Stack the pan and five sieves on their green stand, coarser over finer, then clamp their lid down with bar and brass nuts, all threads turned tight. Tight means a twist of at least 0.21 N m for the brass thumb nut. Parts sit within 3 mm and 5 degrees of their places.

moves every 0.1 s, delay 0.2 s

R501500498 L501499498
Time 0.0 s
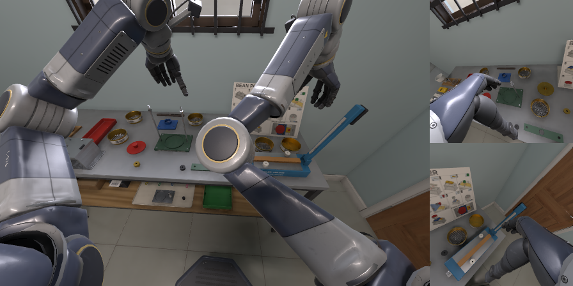C545 R568559354487599508596511527096t515488623i521606624m504606625r487607622l472604602e506549294 L470551365522597509554496416096t515512623i521394624m504394625r487393622l472396602e413542309

hold
L501499499i501500500r500511501l500502501
R501499499 Li502500500m501500500r500542494l502524507
Li502500500m502500500r502563467l506554496
Lr503550448l507560468
Ll505537455
Ll501510465
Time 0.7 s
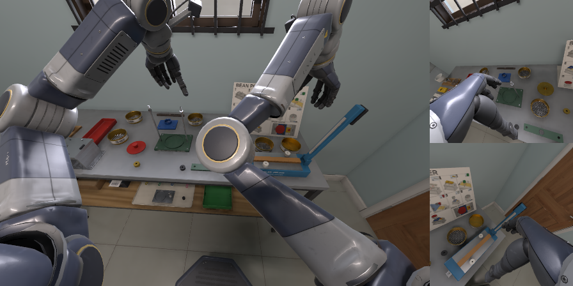C545 R568559354487599508596511527096t515488623i521606624m504606625r487607622l472604602e506548294 L470551366522597509554496416096t515512623i523395624m505394625r488451602l476439605e413542309

Ll500500486
Lt500499500i500502501m500501500r500499495l500499495
R510496494505500501500 L503512501501499499500t500491501i500512501m500509500l501500497e497506500
R525489487512501502500 L505531505503497496500t500489501i500514501m500512500e489512497
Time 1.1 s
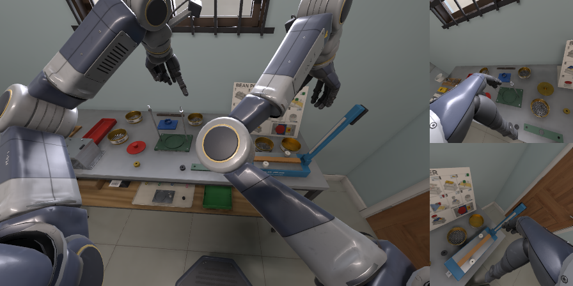C545 R568559354487599508596511527096t515488623i521606624m504606625r487607622l472604602e506548294 L470551366522597509554496416096t515512623i523395624m506394625r490461570l478462562e413542309

R534485483517501503500e506497504 L507543508504496495500t500485501i501511500m500512500l500500499e488521498
R536484481518501503500e511500509 L508546508504496494500t500487500i501510499m500512500e492528501
R537485482518501503500e515500512 L508546509504497494500t500487500i500511500m500512500e494532501
R536486483518501503500e518498513 L508546509504497494500t500486500i500512500m500512500e497532500
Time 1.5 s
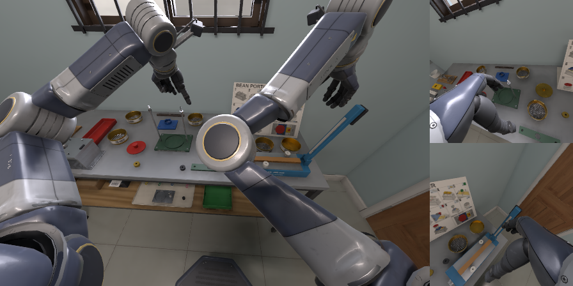C545 R578554349483595526596509528096t515488623i521606624m504606625r487607622l472604602e508547295 L472565369527595515557496418075t515498624i524409626m506407625r490460566l479461560e408550309

R535485483518502503500 L508546509504496494500t500488500i500512500m500512500e497531501
R535485482518502503500e520487509 L508545509504496494500t500490500i500512500m500512500e501537500
R535486482518501503500e527492513 L507545508504496495500t500491500i500511500m500512500
R536486482518501503500e529490512 L508546508504496495500t500491500i500505500m501505500
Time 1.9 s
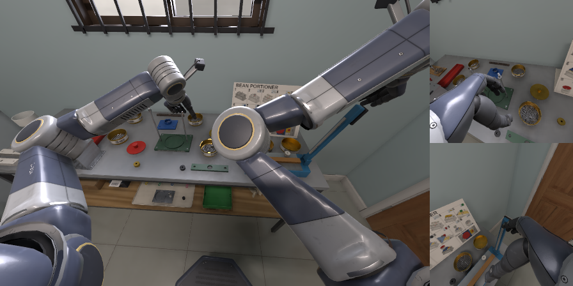C545 R594547343480583552596506528096t515488623i521606624m504606625r487607622l472604602e516543300 L475586374535591522561496421043t515482624i524425625m506423625r490460566l479461560e407565308

R536487483517501503500e531489511 L508546509505496495500t500497500i500504500m501505500
R535486483518501503500e535491511 L508545509505496494500t500497500m500503500
R535486483518502504500e535488508 L507545509504496494500t501491498i499506499m500506499r500500499l500500499
R535486483518502504500e537491507 L507546509504496494500t500499500i500501500m500501500r499500500l501500500
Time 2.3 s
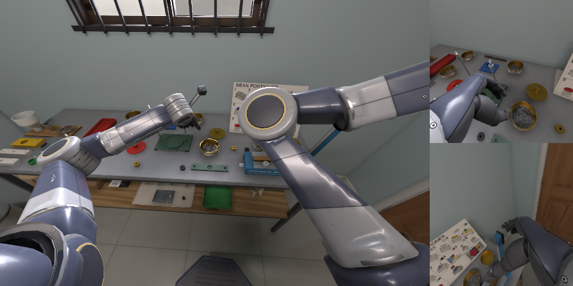C545 R609540337477565572596503528096t515488623i521606624m504606625r487607622l472604602e530539305 L479607379541586530565495424026t515474625i524433625m507432625r490460566l479461560e408579307

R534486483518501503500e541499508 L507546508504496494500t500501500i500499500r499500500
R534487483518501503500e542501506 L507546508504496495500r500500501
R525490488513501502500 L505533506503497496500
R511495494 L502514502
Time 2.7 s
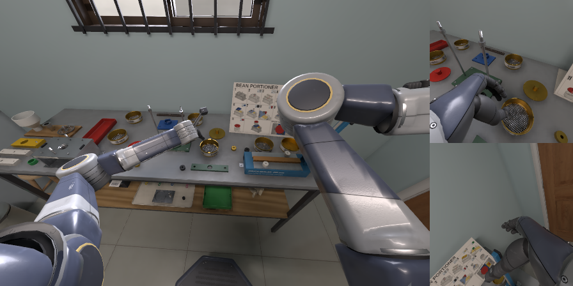C545 R625533331476542587596501527096t515488623i521606624m504606625r487607622l472604602e548536308 L482627383546581537569493428022t515472624i524435625m507434625r490460566l479461560e411592304

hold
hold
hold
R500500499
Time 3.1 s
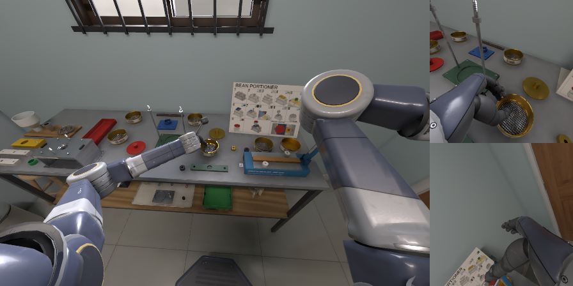C545 R629531329475534591596500526096t515488623i521606624m504606625r487607622l472604602e551535308 L483634385548579539570493429023t515472624i524434625m507434625r490460566l479461560e412595303

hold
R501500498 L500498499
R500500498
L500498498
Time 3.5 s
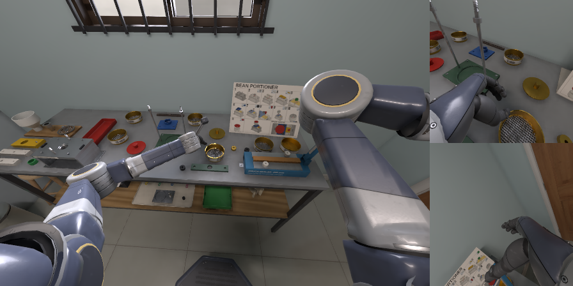C545 R629531329476534591597500526096t515488623i521606624m504606625r487607622l472604602e551535308 L483634385548579539570493429023t515472624i524434625m507434625r490460566l479461560e412595303

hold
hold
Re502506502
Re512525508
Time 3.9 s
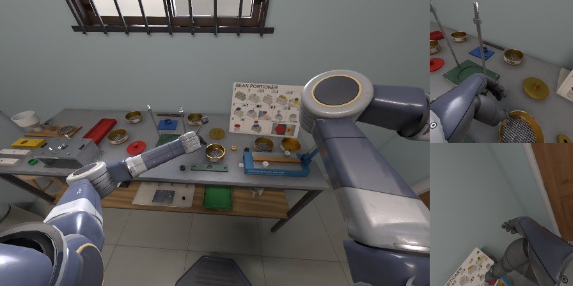C545 R629531329476534591597500526096t515488623i521606624m504606625r487607622l472604602e551535308 L483633385548579539570493429023t515472624i524434625m507434625r490460566l479461560e412595303

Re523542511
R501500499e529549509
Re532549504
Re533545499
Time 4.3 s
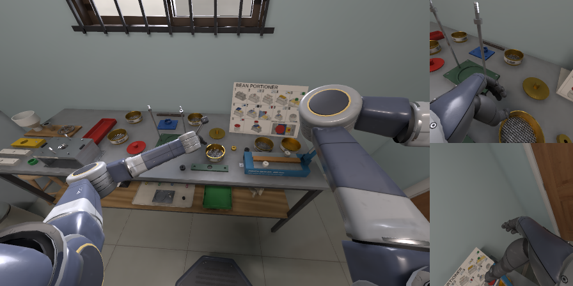C545 R629531329476535591597500526096t515488623i521606624m504606625r487607622l472604602e560550311 L483633385548579539570493429023t515472624i524434625m507434625r490460566l479461560e412594303

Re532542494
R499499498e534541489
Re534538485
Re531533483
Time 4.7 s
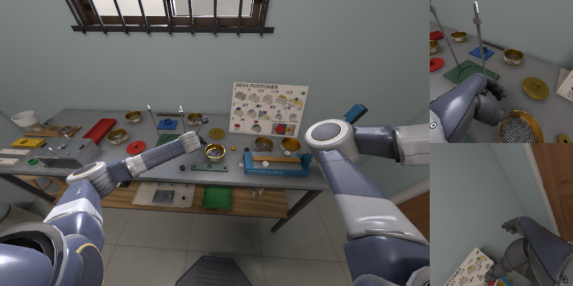C545 R629531329476535591597500526096t515488623i521606624m504606625r487607622l472604602e575569309 L483633385548579539570493429023t515472624i524434625m507434625r490460566l479461560e412594303

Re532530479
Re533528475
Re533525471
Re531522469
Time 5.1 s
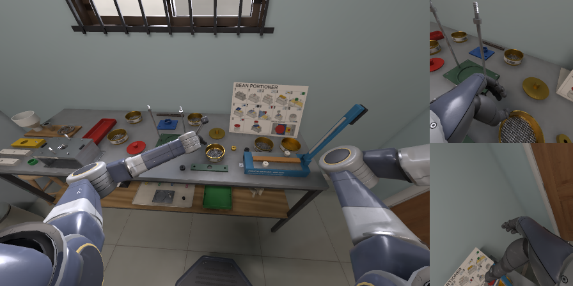C545 R629531329476535591597500526096t515488623i521606624m504606625r487607622l472604602e590582299 L483633385548579539570493429023t515472624i524434625m507434625r490460566l479461560e412594303

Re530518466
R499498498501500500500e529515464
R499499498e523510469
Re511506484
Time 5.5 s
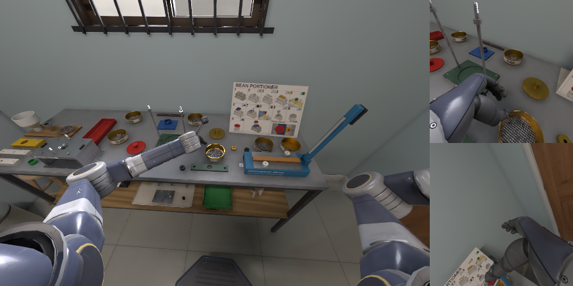C545 R629531329476535591597500526096t515488623i521606624m504606625r487607622l472604602e604590284 L483633385548579539570493429023t515472624i524434625m507434625r490460566l479461560e412595303

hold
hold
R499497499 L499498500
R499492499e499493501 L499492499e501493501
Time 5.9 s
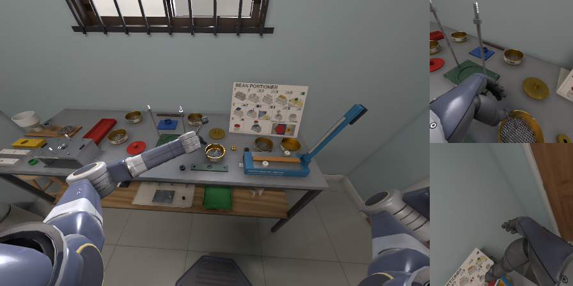C545 R629531329476534591597500526096t515488623i521606624m504606625r487607622l472604602e607591280 L483633385547579539570493429023t515472624i524434625m507434625r490460566l479461560e412594303

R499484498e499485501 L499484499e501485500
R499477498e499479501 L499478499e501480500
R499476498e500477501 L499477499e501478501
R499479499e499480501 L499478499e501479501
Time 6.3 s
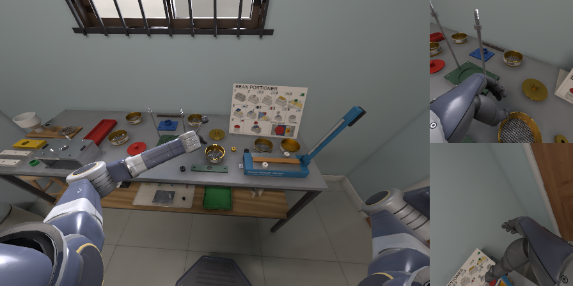C545 R629531329476534591597500526096t515488623i521606624m504606625r487607622l472604602e607589280 L483633385547579539570493429023t515472624i524434625m507434625r490460566l479461560e412593303

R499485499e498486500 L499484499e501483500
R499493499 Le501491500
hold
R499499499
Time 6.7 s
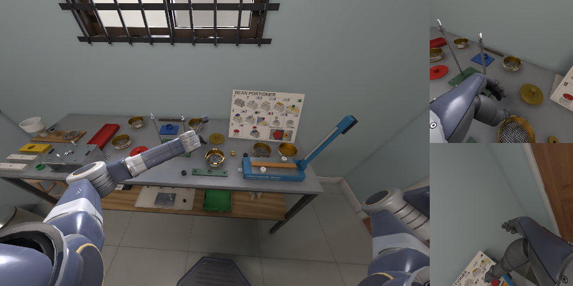C545 R630531329476534591597500526096t515488623i521606624m504606625r487607622l472604602e607591280 L483633385547579539570493429023t515472624i524434625m507434625r490460566l479461560e412594303

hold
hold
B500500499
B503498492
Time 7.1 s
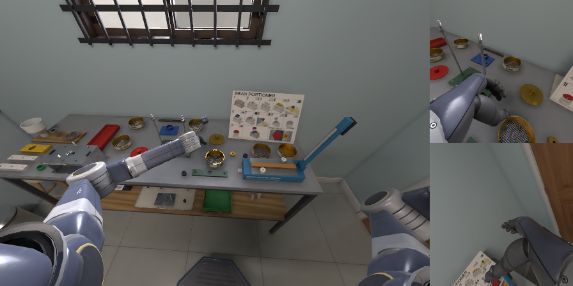C545 R629531329476534591597500526096t515488623i521606624m504606625r487607622l472604602e607591280 L483633385547579539570493429023t515472624i524434625m507434625r490460566l479461560e412595303

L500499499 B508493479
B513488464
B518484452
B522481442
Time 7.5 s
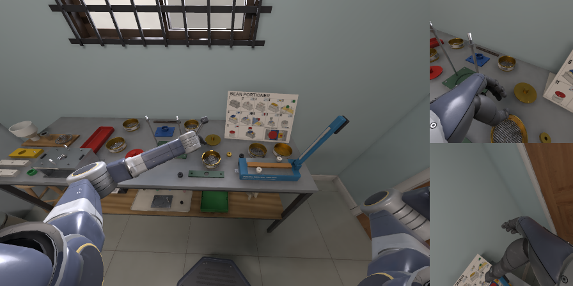C545 R630531329476534591597499526096t515488623i521606624m504606625r487607622l472604602e609591281 L484633385548578540570493429023t515472624i524434625m507434625r490460566l479461560e413595304

B524478434
B525476430
B525476430
B524478433
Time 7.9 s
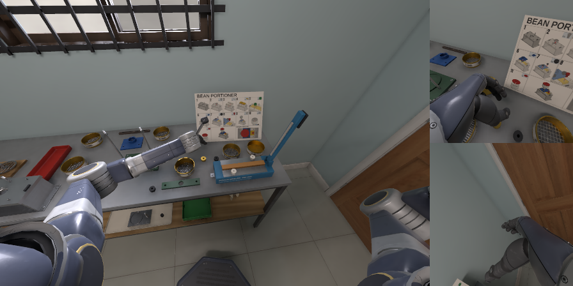C545 R630531329476534591597500526096t515488623i521606624m504606625r487607622l472604602e607591280 L483633385548579539570493429023t515472624i524434625m507434625r490460566l479461560e412594303

B522480439
B519483448
B514487460
B509492474
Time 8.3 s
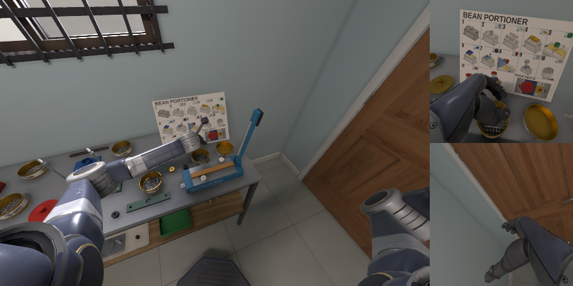C545 R629532329476534591597500526096t515488623i521606624m504606625r487607622l472604602e606591280 L483633384547579539570493429023t515472624i524434625m507434625r490460566l479461560e411594302

B504497489
hold
hold
hold
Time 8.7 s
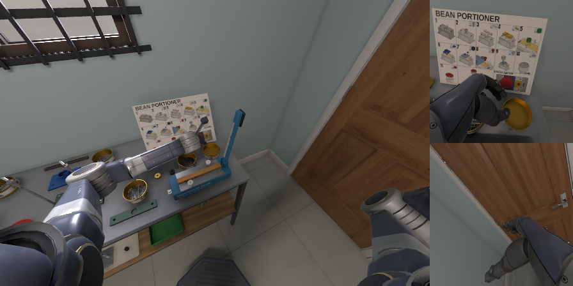C545 R629531329476534591597500526096t515488623i521606624m504606625r487607622l472604602e607591280 L483633385547579540570493429023t515472624i524434625m507434625r490460566l479461560e411594303

hold
hold
hold
hold
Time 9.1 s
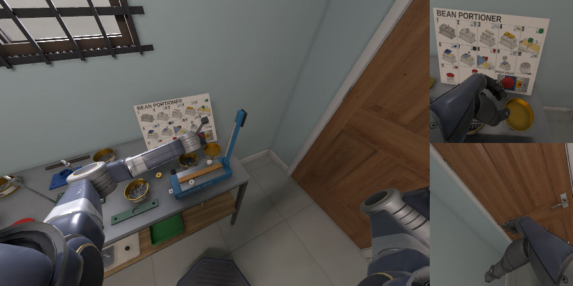C545 R630531329476534591597500526096t515488623i521606624m504606625r487607622l472604602e607591280 L483633385547579539570493429023t515472624i524434625m507434625r490460566l479461560e412595303

hold
hold
L501510516
L502521533
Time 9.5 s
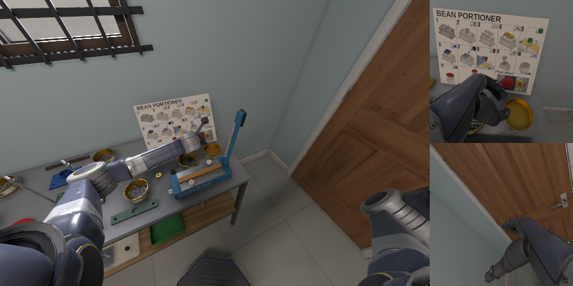C545 R630531329476534591597500526096t515488623i521606624m504606625r487607622l472604602e607591281 L483633385547579539570493429023t515472624i524434625m507434625r490460566l479461560e412594303

L503526536e524502512
L504528531e524500512
L504529522e523504508
L503528512501499500500e520507504
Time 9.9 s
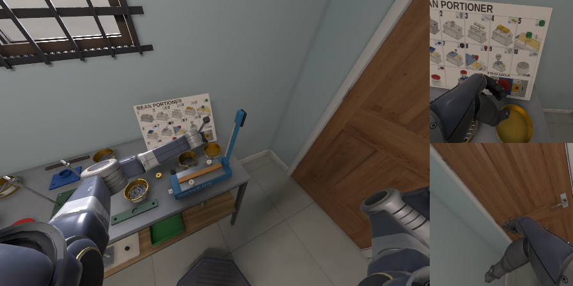C545 R629531329476534591597500526096t515488623i521606624m504606625r487607622l472604602e607591280 L485644399547579539570493429023t515472624i524434625m507434625r490460567l479461560e421595307

L502518504
hold
L499500499
hold
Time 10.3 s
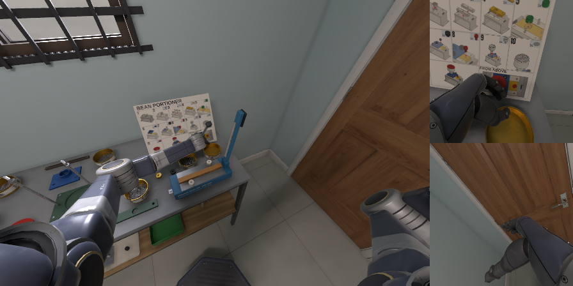C545 R629531329476534591597500526096t515488623i521606624m504606625r487607622l472604602e607591280 L486652403547579540571493430023t515472624i524434625m507434625r490460567l479461560e426597309

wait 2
L500507498
L500515497
L500517498
L500514499
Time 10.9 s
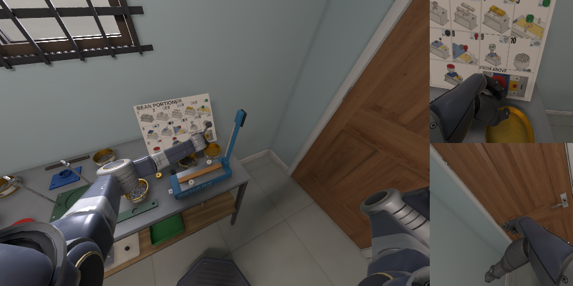C545 R629531329476534591597500526096t515488623i521606624m504606625r487607622l472604602e607591280 L486655403547579540571493430023t515472624i524434625m507434625r490460567l479461560e427599308

L499512499
L499508499
L499504499
hold
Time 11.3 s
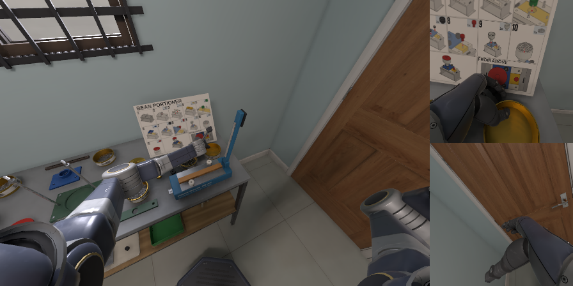C545 R629531329476534591597500526096t515488623i521606624m504606625r487607622l472604602e607591280 L486661403547579540571493430023t515472624i524434625m507434625r490460567l479461560e429601307

hold
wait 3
L498499498
hold
hold
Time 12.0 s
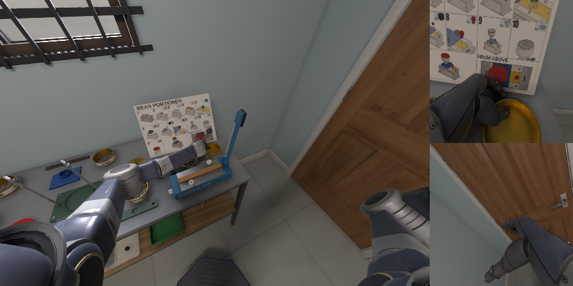C545 R629531329476534591597500526096t515488623i521606624m504606625r487607622l472604602e607591280 L486662403547579540571493430023t515472624i524434625m507434625r490460567l479461560e429601307

hold
Lt500495500i500505500m500505500
hold
Lt500495500i500505500m500506500
Lt500496500i500505500m500506500
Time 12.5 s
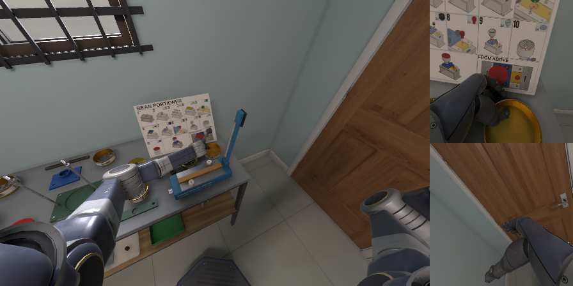C545 R629531329476534591597500526096t515488623i521606624m504606625r487607622l472604602e607591280 L486662403547579540571493430019t515470624i524437625m507436626r490460567l479461560e429601307

Lt500496500i500505500m500506500
Lt500496500i500505500m500506500
Lt500496500i500505500m500506500
Lt500496500i500505500m500505500
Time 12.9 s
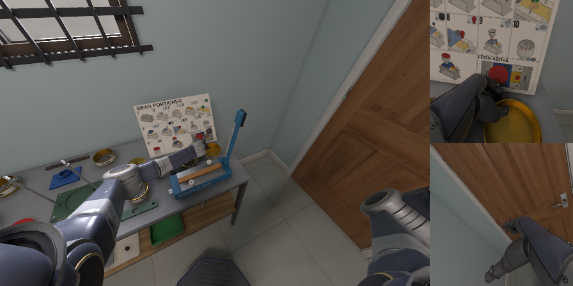C545 R629531329476534591597500526096t515488623i521606624m504606625r487607622l472604602e607591280 L486662403547579540571493430006t515465624i524443626m507444626r490460567l479461560e429601307

Lt500496500i500505500m500500499
Lt500499500i500501500m499502499
Lt501487495i498507497m499509496r500500498l500500499
Lt503474487i496513493m498515492r500500497l500500497
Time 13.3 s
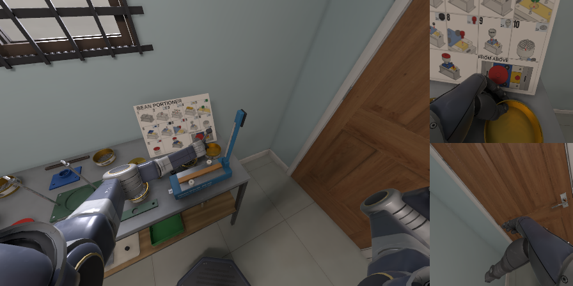C545 R629531329476534591597500526096t515488623i521606624m504606625r487607622l472604602e607591280 L486662403547579540571493430000t515462625i524448626m507447626r490460567l479461560e429601307

Lt504466481i495517491m498518489r500500497
Li496515492m497516490r500500497l501500497
Lt504466482i496515493m496517491r500500497l501499497
Lm497517490r500500497
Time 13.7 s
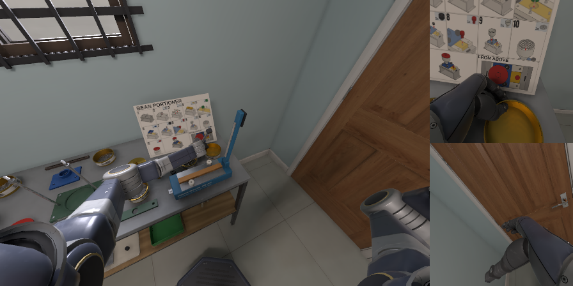C545 R629531329476534591597500526096t515488623i521606624m504606625r487607622l472604602e607591280 L486662402547579540571493430000t516460624i524450625m508449625r490460563l479461557e429601307

Lr500500497l500500498
Li498516492r500500497l500500498
hold
L499492499
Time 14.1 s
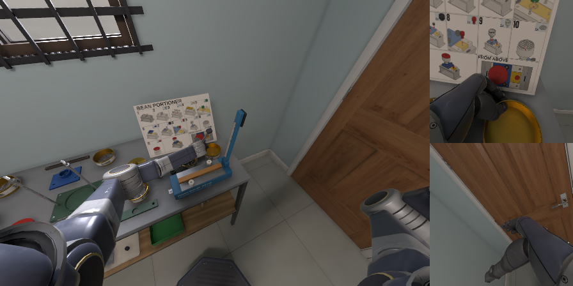C545 R629531329476534591597500526096t515488623i521606624m504606625r487607622l472604602e607591280 L486662403547579540571493430000t514460624i520449625m507449625r490460560l479460554e429601307

L499479499r500499498l500499498e493490504
L499468499e490486505
L498463499e490486505
L499459499i497515493m497518489r499498499l500499499e491484505
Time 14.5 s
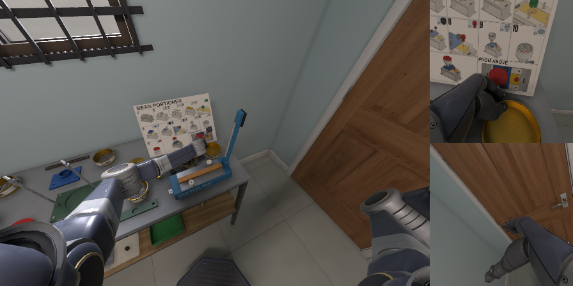C545 R629531329476534591597500526096t515488623i521606624m504606625r487607622l472604602e607591280 L486656402547579540571494430000t515460624i522450625m507449625r490460557l479460552e426598308

L499455499e492482506
L499452499e493480507
L499451499e494479507
L499451499e496478507
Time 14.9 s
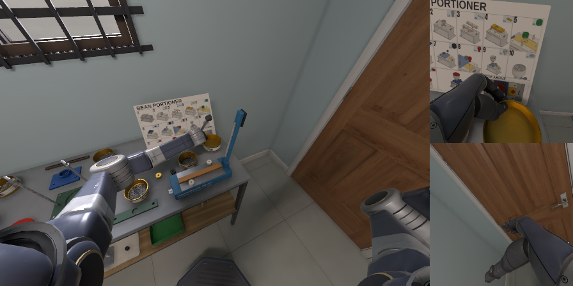C545 R629531329476534591597500526096t515488623i521606624m504606625r487607622l472604602e607591280 L486637402547579540571493430000t515460624i521450625m507449625r490458556l478458551e422591310

L499451499e497478507
L499462499e499484505
L500482499e500492502
hold
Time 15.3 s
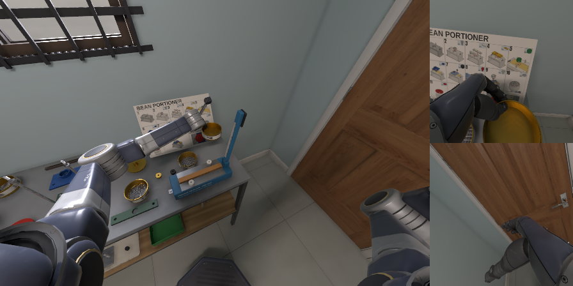C545 R629531329476534591597500526096t515488623i521606624m504606625r487607622l472604602e607591280 L486616402547579540571494430000t515460624i521450625m507449625r490458556l478458551e420582313

hold
L499499499
B500503503
L499499499500501499500 B500511513
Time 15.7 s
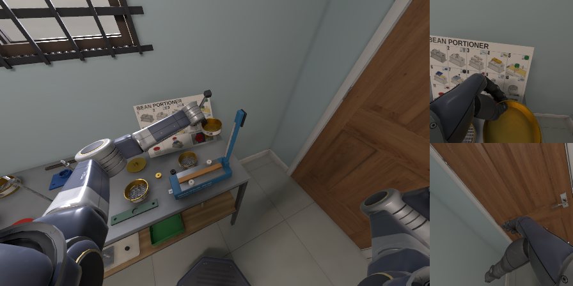C545 R629531329476534591597500526096t515488623i521606624m504606625r487607622l472604602e607591280 L486614402547579540571493430000t515460624i521450625m507449625r490458556l478458551e420581313

L497499499 B500523527
B500535541
B500545553
B499552562
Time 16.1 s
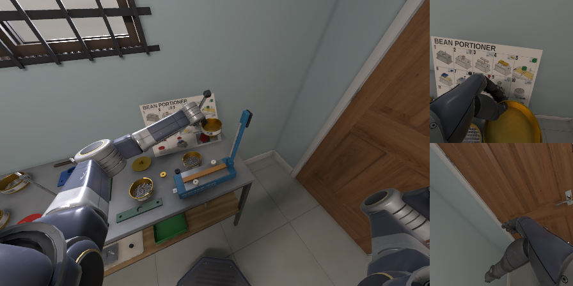C545 R629532329475534591597500526096t515488623i521606624m504606625r487607622l472604602e600591283 L485614403547579540570494429000t515460624i521450625m507449625r490458556l478458551e412582312

B499557568
B498559571
L502497496500500500500 B498559571
B498557568
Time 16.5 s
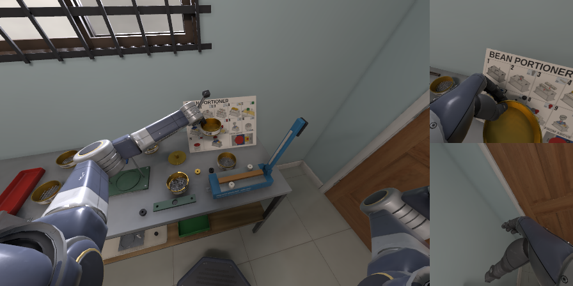C545 R629531329476534591597500526096t515488623i521606624m504606625r487607622l472604602e602591283 L485615402548578540570493429000t515460624i521450625m507449625r490458556l478458551e414581310

B499552561
B500544553
B500535542
B500524529
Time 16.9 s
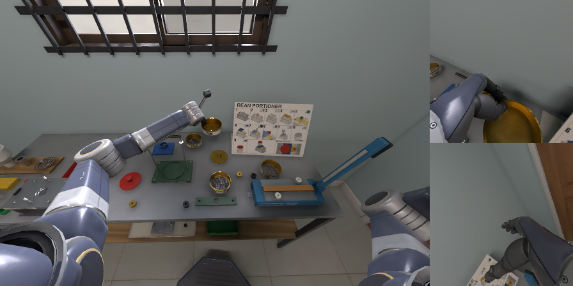C545 R630531328476534591597499526096t515488623i521606624m504606625r487607622l472604602e605591282 L486614402548578540570493429000t515460624i521450625m507449625r490458556l478458551e417581311

B500512515
hold
hold
hold
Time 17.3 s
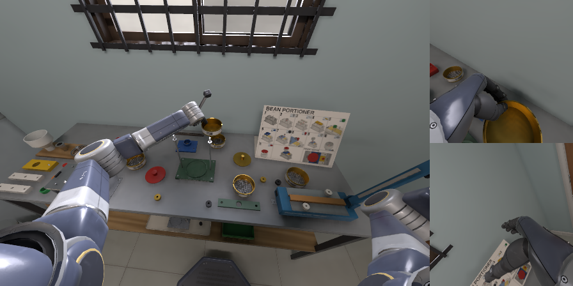C545 R630531329476534591597499526096t515488623i521606624m504606625r487607622l472604602e609591280 L487614402548578539570492429000t515460624i521450625m507449625r490458556l478458551e422581313

hold
hold
hold
hold
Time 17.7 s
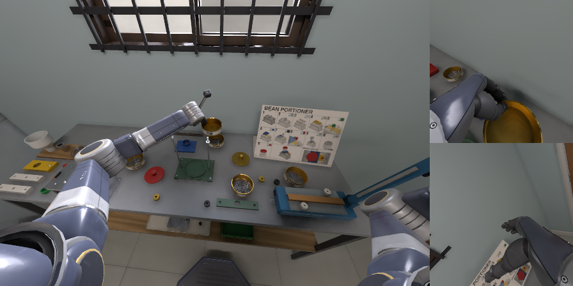C545 R629532329476534591597500526096t515488623i521606624m504606625r487607622l472604602e606591280 L486614402548579540570493429000t515460624i521450625m507449625r490458556l478458551e419581313

hold
hold
hold
Le504509499
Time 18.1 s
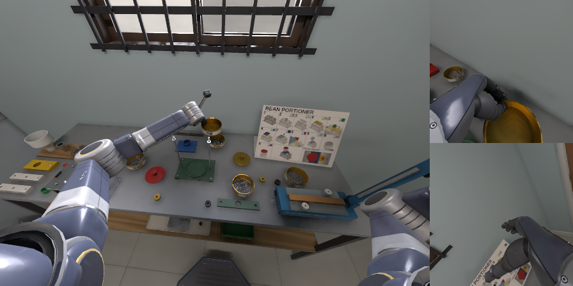C545 R629531329476534591597500526096t515488623i521606624m504606625r487607622l472604602e607591280 L486614402548578540570493429000t515460624i521450625m507449625r490458556l478458551e420581313

Le508521496
Le513528494
Le516529493
Le517527493
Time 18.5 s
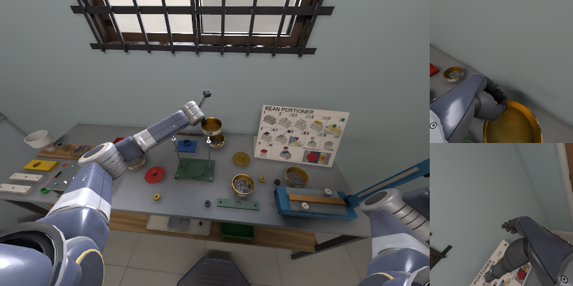C545 R630531329476534591597500526096t515488623i521606624m504606625r487607622l472604602e607591280 L486614402548578539570493429000t515460624i521450625m507449625r490458556l478458551e423589311

Le519525493
Lt504466482i498514493m498519489r500499500e520523493
Le521521493
Le523519493
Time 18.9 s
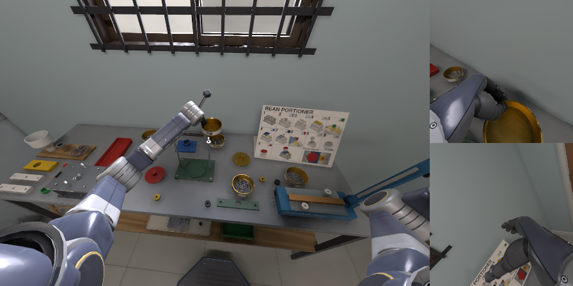C545 R629532329476534591597500526096t515488623i521606624m504606625r487607622l472604602e607591280 L486614402548579539570493429000t515460624i521450625m507449625r490458556l478458551e430601308

Lm499517489e524517492
Le524515493
Le524513493
Le524510493
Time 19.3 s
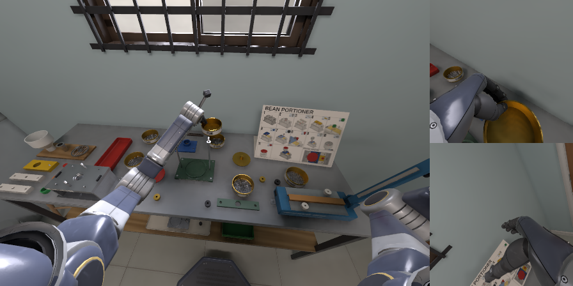C545 R629531329476534591597500526096t515488623i521606624m504606625r487607622l472604602e607591280 L486614402548579539570493429000t514460624i521449625m506449625r490457556l478458551e441609304

L499498499e525508493
Le521506494
hold
hold
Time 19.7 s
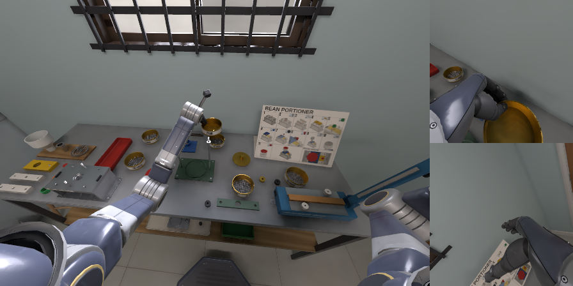C545 R629531329476534591597500526096t515488623i521606624m504606625r487607622l472604602e607591280 L486614402548579539570493429000t514460624i521449625m506449625r490457556l478458551e451613301

hold
L496477491500494499500
L494456481500488499500
L493449474500486499500
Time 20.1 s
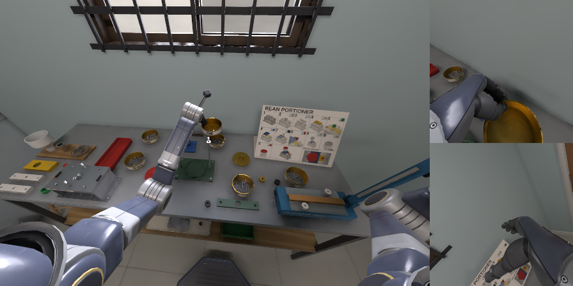C545 R629531329476534591597500526096t515488623i521606624m504606625r487607622l472604602e607591280 L485614402547579540571493430000t514460624i521450625m506449625r490457556l478458551e452612302

L490453469499486499500
L488459463499485499500
L486467459499485499500
L487478462499487499500
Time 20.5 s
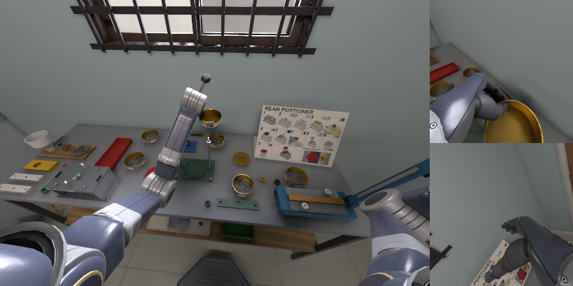C545 R629531329476534591597500526096t515488623i521606624m504606625r487607622l472604602e607591280 L482593391539578549584492447000t514460624i521449625m506449625r490457556l478458551e455607305

L488487467499490500500
L490490470500492500500e513504495
L489492465500491499500e544512479
L485496455499488499500e565514464
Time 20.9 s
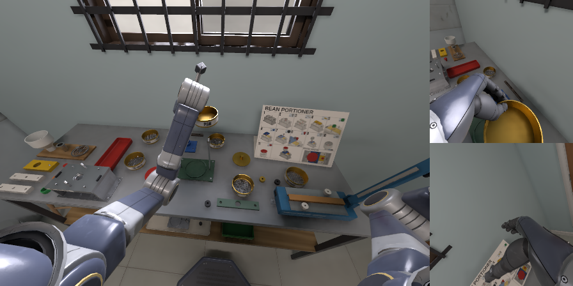C545 R629531329476534591597500526096t515488623i521606624m504606625r487607622l472604602e607591280 L476584376530578555592491463000t514460624i521449625m506449625r490457556l478458551e459608305

L483504447499486500500e559513458
L482510446499485500500e542514457
L482518450499484499500e526515457
L483526455499483499500e513519456
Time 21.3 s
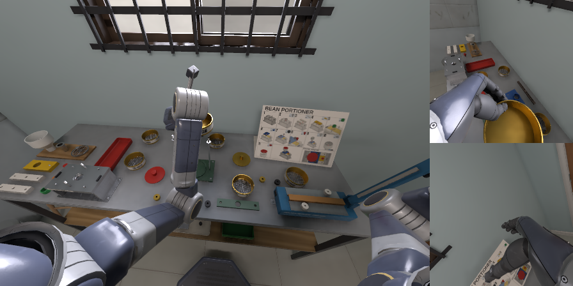C545 R629531329476534591597500526096t515488623i521606624m504606625r487607622l472604602e607591281 L470584356521577560597489480000t514460624i521449625m506449625r490457556l478458551e482614288

L486535461499483499500e503523453
L490543469499483499500e497523451
L493548477498484500500e491520452
L495550483499486500500e488516456
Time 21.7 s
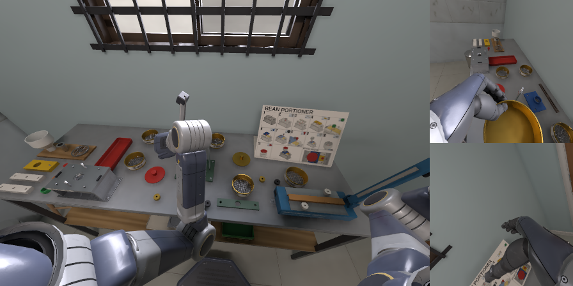C545 R629531329476534591597500526096t515488623i521606624m504606625r487607622l472604602e607591281 L463597338507578563599487504000t514460624i521449625m506449625r490457556l478458551e485624267

L496551488499487499500e488512462
L497552491499487499500e490508468
L498552492499487499500e493504473
L498552492499487499500e497501476
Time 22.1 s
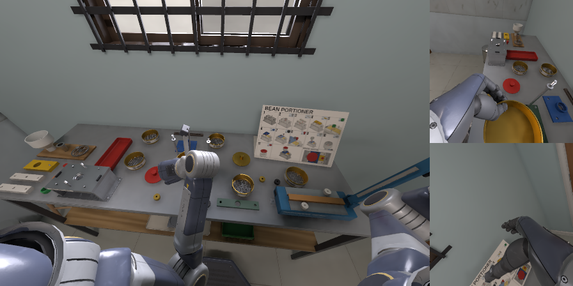C545 R629531329476534591597500526096t515488623i521606624m504606625r487607622l472604602e607591281 L461620332494578562596487525000t514460624i521449625m506449625r490457556l478458551e479630249

L498551492499488498500e498500482
L498551492500488498500e494502489
L498539494500490499500
L498518496
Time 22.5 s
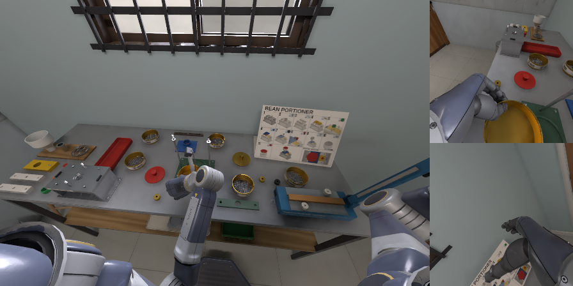C545 R629531329476534591597500526096t515488623i521606624m504606625r487607622l472604602e607591281 L460644329483579559589486543000t514460624i521449625m506449625r490457556l478458551e475631241

hold
hold
hold
L500501517499500501500
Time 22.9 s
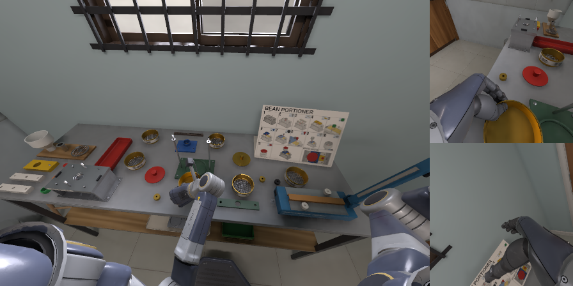C545 R629531329476534591597500526096t515488623i521606624m504606625r487607622l472604602e607591281 L460651328480579558586486549000t514460624i521449625m506449625r490457556l478458551e475631240

L502502535499500502500
L503502542499500502500
L503502542500500503500
L502502538500501503500
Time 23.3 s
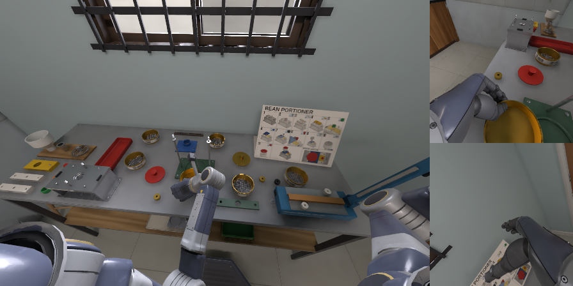C545 R629531329476534591597500526096t515488623i521606624m504606625r487607622l472604602e607591281 L461652338478579557586489549000t514460624i521449625m506449625r490457556l478458551e485627250

L501502533t503466482
L500503524
L500504514
L500505506
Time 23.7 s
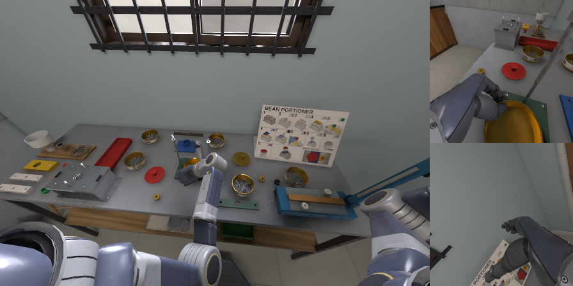C545 R629531329476534591597500526096t515488623i521606624m504606625r487607622l472604602e607591281 L461654354475579556587493549000t514460624i521449625m506449625r490457556l478458551e490621263

L500506501501500500500
L500507499e501499500
L499506499e502498500
hold
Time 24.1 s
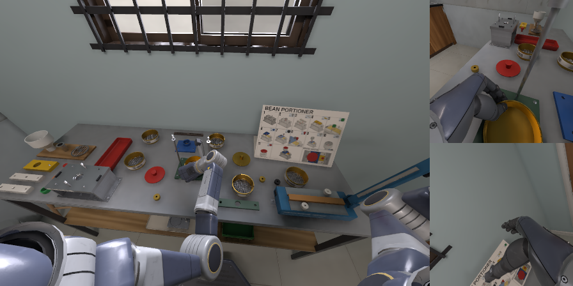C545 R629531329476534591597500526096t515488623i521606624m504606625r487607622l472604602e607591281 L462657356475579556587493549000t514460624i521449625m506449625r490457556l478458551e490621264

hold
L499500499
hold
L499500499500500500500t502474488i499511495m499513493
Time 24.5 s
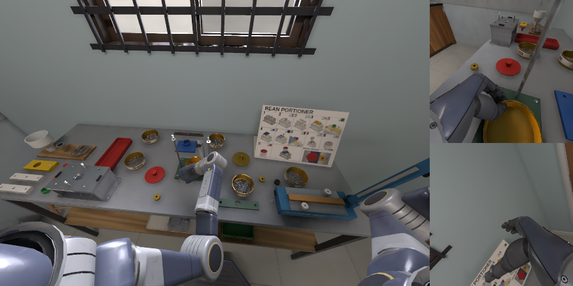C545 R629531329476534591597500526096t515488623i521606624m504606625r487607622l472604602e607591281 L462658356475579556587493549000t514460624i521449625m506449625r490457556l478458551e491621264

Lt500491497i500504499m500505498
Lt500501500i500499500m500499500
Lt500502500i500498500m499498500
Lt500502500i500496500m499496500
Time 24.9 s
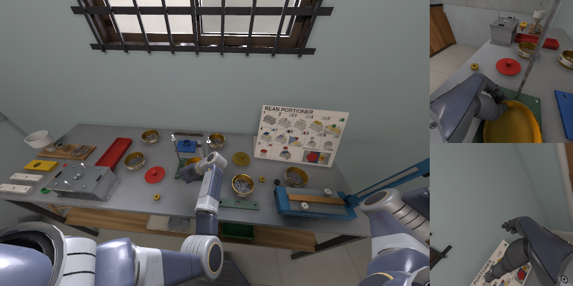C545 R629531329476534591597500526096t515488623i521606624m504606625r487607622l472604602e607591281 L462658357475579556587493549000t514462624i522449625m507449625r490457556l478458551e491621264

Lt500503499i499495500m500495500
Lt501505499i500492500m500489500r500502503l500501503
Lt501504500i501494500m500489501r500501503
Lt501502501m500490501r500502507l501502506
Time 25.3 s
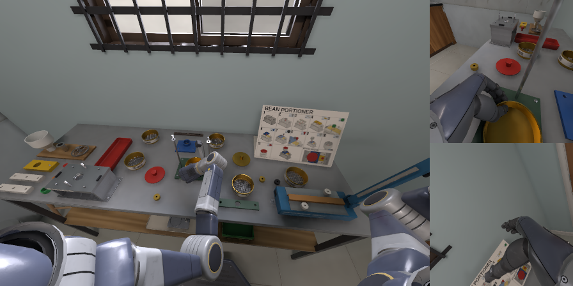C545 R629531329476534591597500526096t515488623i521606624m504606625r487607622l472604602e607591281 L462658357475579556587493549005t514465624i521445625m506446624r490457556l478458551e491621264

Li502498501m500498501r500500504l501501503
Lm500502500r500500504
Lt500499500r500500502l500500502
Lr500500502
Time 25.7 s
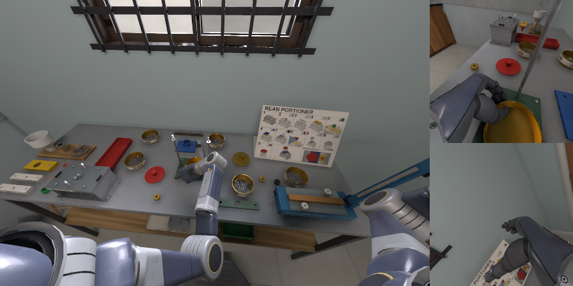C545 R629531329476534591597500526096t515488623i521606624m504606625r487607622l472604602e607591281 L462658356475579556587493549016t515468624i523439626m506436626r490459563l479461556e491621264

Lr500500502
Lr500501501l500500502
L499497499t500504500i500496500m500497500r500501501
L499485498t500505500m500496500
L497472497
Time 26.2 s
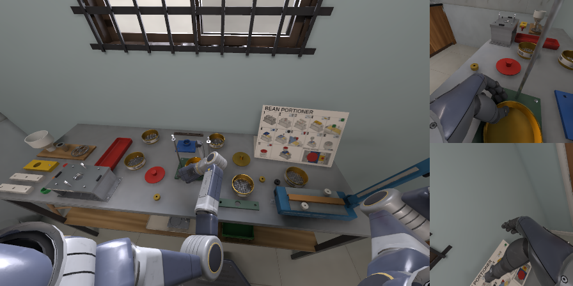C545 R629531329476534591597500526096t515488623i521606624m504606625r487607622l472604602e607591281 L462658356475579556587493549015t515468624i524438626m506438625r490460566l478461559e491621264

L487464491l501500500
L475463488501500500500
L465473494504499501500
L458488505509498502500e490506502
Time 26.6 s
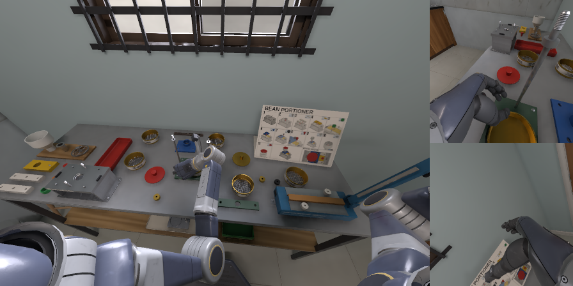C545 R629531329476534591597500526096t515488623i521606624m504606625r487607622l472604602e606591281 L456643353475579557587492549023t515472624i524435626m506434625r490460566l479461559e491621262

L458507518513497503500
L463520525515496504500
L470522525516500504500
L478517519516505504500
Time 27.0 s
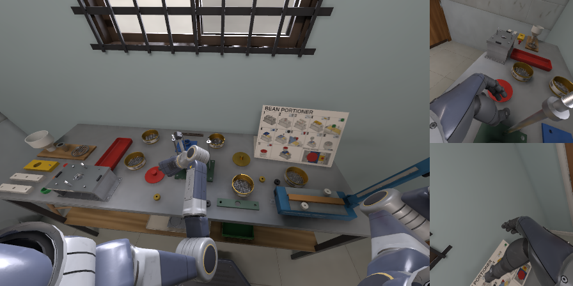C545 R629531329476534591597500526096t515488623i521606624m504606625r487607622l472604602e607591281 L439644361469567568585487551023t515472624i524435626m506434625r490460566l479461559e485625264

L492504505512510504500
L506492492508515504500
L517483485505518504500
L521479481503518504500
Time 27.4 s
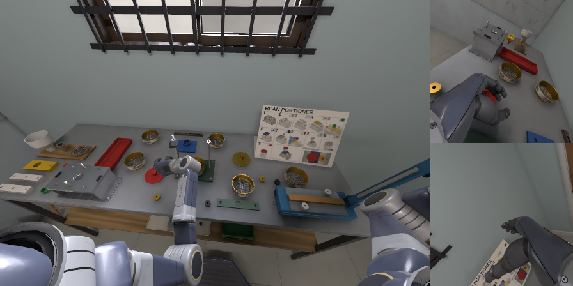C545 R629532329476534591597500526096t515488623i521606624m504606625r487607622l472604602e607591280 L435646364477551583592485535023t515472624i524435626m506434625r490460566l479461559e474631256

L523478480502518504500
L524478480501519504500
L524478479500519504500
L523478479501518504500
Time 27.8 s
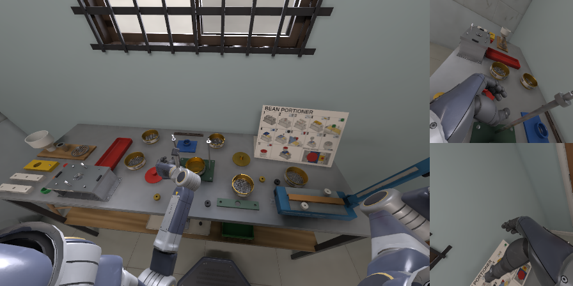C545 R629531329476534591597500526096t515488623i521606624m504606625r487607622l472604602e607591281 L447636357498547588599490507023t515472624i524435626m506434625r490460566l479461559e454636244

L523477479501518504500
L524478479500518504500
L524478479500518503500e464493502
L524477479501519503500e467492504
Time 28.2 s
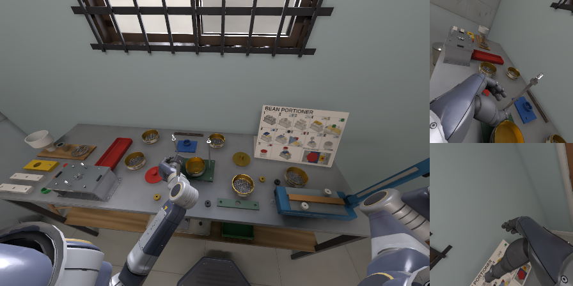C545 R630531329476534591597500526096t515488623i521606624m504606625r487607622l472604602e607592281 L459626348520547586598497480023t515472624i524435626m506434625r490460566l479461559e433635242

L524477480501519504500e475493503
L524478481501518504500e482494503
L527480482501518504500
L530483483500518504500
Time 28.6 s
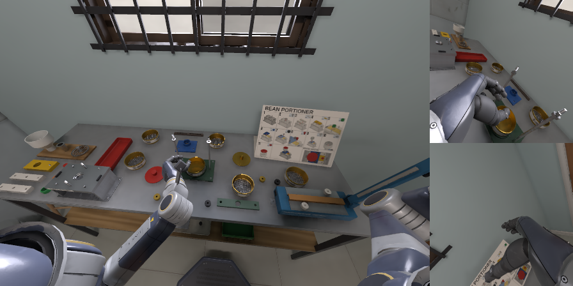C545 R630531329476534591597500526096t515488623i521606624m504606625r487607622l472604602e607591281 L471616339540548578588503453023t515472624i524435626m506434625r490460566l479461559e422631243

L535489486499518504500
L540497490498518503500
L543508497496515503500
L544519504495511502500
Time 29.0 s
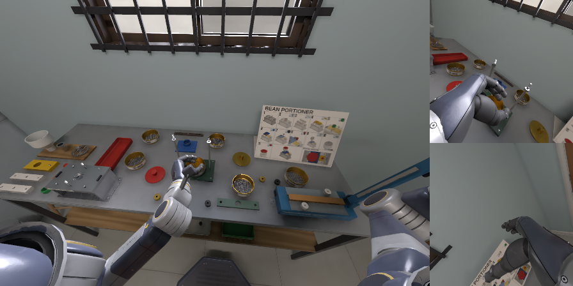C545 R630531329476534591597500526096t515488623i521606624m504606625r487607622l472604602e607591281 L488611333557552563572506430023t515472624i524435626m506434625r490460566l479461559e425633245

L541528510494506501500
L537534514493503501500
L534536516493501501500
L532538517494500501500
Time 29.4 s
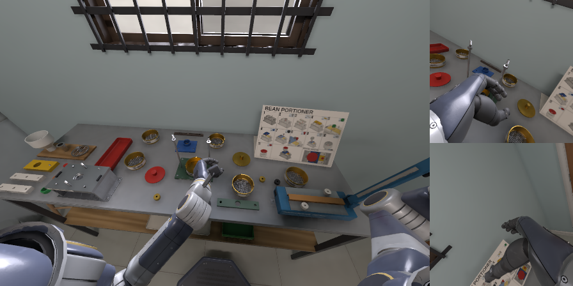C545 R630532329476534591597500526096t515488623i521606624m504606625r487607622l472604602e607591281 L506623336562559551563501422023t515472624i524435626m506434625r490460566l479461559e443636244

L530539517494499500500
L526538515495499500500
L519538511496499500500
L512536508
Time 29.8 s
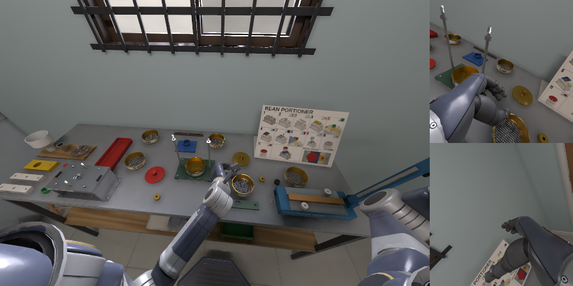C545 R629531329476534591597500526096t515488623i521606624m504606625r487607622l472604602e607591281 L521640344562564546563494423023t515472624i524435626m506434625r490460566l479461559e458636243

L505522504
L500506500500500500500
L498500499
hold
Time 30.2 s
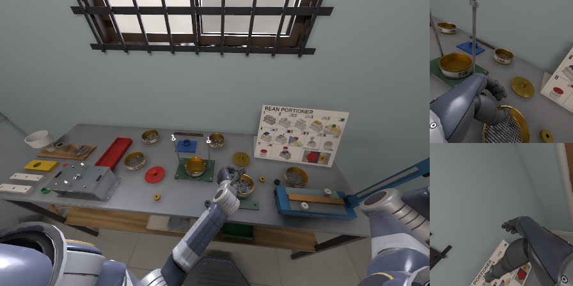C545 R629531329476534591597500526096t515488623i521606624m504606625r487607622l472604602e607591281 L524650346561565545563493423023t515472624i524435626m506434625r490460566l479461559e461635243

hold
hold
hold
L498499500
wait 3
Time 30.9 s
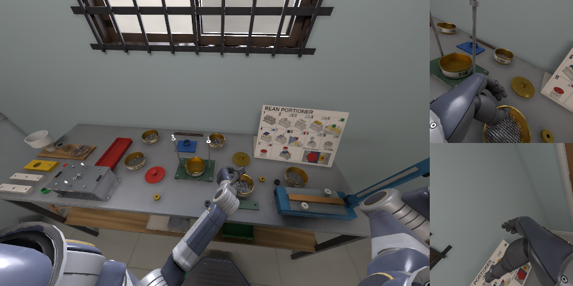C545 R629531329476534591597500526096t515488623i521606624m504606625r487607622l472604602e607591281 L524650346561565544563493423023t515472624i524435626m506434625r490460566l479461559e461635244

L500508500
L501516500
L501518500
L500515500
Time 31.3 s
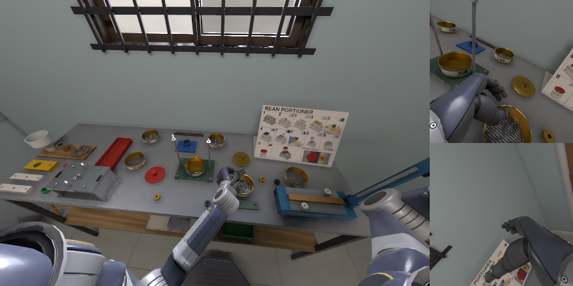C545 R629531329476534591597500526096t515488623i521606624m504606625r487607622l472604602e607591281 L524654346561565544563493423023t515472624i524435626m506434625r490460566l479461559e460635244

L499512499
L498509499
L499505499
L499501499
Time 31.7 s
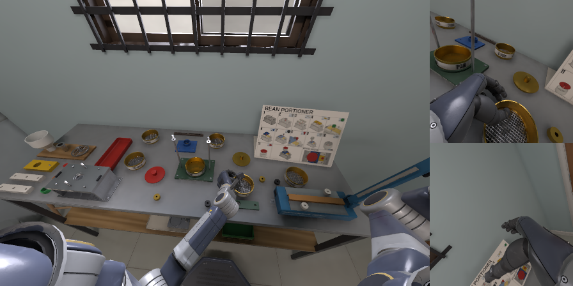C545 R629531329476534591597500526096t515488623i521606624m504606625r487607622l472604602e607591281 L525660346561565544563493423023t515472624i524435626m506434625r490460566l479461559e459636244

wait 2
Lt500495500i500507500m500505500
hold
Lt500495500i500507499m500505500
Lt500495500i500507499m500505500
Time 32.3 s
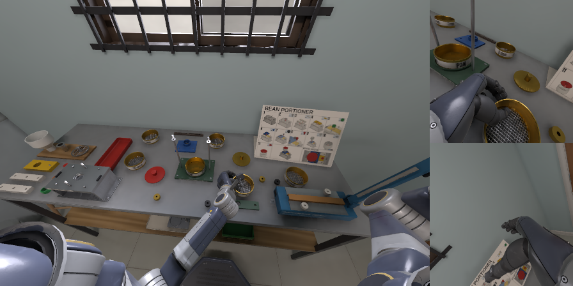C545 R629531329476534591597500526096t515488623i521606624m504606625r487607622l472604602e607591281 L525660346561565544563493423015t515469624i524440626m506438625r490460566l479461559e459636244

Lt500496500i500506500m500505500
Lt500496500i500505500m500505500
Lt500495500i500502500m500505500
Lt500495500i499500500m500505500
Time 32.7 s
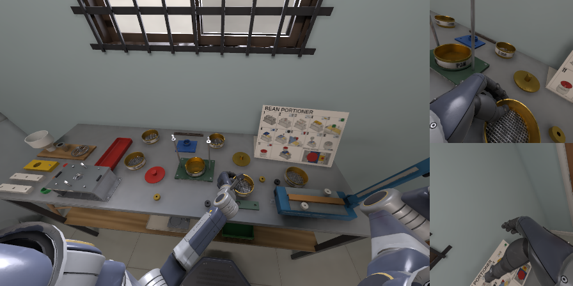C545 R629531329476534591597500526096t515488623i521606624m504606625r487607622l472604602e607591281 L525660346561565545563493423004t515464624i524446626m506444626r490460566l479461559e459636244

Lt500495500m500504500
Lt501494498i499504499m500503498
Lt502481492i498511496m500509494r500500498l500500498
Lt504469484i496517492m499515490r500500497
Lt505466481i495517491m498517489r500500497l501500497
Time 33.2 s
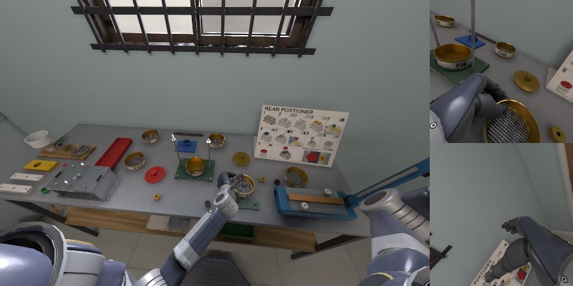C545 R629531329476534591597500526096t515488623i521606624m504606625r487607622l472604602e607591281 L525660346561565544563493423000t515460625i523448626m506447626r490460566l479461559e459636244

Lm498517490r500500497
Li493516493r500500497l501499498
Li493515493r500500497l500500498
Li493516492r500500497l500500498
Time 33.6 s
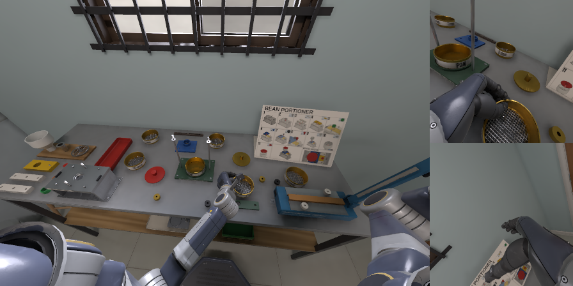C545 R629531329476534591597500526096t515488623i521606624m504606625r487607622l472604602e607591281 L525660346561565544563493423000t516459624i526450625m507448625r490460562l479461556e459636244

hold
Li496517491r500499497l500499498
hold
hold
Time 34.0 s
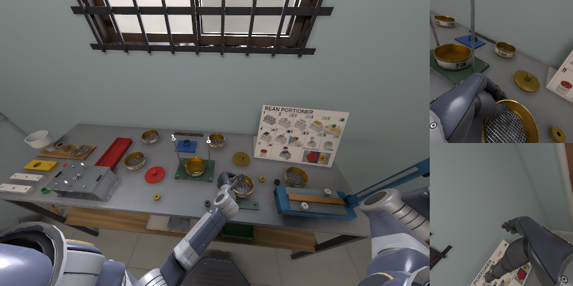C545 R629531329476534591597500526096t515488623i521606624m504606625r487607622l472604602e607591281 L525660346561565545563493423000t514458624i522449625m506448625r490460559l479460554e459636244

L499485499i495517492r500499499l500499499
L498469499
L495462495
L491461490500499498500r499499499l500499499
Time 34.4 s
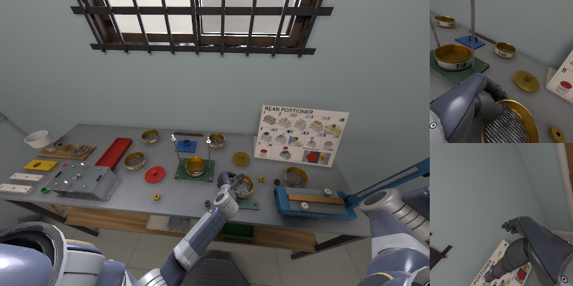C545 R629531329476534591597500526096t515488623i521606624m504606625r487607622l472604602e607591281 L525656346561565545563493423000t515459624i524450625m506447625r490459557l478459552e460635244

L483463482499498496500
L475465475499498494500
L470467471500498493500
L468469471500497493500
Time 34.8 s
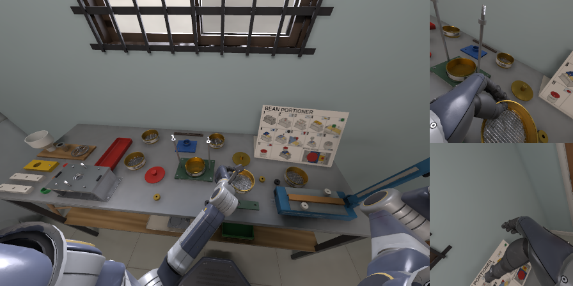C545 R629532329476534591597500526096t515488623i521606624m504606625r487607622l472604602e606591281 L519639341563563546565490424000t515459624i524451625m507447625r490458556l478458551e453636243

L464476475500494492500
L462485480500490492500
L462496490501486492500
L465507500501483493500
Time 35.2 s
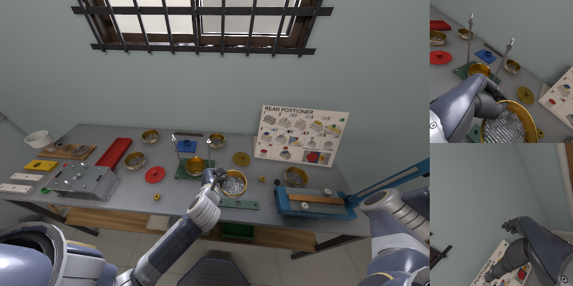C545 R629531329476534591597500526096t515488623i521606624m504606625r487607622l472604602e607591281 L505627330566556551569483429000t515459624i524451625m507447625r490458556l478458551e433635245

L469515507501483494500
L472517509502483495500t507466481r500499500
L473516508501482497500
L472514507499481499500
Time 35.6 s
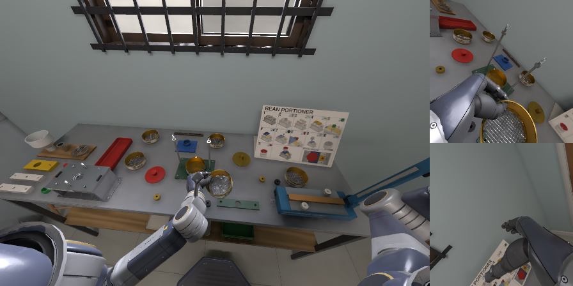C545 R630531329476534591597500526096t515488623i521606624m504606625r487607622l472604602e607591281 L490631331557548567582477448000t515459624i524451625m507447625r490458556l478458551e424632244

L473510505497482500500
L473507502496483502500
L473504500495483503500
L474500498494483504500
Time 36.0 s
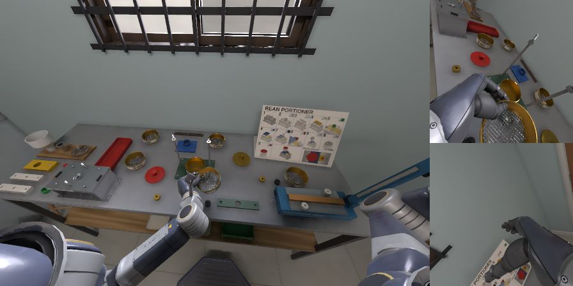C545 R630531329476534591597500526096t515488623i521606624m504606625r487607622l472604602e607591281 L478636334537549579593475472000t515459624i524451625m507447625r490457556l478458551e428634242

L475497496493484505500
L476496495492485506500
L476495494491485506500
L478494494492486506500
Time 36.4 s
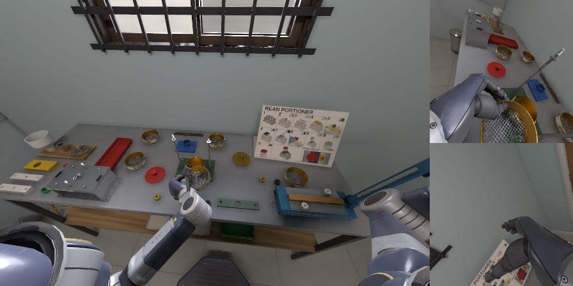C545 R630531329476534591597500526096t515488623i521606624m504606625r487607622l472604602e607591281 L465637333513559580598481499000t515459624i524451625m507447625r490457556l478458551e439636242

L486496496495492503500
L495498498
L499499499500499500500
hold
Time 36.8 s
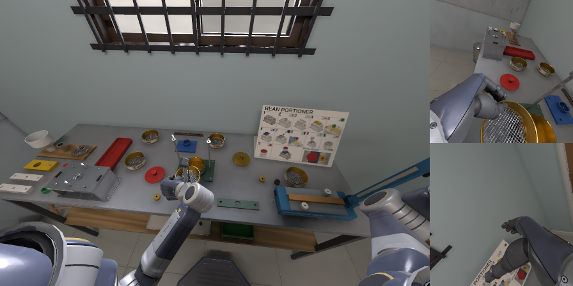C545 R629532329476534591597500526096t515488623i521606624m504606625r487607622l472604602e607591281 L457636331496567574598488516000t515459624i524451625m507447625r490457556l478458551e446636243

hold
L500505515500501499500
L501511532500501498500
L502513538500500498500e539497508
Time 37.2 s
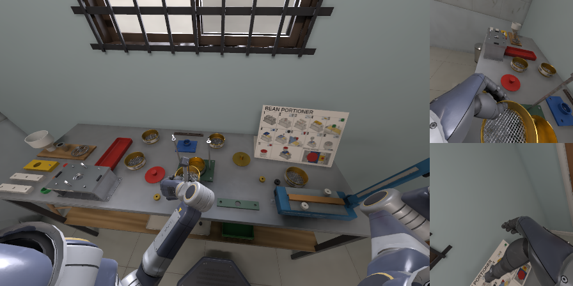C545 R629531329476534591597500526096t515488623i521606624m504606625r487607622l472604602e607591281 L458636332496567574598488516000t515459624i524451625m507447625r490457556l478458551e449636244

L503513537500500498500e540495511
L504513536500501498500
L502512535500501498500
L501509528
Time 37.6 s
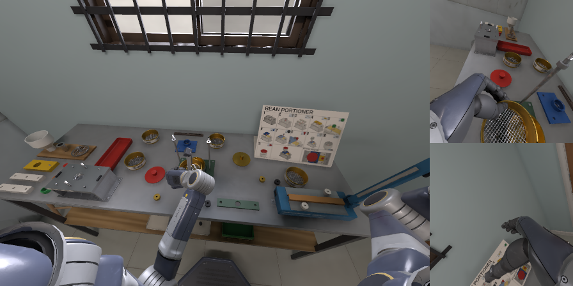C545 R629532329476534591597500526096t515488623i521606624m504606625r487607622l472604602e607591281 L459642349498568574598486516000t515459624i524451625m507447625r490457556l478458551e466634249

L500506520
L500506512t508466481
L500506506
L500506502500500499500
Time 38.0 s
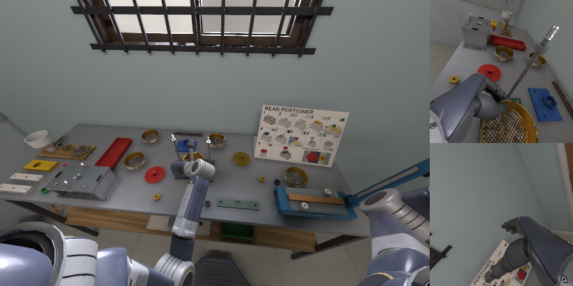C545 R629531329476534591597500526096t515488623i521606624m504606625r487607622l472604602e607591281 L460646361499568573598485515000t515459624i524451625m507447625r490457556l478458551e473632254

L499506500
L499507499
L499506499
L499503499
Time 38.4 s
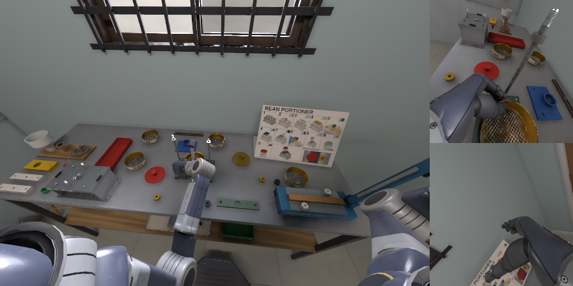C545 R629531329476534591597500526096t515488623i521606624m504606625r487607622l472604602e607591281 L460649362499568573598484515000t516459624i524451625m507447625r490457556l478458551e472632255

hold
hold
L499499499
hold
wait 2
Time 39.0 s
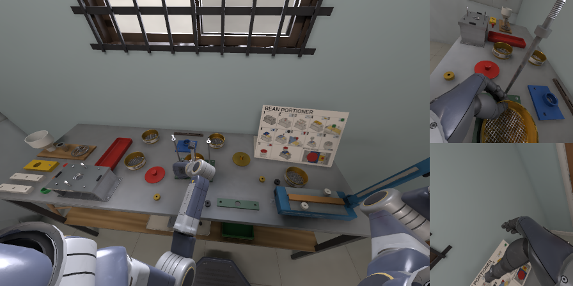C545 R629531329476534591597500526096t515488623i521606624m504606625r487607622l472604602e607591281 L460650362500568573598484515000t516459624i525451625m507447625r490457556l478458551e472632255

L499500499t507470485i495514493m498515492
Lt503487495i498506498m499507497
Lt500501500i501500500m499500500
Lt500502500i502499500m500498500
Lt500502500i501497500m500497500
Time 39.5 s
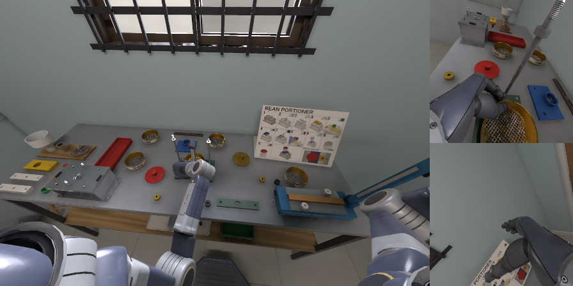C545 R629531329476534591597500526096t515488623i521606624m504606625r487607622l472604602e607591281 L460650362500568573598484515000t515460624i523450626m507447625r490457556l478458551e472632255

Lt500503500i500496500m500496500
Lt500506500i500490500m500494500r500501504l501502502
Li499492500m500495500l500501502
Lt500503500r500502507l500501504
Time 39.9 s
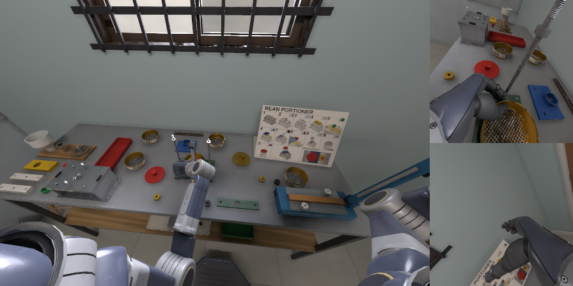C545 R629531329476534591597500526096t515488623i521606624m504606625r487607622l472604602e607591281 L460650362500568573598484515004t515463624i525446625m507443625r490457556l478458551e472632255

Lr500500504l500501503
Lr500499503l501502505
Lr500500502l501501504
Ll501501503
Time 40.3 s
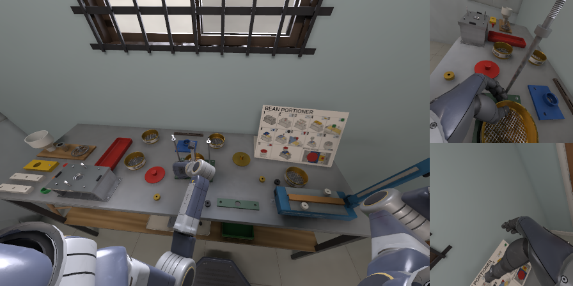C545 R629531329476534591597500526096t515488623i521606624m504606625r487607622l472604602e607591281 L460650362500568573598484515013t515468624i524440625m507439625r490459563l478460555e472632255

hold
Lr500501501l500500501
hold
Li500499500r500501501
Ri501500500m501500500r500484501l500495502
Ri502500500r500456492l502471507
Ri502500500m502500500r502438465l506442491
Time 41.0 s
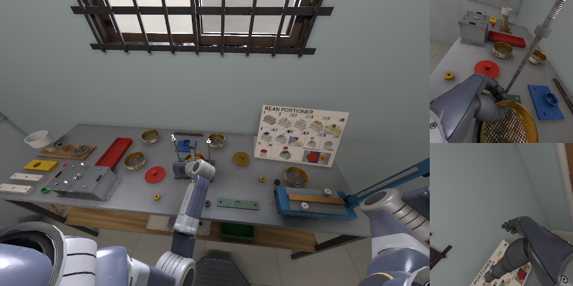C545 R629531329476534591597500526096t515488623i521606624m504606625r487606622l472604602e607591281 L460650362500568573598484515013t515468624i524440625m507439625r490460566l478461559e472632255

Rr503454448l507442463
Rl504469455
Rl501494468
hold
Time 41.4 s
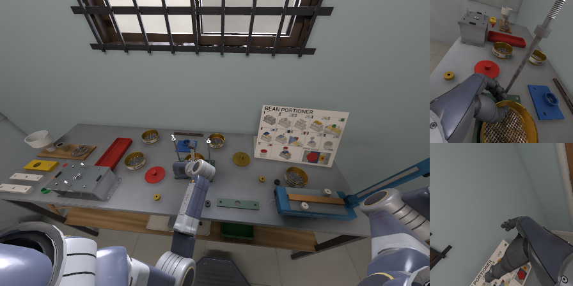C545 R629531329476534591597500526096t515488623i523606624m506606625r490540579l479539581e607591281 L460650362500568573598484515013t515468624i524440625m507439625r490460566l478461559e472632255

R498500499t500502501i500496501m500497500r500500496l501500495 L499499499
R491510505499502500500t500511501i500486501m500489500 L498489498i500498501
R481524512498505500500t500511501i501486501m500488500l500500499 L498477495
R476531516497506501500t500513500i501489500m500488500 L497479480
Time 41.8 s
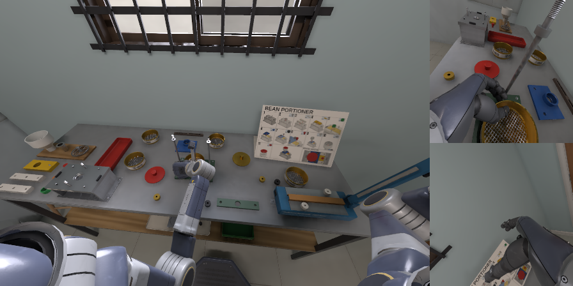C545 R629532329476534591597500525096t515489623i523602625m506604625r490540568l479539560e605593281 L460650362500568573598484515013t515468624i524440625m507439625r490460566l478461559e472632255

R476532516497506501500t500512500i500489500m500488500 L496487461
R476532515497506501500t500513500i500489500m500488500 L493492450i500501500
R477532515497505501500t500514500i500489500m500488500 L491492449500502501500i500501499
R477532516497505501500t500512500i500488500m500488500 L482484464501507501500
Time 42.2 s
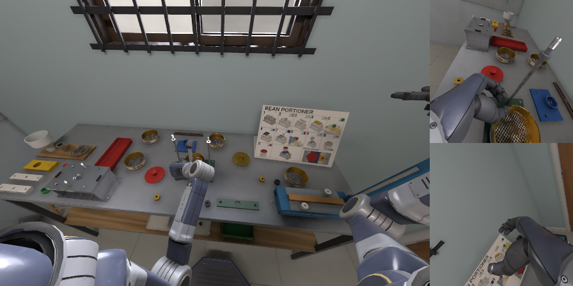C545 R620546337484538591599502516065t515506624i524585626m506588625r490540567l479539559e595606281 L459642350500568573598484515014t515468624i524438626m507439625r490460566l478461559e461635247

R477533517496506501500t500510500i500488500m500488500e478523492 L473474484502512501500
R477533517496506501500t500509500i500494500m500488500e479521491 L468468503503516502500
R478533517497506501500t500509500i500494500m500495500e478519491 L467465516503518503500
R478532516497506501500t500503500m500495500 L468465522504518503500
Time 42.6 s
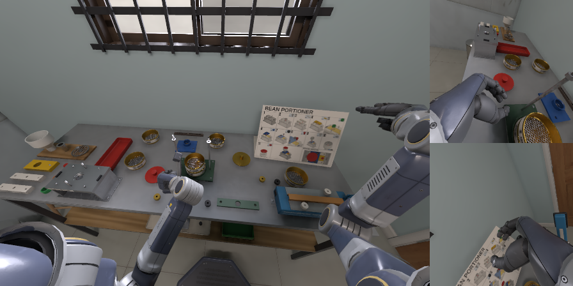C545 R611562344491543590600504507035t515521624i524570626m506572625r490540567l479539559e585616278 L451633339508566575599485502014t515468624i524439625m507439625r490460566l478461559e442636241

R479531515497506501500t500503500m500498500 L469465523504517502500
R480530515497505501500t500504499i500496499m500496499r500501499 L469466522504516502500
R480530515497505501500t500502500i500500499m500499500 L470467522504516503500
R480530515497506500500i500501500 L470467523505516503500
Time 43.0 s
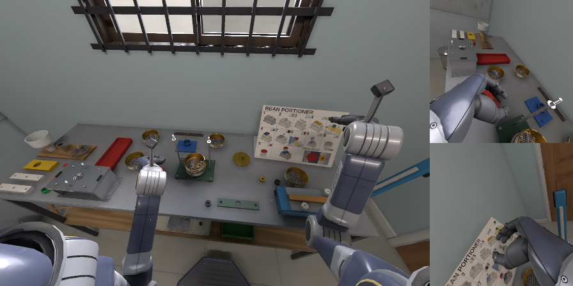C545 R601576352499547588600506498024t515527624i524566626m506566625r490540567l479539559e576623274 L438618348527563573596489474014t515468624i524439625m507439625r490460566l478461559e459636248

R480530515497506500500 L469466524505516503500
R479530515497505501500 L468466524505516503500
R478531516497505501500 L467464524504517503500
R481527513497505501500e494501501 L472468520504515502500
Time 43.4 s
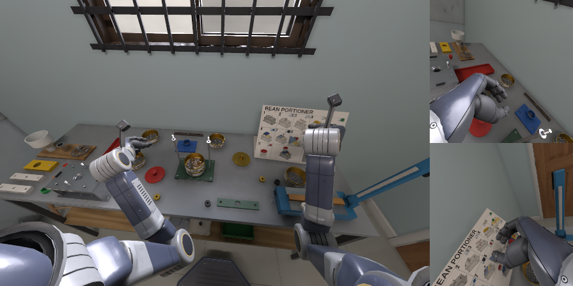C545 R593590359506551586599506489023t515528624i524566625m506565625r490541566l479539559e569626272 L425603358542560568587495451014t515468624i524439625m507439625r490460566l478461559e470625280

R490513506 L484482509503508501500
R498502500
hold
L501499498
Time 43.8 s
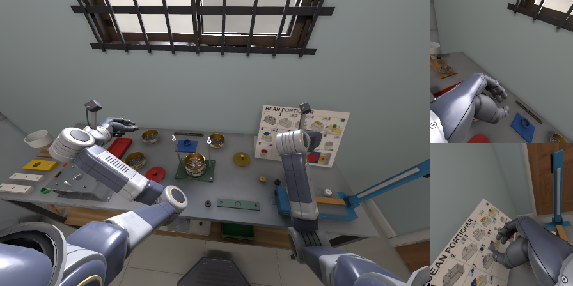C545 R587599363510554584598506484023t515528624i524566626m506565625r490541566l479539559e568627271 L416593365552559562577500436014t515468624i524439625m507439625r490460566l478461559e463616295

hold
hold
R499499500 L500501500
L501500499
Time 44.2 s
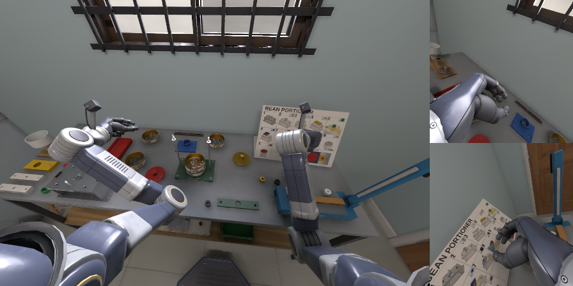C545 R587599363510554584598507484023t515528624i524566626m506565625r490541566l479539559e568627272 L416593365551559563577500437014t515468624i524439625m507439625r490460566l478461559e463617296

hold
hold
hold
hold
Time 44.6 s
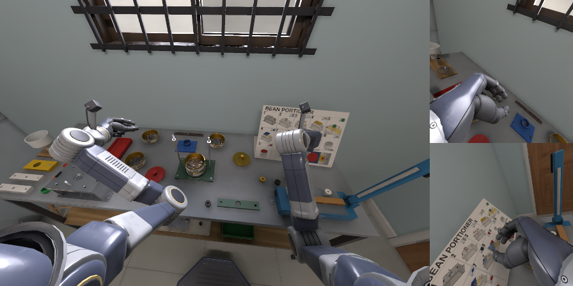C545 R587599363510554584598507484023t515528624i524566626m506565625r490541566l479539559e568626272 L416593365551559563577500437014t515468624i524439625m507439625r490460566l478461559e463617295

B502504504
B507511512
B512521521
B517530530
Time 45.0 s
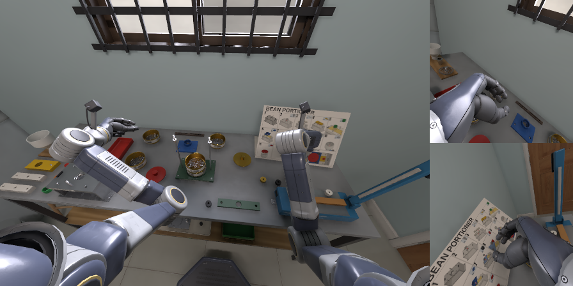C545 R586599364510553584598507484023t515528624i524566626m506565625r490541566l479539559e566627273 L416593365551559563577500437014t515468624i524439625m507439625r490460566l478461559e461617296

B521539538
L495501500500500500500 B525545545
B528551550
B529554554
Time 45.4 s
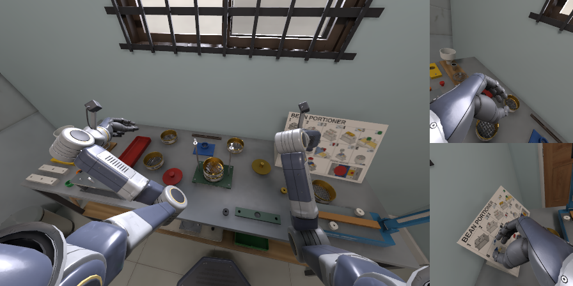C545 R586599364510554584598507484023t515528624i524566626m506565625r490541566l479539559e567626272 L416593365551559563577500437014t515468624i524439625m507439625r490460566l478461559e462617295

B530557557
B530557558
L499500498 B530556556
B528553553
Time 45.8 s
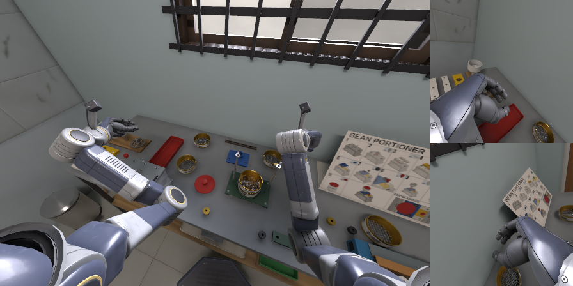C545 R587599363510554584598507484023t515528624i524566626m506565625r490541566l479539559e568626272 L416593365551559563577500437014t515468624i524439625m507439625r490460566l478461559e463617295

B526549549
B523543543
B520535535
B515527527
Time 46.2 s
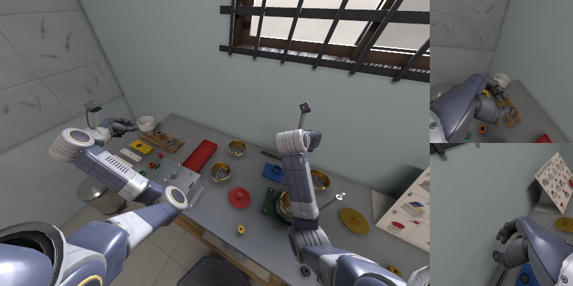C545 R587599363510554584598506484023t515528624i524566626m506565625r490541566l479539559e569626271 L417594364551559563577500437014t515468624i524439625m507439625r490460566l478461559e464617294

B510518518
B505508509
hold
hold
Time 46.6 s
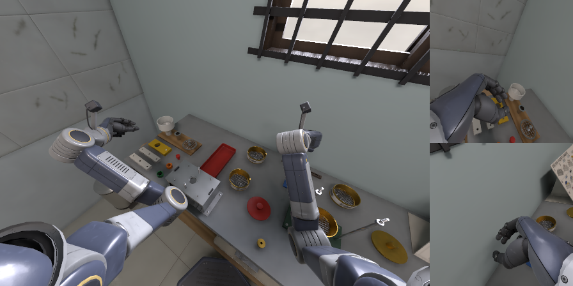C545 R588599363510554584598506484023t515528624i524566626m506565625r490541566l479539559e570627271 L417594364551559563577500436014t515468624i524439625m507439625r490460566l478461559e465617294

hold
hold
hold
hold
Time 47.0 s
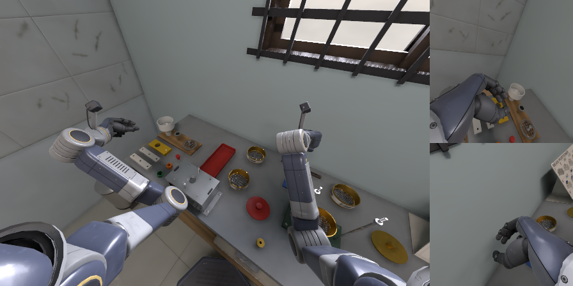C545 R587599363510554584598507484023t515528624i524566626m506565625r490541566l479539559e567627272 L416593365551559563577500437014t515468624i524439625m507439625r490460566l478461559e462617295

hold
hold
R493520506498502501500
R484541514497505501500
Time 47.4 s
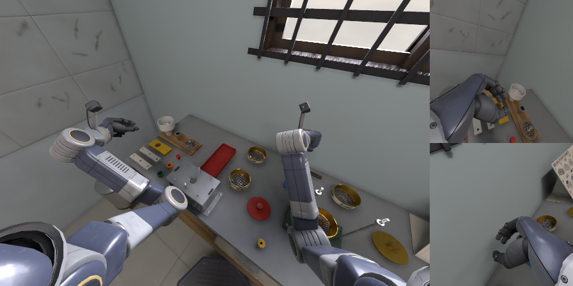C545 R587599363510554584598507484023t515528624i524566626m506565625r490541566l479539559e568626272 L417593365551559563577500437014t515468624i524439625m507439625r490460566l478461559e463617295

R480548517497506501500
R480548517496506501500
R482547516496506501500
R483547515496505501500
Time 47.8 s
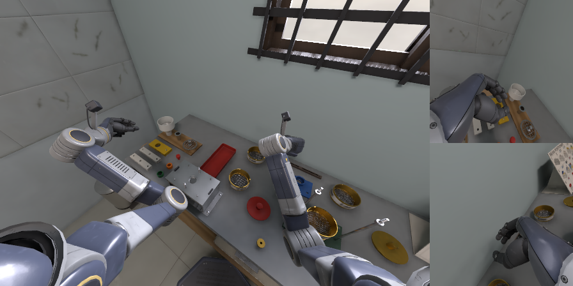C545 R579619370516558580597507475023t515528624i524566626m506565625r490541566l479539559e563627272 L417593365551559563577500437014t515468624i524439625m507439625r490460566l478461559e463617295

R484546515496505501500
R486545515497504501500e494492515
R491542513498503501500
R497537509
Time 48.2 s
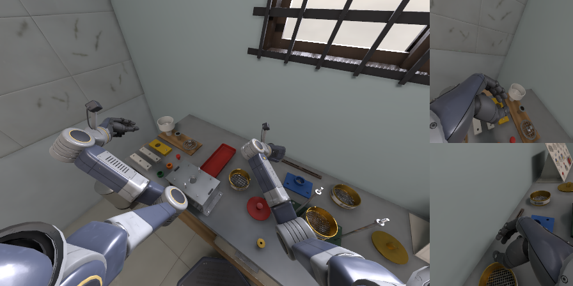C545 R572640378521563575594507468023t515528624i524566626m506565625r490541566l479539559e560625277 L417593365551559563577500437014t515468624i524439625m507439625r490460566l478461559e463617295

R500521504
R501505500
hold
hold
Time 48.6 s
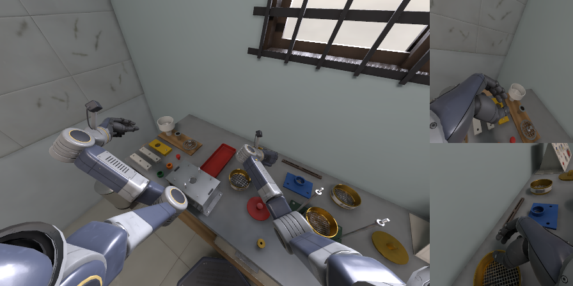C545 R572650380522563574594507466023t515528624i524566626m506565625r490541566l479539559e558624278 L417593365551559563577500437014t515468624i524439625m507439625r490460566l478461559e463617295

R500500499
hold
R500504499
R499511499
R499516499
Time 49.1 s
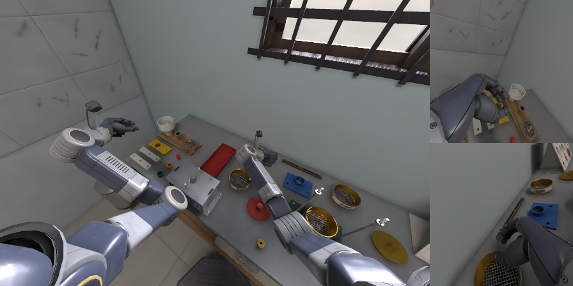C545 R571651381522563574594507466023t515528624i524566626m506565625r490541566l479539559e558624278 L417593365551559563577500437014t515468624i524439625m507439625r490460566l478461559e463617295

R499517499
R499514499
R500511498500501501500
R501507498
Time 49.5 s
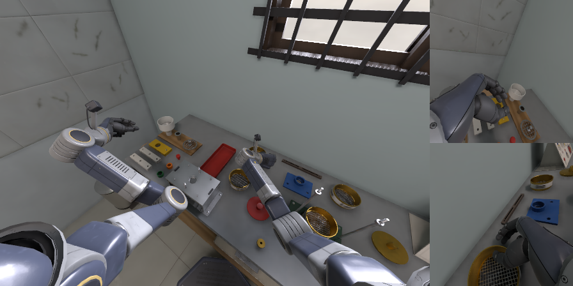C545 R571658381522563574594507466023t515528624i524566626m506565625r490541566l479539559e557624278 L417593365551559563577500437014t515468624i524439625m507439625r490460566l478461559e463617295

R501502499500500500500
hold
R500499499
hold
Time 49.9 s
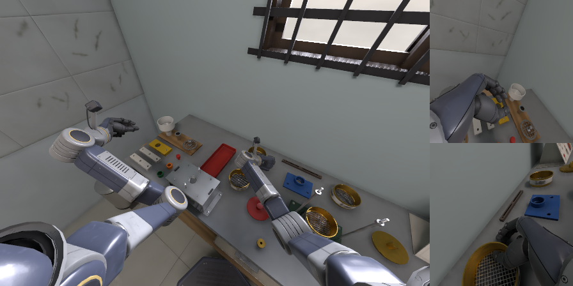C545 R571660381522564574594507466023t515528624i524566626m506565625r490541566l479539559e557624278 L417593365551559563577500437014t515468624i524439625m507439625r490460566l478461559e463617295

hold
hold
R500499498
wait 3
Rt500505500i500494500m500495500
hold
Rt500505500i500494500m500495500
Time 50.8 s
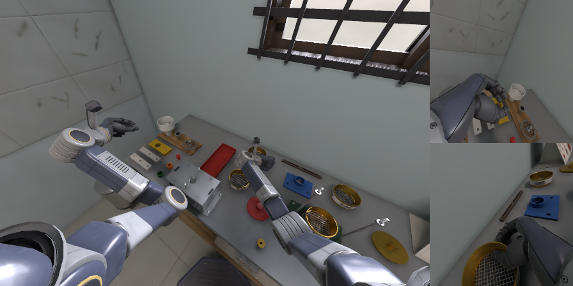C545 R571660380522564574594507466022t515528624i524566626m506565625r490541566l479539559e557624278 L417593365551559563577500437014t515468624i524439625m507439625r490460566l478461559e463617295

Rt500504500i500494500m500495500
Rt500504500i500494500m500495500
Rt500504500i500494500m500494500
Rt500505500i500494500m500494500
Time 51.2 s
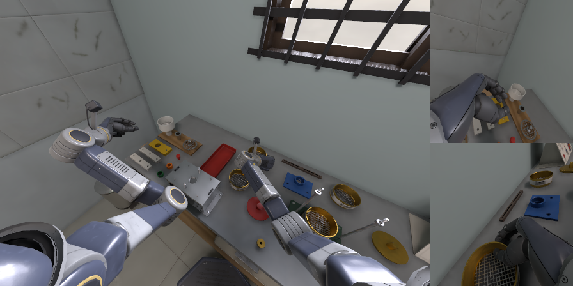C545 R571660380522564574594507466008t515534624i524558626m506558626r490541566l479539559e557624278 L417593365551559563577500437014t515468624i524439625m507439625r490460566l478461559e463617295

Rt500505500m500495500
Rt500505500
Rt500507498i498494498m500496498
Rt502520491i496488495m499490494r500500498l500501498
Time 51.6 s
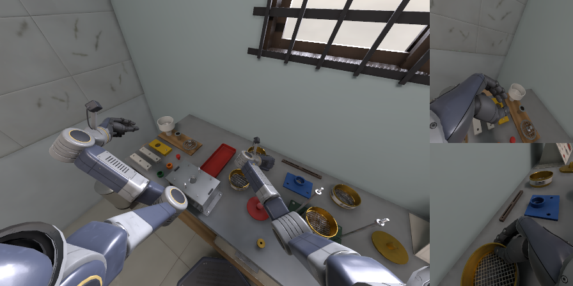C545 R571660380522564574594507466000t515538625i524552626m506553626r490541566l479539559e557624278 L417593365551559563577500437014t515468624i524439625m507439625r490460566l478461559e463617295

Rt504532483i495482492m498484490r500500497l501500497
Rt505535481i495482491m498483490l501500497
Ri496481491m498483490r500500497l501501498
Rr500500497l500500498
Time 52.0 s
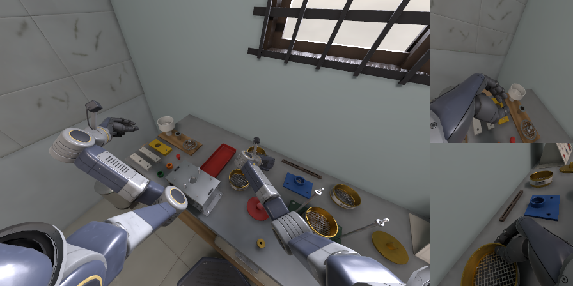C545 R571660380522564574594507466000t515540624i523551626m508551625r490540563l479539557e557624278 L417593365551559563577500437014t515468624i524439625m507439625r490460566l478461559e463617295

Rl500500498
Rr500500497l500500498
hold
Rr500501497l500501498
hold
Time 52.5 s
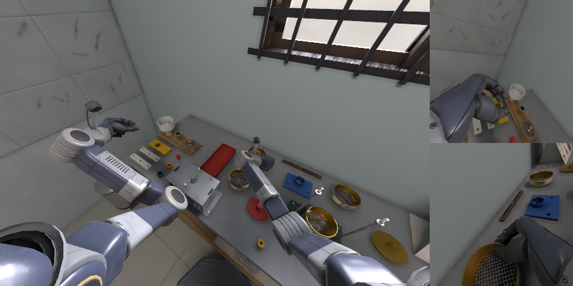C545 R571660380522564574594507466000t515540624i523550626m506551625r491541558l479540553e557624278 L417593365551559563577500437014t515468624i524439625m507439625r490460566l478461559e463617295

hold
R501484499r499501498l500501499
R501468498
R500460497
R500457494
R500453488
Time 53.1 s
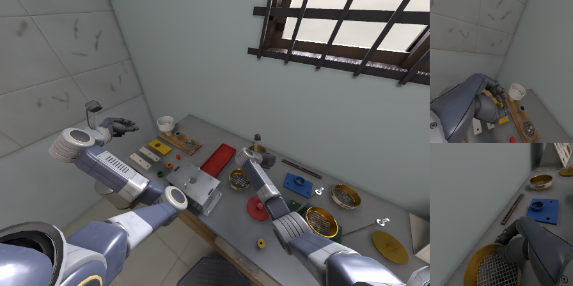C545 R571652380522564574594507466000t515540624i523550626m507551625r490542556l478541551e558624278 L417593365551559563577500437014t515468624i524439625m507439625r490460566l478461559e463617295

R499450483
R499450481e505498503
R499449480t506535481i496483492r500501500l500500499e505495506
R499449480e503494508
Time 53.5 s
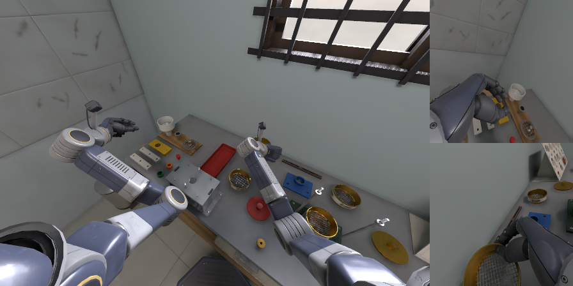C545 R570631374522564574594507466000t515540624i523550626m507551625r490542556l478541551e559624278 L417593365551559563577500437014t515468624i524439625m507439625r490460566l478461559e463617295

R498449479e501492511
R498450478
R498450477e491491514
R498451476e481491513
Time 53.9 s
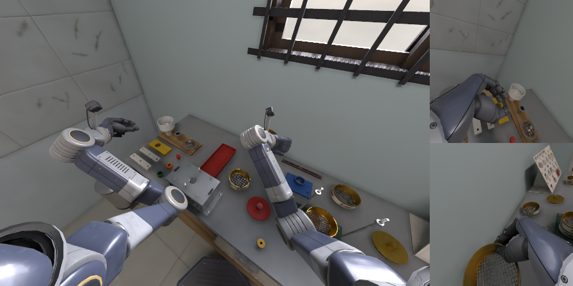C545 R570609365522564574594507466000t515540624i523550626m507552625r490543556l478541551e560621282 L417593365551559563577500437014t515468624i524439625m507439625r490460566l478461559e463617295

R497451475e469490512
R497451473e457489511
R497453472e452485511
R497454471e454479511
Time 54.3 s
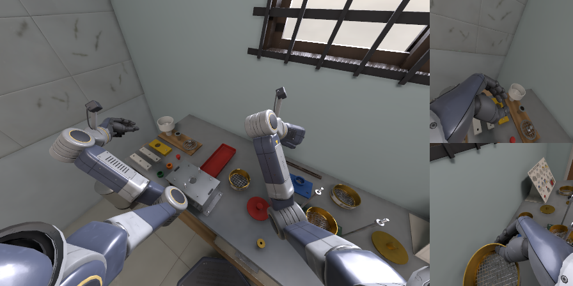C545 R569587355522564574594507466000t515540624i523550626m507552625r490543556l478541551e547617287 L416594365551559563577500437014t515468624i524439625m507439625r490460566l478461559e463617295

R498457472e459476510
R499474482e475484506
R500491494
hold
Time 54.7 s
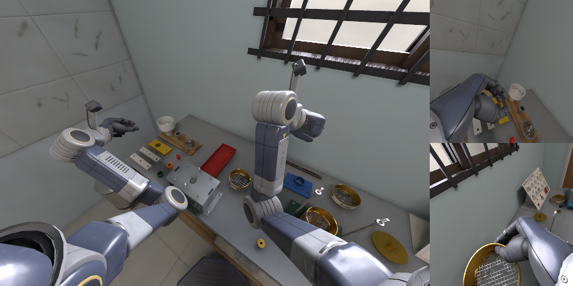C545 R568569343522564574594508466000t515540624i523550626m507552625r490543556l478541551e531608292 L417594365551559563577500437014t515468624i524439625m507439625r490460566l478461559e463617295

hold
hold
hold
B497499500
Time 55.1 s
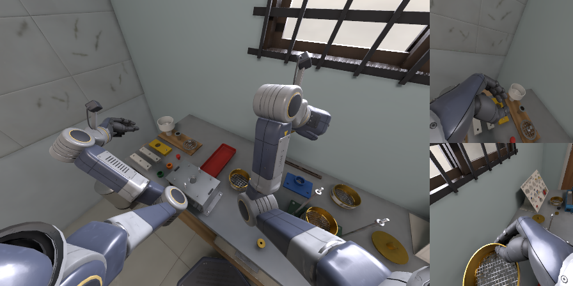C545 R568568343522564574594507466000t515540624i523550626m507552625r490543556l478541551e531608291 L417593365551559563577500437014t515468624i524439625m507439625r490460566l478461559e463617295

B488497500
B475493500
B463490500
B453487501
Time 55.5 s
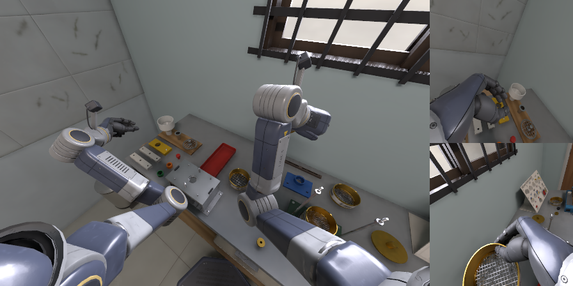C545 R568568342523564573594507466000t515540624i523550626m507552625r490543556l478541551e531608287 L417594364551559562577500437014t515468624i524439625m507439625r490460566l478461559e464617291

B446485501
Ri496484493m498482489 B442484500
B442484500
B444484500
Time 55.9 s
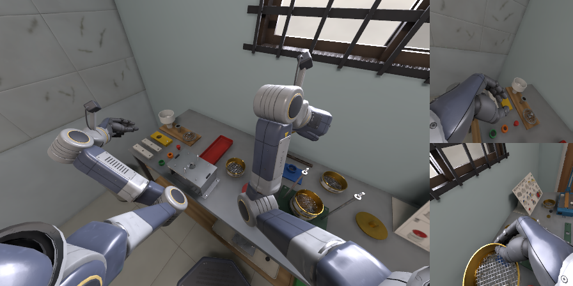C545 R568568342522563574594507466000t515540624i523550626m507552625r490543556l478541551e531608288 L417593364551559563577500437014t515468624i524439625m507439625r490460566l478461559e464617292

Rt507535480i495486493 B449486501
B458488501
B468491500
B480495500
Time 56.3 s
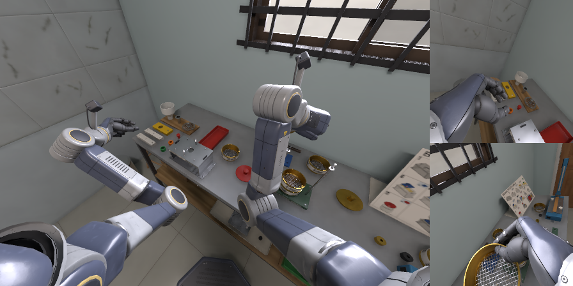C545 R568568343522563574594507466000t515540624i524550626m506552625r490543556l478541551e531608291 L416593365551559563577500437014t515468624i524439625m507439625r490460566l478461559e463617294

Rt507534481i496483492
hold
hold
hold
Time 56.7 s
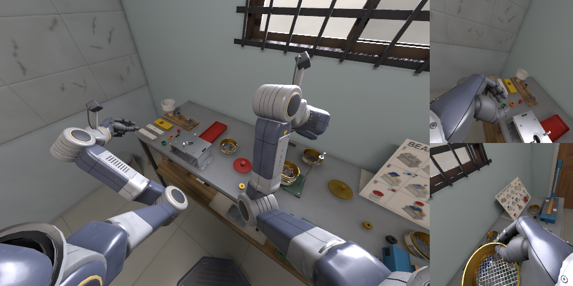C545 R568568344522563574594507466000t515541624i523551626m506552625r490543556l478541551e531608293 L417593366551559563577501437014t515468624i524439625m507439625r490460566l478461559e463617297

hold
hold
hold
hold
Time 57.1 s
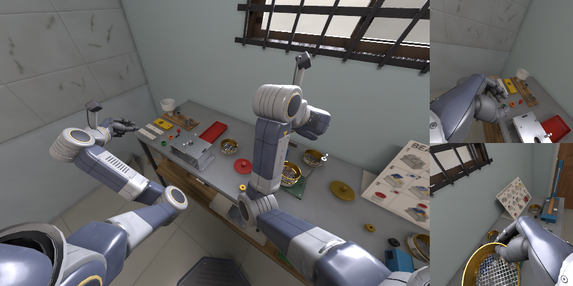C545 R568568343522564574594507466000t515541624i523551626m506552625r490543556l478541551e531608291 L417593365551559563577500437014t515468624i524439625m507439625r490460566l478461559e463617295

hold
hold
L501500498
R501504497e500505500 L500504497e500505500
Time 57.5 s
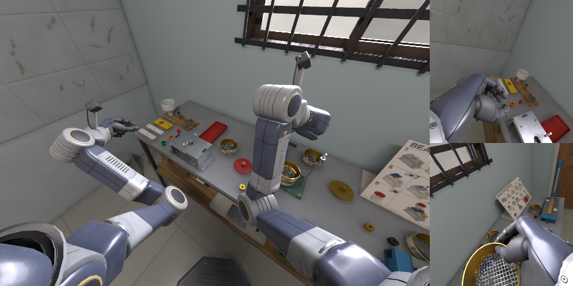C545 R568568343522564574594507466000t515541624i523551626m506552625r490543556l478541551e531608291 L417594365551559563577500437014t515468624i524439625m507439625r490460566l478461559e463617295

R500512498e500513500 L500511498e500513501
R500520499e500520499 L501519499e500520500
R500524499e501524498 L501524500e501523497
R501524499e501524498 L500524499e501523497
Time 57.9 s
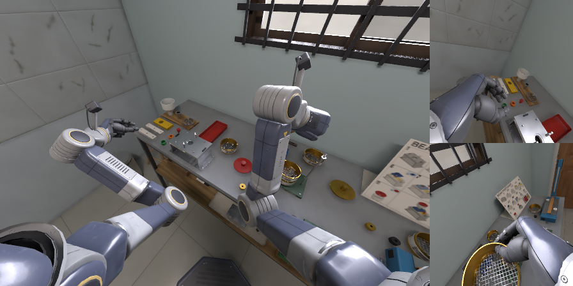C545 R568568343522564574594507466000t515541624i523551626m506552625r490543556l478541551e531610291 L416594365551559563577500437014t515468624i524439625m507439625r490460566l478461559e463619295

R501521498e500522499 L500522498e500521498
R501519498e500520500 L501519498e500520500
R500517498e500518502 L501517499e500519502
R500513499e499514505 L500513499e499516506
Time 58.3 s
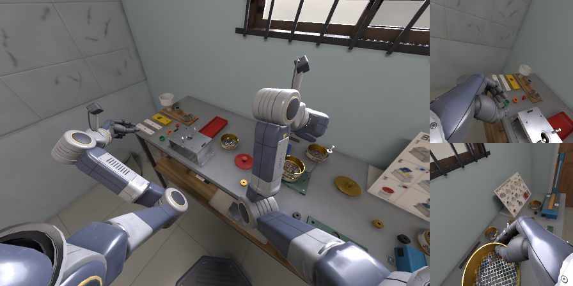C545 R568570343522564574594507466000t515541624i523551626m506552625r490543556l478541551e531611290 L416595365551559563577500437014t515468624i524439625m507439625r490460566l478461559e463619294

hold
hold
R501499498
L501500498
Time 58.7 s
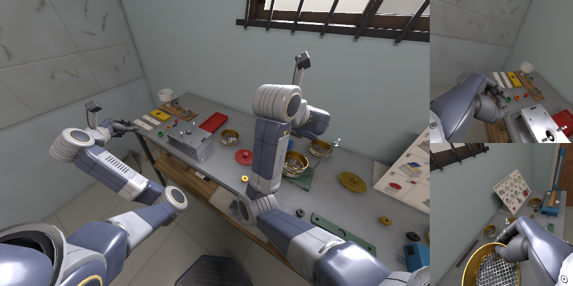C545 R568568343522564574594507466000t515541624i523551626m506552625r490543556l478541551e531608292 L416593365551559563577500437014t515468624i524439625m507439625r490460566l478461559e463617295

hold
R501503497500501500500i496484493
R505518489500505501500e491514484
R509534480501510502500e483524468
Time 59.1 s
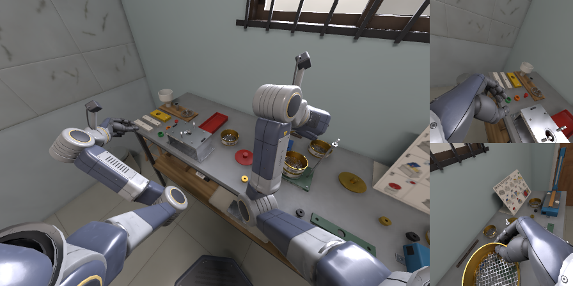C545 R568568343523564574594507465000t515541624i523551626m506552625r490543556l478541551e531609291 L416594365551559563577500437014t515468624i524439625m507439625r490460566l478461559e463617295

R510541475501513502500t506534481i494487494e484527461
R511541474500514501500i494488495e487524460
R511541475500513501500i495486494e489520460
R511542476500513502500i496483493e491517461
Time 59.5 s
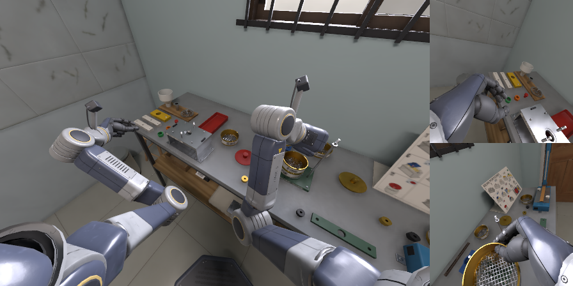C545 R572583335532564570587509452000t515541624i524551626m506552625r490543556l478541551e524619275 L417593365551559563577500437014t515468624i524439625m507439625r490460566l478461559e463617295

R511542476500514502500i494486494e494514463
R511541476500513501500i494488494e496512465
R511541475500513502500i497483492e497509467
R510538477500512502500t507533482i497481491e497506472
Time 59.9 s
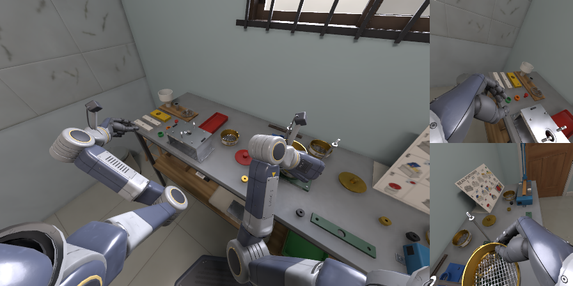C545 R577602324545564563575511435000t514541624i520551626m506552625r490543556l478541551e522627258 L416594365551559563577500437014t515468624i524439625m507439625r490460566l478461559e463617295

R506523486500508501500i495484493e497502484
R502507495
Ri494488495
Ri493490496m498481488
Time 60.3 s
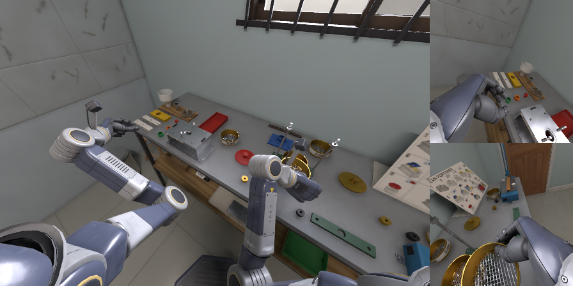C545 R581615317552564556566512425000t515541624i528549625m506552626r490543556l478541551e522628250 L416593365551559563577500437014t515468624i524439625m507439625r490460566l478461559e463617295

R502500501500500501500
R510501512499500502500i494486494
R518502525498500502500i495484493
R522502531497500503500
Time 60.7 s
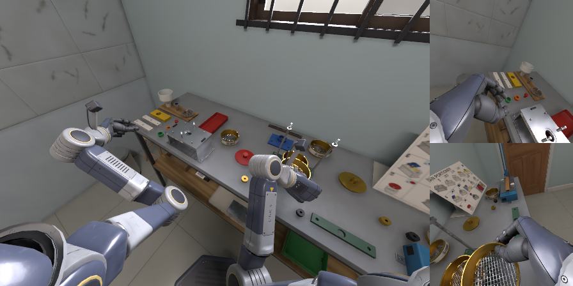C545 R582615318552565556565512425000t515541624i524551626m507552625r490543556l478541551e520627253 L417594365551559563577500437014t515468624i524439625m507439625r490460566l478461559e463617295

R522502531497499503500
R522501530498499502500i496482492
R521501528499499502500
R516502521
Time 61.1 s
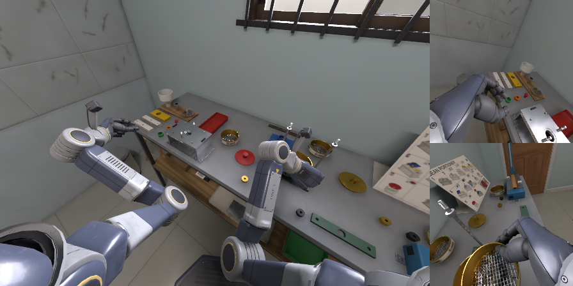C545 R591617331549570552565510425000t515541624i521551626m507552625r490543556l478541551e519620268 L417594365551559563577500437014t515468624i524439625m507439625r490460566l478461559e463617295

R510503514500500500500i494487494m498481488
R506505508500500500500
R503506503t507534481i495485493
R501506500t507533482i498478490m499483490
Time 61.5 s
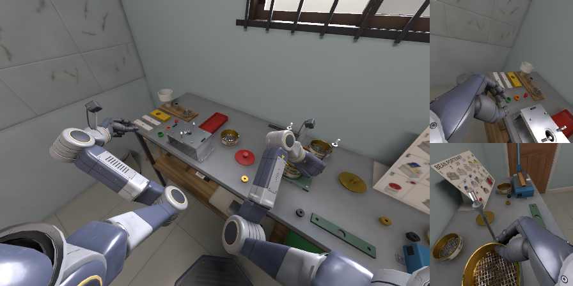C545 R597618340548571551565510424000t515541624i522552626m506551625r490543556l478541551e520617275 L416594365551559563577500437014t515468624i524439625m507439625r490460566l478461559e463617295

R500506499
R500506499i494485494e498501498
R500506499
Ri496482492
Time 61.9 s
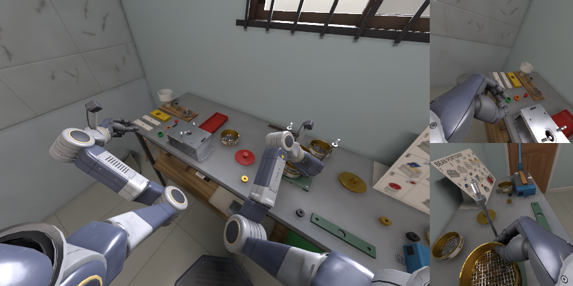C545 R598621341548571551565510425000t516541624i524551626m506551625r490543556l478541551e520618274 L416594365551559563577500437014t515468624i524439625m507439625r490460566l478461559e463617295

Rt506533482i499477489
hold
Ri496484493
R501498498i495486494
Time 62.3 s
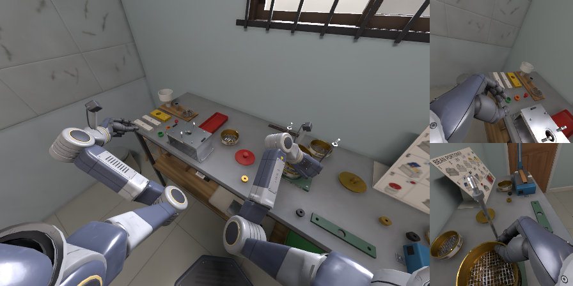C545 R597622341548571551565510425000t517541624i524550626m506551625r490543556l478541551e520618274 L416593365551559563577500437014t515468624i524439625m507439625r490460566l478461559e463617295

R501490498t504534482i496484493
R500482498t504533482i497479490
R493482492
R485485485i496482492
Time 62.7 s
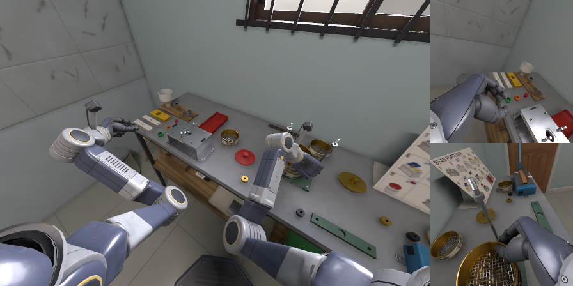C545 R598620341548571551565510425000t516541624i521552626m506550625r490543556l478541551e520617275 L416593365551559563577500437014t515468624i524439625m507439625r490460566l478461559e463617295

R479488481i495486494
R479491481i495488495
R487495488i496485493
R496499495500500500500i497480491
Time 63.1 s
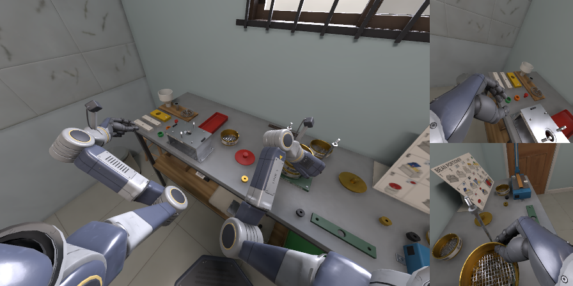C545 R590614334548571552565510425000t515541624i522552626m506551625r490543556l478541551e517618270 L416593365551559563577500437014t515468624i524439625m507439625r490460566l478461559e463617295

Ri495485493
Ri494490496m499482489
Ri496485493
Ri496483492
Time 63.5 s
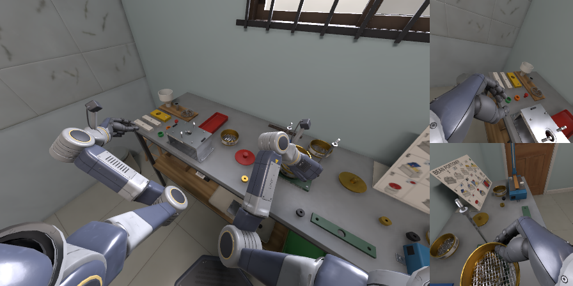C545 R588613332548571551565510425000t515541624i523551626m506551625r490543556l478541551e517619269 L416593365551559563577500437014t515468624i524439625m507439625r490460566l478461559e463617295

R506503504499500500500i495485493m499483489
R517509514496500499500i494489496m499482489
R522511518495500498500
R518508514497499499500e505494514
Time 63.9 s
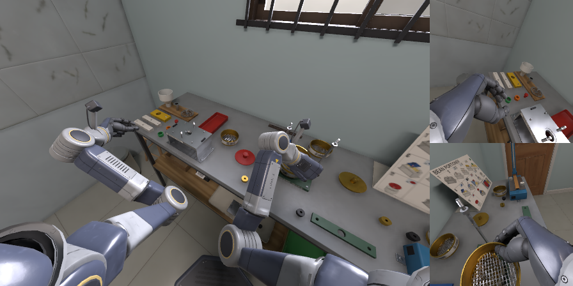C545 R590614334549572550565509425000t515541624i527550625m506552626r490543556l478541551e518618272 L417593365551559563577500437014t515468624i524439625m507439625r490460566l478461559e463617295

R511505508i495484493
R505505503
R502506500
R501506499i494490496m499481488
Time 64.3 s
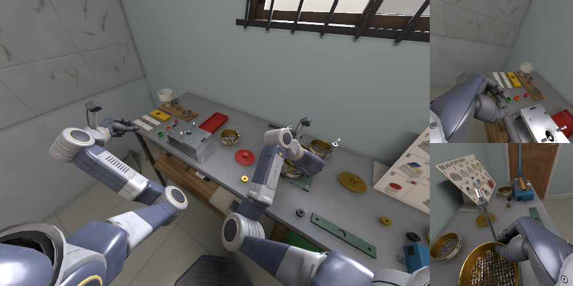C545 R597618340549573547566504425000t515541624i527550626m506552626r490543556l478541551e520617275 L416593365551559563577500437014t515468624i524439625m507439625r490460566l478461559e463617295

R501506499
R500507499i493488495
R500505499i494486494m499482489
Ri494485493
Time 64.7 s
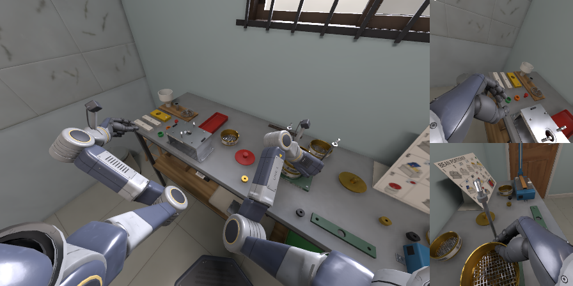C545 R597621340549573548566505425000t515541624i526551626m506551625r490543556l478541551e520618274 L416593365551559563577500437014t515468624i524439625m507439625r490460566l478461559e463617295

hold
hold
R501501499i495482492
R500500499
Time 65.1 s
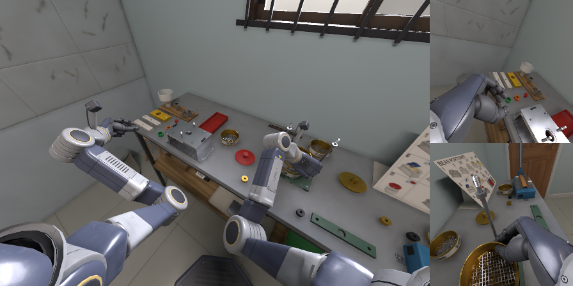C545 R597622340549573548566504425000t515541624i523552626m506551625r490543556l478541551e521618274 L417593365551559563577500437014t515468624i524439625m507439625r490460566l478461559e463617295

hold
R501499499i494485493
hold
R500499499i493487494
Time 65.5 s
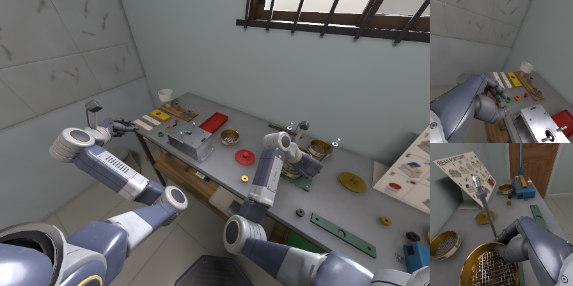C545 R597622340549573548566504425000t516541624i526551626m506551625r490543556l478541551e520618274 L417593365551559563577500437014t515468624i524439625m507439625r490460566l478461559e463617295

Ri493489495
Rt505533482i494486493
Ri495482492
Ri494485493
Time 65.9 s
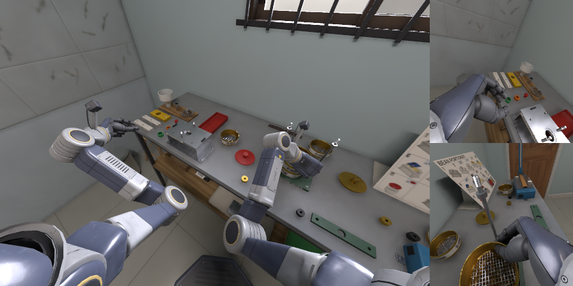C545 R597622340549573548566504425000t515541624i525551626m506552625r490543556l478541551e520618274 L416593365551559563577500437014t515468624i524439625m507439625r490460566l478461559e463617295

R501500499t502518493i495493497m499490495
Rt499500500i501500500m500499500
Rt500498500i502501500m500501500
Rt500498500i501502500m501503500
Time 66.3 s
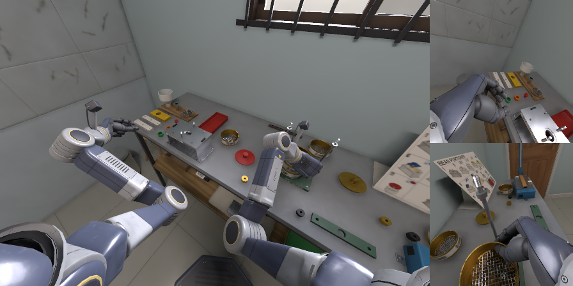C545 R597622341549573548566504425000t515541624i524552626m505552626r490543556l478541551e521618274 L416593365551559563577500437014t515468624i524439625m507439625r490460566l478461559e463617295

Rt500498499i501505500m500504499
Rt500494500i501509500m500509500r500499502l500499501
Rt500493500i499508500m500507500r500499504l501498505
Rt500496500l501499504
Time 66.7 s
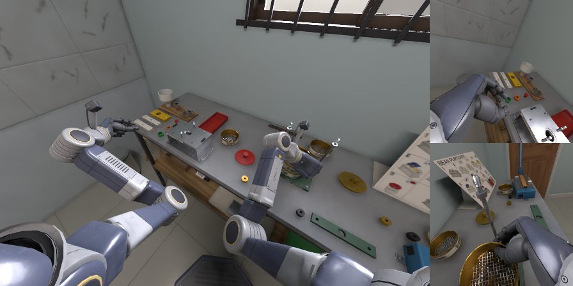C545 R597622341549573548566505425003t515537624i526555626m506555625r490543556l478541551e521618274 L416593365551559563577500437014t515468624i524439625m507439625r490460566l478461559e463617295

Ri498501500r500499506l501498504
Rr500499505l500499504
Rr500499505
Rt500500501r500500502l500501503
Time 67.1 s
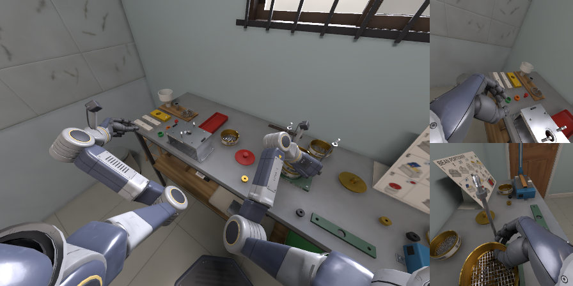C545 R597622340549573548566505425014t515532624i525561626m506561625r490541562l479539556e521618274 L416593365551559563577500437014t515468624i524439625m507439625r490460566l478461559e463617295

Rr500500501l501500502
Rr500500501l501500501
hold
R500492498t500496500i499505500m500504500
R500480497
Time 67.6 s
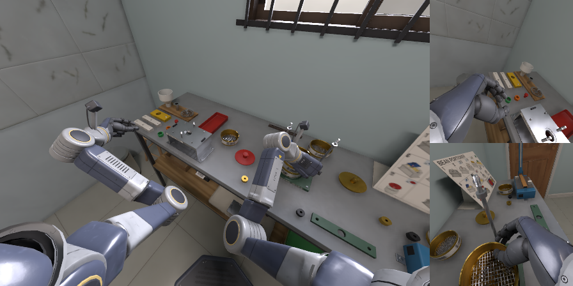C545 R597622340549573548566505425014t515532625i524561626m506562625r490540566l479539560e521618274 L416593365551559563577500437014t515468624i524439625m507439625r490460566l478461559e463617295

R499473487
R495472471
R493472460
R494471456500498500500e493505485
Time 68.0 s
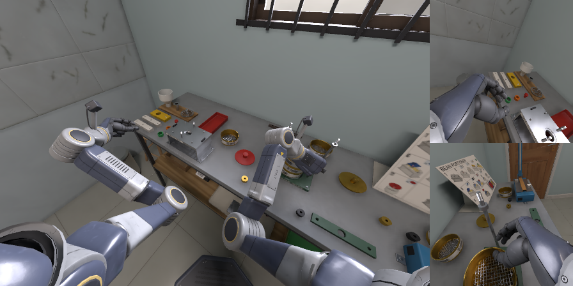C545 R597613336549573548566505425022t515528625i523566626m506565625r490540566l479539560e519617274 L416593365551559563577500437014t515468624i524439625m507439625r490460566l478461559e463617295

R500470463501493499500e494502491
R508467477502487499500e496496502
R514466491502483500500
R517469500502482500500
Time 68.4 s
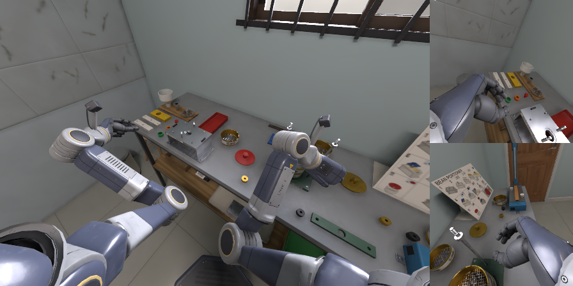C545 R595600320545572553572505431022t515528625i523566626m506565626r490540566l479539560e516617271 L417593365551559563577500437014t515468624i524439625m507439625r490460566l478461559e463617296

R519474507503482499500
R522479512503482499500
R526487517503482499500
R530499524503483499500
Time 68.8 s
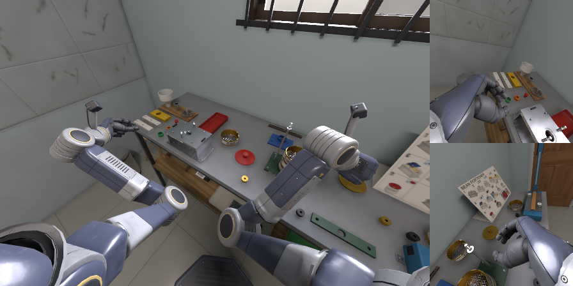C545 R602587322529570566588508453022t515528625i523566626m506565626r490540566l479539560e518609283 L417594365551559563577500437014t515468624i524439625m507439625r490460566l478461559e463617295

R532511530503485499500
R533521533502488499500
R532527534502490499500
R531529534502491500500
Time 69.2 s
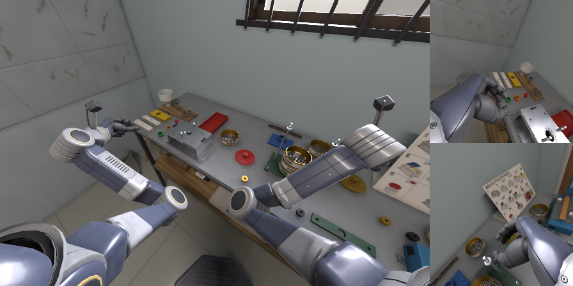C545 R615588334513567573597508476022t515528625i523566626m506565626r490540566l479539560e528607292 L416593365551559563577500437014t515468624i524439625m507439625r490460566l478461559e463617295

R530529534502492500500
R530529534502491500500
R531529534501491500500
R531529534501491500500
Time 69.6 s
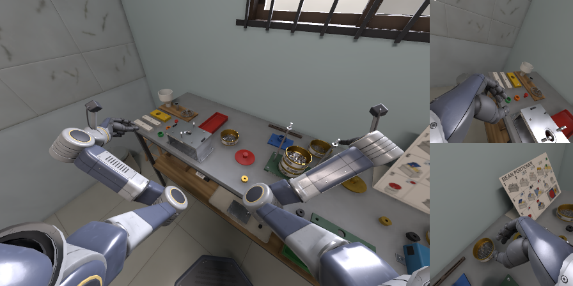C545 R628600350502565576599507491022t515528625i523566626m506565625r490540566l479539560e540609294 L416593365551559563577500437014t515468624i524439625m507439625r490460566l478461559e463617295

R530529534502491500500e530494508
R530529534502491500500
R529530534502492500500
R526531532502492500500
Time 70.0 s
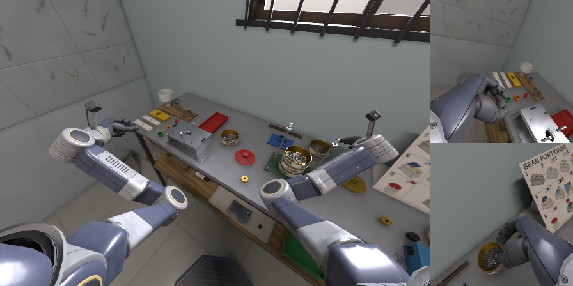C545 R641612366491564577600507505022t515528625i523566626m506565625r490540566l479539560e554606298 L416593365551559563577500437014t515468624i524439625m507439625r490460566l478461559e463617295

R519534527501494500500
R510537520500497500500
R502530512500499500500
R498515505
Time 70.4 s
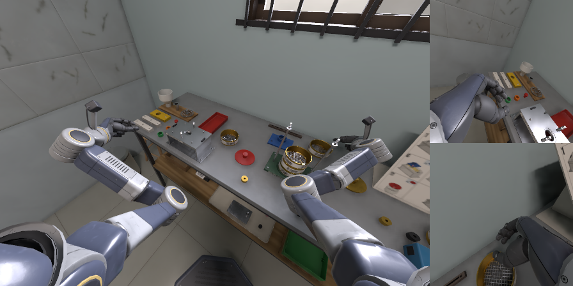C545 R652626379483562576598507516022t515528625i523566626m506565625r490540566l479539560e567604298 L416593365551559563577500437014t515468624i524439625m507439625r490460566l478461559e463617295

R497505500500500500500
hold
hold
hold
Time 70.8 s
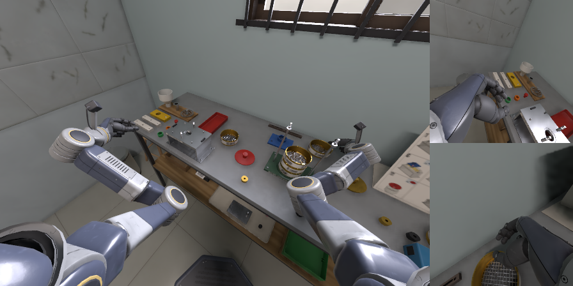C545 R652631381483562576598506517022t515528625i523566626m506565625r490540566l479539560e568604297 L416593365551559563577500437014t515468624i524439625m507439625r490460566l478461559e463617295

hold
R499500500
hold
hold
hold
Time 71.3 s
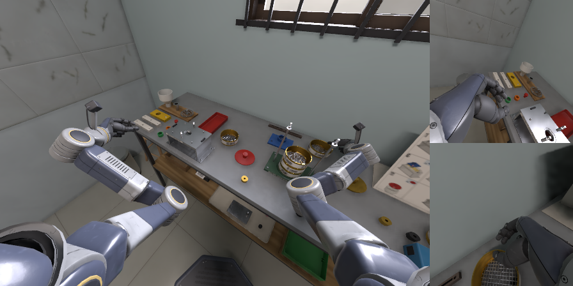C545 R652632382483562576598507517022t515528625i523566626m506565625r490540566l479539560e567604297 L416593365551559563577500437014t515468624i524439625m507439625r490460566l478461559e463617295

R498506500
R497514500
R498516500501499501500
R499514499
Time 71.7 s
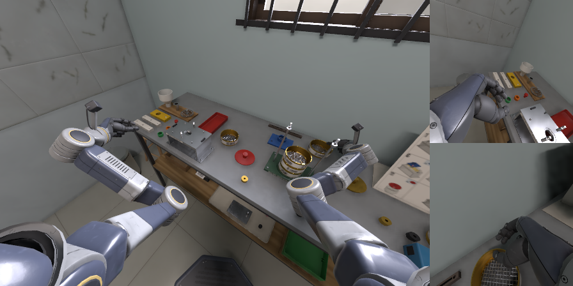C545 R651635382483562576598507517022t515528625i523566626m506565625r490540566l479539560e568605297 L416593365551559563577500437014t515468624i524439625m507439625r490460566l478461559e463617295

R499511499500500500500
R499509499
hold
hold
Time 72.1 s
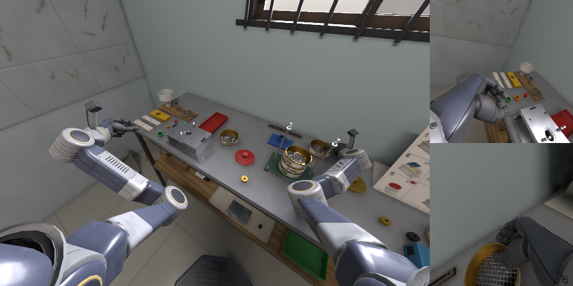C545 R651641382482562576598507517022t515528625i523566626m506565625r490540566l479539560e568607296 L416593365551559563577500437014t515468624i524439625m507439625r490460566l478461559e463617295

hold
hold
hold
R500498499
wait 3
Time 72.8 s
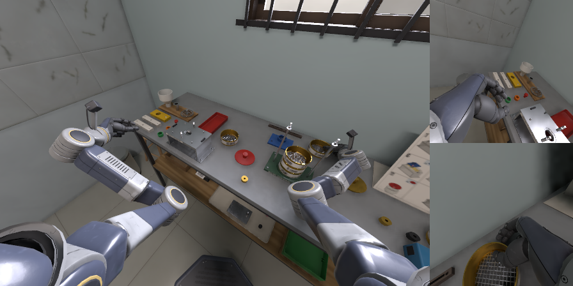C545 R651641382482562576598507517022t515528625i523566626m506565625r490540566l479539560e569606295 L416593365551559563577500437014t515468624i524439625m507439625r490460566l478461559e463617295

Rt500507500i500493500m500495500
hold
Rt500507500i500493500m500495500
Rt500506500i500493500m500494500
Rt500505500i500493500m500495500
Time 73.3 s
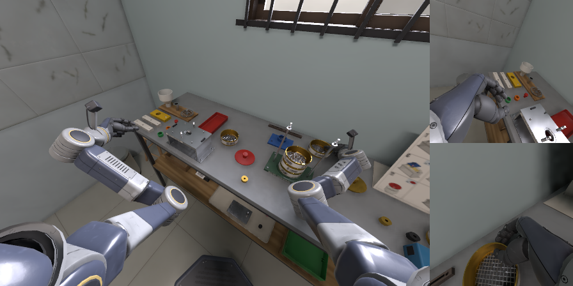C545 R651641382482562576598507517010t515535625i523559626m506561626r490540566l479539560e569606295 L416593365551559563577500437014t515468624i524439625m507439625r490460566l478461559e463617295

Rt500506499i500493499m500494499
Rt500505500i500495499m500494500
Rt500502500i500497499m500497500
Rt501515495i498492497m500495497r500500499l500500499
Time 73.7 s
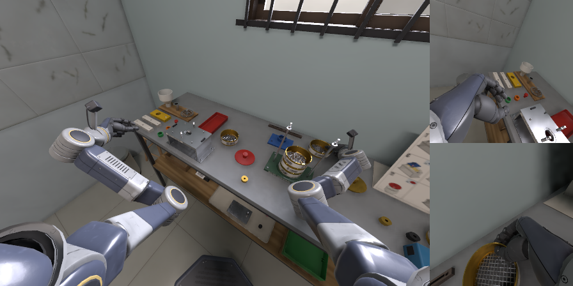C545 R651641382482562576598507517000t515539625i524553626m506554626r490540566l479539560e569606295 L416593365551559563577500437014t515468624i524439625m507439625r490460566l478461559e463617295

R499499499t503528487i496486494m499490493r500500497l500500497
Rt505537479i495481491m499485490l501500497
Rt505535480r500500497
Ri495480491m500484491r500500497l501501497
hold
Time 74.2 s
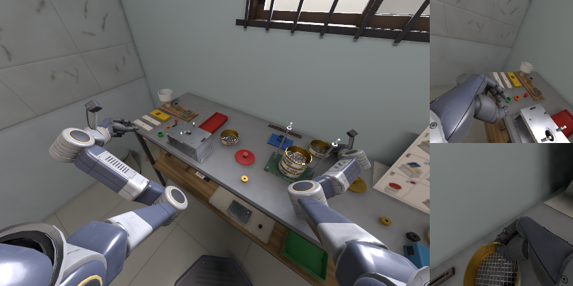C545 R651641382482562576598507517000t514542624i523552626m505554625r490540563l479539557e569607295 L416593365551559563577500437014t515468624i524439625m507439625r490460566l478461559e463617295

Rr500500497l500500498
Rr500500497l500500498
hold
R499490499r500501497l500501498
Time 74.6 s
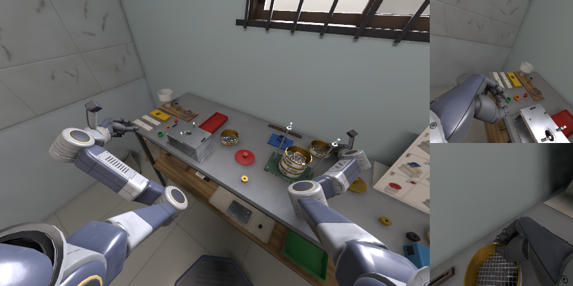C545 R651641382482562576598507517000t515541624i525551626m504553625r490540560l479539554e569607295 L416593365551559563577500437014t515468624i524439625m507439625r490460566l478461559e463617295

R499476499
R498464497
R496458495500502500500e490489510
R492455490500504500500t507536480r499501499l500501499e484490510
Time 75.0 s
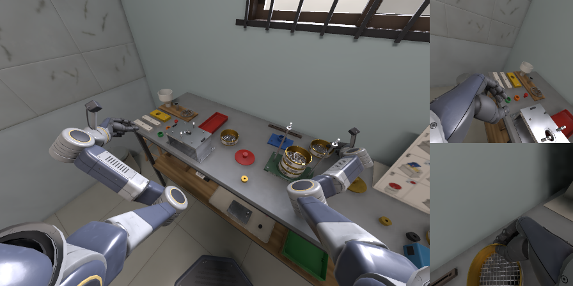C545 R651634382482562576598507517000t514541624i525550625m504553625r490541557l479540552e567605297 L416593365551559563577500437014t515468624i524439625m507439625r490460566l478461559e463617295

R486453484500506500500e478493508
R483452480500507501500
R482452478500507501500
R481453478500508501500
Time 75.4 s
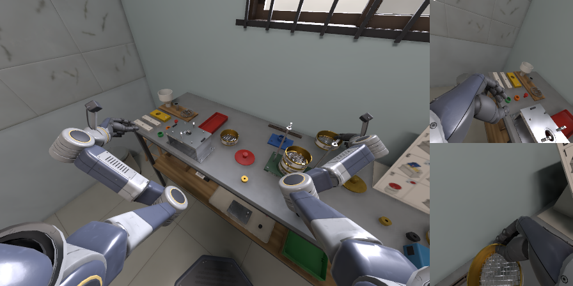C545 R647615377488562578599507510000t514541624i525550625m504553625r490542556l478541551e558602300 L416593365551559563577500437014t515468624i524439625m507439625r490460566l478461559e463617295

R481453478500508501500
R481452478500508501500
R480453477500508501500
R478455475500508500500e481483507
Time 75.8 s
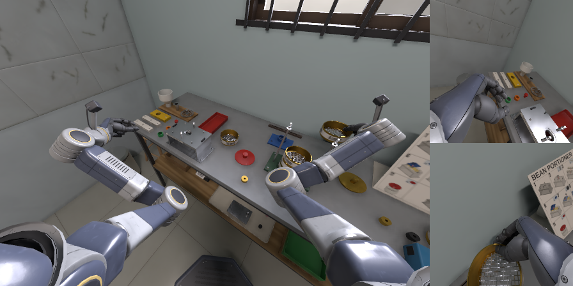C545 R639594367497562579600508498000t514541624i525550625m504553625r490542556l478541551e549597303 L416594365551559563577500437014t515468624i524439625m507439625r490460566l478461559e463617295

R476458473500509500500
R472462471500509501500
R469467469499509501500
R466473466499509501500
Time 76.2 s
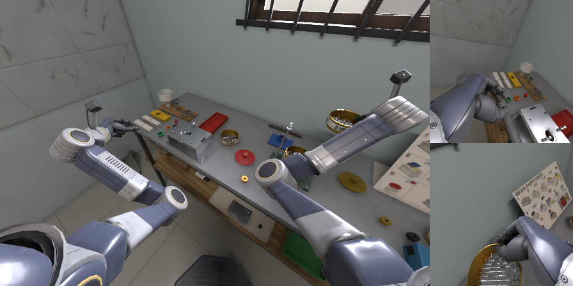C545 R630575356507561579598508484000t514541624i525550625m504553625r490542556l478541551e540591305 L416593365551559563577500437014t515468624i524439625m507439625r490460566l478461559e463617295

R463479465500509501500
R461486464500509501500
R460492463499509500500
R460496463499509500500t508536480i494482491m500483490r500501500
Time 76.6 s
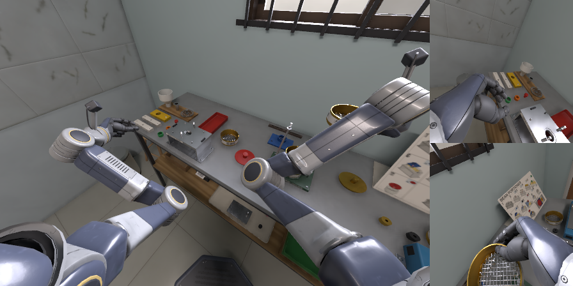C545 R615564341518561577595510470000t514541624i525550625m504553625r490542556l478541551e528591302 L416593365551559563577500437014t515468624i524439625m507439625r490460566l478461559e463617295

R460498463500508501500e472511480
R460501463500508501500e473512477
R459504464499509501500m498484491
R461511467499510501500e476521466
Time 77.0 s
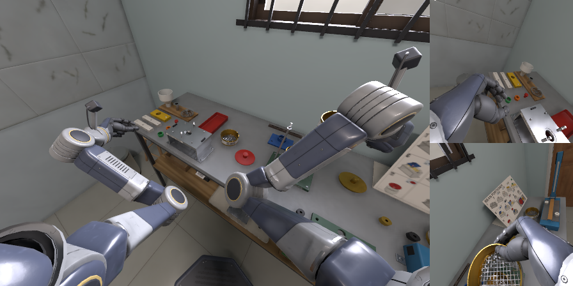C545 R597563325528561574590511458000t514541624i523550625m507553625r490543556l478541551e516597293 L416593365551559563577500437014t515468624i524439625m507439625r490460566l478461559e463617295

R464522471499512501500e472525453
R470534480499513501500e476528443
R480544491499512501500e491532445
R491549500499511500500e503530454
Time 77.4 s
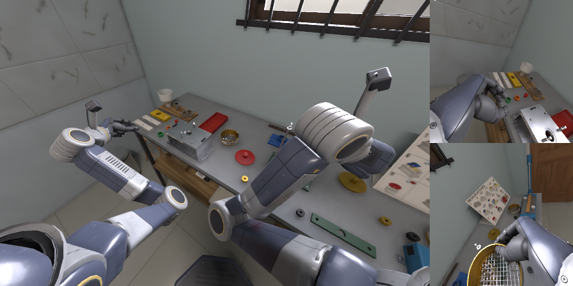C545 R581571311539562568582512443000t514541624i522550626m505553625r490543556l478541551e506608273 L417593365551559563577500437014t515468624i524439625m507439625r490460566l478461559e463617295

R499551507499510501500e512527467
R504550512500509501500e513520476
R506549513500509501500e509513482
R505538510500506501500e506508490
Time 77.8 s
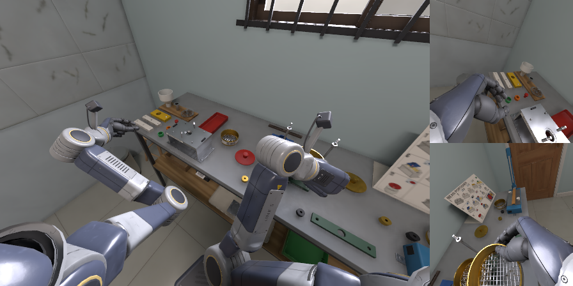C545 R578593312550562560571511430000t514541624i522550626m505553625r490543556l478541551e510620256 L417593365551559563577500437014t515468624i524439625m507439625r490460566l478461559e463617295

R502517503e503503497
Re500499501
R500499498500500501500
Rt509537480i496482491m500483490
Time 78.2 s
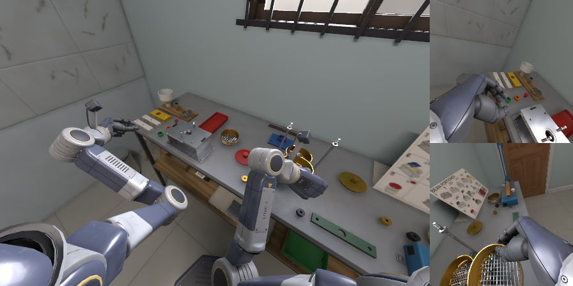C545 R580606316554563557566511425000t514541624i522550626m505554625r490543556l478541551e512622252 L417593365551559563577500437014t515468624i524439625m507439625r490460566l478461559e463617295

R506500507501500501500
R516500520501500502500
R523501529502500503500
R524501532
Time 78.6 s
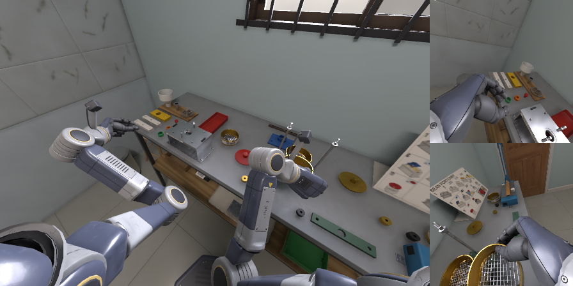C545 R582606318553563557565512425000t514541624i523550625m505553625r490543556l478541551e512620258 L417593365551559563577500437014t515468624i524439625m507439625r490460566l478461559e463617296

R524501531502500502500
R524501530503500502500
R521502526503499502500
R515502519e504490517
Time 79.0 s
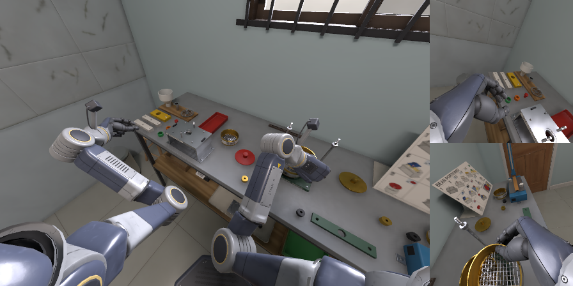C545 R592607333551564558564516425000t514541624i523550625m504553625r490543556l478541551e513615272 L417593365551559563577500437014t515468624i524439625m507439625r490460566l478461559e463617295

R509503512
R505505506
R503506502
R502506500
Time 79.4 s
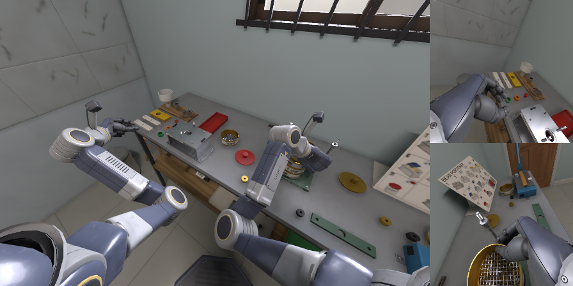C545 R598609341550563559565518426000t514541624i523550625m504553625r490543556l478541551e515612277 L416594365551559563577500437014t515468624i524439625m507439625r490460566l478461559e463617295

R501506499
R500507499
R500505499
hold
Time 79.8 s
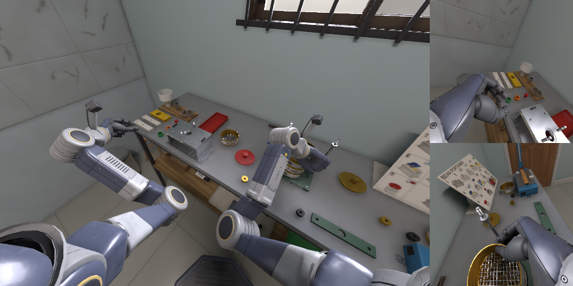C545 R598612341550563559565518426000t514541624i523550625m504553625r490543556l478541551e516614275 L416594365551559563577500437014t515468624i524439625m507439625r490460566l478461559e463617295

R500500498
hold
hold
Rt505520492i498491496m501491495
Rt499500500i500499500m500499500
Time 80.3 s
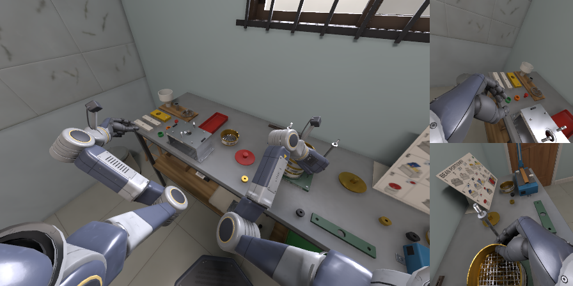C545 R598613341550563560565518426000t514541624i523550625m504553625r490543556l478541551e516614275 L416594365551559563577500437014t515468624i524439625m507439625r490460566l478461559e463617295

Rt500499500i500502500m499501500
Rt500498500i500503500m499503500
Rt500497499i500504499m499504499
Rt501493499i500511500m500508500r500499502l500499501
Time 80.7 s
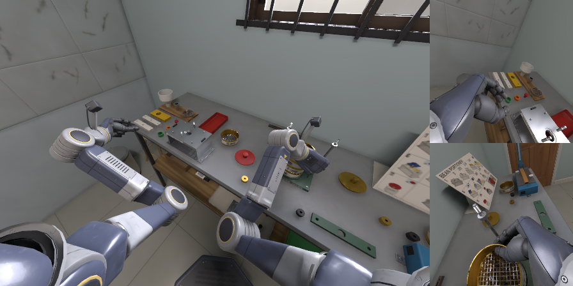C545 R598613341550563559565518426000t514538625i523550626m504555625r490543556l478541551e516614275 L416594365551559563577500437014t515468624i524439625m507439625r490460566l478461559e463617295

Ri500514500m501505500r500499504l501498505
Rt501497500i500507500m502502500l500499504
Rr500499506l500499503
R501500499r500499505l500499504
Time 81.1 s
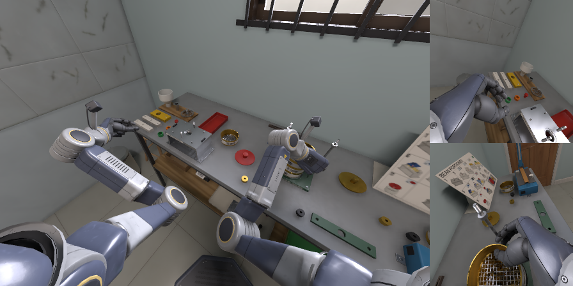C545 R598613341550563560565518426015t514532624i523561625m505562625r490542560l478540554e516614275 L417594365551559563577500437014t515468624i524439625m507439625r490460566l478461559e463617295

Rr500499505l501499504
Rr500500502
Ri501501500r500500501
Rl500500501
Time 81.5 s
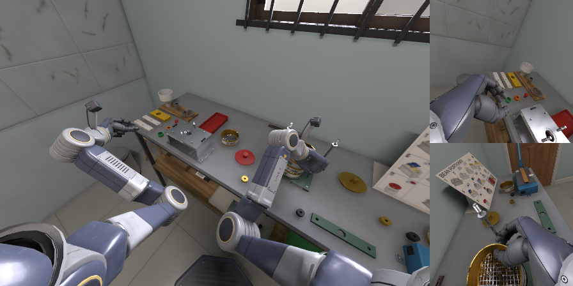C545 R598613341550563559565518426013t515532624i524560625m506561625r490540566l478539559e516614275 L417594365551559563577500437014t515468624i524439625m507439625r490460566l478461559e463617295

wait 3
R502500499
Ri500502501
R502500499
hold
R502501499
R502498498t500496500i501508500m500505500
R502487498i501509500
R502474494i501510501
R502467480i501510502
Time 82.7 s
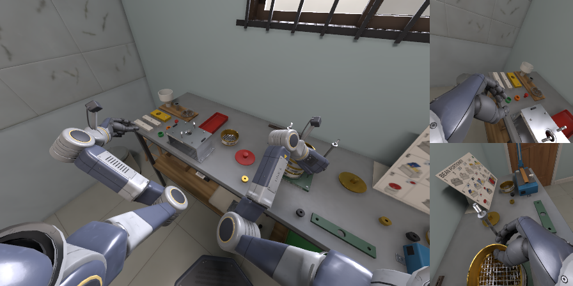C545 R598612341550563559565518426017t515530624i523561624m506564625r490540566l478539560e516613276 L417594365551559563577500437014t515468624i524439625m507439625r490460566l478461559e463617295

R503467465i501511502e491494500
R509472457499498500500e493496498
R517478457498496500500i500497500e499498502
R531487463497493500500i500495499e508498510
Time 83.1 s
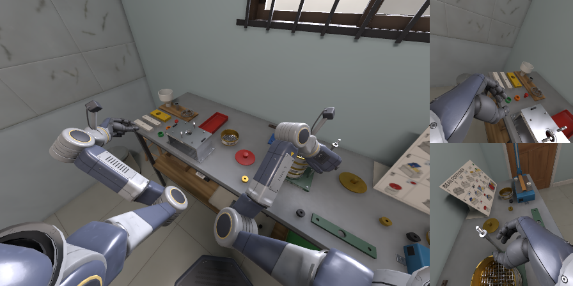C545 R599599331549563560565518427025t515528624i524571626m506566625r490540566l478539560e513610277 L417593365551559563577500437014t515468624i524439625m507439625r490460566l478461559e463617295

R543497470495490501500i500495499
R548502474494488501500i500498500
R549503475495487500500
R550503475495488500500
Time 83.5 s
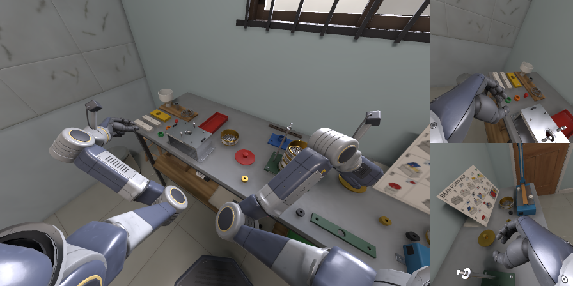C545 R614595316541568561574515434023t515528624i524567625m506566625r490540566l478539560e519609285 L417593365551559563577500437014t515468624i524439625m507439625r490460566l478461559e463617295

R550504475494488500500
R550506476494487500500
R550507477495488500500
R549509477495488501500
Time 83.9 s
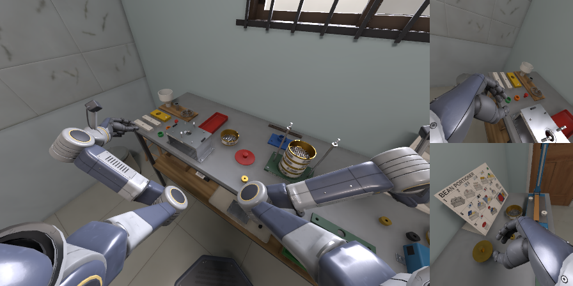C545 R635597306528573562585510449023t515528624i524566626m506566625r490540566l478539560e540604298 L416593365551559563577500437014t515468624i524439625m507439625r490460566l478461559e463617295

R548511477495488501500
R548513477495488500500
R548514478495488500500e555492492
R547516479495488501500e552491488
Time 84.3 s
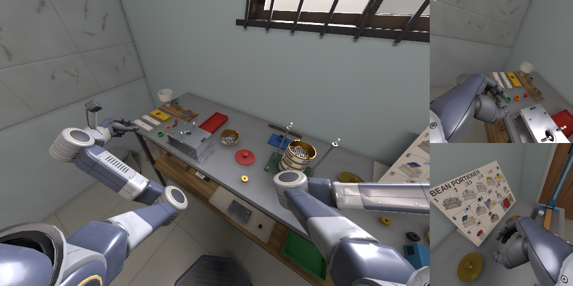C545 R656601296516579560593508465023t515528624i524566626m506566625r490540566l478539560e567600300 L416593365551559563577500437014t515468624i524439625m507439625r490460566l478461559e463617295

R546517479495488501500e549493483
R545519479495488500500e546494478
R545519479495489500500
R545520479494489500500
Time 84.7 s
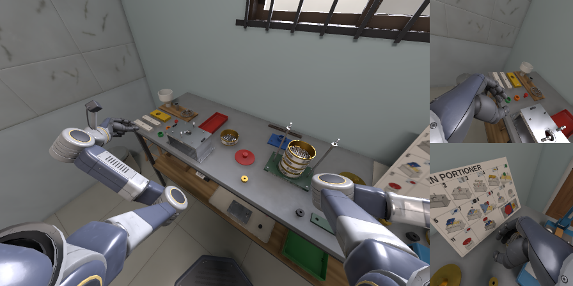C545 R677608286504583555598507482023t515528624i524566626m506566625r490540566l478539560e590597293 L416593365551559563577500437014t515468624i524439625m507439625r490460566l478461559e463617295

R545520480494489500500
R543522482495489501500
R539524483496490501500
R526530490497493500500
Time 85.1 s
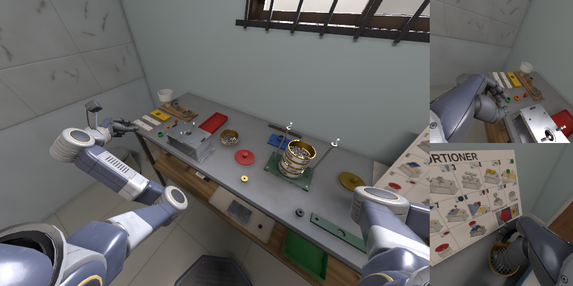C545 R697618277495588548600506499023t515528624i524566626m506566625r490540566l478539560e608592278 L416593365551559563577500437014t515468624i524439625m507439625r490460566l478461559e463617295

R513533498498496499500
R504523502
hold
hold
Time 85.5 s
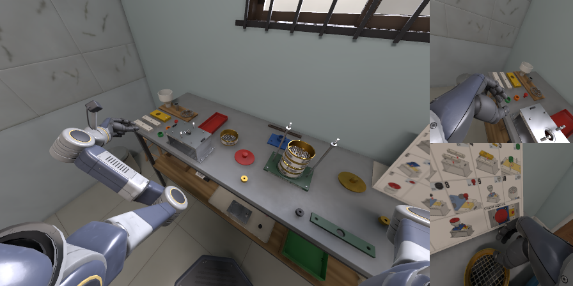C545 R707631273490590543599507509023t515528624i524566626m506566625r490540566l478539560e613593270 L416593365551559563577500437014t515468624i524439625m507439625r490460566l478461559e462617296

hold
hold
hold
R498499500
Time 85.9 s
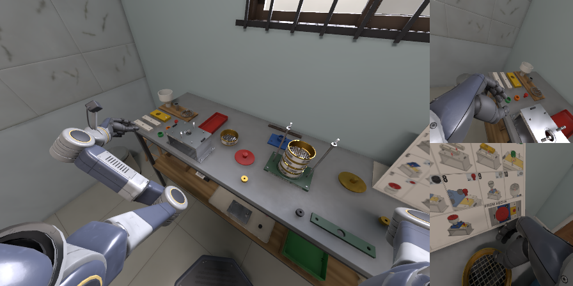C545 R707631274490590543599507508023t515528624i524566626m506566625r490540566l478539560e613593270 L416593365551559563577500437014t515468624i524439625m507439625r490460566l478461559e463617295

R497499500
hold
hold
hold
R498507500
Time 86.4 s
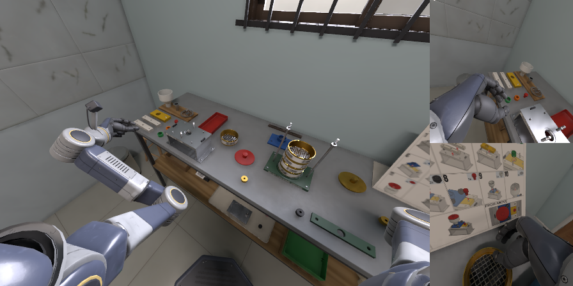C545 R707631274490590543599507508023t515528624i524566626m506566625r490540566l478539560e613593270 L416593365551559563577500437014t515468624i524439625m507439625r490460566l478461559e463617295

R497514501
R497516501
R498514500e500502500
R499512499
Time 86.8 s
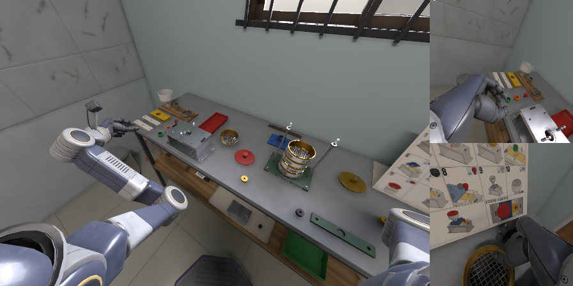C545 R706637274490590543599507508023t515528624i524566626m506566625r490540566l478539560e612595270 L416593365551559563577500437014t515468624i524439625m507439625r490460566l478461559e463617295

R499508500
R499504499500500500500
hold
hold
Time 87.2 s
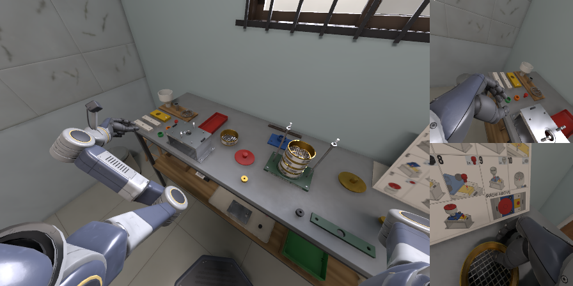C545 R706641275490590543599507508023t515528624i524566626m506566625r490540566l478539560e611596270 L416594365551559563577500437014t515468624i524439625m507439625r490460566l478461559e463617295

hold
hold
R499498499
hold
R499498499
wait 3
Rt500504500i500494500m500496500
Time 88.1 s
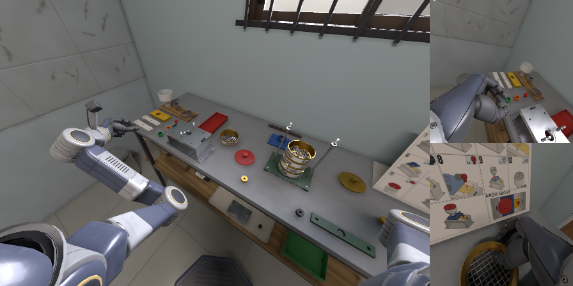C545 R706641274490590543599507508023t515528624i524566626m506566625r490540566l478539560e612596270 L416594365551559563577500437014t515468624i524439625m507439625r490460566l478461559e463617295

hold
Rt500504500i500494500m500496500
Rt500504500i500494500m500496500
Rt500504500i500494500m500496500
Rt500504500i500494499m500496500
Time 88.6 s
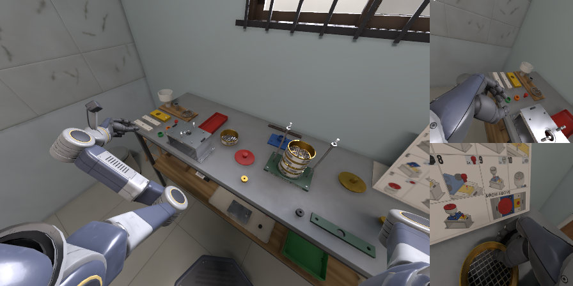C545 R706641274490590543599507508012t515533624i524559626m506561625r490540566l478539560e612596270 L416594365551559563577500437014t515468624i524439625m507439625r490460566l478461559e463617295

Rt500504500i500494499m500496500
Rt500504500i500497500m500496500
Rt500504500i499500500m500496500
Rt500501500m500495500
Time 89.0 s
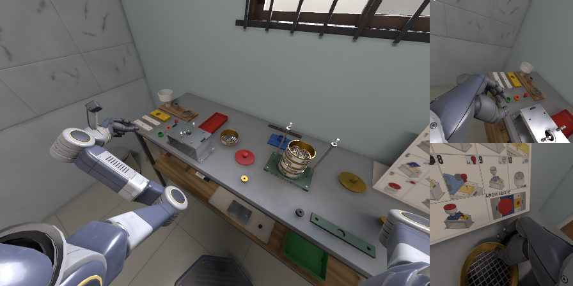C545 R706641274490590543599507508002t515538624i525553626m506556625r490540566l478539560e612596270 L416594365551559563577500437014t515468624i524439625m507439625r490460566l478461559e462617295

Ri499498500m501500500
Rt501514495i498491497m500496497r500500499l501501499
Rt503527488i497485494m499490493r500500497l501501497
Rt505535481i496482491m498485491
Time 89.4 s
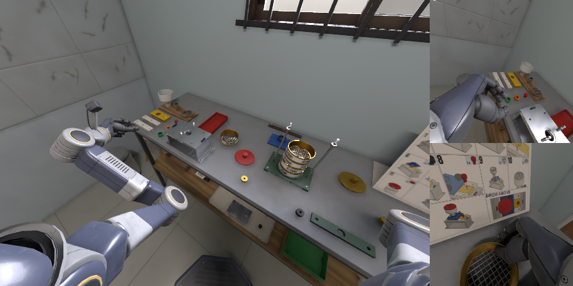C545 R706641274490590543599507508000t515539624i523552626m507553625r490540566l479539559e612596270 L416594365551559563577500437014t515468624i524439625m507439625r490460566l478461559e463617295

Rt505533482m499486492r500500497l501500497
Ri495482491r500500497
Rl500500498
Rr500500497l500500498
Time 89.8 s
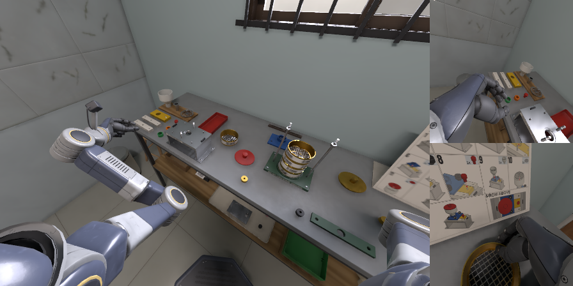C545 R706641274490590543599507508000t513541623i522552625m503552624r490540562l479539556e612596270 L416594365551559563577500437014t515468624i524439625m507439625r490460566l478461559e463617295

hold
R499492500r500501497l500501498
R499480501
R500468506499499501500
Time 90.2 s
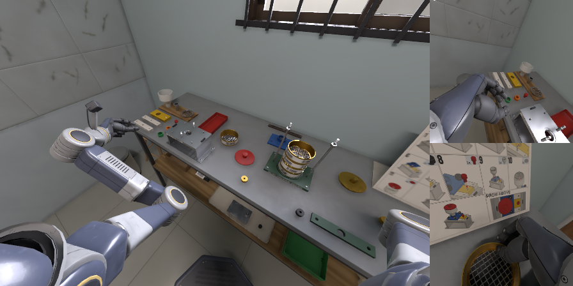C545 R706640275490590543599507508000t513541623i524551625m502552624r490540559l479540553e611596270 L416593365551559563577500437014t515468624i524439625m507439625r490460566l478461559e462617295

R500461514497498503500r500501498l500501499
R491462519497499503500
R475469521498501503500
R461476521499503502500i495482491m502486492r499501499l500501499
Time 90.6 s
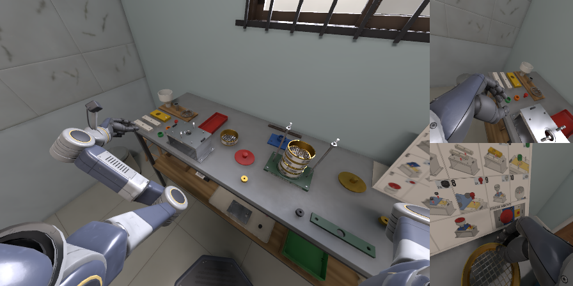C545 R705625280487591540599510509000t513541623i524551625m502552624r490542556l478541552e612590274 L416593365551559563577500437014t515468624i524439625m507439625r490460566l478461559e462617295

R452483518499504501500e465513534
R448487516500504501500e460515532
R447489516500505501500m498487493r500501500e459516526
R447489516500505501500e458515521
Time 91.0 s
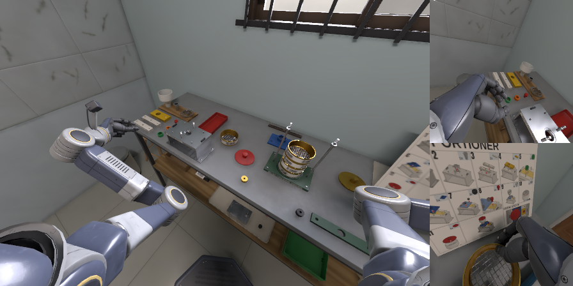C545 R686617289489591540599511503000t513541624i522550625m508552624r489543556l478542551e598595288 L416593365551559563577500437014t515468624i524439625m507439625r490460566l478461559e463617295

R448489516501505501500e457513518
R448489516501505501500t509533482m503485492e457512514
R447489516500504501500e456512511
R459491511500503501500
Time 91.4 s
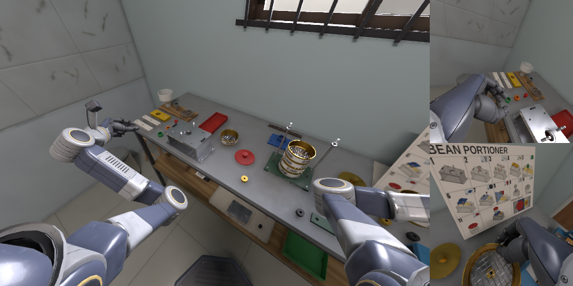C545 R663612296492591542599511495000t512541623i522551625m503552624r490543556l478542551e578602296 L416593365551559563577500437014t515468624i524439625m507439625r490460566l478461559e463617295

R481495504m499486492
R496499500
hold
hold
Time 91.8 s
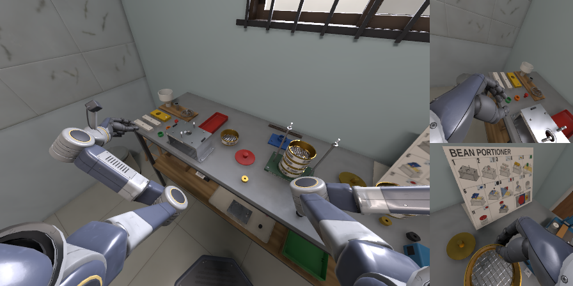C545 R653610300493591542599511492000t513541624i522550625m506553624r490543556l478542551e570604297 L416593365551559563577500437014t515468624i524439625m507439625r490460566l478461559e463617295

hold
R499498499
R499494499e499495500 L499495499e500495500
R499487498e499488500 L500487499e500488500
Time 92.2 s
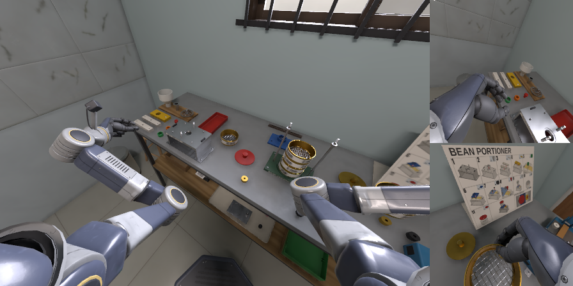C545 R653610300492591542599512492000t513541624i522550625m506553624r490543556l478542551e570604297 L416593365551559563577500437014t515468624i524439625m507439625r490460566l478461559e463617295

R500479498e500481501 L500480499e500481501
R500474498e501477502 L499475498e500477503
R499474499t509533482e501477501 L499475498e499477503
R499478499e499479501 L499478499e500479501
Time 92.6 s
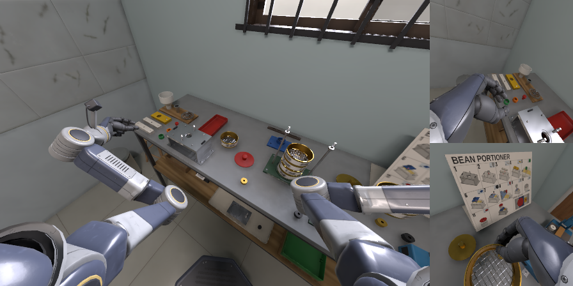C545 R653608299493591542599512492000t513541624i522550625m506553624r490543556l478542551e570603298 L417592365551559563577500437014t515468624i524439625m507439625r490460566l478461559e463616296

R499479499e499480500 L499480499e500480500
R499479500e499480500 L499480499e500480500
R499482499e498482499 L499483499e501482498
R499489499e496487498 L499490499e501487495
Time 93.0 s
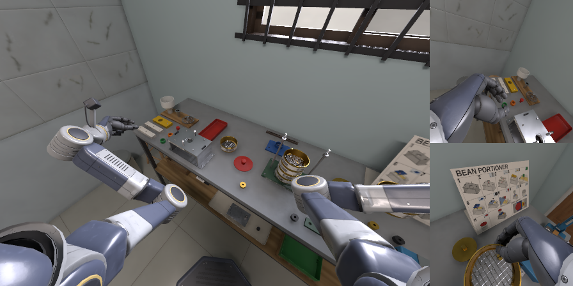C545 R652608299493591542599512492000t513541624i522550625m506553624r490543556l478542551e570603298 L417592365551559563577500437014t515468624i524439625m507439625r490460566l478461559e462616296

hold
hold
R500499499
hold
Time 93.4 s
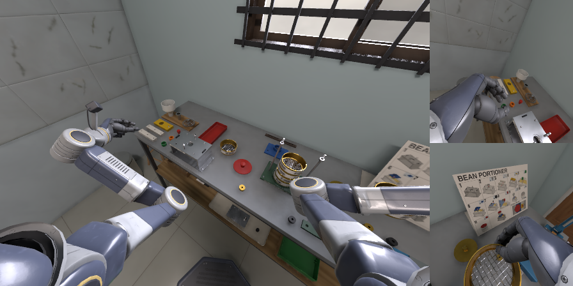C545 R652610300492591542599512492000t513541624i522550625m506553624r490543556l478542551e569604297 L416594365551559563577500437014t515468624i524439625m507439625r490460566l478461559e463617295

hold
Rt510533482 L499498498 B501501497
B503506489
B505512478
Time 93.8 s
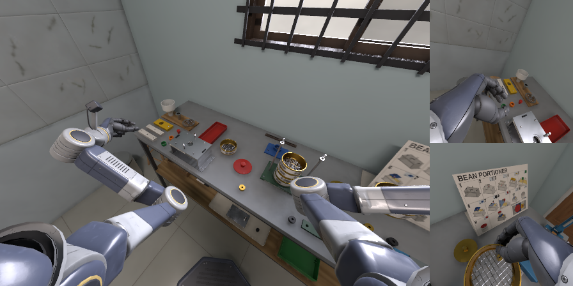C545 R653610300492591542599512492000t513541624i522550625m506553624r490543556l478542551e570604297 L416593365551559563577500437014t515468624i524439625m507439625r490460566l478461559e463617295

B508518467
B512523457
B515528448
B516532439
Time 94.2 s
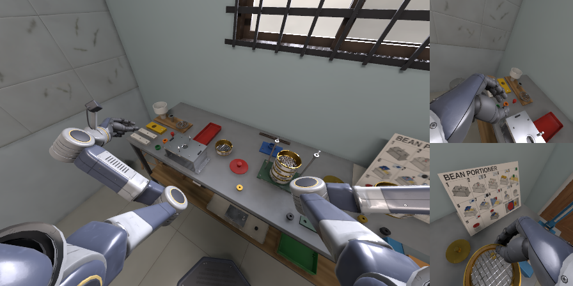C545 R652610300492591542599512492000t513541624i522550625m506553624r490543556l478542551e569604298 L416593365551559563577500437014t515468624i524439625m507439625r490460566l478461559e462617296

B518535433
B520537428
B521538425
B521539424
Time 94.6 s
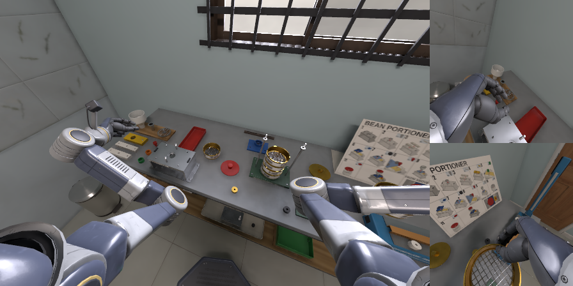C545 R653610300492591542599512492000t513541624i522550625m506553624r490543556l478542551e570604298 L416593365551559563577500437014t515468624i524439625m507439625r490460566l478461559e463617296

B521539425
B521538427
B519535431
B517532437
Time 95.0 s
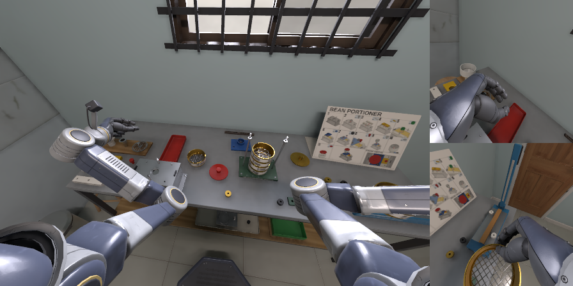C545 R653610300492591542599512492000t513541624i522550625m506553624r490543556l478542551e570604298 L417593365551559563577500437014t515468624i524439625m507439625r490460566l478461559e463617295

B515529444
B513525453
B510519463
B507514474
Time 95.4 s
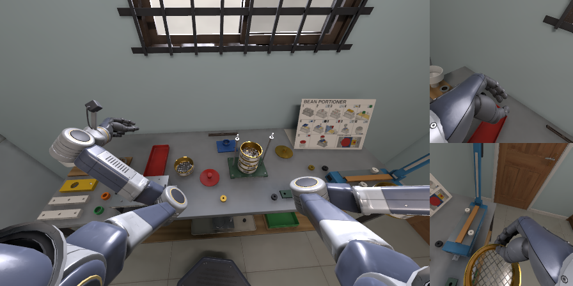C545 R653610299492591542599512492000t513541624i522550625m506553624r490543556l478542551e570604297 L417593365551559563577500437014t515468624i524439625m507439625r490460566l478461559e463617295

Rt511533482 B503508485
hold
hold
hold
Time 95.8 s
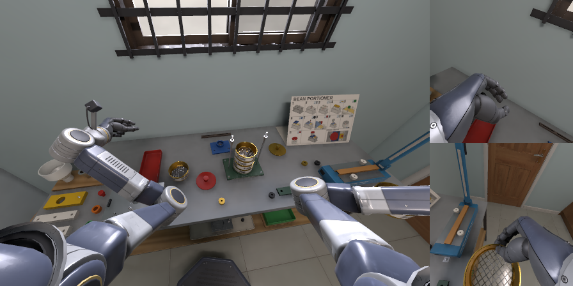C545 R653610299493591542599512492000t514541624i522550625m506553624r490543556l478542551e570604297 L417594365551559563577500437014t515468624i524439625m507439625r490460566l478461559e463617295

hold
hold
hold
hold
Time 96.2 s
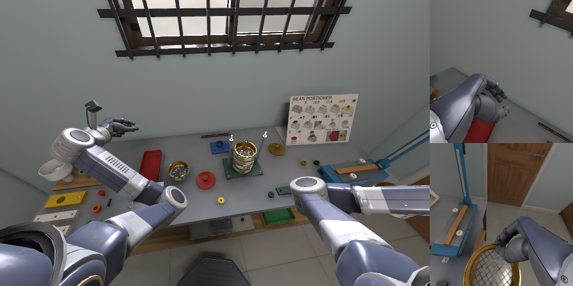C545 R653610300492591542599512492000t514541624i522550625m506553624r490543556l478542551e570604297 L416593365551559563577500437014t515468624i524439625m507439625r490460566l478461559e463617295

hold
R479490506500502500500
R458482513500505500500
R448479516500506500500
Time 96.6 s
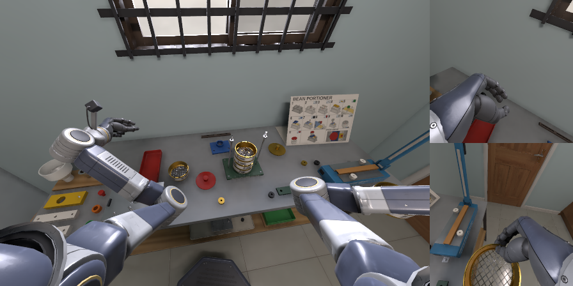C545 R649609301493591542599512491000t514541624i522550625m506553624r490543556l478542551e566604298 L416593365551559563577500437014t515468624i524439625m507439625r490460566l478461559e462617295

R447480516500505500500
R448484516501505501500
R449487516501506501500
R449490517500506501500e452500492
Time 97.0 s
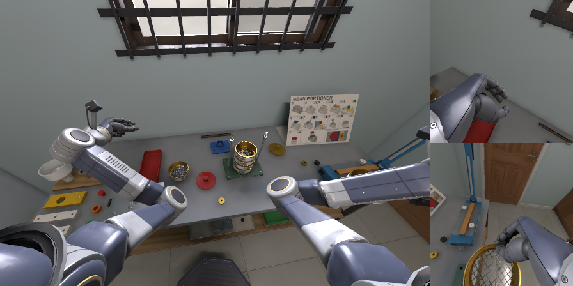C545 R627601308497590543598511483000t514541624i522550625m506553624r490543556l478542551e550607297 L417593365551559563577500437014t515468624i524439625m507439625r490460566l478461559e463617295

R448493517500505501500e446495490
R446496517500505501500e443494484
R447498517500506501500e449497478
R448501517500506501500e454498473
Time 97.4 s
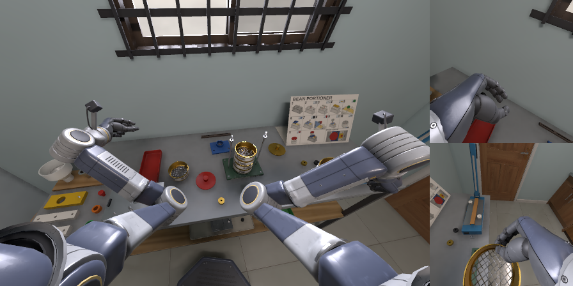C545 R604598316501590543596511474000t514541624i522550625m506553624r490543556l478542551e527606291 L416593365551559563577500437014t515468624i524439625m507439625r490460566l478461559e463617295

R449505517500505501500e460500470
R449508516500505501500e463498469
R450510516500506501500e469498470
R451513516500505501500e473495471
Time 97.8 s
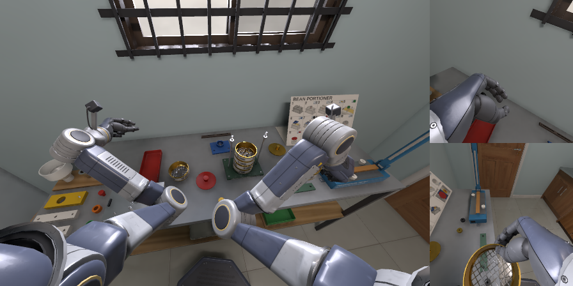C545 R582600323505590543593511466000t514541624i522550625m506553624r490543556l478542551e509606278 L417593365551559563577500437014t515468624i524439625m507439625r490460566l478461559e463617295

R452516515500505501500e479497474
R453517515501505501500e482495477
R458517514500505500500e483491481
R474510508500503501500
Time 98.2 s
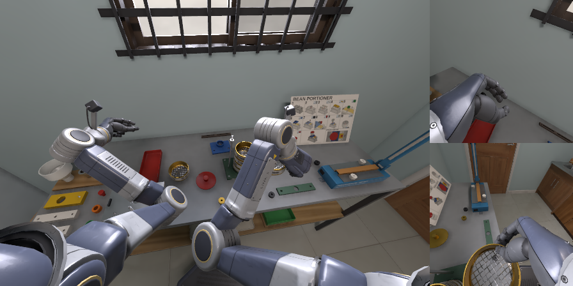C545 R560607331508590543590512458000t514541624i522550625m506553624r490543556l478542551e499605265 L417593365551559563577500437014t515468624i524439625m507439625r490460566l478461559e463617295

hold
hold
hold
hold
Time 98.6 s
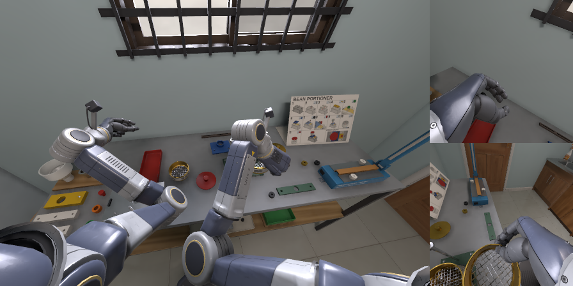C545 R553610333509590543589512456000t514541624i522550625m506553624r490543556l478542551e497603263 L417594365551559563577500437014t515468624i524439625m507439625r490460566l478461559e463617295

hold
R501500499
R502500499
hold
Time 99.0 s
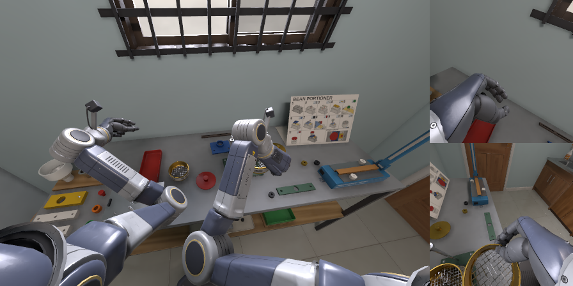C545 R553610333509590543589512456000t514541624i522550625m506553624r490543556l478542551e497603263 L417593365551559563577500437014t515468624i524439625m507439625r490460566l478461559e463617295

hold
hold
R499505515501500501500t512533482
R497511531501501502500
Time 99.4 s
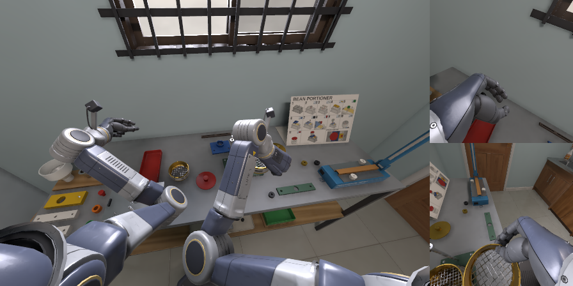C545 R554610333509590543589512456000t514541624i522550625m506553624r490543556l478542551e497603263 L417593365551559563577500437014t515468624i524439625m507439625r490460566l478461559e463617295

R497513537501501502500
R497512537502501502500e505489522
R497511535502500503500e505487522
R497510533502500503500e507488522
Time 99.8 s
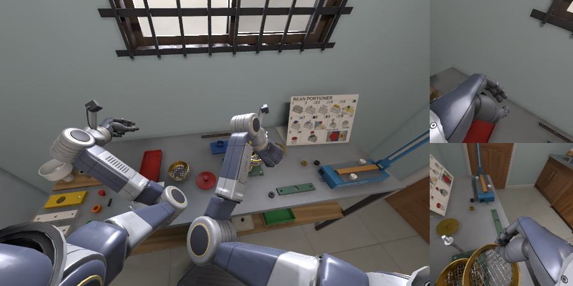C545 R552615349508590544588515455000t514541624i522551625m506553624r490543556l478542551e499600272 L417594365551559563577500437014t515468624i524439625m507439625r490460566l478461559e463617295

R497508527
R498506519501500501500
R499505511
R500506504
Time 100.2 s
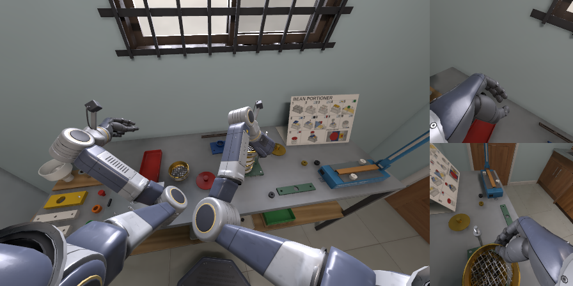C545 R550620361505589545587517455000t514541624i522551625m506553624r490543556l478542551e502596279 L417593365551559563577500437014t515468624i524439625m507439625r490460566l478461559e463617295

R501506500
R501506499
R501506499
R501506499
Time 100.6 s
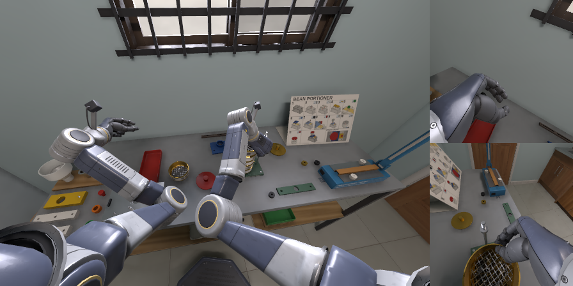C545 R550623363505589545587518455000t514541624i522551625m506552624r490543556l478542551e503597280 L417593365551559563577500437014t515468624i524439625m507439625r490460566l478461559e463617295

hold
hold
Rt509526487i497486493m499489494
Rt503509497i499495498m500496498
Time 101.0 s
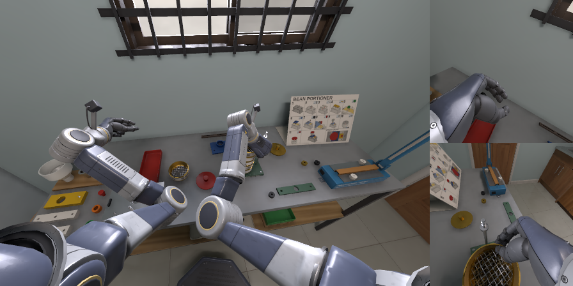C545 R550624363505589545587518455000t514541624i522551625m506552624r490543556l478542551e503597280 L417593365551559563577500437014t515468624i524439625m507439625r490460566l478461559e463617295

Rt500499500i501500500m500501500
R501501499t500498500i502502500m500502500
Rt500498500i501503500m500504500
R501500499t500497500i500504500m500504500
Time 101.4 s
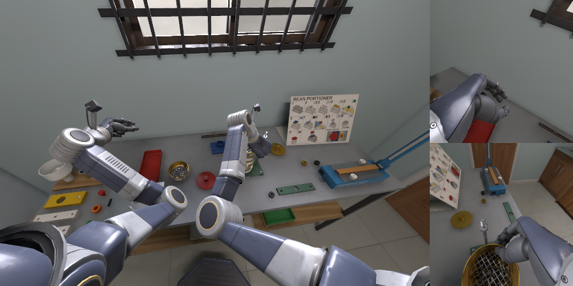C545 R550624363505589545587518455000t514538624i522552625m506554624r490543556l478542551e503597280 L417593365551559563577500437014t515468624i524439625m507439625r490460566l478461559e463617295

Rt501495500i501508500m500506501r500498503l501498503
Rt501496500r500499503l501497504
Rr500498506l500499504
Rr500499504l500499502
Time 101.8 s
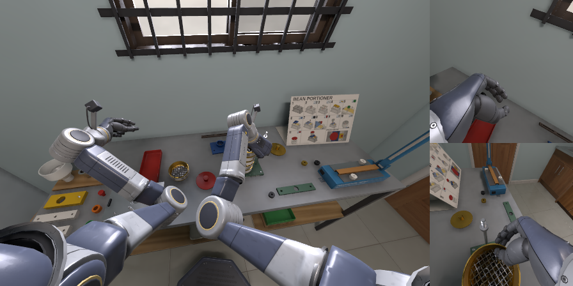C545 R550624363505589545587518455011t514534624i523560625m506560625r490542558l478540553e503597280 L417593365551559563577500437014t515468624i524439625m507439625r490460566l478461559e463617295

Ri501500500l500500502
Rm501501500r500500502
Rr500500502l501500502
Rr500500502
Rr500500502l500500502
R501497498t500495500i500505500m500504500r500500502l500500502
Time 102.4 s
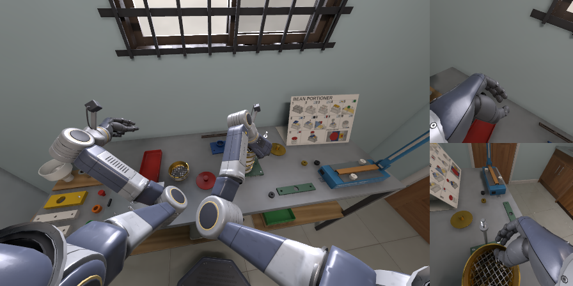C545 R550624363505589545587518455013t515533624i524561625m507561625r490541564l479539557e503597280 L417593365551559563577500437014t515468624i524439625m507439625r490460566l478461559e463617295

R502486498
R504473495
R513467485e495489502
R522467476499500501500e495491501
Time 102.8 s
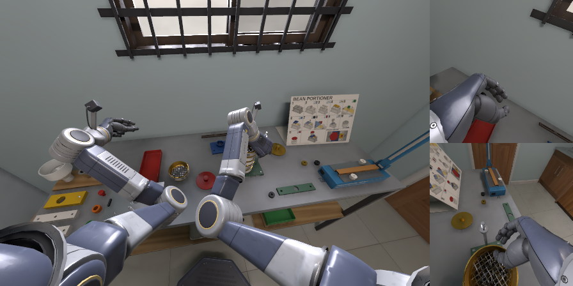C545 R551618362505589545587518455022t515528624i524566625m507565625r490541566l478539559e502595280 L417593365551559563577500437014t515468624i524439625m507439625r490460566l478461559e463617295

R523464477496500503500e499482511
R518462484491500506500e503470522
R508465498487499509500e508456530
R498469510486499510500e511445531
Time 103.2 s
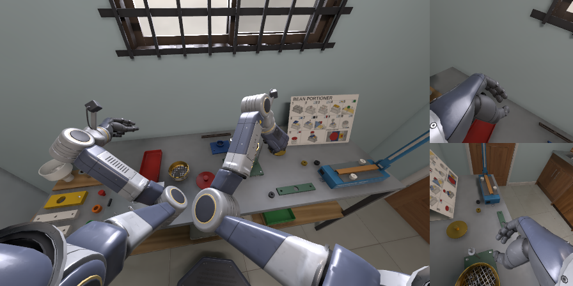C545 R559603354500592539586519454022t515528624i524566625m507565625r490541566l478539559e501587285 L417593365551559563577500437014t515468624i524439625m507439625r490460566l478461559e463617295

R492471516485499511500e517441529
R488473519486497511500e526449528
R482477522489492510500e529460523
R476484524492488509500e527468517
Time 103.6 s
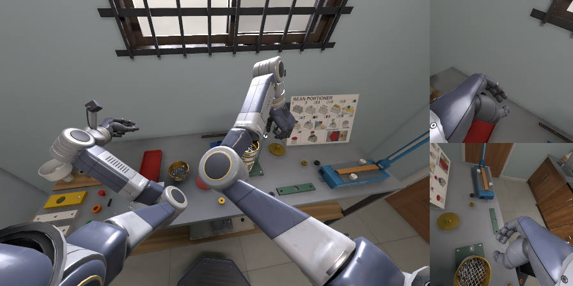C545 R555590359484597517584522451022t515528624i524566625m507565625r490541566l478539559e509563297 L417594365551559563577500437014t515468624i524439625m507439625r490460566l478461559e463617295

R472494523498485507500e515481508
R471502521505484505500e500493500
R471508519508483503500e491501495
R472511517509483502500
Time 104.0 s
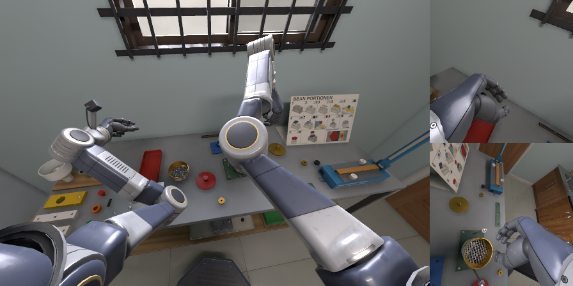C545 R543587370472596508591529469022t515528624i524566625m507565625r490541566l478539559e514554301 L416593365551559563577500437014t515468624i524439625m507439625r490460566l478461559e463617295

R473512516510483502500
R475511516510484501500
R475511516509484501500
R475510516509484502500
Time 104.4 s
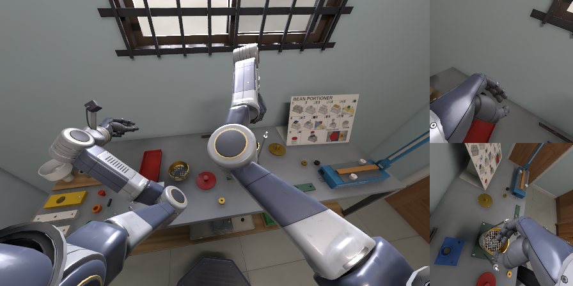C545 R530592378467594513594533497022t515528624i524566625m507565625r490541566l478539559e509558297 L417593365551559563577500437014t515468624i524439625m507439625r490460566l478461559e463617295

R475511516510484502500
R475511516510484501500e492507495
R474511516509484501500
R474511517509484502500
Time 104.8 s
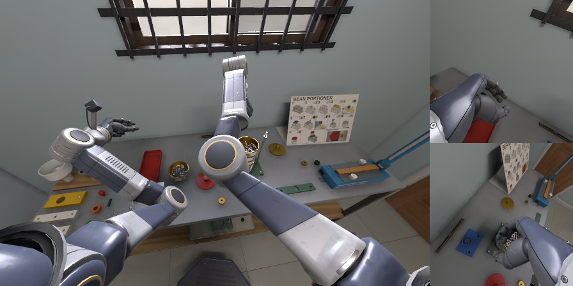C545 R518596386462591516591534526022t515528624i524566625m507565625r490541566l478539559e504561294 L417593365551559563577500437014t515468624i524439625m507439625r490460566l478461559e463617295

R475511517510483502500
R475510516510483501500
R475510516509484501500
R475511517509484502500
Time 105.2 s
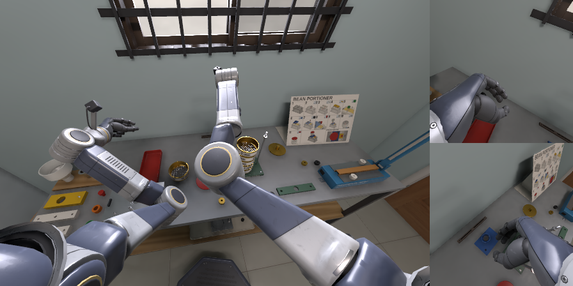C545 R506602394455588518580530552022t515528624i524566625m507565625r490541566l478539559e503565293 L417593365551559563577500437014t515468624i524439625m507439625r490460566l478461559e463617295

R475511517510484502500
R475511517510484502500e507504506
R475511516509484502500
R475511514509484502500
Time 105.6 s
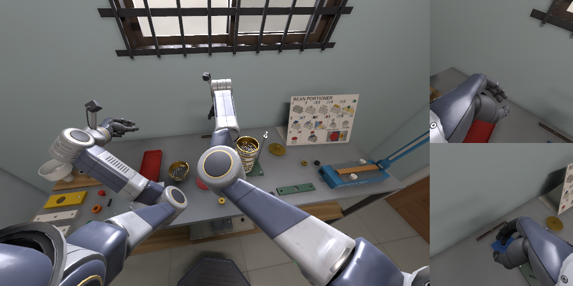C545 R493607402449584517563523574022t515528624i524566625m507565625r490541566l478539559e505568294 L417593365551559563577500437014t515468624i524439625m507439625r490460566l478461559e463617295

R474513511510484502500
R474515509510484503500
R472518503509484504500
R471521496508484505500
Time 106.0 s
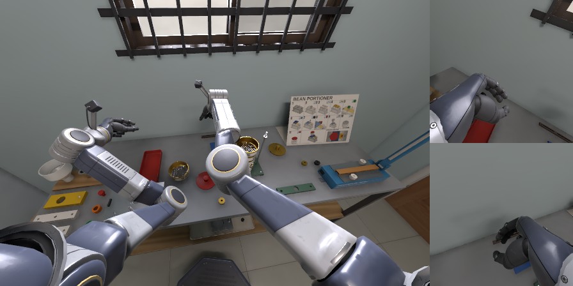C545 R481613408442580515542513590022t515528624i524566625m507565625r490541566l478539559e510571297 L417593365551559563577500437014t515468624i524439625m507439625r490460566l478461559e463617295

R471525484508486506500
R473528473507488506500e480515483
R477529463504491506500e474514474
R484528457501495506500e472514468
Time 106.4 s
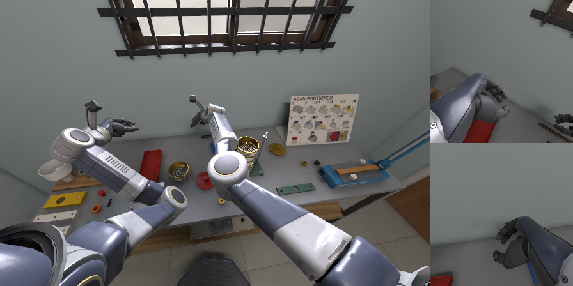C545 R467624402433574510520505598022t515528624i524566625m507565625r490541566l478539559e506576293 L417593365551559563577500437014t515468624i524439625m507439625r490460566l478461559e463617295

R487527453500496506500e474515465
R488525453500497506500e478515465
R488527456499498506500
R488529461499498505500
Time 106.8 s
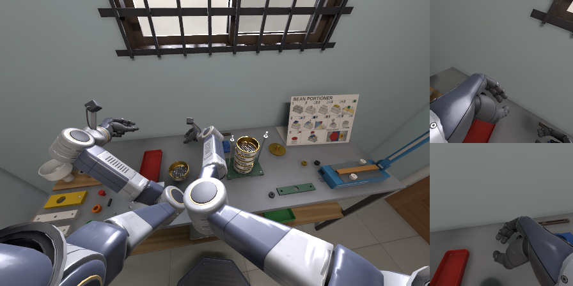C545 R460635383426567507514505599022t515528624i524566625m507565625r490541566l478539559e494583277 L417593365551559563577500437014t515468624i524439625m507439625r490460566l478461559e464617295

R489532473500498504500
R490533485
R495521493
R499506498
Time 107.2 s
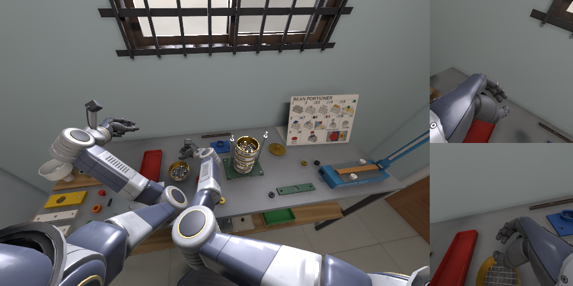C545 R455649371423563505511506599022t515528624i524566625m507565625r490541566l478539559e493592269 L417593365551559563577500437014t515468624i524439625m507439625r490460566l478461559e464617295

hold
hold
hold
hold
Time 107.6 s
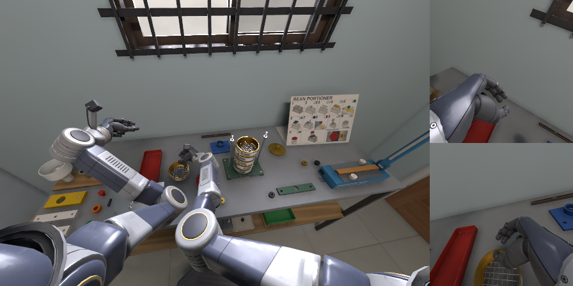C545 R454651370423563505511506599022t515528624i524566625m507565625r490541566l478539559e493593268 L417593365551559563577500437014t515468624i524439625m507439625r490460566l478461559e464617295

R501508499499500501500
R501516499
R502517499
R501515499e507505506
R501512499
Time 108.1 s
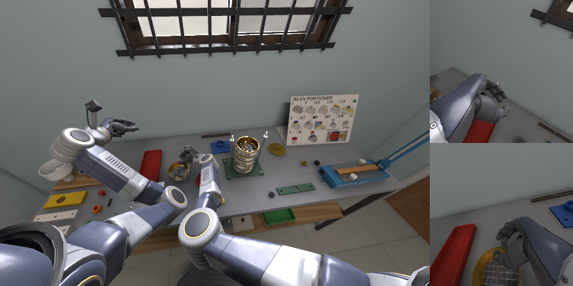C545 R454656370422562504511508599022t515528624i524566625m507565625r490541566l478539559e495596270 L417593365551559563577500437014t515468624i524439625m507439625r490460566l478461559e463617295

R501508498
R501504498
hold
hold
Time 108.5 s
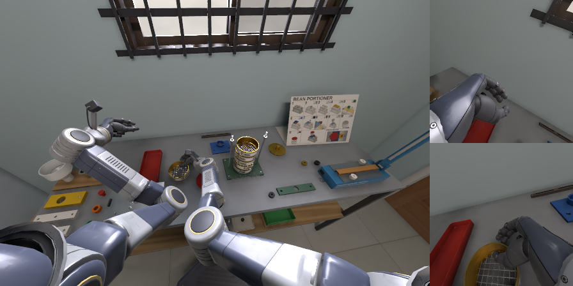C545 R454661370422562504511508599022t515528624i524566625m507565625r490541566l478539559e497597271 L417594365551559563577500437014t515468624i524439625m507439625r490460566l478461559e463617295

Rt500504500i500496500m500496500
R501499499i500495500
Rt500504500i500495500m500496500
Rt500504500i500495500m500495500
Ri500495500
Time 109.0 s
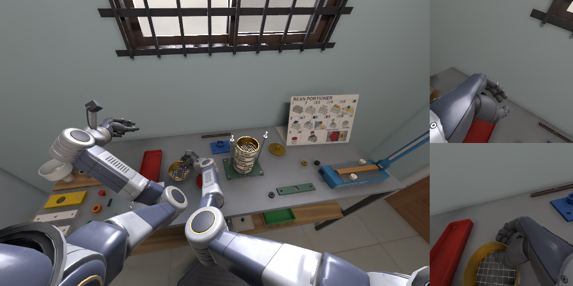C545 R454661370422563504511507599015t515531624i524562625m507562625r490541566l478539559e497597271 L417594365551559563577500437014t515468624i524439625m507439625r490460566l478461559e463617295

Rt500503500i500495500m500495500
Rt500504500i500495500m500495500
Rt500504500i500495500m500495500
Rt500504500i500495500m499500500
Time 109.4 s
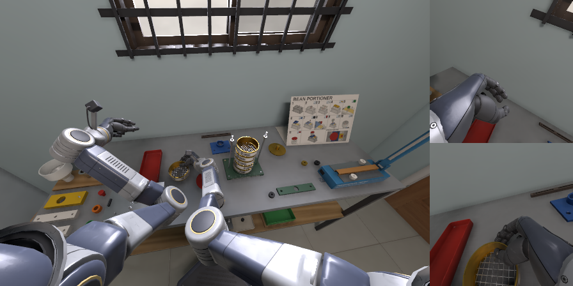C545 R454661370422563504511507599006t515535624i524556626m507557625r490541566l478539559e497597271 L417593365551559563577500437014t515468624i524439625m507439625r490460566l478461559e463617295

Rt500504500
Rt501505499i499496499m500497499
Rt502518492i497490495m500489495r500500498l501500498
Rt504529485i495484492m499484492r500500497
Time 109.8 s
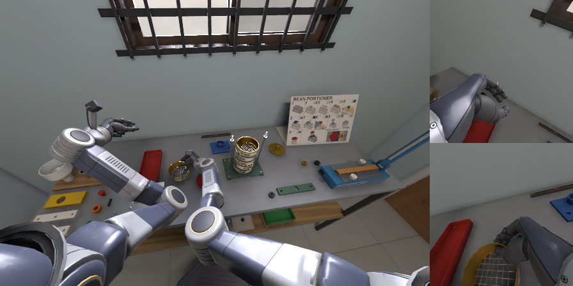C545 R454661370422563504511507599000t515539625i525552626m506555625r490541566l478539559e497597271 L417593365551559563577500437014t515468624i524439625m507439625r490460566l478461559e463617295

Rt505533482i495483491m498484491l501500497
Rr500500497
Rr500500497l501500498
Rl500500498
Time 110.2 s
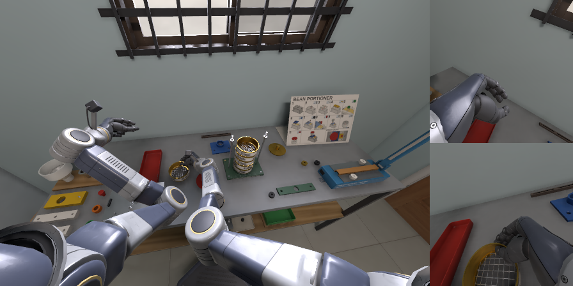C545 R454661370422563504511507599000t514541623i522551625m506552624r490541563l479539556e497597271 L417593365551559563577500437014t515468624i524439625m507439625r490460566l478461559e464617295

Ri497483492r500500497l500500498
hold
Rr500501497l500501498
Re504507499
Re508515496
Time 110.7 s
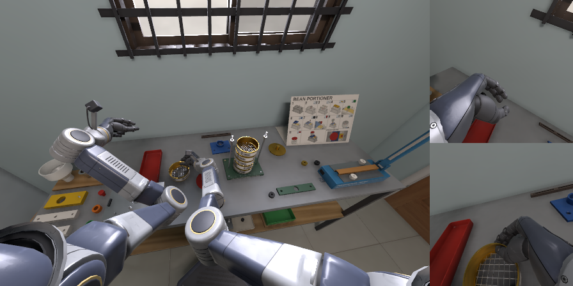C545 R454661370422563504511507599000t514541623i523551625m506552624r490541559l479540553e497597271 L417593365551559563577500437014t515468624i524439625m507439625r490460566l478461559e463617295

R501499499r500501498l500501498e510518495
Re511518496
Re512517497
Re513516498
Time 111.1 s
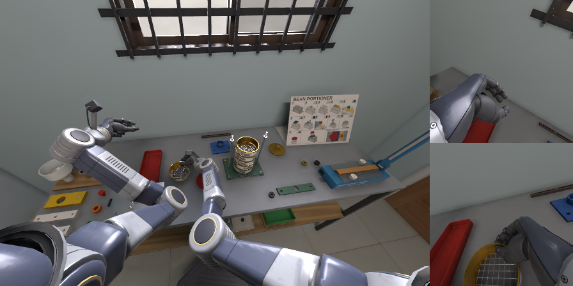C545 R454661370422563504511507599000t514541623i523551625m506552624r490542556l478541551e501605268 L417593365551559563577500437014t515468624i524439625m507439625r490460566l478461559e463617295

Re514515499
Re514514500
Re514513501
Re515512501
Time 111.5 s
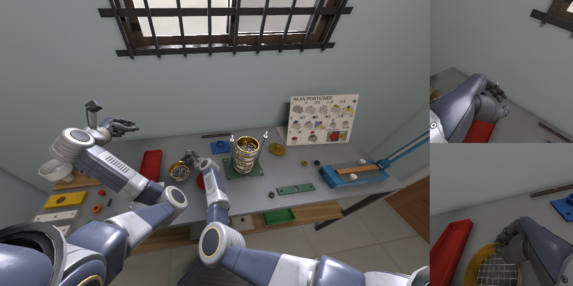C545 R454661370422563504511507599000t514541623i523551625m506552624r490542556l478541551e507612267 L417593365551559563577500437014t515468624i524439625m507439625r490460566l478461559e463617295

Re516511502
Re516510503
Re515509504
Re515508505
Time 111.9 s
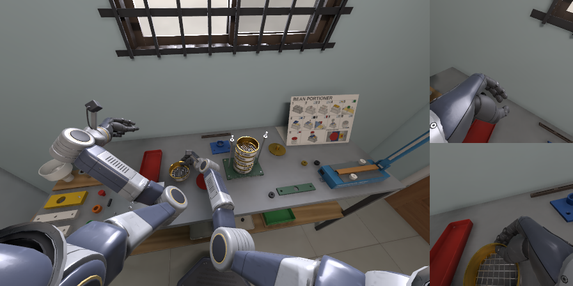C545 R454661370422563504511507599000t514541623i523551625m506552624r490542556l478541551e513617267 L417594365551559563577500437014t515468624i524439625m507439625r490460566l478461559e463617295

R501498499e515507505
R501487499e512506503
R501472499
R504464504500504501500
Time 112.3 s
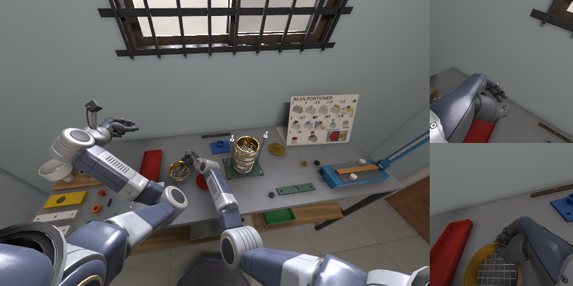C545 R454659370422563504511507599000t514540623i523550625m506552625r490542556l478541551e519620268 L417593365551559563577500437014t515468624i524439625m507439625r490460566l478461559e463617295

R507465510499509502500i496485493m498484491r499501500
R510475516498514503500
R512487520497517504500
R513493521497518504500i494489494m497482489
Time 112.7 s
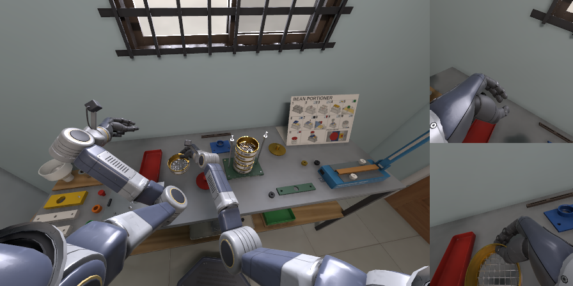C545 R457646375422561513524509597000t515540624i526549625m508553625r490543556l478541551e516619268 L417593365551559563577500437014t515468624i524439625m507439625r490460566l478461559e463617295

R514493520498518504500
R514492517498518504500
R515491513498518504500i496485493m499483490
R517488508499519503500
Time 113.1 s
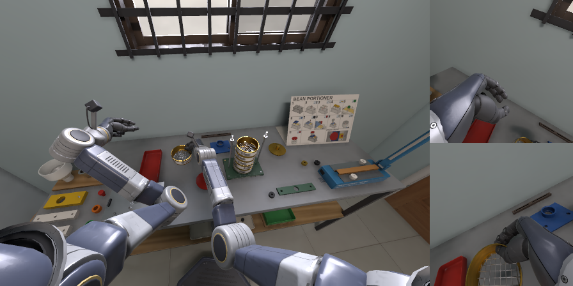C545 R463643385424557532548515586000t514541623i522551625m505552625r490543556l478541551e511614269 L417593365551559563577500437014t515468624i524439625m507439625r490460566l478461559e463617295

R520484503499519503500
R522480496500519503500i494488494
R524477488501519503500
R526473482501519503500
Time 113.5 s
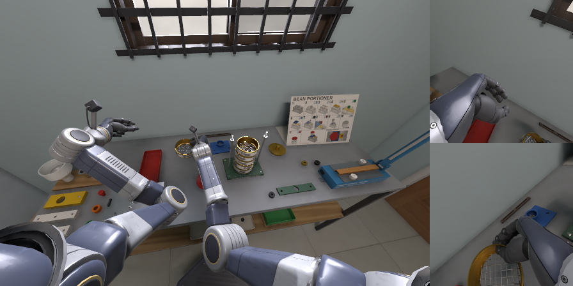C545 R471636388434554552570519569000t513540624i526548624m505553625r490543556l478541551e506612266 L417593365551559563577500437014t515468624i524439625m507439625r490460566l478461559e463617295

R528471479502519502500
R528471478502519502500
R527472478502519503500t508533482
R527472479502518503500
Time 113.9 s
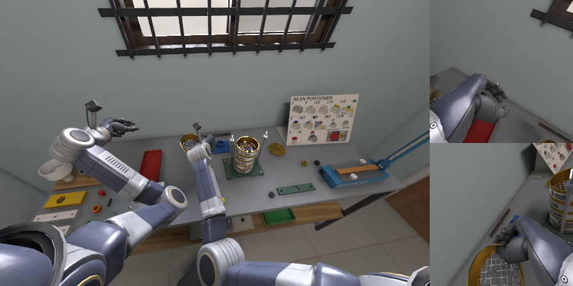C545 R484624381450550571586520547000t513540623i525549625m505553625r490543556l478541551e504614257 L417593365551559563577500437014t515468624i524439625m507439625r490460566l478461559e463617295

R527471479502518502500
R526471479502519502500e491493493
R526471479502519502500e490491495
R528472478501519502500e492492497
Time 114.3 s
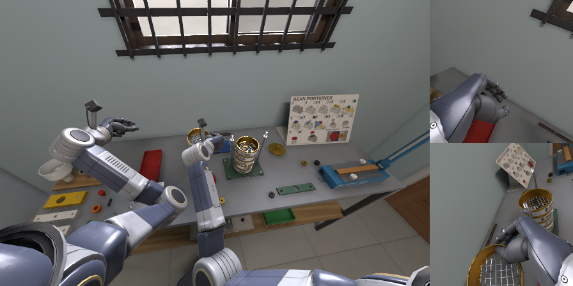C545 R496612372470545584595522522000t514540623i525549625m505553625r490543556l478541551e501613252 L417593365551559563577500437014t515468624i524439625m507439625r490460566l478461559e463617295

R530473477501519502500e493492499
R533476475500519502500e494493499
R536479473499518502500e494494499
R540486471497517500500t509533482i494487493m499482489e497497498
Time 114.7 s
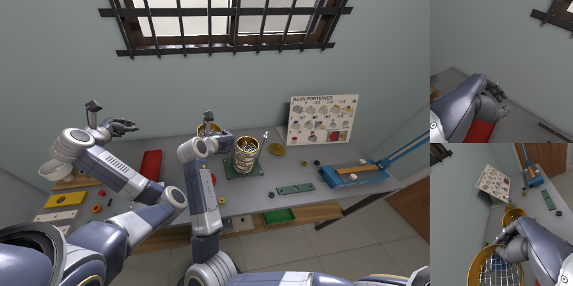C545 R510600363494544590597525494000t514540623i525549625m505553625r490543556l478541551e498610251 L417594365551559563577500437014t515468624i524439625m507439625r490460566l478461559e464617295

R543493469495515500500e499500498
R543500469494513499500e502504496
R542507470492510498500e505507495
R541513471491507498500e508510494
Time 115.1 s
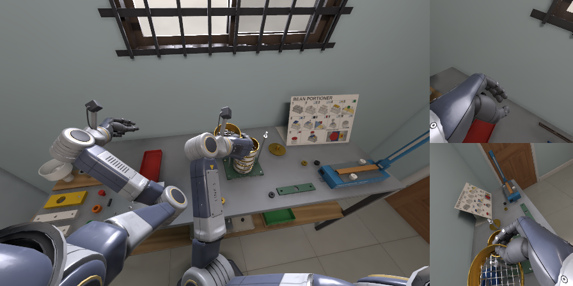C545 R529597350515549586593523471000t514540624i527548624m507553625r490543556l478541551e498610249 L417593365551559563577500437014t515468624i524439625m507439625r490460566l478461559e463617295

R541517471491506499500e510512493
R540520472490505498500e512513493
R538520473490504498500e513513493
R526513481493503499500e508508496
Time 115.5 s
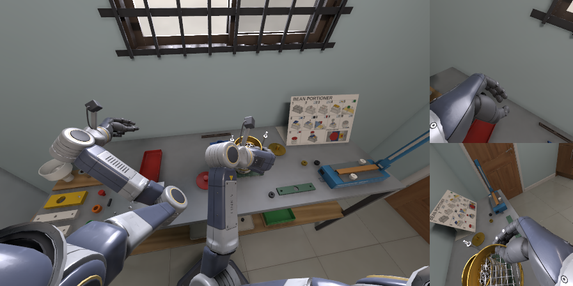C545 R547605338524560577590515460000t514540624i527548624m507553625r490543556l478541551e502615246 L417593365551559563577500437014t515468624i524439625m507439625r490460566l478461559e463617295

R510504492
hold
Rt509534481m498481488
hold
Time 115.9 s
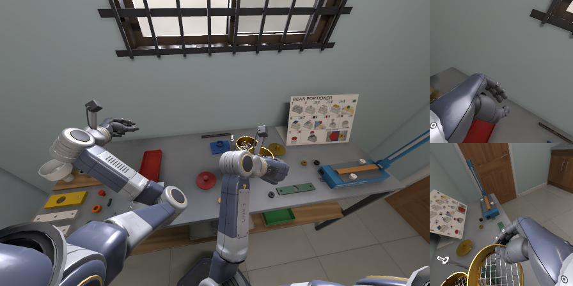C545 R554609333527564572589512456000t514540624i527548624m507553625r490543556l478541551e504618244 L417593365551559563577500437014t515468624i524439625m507439625r490460566l478461559e463617295

hold
R499501516500500502500
R497502533500500504500
R497502539499500505500
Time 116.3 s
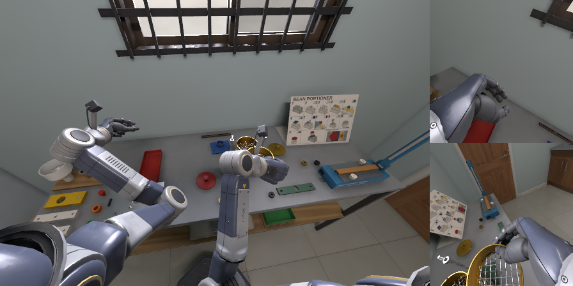C545 R553609336526564572589512456000t514540624i527548624m506553625r490543556l478541551e503616247 L417593365551559563577500437014t515468624i524439625m507439625r490460566l478461559e463617296

R496502539499499505500t510534481i493486493
R496502537500499504500e494480531
R497501535501500504500e496481529
R497501527501500503500e500486523
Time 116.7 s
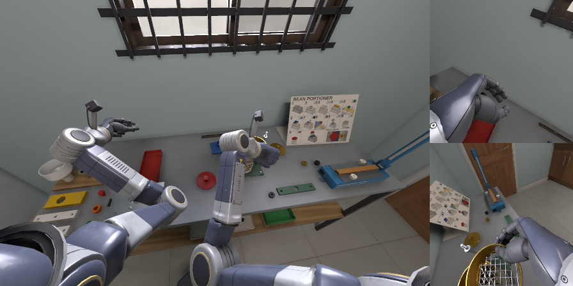C545 R551610353522567571588517456000t515540624i521551625m505552624r490543556l478541551e500608261 L417594365551559563577500437014t515468624i524439625m507439625r490460566l478461559e463617295

R498503518m499484490e502492515
R499505510
R501506505
R501506501
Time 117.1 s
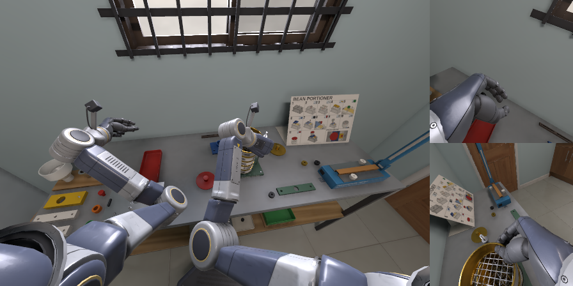C545 R550612363521567571588519456000t516540624i520551625m506551624r490543556l478541551e500604268 L417593365551559563577500437014t515468624i524439625m507439625r490460566l478461559e463617295

R501506499t507533482
R500506498
R500506498
R501504499
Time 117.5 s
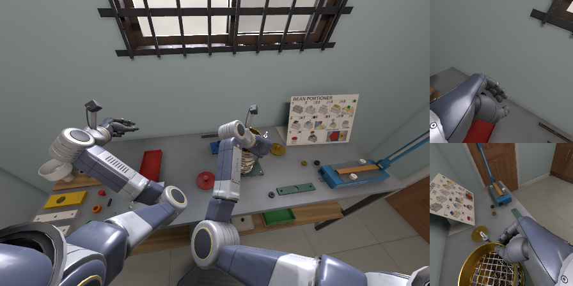C545 R550615364520567571588520456000t516540624i520551625m506550624r490543556l478541551e501605268 L417593365551559563577500437014t515468624i524439625m507439625r490460566l478461559e463617295

hold
R501500499
hold
R501498499t506533482i499483492
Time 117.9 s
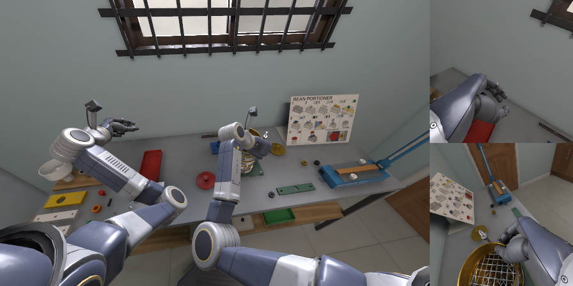C545 R550616364520567571588520456000t516540624i520551625m506550624r490543556l478541551e501606268 L417593365551559563577500437014t515468624i524439625m507439625r490460566l478461559e463617295

R501490499
R501482497
R497481489t505533482i496486494
R491485480
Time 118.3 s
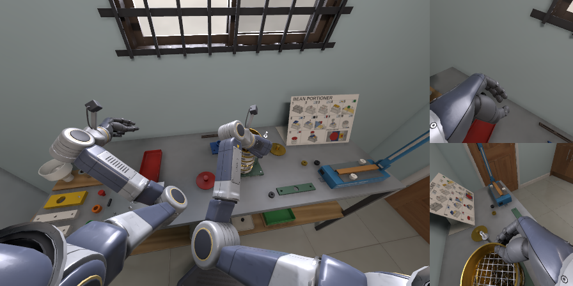C545 R550612363520567571588520456000t516540624i525550625m507551624r490543556l478541551e500604268 L417593365551559563577500437014t515468624i524439625m507439625r490460566l478461559e463617295

R488488474500500500500e492500483
R488491473t505533482i493489494e492501482
R493495483
hold
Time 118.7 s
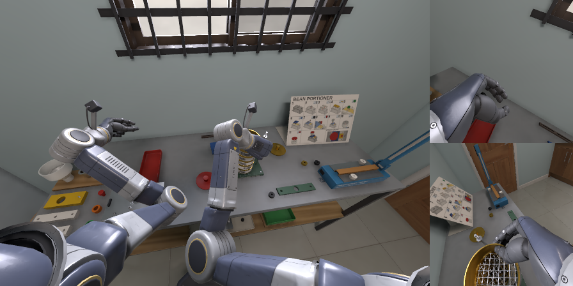C545 R545607354520568571588519456000t515540624i526549625m507552625r490543556l478541551e497605261 L417593365551559563577500437014t515468624i524439625m507439625r490460566l478461559e463617295

Ri497486493
hold
R502500500
R506506509501500495500
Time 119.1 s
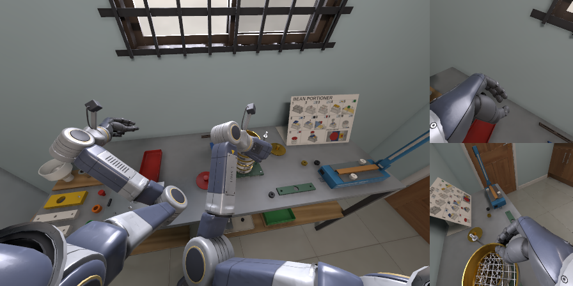C545 R545607353520568571588519456000t515540623i522551625m506552624r490543556l478541551e497605260 L417593365551559563577500437014t515468624i524439625m507439625r490460566l478461559e463617295

R511513520502500491500
R512513521502500494500
R509508515501500498500
R505505507
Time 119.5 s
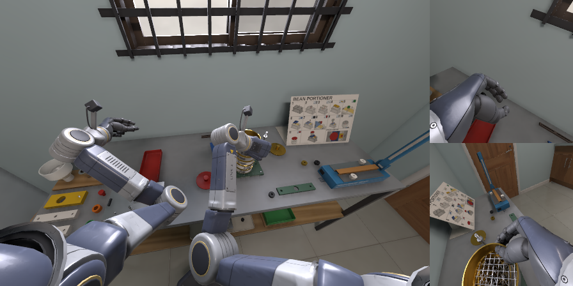C545 R548611360526564572589512456000t515540623i523551625m506552624r490543556l478541551e501607264 L417593365551559563577500437014t515468624i524439625m507439625r490460566l478461559e463617295

R503505501
R501506499
R501506499
R501506499
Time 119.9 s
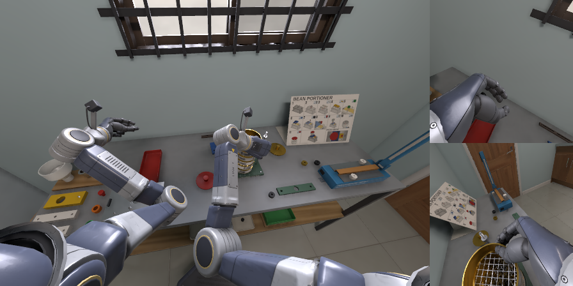C545 R549614362527564572589512456000t515540623i523551625m506552624r490543556l478541551e502608265 L417593365551559563577500437014t515468624i524439625m507439625r490460566l478461559e463617295

R501506499
hold
hold
hold
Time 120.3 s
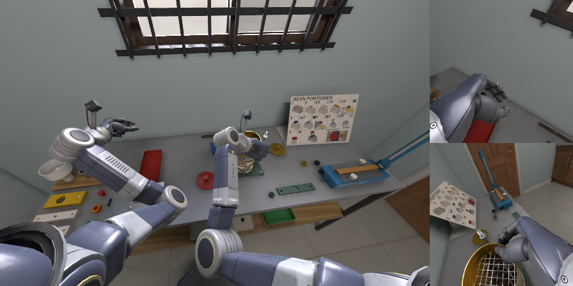C545 R550616362527564572589512456000t515540624i523551625m506552624r490543556l478541551e503609265 L417593365551559563577500437014t515468624i524439625m507439625r490460566l478461559e463617295

R501499499
hold
R501500499
hold
R501499499
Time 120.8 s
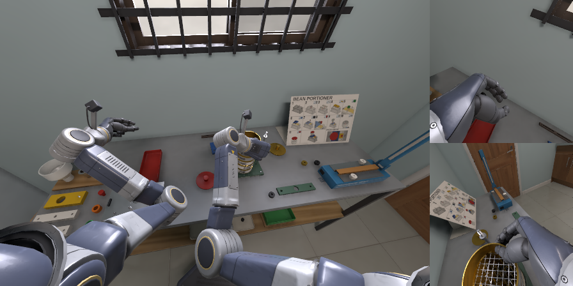C545 R550616362527564572589512456000t515540623i523551625m506552624r490543556l478541551e503609265 L417593365551559563577500437014t515468624i524439625m507439625r490460566l478461559e463617295

hold
Rt505533482i497487494m498483489
hold
Rt505531484m498483490
Rt502516494i500493498m499492496
Rt501500500i501500500m501500500
Rt500499500i501501500m500502500
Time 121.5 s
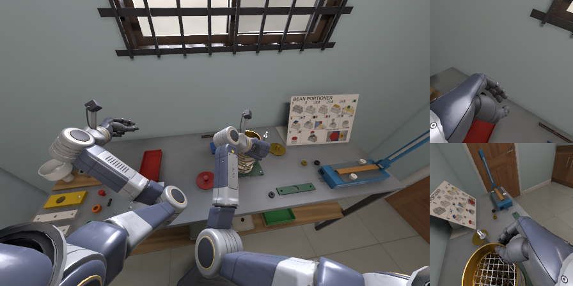C545 R550616363527564572589512456000t514540623i521551625m506552624r490543556l478541551e503609265 L417593365551559563577500437014t515468624i524439625m507439625r490460566l478461559e463617295

Rt500498500i500503500m500503500
Rt500497500i500504500m500503500
Rt500494500i500508500m500506500r500499502l500499501
Ri501507500m500506500r501497504l500499503
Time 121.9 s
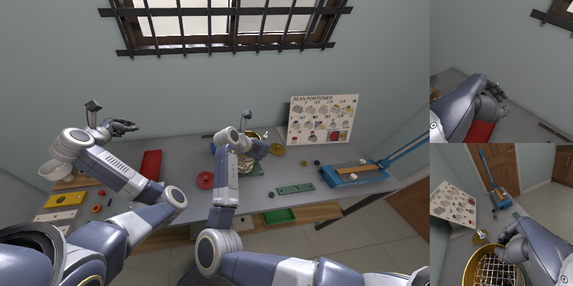C545 R549616363527564572589512456002t514537624i522553625m506554625r490543556l478541551e503609265 L417593365551559563577500437014t515468624i524439625m507439625r490460566l478461559e463617295

Rt501498500r500498506l501498506
Rr500499504l500500504
Rl500500502
Rr500500502l500500502
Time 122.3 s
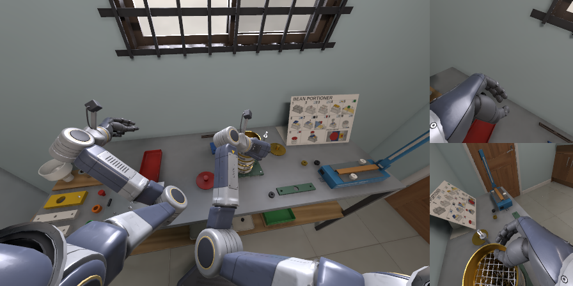C545 R550616362527564572589512456013t515532624i523560625m506561625r490540561l478539555e503609265 L417593365551559563577500437014t515468624i524439625m507439625r490460566l478461559e463617295

hold
Rr500500502
Rr500500502l501500502
Rr500500502
R501493498
R502481498r500500501
R510472494
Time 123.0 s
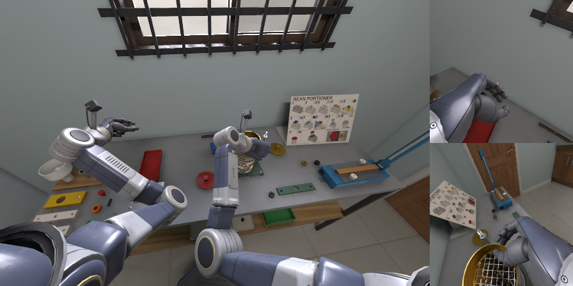C545 R550615362527564572589512456013t515533624i523561625m506561625r490540565l479539559e502609265 L417593365551559563577500437014t515468624i524439625m507439625r490460566l478461559e463617295

R521469488
R530468483e497492506
R534468481e497491507
R535469480e499491510
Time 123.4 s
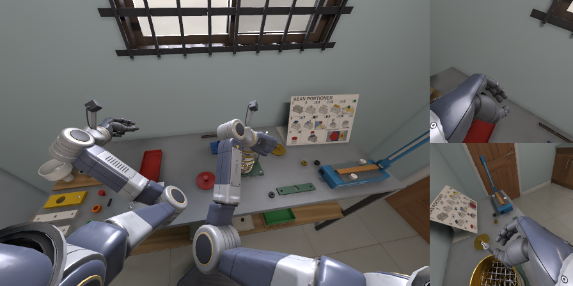C545 R556603359526564572589512457013t515533624i523561625m506561625r490540566l479540559e501605268 L417593365551559563577500437014t515468624i524439625m507439625r490460566l478461559e463617295

R535470481e500490513
R526478486e500492511
R512490493e500496505
hold
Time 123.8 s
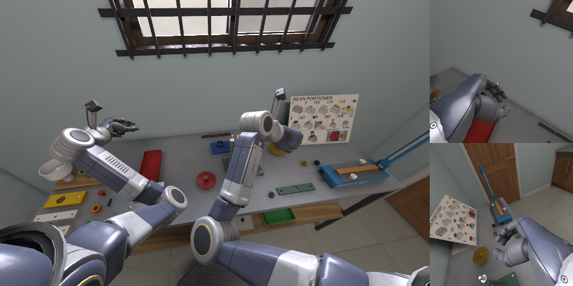C545 R570590351526564572589512457013t515533624i523561625m506561625r490540566l479540559e500601272 L417593365551559563577500437014t515468624i524439625m507439625r490460566l478461559e463617295

hold
hold
hold
Rt500499500i501501500
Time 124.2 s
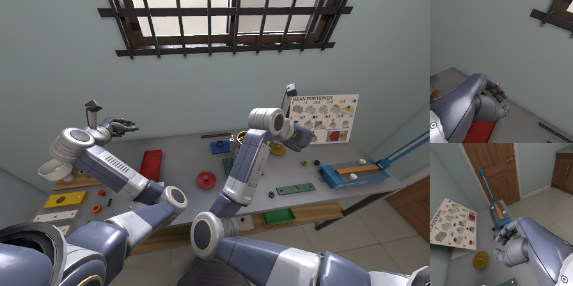C545 R572589351527564572589512456013t515533624i523561625m506561625r490540566l479540559e500601272 L417593365551559563577500437014t515468624i524439625m507439625r490460566l478461559e463617295

Rt499494502i500508502m500496497
Rt499480503i498523503m499485484
Rt500466501i497535501m499481466
Rt500464497i494534496m499489458
Rt501474496i496521495m501498472
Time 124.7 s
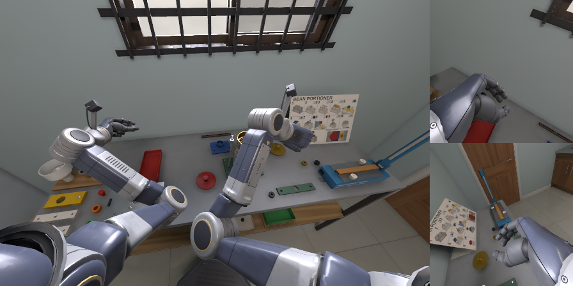C545 R572589351527564572589512456028t514520627i523577628m506550614r490540566l479540559e500601272 L417593365551559563577500437014t515468624i524439625m507439625r490460566l478461559e463617295

Ri495509497m501501486
Ri497506498m501501494
hold
hold
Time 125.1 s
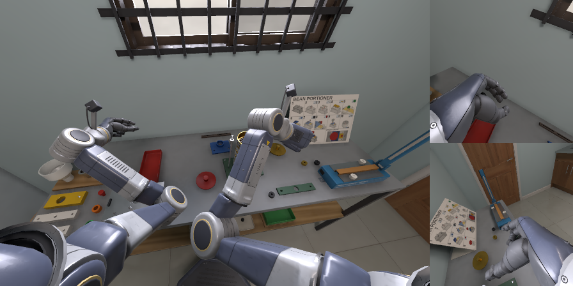C545 R572589351527564572589512456069t515488623i517603625m506543577r490540566l479540559e500601272 L417593365551559563577500437014t515468624i524439625m507439625r490460566l478461559e463617295

R507512509500496499500t500513501i500491501
R513524520500492498500t500516501i500489501
R516528523500491498500t500514501i500488501
R516528523501491498500t500512500i500487500
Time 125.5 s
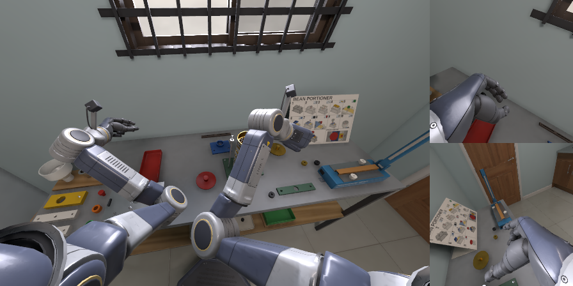C545 R573593354524564573591511460061t515495624i516599625m506544574r490540566l479540559e503604273 L417593365551559563577500437014t515468624i524439625m507439625r490460566l478461559e463617295

R515527523501491498500t499514500i499487500
R515527522501491498500t500513500i500488500e513509505
R514527523501490498500t500511500i500488500
R514527523500490498500t500509500i500489500
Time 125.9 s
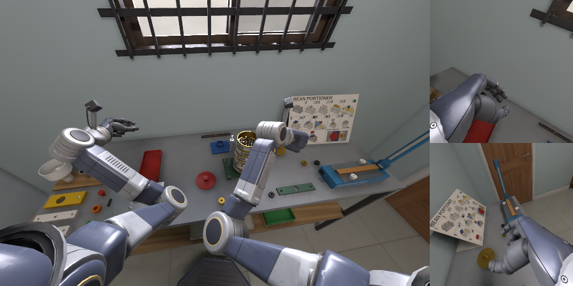C545 R579605365516563576596508473035t515513624i515583625m506544574r490540566l479540559e509609274 L417593365551559563577500437014t515468624i524439625m507439625r490460566l478461559e463617295

R515527523500491499500t501507499i501490499m500500499r500500499
R515528523501491499500t500499500i500498500m500500501r501500500
R515528524501491498500t500504499i500494499m500500501r500501500
R515527523501491498500t501519495i502481495m500500498r500500498l500500498
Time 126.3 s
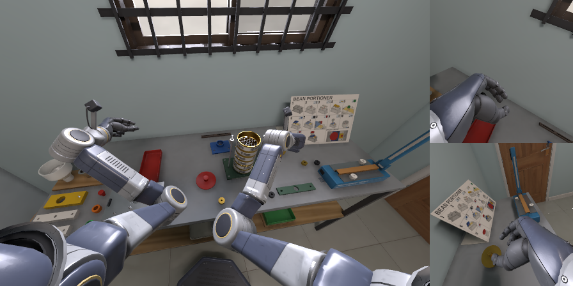C545 R585617376507563578599506487018t515523624i516570625m506544574r490540566l479540559e516613278 L417593365551559563577500437014t515468624i524439625m507439625r490460566l478461559e463617295

R514526523501491498500t500505499i500496499m500500499r499500500l500499500
R514527523501490498500t500495501i499507501m500500501
R515527523501490498500i498512503l500500501
R514527523501491498500m500500501r500500501
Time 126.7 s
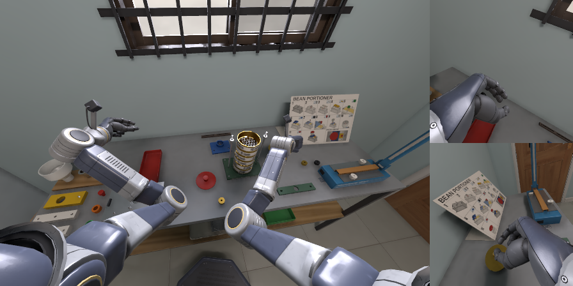C545 R591630387498562578600503501005t516532622i516560623m506544573r490540565l479539559e525615282 L416593365551559563577500437014t515468624i524439625m507439625r490460566l478461559e463617295

R511527520500493498500
R508528517500495499500
R504527513501497499500
R501524509501498499500
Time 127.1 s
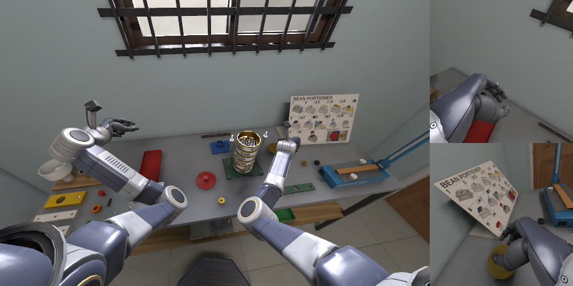C545 R596643397490562577599500513018t515524624i515570625m506544575r490540566l478539559e534614287 L416593365551559563577500437014t515468624i524439625m507439625r490460566l478461559e463617295

R500514504
hold
hold
hold
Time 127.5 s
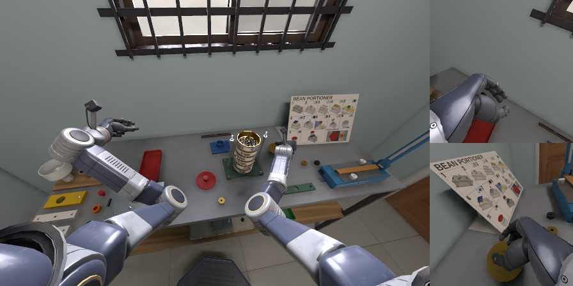C545 R597651400488562578599500515018t515523624i515570625m507544575r490540566l478539559e537614288 L416593365551559563577500437014t515468624i524439625m507439625r490460566l478461559e463617295

hold
hold
R500508499
R499516498500500501500
R499517498
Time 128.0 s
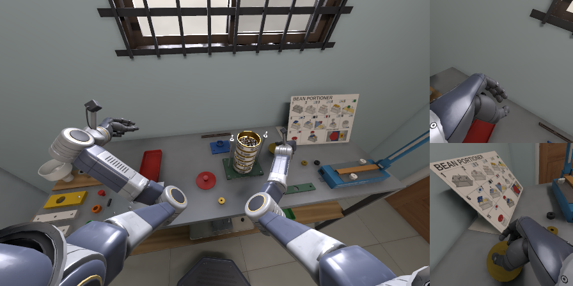C545 R596653401488562578599499515018t515523624i515570625m506544575r490540566l478539559e538614288 L416593365551559563577500437014t515468624i524439625m507439625r490460566l478461559e463617295

R500515498
R500513498
R500509498
R500504498
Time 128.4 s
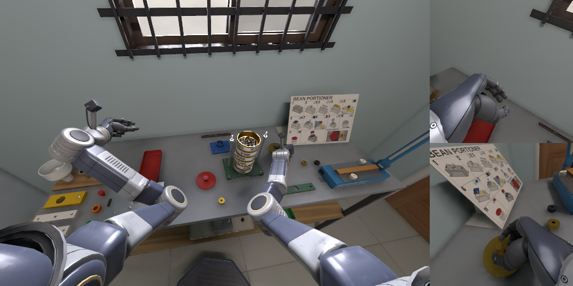C545 R596660400488562578599500515018t515523624i515570625m507544575r490540566l478539559e540615288 L416593365551559563577500437014t515468624i524439625m507439625r490460566l478461559e463617295

hold
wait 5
R500498498
hold
hold
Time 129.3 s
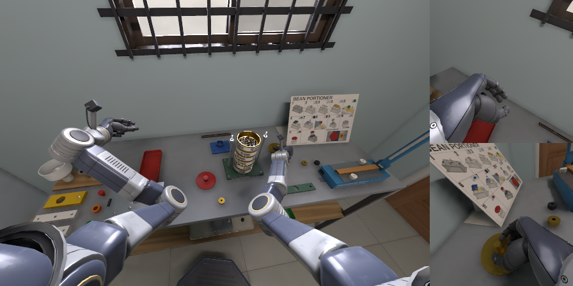C545 R596661400488562578599500515018t515523624i515570625m507544575r490540566l478539559e540615288 L416593365551559563577500437014t515468624i524439625m507439625r490460566l478461559e463617295

hold
Rt500505500i500495500
hold
Ri500495500
Rt499503500i500495500
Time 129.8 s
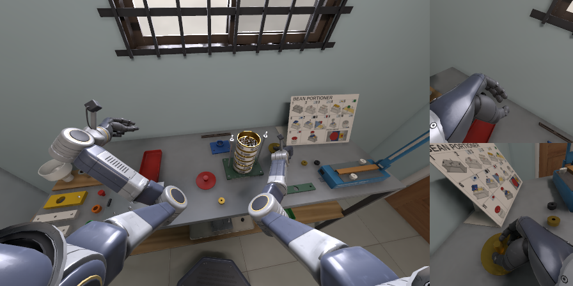C545 R596661400488562578599500515013t515527624i515566625m507544575r490540566l478539559e540615288 L416593365551559563577500437014t515468624i524439625m507439625r490460566l478461559e463617295

Rt499503500i500495500
Rt500503500i501495500
Rt500501500i500497499
Rt501505499i501494498m500500498r500500499l501500499
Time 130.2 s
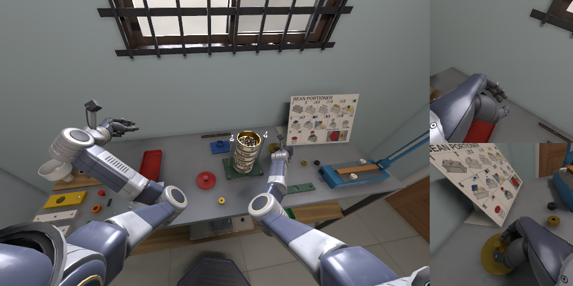C545 R596661400488562578599500515009t515529624i515562626m507544575r490540566l478539559e540615288 L416593365551559563577500437014t515468624i524439625m507439625r490460566l478461559e463617295

Rt501509497i502490496m500500497r500500497l501500497
Rt501511497i502489497m500500497
Rt501511497i502489497m500500497r500500497l501500497
Rm500500497r500500497l501500498
Rm500500497l500500498
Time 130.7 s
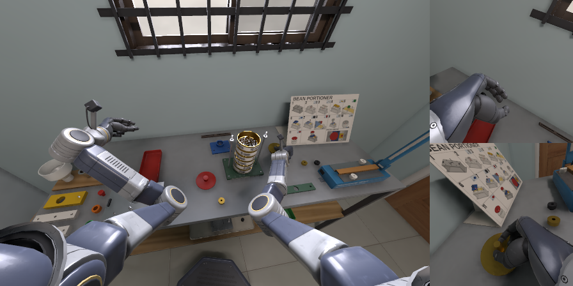C545 R596661400488562578599500515008t515530624i516561625m507544571r490540563l479539556e540615288 L416593365551559563577500437014t515468624i524439625m507439625r490460566l478461559e463617295

Rm500500497r500500497l500500498
hold
R501490498m500500497r500501497l500501498e495495503
R501474498
R498461497m500500497r500501498l500501498
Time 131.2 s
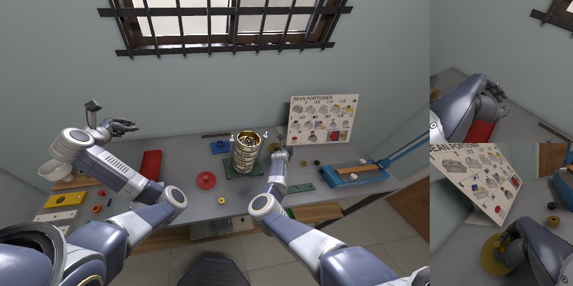C545 R596661400488562577599500515008t515530624i516561625m507544567r490540559l479539554e539614289 L416593365551559563577500437014t515468624i524439625m507439625r490460566l478461559e463617295

R495455493
R493451489500499500500
R490449486500498500500t502511497m500501498r500501499l500501499
R488448485500498500500
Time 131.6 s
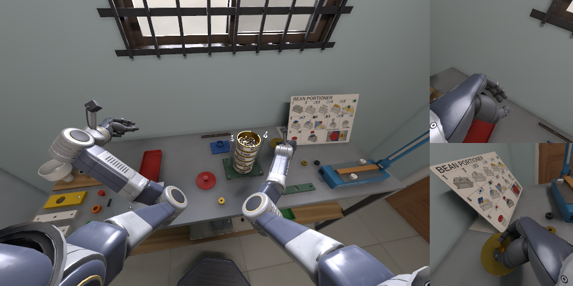C545 R595644398488562578599500515008t515530624i516561625m507544564r490541557l478541552e533614287 L416593365551559563577500437014t515468624i524439625m507439625r490460566l478461559e463617295

R487448484500498500500
R487448484500498500500r499502499
R488448484500498500500
R489448484e487485508
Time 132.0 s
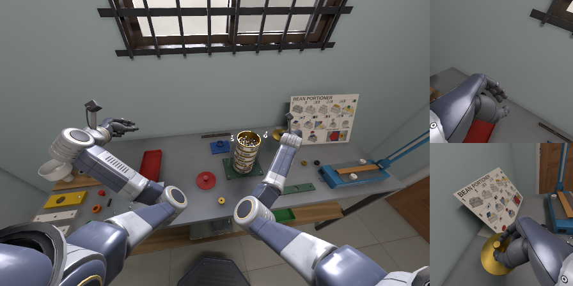C545 R589621392486562577598500518008t515530624i516561626m507545562r490542556l478542551e527613285 L416593365551559563577500437014t515468624i524439625m507439625r490460566l478461559e463617295

R488448485500499500500e487482510
R488448484500498500500e489480511
R489447484500498500500
R492460487
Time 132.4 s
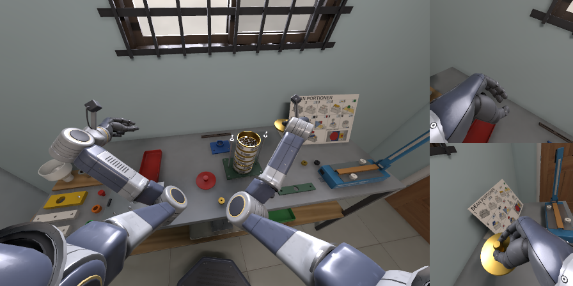C545 R583599385484562577598500521008t515530624i516561626m507545562r489543556l478542551e521606288 L416593365551559563577500437014t515468624i524439625m507439625r490460566l478461559e463617295

R496481493t503511497
hold
hold
hold
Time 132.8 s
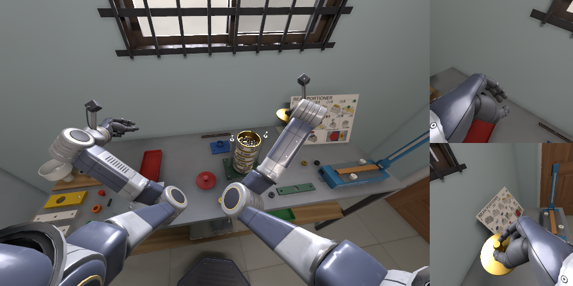C545 R580585381483562576598500522008t515530624i516561626m507545562r489543556l478542551e519601291 L417593365551559563577500437014t515468624i524439625m507439625r490460566l478461559e463617295

hold
B499499501
B495493511
B488483527
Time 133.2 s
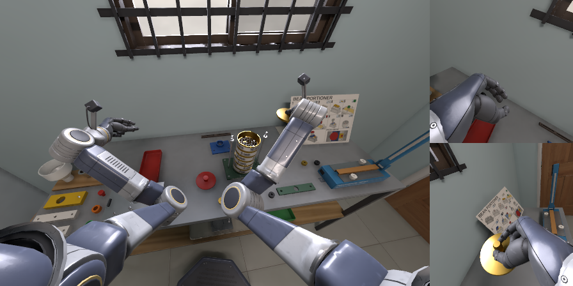C545 R580586381483562577598500522008t516530624i516561626m507545562r489543556l478542551e519601291 L416593365551559563577500437014t515468624i524439625m507439625r490460566l478461559e463617295

B481472544
B477464554
B475462556
B477466551
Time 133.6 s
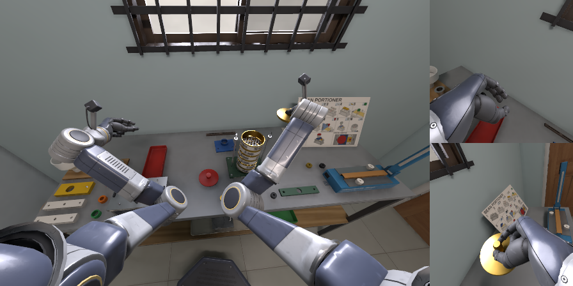C545 R581586381483562576598500522008t516530624i516561626m507545562r489543556l478542551e521601288 L417594364551559563577500437014t515468624i524439625m507439625r490460566l478461559e465617291

B483475538
B492487521
hold
hold
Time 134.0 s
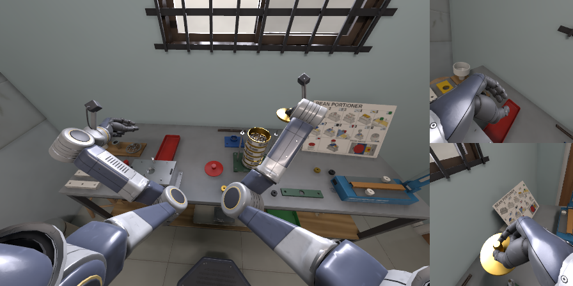C545 R580585382483562577598500522008t516530624i516561626m507545562r489543556l478542551e518601293 L416593366551559563577501437014t515468624i524439625m507439625r490460566l478461559e462617297

hold
hold
hold
hold
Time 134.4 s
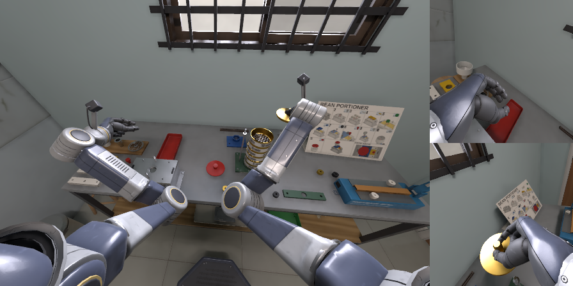C545 R581586381483562576598500522008t516530624i516561626m507545562r489543556l478542551e520601290 L417594365551559562577500437014t515468624i524439625m507439625r490460566l478461559e464617294

hold
hold
hold
R499498496501499500500
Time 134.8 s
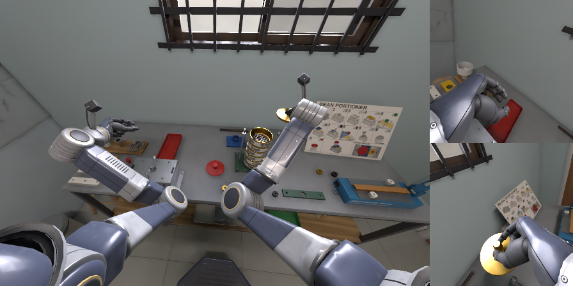C545 R580586381483562577598500522008t516530624i516561626m507545562r489543556l478542551e519601291 L416593365551559563577500437014t515468624i524439625m507439625r490460566l478461559e463617295

R496495482504493498500
R492491469507487497500
R489488462509484496500
R487485461509484495500
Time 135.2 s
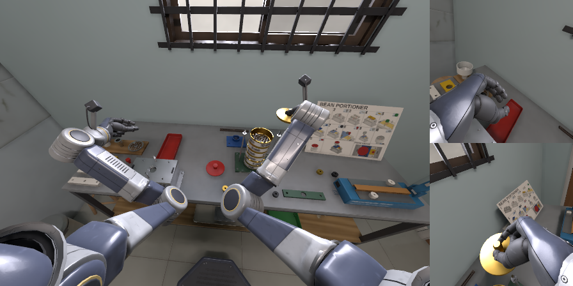C545 R579584376478559578596497529008t516530624i516561626m507545562r489543556l478542551e519606287 L417593365551559563577500437014t515468624i524439625m507439625r490460566l478461559e463617295

R485481459507485495500
R482477457505487496500
R480472458502491497500
R478468461499495497500
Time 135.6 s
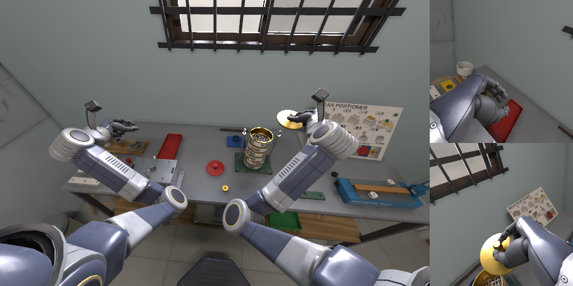C545 R572577359465552578586486548008t516530624i516561626m507545562r489543556l478542551e520612282 L416593365551559563577500437014t515468624i524439625m507439625r490460566l478461559e463617295

R476464464495500498500
R475466467492504499500
R475485474491508501500
R476507483491510503500
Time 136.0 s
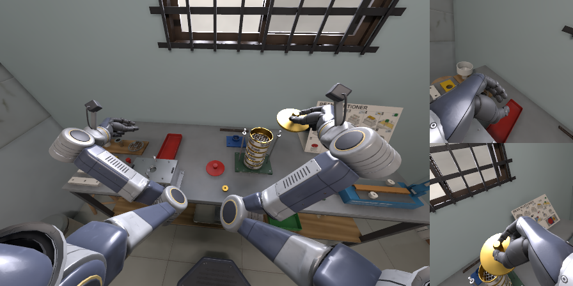C545 R562563343464556575584485552008t516530624i516561626m507545562r489543556l478542551e515602288 L416593365551559563577500437014t515468624i524439625m507439625r490460566l478461559e463617295

R483529497494509503500
R492544509497506504500
R497550514498505504500
R497550514499505504500
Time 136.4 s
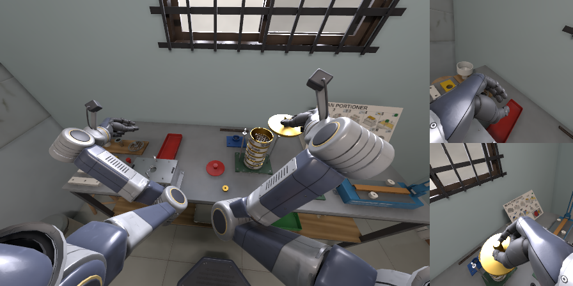C545 R554570339472563573590492542008t516530624i516561626m507545562r489543556l478542551e514613275 L417593365551559563577500437014t515468624i524439625m507439625r490460566l478461559e464617295

R497550513499504504500e522533456
R497546512499504504500
R498527507
R500508501
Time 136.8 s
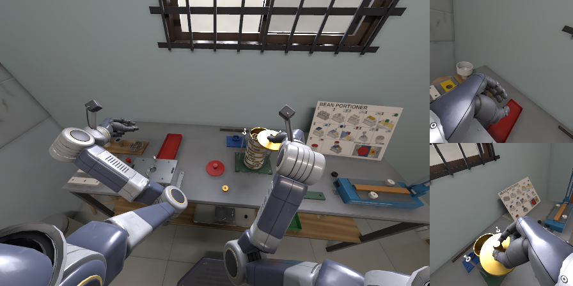C545 R552593346473562573593499536008t516530624i516561626m507545562r489543556l478542551e524628256 L416593365551559563577500437014t515468624i524439625m507439625r490460566l478461559e463617295

hold
hold
R502503517
R504507535500500499500
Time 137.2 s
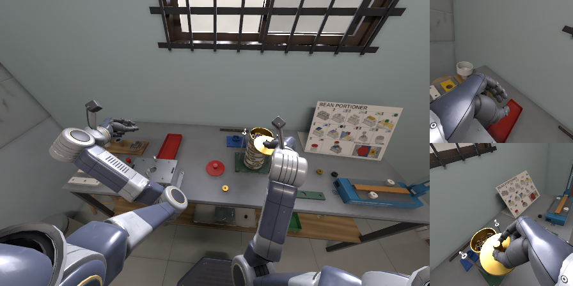C545 R551597347473562573594500535008t516530624i516561626m507545562r489543556l478542551e525629255 L417593365551559563577500437014t515468624i524439625m507439625r490460566l478461559e463617295

R505508542
R505508541501501499500
R505507534
R504505527501500499500
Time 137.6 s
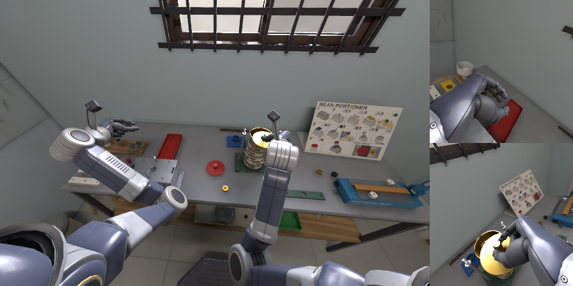C545 R553601362473563573594499534008t516530624i516561626m507545562r489543556l478542551e523625264 L417594365551559563577500437014t515468624i524439625m507439625r490460566l478461559e463617295

R503504517
R502505509500500500500
R501506504
R501507500
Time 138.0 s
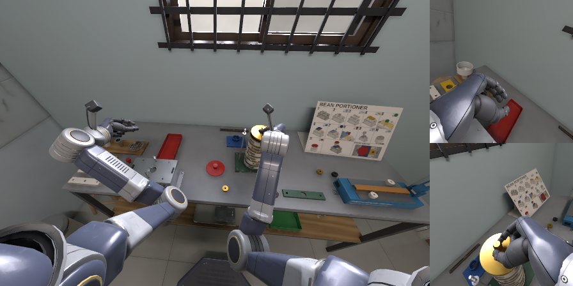C545 R554604373474563574594498534008t516530624i516561626m507545562r489543556l478542551e523623268 L417593365551559563577500437014t515468624i524439625m507439625r490460566l478461559e463617295

R501507498
R501506498
R500503499
hold
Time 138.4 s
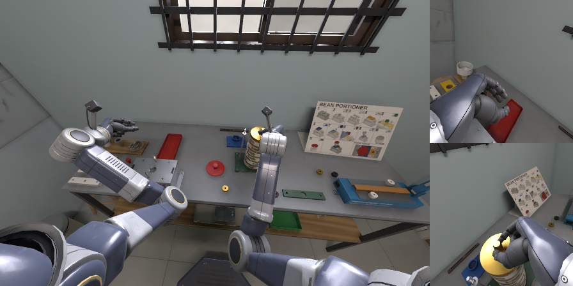C545 R554607374474563574594498534008t517530624i516561626m507545562r489543556l478542551e524624266 L416593365551559563577500437014t515468624i524439625m507439625r490460566l478461559e463617295

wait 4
R501500499
hold
hold
Rt501508498i501492497
Rt500503499i500497499
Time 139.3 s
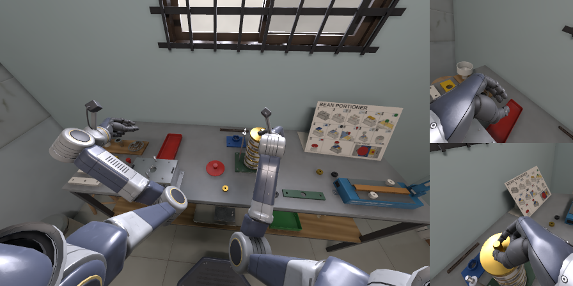C545 R554608374474563574594498534009t516529624i516562625m507545562r489543556l478542551e524624266 L417593365551559563577500437014t515468624i524439625m507439625r490460566l478461559e463617295

Rt500499500i500501500
Rt500498500i500502500
Rt500497500i500503500
Rt500497500i500503500
Ri500504500m500500501
Rt499500500i499503500m500499505r500499502l500499501
Rm500498507r500498506l501498505
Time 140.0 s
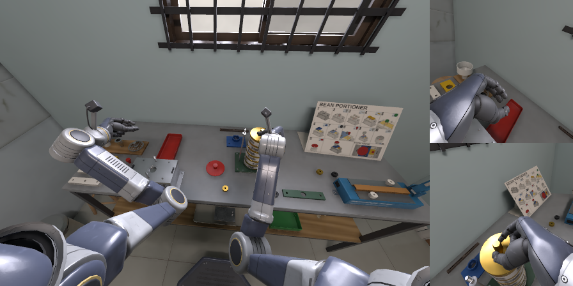C545 R554608374474563574594498534015t516526624i516566625m507545563r489543556l478542551e524624266 L417593365551559563577500437014t515468624i524439625m507439625r490460566l478461559e463617295

Rm500498508r500499504
Rm500498504r500499506l501498504
Rm500500502r500499505l500499504
Rm499500502r500498503l500500504
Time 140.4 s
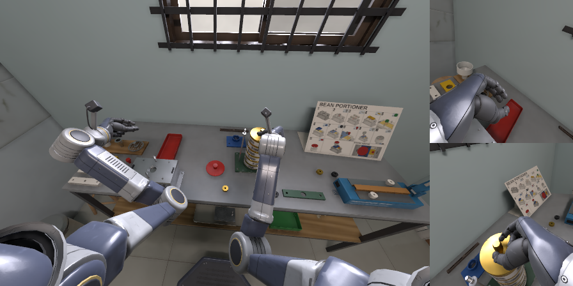C545 R554608374474563574594498534014t515526624i515568625m507542571r490541561l479539556e524624266 L417593365551559563577500437014t515468624i524439625m507439625r490460566l478461559e463617295

R500498499r500500502
R500486498m500501502r500500501
R500475493
R498478477m500501501
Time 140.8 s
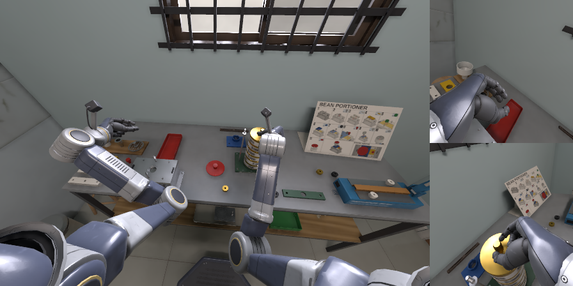C545 R554605374474563573594498534014t515526624i515568625m506542573r490540565l478539559e523623268 L416593365551559563577500437014t515468624i524439625m507439625r490460566l478461559e463617295

R497488460m500501501e498508481
R497493450500499499500
R500496449499498499500
R509498455496494496500
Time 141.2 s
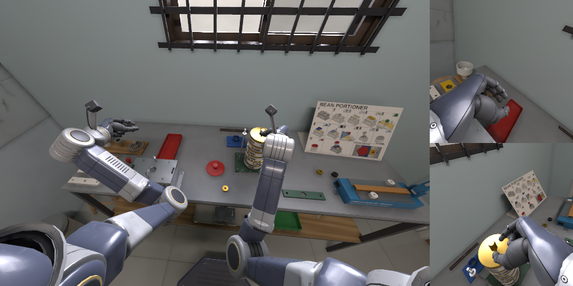C545 R553599359475563574594498534014t515526624i515568625m507543574r490540566l478539560e523626261 L417593365551559563577500437014t515468624i524439625m507439625r490460566l478461559e463617295

R518500464494489493500
R523502476492487491500
R524502485492487491500
R524501489492486491500
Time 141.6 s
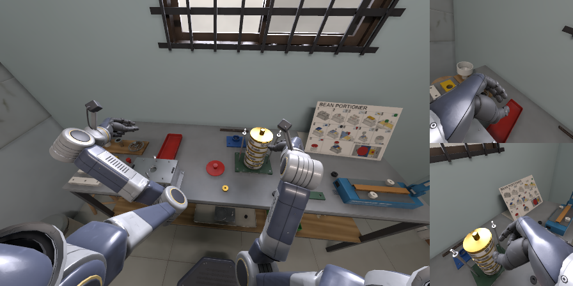C545 R559599343471571565588492547014t515526624i515568625m507544574r490540566l478539560e529629258 L416593365551559563577500437014t515468624i524439625m507439625r490460566l478461559e463617295

R525501491492486490500
R525501493493487490500
R524502493493487491500
R524502493492486491500
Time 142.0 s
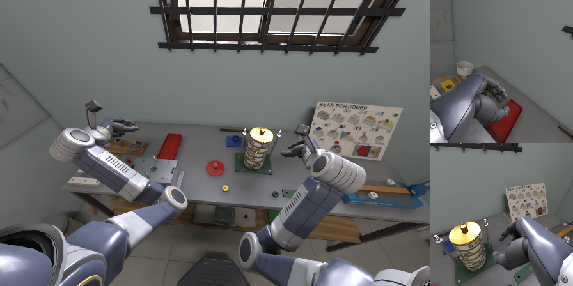C545 R570600339471582550575487565014t515526624i515568625m507544574r490540566l478539560e532626269 L417593365551559563577500437014t515468624i524439625m507439625r490460566l478461559e463617295

R523501494493487491500
R514501496496492494500
R504500497
R500499498
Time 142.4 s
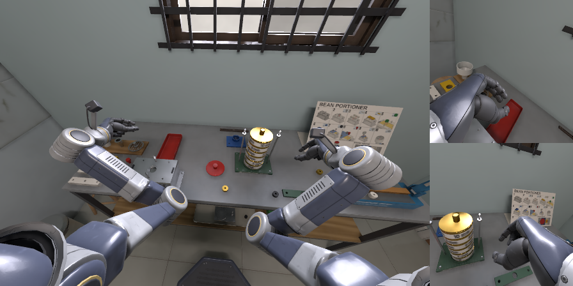C545 R579601336473589536560486579014t515526624i515568625m507544574r490540566l478539560e538623278 L416593365551559563577500437014t515468624i524439625m507439625r490460566l478461559e463617295

hold
hold
Rt499496501i499506501
Rt499484502i499518502
Rt500472501i500530500
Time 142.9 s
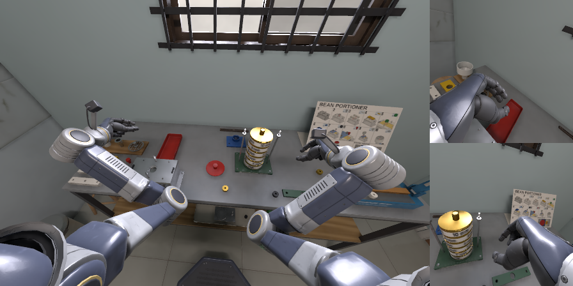C545 R579601336474589536560486579015t515526624i515568626m507544574r490540566l478539560e539623278 L416593365551559563577500437014t515468624i524439625m507439625r490460566l478461559e463617295

Rt501468498i501530497
Rt501477497
hold
hold
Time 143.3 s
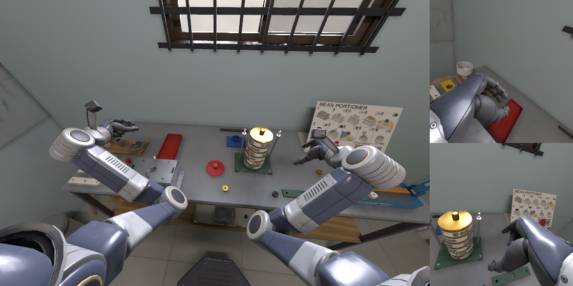C545 R579601336474589536560486579062t515495625i515601625m507544574r490540566l478539560e539623278 L416593365551559563577500437014t515468624i524439625m507439625r490460566l478461559e463617295

hold
R508513497498496497500t500503501i500496501
R516527495495491494500t500511501i500489501
R519532494494490493500i500488501e509510487
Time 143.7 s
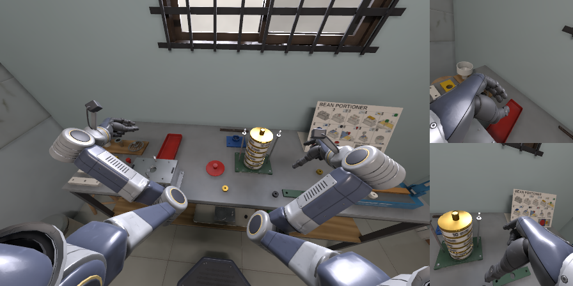C545 R580604336474590534558486580070t515489623i515604624m507544574r490540566l478539560e540624277 L417593365551559563577500437014t515468624i524439625m507439625r490460566l478461559e463617295

R518532495495490493500t500511500i500487495
R517532495495490493500t500509495i500487487
R517531494494490493500t500511489i501488483
R518531494494490493500t500512483i500497492
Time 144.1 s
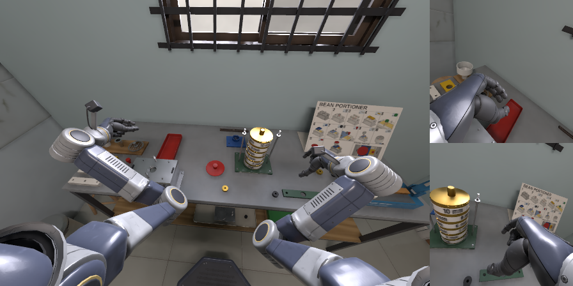C545 R588618334480595523543488590045t516503624i515584620m507544574r490540566l478539560e544628271 L416593365551559563577500437014t515468624i524439625m507439625r490460566l478461559e463617295

R518532495495490493500t500507490i500500498
R517532495495490492500t500508498i501493496m500500499r500500499l501500499
R517531495495490492500t500500499i500498497m499500500r500500501l501500500
R517531494494491493500t500504499i500497500r501500500
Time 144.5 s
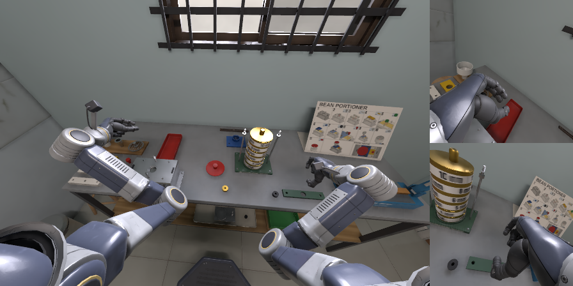C545 R596633331488599511527492596030t516516610i516578610m507544574r490540565l478539559e548631266 L416593365551559563577500437014t515468624i524439625m507439625r490460566l478461559e463617295

R516532494494491493500t500499496i499503500m500500501r500500501
R514532495496492494500
R510531497497494495500i500502499
R506530498498496497500t500499500
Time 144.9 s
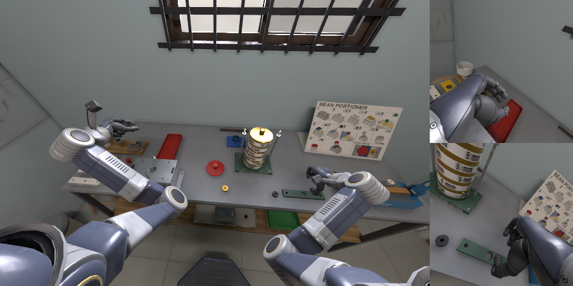C545 R604647329497600502513498599029t516517607i516578608m506544574r490540566l479539559e550632262 L416593365551559563577500437014t515468624i524439625m507439625r490460566l478461559e463617295

R503526498
R501515498
R500504499
hold
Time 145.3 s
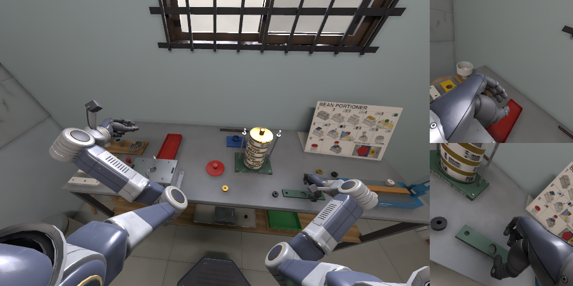C545 R606658329499600500509500600030t516516607i516578608m506544575r490540566l479539560e550634258 L416593365551559563577500437014t515468624i524439625m507439625r490460566l478461559e463617295

hold
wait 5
R499509499500499499500
R499519499
R499522499e496502494
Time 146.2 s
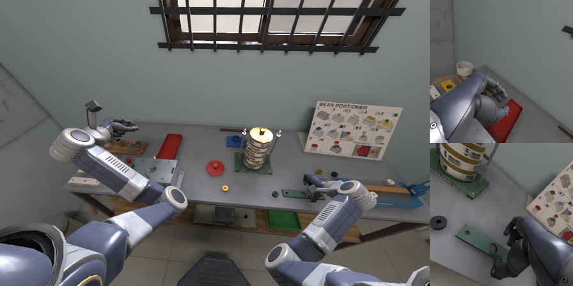C545 R606659329500600500509500600030t516516607i516578608m506544575r490540566l479539560e550634257 L416593365551559563577500437014t515468624i524439625m507439625r490460566l478461559e463617295

R499520499
R499516499
R500511498
R500505499
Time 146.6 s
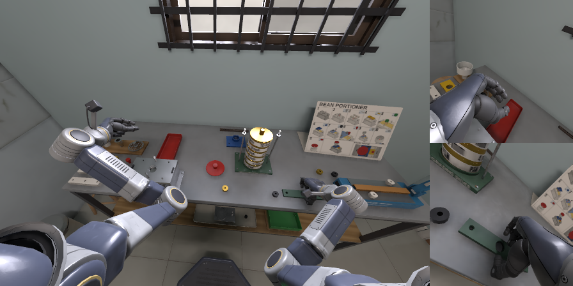C545 R605668329500600500508500600030t516516607i516578608m506544575r490540566l479539560e549634254 L416593365551559563577500437014t515468624i524439625m507439625r490460566l478461559e463617295

R500502499
hold
Rt500499500
Rt500502499i500496500
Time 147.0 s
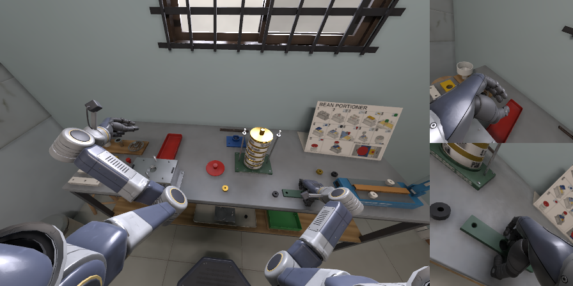C545 R605670329501600500508500600030t516516607i516578608m506544575r490540566l479539560e549635254 L417593365551559563577500437014t515468624i524439625m507439625r490460566l478461559e463617296

R500501499t501505499i501495500
hold
R500500498t501504500i501495500
Rt500503500i500495500
hold
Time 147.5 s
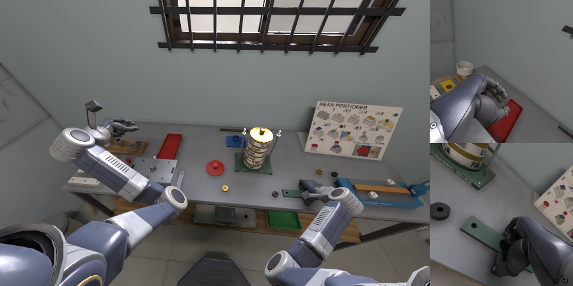C545 R605670329500600500508500600023t517521606i517573607m506544575r490540566l479539560e549635254 L416593365551559563577500437014t515468624i524439625m507439625r490460566l478461559e463617295

Rt500502500i500501500
Rt500500499i501497499m500500499
Rt500506498i501491497m500500497r500500497l500500498
Rt501512497i502486495
Rt501513497i502487495m500500497r500500497l501500497
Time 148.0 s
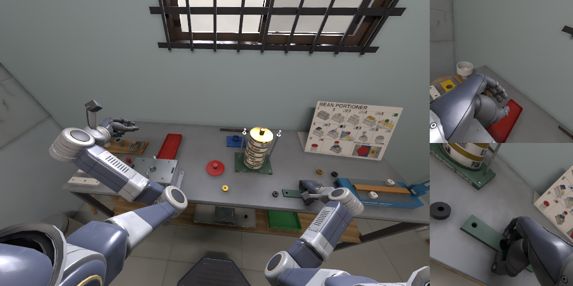C545 R605670329500600500508500600019t517522606i517569607m506544573r490540565l479539559e549635254 L416593365551559563577500437014t515468624i524439625m507439625r490460566l478461559e463617295

R500500499t502516495i503485494m500500497r500500497
Rm500500497l501501498
Ri503484494m500500497r500500497l500500498
Ri502484493m500500497l500500498
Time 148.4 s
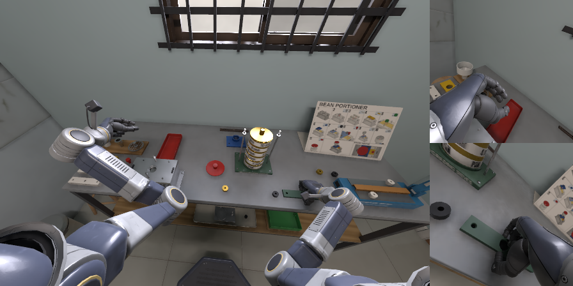C545 R606670329501600500508500600019t517523606i518569607m506544569r490540562l479540556e549635254 L416593365551559563577500437014t515468624i524439625m507439625r490460566l478461559e463617295

Rm500500497r500501497l500500498
hold
Rm500500497r500501498l500501498
hold
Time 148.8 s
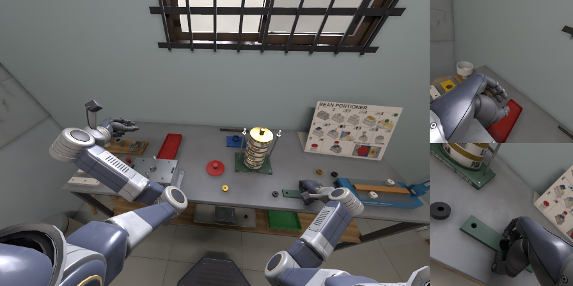C545 R605670329501600500508500600019t517523607i517569608m506544566r490541559l479540553e549635254 L416593365551559563577500437014t515468624i524439625m507439625r490460566l478461559e463617295

R500497499m500501498r500501498l500501498
R500485499
R499470501
R494459503r499501499l500501499
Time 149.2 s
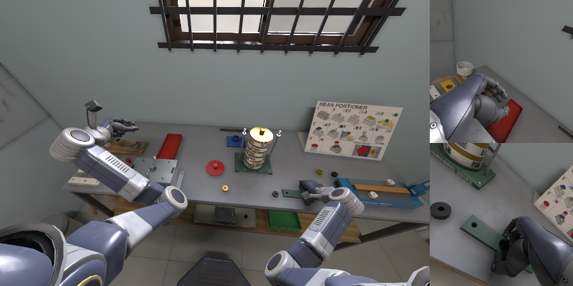C545 R605667328500600500508500600019t518523607i517569608m506545563r490542557l478541551e549634254 L416593365551559563577500437014t515468624i524439625m507439625r490460566l478461559e463617295

R489455505
R483454509
R478455513
R476455514
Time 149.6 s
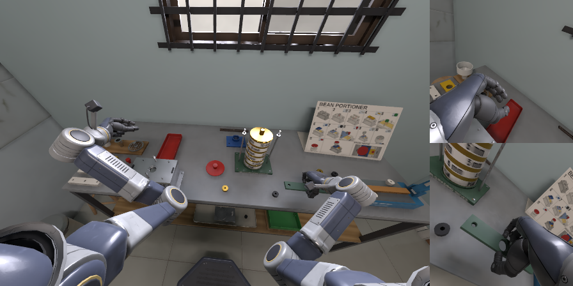C545 R601649331501600500508500600019t518523607i517569608m506545563r490542556l478542550e549632262 L416593365551559563577500437014t515468624i524439625m507439625r490460566l478461559e463617295

R475454514e494486530
R475455514e493484532
R474456514e493483531
R471459516
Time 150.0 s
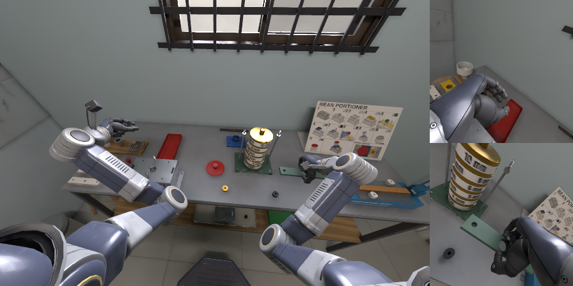C545 R590629338501600500508500600019t518523607i517569608m506545563r490542556l478542550e547627273 L416593365551559563577500437014t515468624i524439625m507439625r490460566l478461559e463617295

R468462518
R466466520
R463469521
R460474522500500501500
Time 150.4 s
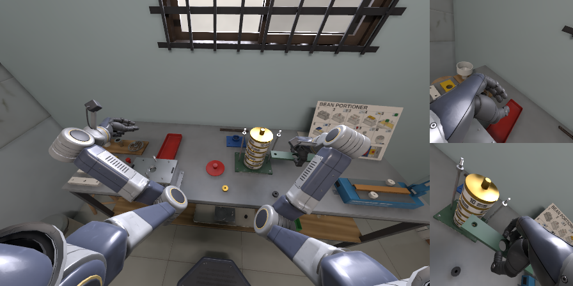C545 R576612346501600500509500600019t518523607i517569608m506545563r490542556l478542550e543619284 L416593365551559563577500437014t515468624i524439625m507439625r490460566l478461559e463617295

R459479523
R458484524
R461487523
R476492513
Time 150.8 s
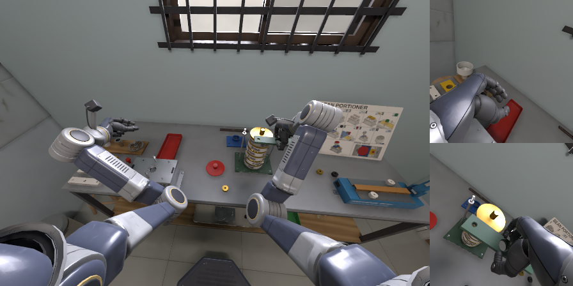C545 R558603357500600500509500600019t518523607i517569608m506545563r490542556l478542550e536612290 L416593365551559563577500437014t515468624i524439625m507439625r490460566l478461559e463617295

R493497503
R501499499t499516494r500501500
hold
hold
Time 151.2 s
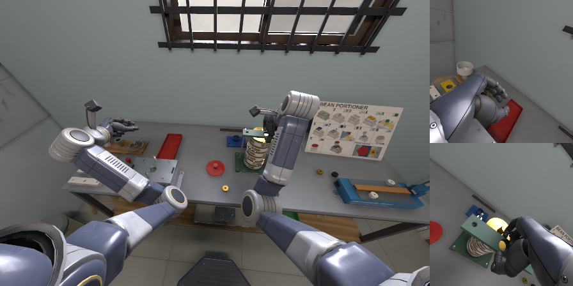C545 R552601360500600500509500600019t518523607i517569608m506545563r490543556l478542550e534610291 L417593365551559563577500437014t515468624i524439625m507439625r490460566l478461559e463617295

hold
hold
hold
R501500498
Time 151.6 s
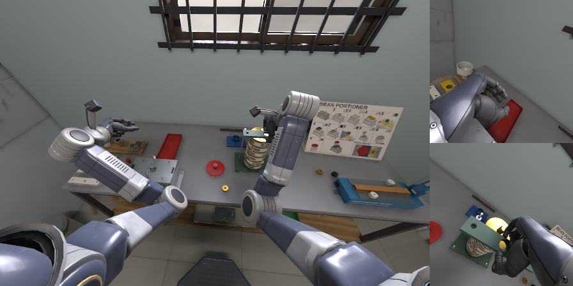C545 R552601360500600500509500600019t516523607i517569608m506545563r490543556l478542550e534610291 L417593365551559563577500437014t515468624i524439625m507439625r490460566l478461559e463617295

hold
hold
hold
R501501513
R502504527
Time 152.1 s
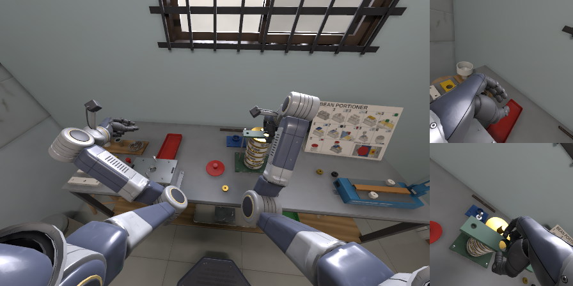C545 R552602360500600500509500600019t516523607i517569608m506545563r490543556l478542550e534610291 L416593365551559563577500437014t515468624i524439625m507439625r490460566l478461559e463617295

R502505528500501500500e500489509
R502505524
R501503518
R502502512
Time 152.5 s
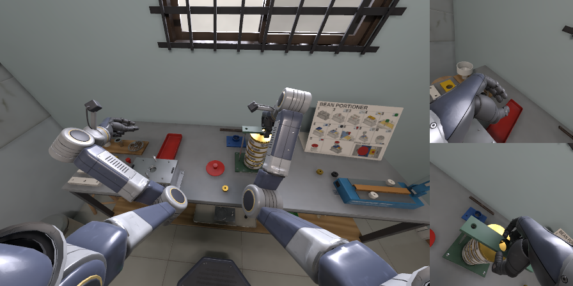C545 R552604372500600499509501600019t516523607i517569608m506545563r490543556l478542550e534606294 L416593365551559563577500437014t515468624i524439625m507439625r490460566l478461559e463617295

R501501506
hold
hold
hold
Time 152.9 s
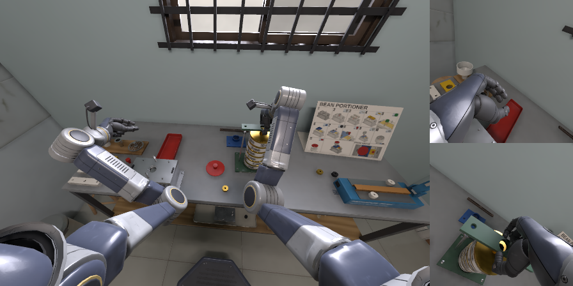C545 R552605376500600500509500600019t516523607i517569608m506545563r490543556l478542550e535605296 L416593365551559563577500437014t515468624i524439625m507439625r490460566l478461559e463617295

R501500498
R501502498
R501503498501501500500
R501504498
R500504498
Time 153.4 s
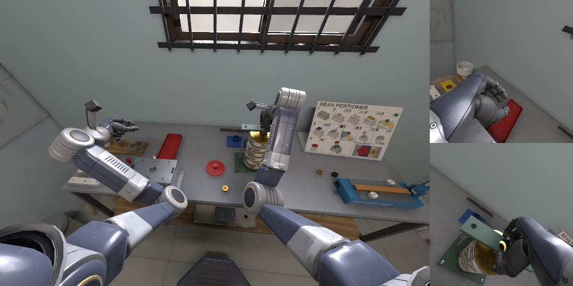C545 R553606376500600500510500599019t516523607i517569608m506545563r490543556l478542550e535606295 L416593365551559563577500437014t515468624i524439625m507439625r490460566l478461559e463617295

R500505498
R500506499
R501505499
R501504499
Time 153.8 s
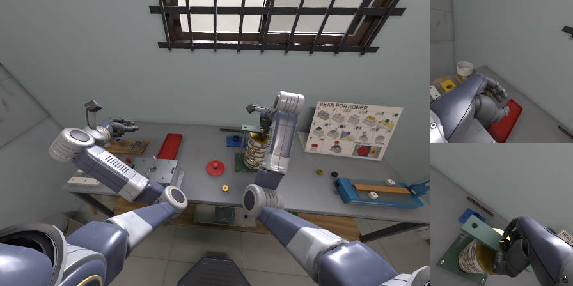C545 R553609375500600501510499599019t516523607i517569608m506545563r490543556l478542550e535608293 L416593365551559563577500437014t515468624i524439625m507439625r490460566l478461559e463617295

R500504499t502516494i503484493
R500504499
R500505499
R500506500
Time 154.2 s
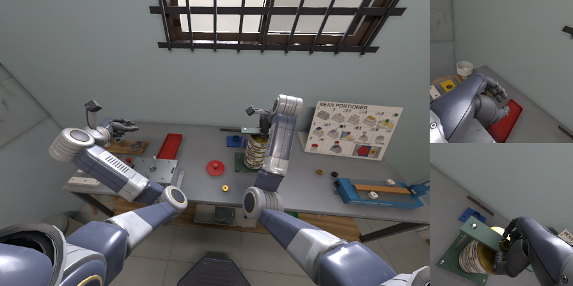C545 R553611376500600501510499599019t516523607i517569608m506545563r490543556l478542550e535609293 L416593365551559563577500437014t515468624i524439625m507439625r490460566l478461559e463617295

hold
R500499499
hold
hold
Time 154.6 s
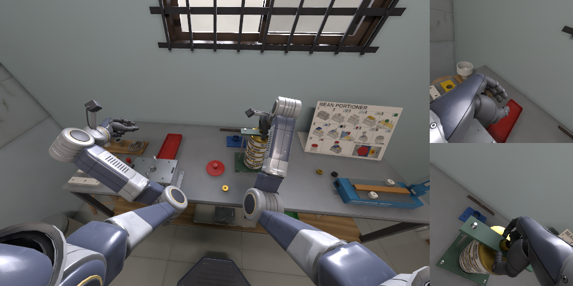C545 R553612376500600501510499599019t516523607i517569608m506545563r490543556l478542550e535610292 L416593365551559563577500437014t515468624i524439625m507439625r490460566l478461559e463617295

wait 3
Rt502513495i502487494
Rt501505498i501495498
Rt500499500i500501500
Rt500498500i500502500
Rt499496500i499503500
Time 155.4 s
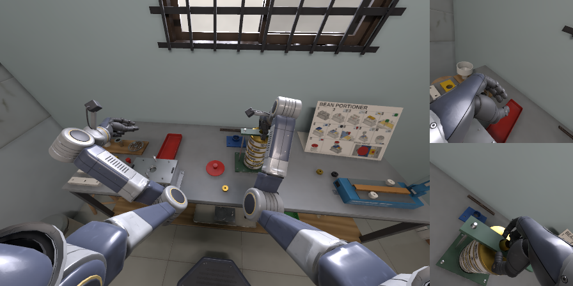C545 R553612376500600501510499599020t517522607i517569608m506545563r490543556l478542550e535610292 L416593365551559563577500437014t515468624i524439625m507439625r490460566l478461559e463617295

Rt498496500i499504500
R501500499t498494500i499507499m500499505r500499502l500499501
Rt500497500m500500506r500498506l501498505
Rt501499499m500499509r500499504l501497505
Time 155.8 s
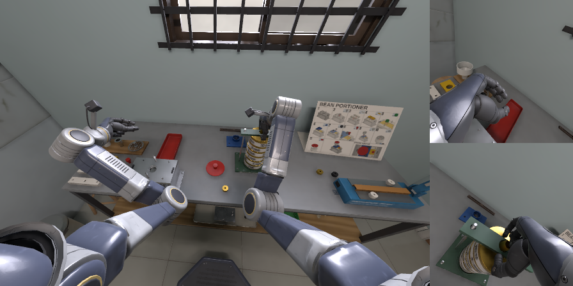C545 R553612376500600501510499599027t515517607i516575608m506545564r490543556l478542551e535609292 L417593365551559563577500437014t515468624i524439625m507439625r490460566l478461559e463617295

Rm500500507r500497504l501499505
Rm500501507r500498504l500500503
Ri500499500m500501506l500500503
Rm500501507
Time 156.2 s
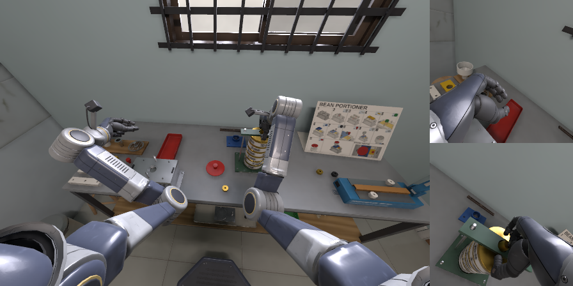C545 R553611376500600501510499599029t516516607i516578607m506544570r490540562l478539557e535609293 L417593365551559563577500437014t515468624i524439625m507439625r490460566l478461559e463617296

Rm499501507r500500502
Rm499501508r500501502l501500501
R500503499m499501508
R500493499
R500482499
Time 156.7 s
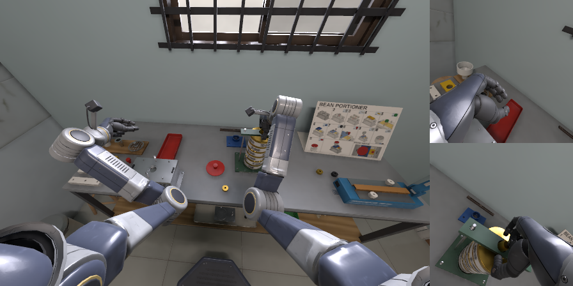C545 R553611376500600502510498599028t516516607i516577607m506543575r490540566l479539559e535609293 L417593365551559563577500437014t515468624i524439625m507439625r490460566l478461559e463617296

R500473498499499500500m500501500
R497471494500497500500m501500495
R487487484500492500500m501499495
R476506474500487500500m500499496
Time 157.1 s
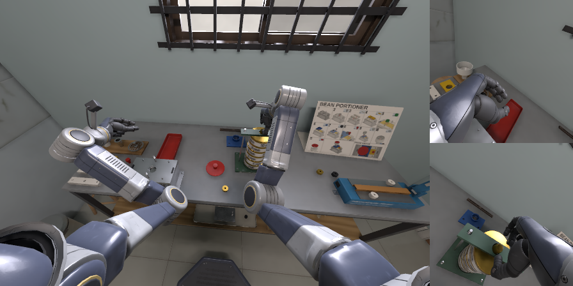C545 R552601375500600501508499600029t516516607i516577607m506544578r490540566l479539559e535603296 L417593365551559563577500437014t515468624i524439625m507439625r490460566l478461559e463617295

R471517470499484500500
R472520470499483500500
R472521470499483500500
R473519471499484500500
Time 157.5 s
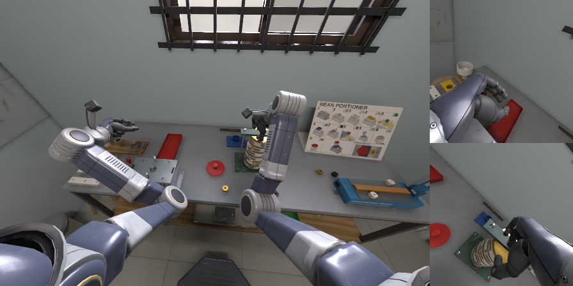C545 R540606363501600500485500599029t516516607i516577607m506543574r490540566l479539559e532612289 L416593365551559563577500437014t515468624i524439625m507439625r490460566l478461559e463617295

R483512481500490501500
R495504493500497501500
hold
hold
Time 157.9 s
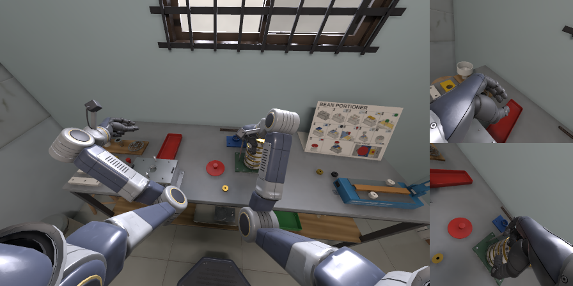C545 R532612355500600500470500596029t516516607i516577607m506543574r490540566l479539559e531618282 L417593365551559563577500437014t515468624i524439625m507439625r490460566l478461559e463617295

R501499499
hold
Rt501499503i499503505
Rt502493512i498511514
Rt501483516i499521516
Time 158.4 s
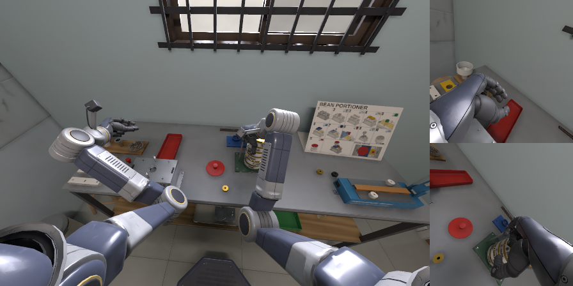C545 R533612355500600500471500596029t516516607i516577608m506543574r490540566l479539559e531617282 L417593365551559563577500437014t515468624i524439625m507439625r490460566l478461559e463617295

Rt499476512i500522510
Rt499480504i502512503
Rt499490500i501506499
Rt499495499
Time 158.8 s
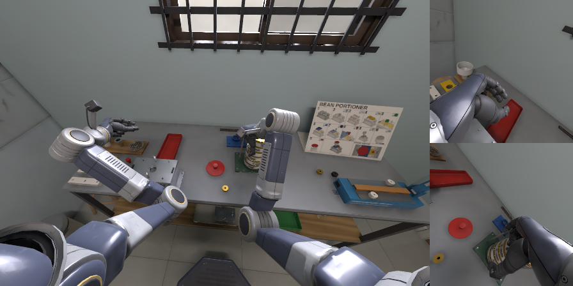C545 R533612355500600500471500596063t517495624i515602624m506543574r490540566l479539559e531617282 L417593365551559563577500437014t515468624i524439625m507439625r490460566l478461559e463617295

Rt499498500
Ri500501500
R497505495500498500500t500512502i500487502
R490517488500494500500i500482502
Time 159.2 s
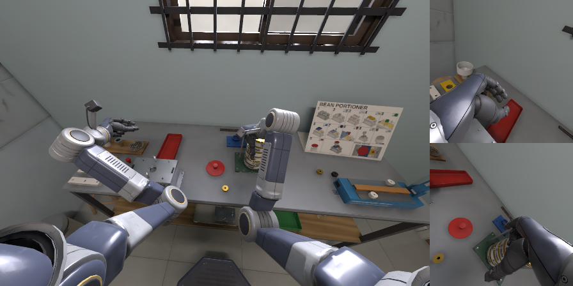C545 R533612355500600500471500596072t515487623i515605623m506543574r490540566l479539559e531617282 L417593365551559563577500437014t515468624i524439625m507439625r490460566l478461559e463617295

R484527482500490500500t500513501i500485501
R481531479500489500500t500510500i500489500
R481531479500490500500t500509500i500488500e503518469
R482531479500489501500t500510500
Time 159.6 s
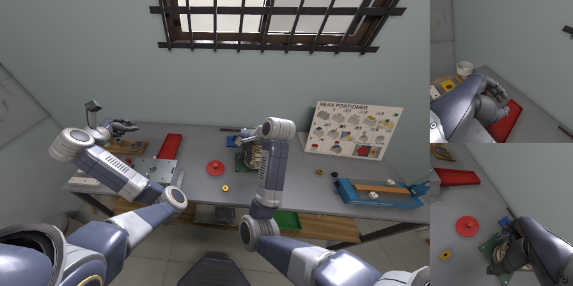C545 R527621350500600499460501592049t516502625i515588626m506543574r490540566l479539559e533624272 L417593365551559563577500437014t515468624i524439625m507439625r490460566l478461559e463617295

R482531480500489501500t500510500i500496500
R482531480500489500500t500500499i500497500
R483531481500490500500t500512498i501483497m500500498r500500498l500500499
R486532483500492501500t500503500i500499500m501500500r501500500l500500501
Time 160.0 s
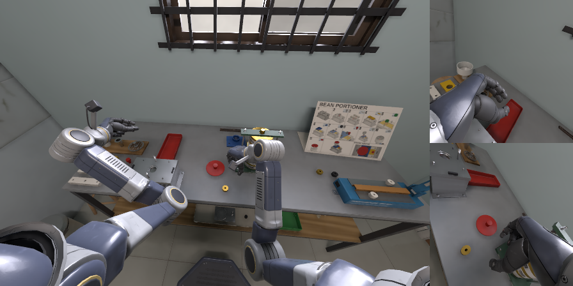C545 R519635341500600500446501584032t515514625i515578626m506543574r490540566l479539559e537631259 L417593365551559563577500437014t515468624i524439625m507439625r490460566l478461559e463617295

R489532487500494501500i499504500m500500501r500500501
R494531492501496500500r500500501l500500501
R498525496
R499512498i500501500
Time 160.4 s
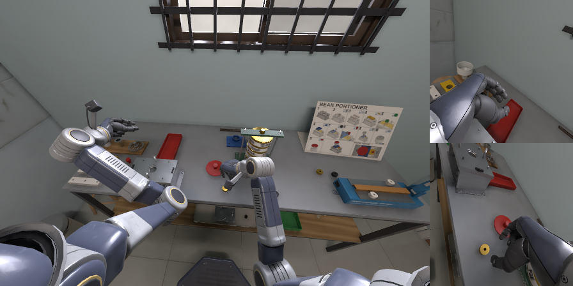C545 R513649335500600500437500577027t515517625i515575625m506543574r490540566l479539560e542635249 L417593365551559563577500437014t515468624i524439625m507439625r490460566l478461559e463617295

hold
R501500499
hold
R501502499
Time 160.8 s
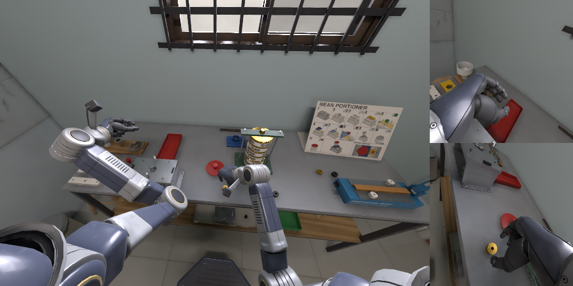C545 R512654334500600500436500577029t515516625i515577625m506543574r490540566l478539560e544635247 L417593365551559563577500437014t515468624i524439625m507439625r490460566l478461559e463617295

R500510500
R500517500
R500518499
R500515499500500501500
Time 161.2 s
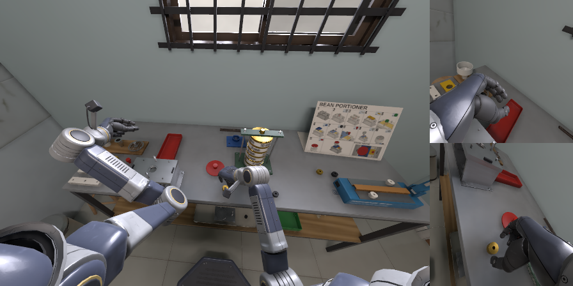C545 R512659335500600500436500577029t515516625i515577625m506543574r490540566l478539560e545635246 L417593365551559563577500437014t515468624i524439625m507439625r490460566l478461559e463617295

R500512499
R501508499500500500500
hold
hold
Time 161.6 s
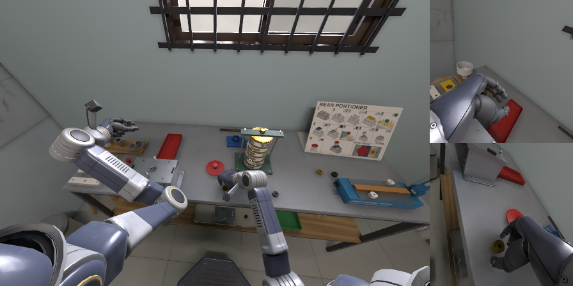C545 R512664335500600500436500577029t515516625i515577625m506543574r490540566l478539560e546636245 L417593365551559563577500437014t515468624i524439625m507439625r490460566l478461559e463617295

hold
Rt500508499i500494500
Rt500513499i500488500
Rt500512500i500488500
Rt499500500i500499500
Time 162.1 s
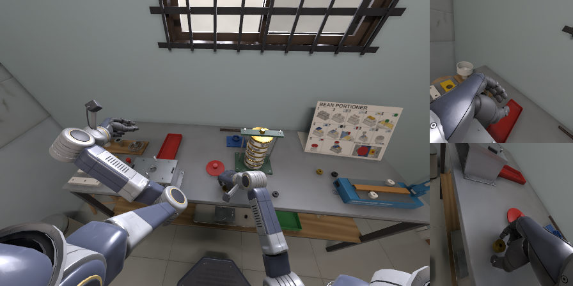C545 R512664335500600500436500577019t515523624i515572625m506543574r490540566l478539560e546636244 L417593365551559563577500437014t515468624i524439625m507439625r490460566l478461559e463617295

Rt500503499i501496499m500500499r500500499l500500499
Rt501509497i502491497m500500497r500500497l501500497
Rt501513497i501487497
Rm500500497r500500497l501501497
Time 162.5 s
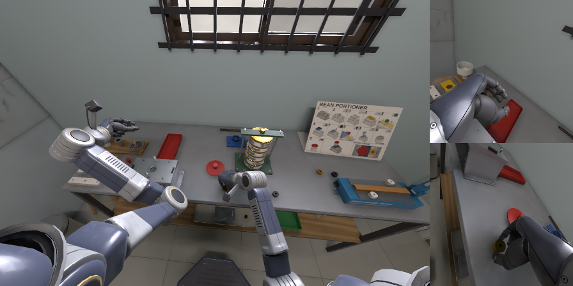C545 R512664335500600500436500577014t515526624i516567625m506543573r490540565l479539559e546636244 L417593365551559563577500437014t515468624i524439625m507439625r490460566l478461559e463617295

Rt501513497i501487497m500500497r500500497l501500497
Rm500500497r500500497l500500498
Rt501513497m500500497r500500497l500500498
Rm500500497r500500497l500500498
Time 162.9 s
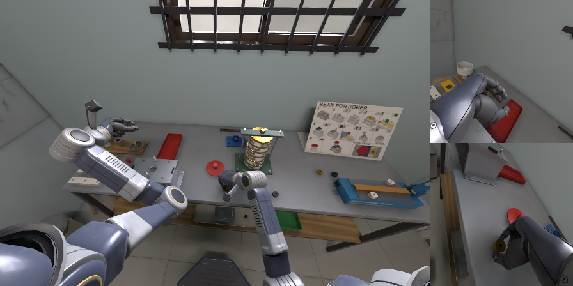C545 R512664335500600500436500577013t515527624i515567625m506543569r490540561l479540555e546636244 L417593365551559563577500437014t515468624i524439625m507439625r490460566l478461559e463617295

hold
R501494499i502487496m500500497r500501498l500501498
R501479499
R503465499
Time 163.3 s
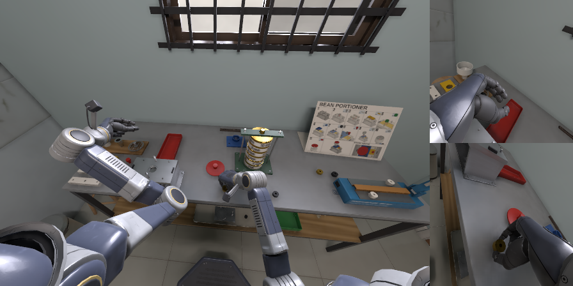C545 R512664335500600500436500577013t516527624i515567625m506544566r491540558l479540553e546636245 L417593365551559563577500437014t515468624i524439625m507439625r490460566l478461559e463617295

R510458499500499500500t500514497m500501498r499501499l500501499
R518456498500498500500
R526455496500498500500e487494524
R531455496499497500500r500501499e487492528
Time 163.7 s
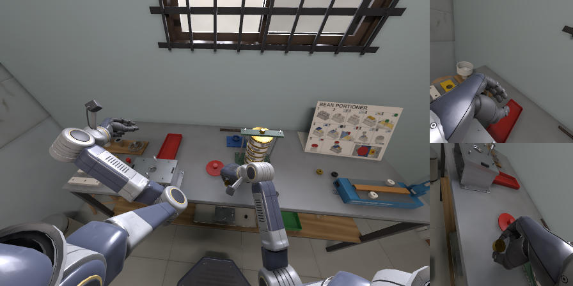C545 R517646335500600500435500576013t515527624i515566625m506544563r490541557l478541552e542634251 L417593365551559563577500437014t515468624i524439625m507439625r490460566l478461559e463617295

R532456496499497500500e490488534
R530461497500498500500
R521473499500498500500
R514483500
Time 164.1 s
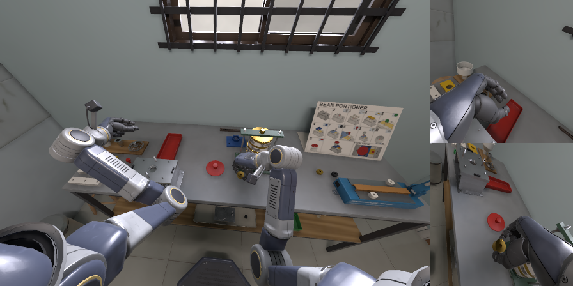C545 R530628333499600500432499574013t515527624i515567625m506545563r490542556l478542551e538630264 L416593365551559563577500437014t515468624i524439625m507439625r490460566l478461559e463617295

R511487500
R510487501500499500500
R511485502e510494516
R511485502500499500500e534499514
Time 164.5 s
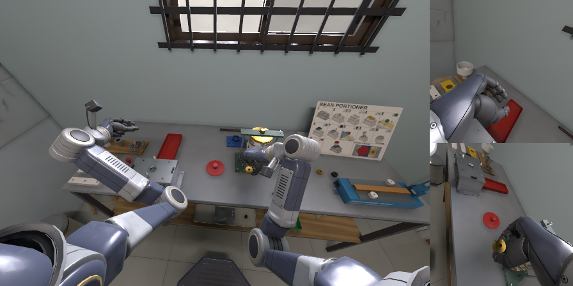C545 R535621334499600500431499572013t515527624i515567625m506545563r490542556l478542551e538627271 L417593365551559563577500437014t515468624i524439625m507439625r490460566l478461559e463617295

R516484504500499500500e553498514
R523481507499498500500e558491517
R527477509500498500500e554484519
R532475515500498500500e547478520
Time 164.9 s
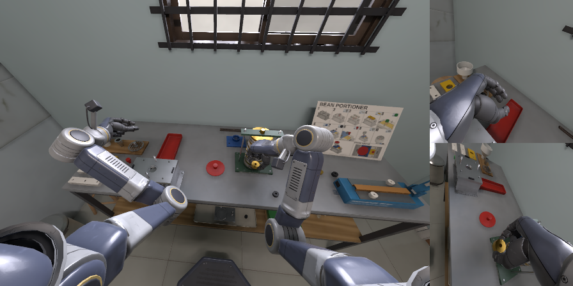C545 R542614336500600500429500571013t515527624i515567625m506545563r490542556l478542551e558625278 L417593365551559563577500437014t515468624i524439625m507439625r490460566l478461559e463617295

R536474522500497501500e543472521
R537476528500497501500e543469518
R537480532500497500500e543466514
R537483534501497500500e541463510
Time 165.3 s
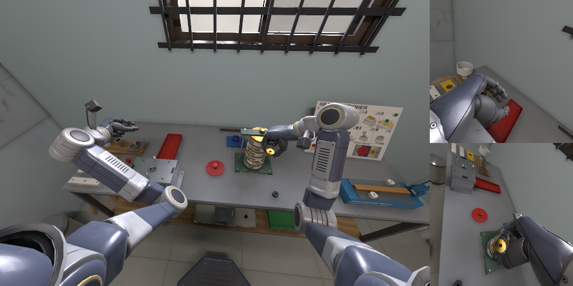C545 R557603346500600499427500568013t515527624i515567625m506545563r490542556l478542551e578613286 L416593365551559563577500437014t515468624i524439625m507439625r490460566l478461559e463617295

R536485535501498500500e534462510
R536485536501498500500e521462513
R534485535501498500500e511461516
R521490523
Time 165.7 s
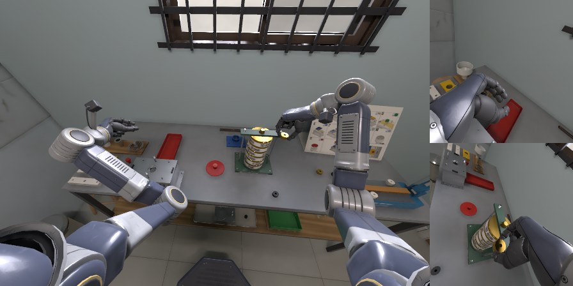C545 R574596362500600499424501565013t515527624i515567625m506545563r490542556l478542551e592596292 L416593365551559563577500437014t515468624i524439625m507439625r490460566l478461559e463617295

R506496508
hold
hold
hold
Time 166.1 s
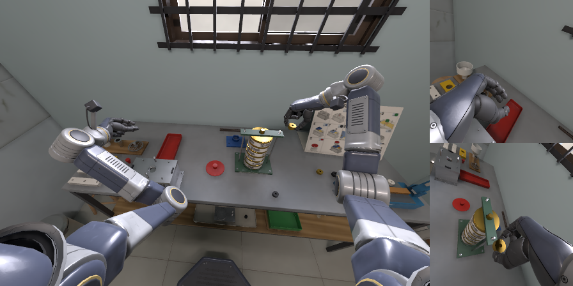C545 R579594368500600499423500564013t515527624i515567625m506545563r490542556l478542551e593589294 L416593365551559563577500437014t515468624i524439625m507439625r490460566l478461559e463617295

hold
hold
R498499499
R498499499
hold
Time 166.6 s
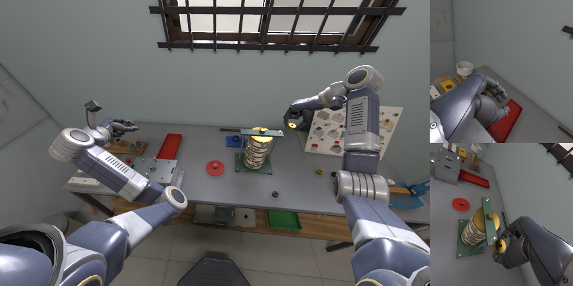C545 R579594368500600500423500564013t515527624i515567625m506545563r490542556l478542551e593589294 L416593365551559563577500437014t515468624i524439625m507439625r490460566l478461559e463617295

hold
R492508504501499500500
R485516510
R484515511
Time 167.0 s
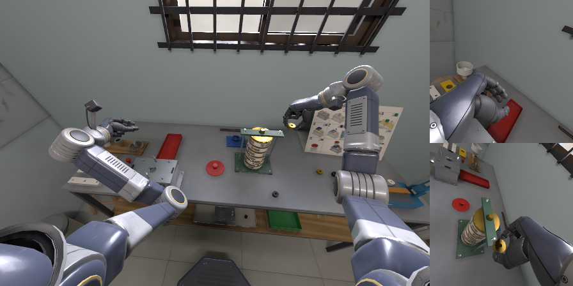C545 R578596370500600500423500564013t515527624i515567625m506545563r490542556l478542551e592590295 L416593365551559563577500437014t515468624i524439625m507439625r490460566l478461559e463617295

R487508508
R493503503
hold
hold
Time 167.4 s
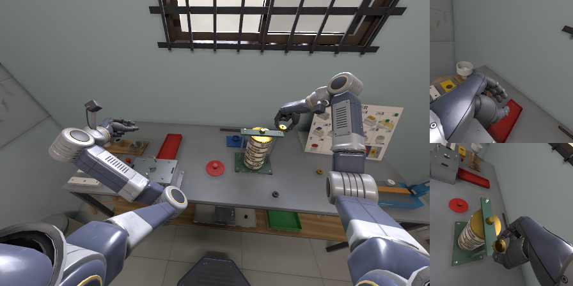C545 R572600373500600500423500564013t515527624i515567625m506545563r490542556l478542551e590591296 L416593365551559563577500437014t515468624i524439625m507439625r490460566l478461559e463617295

hold
R499499499
hold
hold
R500501498
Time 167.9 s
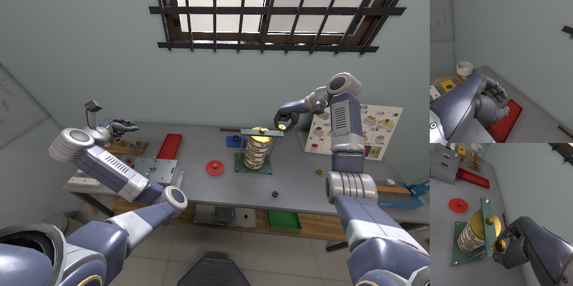C545 R572600373500600501423500564013t515527624i515567625m506545563r490542556l478542551e589592296 L416593365551559563577500437014t515468624i524439625m507439625r490460566l478461559e463617295

R501504498499501500500
R501505499
R500504499500500500500
R499504499
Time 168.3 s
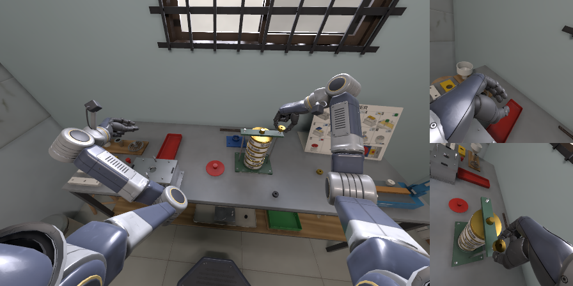C545 R573602373500600500423500564013t515527624i515567625m506545563r490542556l478542551e589592296 L416593365551559563577500437014t515468624i524439625m507439625r490460566l478461559e463617295

R499504499
hold
hold
hold
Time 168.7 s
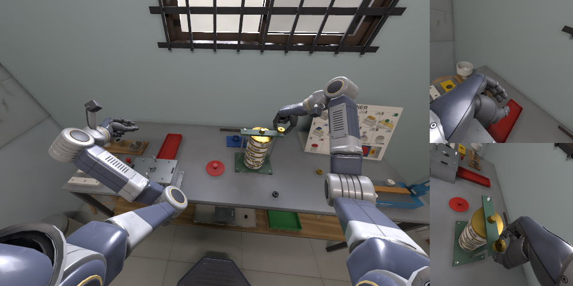C545 R572604374500600500423500564013t515527624i515566625m506545563r490542556l478542551e589593295 L416593365551559563577500437014t515468624i524439625m507439625r490460566l478461559e463617295

R500501499500518500500
R500501499500537500500
R500500499500544500500
R500501499500544500500
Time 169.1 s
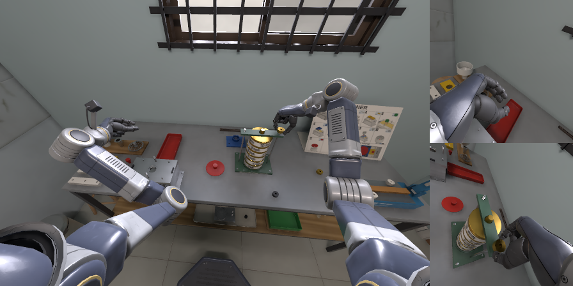C545 R572604374500600500443500582013t515527624i516566625m506545563r490542556l478542551e589598293 L416593365551559563577500437014t515468624i524439625m507439625r490460566l478461559e463617295

R500501499500544500500
R500501499500541500500
R500500499500525500500
R500500499500509500500
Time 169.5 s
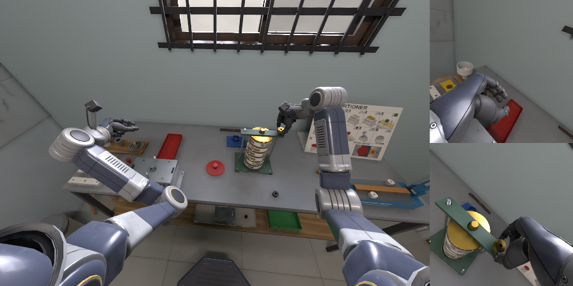C545 R573604374500600500505500600013t514527624i516566625m506545563r490542556l478542551e584604291 L416593365551559563577500437014t515468624i524439625m507439625r490460566l478461559e463617295

hold
hold
R500501497t502511497i501491498r500501500
R500501494t500504499i500497499
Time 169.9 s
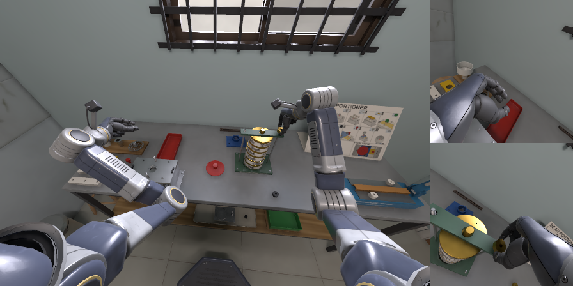C545 R572604373499600500513500599013t514527624i516567625m506545563r490542556l478542551e583604291 L416593365551559563577500437014t515468624i524439625m507439625r490460566l478461559e463617295

R500500491t500499500i500501500r500499500
R500500488t500496501i501500500r500499500
R505501487t500494501i501499500
R509501486t500494500i500497499
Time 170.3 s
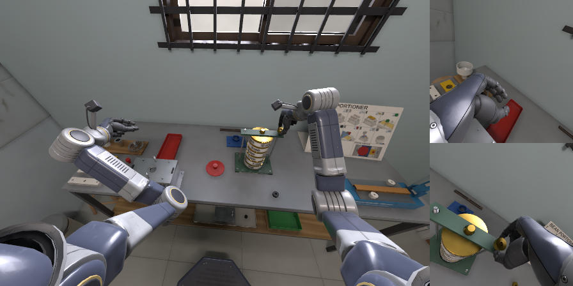C545 R572603371500600500513500599017t514527624i515575626m506545563r490542556l478542551e584606289 L416593365551559563577500437014t515468624i524439625m507439625r490460566l478461559e463617295

R509501484t501492500i500498499m500499505r500500503l500499501
R505501484m500498507r500499504l501498505
R499501485i501494499m500499508r500499507l500499504
R493500487i501493500m500500506
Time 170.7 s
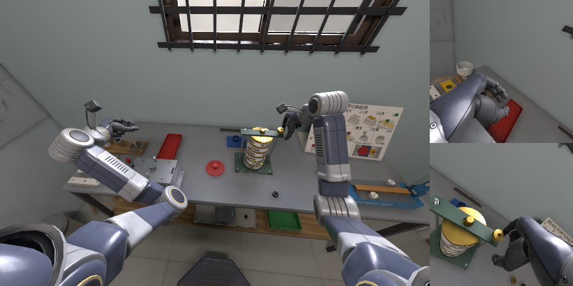C545 R575604366500600500513500599029t515519625i514582625m506543567r490541559l478540553e585608287 L416593365551559563577500437014t515468624i524439625m507439625r490460566l478461559e463617295

R487499490i501492500m500501504r500500504l500500502e500501499
R483499494i502494500
R482499500r500500502
R481500506m500500501l500500502
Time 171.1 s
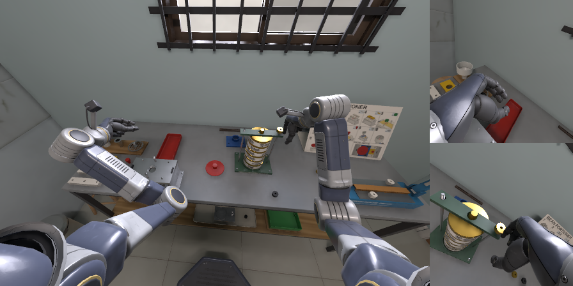C545 R573604362500600500514500599026t515518625i514575625m506543573r490541565l478540557e584609286 L416593365551559563577500437014t515468624i524439625m507439625r490460566l478461559e462617295

R486500510i501504501
R493501513i501508502
R501501513i500509502l501500501
R508501511i499510501
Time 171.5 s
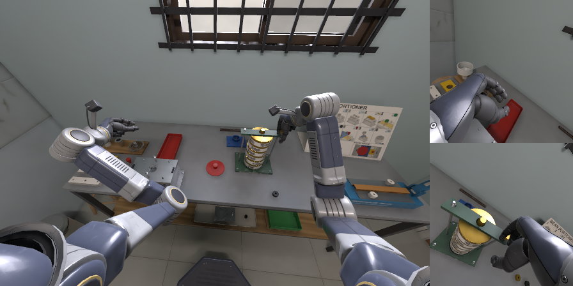C545 R568604366500600500513500599024t515517625i516570625m506543574r490540566l478540559e583608289 L417593365551559563577500437014t515468624i524439625m507439625r490460566l478461559e463617296

R513499506i499508500l501499501
R516499502
R517499497
R515499493i498499500
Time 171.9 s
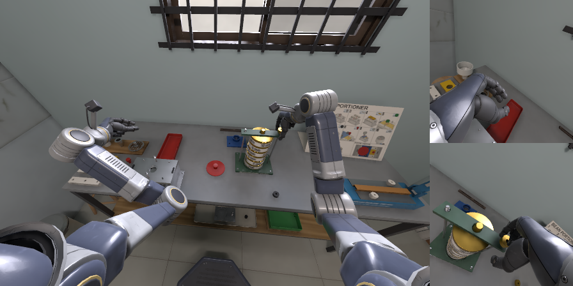C545 R571604369499600500512501599030t515517625i517582626m506543574r490540566l479539560e584606289 L417593365551559563577500437014t515468624i524439625m507439625r490460566l478461559e463617295

R510499489i498496499
R505499486i498493499
R499499486i499492499
R494499487i500490500
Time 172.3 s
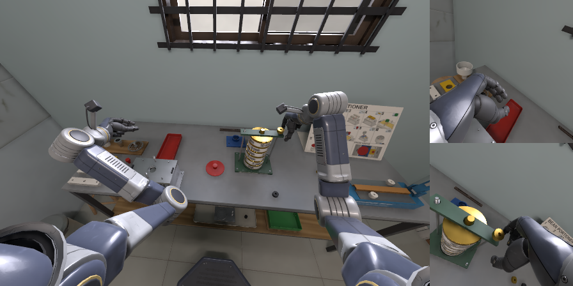C545 R575604366499600500513500599032t515517625i514585625m506543574r490540566l479539560e585608287 L416593365551559563577500437014t515468624i524439625m507439625r490460566l478461559e463617295

R489499491i502489500
R484499494i502489500
R481499499i502493500
R480500505
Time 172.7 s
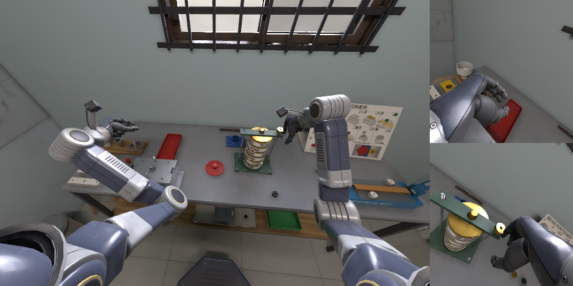C545 R573604362499600500515500599027t515517625i514576625m506543574r490540566l479539560e584610286 L416593365551559563577501437014t515468624i524439625m507439625r490460566l478461559e462617295

R486500511i501503501
R493501513i501506501
R500501513i500509501
R508501511i500510501
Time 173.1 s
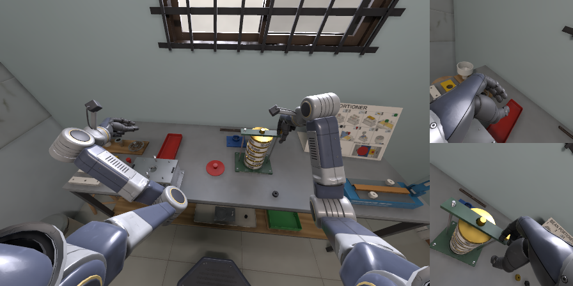C545 R568604366500600500513500599023t515517625i516569625m506543574r490540566l479539560e583608289 L417593365551559563577500437014t515468624i524439625m507439625r490460566l478461559e463617296

R513500507i499510501
R516499503i498508500
R517500498i498505500
R516500493i498500500
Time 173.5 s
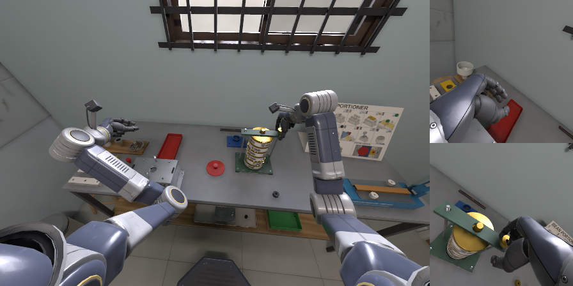C545 R571604369499600500512500599030t515517625i517582626m506543574r490540566l479539560e584607289 L417593365551559563577500437014t515468624i524439625m507439625r490460566l478461559e463617295

R511499489i498496500
R506499487i498494500
R502499491i499492499
Ri501492499
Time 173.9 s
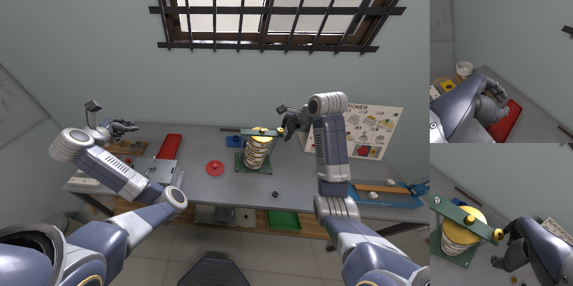C545 R575604366499600500513500599031t515517625i514584626m506543574r490540566l479539560e585608287 L416593365551559563577500437014t515468624i524439625m507439625r490460566l478461559e463617295

R498499499i501493500
Ri502494500
R497499498
R495499494e502500498
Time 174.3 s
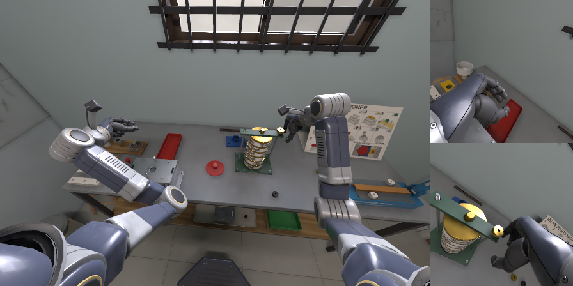C545 R576604365499600500513500599029t515517625i513579625m506543574r490540566l479539560e585608286 L416593365551559563577500437014t515468624i524439625m507439625r490460566l478461559e463617295

R492499490i502495500
R487499490
R483500494i503494500
R480500500
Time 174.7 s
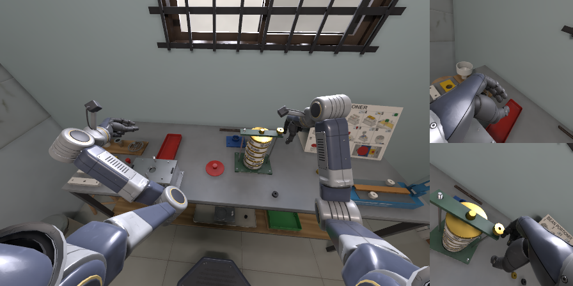C545 R574604362499600500514500599027t515517625i514576625m506543574r490540566l479539560e585609285 L416593365551559563577500437014t515468624i524439625m507439625r490460566l478461559e462617295

R482500507
R488501512i501505501
R495501513i501508501
R502501512i500511501
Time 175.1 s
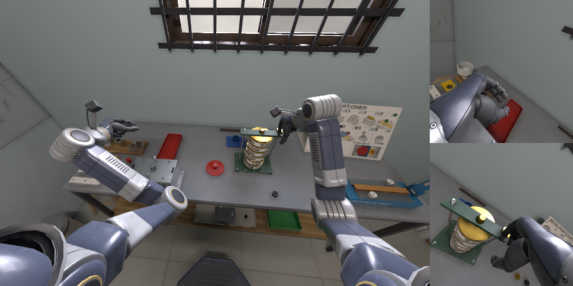C545 R568604365500600500513500599023t515517625i517567624m506543574r490540566l479539560e584609288 L417593365551559563577500437014t515468624i524439625m507439625r490460566l478461559e463617296

R508500511i499511501
R512499507i499509501
R515499502i499508501
R517500498i499504500
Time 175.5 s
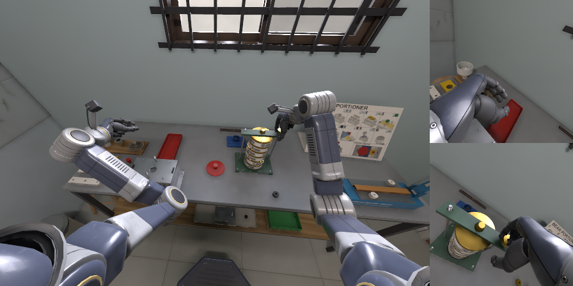C545 R569605369499600500512501599028t515517625i518579626m506543574r490540566l479539560e584607289 L417593365551559563577500437014t515468624i524439625m507439625r490460566l478461559e463617295

R515500494i498499500
R511499489i498496499
R505499486i498493499
R498499486i499492499
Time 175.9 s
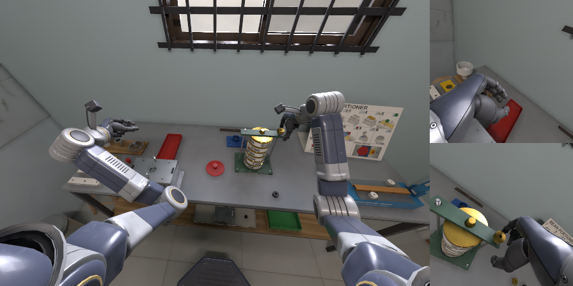C545 R575605367499600500513500599032t515517625i516585626m506543574r490540566l479539560e585608287 L416593365551559563577500437014t515468624i524439625m507439625r490460566l478461559e463617295

R493499488i500490500
R488499491i501489500
R484499494i502490500
R481499500
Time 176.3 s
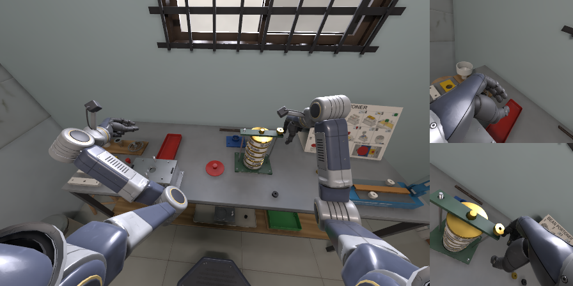C545 R574605362500600500514500599030t515517625i513580625m506543574r490540566l479539560e584610285 L416593365551559563577500437014t515468624i524439625m507439625r490460566l478461559e462617295

R480500506i502495500
R485500511i501502500
R493501513i501506501
R501501513i500508501
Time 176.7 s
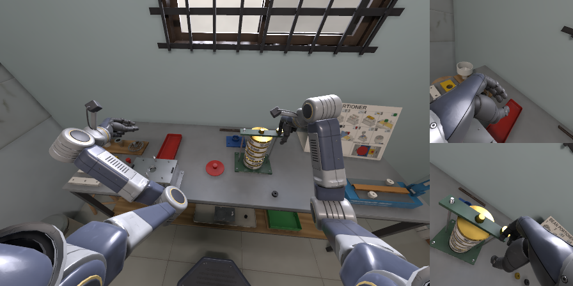C545 R568604364499600500513500599023t515517625i516568624m506543574r490540566l479539560e583609288 L416593365551559563577500437014t515468624i524439625m507439625r490460566l478461559e463617296

R508501511i499510501
R512500507i499510501
R517499503i498511501
R519500498i498507500
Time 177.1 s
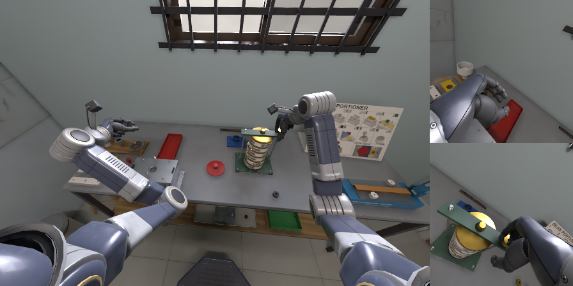C545 R569605369499600500511500599027t515517625i517575625m506543574r490540566l479539560e583607289 L417594365551559563577500437014t515468624i524439625m507439625r490460566l478461559e464617295

R517500493
R511499489i498496500
R505499487i498493500e506503494
R499499487i499491500
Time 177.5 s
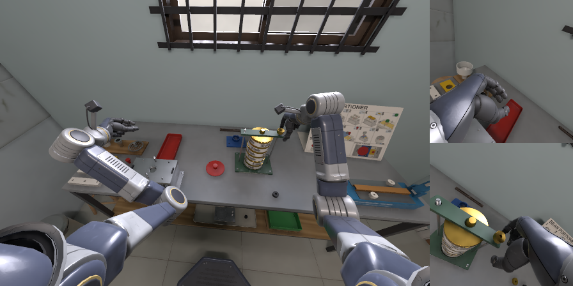C545 R575605367499600500512500599032t515517625i515586625m506543574r490540566l479539560e584608287 L416593365551559563577500437014t515468624i524439625m507439625r490460566l478461559e463617295

R493499488i500491500
R488499491i502490500
R484500495i502490499
R480500499i502490499
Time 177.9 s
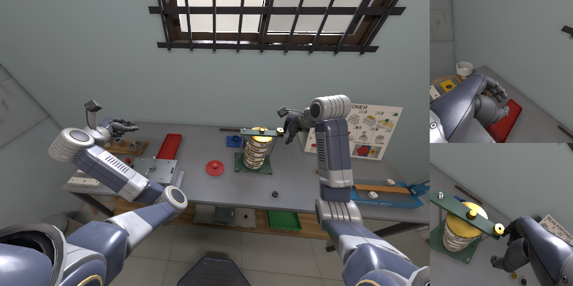C545 R574605362500600500514500599030t515517625i513581626m506543574r490540566l479539560e585610285 L416593365551559563577500437014t515468624i524439625m507439625r490460566l478461559e462617295

R478500505i502495499
R484501511
R492502514i501506501
R499501509i500509502
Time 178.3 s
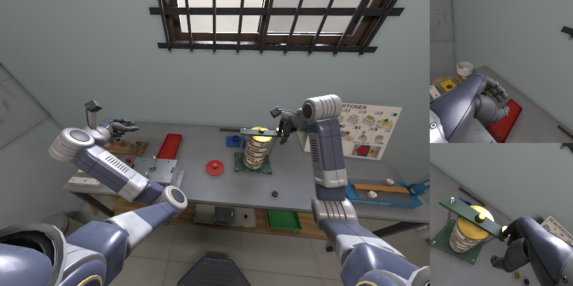C545 R568604364500600500513500599023t515517625i516567624m506543574r490540566l479539560e584609288 L416593365551559563577500437014t515468624i524439625m507439625r490460566l478461559e463617296

Ri500510502
Ri499509501
hold
Ri498507500
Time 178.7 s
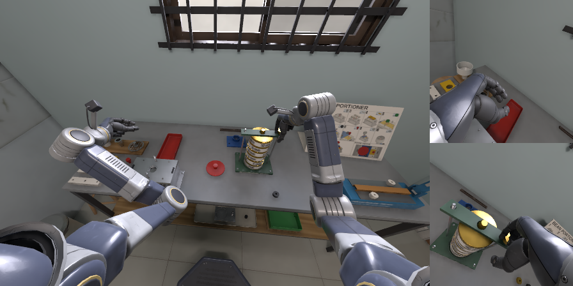C545 R567605366499600499512501599026t515517625i517574625m506543574r490540566l479539560e583608288 L417593365551559563577500437014t515468624i524439625m507439625r490460566l478461559e463617295

R503499502i498506500
R505499505i498506500
R506499506
R507499505i497506500
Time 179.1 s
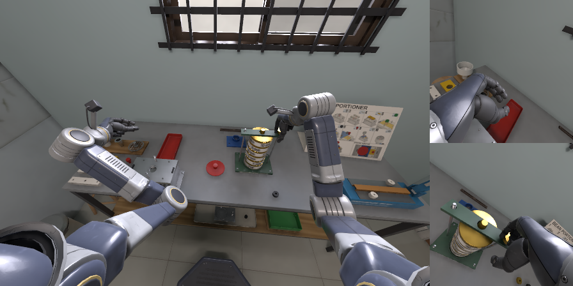C545 R568605367499600499512501599027t515517625i516576625m506543574r490540566l479539560e583608289 L417593365551559563577500437014t515468624i524439625m507439625r490460566l478461559e463617295

R508499504i497507500
R510499503
R512499503i496509500
R514499502
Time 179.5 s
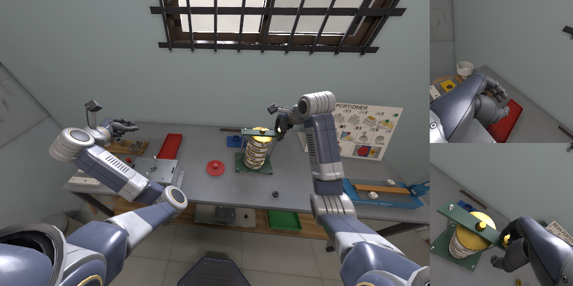C545 R569605369499600499511501599026t515517625i516574625m506543574r490540566l479539560e584607289 L417593365551559563577500437014t515468624i524439625m507439625r490460566l478461559e464617295

R515499501
R516499499i495509500
R502500498500500500500
Ri498499500
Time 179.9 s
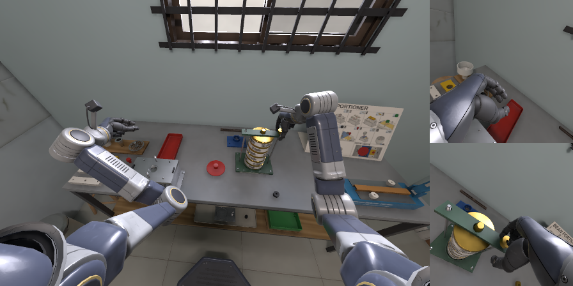C545 R572605369500600500512500599031t515517625i513584626m506543574r490540566l479539560e585607289 L417593365551559563577500437014t515468624i524439625m507439625r490460566l478461559e464617295

Ri499496500
Ri500495500
Ri501493500
Ri501492499
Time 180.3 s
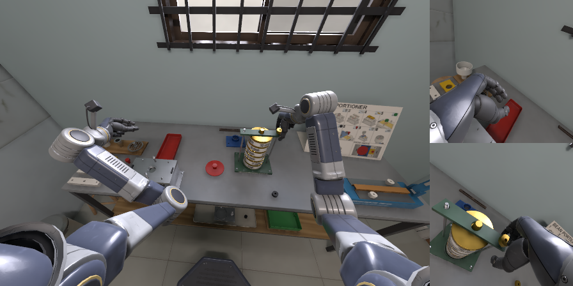C545 R569605369499600499510501599032t515517625i512585626m506543574r490540566l479539560e583607289 L416593365551559563577500437014t515468624i524439625m507439625r490460566l478461559e463617295

Ri502491499
R501497503i502491499
R502494507i502490500
R502489505i501492500
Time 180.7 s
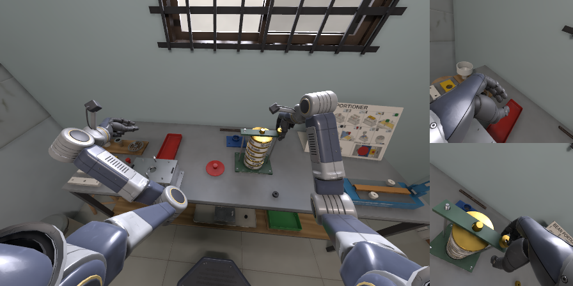C545 R569605370499600499510501599029t515517625i514580625m506543574r490540566l479539560e583606289 L416593365551559563577500437014t515468624i524439625m507439625r490460566l478461559e463617295

R502484501i501495500
R501488499
R500495499i500501500
Ri499503501
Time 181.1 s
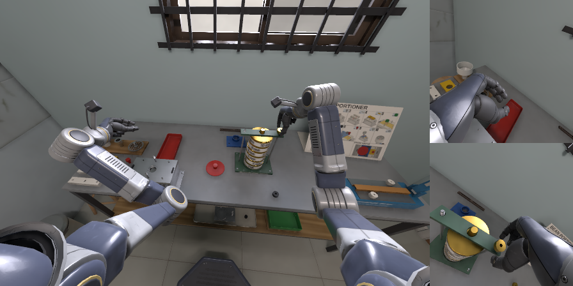C545 R570600371499600499510501599025t515517625i515572625m506543574r490540566l479539560e584603292 L416593365551559563577500437014t515468624i524439625m507439625r490460566l478461559e463617295

R500499499
Ri500502500
Rt500498500i501504500m500500502
Rt500490501i502513501m499500516
Rt500480501i504521501m498518539
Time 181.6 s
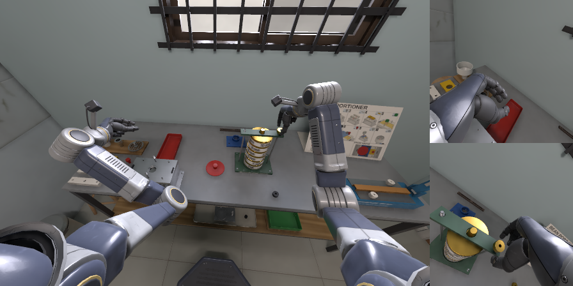C545 R570600372499600499510501599027t515517625i515576626m506543574r490540566l479539560e584603292 L416593365551559563577500437014t515468624i524439625m507439625r490460566l478461559e463617295

Rt500475498i506520499m500551546
Rt500481497i506517497m501556532
Ri505510498m502541511
Rm501520500
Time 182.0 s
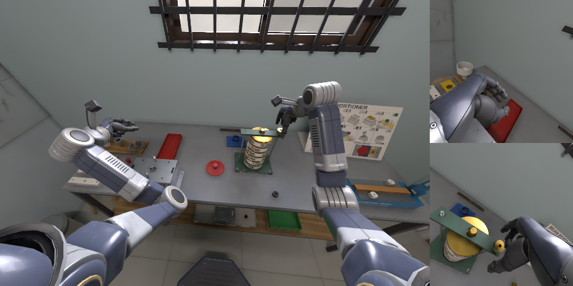C545 R570600372499600499510501599077t515495625i520598626m505575622r490540566l479539560e584603292 L416593365551559563577500437014t515468624i524439625m507439625r490460566l478461559e463617295

hold
hold
R503502502501495500500t500510502i500494501m500494500
R506506504501490499500t500516502i500488501m500488500
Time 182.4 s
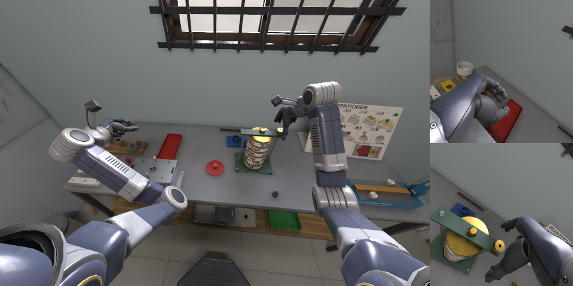C545 R570600372499600499510501599096t515488623i524605625m506606625r490540566l479539560e584603292 L416593365551559563577500437014t515468624i524439625m507439625r490460566l478461559e463617295

R506510503500492499500t500515501i500490500m500488500
R503511500500497500500t500510500i500494499m500488500
R500507499t500508499i500493499m500488500
Rt500511500i500490500m500488500
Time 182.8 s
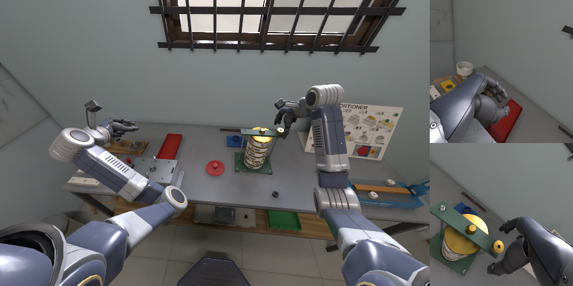C545 R572603373500600500500500600074t515504625i524592626m506594625r490540566l479539560e584604291 L416593365551559563577500437014t515468624i524439625m507439625r490460566l478461559e463617295

Rt500511500i500490500m500488500
Rt500511500i500489500m500488500
Rt500509500i500489500m500488500
Rt500509500i500488500m500488500
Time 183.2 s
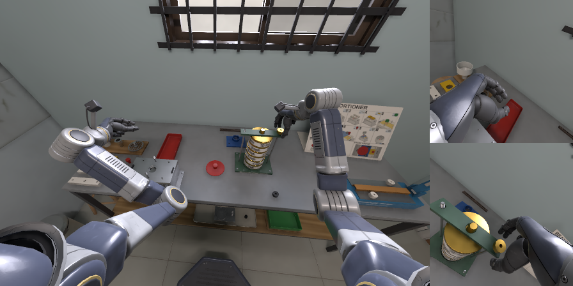C545 R572604373500600500500500600049t515516625i524581626m506578625r490540566l479539560e584604291 L416593365551559563577500437014t515468624i524439625m507439625r490460566l478461559e463617295

Rt500510500i500487500m500493500
Rt500506500i500493500m500495500
R500499498500501500500t500500499m500499499
Rt502515495i499493497m500491496r500500499l500500499
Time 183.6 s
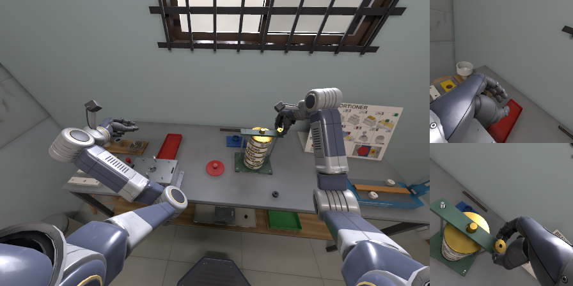C545 R572604373500600500500500600025t515526625i524566626m506566626r490540566l479539560e584604291 L416593365551559563577500437014t515468624i524439625m507439625r490460566l478461559e463617295

R500500499t503528490i498486495m499485494r500500497l500500497
Rt503530489i498485495m499484494l501500497
Rt504531488i498485495m499484493r500500497
Rt505535485i497484494m500482492r500500497l501501497
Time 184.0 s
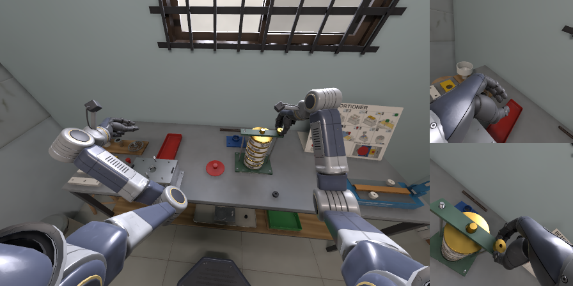C545 R572605373500600500501500600021t515528624i524564625m506565625r490540564l479539558e584604290 L416593365551559563577500437014t515468624i524439625m507439625r490460566l478461559e463617295

R500499499500501500500t505538482i497482493m500480491
Rr500500497l500500498
Rt505534485i497484494m498482492r500500497l500500498
Rt504526490i497488496m498486494l500500498
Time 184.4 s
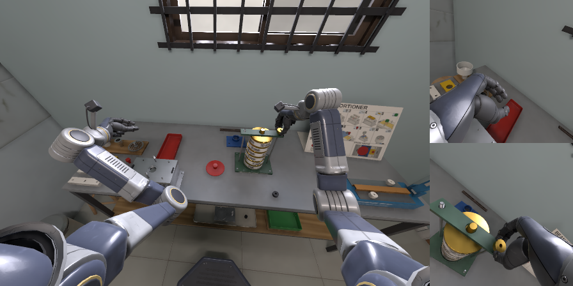C545 R572605373500600500502500600020t515529624i525563625m507565625r490540561l480540555e584605291 L416593365551559563577500437014t515468624i524439625m507439625r490460566l478461559e463617295

Rt503520493i497491497m499488495r500501497l500501498
R500499499501501500500t503522493i498490497
Rt504524491i498489496m499487494l500501499
R500499498500501500500t504528490i498487496m499485494r499501499l500501499
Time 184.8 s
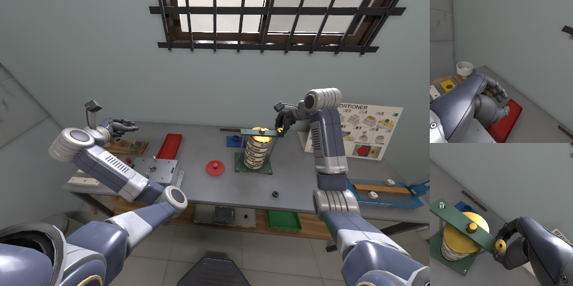C545 R572605373500600500502500600021t515528624i524564625m507565625r491541557l479540552e584605290 L416593365551559563577500437014t515468624i524439625m507439625r490460566l478461559e463617295

Rt504528489
R500499499500502500500t505531488i497486495m499484493r499502499
R500499499500507500500t505530488l500501500
R500499499500513500500
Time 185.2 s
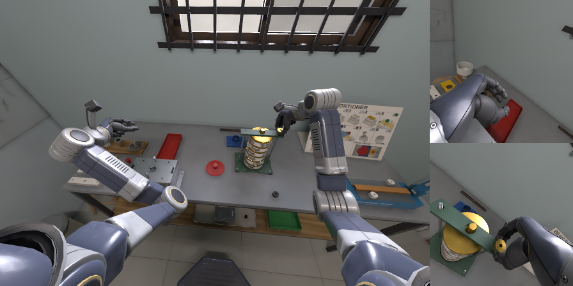C545 R572605373500600500504500600021t514528624i524563625m506565625r490542556l478541551e584605290 L416593365551559563577500437014t515468624i524439625m507439625r490460566l478461559e463617295

R500499499500516500500
R501499499500517500500
R501499499500517500500
R501499498500517500500
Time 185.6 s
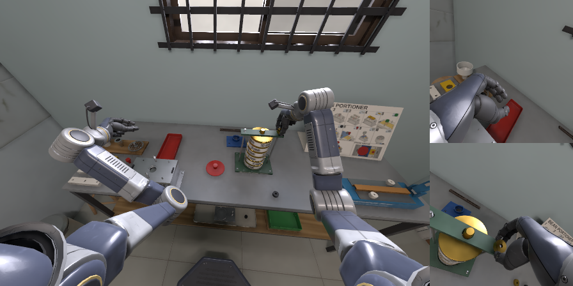C545 R572605373500600500525500597021t512528624i524563625m505565625r490543556l478542551e582605291 L416593365551559563577500437014t515468624i524439625m507439625r490460566l478461559e463617295

R502499498500517500500
R502499498499517500500e497494506
R503499497499517500500t509530489i498488496m500482492
R503499497500517500500
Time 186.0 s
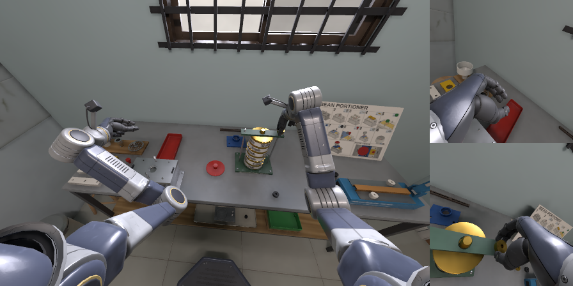C545 R572605373499600500548500588020t511529623i524561625m505567625r490543556l478542551e580604293 L417593365551559563577500437014t515468624i524439625m507439625r490460566l478461559e463617295

R503499497500517499500t510530488m499480491
R503499497499517499500t511529489i497490496
R503499496499518500500t511527489m499481491
R503499496499517500500t511527490i497491497m500481492
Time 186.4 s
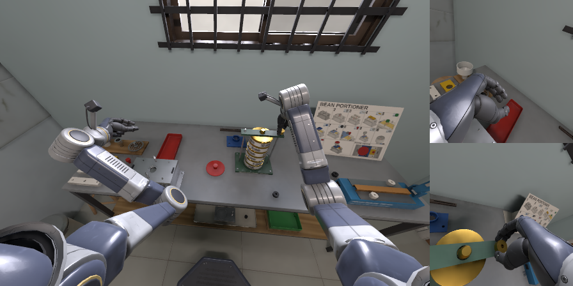C545 R572604373500600501567499574020t511529623i524561625m506567626r490543556l478542551e577602296 L417593365551559563577500437014t515468624i524439625m507439625r490460566l478461559e463617295

R502499497500510500500t511526490i497489496m500482492
R502499497500504500500t512528490i497488496
hold
hold
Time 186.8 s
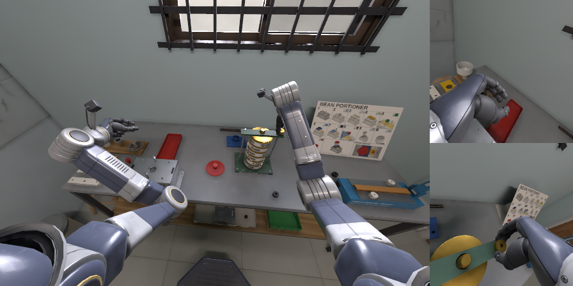C545 R572604373500600501578499563020t511529624i524562625m507567625r490543556l478542551e575601297 L416593365551559563577500437014t515468624i524439625m507439625r490460566l478461559e463617295

R501499498500500500500
hold
Rt514528489
hold
R500499499500500500500
hold
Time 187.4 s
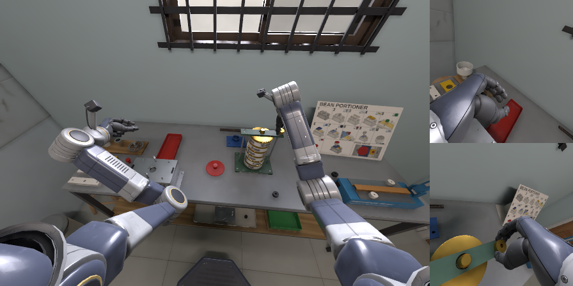C545 R572604374500600501577499564020t512529624i524562625m506566625r490543556l478542551e574601298 L416593365551559563577500437014t515468624i524439625m507439625r490460566l478461559e463617295

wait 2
Rt511520493i498492497m499487494
Rt503506499i499498499m500496499
Rt500499500i500501500m500501500
R500499498t500498500i500502500m500502500
Rt501497500i500503500m500503500
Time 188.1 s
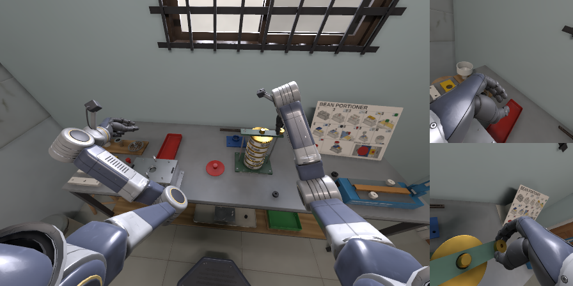C545 R572604374500600501576499564022t511528624i524563625m506567626r490543556l478542551e574601298 L416593365551559563577500437014t515468624i524439625m507439625r490460566l478461559e463617295

Rt501496500i500505500m500504500
Rt502492500i500511500m500508500r500499502l500500503
Rt503493500m500505499r500498506l501498505
Rt503496500i500505500r500499504l501497506
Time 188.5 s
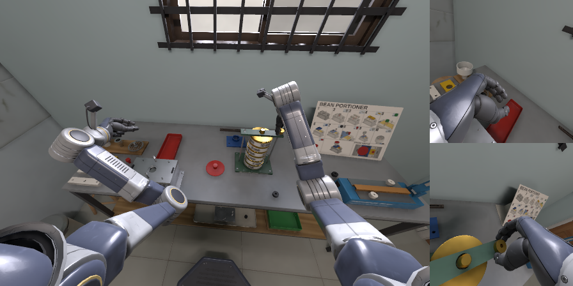C545 R572604374500600501577499564031t512524624i524568625m506571626r490543556l478542551e574601298 L416593365551559563577500437014t515468624i524439625m507439625r490460566l478461559e463617295

Rr501497504l500499503
Rr500498504l500500502
Rm500500501l500500502
Rr500500502
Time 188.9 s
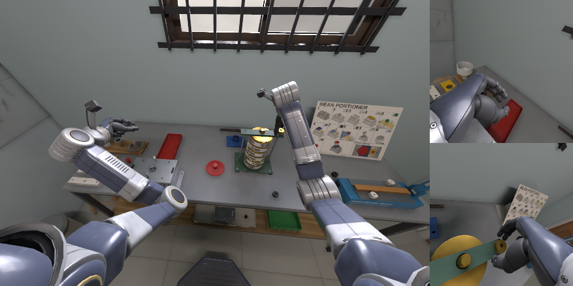C545 R572604374500600501577499564042t515518624i524575625m506575625r490540562l478540557e574601298 L416593365551559563577500437014t515468624i524439625m507439625r490460566l478461559e463617295

Rr500501501
Rr500501501
Rr500501501l501499501
hold
R501499498499501500500r500500501
R502499498499502500500
hold
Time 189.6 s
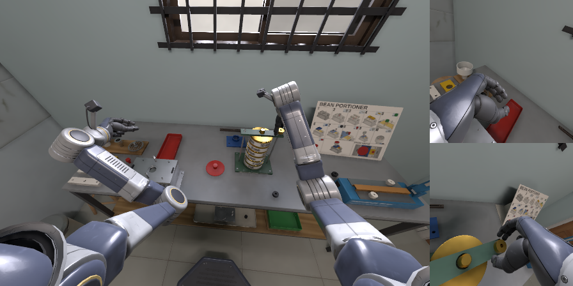C545 R572604374500600501577499564042t515518624i524575625m506575626r490540566l479539560e574600298 L416593365551559563577500437014t515468624i524439625m507439625r490460566l478461559e463617295

hold
R500497499
R500488498
R500479497
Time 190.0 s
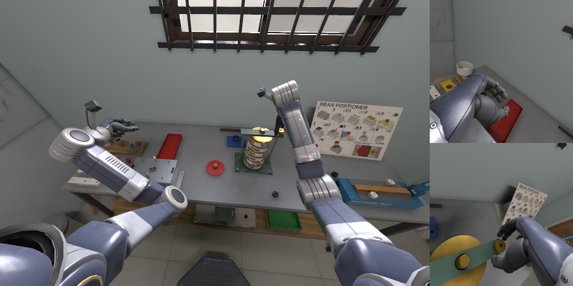C545 R572604373500600500578500562042t515518624i524575625m506575626r490540566l479539560e574600298 L416593365551559563577500437014t515468624i524439625m507439625r490460566l478461559e463617295

R500475497
R500476498
R500485499
hold
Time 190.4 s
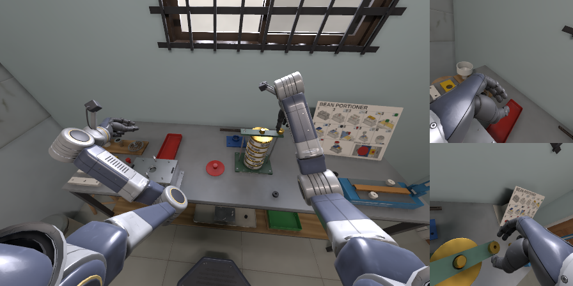C545 R572595373500600500578500562042t515518624i524575625m506575626r490540566l479539560e574594302 L416593365551559563577500437014t515468624i524439625m507439625r490460566l478461559e463617295

hold
hold
Rt500499501i499502501m500499499
R500499498t500493502i498509502m499490495
Rt500482501i495520501m499477480
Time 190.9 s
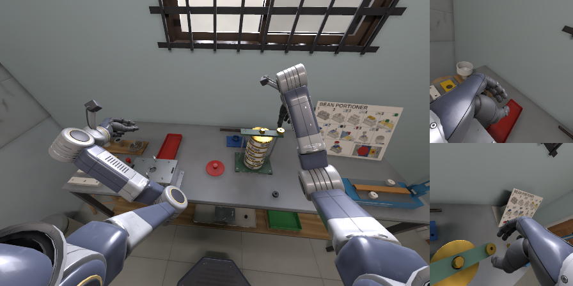C545 R572593373500600500578500562042t515518624i524576625m506575625r490540566l479539560e574594302 L416593365551559563577500437014t515468624i524439625m507439625r490460566l478461559e463617295

Rt501475499i495525498m499471461
Rt501477498i494520497m500481457
Rm501493475
Ri497504499m501499489
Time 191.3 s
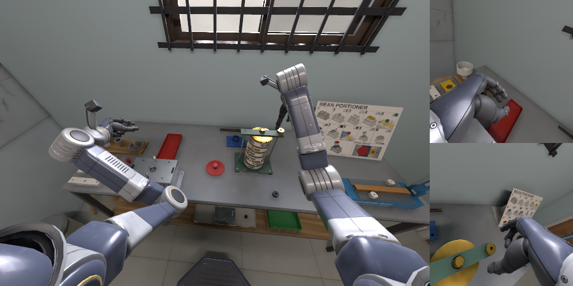C545 R572593373500600500578500562065t515493624i518602625m505544586r490540566l479539560e574594302 L416593365551559563577500437014t515468624i524439625m507439625r490460566l478461559e463617295

Rm501500496
Rm500500497
R510507497500497501500t500513501i500493501
R528521493500491501500t500516501i500488501
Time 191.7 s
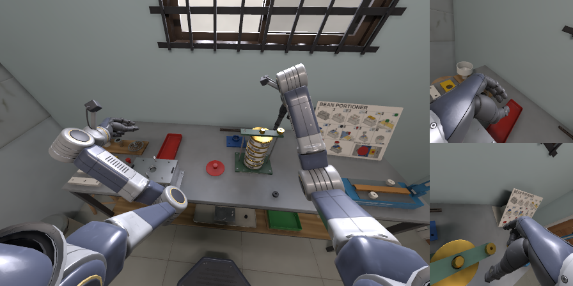C545 R572593373500600500578500562071t516488623i515605624m506544575r490540566l479539560e574594302 L416593365551559563577500437014t515468624i524439625m507439625r490460566l478461559e463617295

R541530490500487500500t500514501i500488501
R544533490501485500500t500512500i500492499
R544533490501485500500t500514500i500491499
R543532489500485500500i500490500e520520469
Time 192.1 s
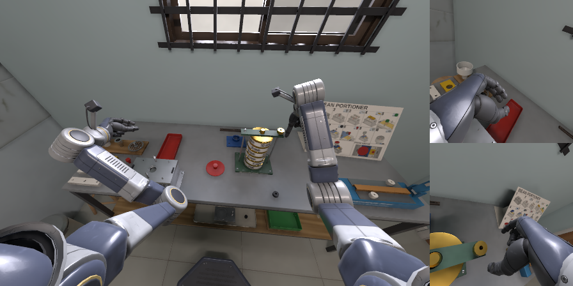C545 R587605370500600500566500575047t516505625i515590626m506544574r490540566l479539560e583604292 L416593365551559563577500437014t515468624i524439625m507439625r490460566l478461559e463617295

R542532490500485500500t500504500i500489500
R542532490501486500500t500502500i500495500
R542533490501486500500t500499500i500499500
R542533490501485500500t500511499i501490499m500500499r500500499l500500499
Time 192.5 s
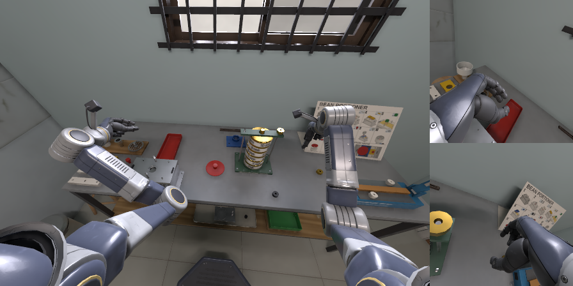C545 R607620366499600500547501588031t516515624i515578625m506544574r490540566l479539560e590612279 L416593365551559563577500437014t515468624i524439625m507439625r490460566l478461559e463617295

R542532490500485500500t500501500i500498500m501500500r500501500l500501500
R542532490500486499500t500510498i500489498m500500499r500501499l500500499
R541533490501486499500t499496500i499504500m500500501r500500501l500500501
R539534490501486500500
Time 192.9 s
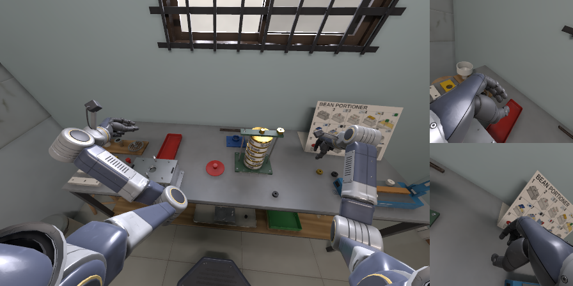C545 R626635362500600499526501597022t516521624i516573625m507544574r490541566l479539559e594614271 L416593365551559563577500437014t515468624i524439625m507439625r490460566l478461559e463617295

R531535492501489500500
R519536495501494499500
R508529497500497499500
R501513499
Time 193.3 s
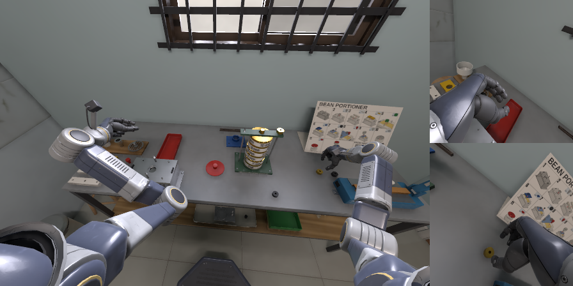C545 R639651360499600500510500599028t515517624i515577625m506544575r490540567l479539560e597613270 L416593365551559563577500437014t515468624i524439625m507439625r490460566l478461559e462617295

hold
R498498499
hold
R499504499
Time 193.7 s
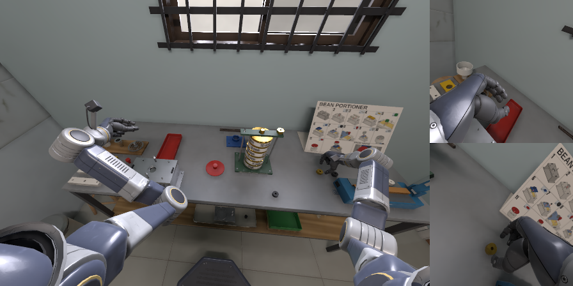C545 R640655359500600500509500600028t515517624i515577625m506544575r490540567l479539560e597613270 L416593365551559563577500437014t515468624i524439625m507439625r490460566l478461559e463617295

R499512499
R498516499
R498515499
R499512499
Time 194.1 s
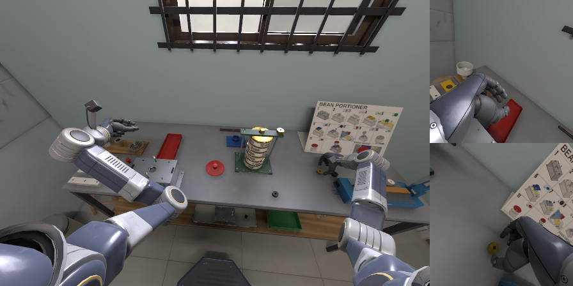C545 R640659359500600500509500600028t515517624i515577625m506544575r490540567l479539560e596614270 L416593365551559563577500437014t515468624i524439625m507439625r490460566l478461559e463617295

R499510499
R499506499
hold
hold
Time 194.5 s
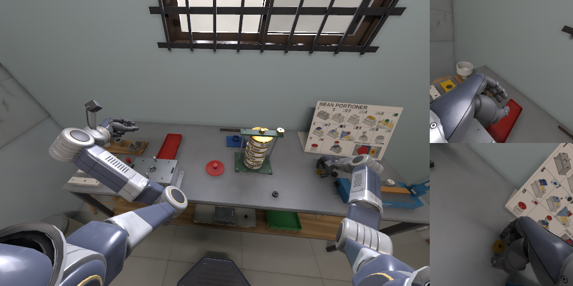C545 R640664359500600500509500600028t515517624i515577625m506544575r490540567l479539560e596614270 L416593365551559563577500437014t515468624i524439625m507439625r490460566l478461559e463617295

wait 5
Rt500509500i500492500
Rt500512500i500489500
Rt500512500i500489500
Rt500501500i500499500r500500499l500500499
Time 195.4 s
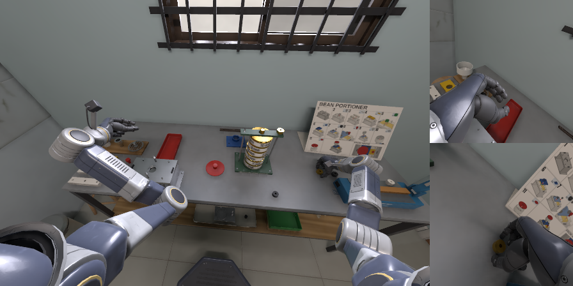C545 R640664359500600500509500600018t515524624i515571625m506544575r490540567l479539560e596614270 L416593365551559563577500437014t515468624i524439625m507439625r490460566l478461559e463617295

Rt501504499i501496499m500500498r500500498l500500498
R499499499t502509497i502490497m500500497r500500497l501500497
Rt502512497i502488497m500500497r500500497
Rt501511497m500500497r500500497l501501497
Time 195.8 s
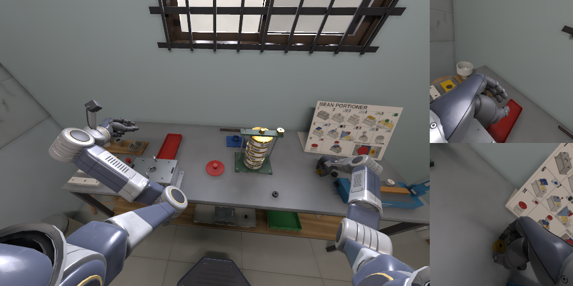C545 R640664359500600500509500600013t515527624i516568625m506544573r490540565l479539558e596614270 L416593365551559563577500437014t515468624i524439625m507439625r490460566l478461559e463617295

Rt501513497i501487497m500500497r500500497
Rm500500497r500500497l500500498
Rm500500497r500500497l500500498
hold
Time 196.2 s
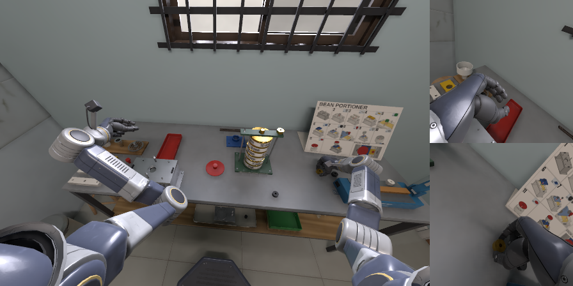C545 R640664359500600500509500600013t515528624i515567625m506544569r490540561l479540555e596614270 L416593365551559563577500437014t515468624i524439625m507439625r490460566l478461559e463617295

Rm500500497r500501497l500501498
R499490499
R498475499m500500497l500501498
R494462500500498499500r499501499e507495498
R488456501500495500500
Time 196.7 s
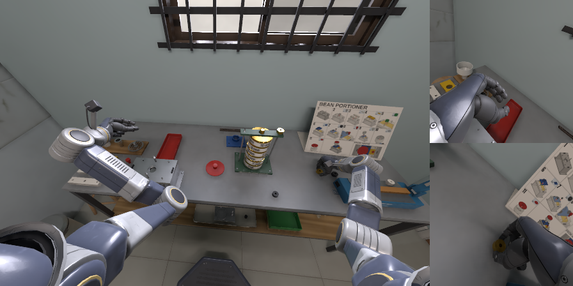C545 R639661359500600500509500600013t515528624i515567625m507544565r490541557l479541552e596614270 L416593365551559563577500437014t515468624i524439625m507439625r490460566l478461559e463617295

R480454502500492500500m500501498r500501499l500501499
R472455503500490500500
R467455504500488500500
R466454505500487501500r499501499
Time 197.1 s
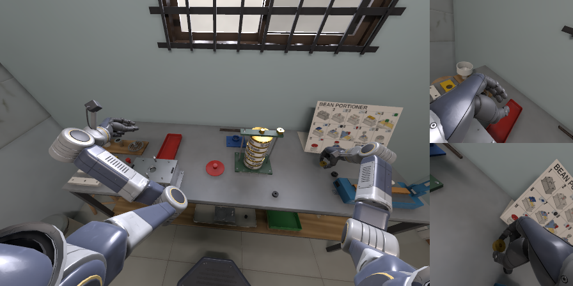C545 R633643360501600500500500600013t515528624i515567625m507545563r490542556l478542551e598612270 L416593365551559563577500437014t515468624i524439625m507439625r490460566l478461559e463617295

R466455504500487501500
R466455504500487500500
R465456504500487500500
R464457505500486501500
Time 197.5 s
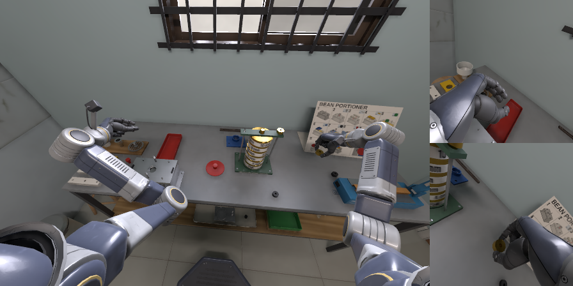C545 R618623362501600500481500598013t515528624i515567625m507545562r490542556l478542551e599607275 L416593365551559563577500437014t515468624i524439625m507439625r490460566l478461559e463617295

R462460505500485501500
R459463505500484500500
R455468506500483500500e497479520
R453472506500482500500
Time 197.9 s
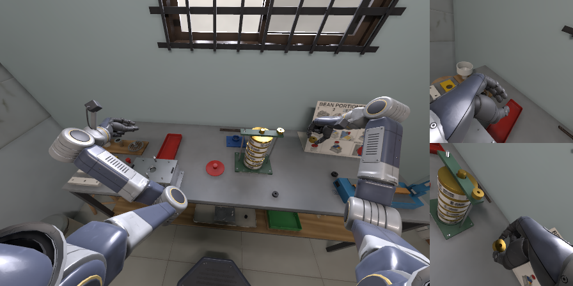C545 R602605365500600501460499592013t515528624i515567625m507545562r490542556l478542551e599599284 L416593365551559563577500437014t515468624i524439625m507439625r490460566l478461559e463617295

R452477506500482501500
R451482506500481501500
R451488506500481500500
R451492506500481500500
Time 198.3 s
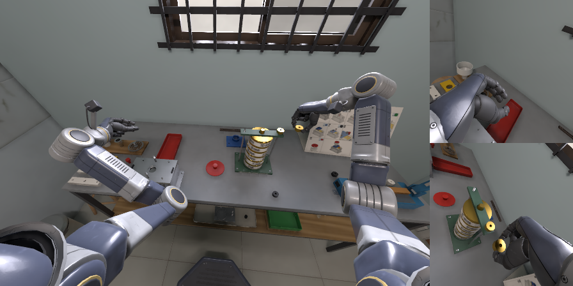C545 R581594368500600501436499577013t515528624i515567625m507545562r490542556l478542551e595591293 L416593365551559563577500437014t515468624i524439625m507439625r490460566l478461559e463617295

R451496507500481500500
R451501506500482500500
R451504506500482500500
R451506506500481501500
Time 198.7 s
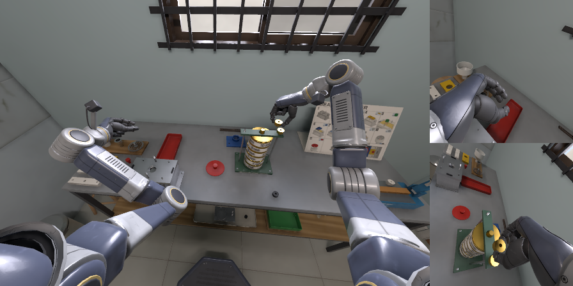C545 R560591371500600500417500555013t515528624i515567625m507545562r490543556l478542551e586587300 L416593365551559563577500437014t515468624i524439625m507439625r490460566l478461559e463617295

R462504504501485501500
R483502501
hold
R502499498
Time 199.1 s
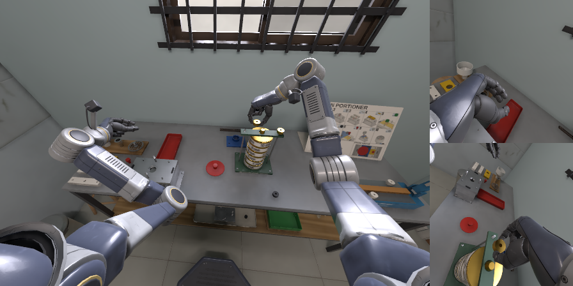C545 R542594374500600501406500534013t515528624i515567625m507545562r490543556l478542551e578584305 L417593365551559563577500437014t515468624i524439625m507439625r490460566l478461559e463617295

hold
R500499499500500500500
R498501500
R490509502
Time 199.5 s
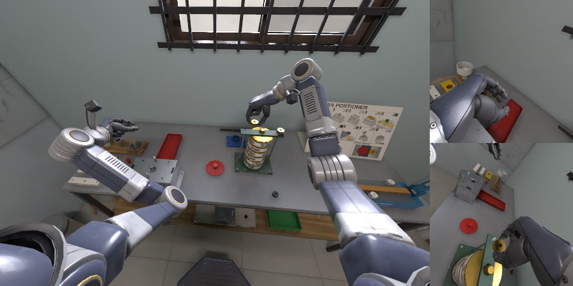C545 R542594374500600501406499534013t515528624i515567625m507545562r490543556l478542551e577584305 L416593365551559563577500437014t515468624i524439625m507439625r490460566l478461559e463617295

R482516505499500500500t500512497r500501500
R481514505
R485508504
R492503502
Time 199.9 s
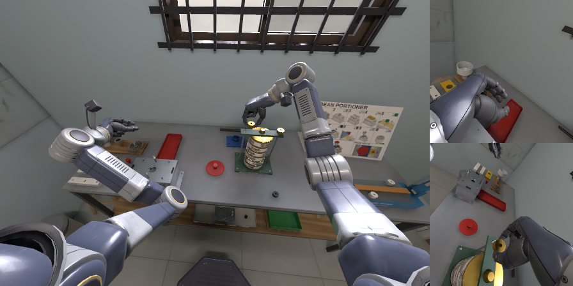C545 R536599376500600500406500534013t514528624i515567625m507545562r490543556l478542551e574585305 L416593365551559563577500437014t515468624i524439625m507439625r490460566l478461559e463617295

hold
hold
hold
hold
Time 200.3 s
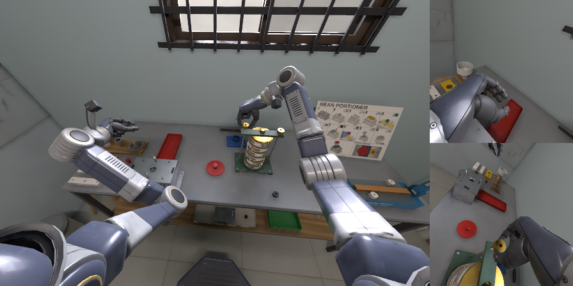C545 R533600377500600500406500534013t514528624i515567625m507545562r490543556l478542551e573586306 L416593365551559563577500437014t515468624i524439625m507439625r490460566l478461559e463617295

hold
R500499498
R501500498
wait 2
R500499498
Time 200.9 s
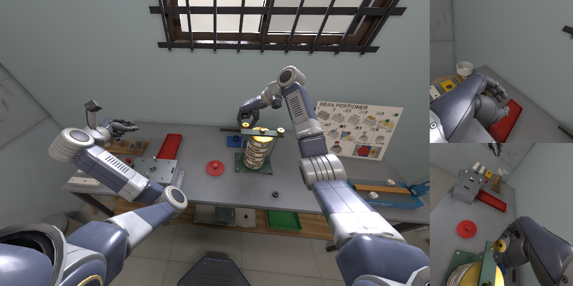C545 R534600377500600500406500534013t514528624i515567625m507545562r490543556l478542551e573586306 L416593365551559563577500437014t515468624i524439625m507439625r490460566l478461559e463617295

hold
R500500498
R499502498
R499503498
R500504498t503512497
R500506498
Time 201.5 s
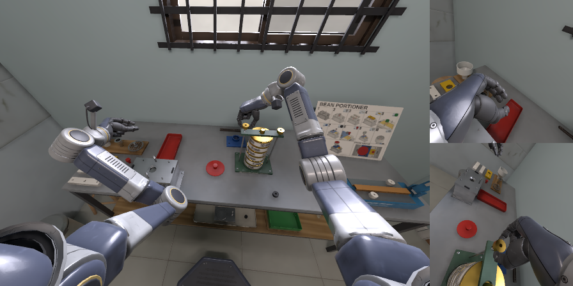C545 R534601377500600500406500534013t514528624i515567625m507545562r490543556l478542551e573587305 L416593365551559563577500437014t515468624i524439625m507439625r490460566l478461559e463617295

R500508499
R500504499
hold
R500501499
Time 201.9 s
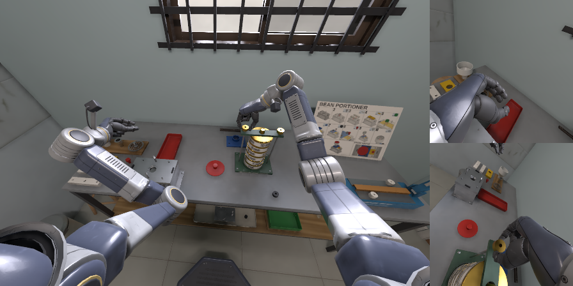C545 R534603377500600500406500534013t515527624i515566625m507545562r490543556l478542551e573588305 L416593365551559563577500437014t515468624i524439625m507439625r490460566l478461559e463617295

hold
hold
R500501499500518499500e507511493
R500501499500537499500
R500501498500543500500t501513497
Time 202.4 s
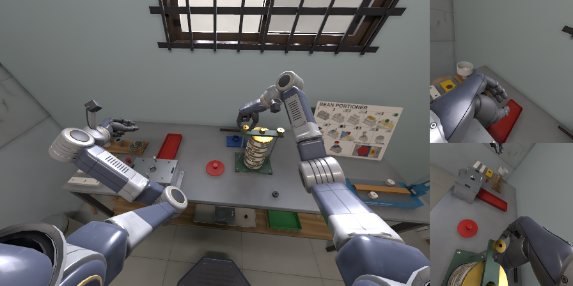C545 R534603377500600500407500537013t515527624i515566625m507545562r490543556l478542551e574590304 L416593365551559563577500437014t515468624i524439625m507439625r490460566l478461559e463617295

R500501499500544500500
R500501499500544500500
R500501499500541500500
R500500499500526500500
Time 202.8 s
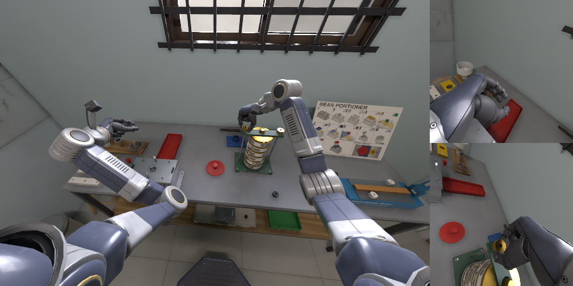C545 R533604377500600500449500586013t514527624i515566625m507545562r490543556l478542551e574599299 L416593365551559563577500437014t515468624i524439625m507439625r490460566l478461559e463617295

hold
hold
hold
R501501496t502507499i501494499
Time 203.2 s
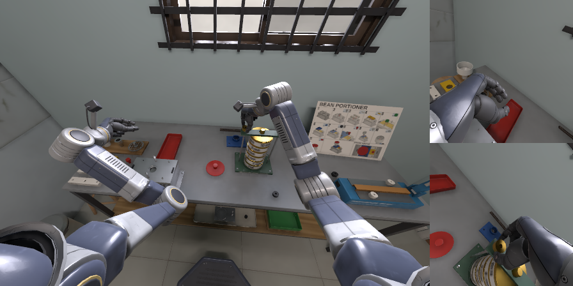C545 R533603377500600500477500597013t513527624i515566625m507545562r490543556l478542551e573600299 L416593365551559563577500437014t515468624i524439625m507439625r490460566l478461559e463617295

R502501494t500499500i500499500
R502501491t500498500i500501500
R504501488t500496500i500501499
R509501488t500495500i501500499
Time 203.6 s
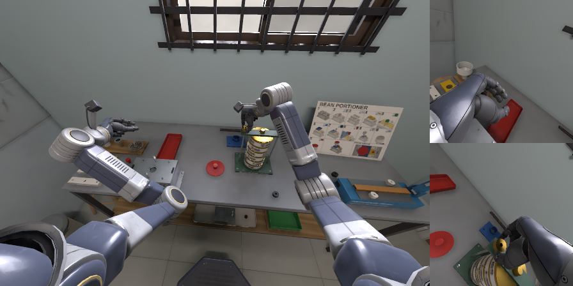C545 R534603375500600500477500597016t513527624i515571626m507545562r490543556l478542551e573601298 L417593365551559563577500437014t515468624i524439625m507439625r490460566l478461559e463617295

R513501490t501492500i501500499m500499503r500499502l500499501
R514501489m500499506r501496504l501497503
R512501487i500492499r500499505l500499504
R506501485i501489500m500500506r500499503l500499503
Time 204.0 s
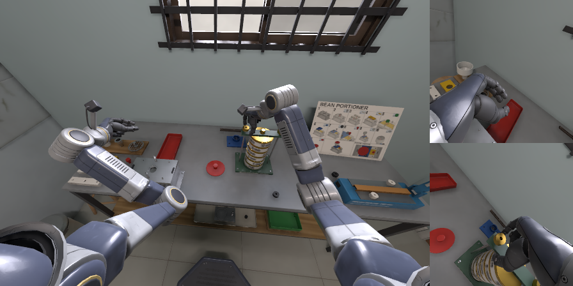C545 R538604371500600500477500597030t514520624i515585625m507544565r490541558l478541552e576603296 L417593365551559563577500437014t515468624i524439625m507439625r490460566l478461559e463617295

R499500484i502487500m500500506r500501505l501499505
R491499485i503486500m500500505
R485500488l501500504
R483500494i502496500r500500502
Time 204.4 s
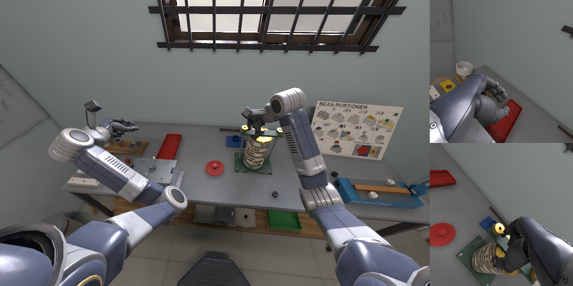C545 R538604366500600500478500598026t514518624i514574625m507544573r490541564l479539558e576605294 L416593365551559563577500437014t515468624i524439625m507439625r490460566l478461559e462617295

R484500501t501499500i501502500l500500501
R487501506i500504500m500500501r500499501
R492501509i500507501
R498501511i499509501
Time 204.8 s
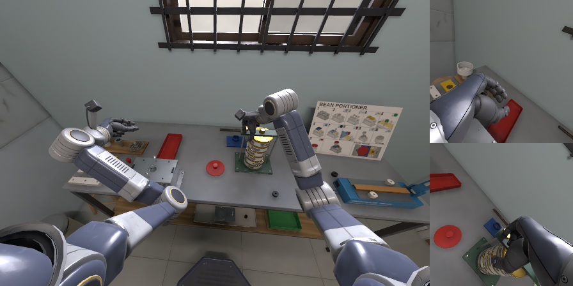C545 R532604367500600500477500597023t515517624i517567624m507544574r490541566l479539560e574605296 L417593365551559563577500437014t515468624i524439625m507439625r490460566l478461559e463617296

R503500512i499509501
R509499511i498509501
R514499509i497509501
R518499504i497506500
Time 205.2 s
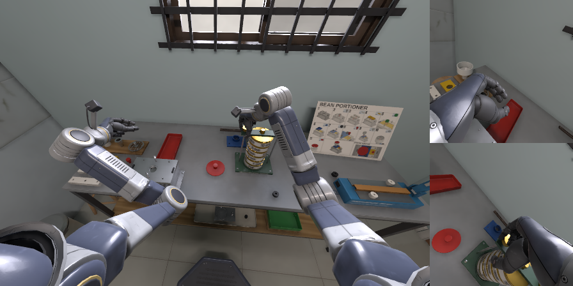C545 R532604371500600499476501597027t515517624i517575626m507544574r490540566l479539560e573603297 L417593365551559563577500437014t515468624i524439625m507439625r490460566l478461559e464617295

R519500498i497500499e510500497
R515500493i498496499
R511499489i499493500
R504498486i501492500
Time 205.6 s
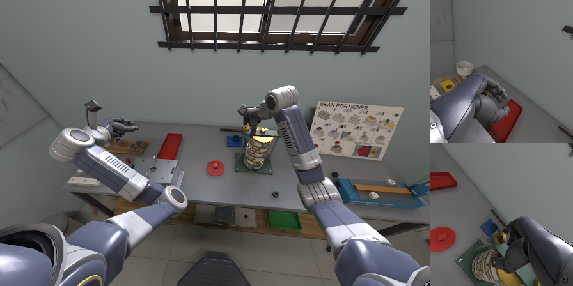C545 R538604371500600500477500597032t515517624i513584625m507544574r490540566l479539560e576603296 L416593365551559563577500437014t515468624i524439625m507439625r490460566l478461559e463617295

R498499485i502490500
R492499486500500500500i502488500
R486499488i503487500
R482499493
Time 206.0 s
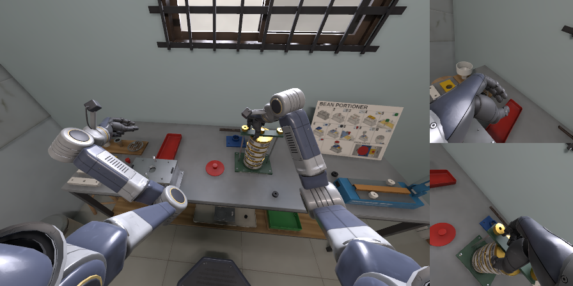C545 R539604367500600500479500598029t515517624i513579625m507544574r490540566l479539560e576605293 L416593365551559563577500437014t515468624i524439625m507439625r490460566l478461559e462617295

R480499499
R485500506i501503500
R491501510i500505500
R498501512i500508501
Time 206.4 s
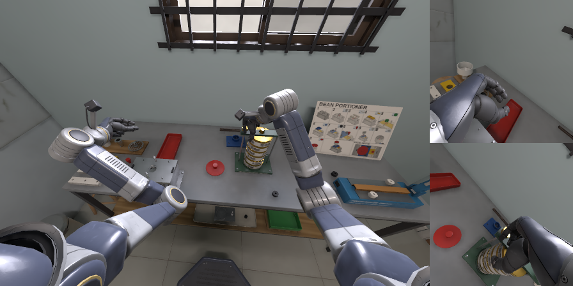C545 R533604367500600500478500597024t515517624i516568625m507544574r490540566l479539560e574605296 L417593365551559563577500437014t515468624i524439625m507439625r490460566l478461559e463617296

R504500512i499509501
R509500510i499509501
R514499508i498510501
R519499505i498509501
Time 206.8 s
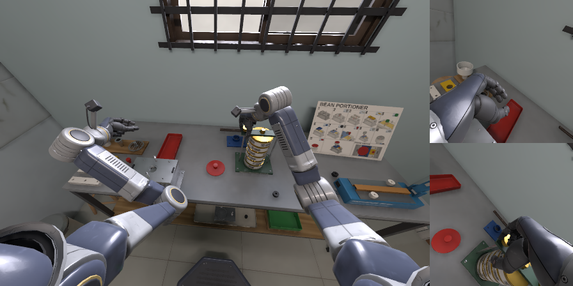C545 R532604371500600499476500597025t515517624i518572625m507544574r490540566l479539560e574603297 L417593365551559563577500437014t515468624i524439625m507439625r490460566l478461559e464617296

R520500500
R517500493i497497499
R512499489i497494499
R505499491i498491499
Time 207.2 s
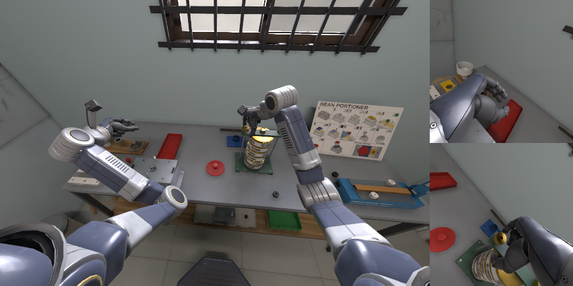C545 R538604371500600500477500597032t515517624i515586626m507544574r490540566l479539560e576603295 L417593365551559563577500437014t515468624i524439625m507439625r490460566l478461559e463617295

R501499495i500490500
Ri502489500
Ri502489500
Ri502489500
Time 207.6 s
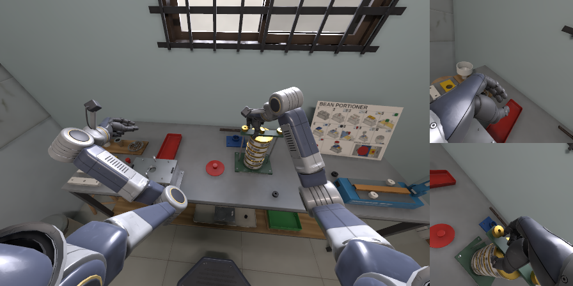C545 R539604370500600500478500598030t515517624i513581625m507544574r490540566l479539560e576604295 L416593365551559563577500437014t515468624i524439625m507439625r490460566l478461559e463617295

R498499494i502490499
R496499489i502491499
R493499487i503492499
R490499488i502496500
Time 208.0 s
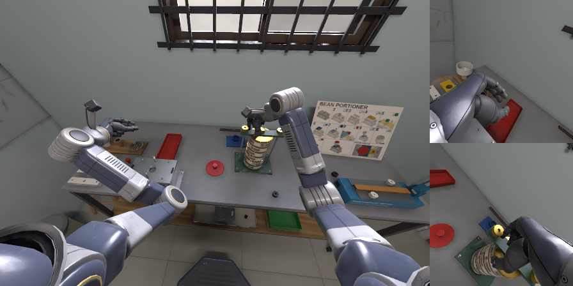C545 R539604368500600500478500598027t515517624i514574625m507544574r490540566l479539560e576605294 L416593365551559563577500437014t515468624i524439625m507439625r490460566l478461559e463617295

R486499492i502499500
R484500497i501502501
R486501503i500505501
R490501507i500507501
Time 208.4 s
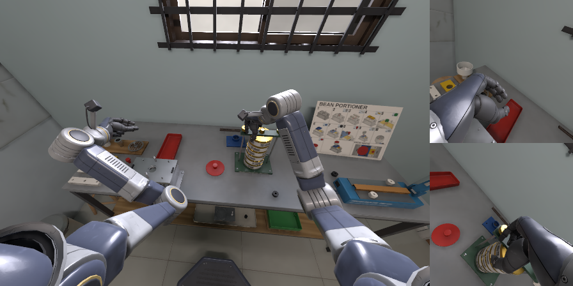C545 R535604366500600500478500598023t515517624i516568624m507544574r490540566l479539560e575606295 L416593365551559563577500437014t515468624i524439625m507439625r490460566l478461559e463617296

R495501510i500509501
R500500512i499510501
R505499512i498510501
R511499510i498508500
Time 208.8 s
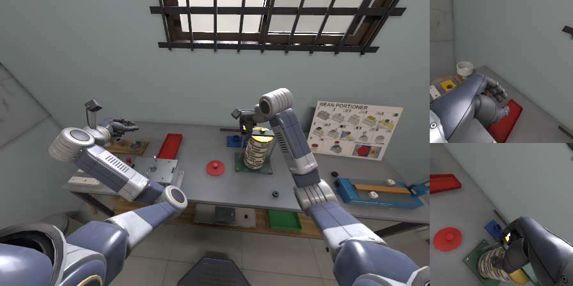C545 R531604369500600500477500597026t515517624i517572625m507544574r490540566l479539560e573604297 L417593365551559563577500437014t515468624i524439625m507439625r490460566l478461559e463617295

R516499507i498507500e508496500
R518499502i498502500
R517499496i498498500
R514499491i498494500
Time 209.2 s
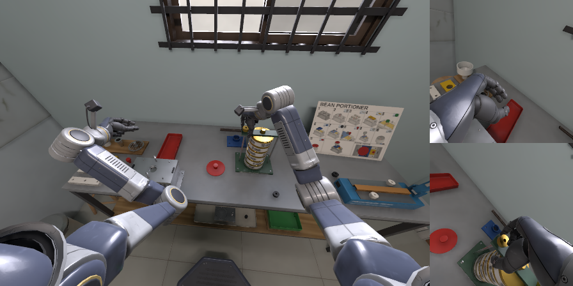C545 R535604372500600500477500597032t515517624i516584626m507544574r490540566l479539560e575602297 L417593365551559563577500437014t515468624i524439625m507439625r490460566l478461559e463617295

R509499487i499492499
R503499485i500489499
R496499486i502488499
R489499487i502487500
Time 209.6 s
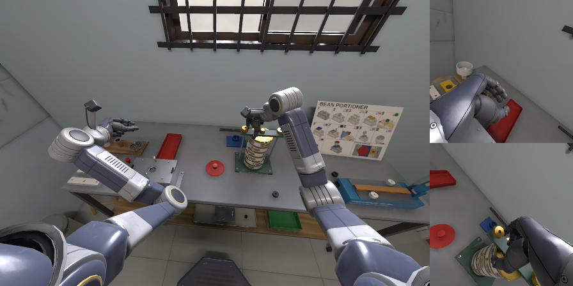C545 R539604368500600500478500598032t515517624i513584625m507544574r490540566l479539560e577604294 L416593365551559563577500437014t515468624i524439625m507439625r490460566l478461559e463617295

R485499490
R480499494i502493500
R482500501
R487501508i501503500
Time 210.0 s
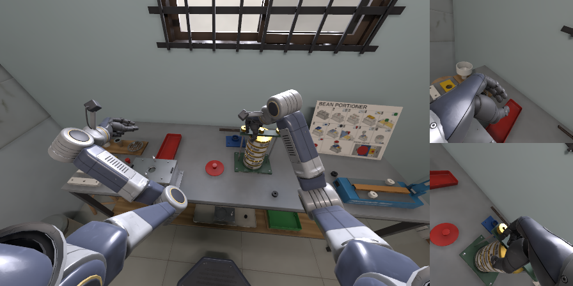C545 R535604365500600500478500598024t515517624i515569625m507544574r490540566l479539560e575605295 L416593365551559563577501437014t515468624i524439625m507439625r490460566l478461559e462617296

R494501511i500506501
R501500512i500508501
R506499510i499507501
R511499509i499509501
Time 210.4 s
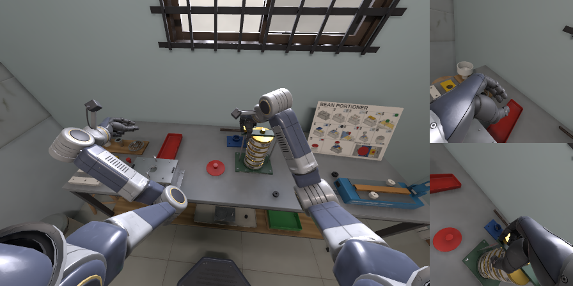C545 R531605369500600499477501597024t515517624i517570625m507544574r490540566l479539560e573603297 L417593365551559563577500437014t515468624i524439625m507439625r490460566l478461559e463617295

R516499507i498509500
R519500502
R518500496i498499500
R514499490i498495500
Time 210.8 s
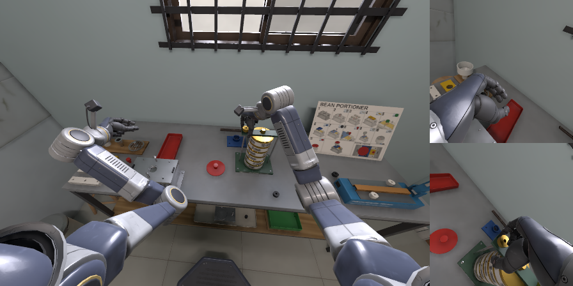C545 R535605372500600500477500597031t515517624i516583625m507544574r490540566l479539560e575602296 L417593365551559563577500437014t515468624i524439625m507439625r490460566l478461559e464617295

R509499487i498492500
R503499485i499489500
R496499485i501487500
R490499487i502487499
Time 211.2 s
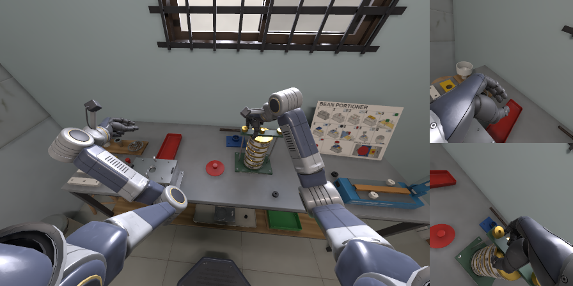C545 R539605369500600500478500598032t515517624i512585625m507544574r490540566l479539560e576605294 L416593365551559563577500437014t515468624i524439625m507439625r490460566l478461559e463617295

R485499490i502491499
R480500494i502493499
R482500501
R487500507i501503501
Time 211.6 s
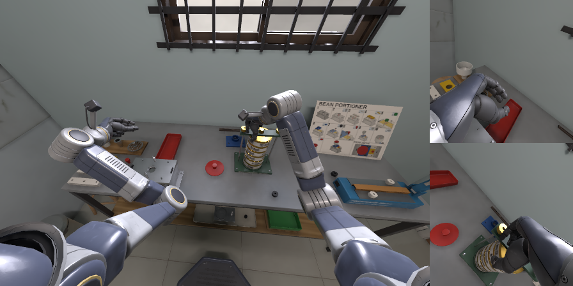C545 R535604366500600500478500598024t515517624i515569624m507544574r490540566l479539560e574606294 L416593365551559563577501437014t515468624i524439625m507439625r490460566l478461559e462617296

R493500508i500505501
Ri500508501
R501500500i500507501
R502499499i499508501
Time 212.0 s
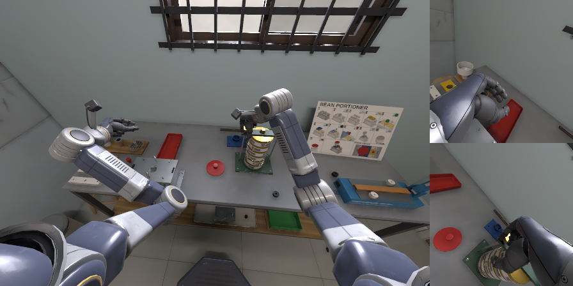C545 R531605368500600500477500597025t515517624i516570625m507544574r490540566l479539560e573604296 L417593365551559563577500437014t515468624i524439625m507439625r490460566l478461559e463617295

Ri499508501
Ri498508500
R502500502
R502500504i498507500
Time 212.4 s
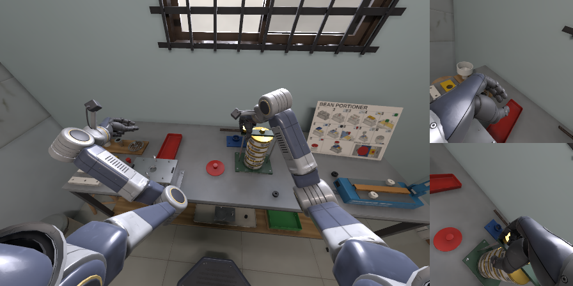C545 R531605368500600500477500597027t515517624i516575626m507544574r490540566l479539560e573604296 L417593365551559563577500437014t515468624i524439625m507439625r490460566l478461559e463617296

R503499505
R505499505i498505500
R506499505
R507499505
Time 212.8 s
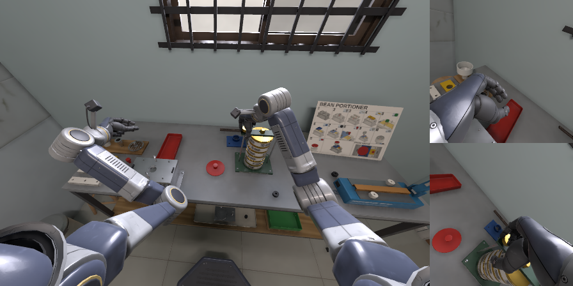C545 R531605370500600499477501597028t515517624i516577625m507544574r490540566l479539560e573604297 L417593365551559563577500437014t515468624i524439625m507439625r490460566l478461559e463617295

R509499505e505496501
R510499504i498503500
R509499501i498499500
R508499499i499496500
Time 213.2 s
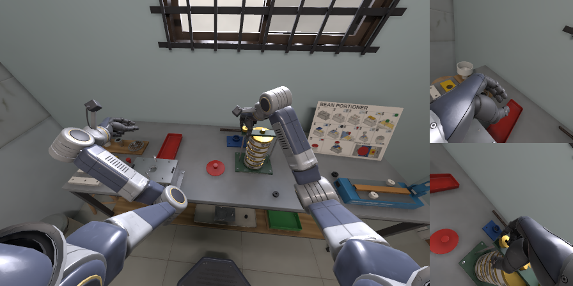C545 R533605372500600500477500597031t515517624i514583625m507544574r490540566l479539560e574602297 L417593365551559563577500437014t515468624i524439625m507439625r490460566l478461559e463617295

R506499498i500494500
R507499498i500492500
R508499498i501491500
R507499496i501490500
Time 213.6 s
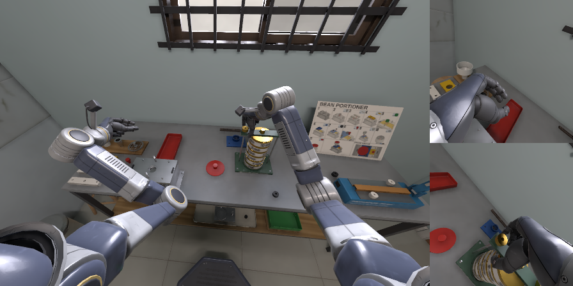C545 R536605372500600500477500597031t515517624i513583626m507544574r490540566l479539560e575602296 L417593365551559563577500437014t515468624i524439625m507439625r490460566l478461559e463617295

R506499494i502490499
R506499493i501488499
R505500492i502487499
R503500491i502487499
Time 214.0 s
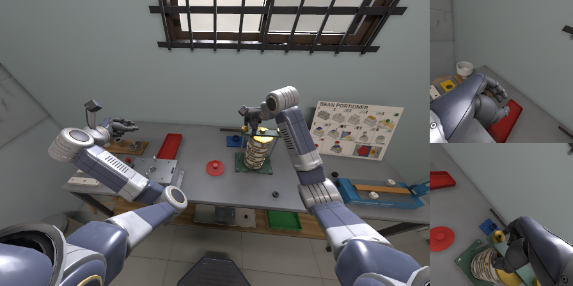C545 R538605372500600500478500597030t515517624i514581625m507544574r490540566l479539560e576603295 L416593365551559563577500437014t515468624i524439625m507439625r490460566l478461559e463617295

R502499491i503486499
R500499490
R497499491i502489499
R496499491i502491499
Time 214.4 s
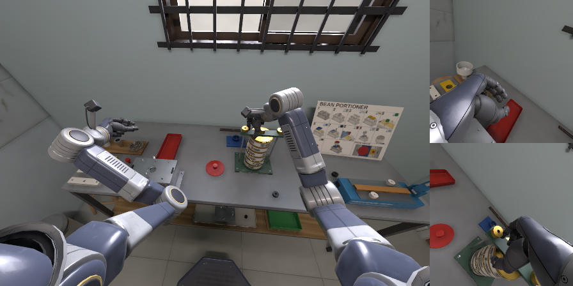C545 R540605369500600500479500598027t515517624i514575625m507544574r490540566l479539560e576604294 L416593364551559563577500437014t515468624i524439625m507439625r490460566l478461559e463617295

R494499491
R494500492i501499500
R495500494i500504500
R495501496i500507501
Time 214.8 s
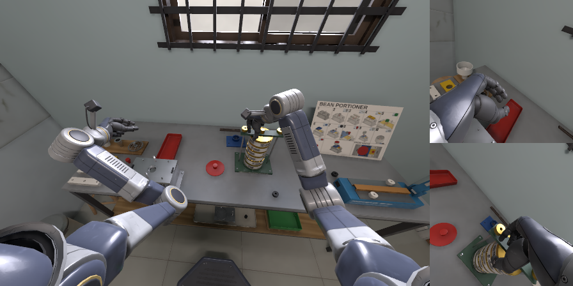C545 R539604367500600500478500598023t515517624i516566624m507544574r490540566l479539560e577605294 L416593365551559563577500437014t515468624i524439625m507439625r490460566l478461559e463617295

R493501497i500508501
R492501497i500509501
R490501498i501511501
R490501499i501512501
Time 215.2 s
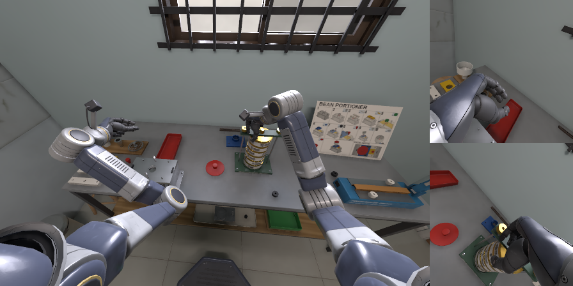C545 R537604366500600500478500598024t515517624i515568624m507544574r490540566l479539560e576606294 L416593365551559563577500437014t515468624i524439625m507439625r490460566l478461559e462617296

R491501500i501513501
R491502502i501515501
R491502503i500516501
R493501504i500516501
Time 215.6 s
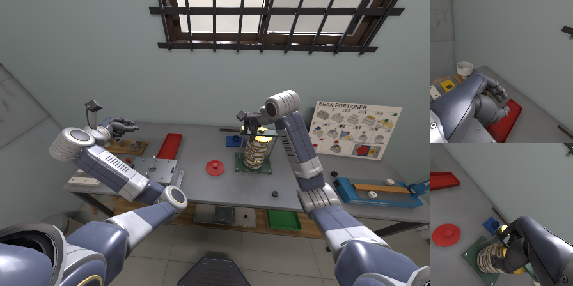C545 R534604366500600500478500598024t515517624i516570624m507544574r490540566l479539560e575606295 L416593365551559563577500437014t515468624i524439625m507439625r490460566l478461559e463617296

R494501506i499517501
R497501507i499515500
R500500506i498511500
R501499504i498504500
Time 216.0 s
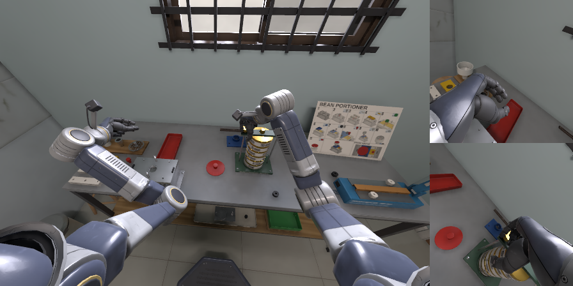C545 R532605367500600500477500597031t515517624i517583626m507544574r490540566l479539560e574605296 L417593365551559563577500437014t515468624i524439625m507439625r490460566l478461559e463617295

R501499503i498499500
R501499504i498495500
R502499504i498494500
R503499504i499494500
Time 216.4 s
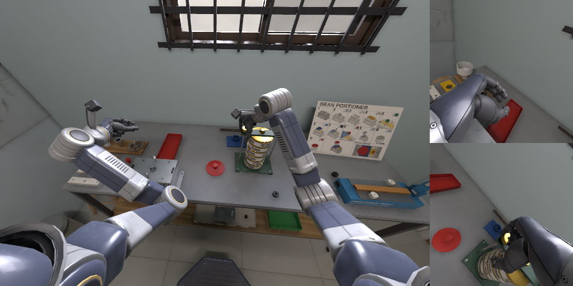C545 R531605369500600500477500597032t515517624i515585626m507544574r490540566l479539560e573604296 L416593365551559563577500437014t515468624i524439625m507439625r490460566l478461559e463617295

R505499505i499494500
R507499504i499495499
R509499502i498497499
R511499502i498498499
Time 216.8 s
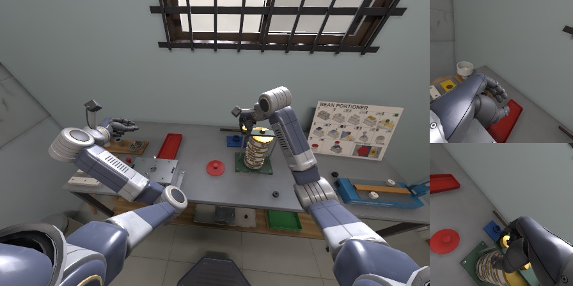C545 R532605371500600500476500597029t515517624i516578626m507544574r490540566l479539560e573603297 L417593365551559563577500437014t515468624i524439625m507439625r490460566l478461559e463617295

R512499502
R511500500i498495500
R512500498i498493500
R511500497
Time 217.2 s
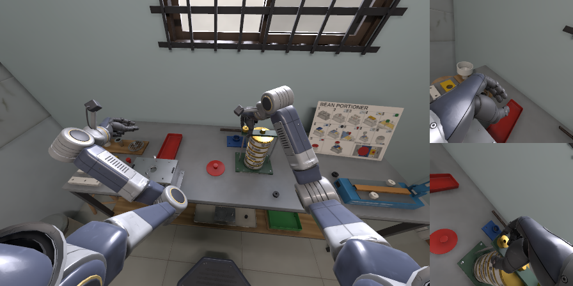C545 R534605372500600500477500597030t515517624i515581625m507544574r490540566l479539560e574602297 L417593365551559563577500437014t515468624i524439625m507439625r490460566l478461559e464617295

R508500496i500489499
R506499494i501489499
R505499493i502488499
R505500492i502487499
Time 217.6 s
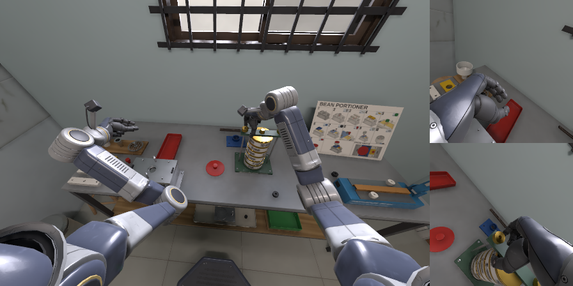C545 R537605372500600500477500597030t515517624i513581626m507544574r490540566l479539560e575603296 L416593365551559563577500437014t515468624i524439625m507439625r490460566l478461559e463617295

R503500492i502488499
R501500492i503488499
R500499493i503488498
hold
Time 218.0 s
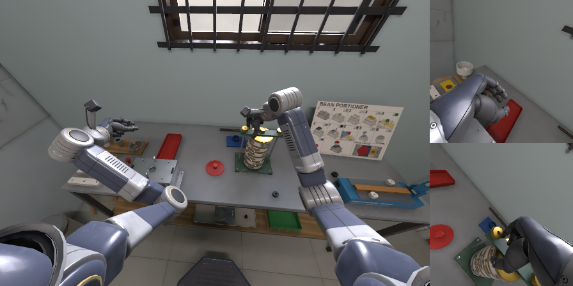C545 R539605370500600500478500598027t515517624i514575625m507544574r490540566l479539560e576604294 L416593364551559563577500437014t515468624i524439625m507439625r490460566l478461559e463617295

Ri502494499
Ri502496500
Ri502497500
R501496494i501498500
R504493492i501499500
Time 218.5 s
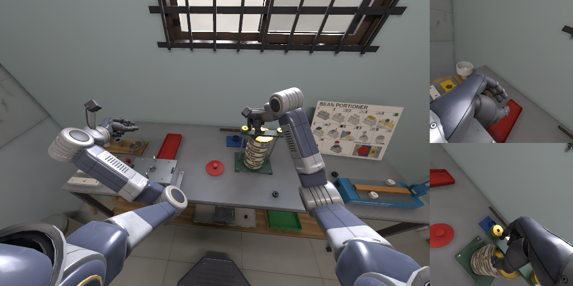C545 R540605370500600500479500598025t515517624i515572625m507544574r490540566l479539560e576604294 L416593365551559563577500437014t515468624i524439625m507439625r490460566l478461559e463617295

R503488494
R501485498i500504501
R499490499i499505501
hold
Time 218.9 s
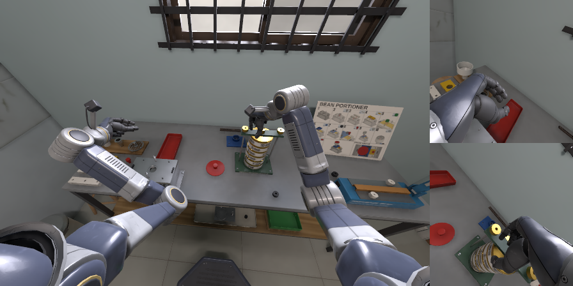C545 R541600369500600500478500597025t515517624i516572625m507544574r490540566l479539560e577602296 L416593365551559563577500437014t515468624i524439625m507439625r490460566l478461559e463617295

R500499499i499502500
hold
Ri500501500
Rt500497501i501505501m499500504
Rt500488502i503515502m499503522
Rt500479501i505520501m498525542
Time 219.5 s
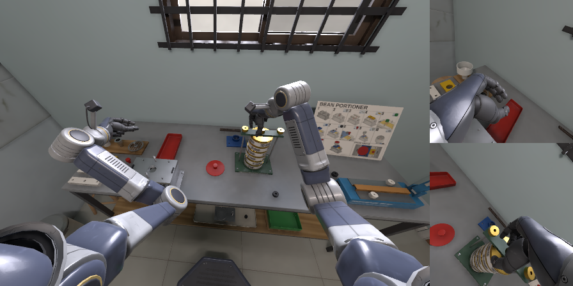C545 R541599368500600500478500597028t515517624i515576626m507544575r490540566l479539560e577602296 L416593365551559563577500437014t515468624i524439625m507439625r490460566l478461559e463617295

Rt500476498i506523497m500549542
Rt500483497i506515497m500557526
Rm502535508
Rm501518501
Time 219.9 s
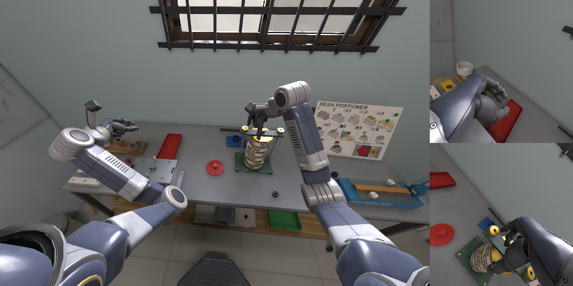C545 R541599368500600500478500597081t515494625i521600626m505578622r490540566l479539560e577602296 L416593365551559563577500437014t515468624i524439625m507439625r490460566l478461559e463617295

hold
hold
R495500504500496500500t500511501i500491501m500493499
R490500510500492500500t500517501i500485501m500488499
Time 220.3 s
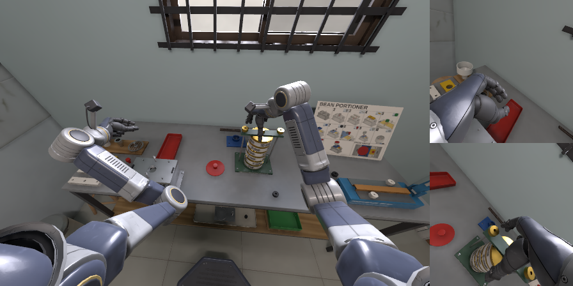C545 R541599368500600500478500597096t515488623i524606624m506606626r490540566l479539560e577602296 L416593365551559563577500437014t515468624i524439625m507439625r490460566l478461559e463617295

R489500511500491500500t500515501i500486501m500489500e498491506
R489501511501492500500t500513500i500489500m500487500
R489503510501492500500t500514500i500489500m500488500
R490505508500493500500t500514500i500490500m500488500
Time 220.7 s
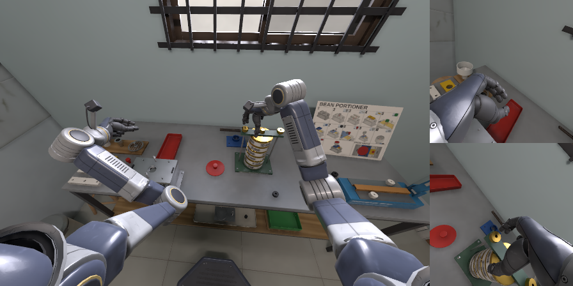C545 R537600373500600500467501594073t515504624i524590626m506594625r490540566l479539560e576599298 L416593365551559563577500437014t515468624i524439625m507439625r490460566l478461559e463617295

R494508505501496500500t500512500i500489500m500488500
R498510502501498500500t500509500i500488500m500488500
R500507499t500509500i500487500m500488500
Rt500509500i500488500m500488500
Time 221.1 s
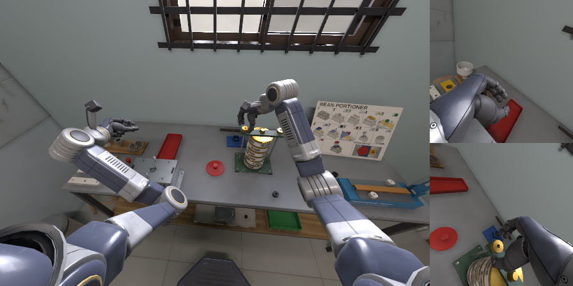C545 R533603376501600500459500591042t515520624i524577626m506578625r490540566l479539560e574599299 L416593365551559563577500437014t515468624i524439625m507439625r490460566l478461559e463617295

Rt500503500i500494500m500493500
R500499499500501501500t500498500i500496500m500495500
Rt501509497i499494498m500496498
Rt502527491i498487495m500489495r500500498l500500498
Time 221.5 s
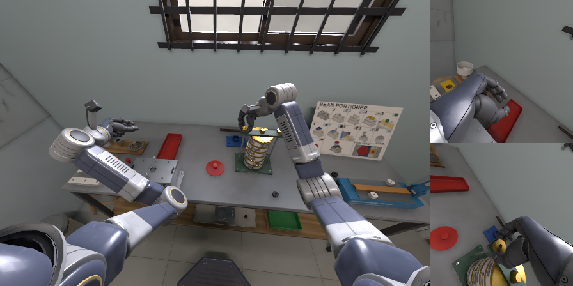C545 R533604376500600500459500591025t515526625i524565626m506567626r490540566l479539560e574600299 L416593365551559563577500437014t515468624i524439625m507439625r490460566l478461559e463617295

Rt505541481i497481492m499483491r500500497l501500497
Rt505543479i497479492m499481491
Ri497478491r500500497l501501497
R500499499500501500500r500500497
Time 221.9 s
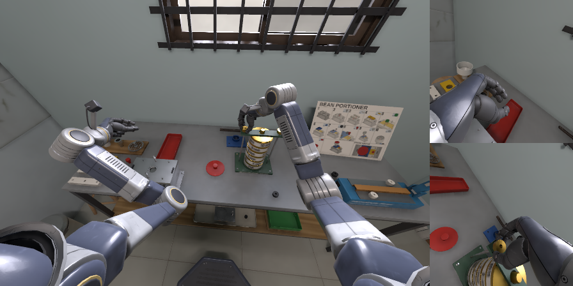C545 R533605376500600500459500591020t515528624i524563625m505565625r490540563l479539557e574600298 L416593365551559563577500437014t515468624i524439625m507439625r490460566l478461559e463617295

Rt504538482i496480492m501482492l500500498
Rt504534485i495484494m501484493r500500497l500500498
Rt503530488i495486495m501486494l500500498
Rt503527490i496488496m500487495r500501497l500501498
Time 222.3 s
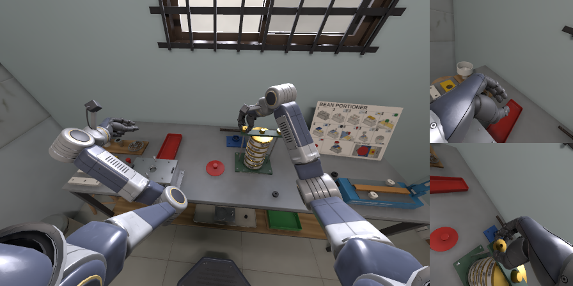C545 R533605376500600500460500592019t515529624i526562625m505565625r490540560l479540555e574600299 L416593365551559563577500437014t515468624i524439625m507439625r490460566l478461559e463617295

R501499500t503524491i497488496m500489495l500501498
R501499500500501500500t503523492i497489496
Rt503522493m500490496r499501499l500501499
Rt503525492i497488496m500489496
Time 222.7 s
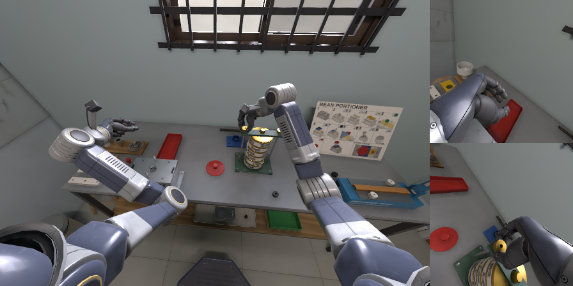C545 R533605376500600500460500592021t515528624i525562625m506566625r491541557l479541552e574600299 L416593365551559563577500437014t515468624i524439625m507439625r490460566l478461559e463617295

Rt503529489i497486495m500487495r499501499
R501499499501502499500t504531488i497485495m500486495r500501499
R501499499501508500500m500486494
R501499499500513500500
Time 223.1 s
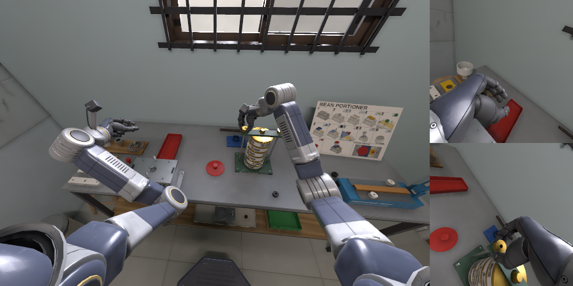C545 R533605376500600500462500592021t515528624i524563625m506565625r490542556l478541551e574600299 L416593365551559563577500437014t515468624i524439625m507439625r490460566l478461559e463617295

R501499499500516500500r500501500
R501499499500517500500t506529489i497486495
R502499499500516500500
R502499499500516500500t508528490i498488495m499487494
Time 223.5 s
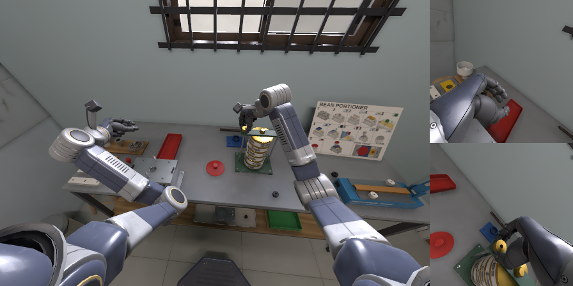C545 R533604376500600500483500599020t512528624i524562625m506566625r490543556l478541551e572601299 L417593365551559563577500437014t515468624i524439625m507439625r490460566l478461559e463617295

R502499499500517500500
R502499499500517499500t509527491i498488496m500487495
R502499499500516499500t510528490i497488496m500486495
R502499499500517500500t511529489i497487495m500485494
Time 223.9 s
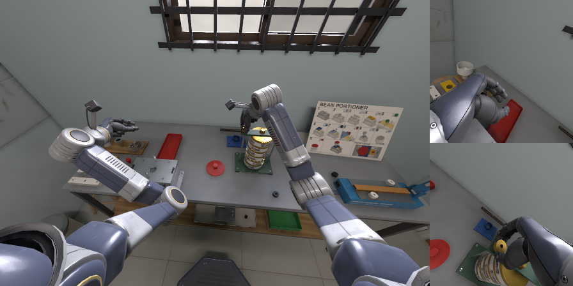C545 R533605376500600501507499600020t511529624i525561625m506566625r490543556l478541551e569600300 L417593365551559563577500437014t515468624i524439625m507439625r490460566l478461559e463617295

R502499499500517500500t511528490m499485494e494494505
R502499499500517500500t512527490i497488496
R502499498500517500500
R502499498499517500500t514526491i496489496m499486494
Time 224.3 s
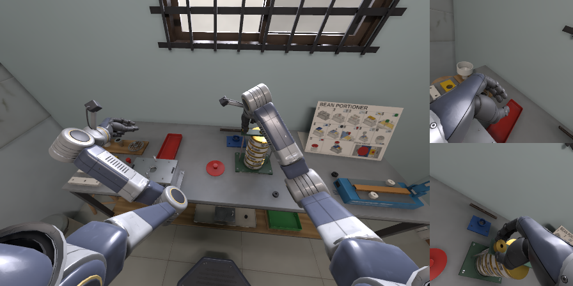C545 R533604376500600501531499595020t510529624i525561625m507567625r490543556l478541551e566599301 L417593365551559563577500437014t515468624i524439625m507439625r490460566l478461559e463617295

R503499498499517500500
R503499498500516500500t515525491i497490496
R503499497500510500500t514524491m498486494
Rt505522492m498485494
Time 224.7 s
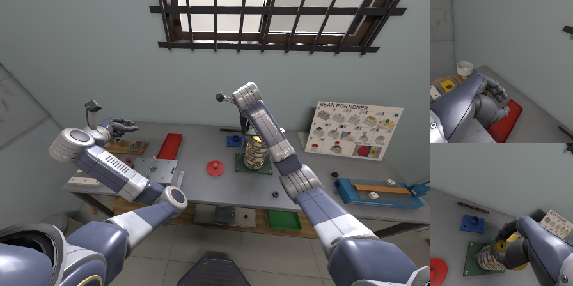C545 R533604377500600501553499585018t518531624i524560625m507567625r490543556l478541551e562596303 L417593365551559563577500437014t515468624i524439625m507439625r490460566l478461559e464617295

Rt496518493i498489496m498482492
R504498494499501500500t492515493m499486494
Rt492515494
Rt492513495i498492497m500487495
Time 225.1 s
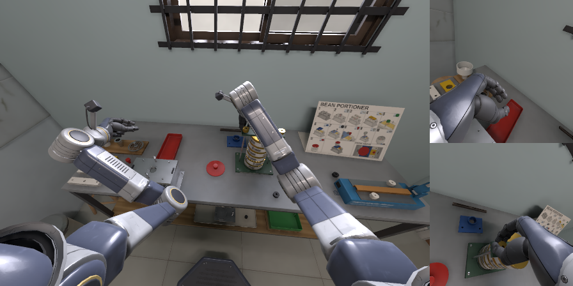C545 R533604377500600501555499583004t526542620i523557624m505566625r490543556l478541551e561596302 L417593364551559563577500437014t515468624i524439625m507439625r490460566l478461559e464617294

R502498497500500500500t492510496i499494498m500488496
hold
R503499496t493513495i499491497m500485495
hold
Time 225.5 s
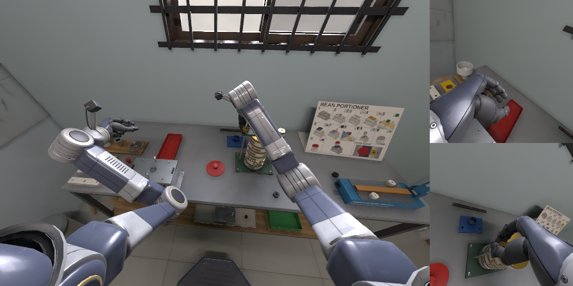C545 R532604377500600501555499583005t525542621i523556624m505566625r490543556l478541551e561596303 L417593364551559563577500437014t515468624i524439625m507439625r490460566l478461559e464617294

hold
Rt495513495
Rt493503499i499501500m500493497r500499502l500499501
Rt491487502i500513501m500504499r500498507l501499503
Rt490478503i501518502m501510500r500498508l500499505
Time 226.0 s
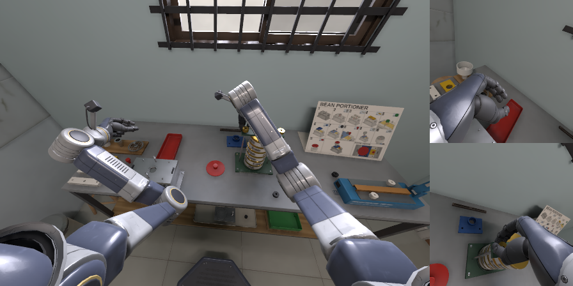C545 R532604377500600502556499583004t525541622i524555624m506565626r490543557l478541551e561596303 L417593364551559563577500437014t515468624i524439625m507439625r490460566l478461559e464617294

Rt489477503i500518501m501510500l500499504
Rt490482501i500509500r500499503
Rt497494500i500503500m500502500r500500502l500500502
Rt501501500m500499500
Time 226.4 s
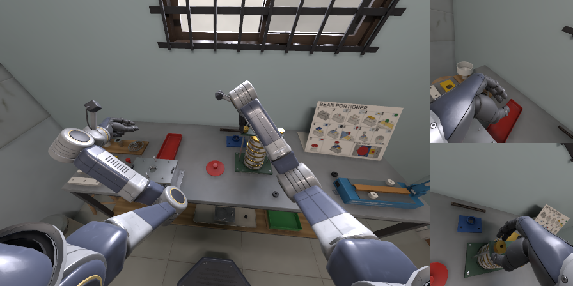C545 R533604377500600501556499583043t514517625i524575625m507576625r490541565l478540556e560596304 L416593365551559563577500437014t515468624i524439625m507439625r490460566l478461559e463617295

Rr500500501l500500502
hold
Rl501500501
Rl501500501
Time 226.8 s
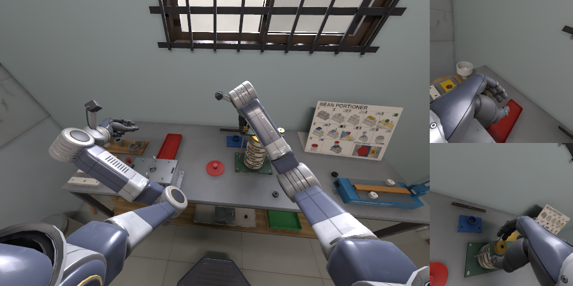C545 R533604377500600501556499583042t515518625i524575625m507575625r490540566l478540559e561596304 L417593365551559563577500437014t515468624i524439625m507439625r490460566l478461559e463617295

hold
R501495498t500495500i500505500m500506500l500499501
R503481496500501500500t500486500i500514500m500514500
R506468492t500485500i500514500m500515500
R511465482501502501500
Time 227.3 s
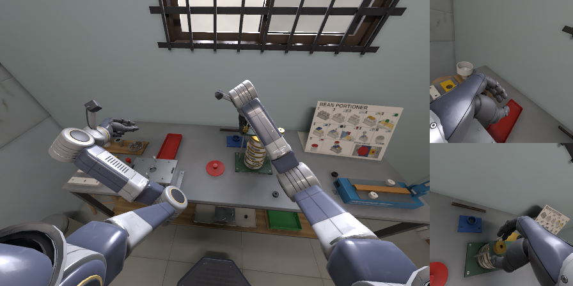C545 R533601377500600501556499583053t515513625i524581626m507581626r490540566l479539560e560594304 L416593365551559563577500437014t515468624i524439625m507439625r490460566l478461559e463617295

R514466477504503502500e519487503
R510474481504502501500e545466504
R510490484501502500500e553458501
R513498485499503501500e534475497
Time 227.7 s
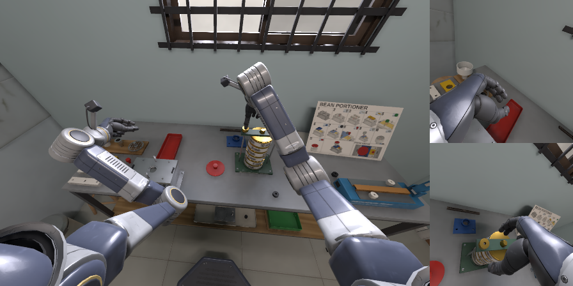C545 R537587370498600506558496581073t515502625i524590626m507591625r490540566l479539560e571585307 L417593365551559563577500437014t515468624i524439625m507439625r490460566l478461559e463617295

R510496487500503501500e518489496
R507493488501502501500e516489496
R506493488501501501500e517485496
R508492487501502501500e518484495
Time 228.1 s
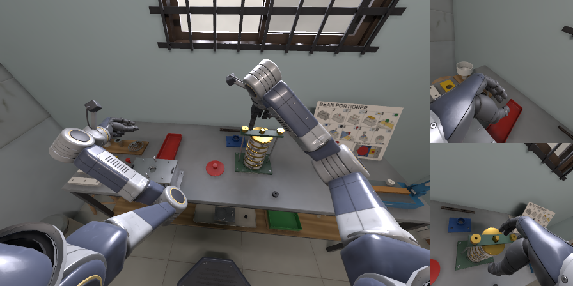C545 R541585364498600506562496579073t515502625i524590626m507591625r490540566l479539560e582577305 L416593365551559563577500437014t515468624i524439625m507439625r490460566l478461559e463617295

R519489481503504502500e529480488
R532487474506507503500e542476478
R543494480507509504500e547480469
R548505493508510504500e544486464
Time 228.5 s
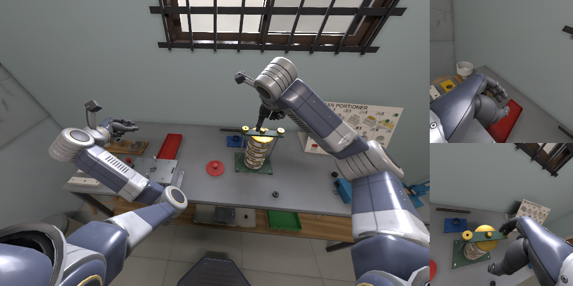C545 R550581356496599512567494574073t515502625i524590626m507591625r490540566l479539560e596568299 L417593365551559563577500437014t515468624i524439625m507439625r490460566l478461559e463617295

R547515507508510504500e536492465
R543521515507509504500e523506473
R528515512504505502500
hold
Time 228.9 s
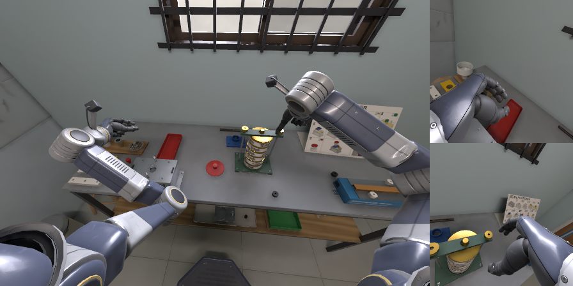C545 R570587359492597525577490563073t515502625i524590626m507591625r490540566l479539560e611566285 L416594365551559563577500437014t515468624i524439625m507439625r490460566l478461559e463617295

R500500500
hold
hold
hold
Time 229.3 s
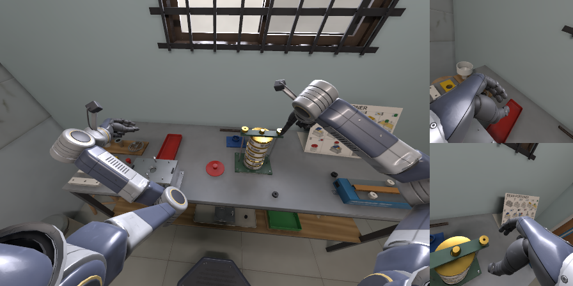C545 R572589360492596526578490562073t515502625i524590626m507591625r490540566l479539560e613568283 L416594365551559563577500437014t515468624i524439625m507439625r490460566l478461559e463617295

hold
R499499500
hold
hold
hold
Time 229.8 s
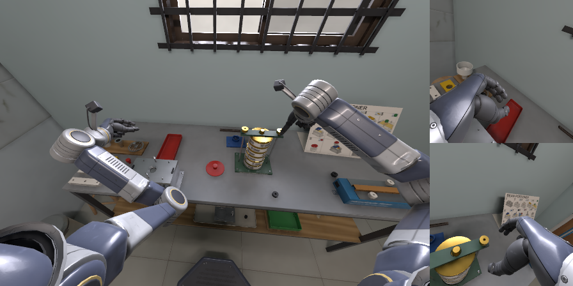C545 R572589361492596526578490562073t515502625i524590626m507591625r490540566l479539560e612568283 L416594365551559563577500437014t515468624i524439625m507439625r490460566l478461559e463617295

R483502506497494498500t500506500i500494500m500493500
R467505513494487496500t500511500i500488500m500488500
R461506516493484496500t500511500m500488500e480492523
R462505517493484496500t500508500i500495500m500495500
R462505516493484496500t500503500i500498500m500497500
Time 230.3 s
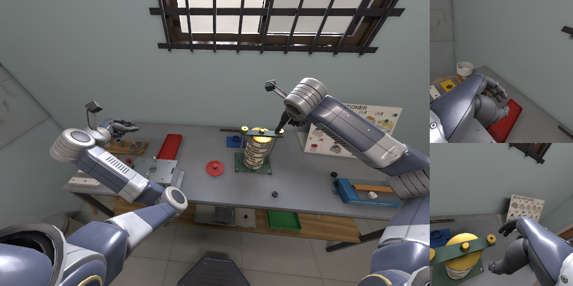C545 R563590364493598519569491572057t515510625i524581626m507582626r490540566l479539560e606566291 L416594365551559563577500437014t515468624i524439625m507439625r490460566l478461559e463617295

R462506515493485496500t500498500m500499500
R465508514494487496500t500506499i499495499m500495499r500500499l500500499e473494520
R467509513495489497500t500502500i500499500m499500500r499500500
R470510512496491498500m500501500r499500500
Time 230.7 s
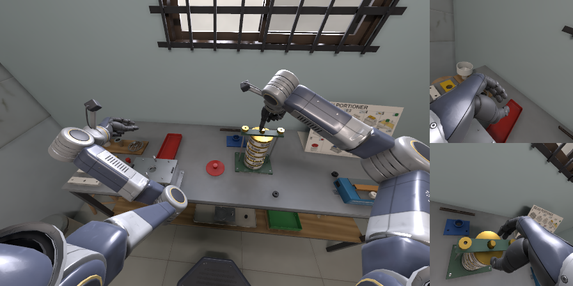C545 R546592371497600506550497587049t515514625i524578626m507578626r490540566l479539560e595562300 L416593365551559563577500437014t515468624i524439625m507439625r490460566l478461559e463617295

R474511510497493499500r500500501l501500500
R484506506i500501500
hold
R501499498501500500500
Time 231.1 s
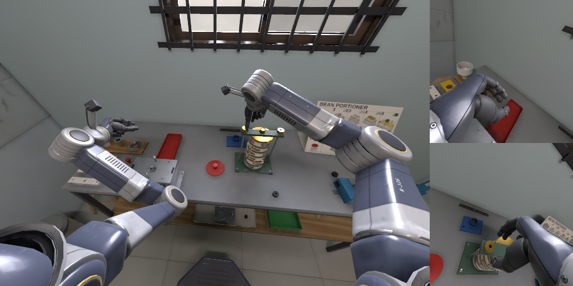C545 R534597376499600499539501592046t515516625i524577626m507578625r490540566l479539559e586563305 L416593365551559563577500437014t515468624i524439625m507439625r490460566l478461559e463617295

hold
R501501498
R500507499500499500500
R500514499
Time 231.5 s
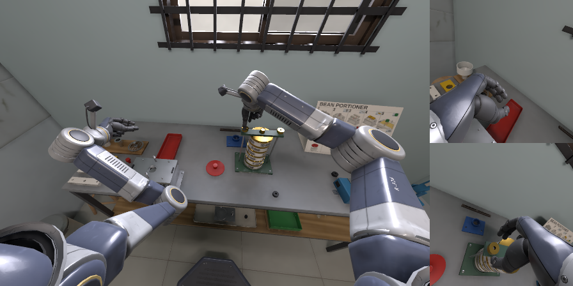C545 R534597377500600500539500592047t515516625i524578625m507578625r490540567l479539559e586563305 L416593365551559563577500437014t515468624i524439625m507439625r490460566l478461559e463617295

R501516498e503506498
R501514498
R501507498
hold
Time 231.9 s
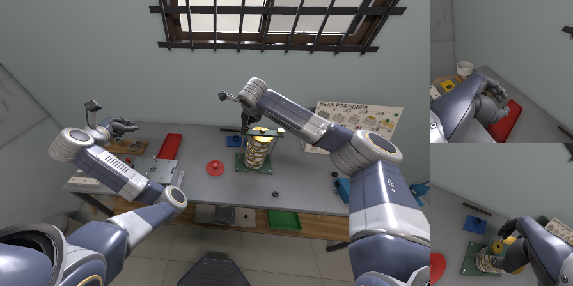C545 R534604376500600500538500593047t515516625i524578625m507578625r490540567l479539559e587566304 L416593365551559563577500437014t515468624i524439625m507439625r490460566l478461559e463617295

R500500499
hold
Rt500505500i500496500m500496500
Rt500513500i500488500m500488500
Ri500488500m500488500
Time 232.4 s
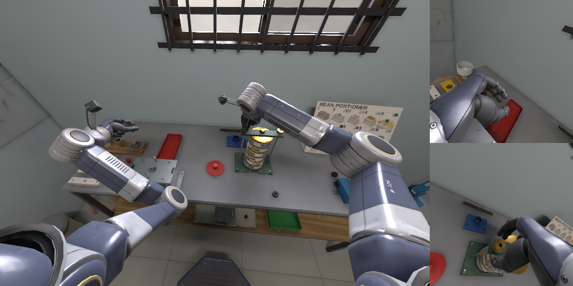C545 R534605376500600500538500593046t515516625i524577625m507578625r490540567l479539559e587567304 L416593365551559563577500437014t515468624i524439625m507439625r490460566l478461559e463617295

Rt500505500i500494500m500494500
Rt501511497i499496499m499496498r500500498l500500499
Rt503526490i498488496m499490495r500500497l500500498
Rt505540481i497481492m499482491r500500497l500500497
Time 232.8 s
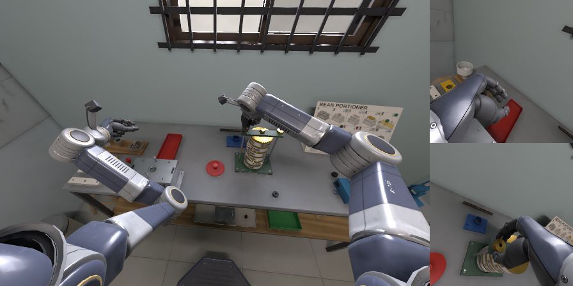C545 R534605376500600500538500593025t515527625i524567626m506567625r490540566l479539559e587567305 L416593365551559563577500437014t515468624i524439625m507439625r490460566l478461559e463617295

R501498499501501499500t505540480i497480492r500500497
Rt506540480i497478492m499481492r500500497l501501497
R501498500500501500500r500500497
Rr500500497l501501498
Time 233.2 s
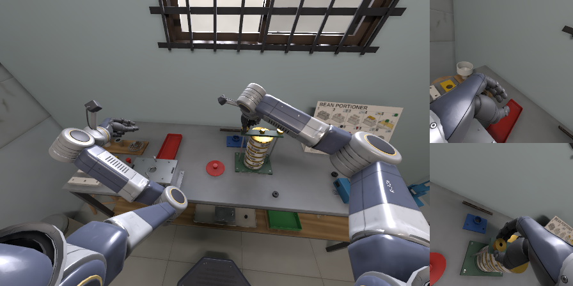C545 R534605376500600500538500592021t514530624i523566625m505565624r490540562l479539556e587567305 L416593365551559563577500437014t515468624i524439625m507439625r490460566l478461559e463617295

Rr500500497l500500498
Rt506537482i498479492m501484493l500500498
Rt506535484i498480493m501485494r500501498l500501498
Rt505534485i498481493m501486494r500501498
R501498500500501500500t505532486i498482494m501487494l500501499
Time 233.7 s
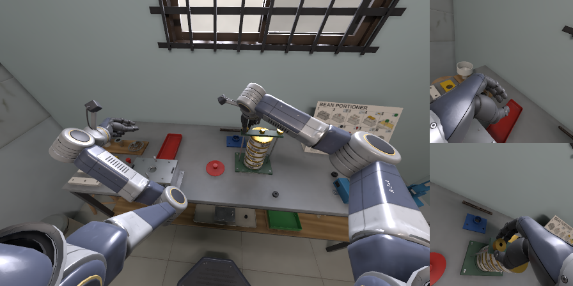C545 R534605376500600500539500592020t514530624i523566625m505564624r490540558l479541552e586567305 L416593365551559563577500437014t515468624i524439625m507439625r490460566l478461559e463617295

R501498500501507500500t504531487r499501499
R500498500501513500500t504530488i497483495m501488495l500501499
R500498500500516500500i497484495r500501499
R501498500500517500500t506529489i497485495r500502499
R501499499500517500500t508528489i498486495m499488495
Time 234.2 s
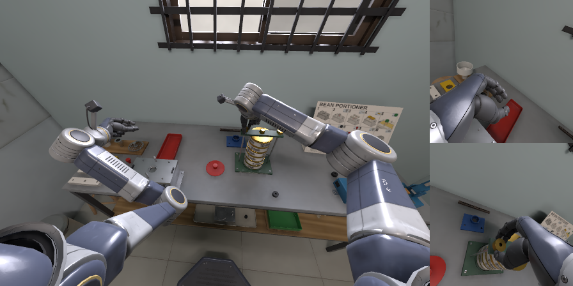C545 R534605376500600500550500586021t512529624i524565625m506565625r490541557l478542551e582566307 L416593365551559563577500437014t515468624i524439625m507439625r490460566l478461559e463617295

R501499499500517500500t510527490i498488496
R502498498500516500500t511526491m499488495e484494506
R502498498500516500500
R502499498500517500500t511527490m500487495
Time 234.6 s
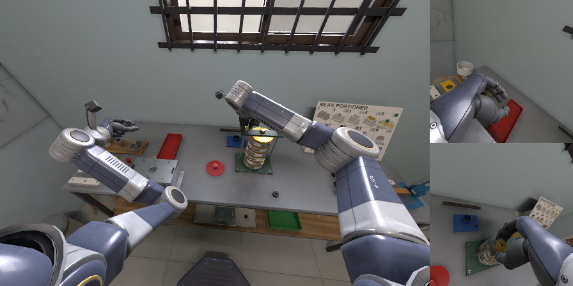C545 R534605376500600500570500571020t510529624i525564625m506566625r490543556l478542551e576565309 L417593365551559563577500437014t515468624i524439625m507439625r490460566l478461559e463617295

R502499498500517500500
R502499498500517500500t514527490i496488496
R503499497500517500500
R503499497500513499500
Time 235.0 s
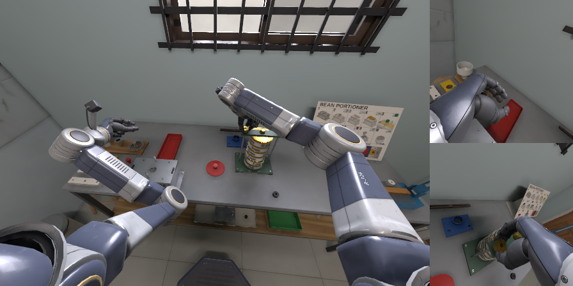C545 R534605376500600501585500552020t508530623i525563625m507566625r490543556l478542551e569565311 L417594365551559563577500437014t515468624i524439625m507439625r490460566l478461559e463617295

R503499497499509499500t517527490i497489496m499485494
R503499496499507500500
R503499496500507500500t519527490
R502499498500499500500
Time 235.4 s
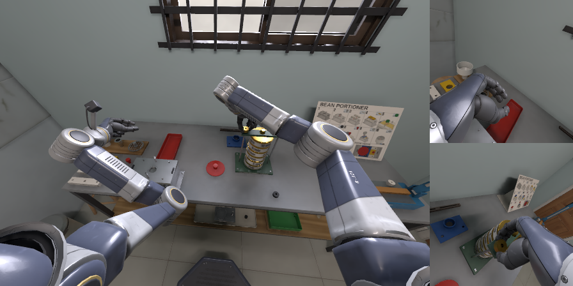C545 R534605377500600500592500538020t508530623i524563625m507567625r490543556l478542551e564565311 L417594364551559563577500437014t515468624i524439625m507439625r490460566l478461559e463617294

hold
Rt519528489
hold
hold
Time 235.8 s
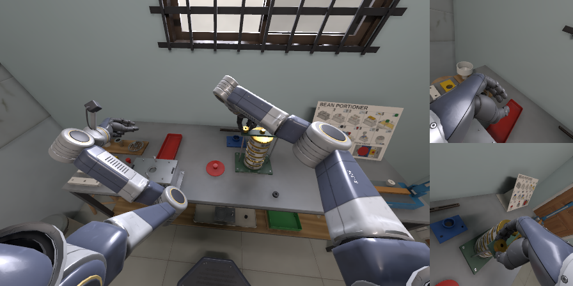C545 R533605377500600501592500539020t509529623i525563625m507567625r490543556l478542551e564565311 L417593365551559563577500437014t515468624i524439625m507439625r490460566l478461559e463617295

Rt513518494i498492497m498490496
R502499498t503504499i499498499m500497499
Rt500499500i500501500m500501500
Rt501498500i500503500m501503500
Rt501498500i500504500m500504500
Rt502495500i500505500m500505500r500500501l500500501
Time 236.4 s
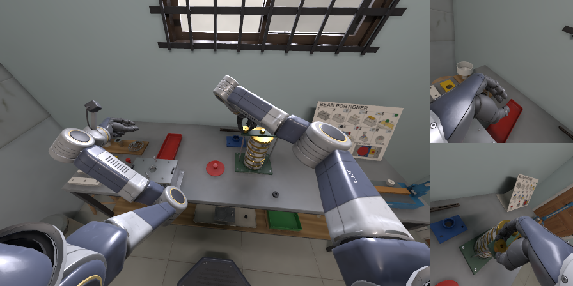C545 R534605377500600500592499539024t508527624i525565625m507568625r490543556l478542551e564565311 L417593365551559563577500437014t515468624i524439625m507439625r490460566l478461559e463617295

Rt504490500i499508500m499506500r500498504l500498504
Rt505493501i499507501m499504500r500499503l500499503
Rr500498506l500499504
Rt502500500r500500504l500500503
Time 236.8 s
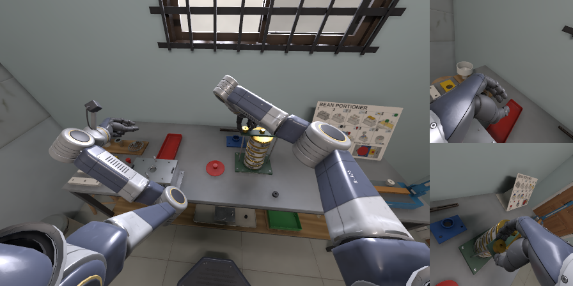C545 R534605377500600500592500538038t511519624i524572625m507574625r490542558l478541553e564565312 L416593365551559563577500437014t515468624i524439625m507439625r490460566l478461559e463617295

Rt501501500r500500504l500500503
Rr500500502
Rr500500502l500500502
hold
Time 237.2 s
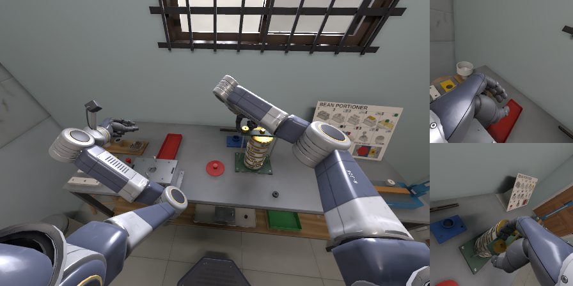C545 R534605377500600500592500538041t514518624i524575626m506575625r490541564l478541558e564565312 L416593365551559563577500437014t515468624i524439625m507439625r490460566l478461559e463617295

Rr500499501
Rr500499501l501499501
hold
R501499498
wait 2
R502484498t501499500i500501500m500501500
R503469495501500500500t501490500i500510500m500510500
R509464485502501500500t500484500i500516500m500515500e513481498
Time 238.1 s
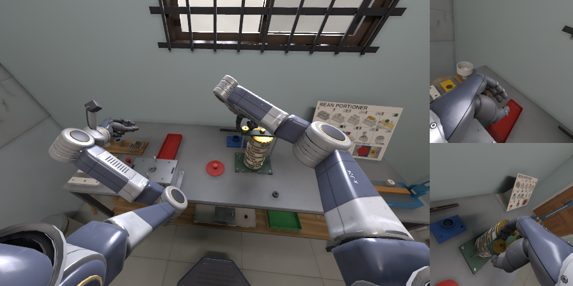C545 R534604377500600500592500538041t514519624i524575626m506575625r490540566l479540559e564564312 L416593365551559563577500437014t515468624i524439625m507439625r490460566l478461559e463617295

R515465474503501501500m500513500e529472493
R522469466505502501500t500493500e540461486
R527474460505503501500e544458479
R533479461506504501500e545463473
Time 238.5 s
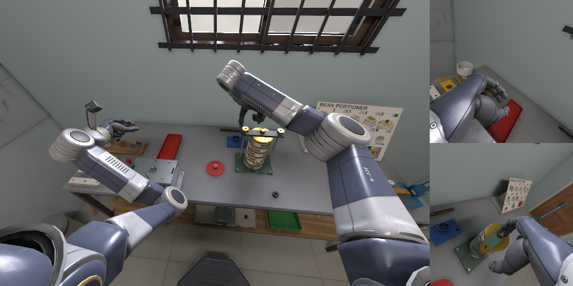C545 R538589369500600505593499537071t515504624i524590626m507590625r490540566l479540559e577551308 L417594365551559563577500437014t515468624i524439625m507439625r490460566l478461559e463617295

R538485467507504501500e543468468
R544497481507504502500e541483468
R548508497507505502500e537506475
R547517510507505502500
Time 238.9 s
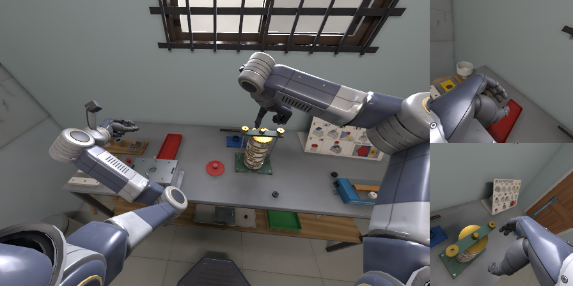C545 R553581355499599516595496532073t515503624i524591626m507591625r490540566l479540559e596538295 L416593365551559563577500437014t515468624i524439625m507439625r490460566l478461559e463617295

R540521517507504501500
R524514511
hold
R499499498501500500500
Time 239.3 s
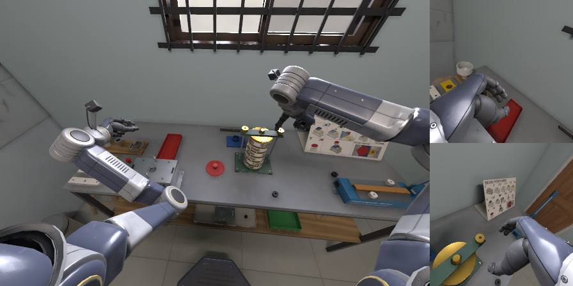C545 R572589360498597525597496525073t515503624i524591626m507591625r490540566l479540559e605545289 L416593365551559563577500437014t515468624i524439625m507439625r490460566l478461559e463617295

hold
R499499499
hold
hold
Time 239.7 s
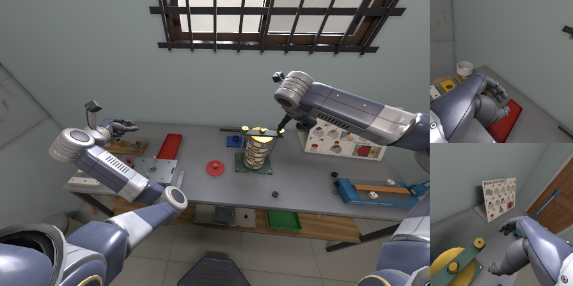C545 R573589361498596526597495525073t515503624i524591626m507591625r490540566l479540559e606545289 L416593365551559563577500437014t515468624i524439625m507439625r490460566l478461559e463617295

hold
hold
hold
hold
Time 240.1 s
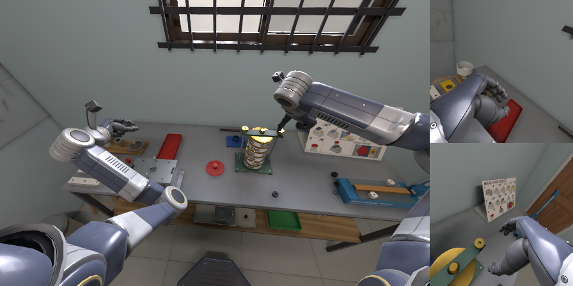C545 R573589361498596526597496525073t515503624i524591626m507591625r490540566l479540559e606545289 L416593365551559563577500437014t515468624i524439625m507439625r490460566l478461559e463617295

hold
hold
hold
hold
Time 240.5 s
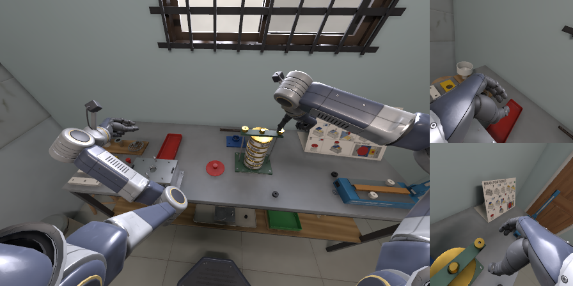C545 R573589361498596526597495525073t515503624i524591626m507591625r490540566l479540559e606545289 L416593365551559563577500437014t515468624i524439625m507439625r490460566l478461559e463617295

hold
hold
hold
hold
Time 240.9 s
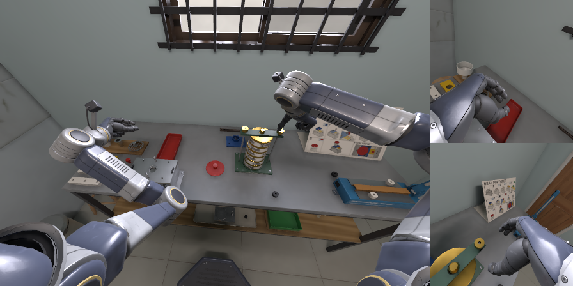C545 R573589361498596526597495525073t515503624i524591626m507591625r490540566l479540559e606545289 L416593365551559563577500437014t515468624i524439625m507439625r490460566l478461559e463617295

done
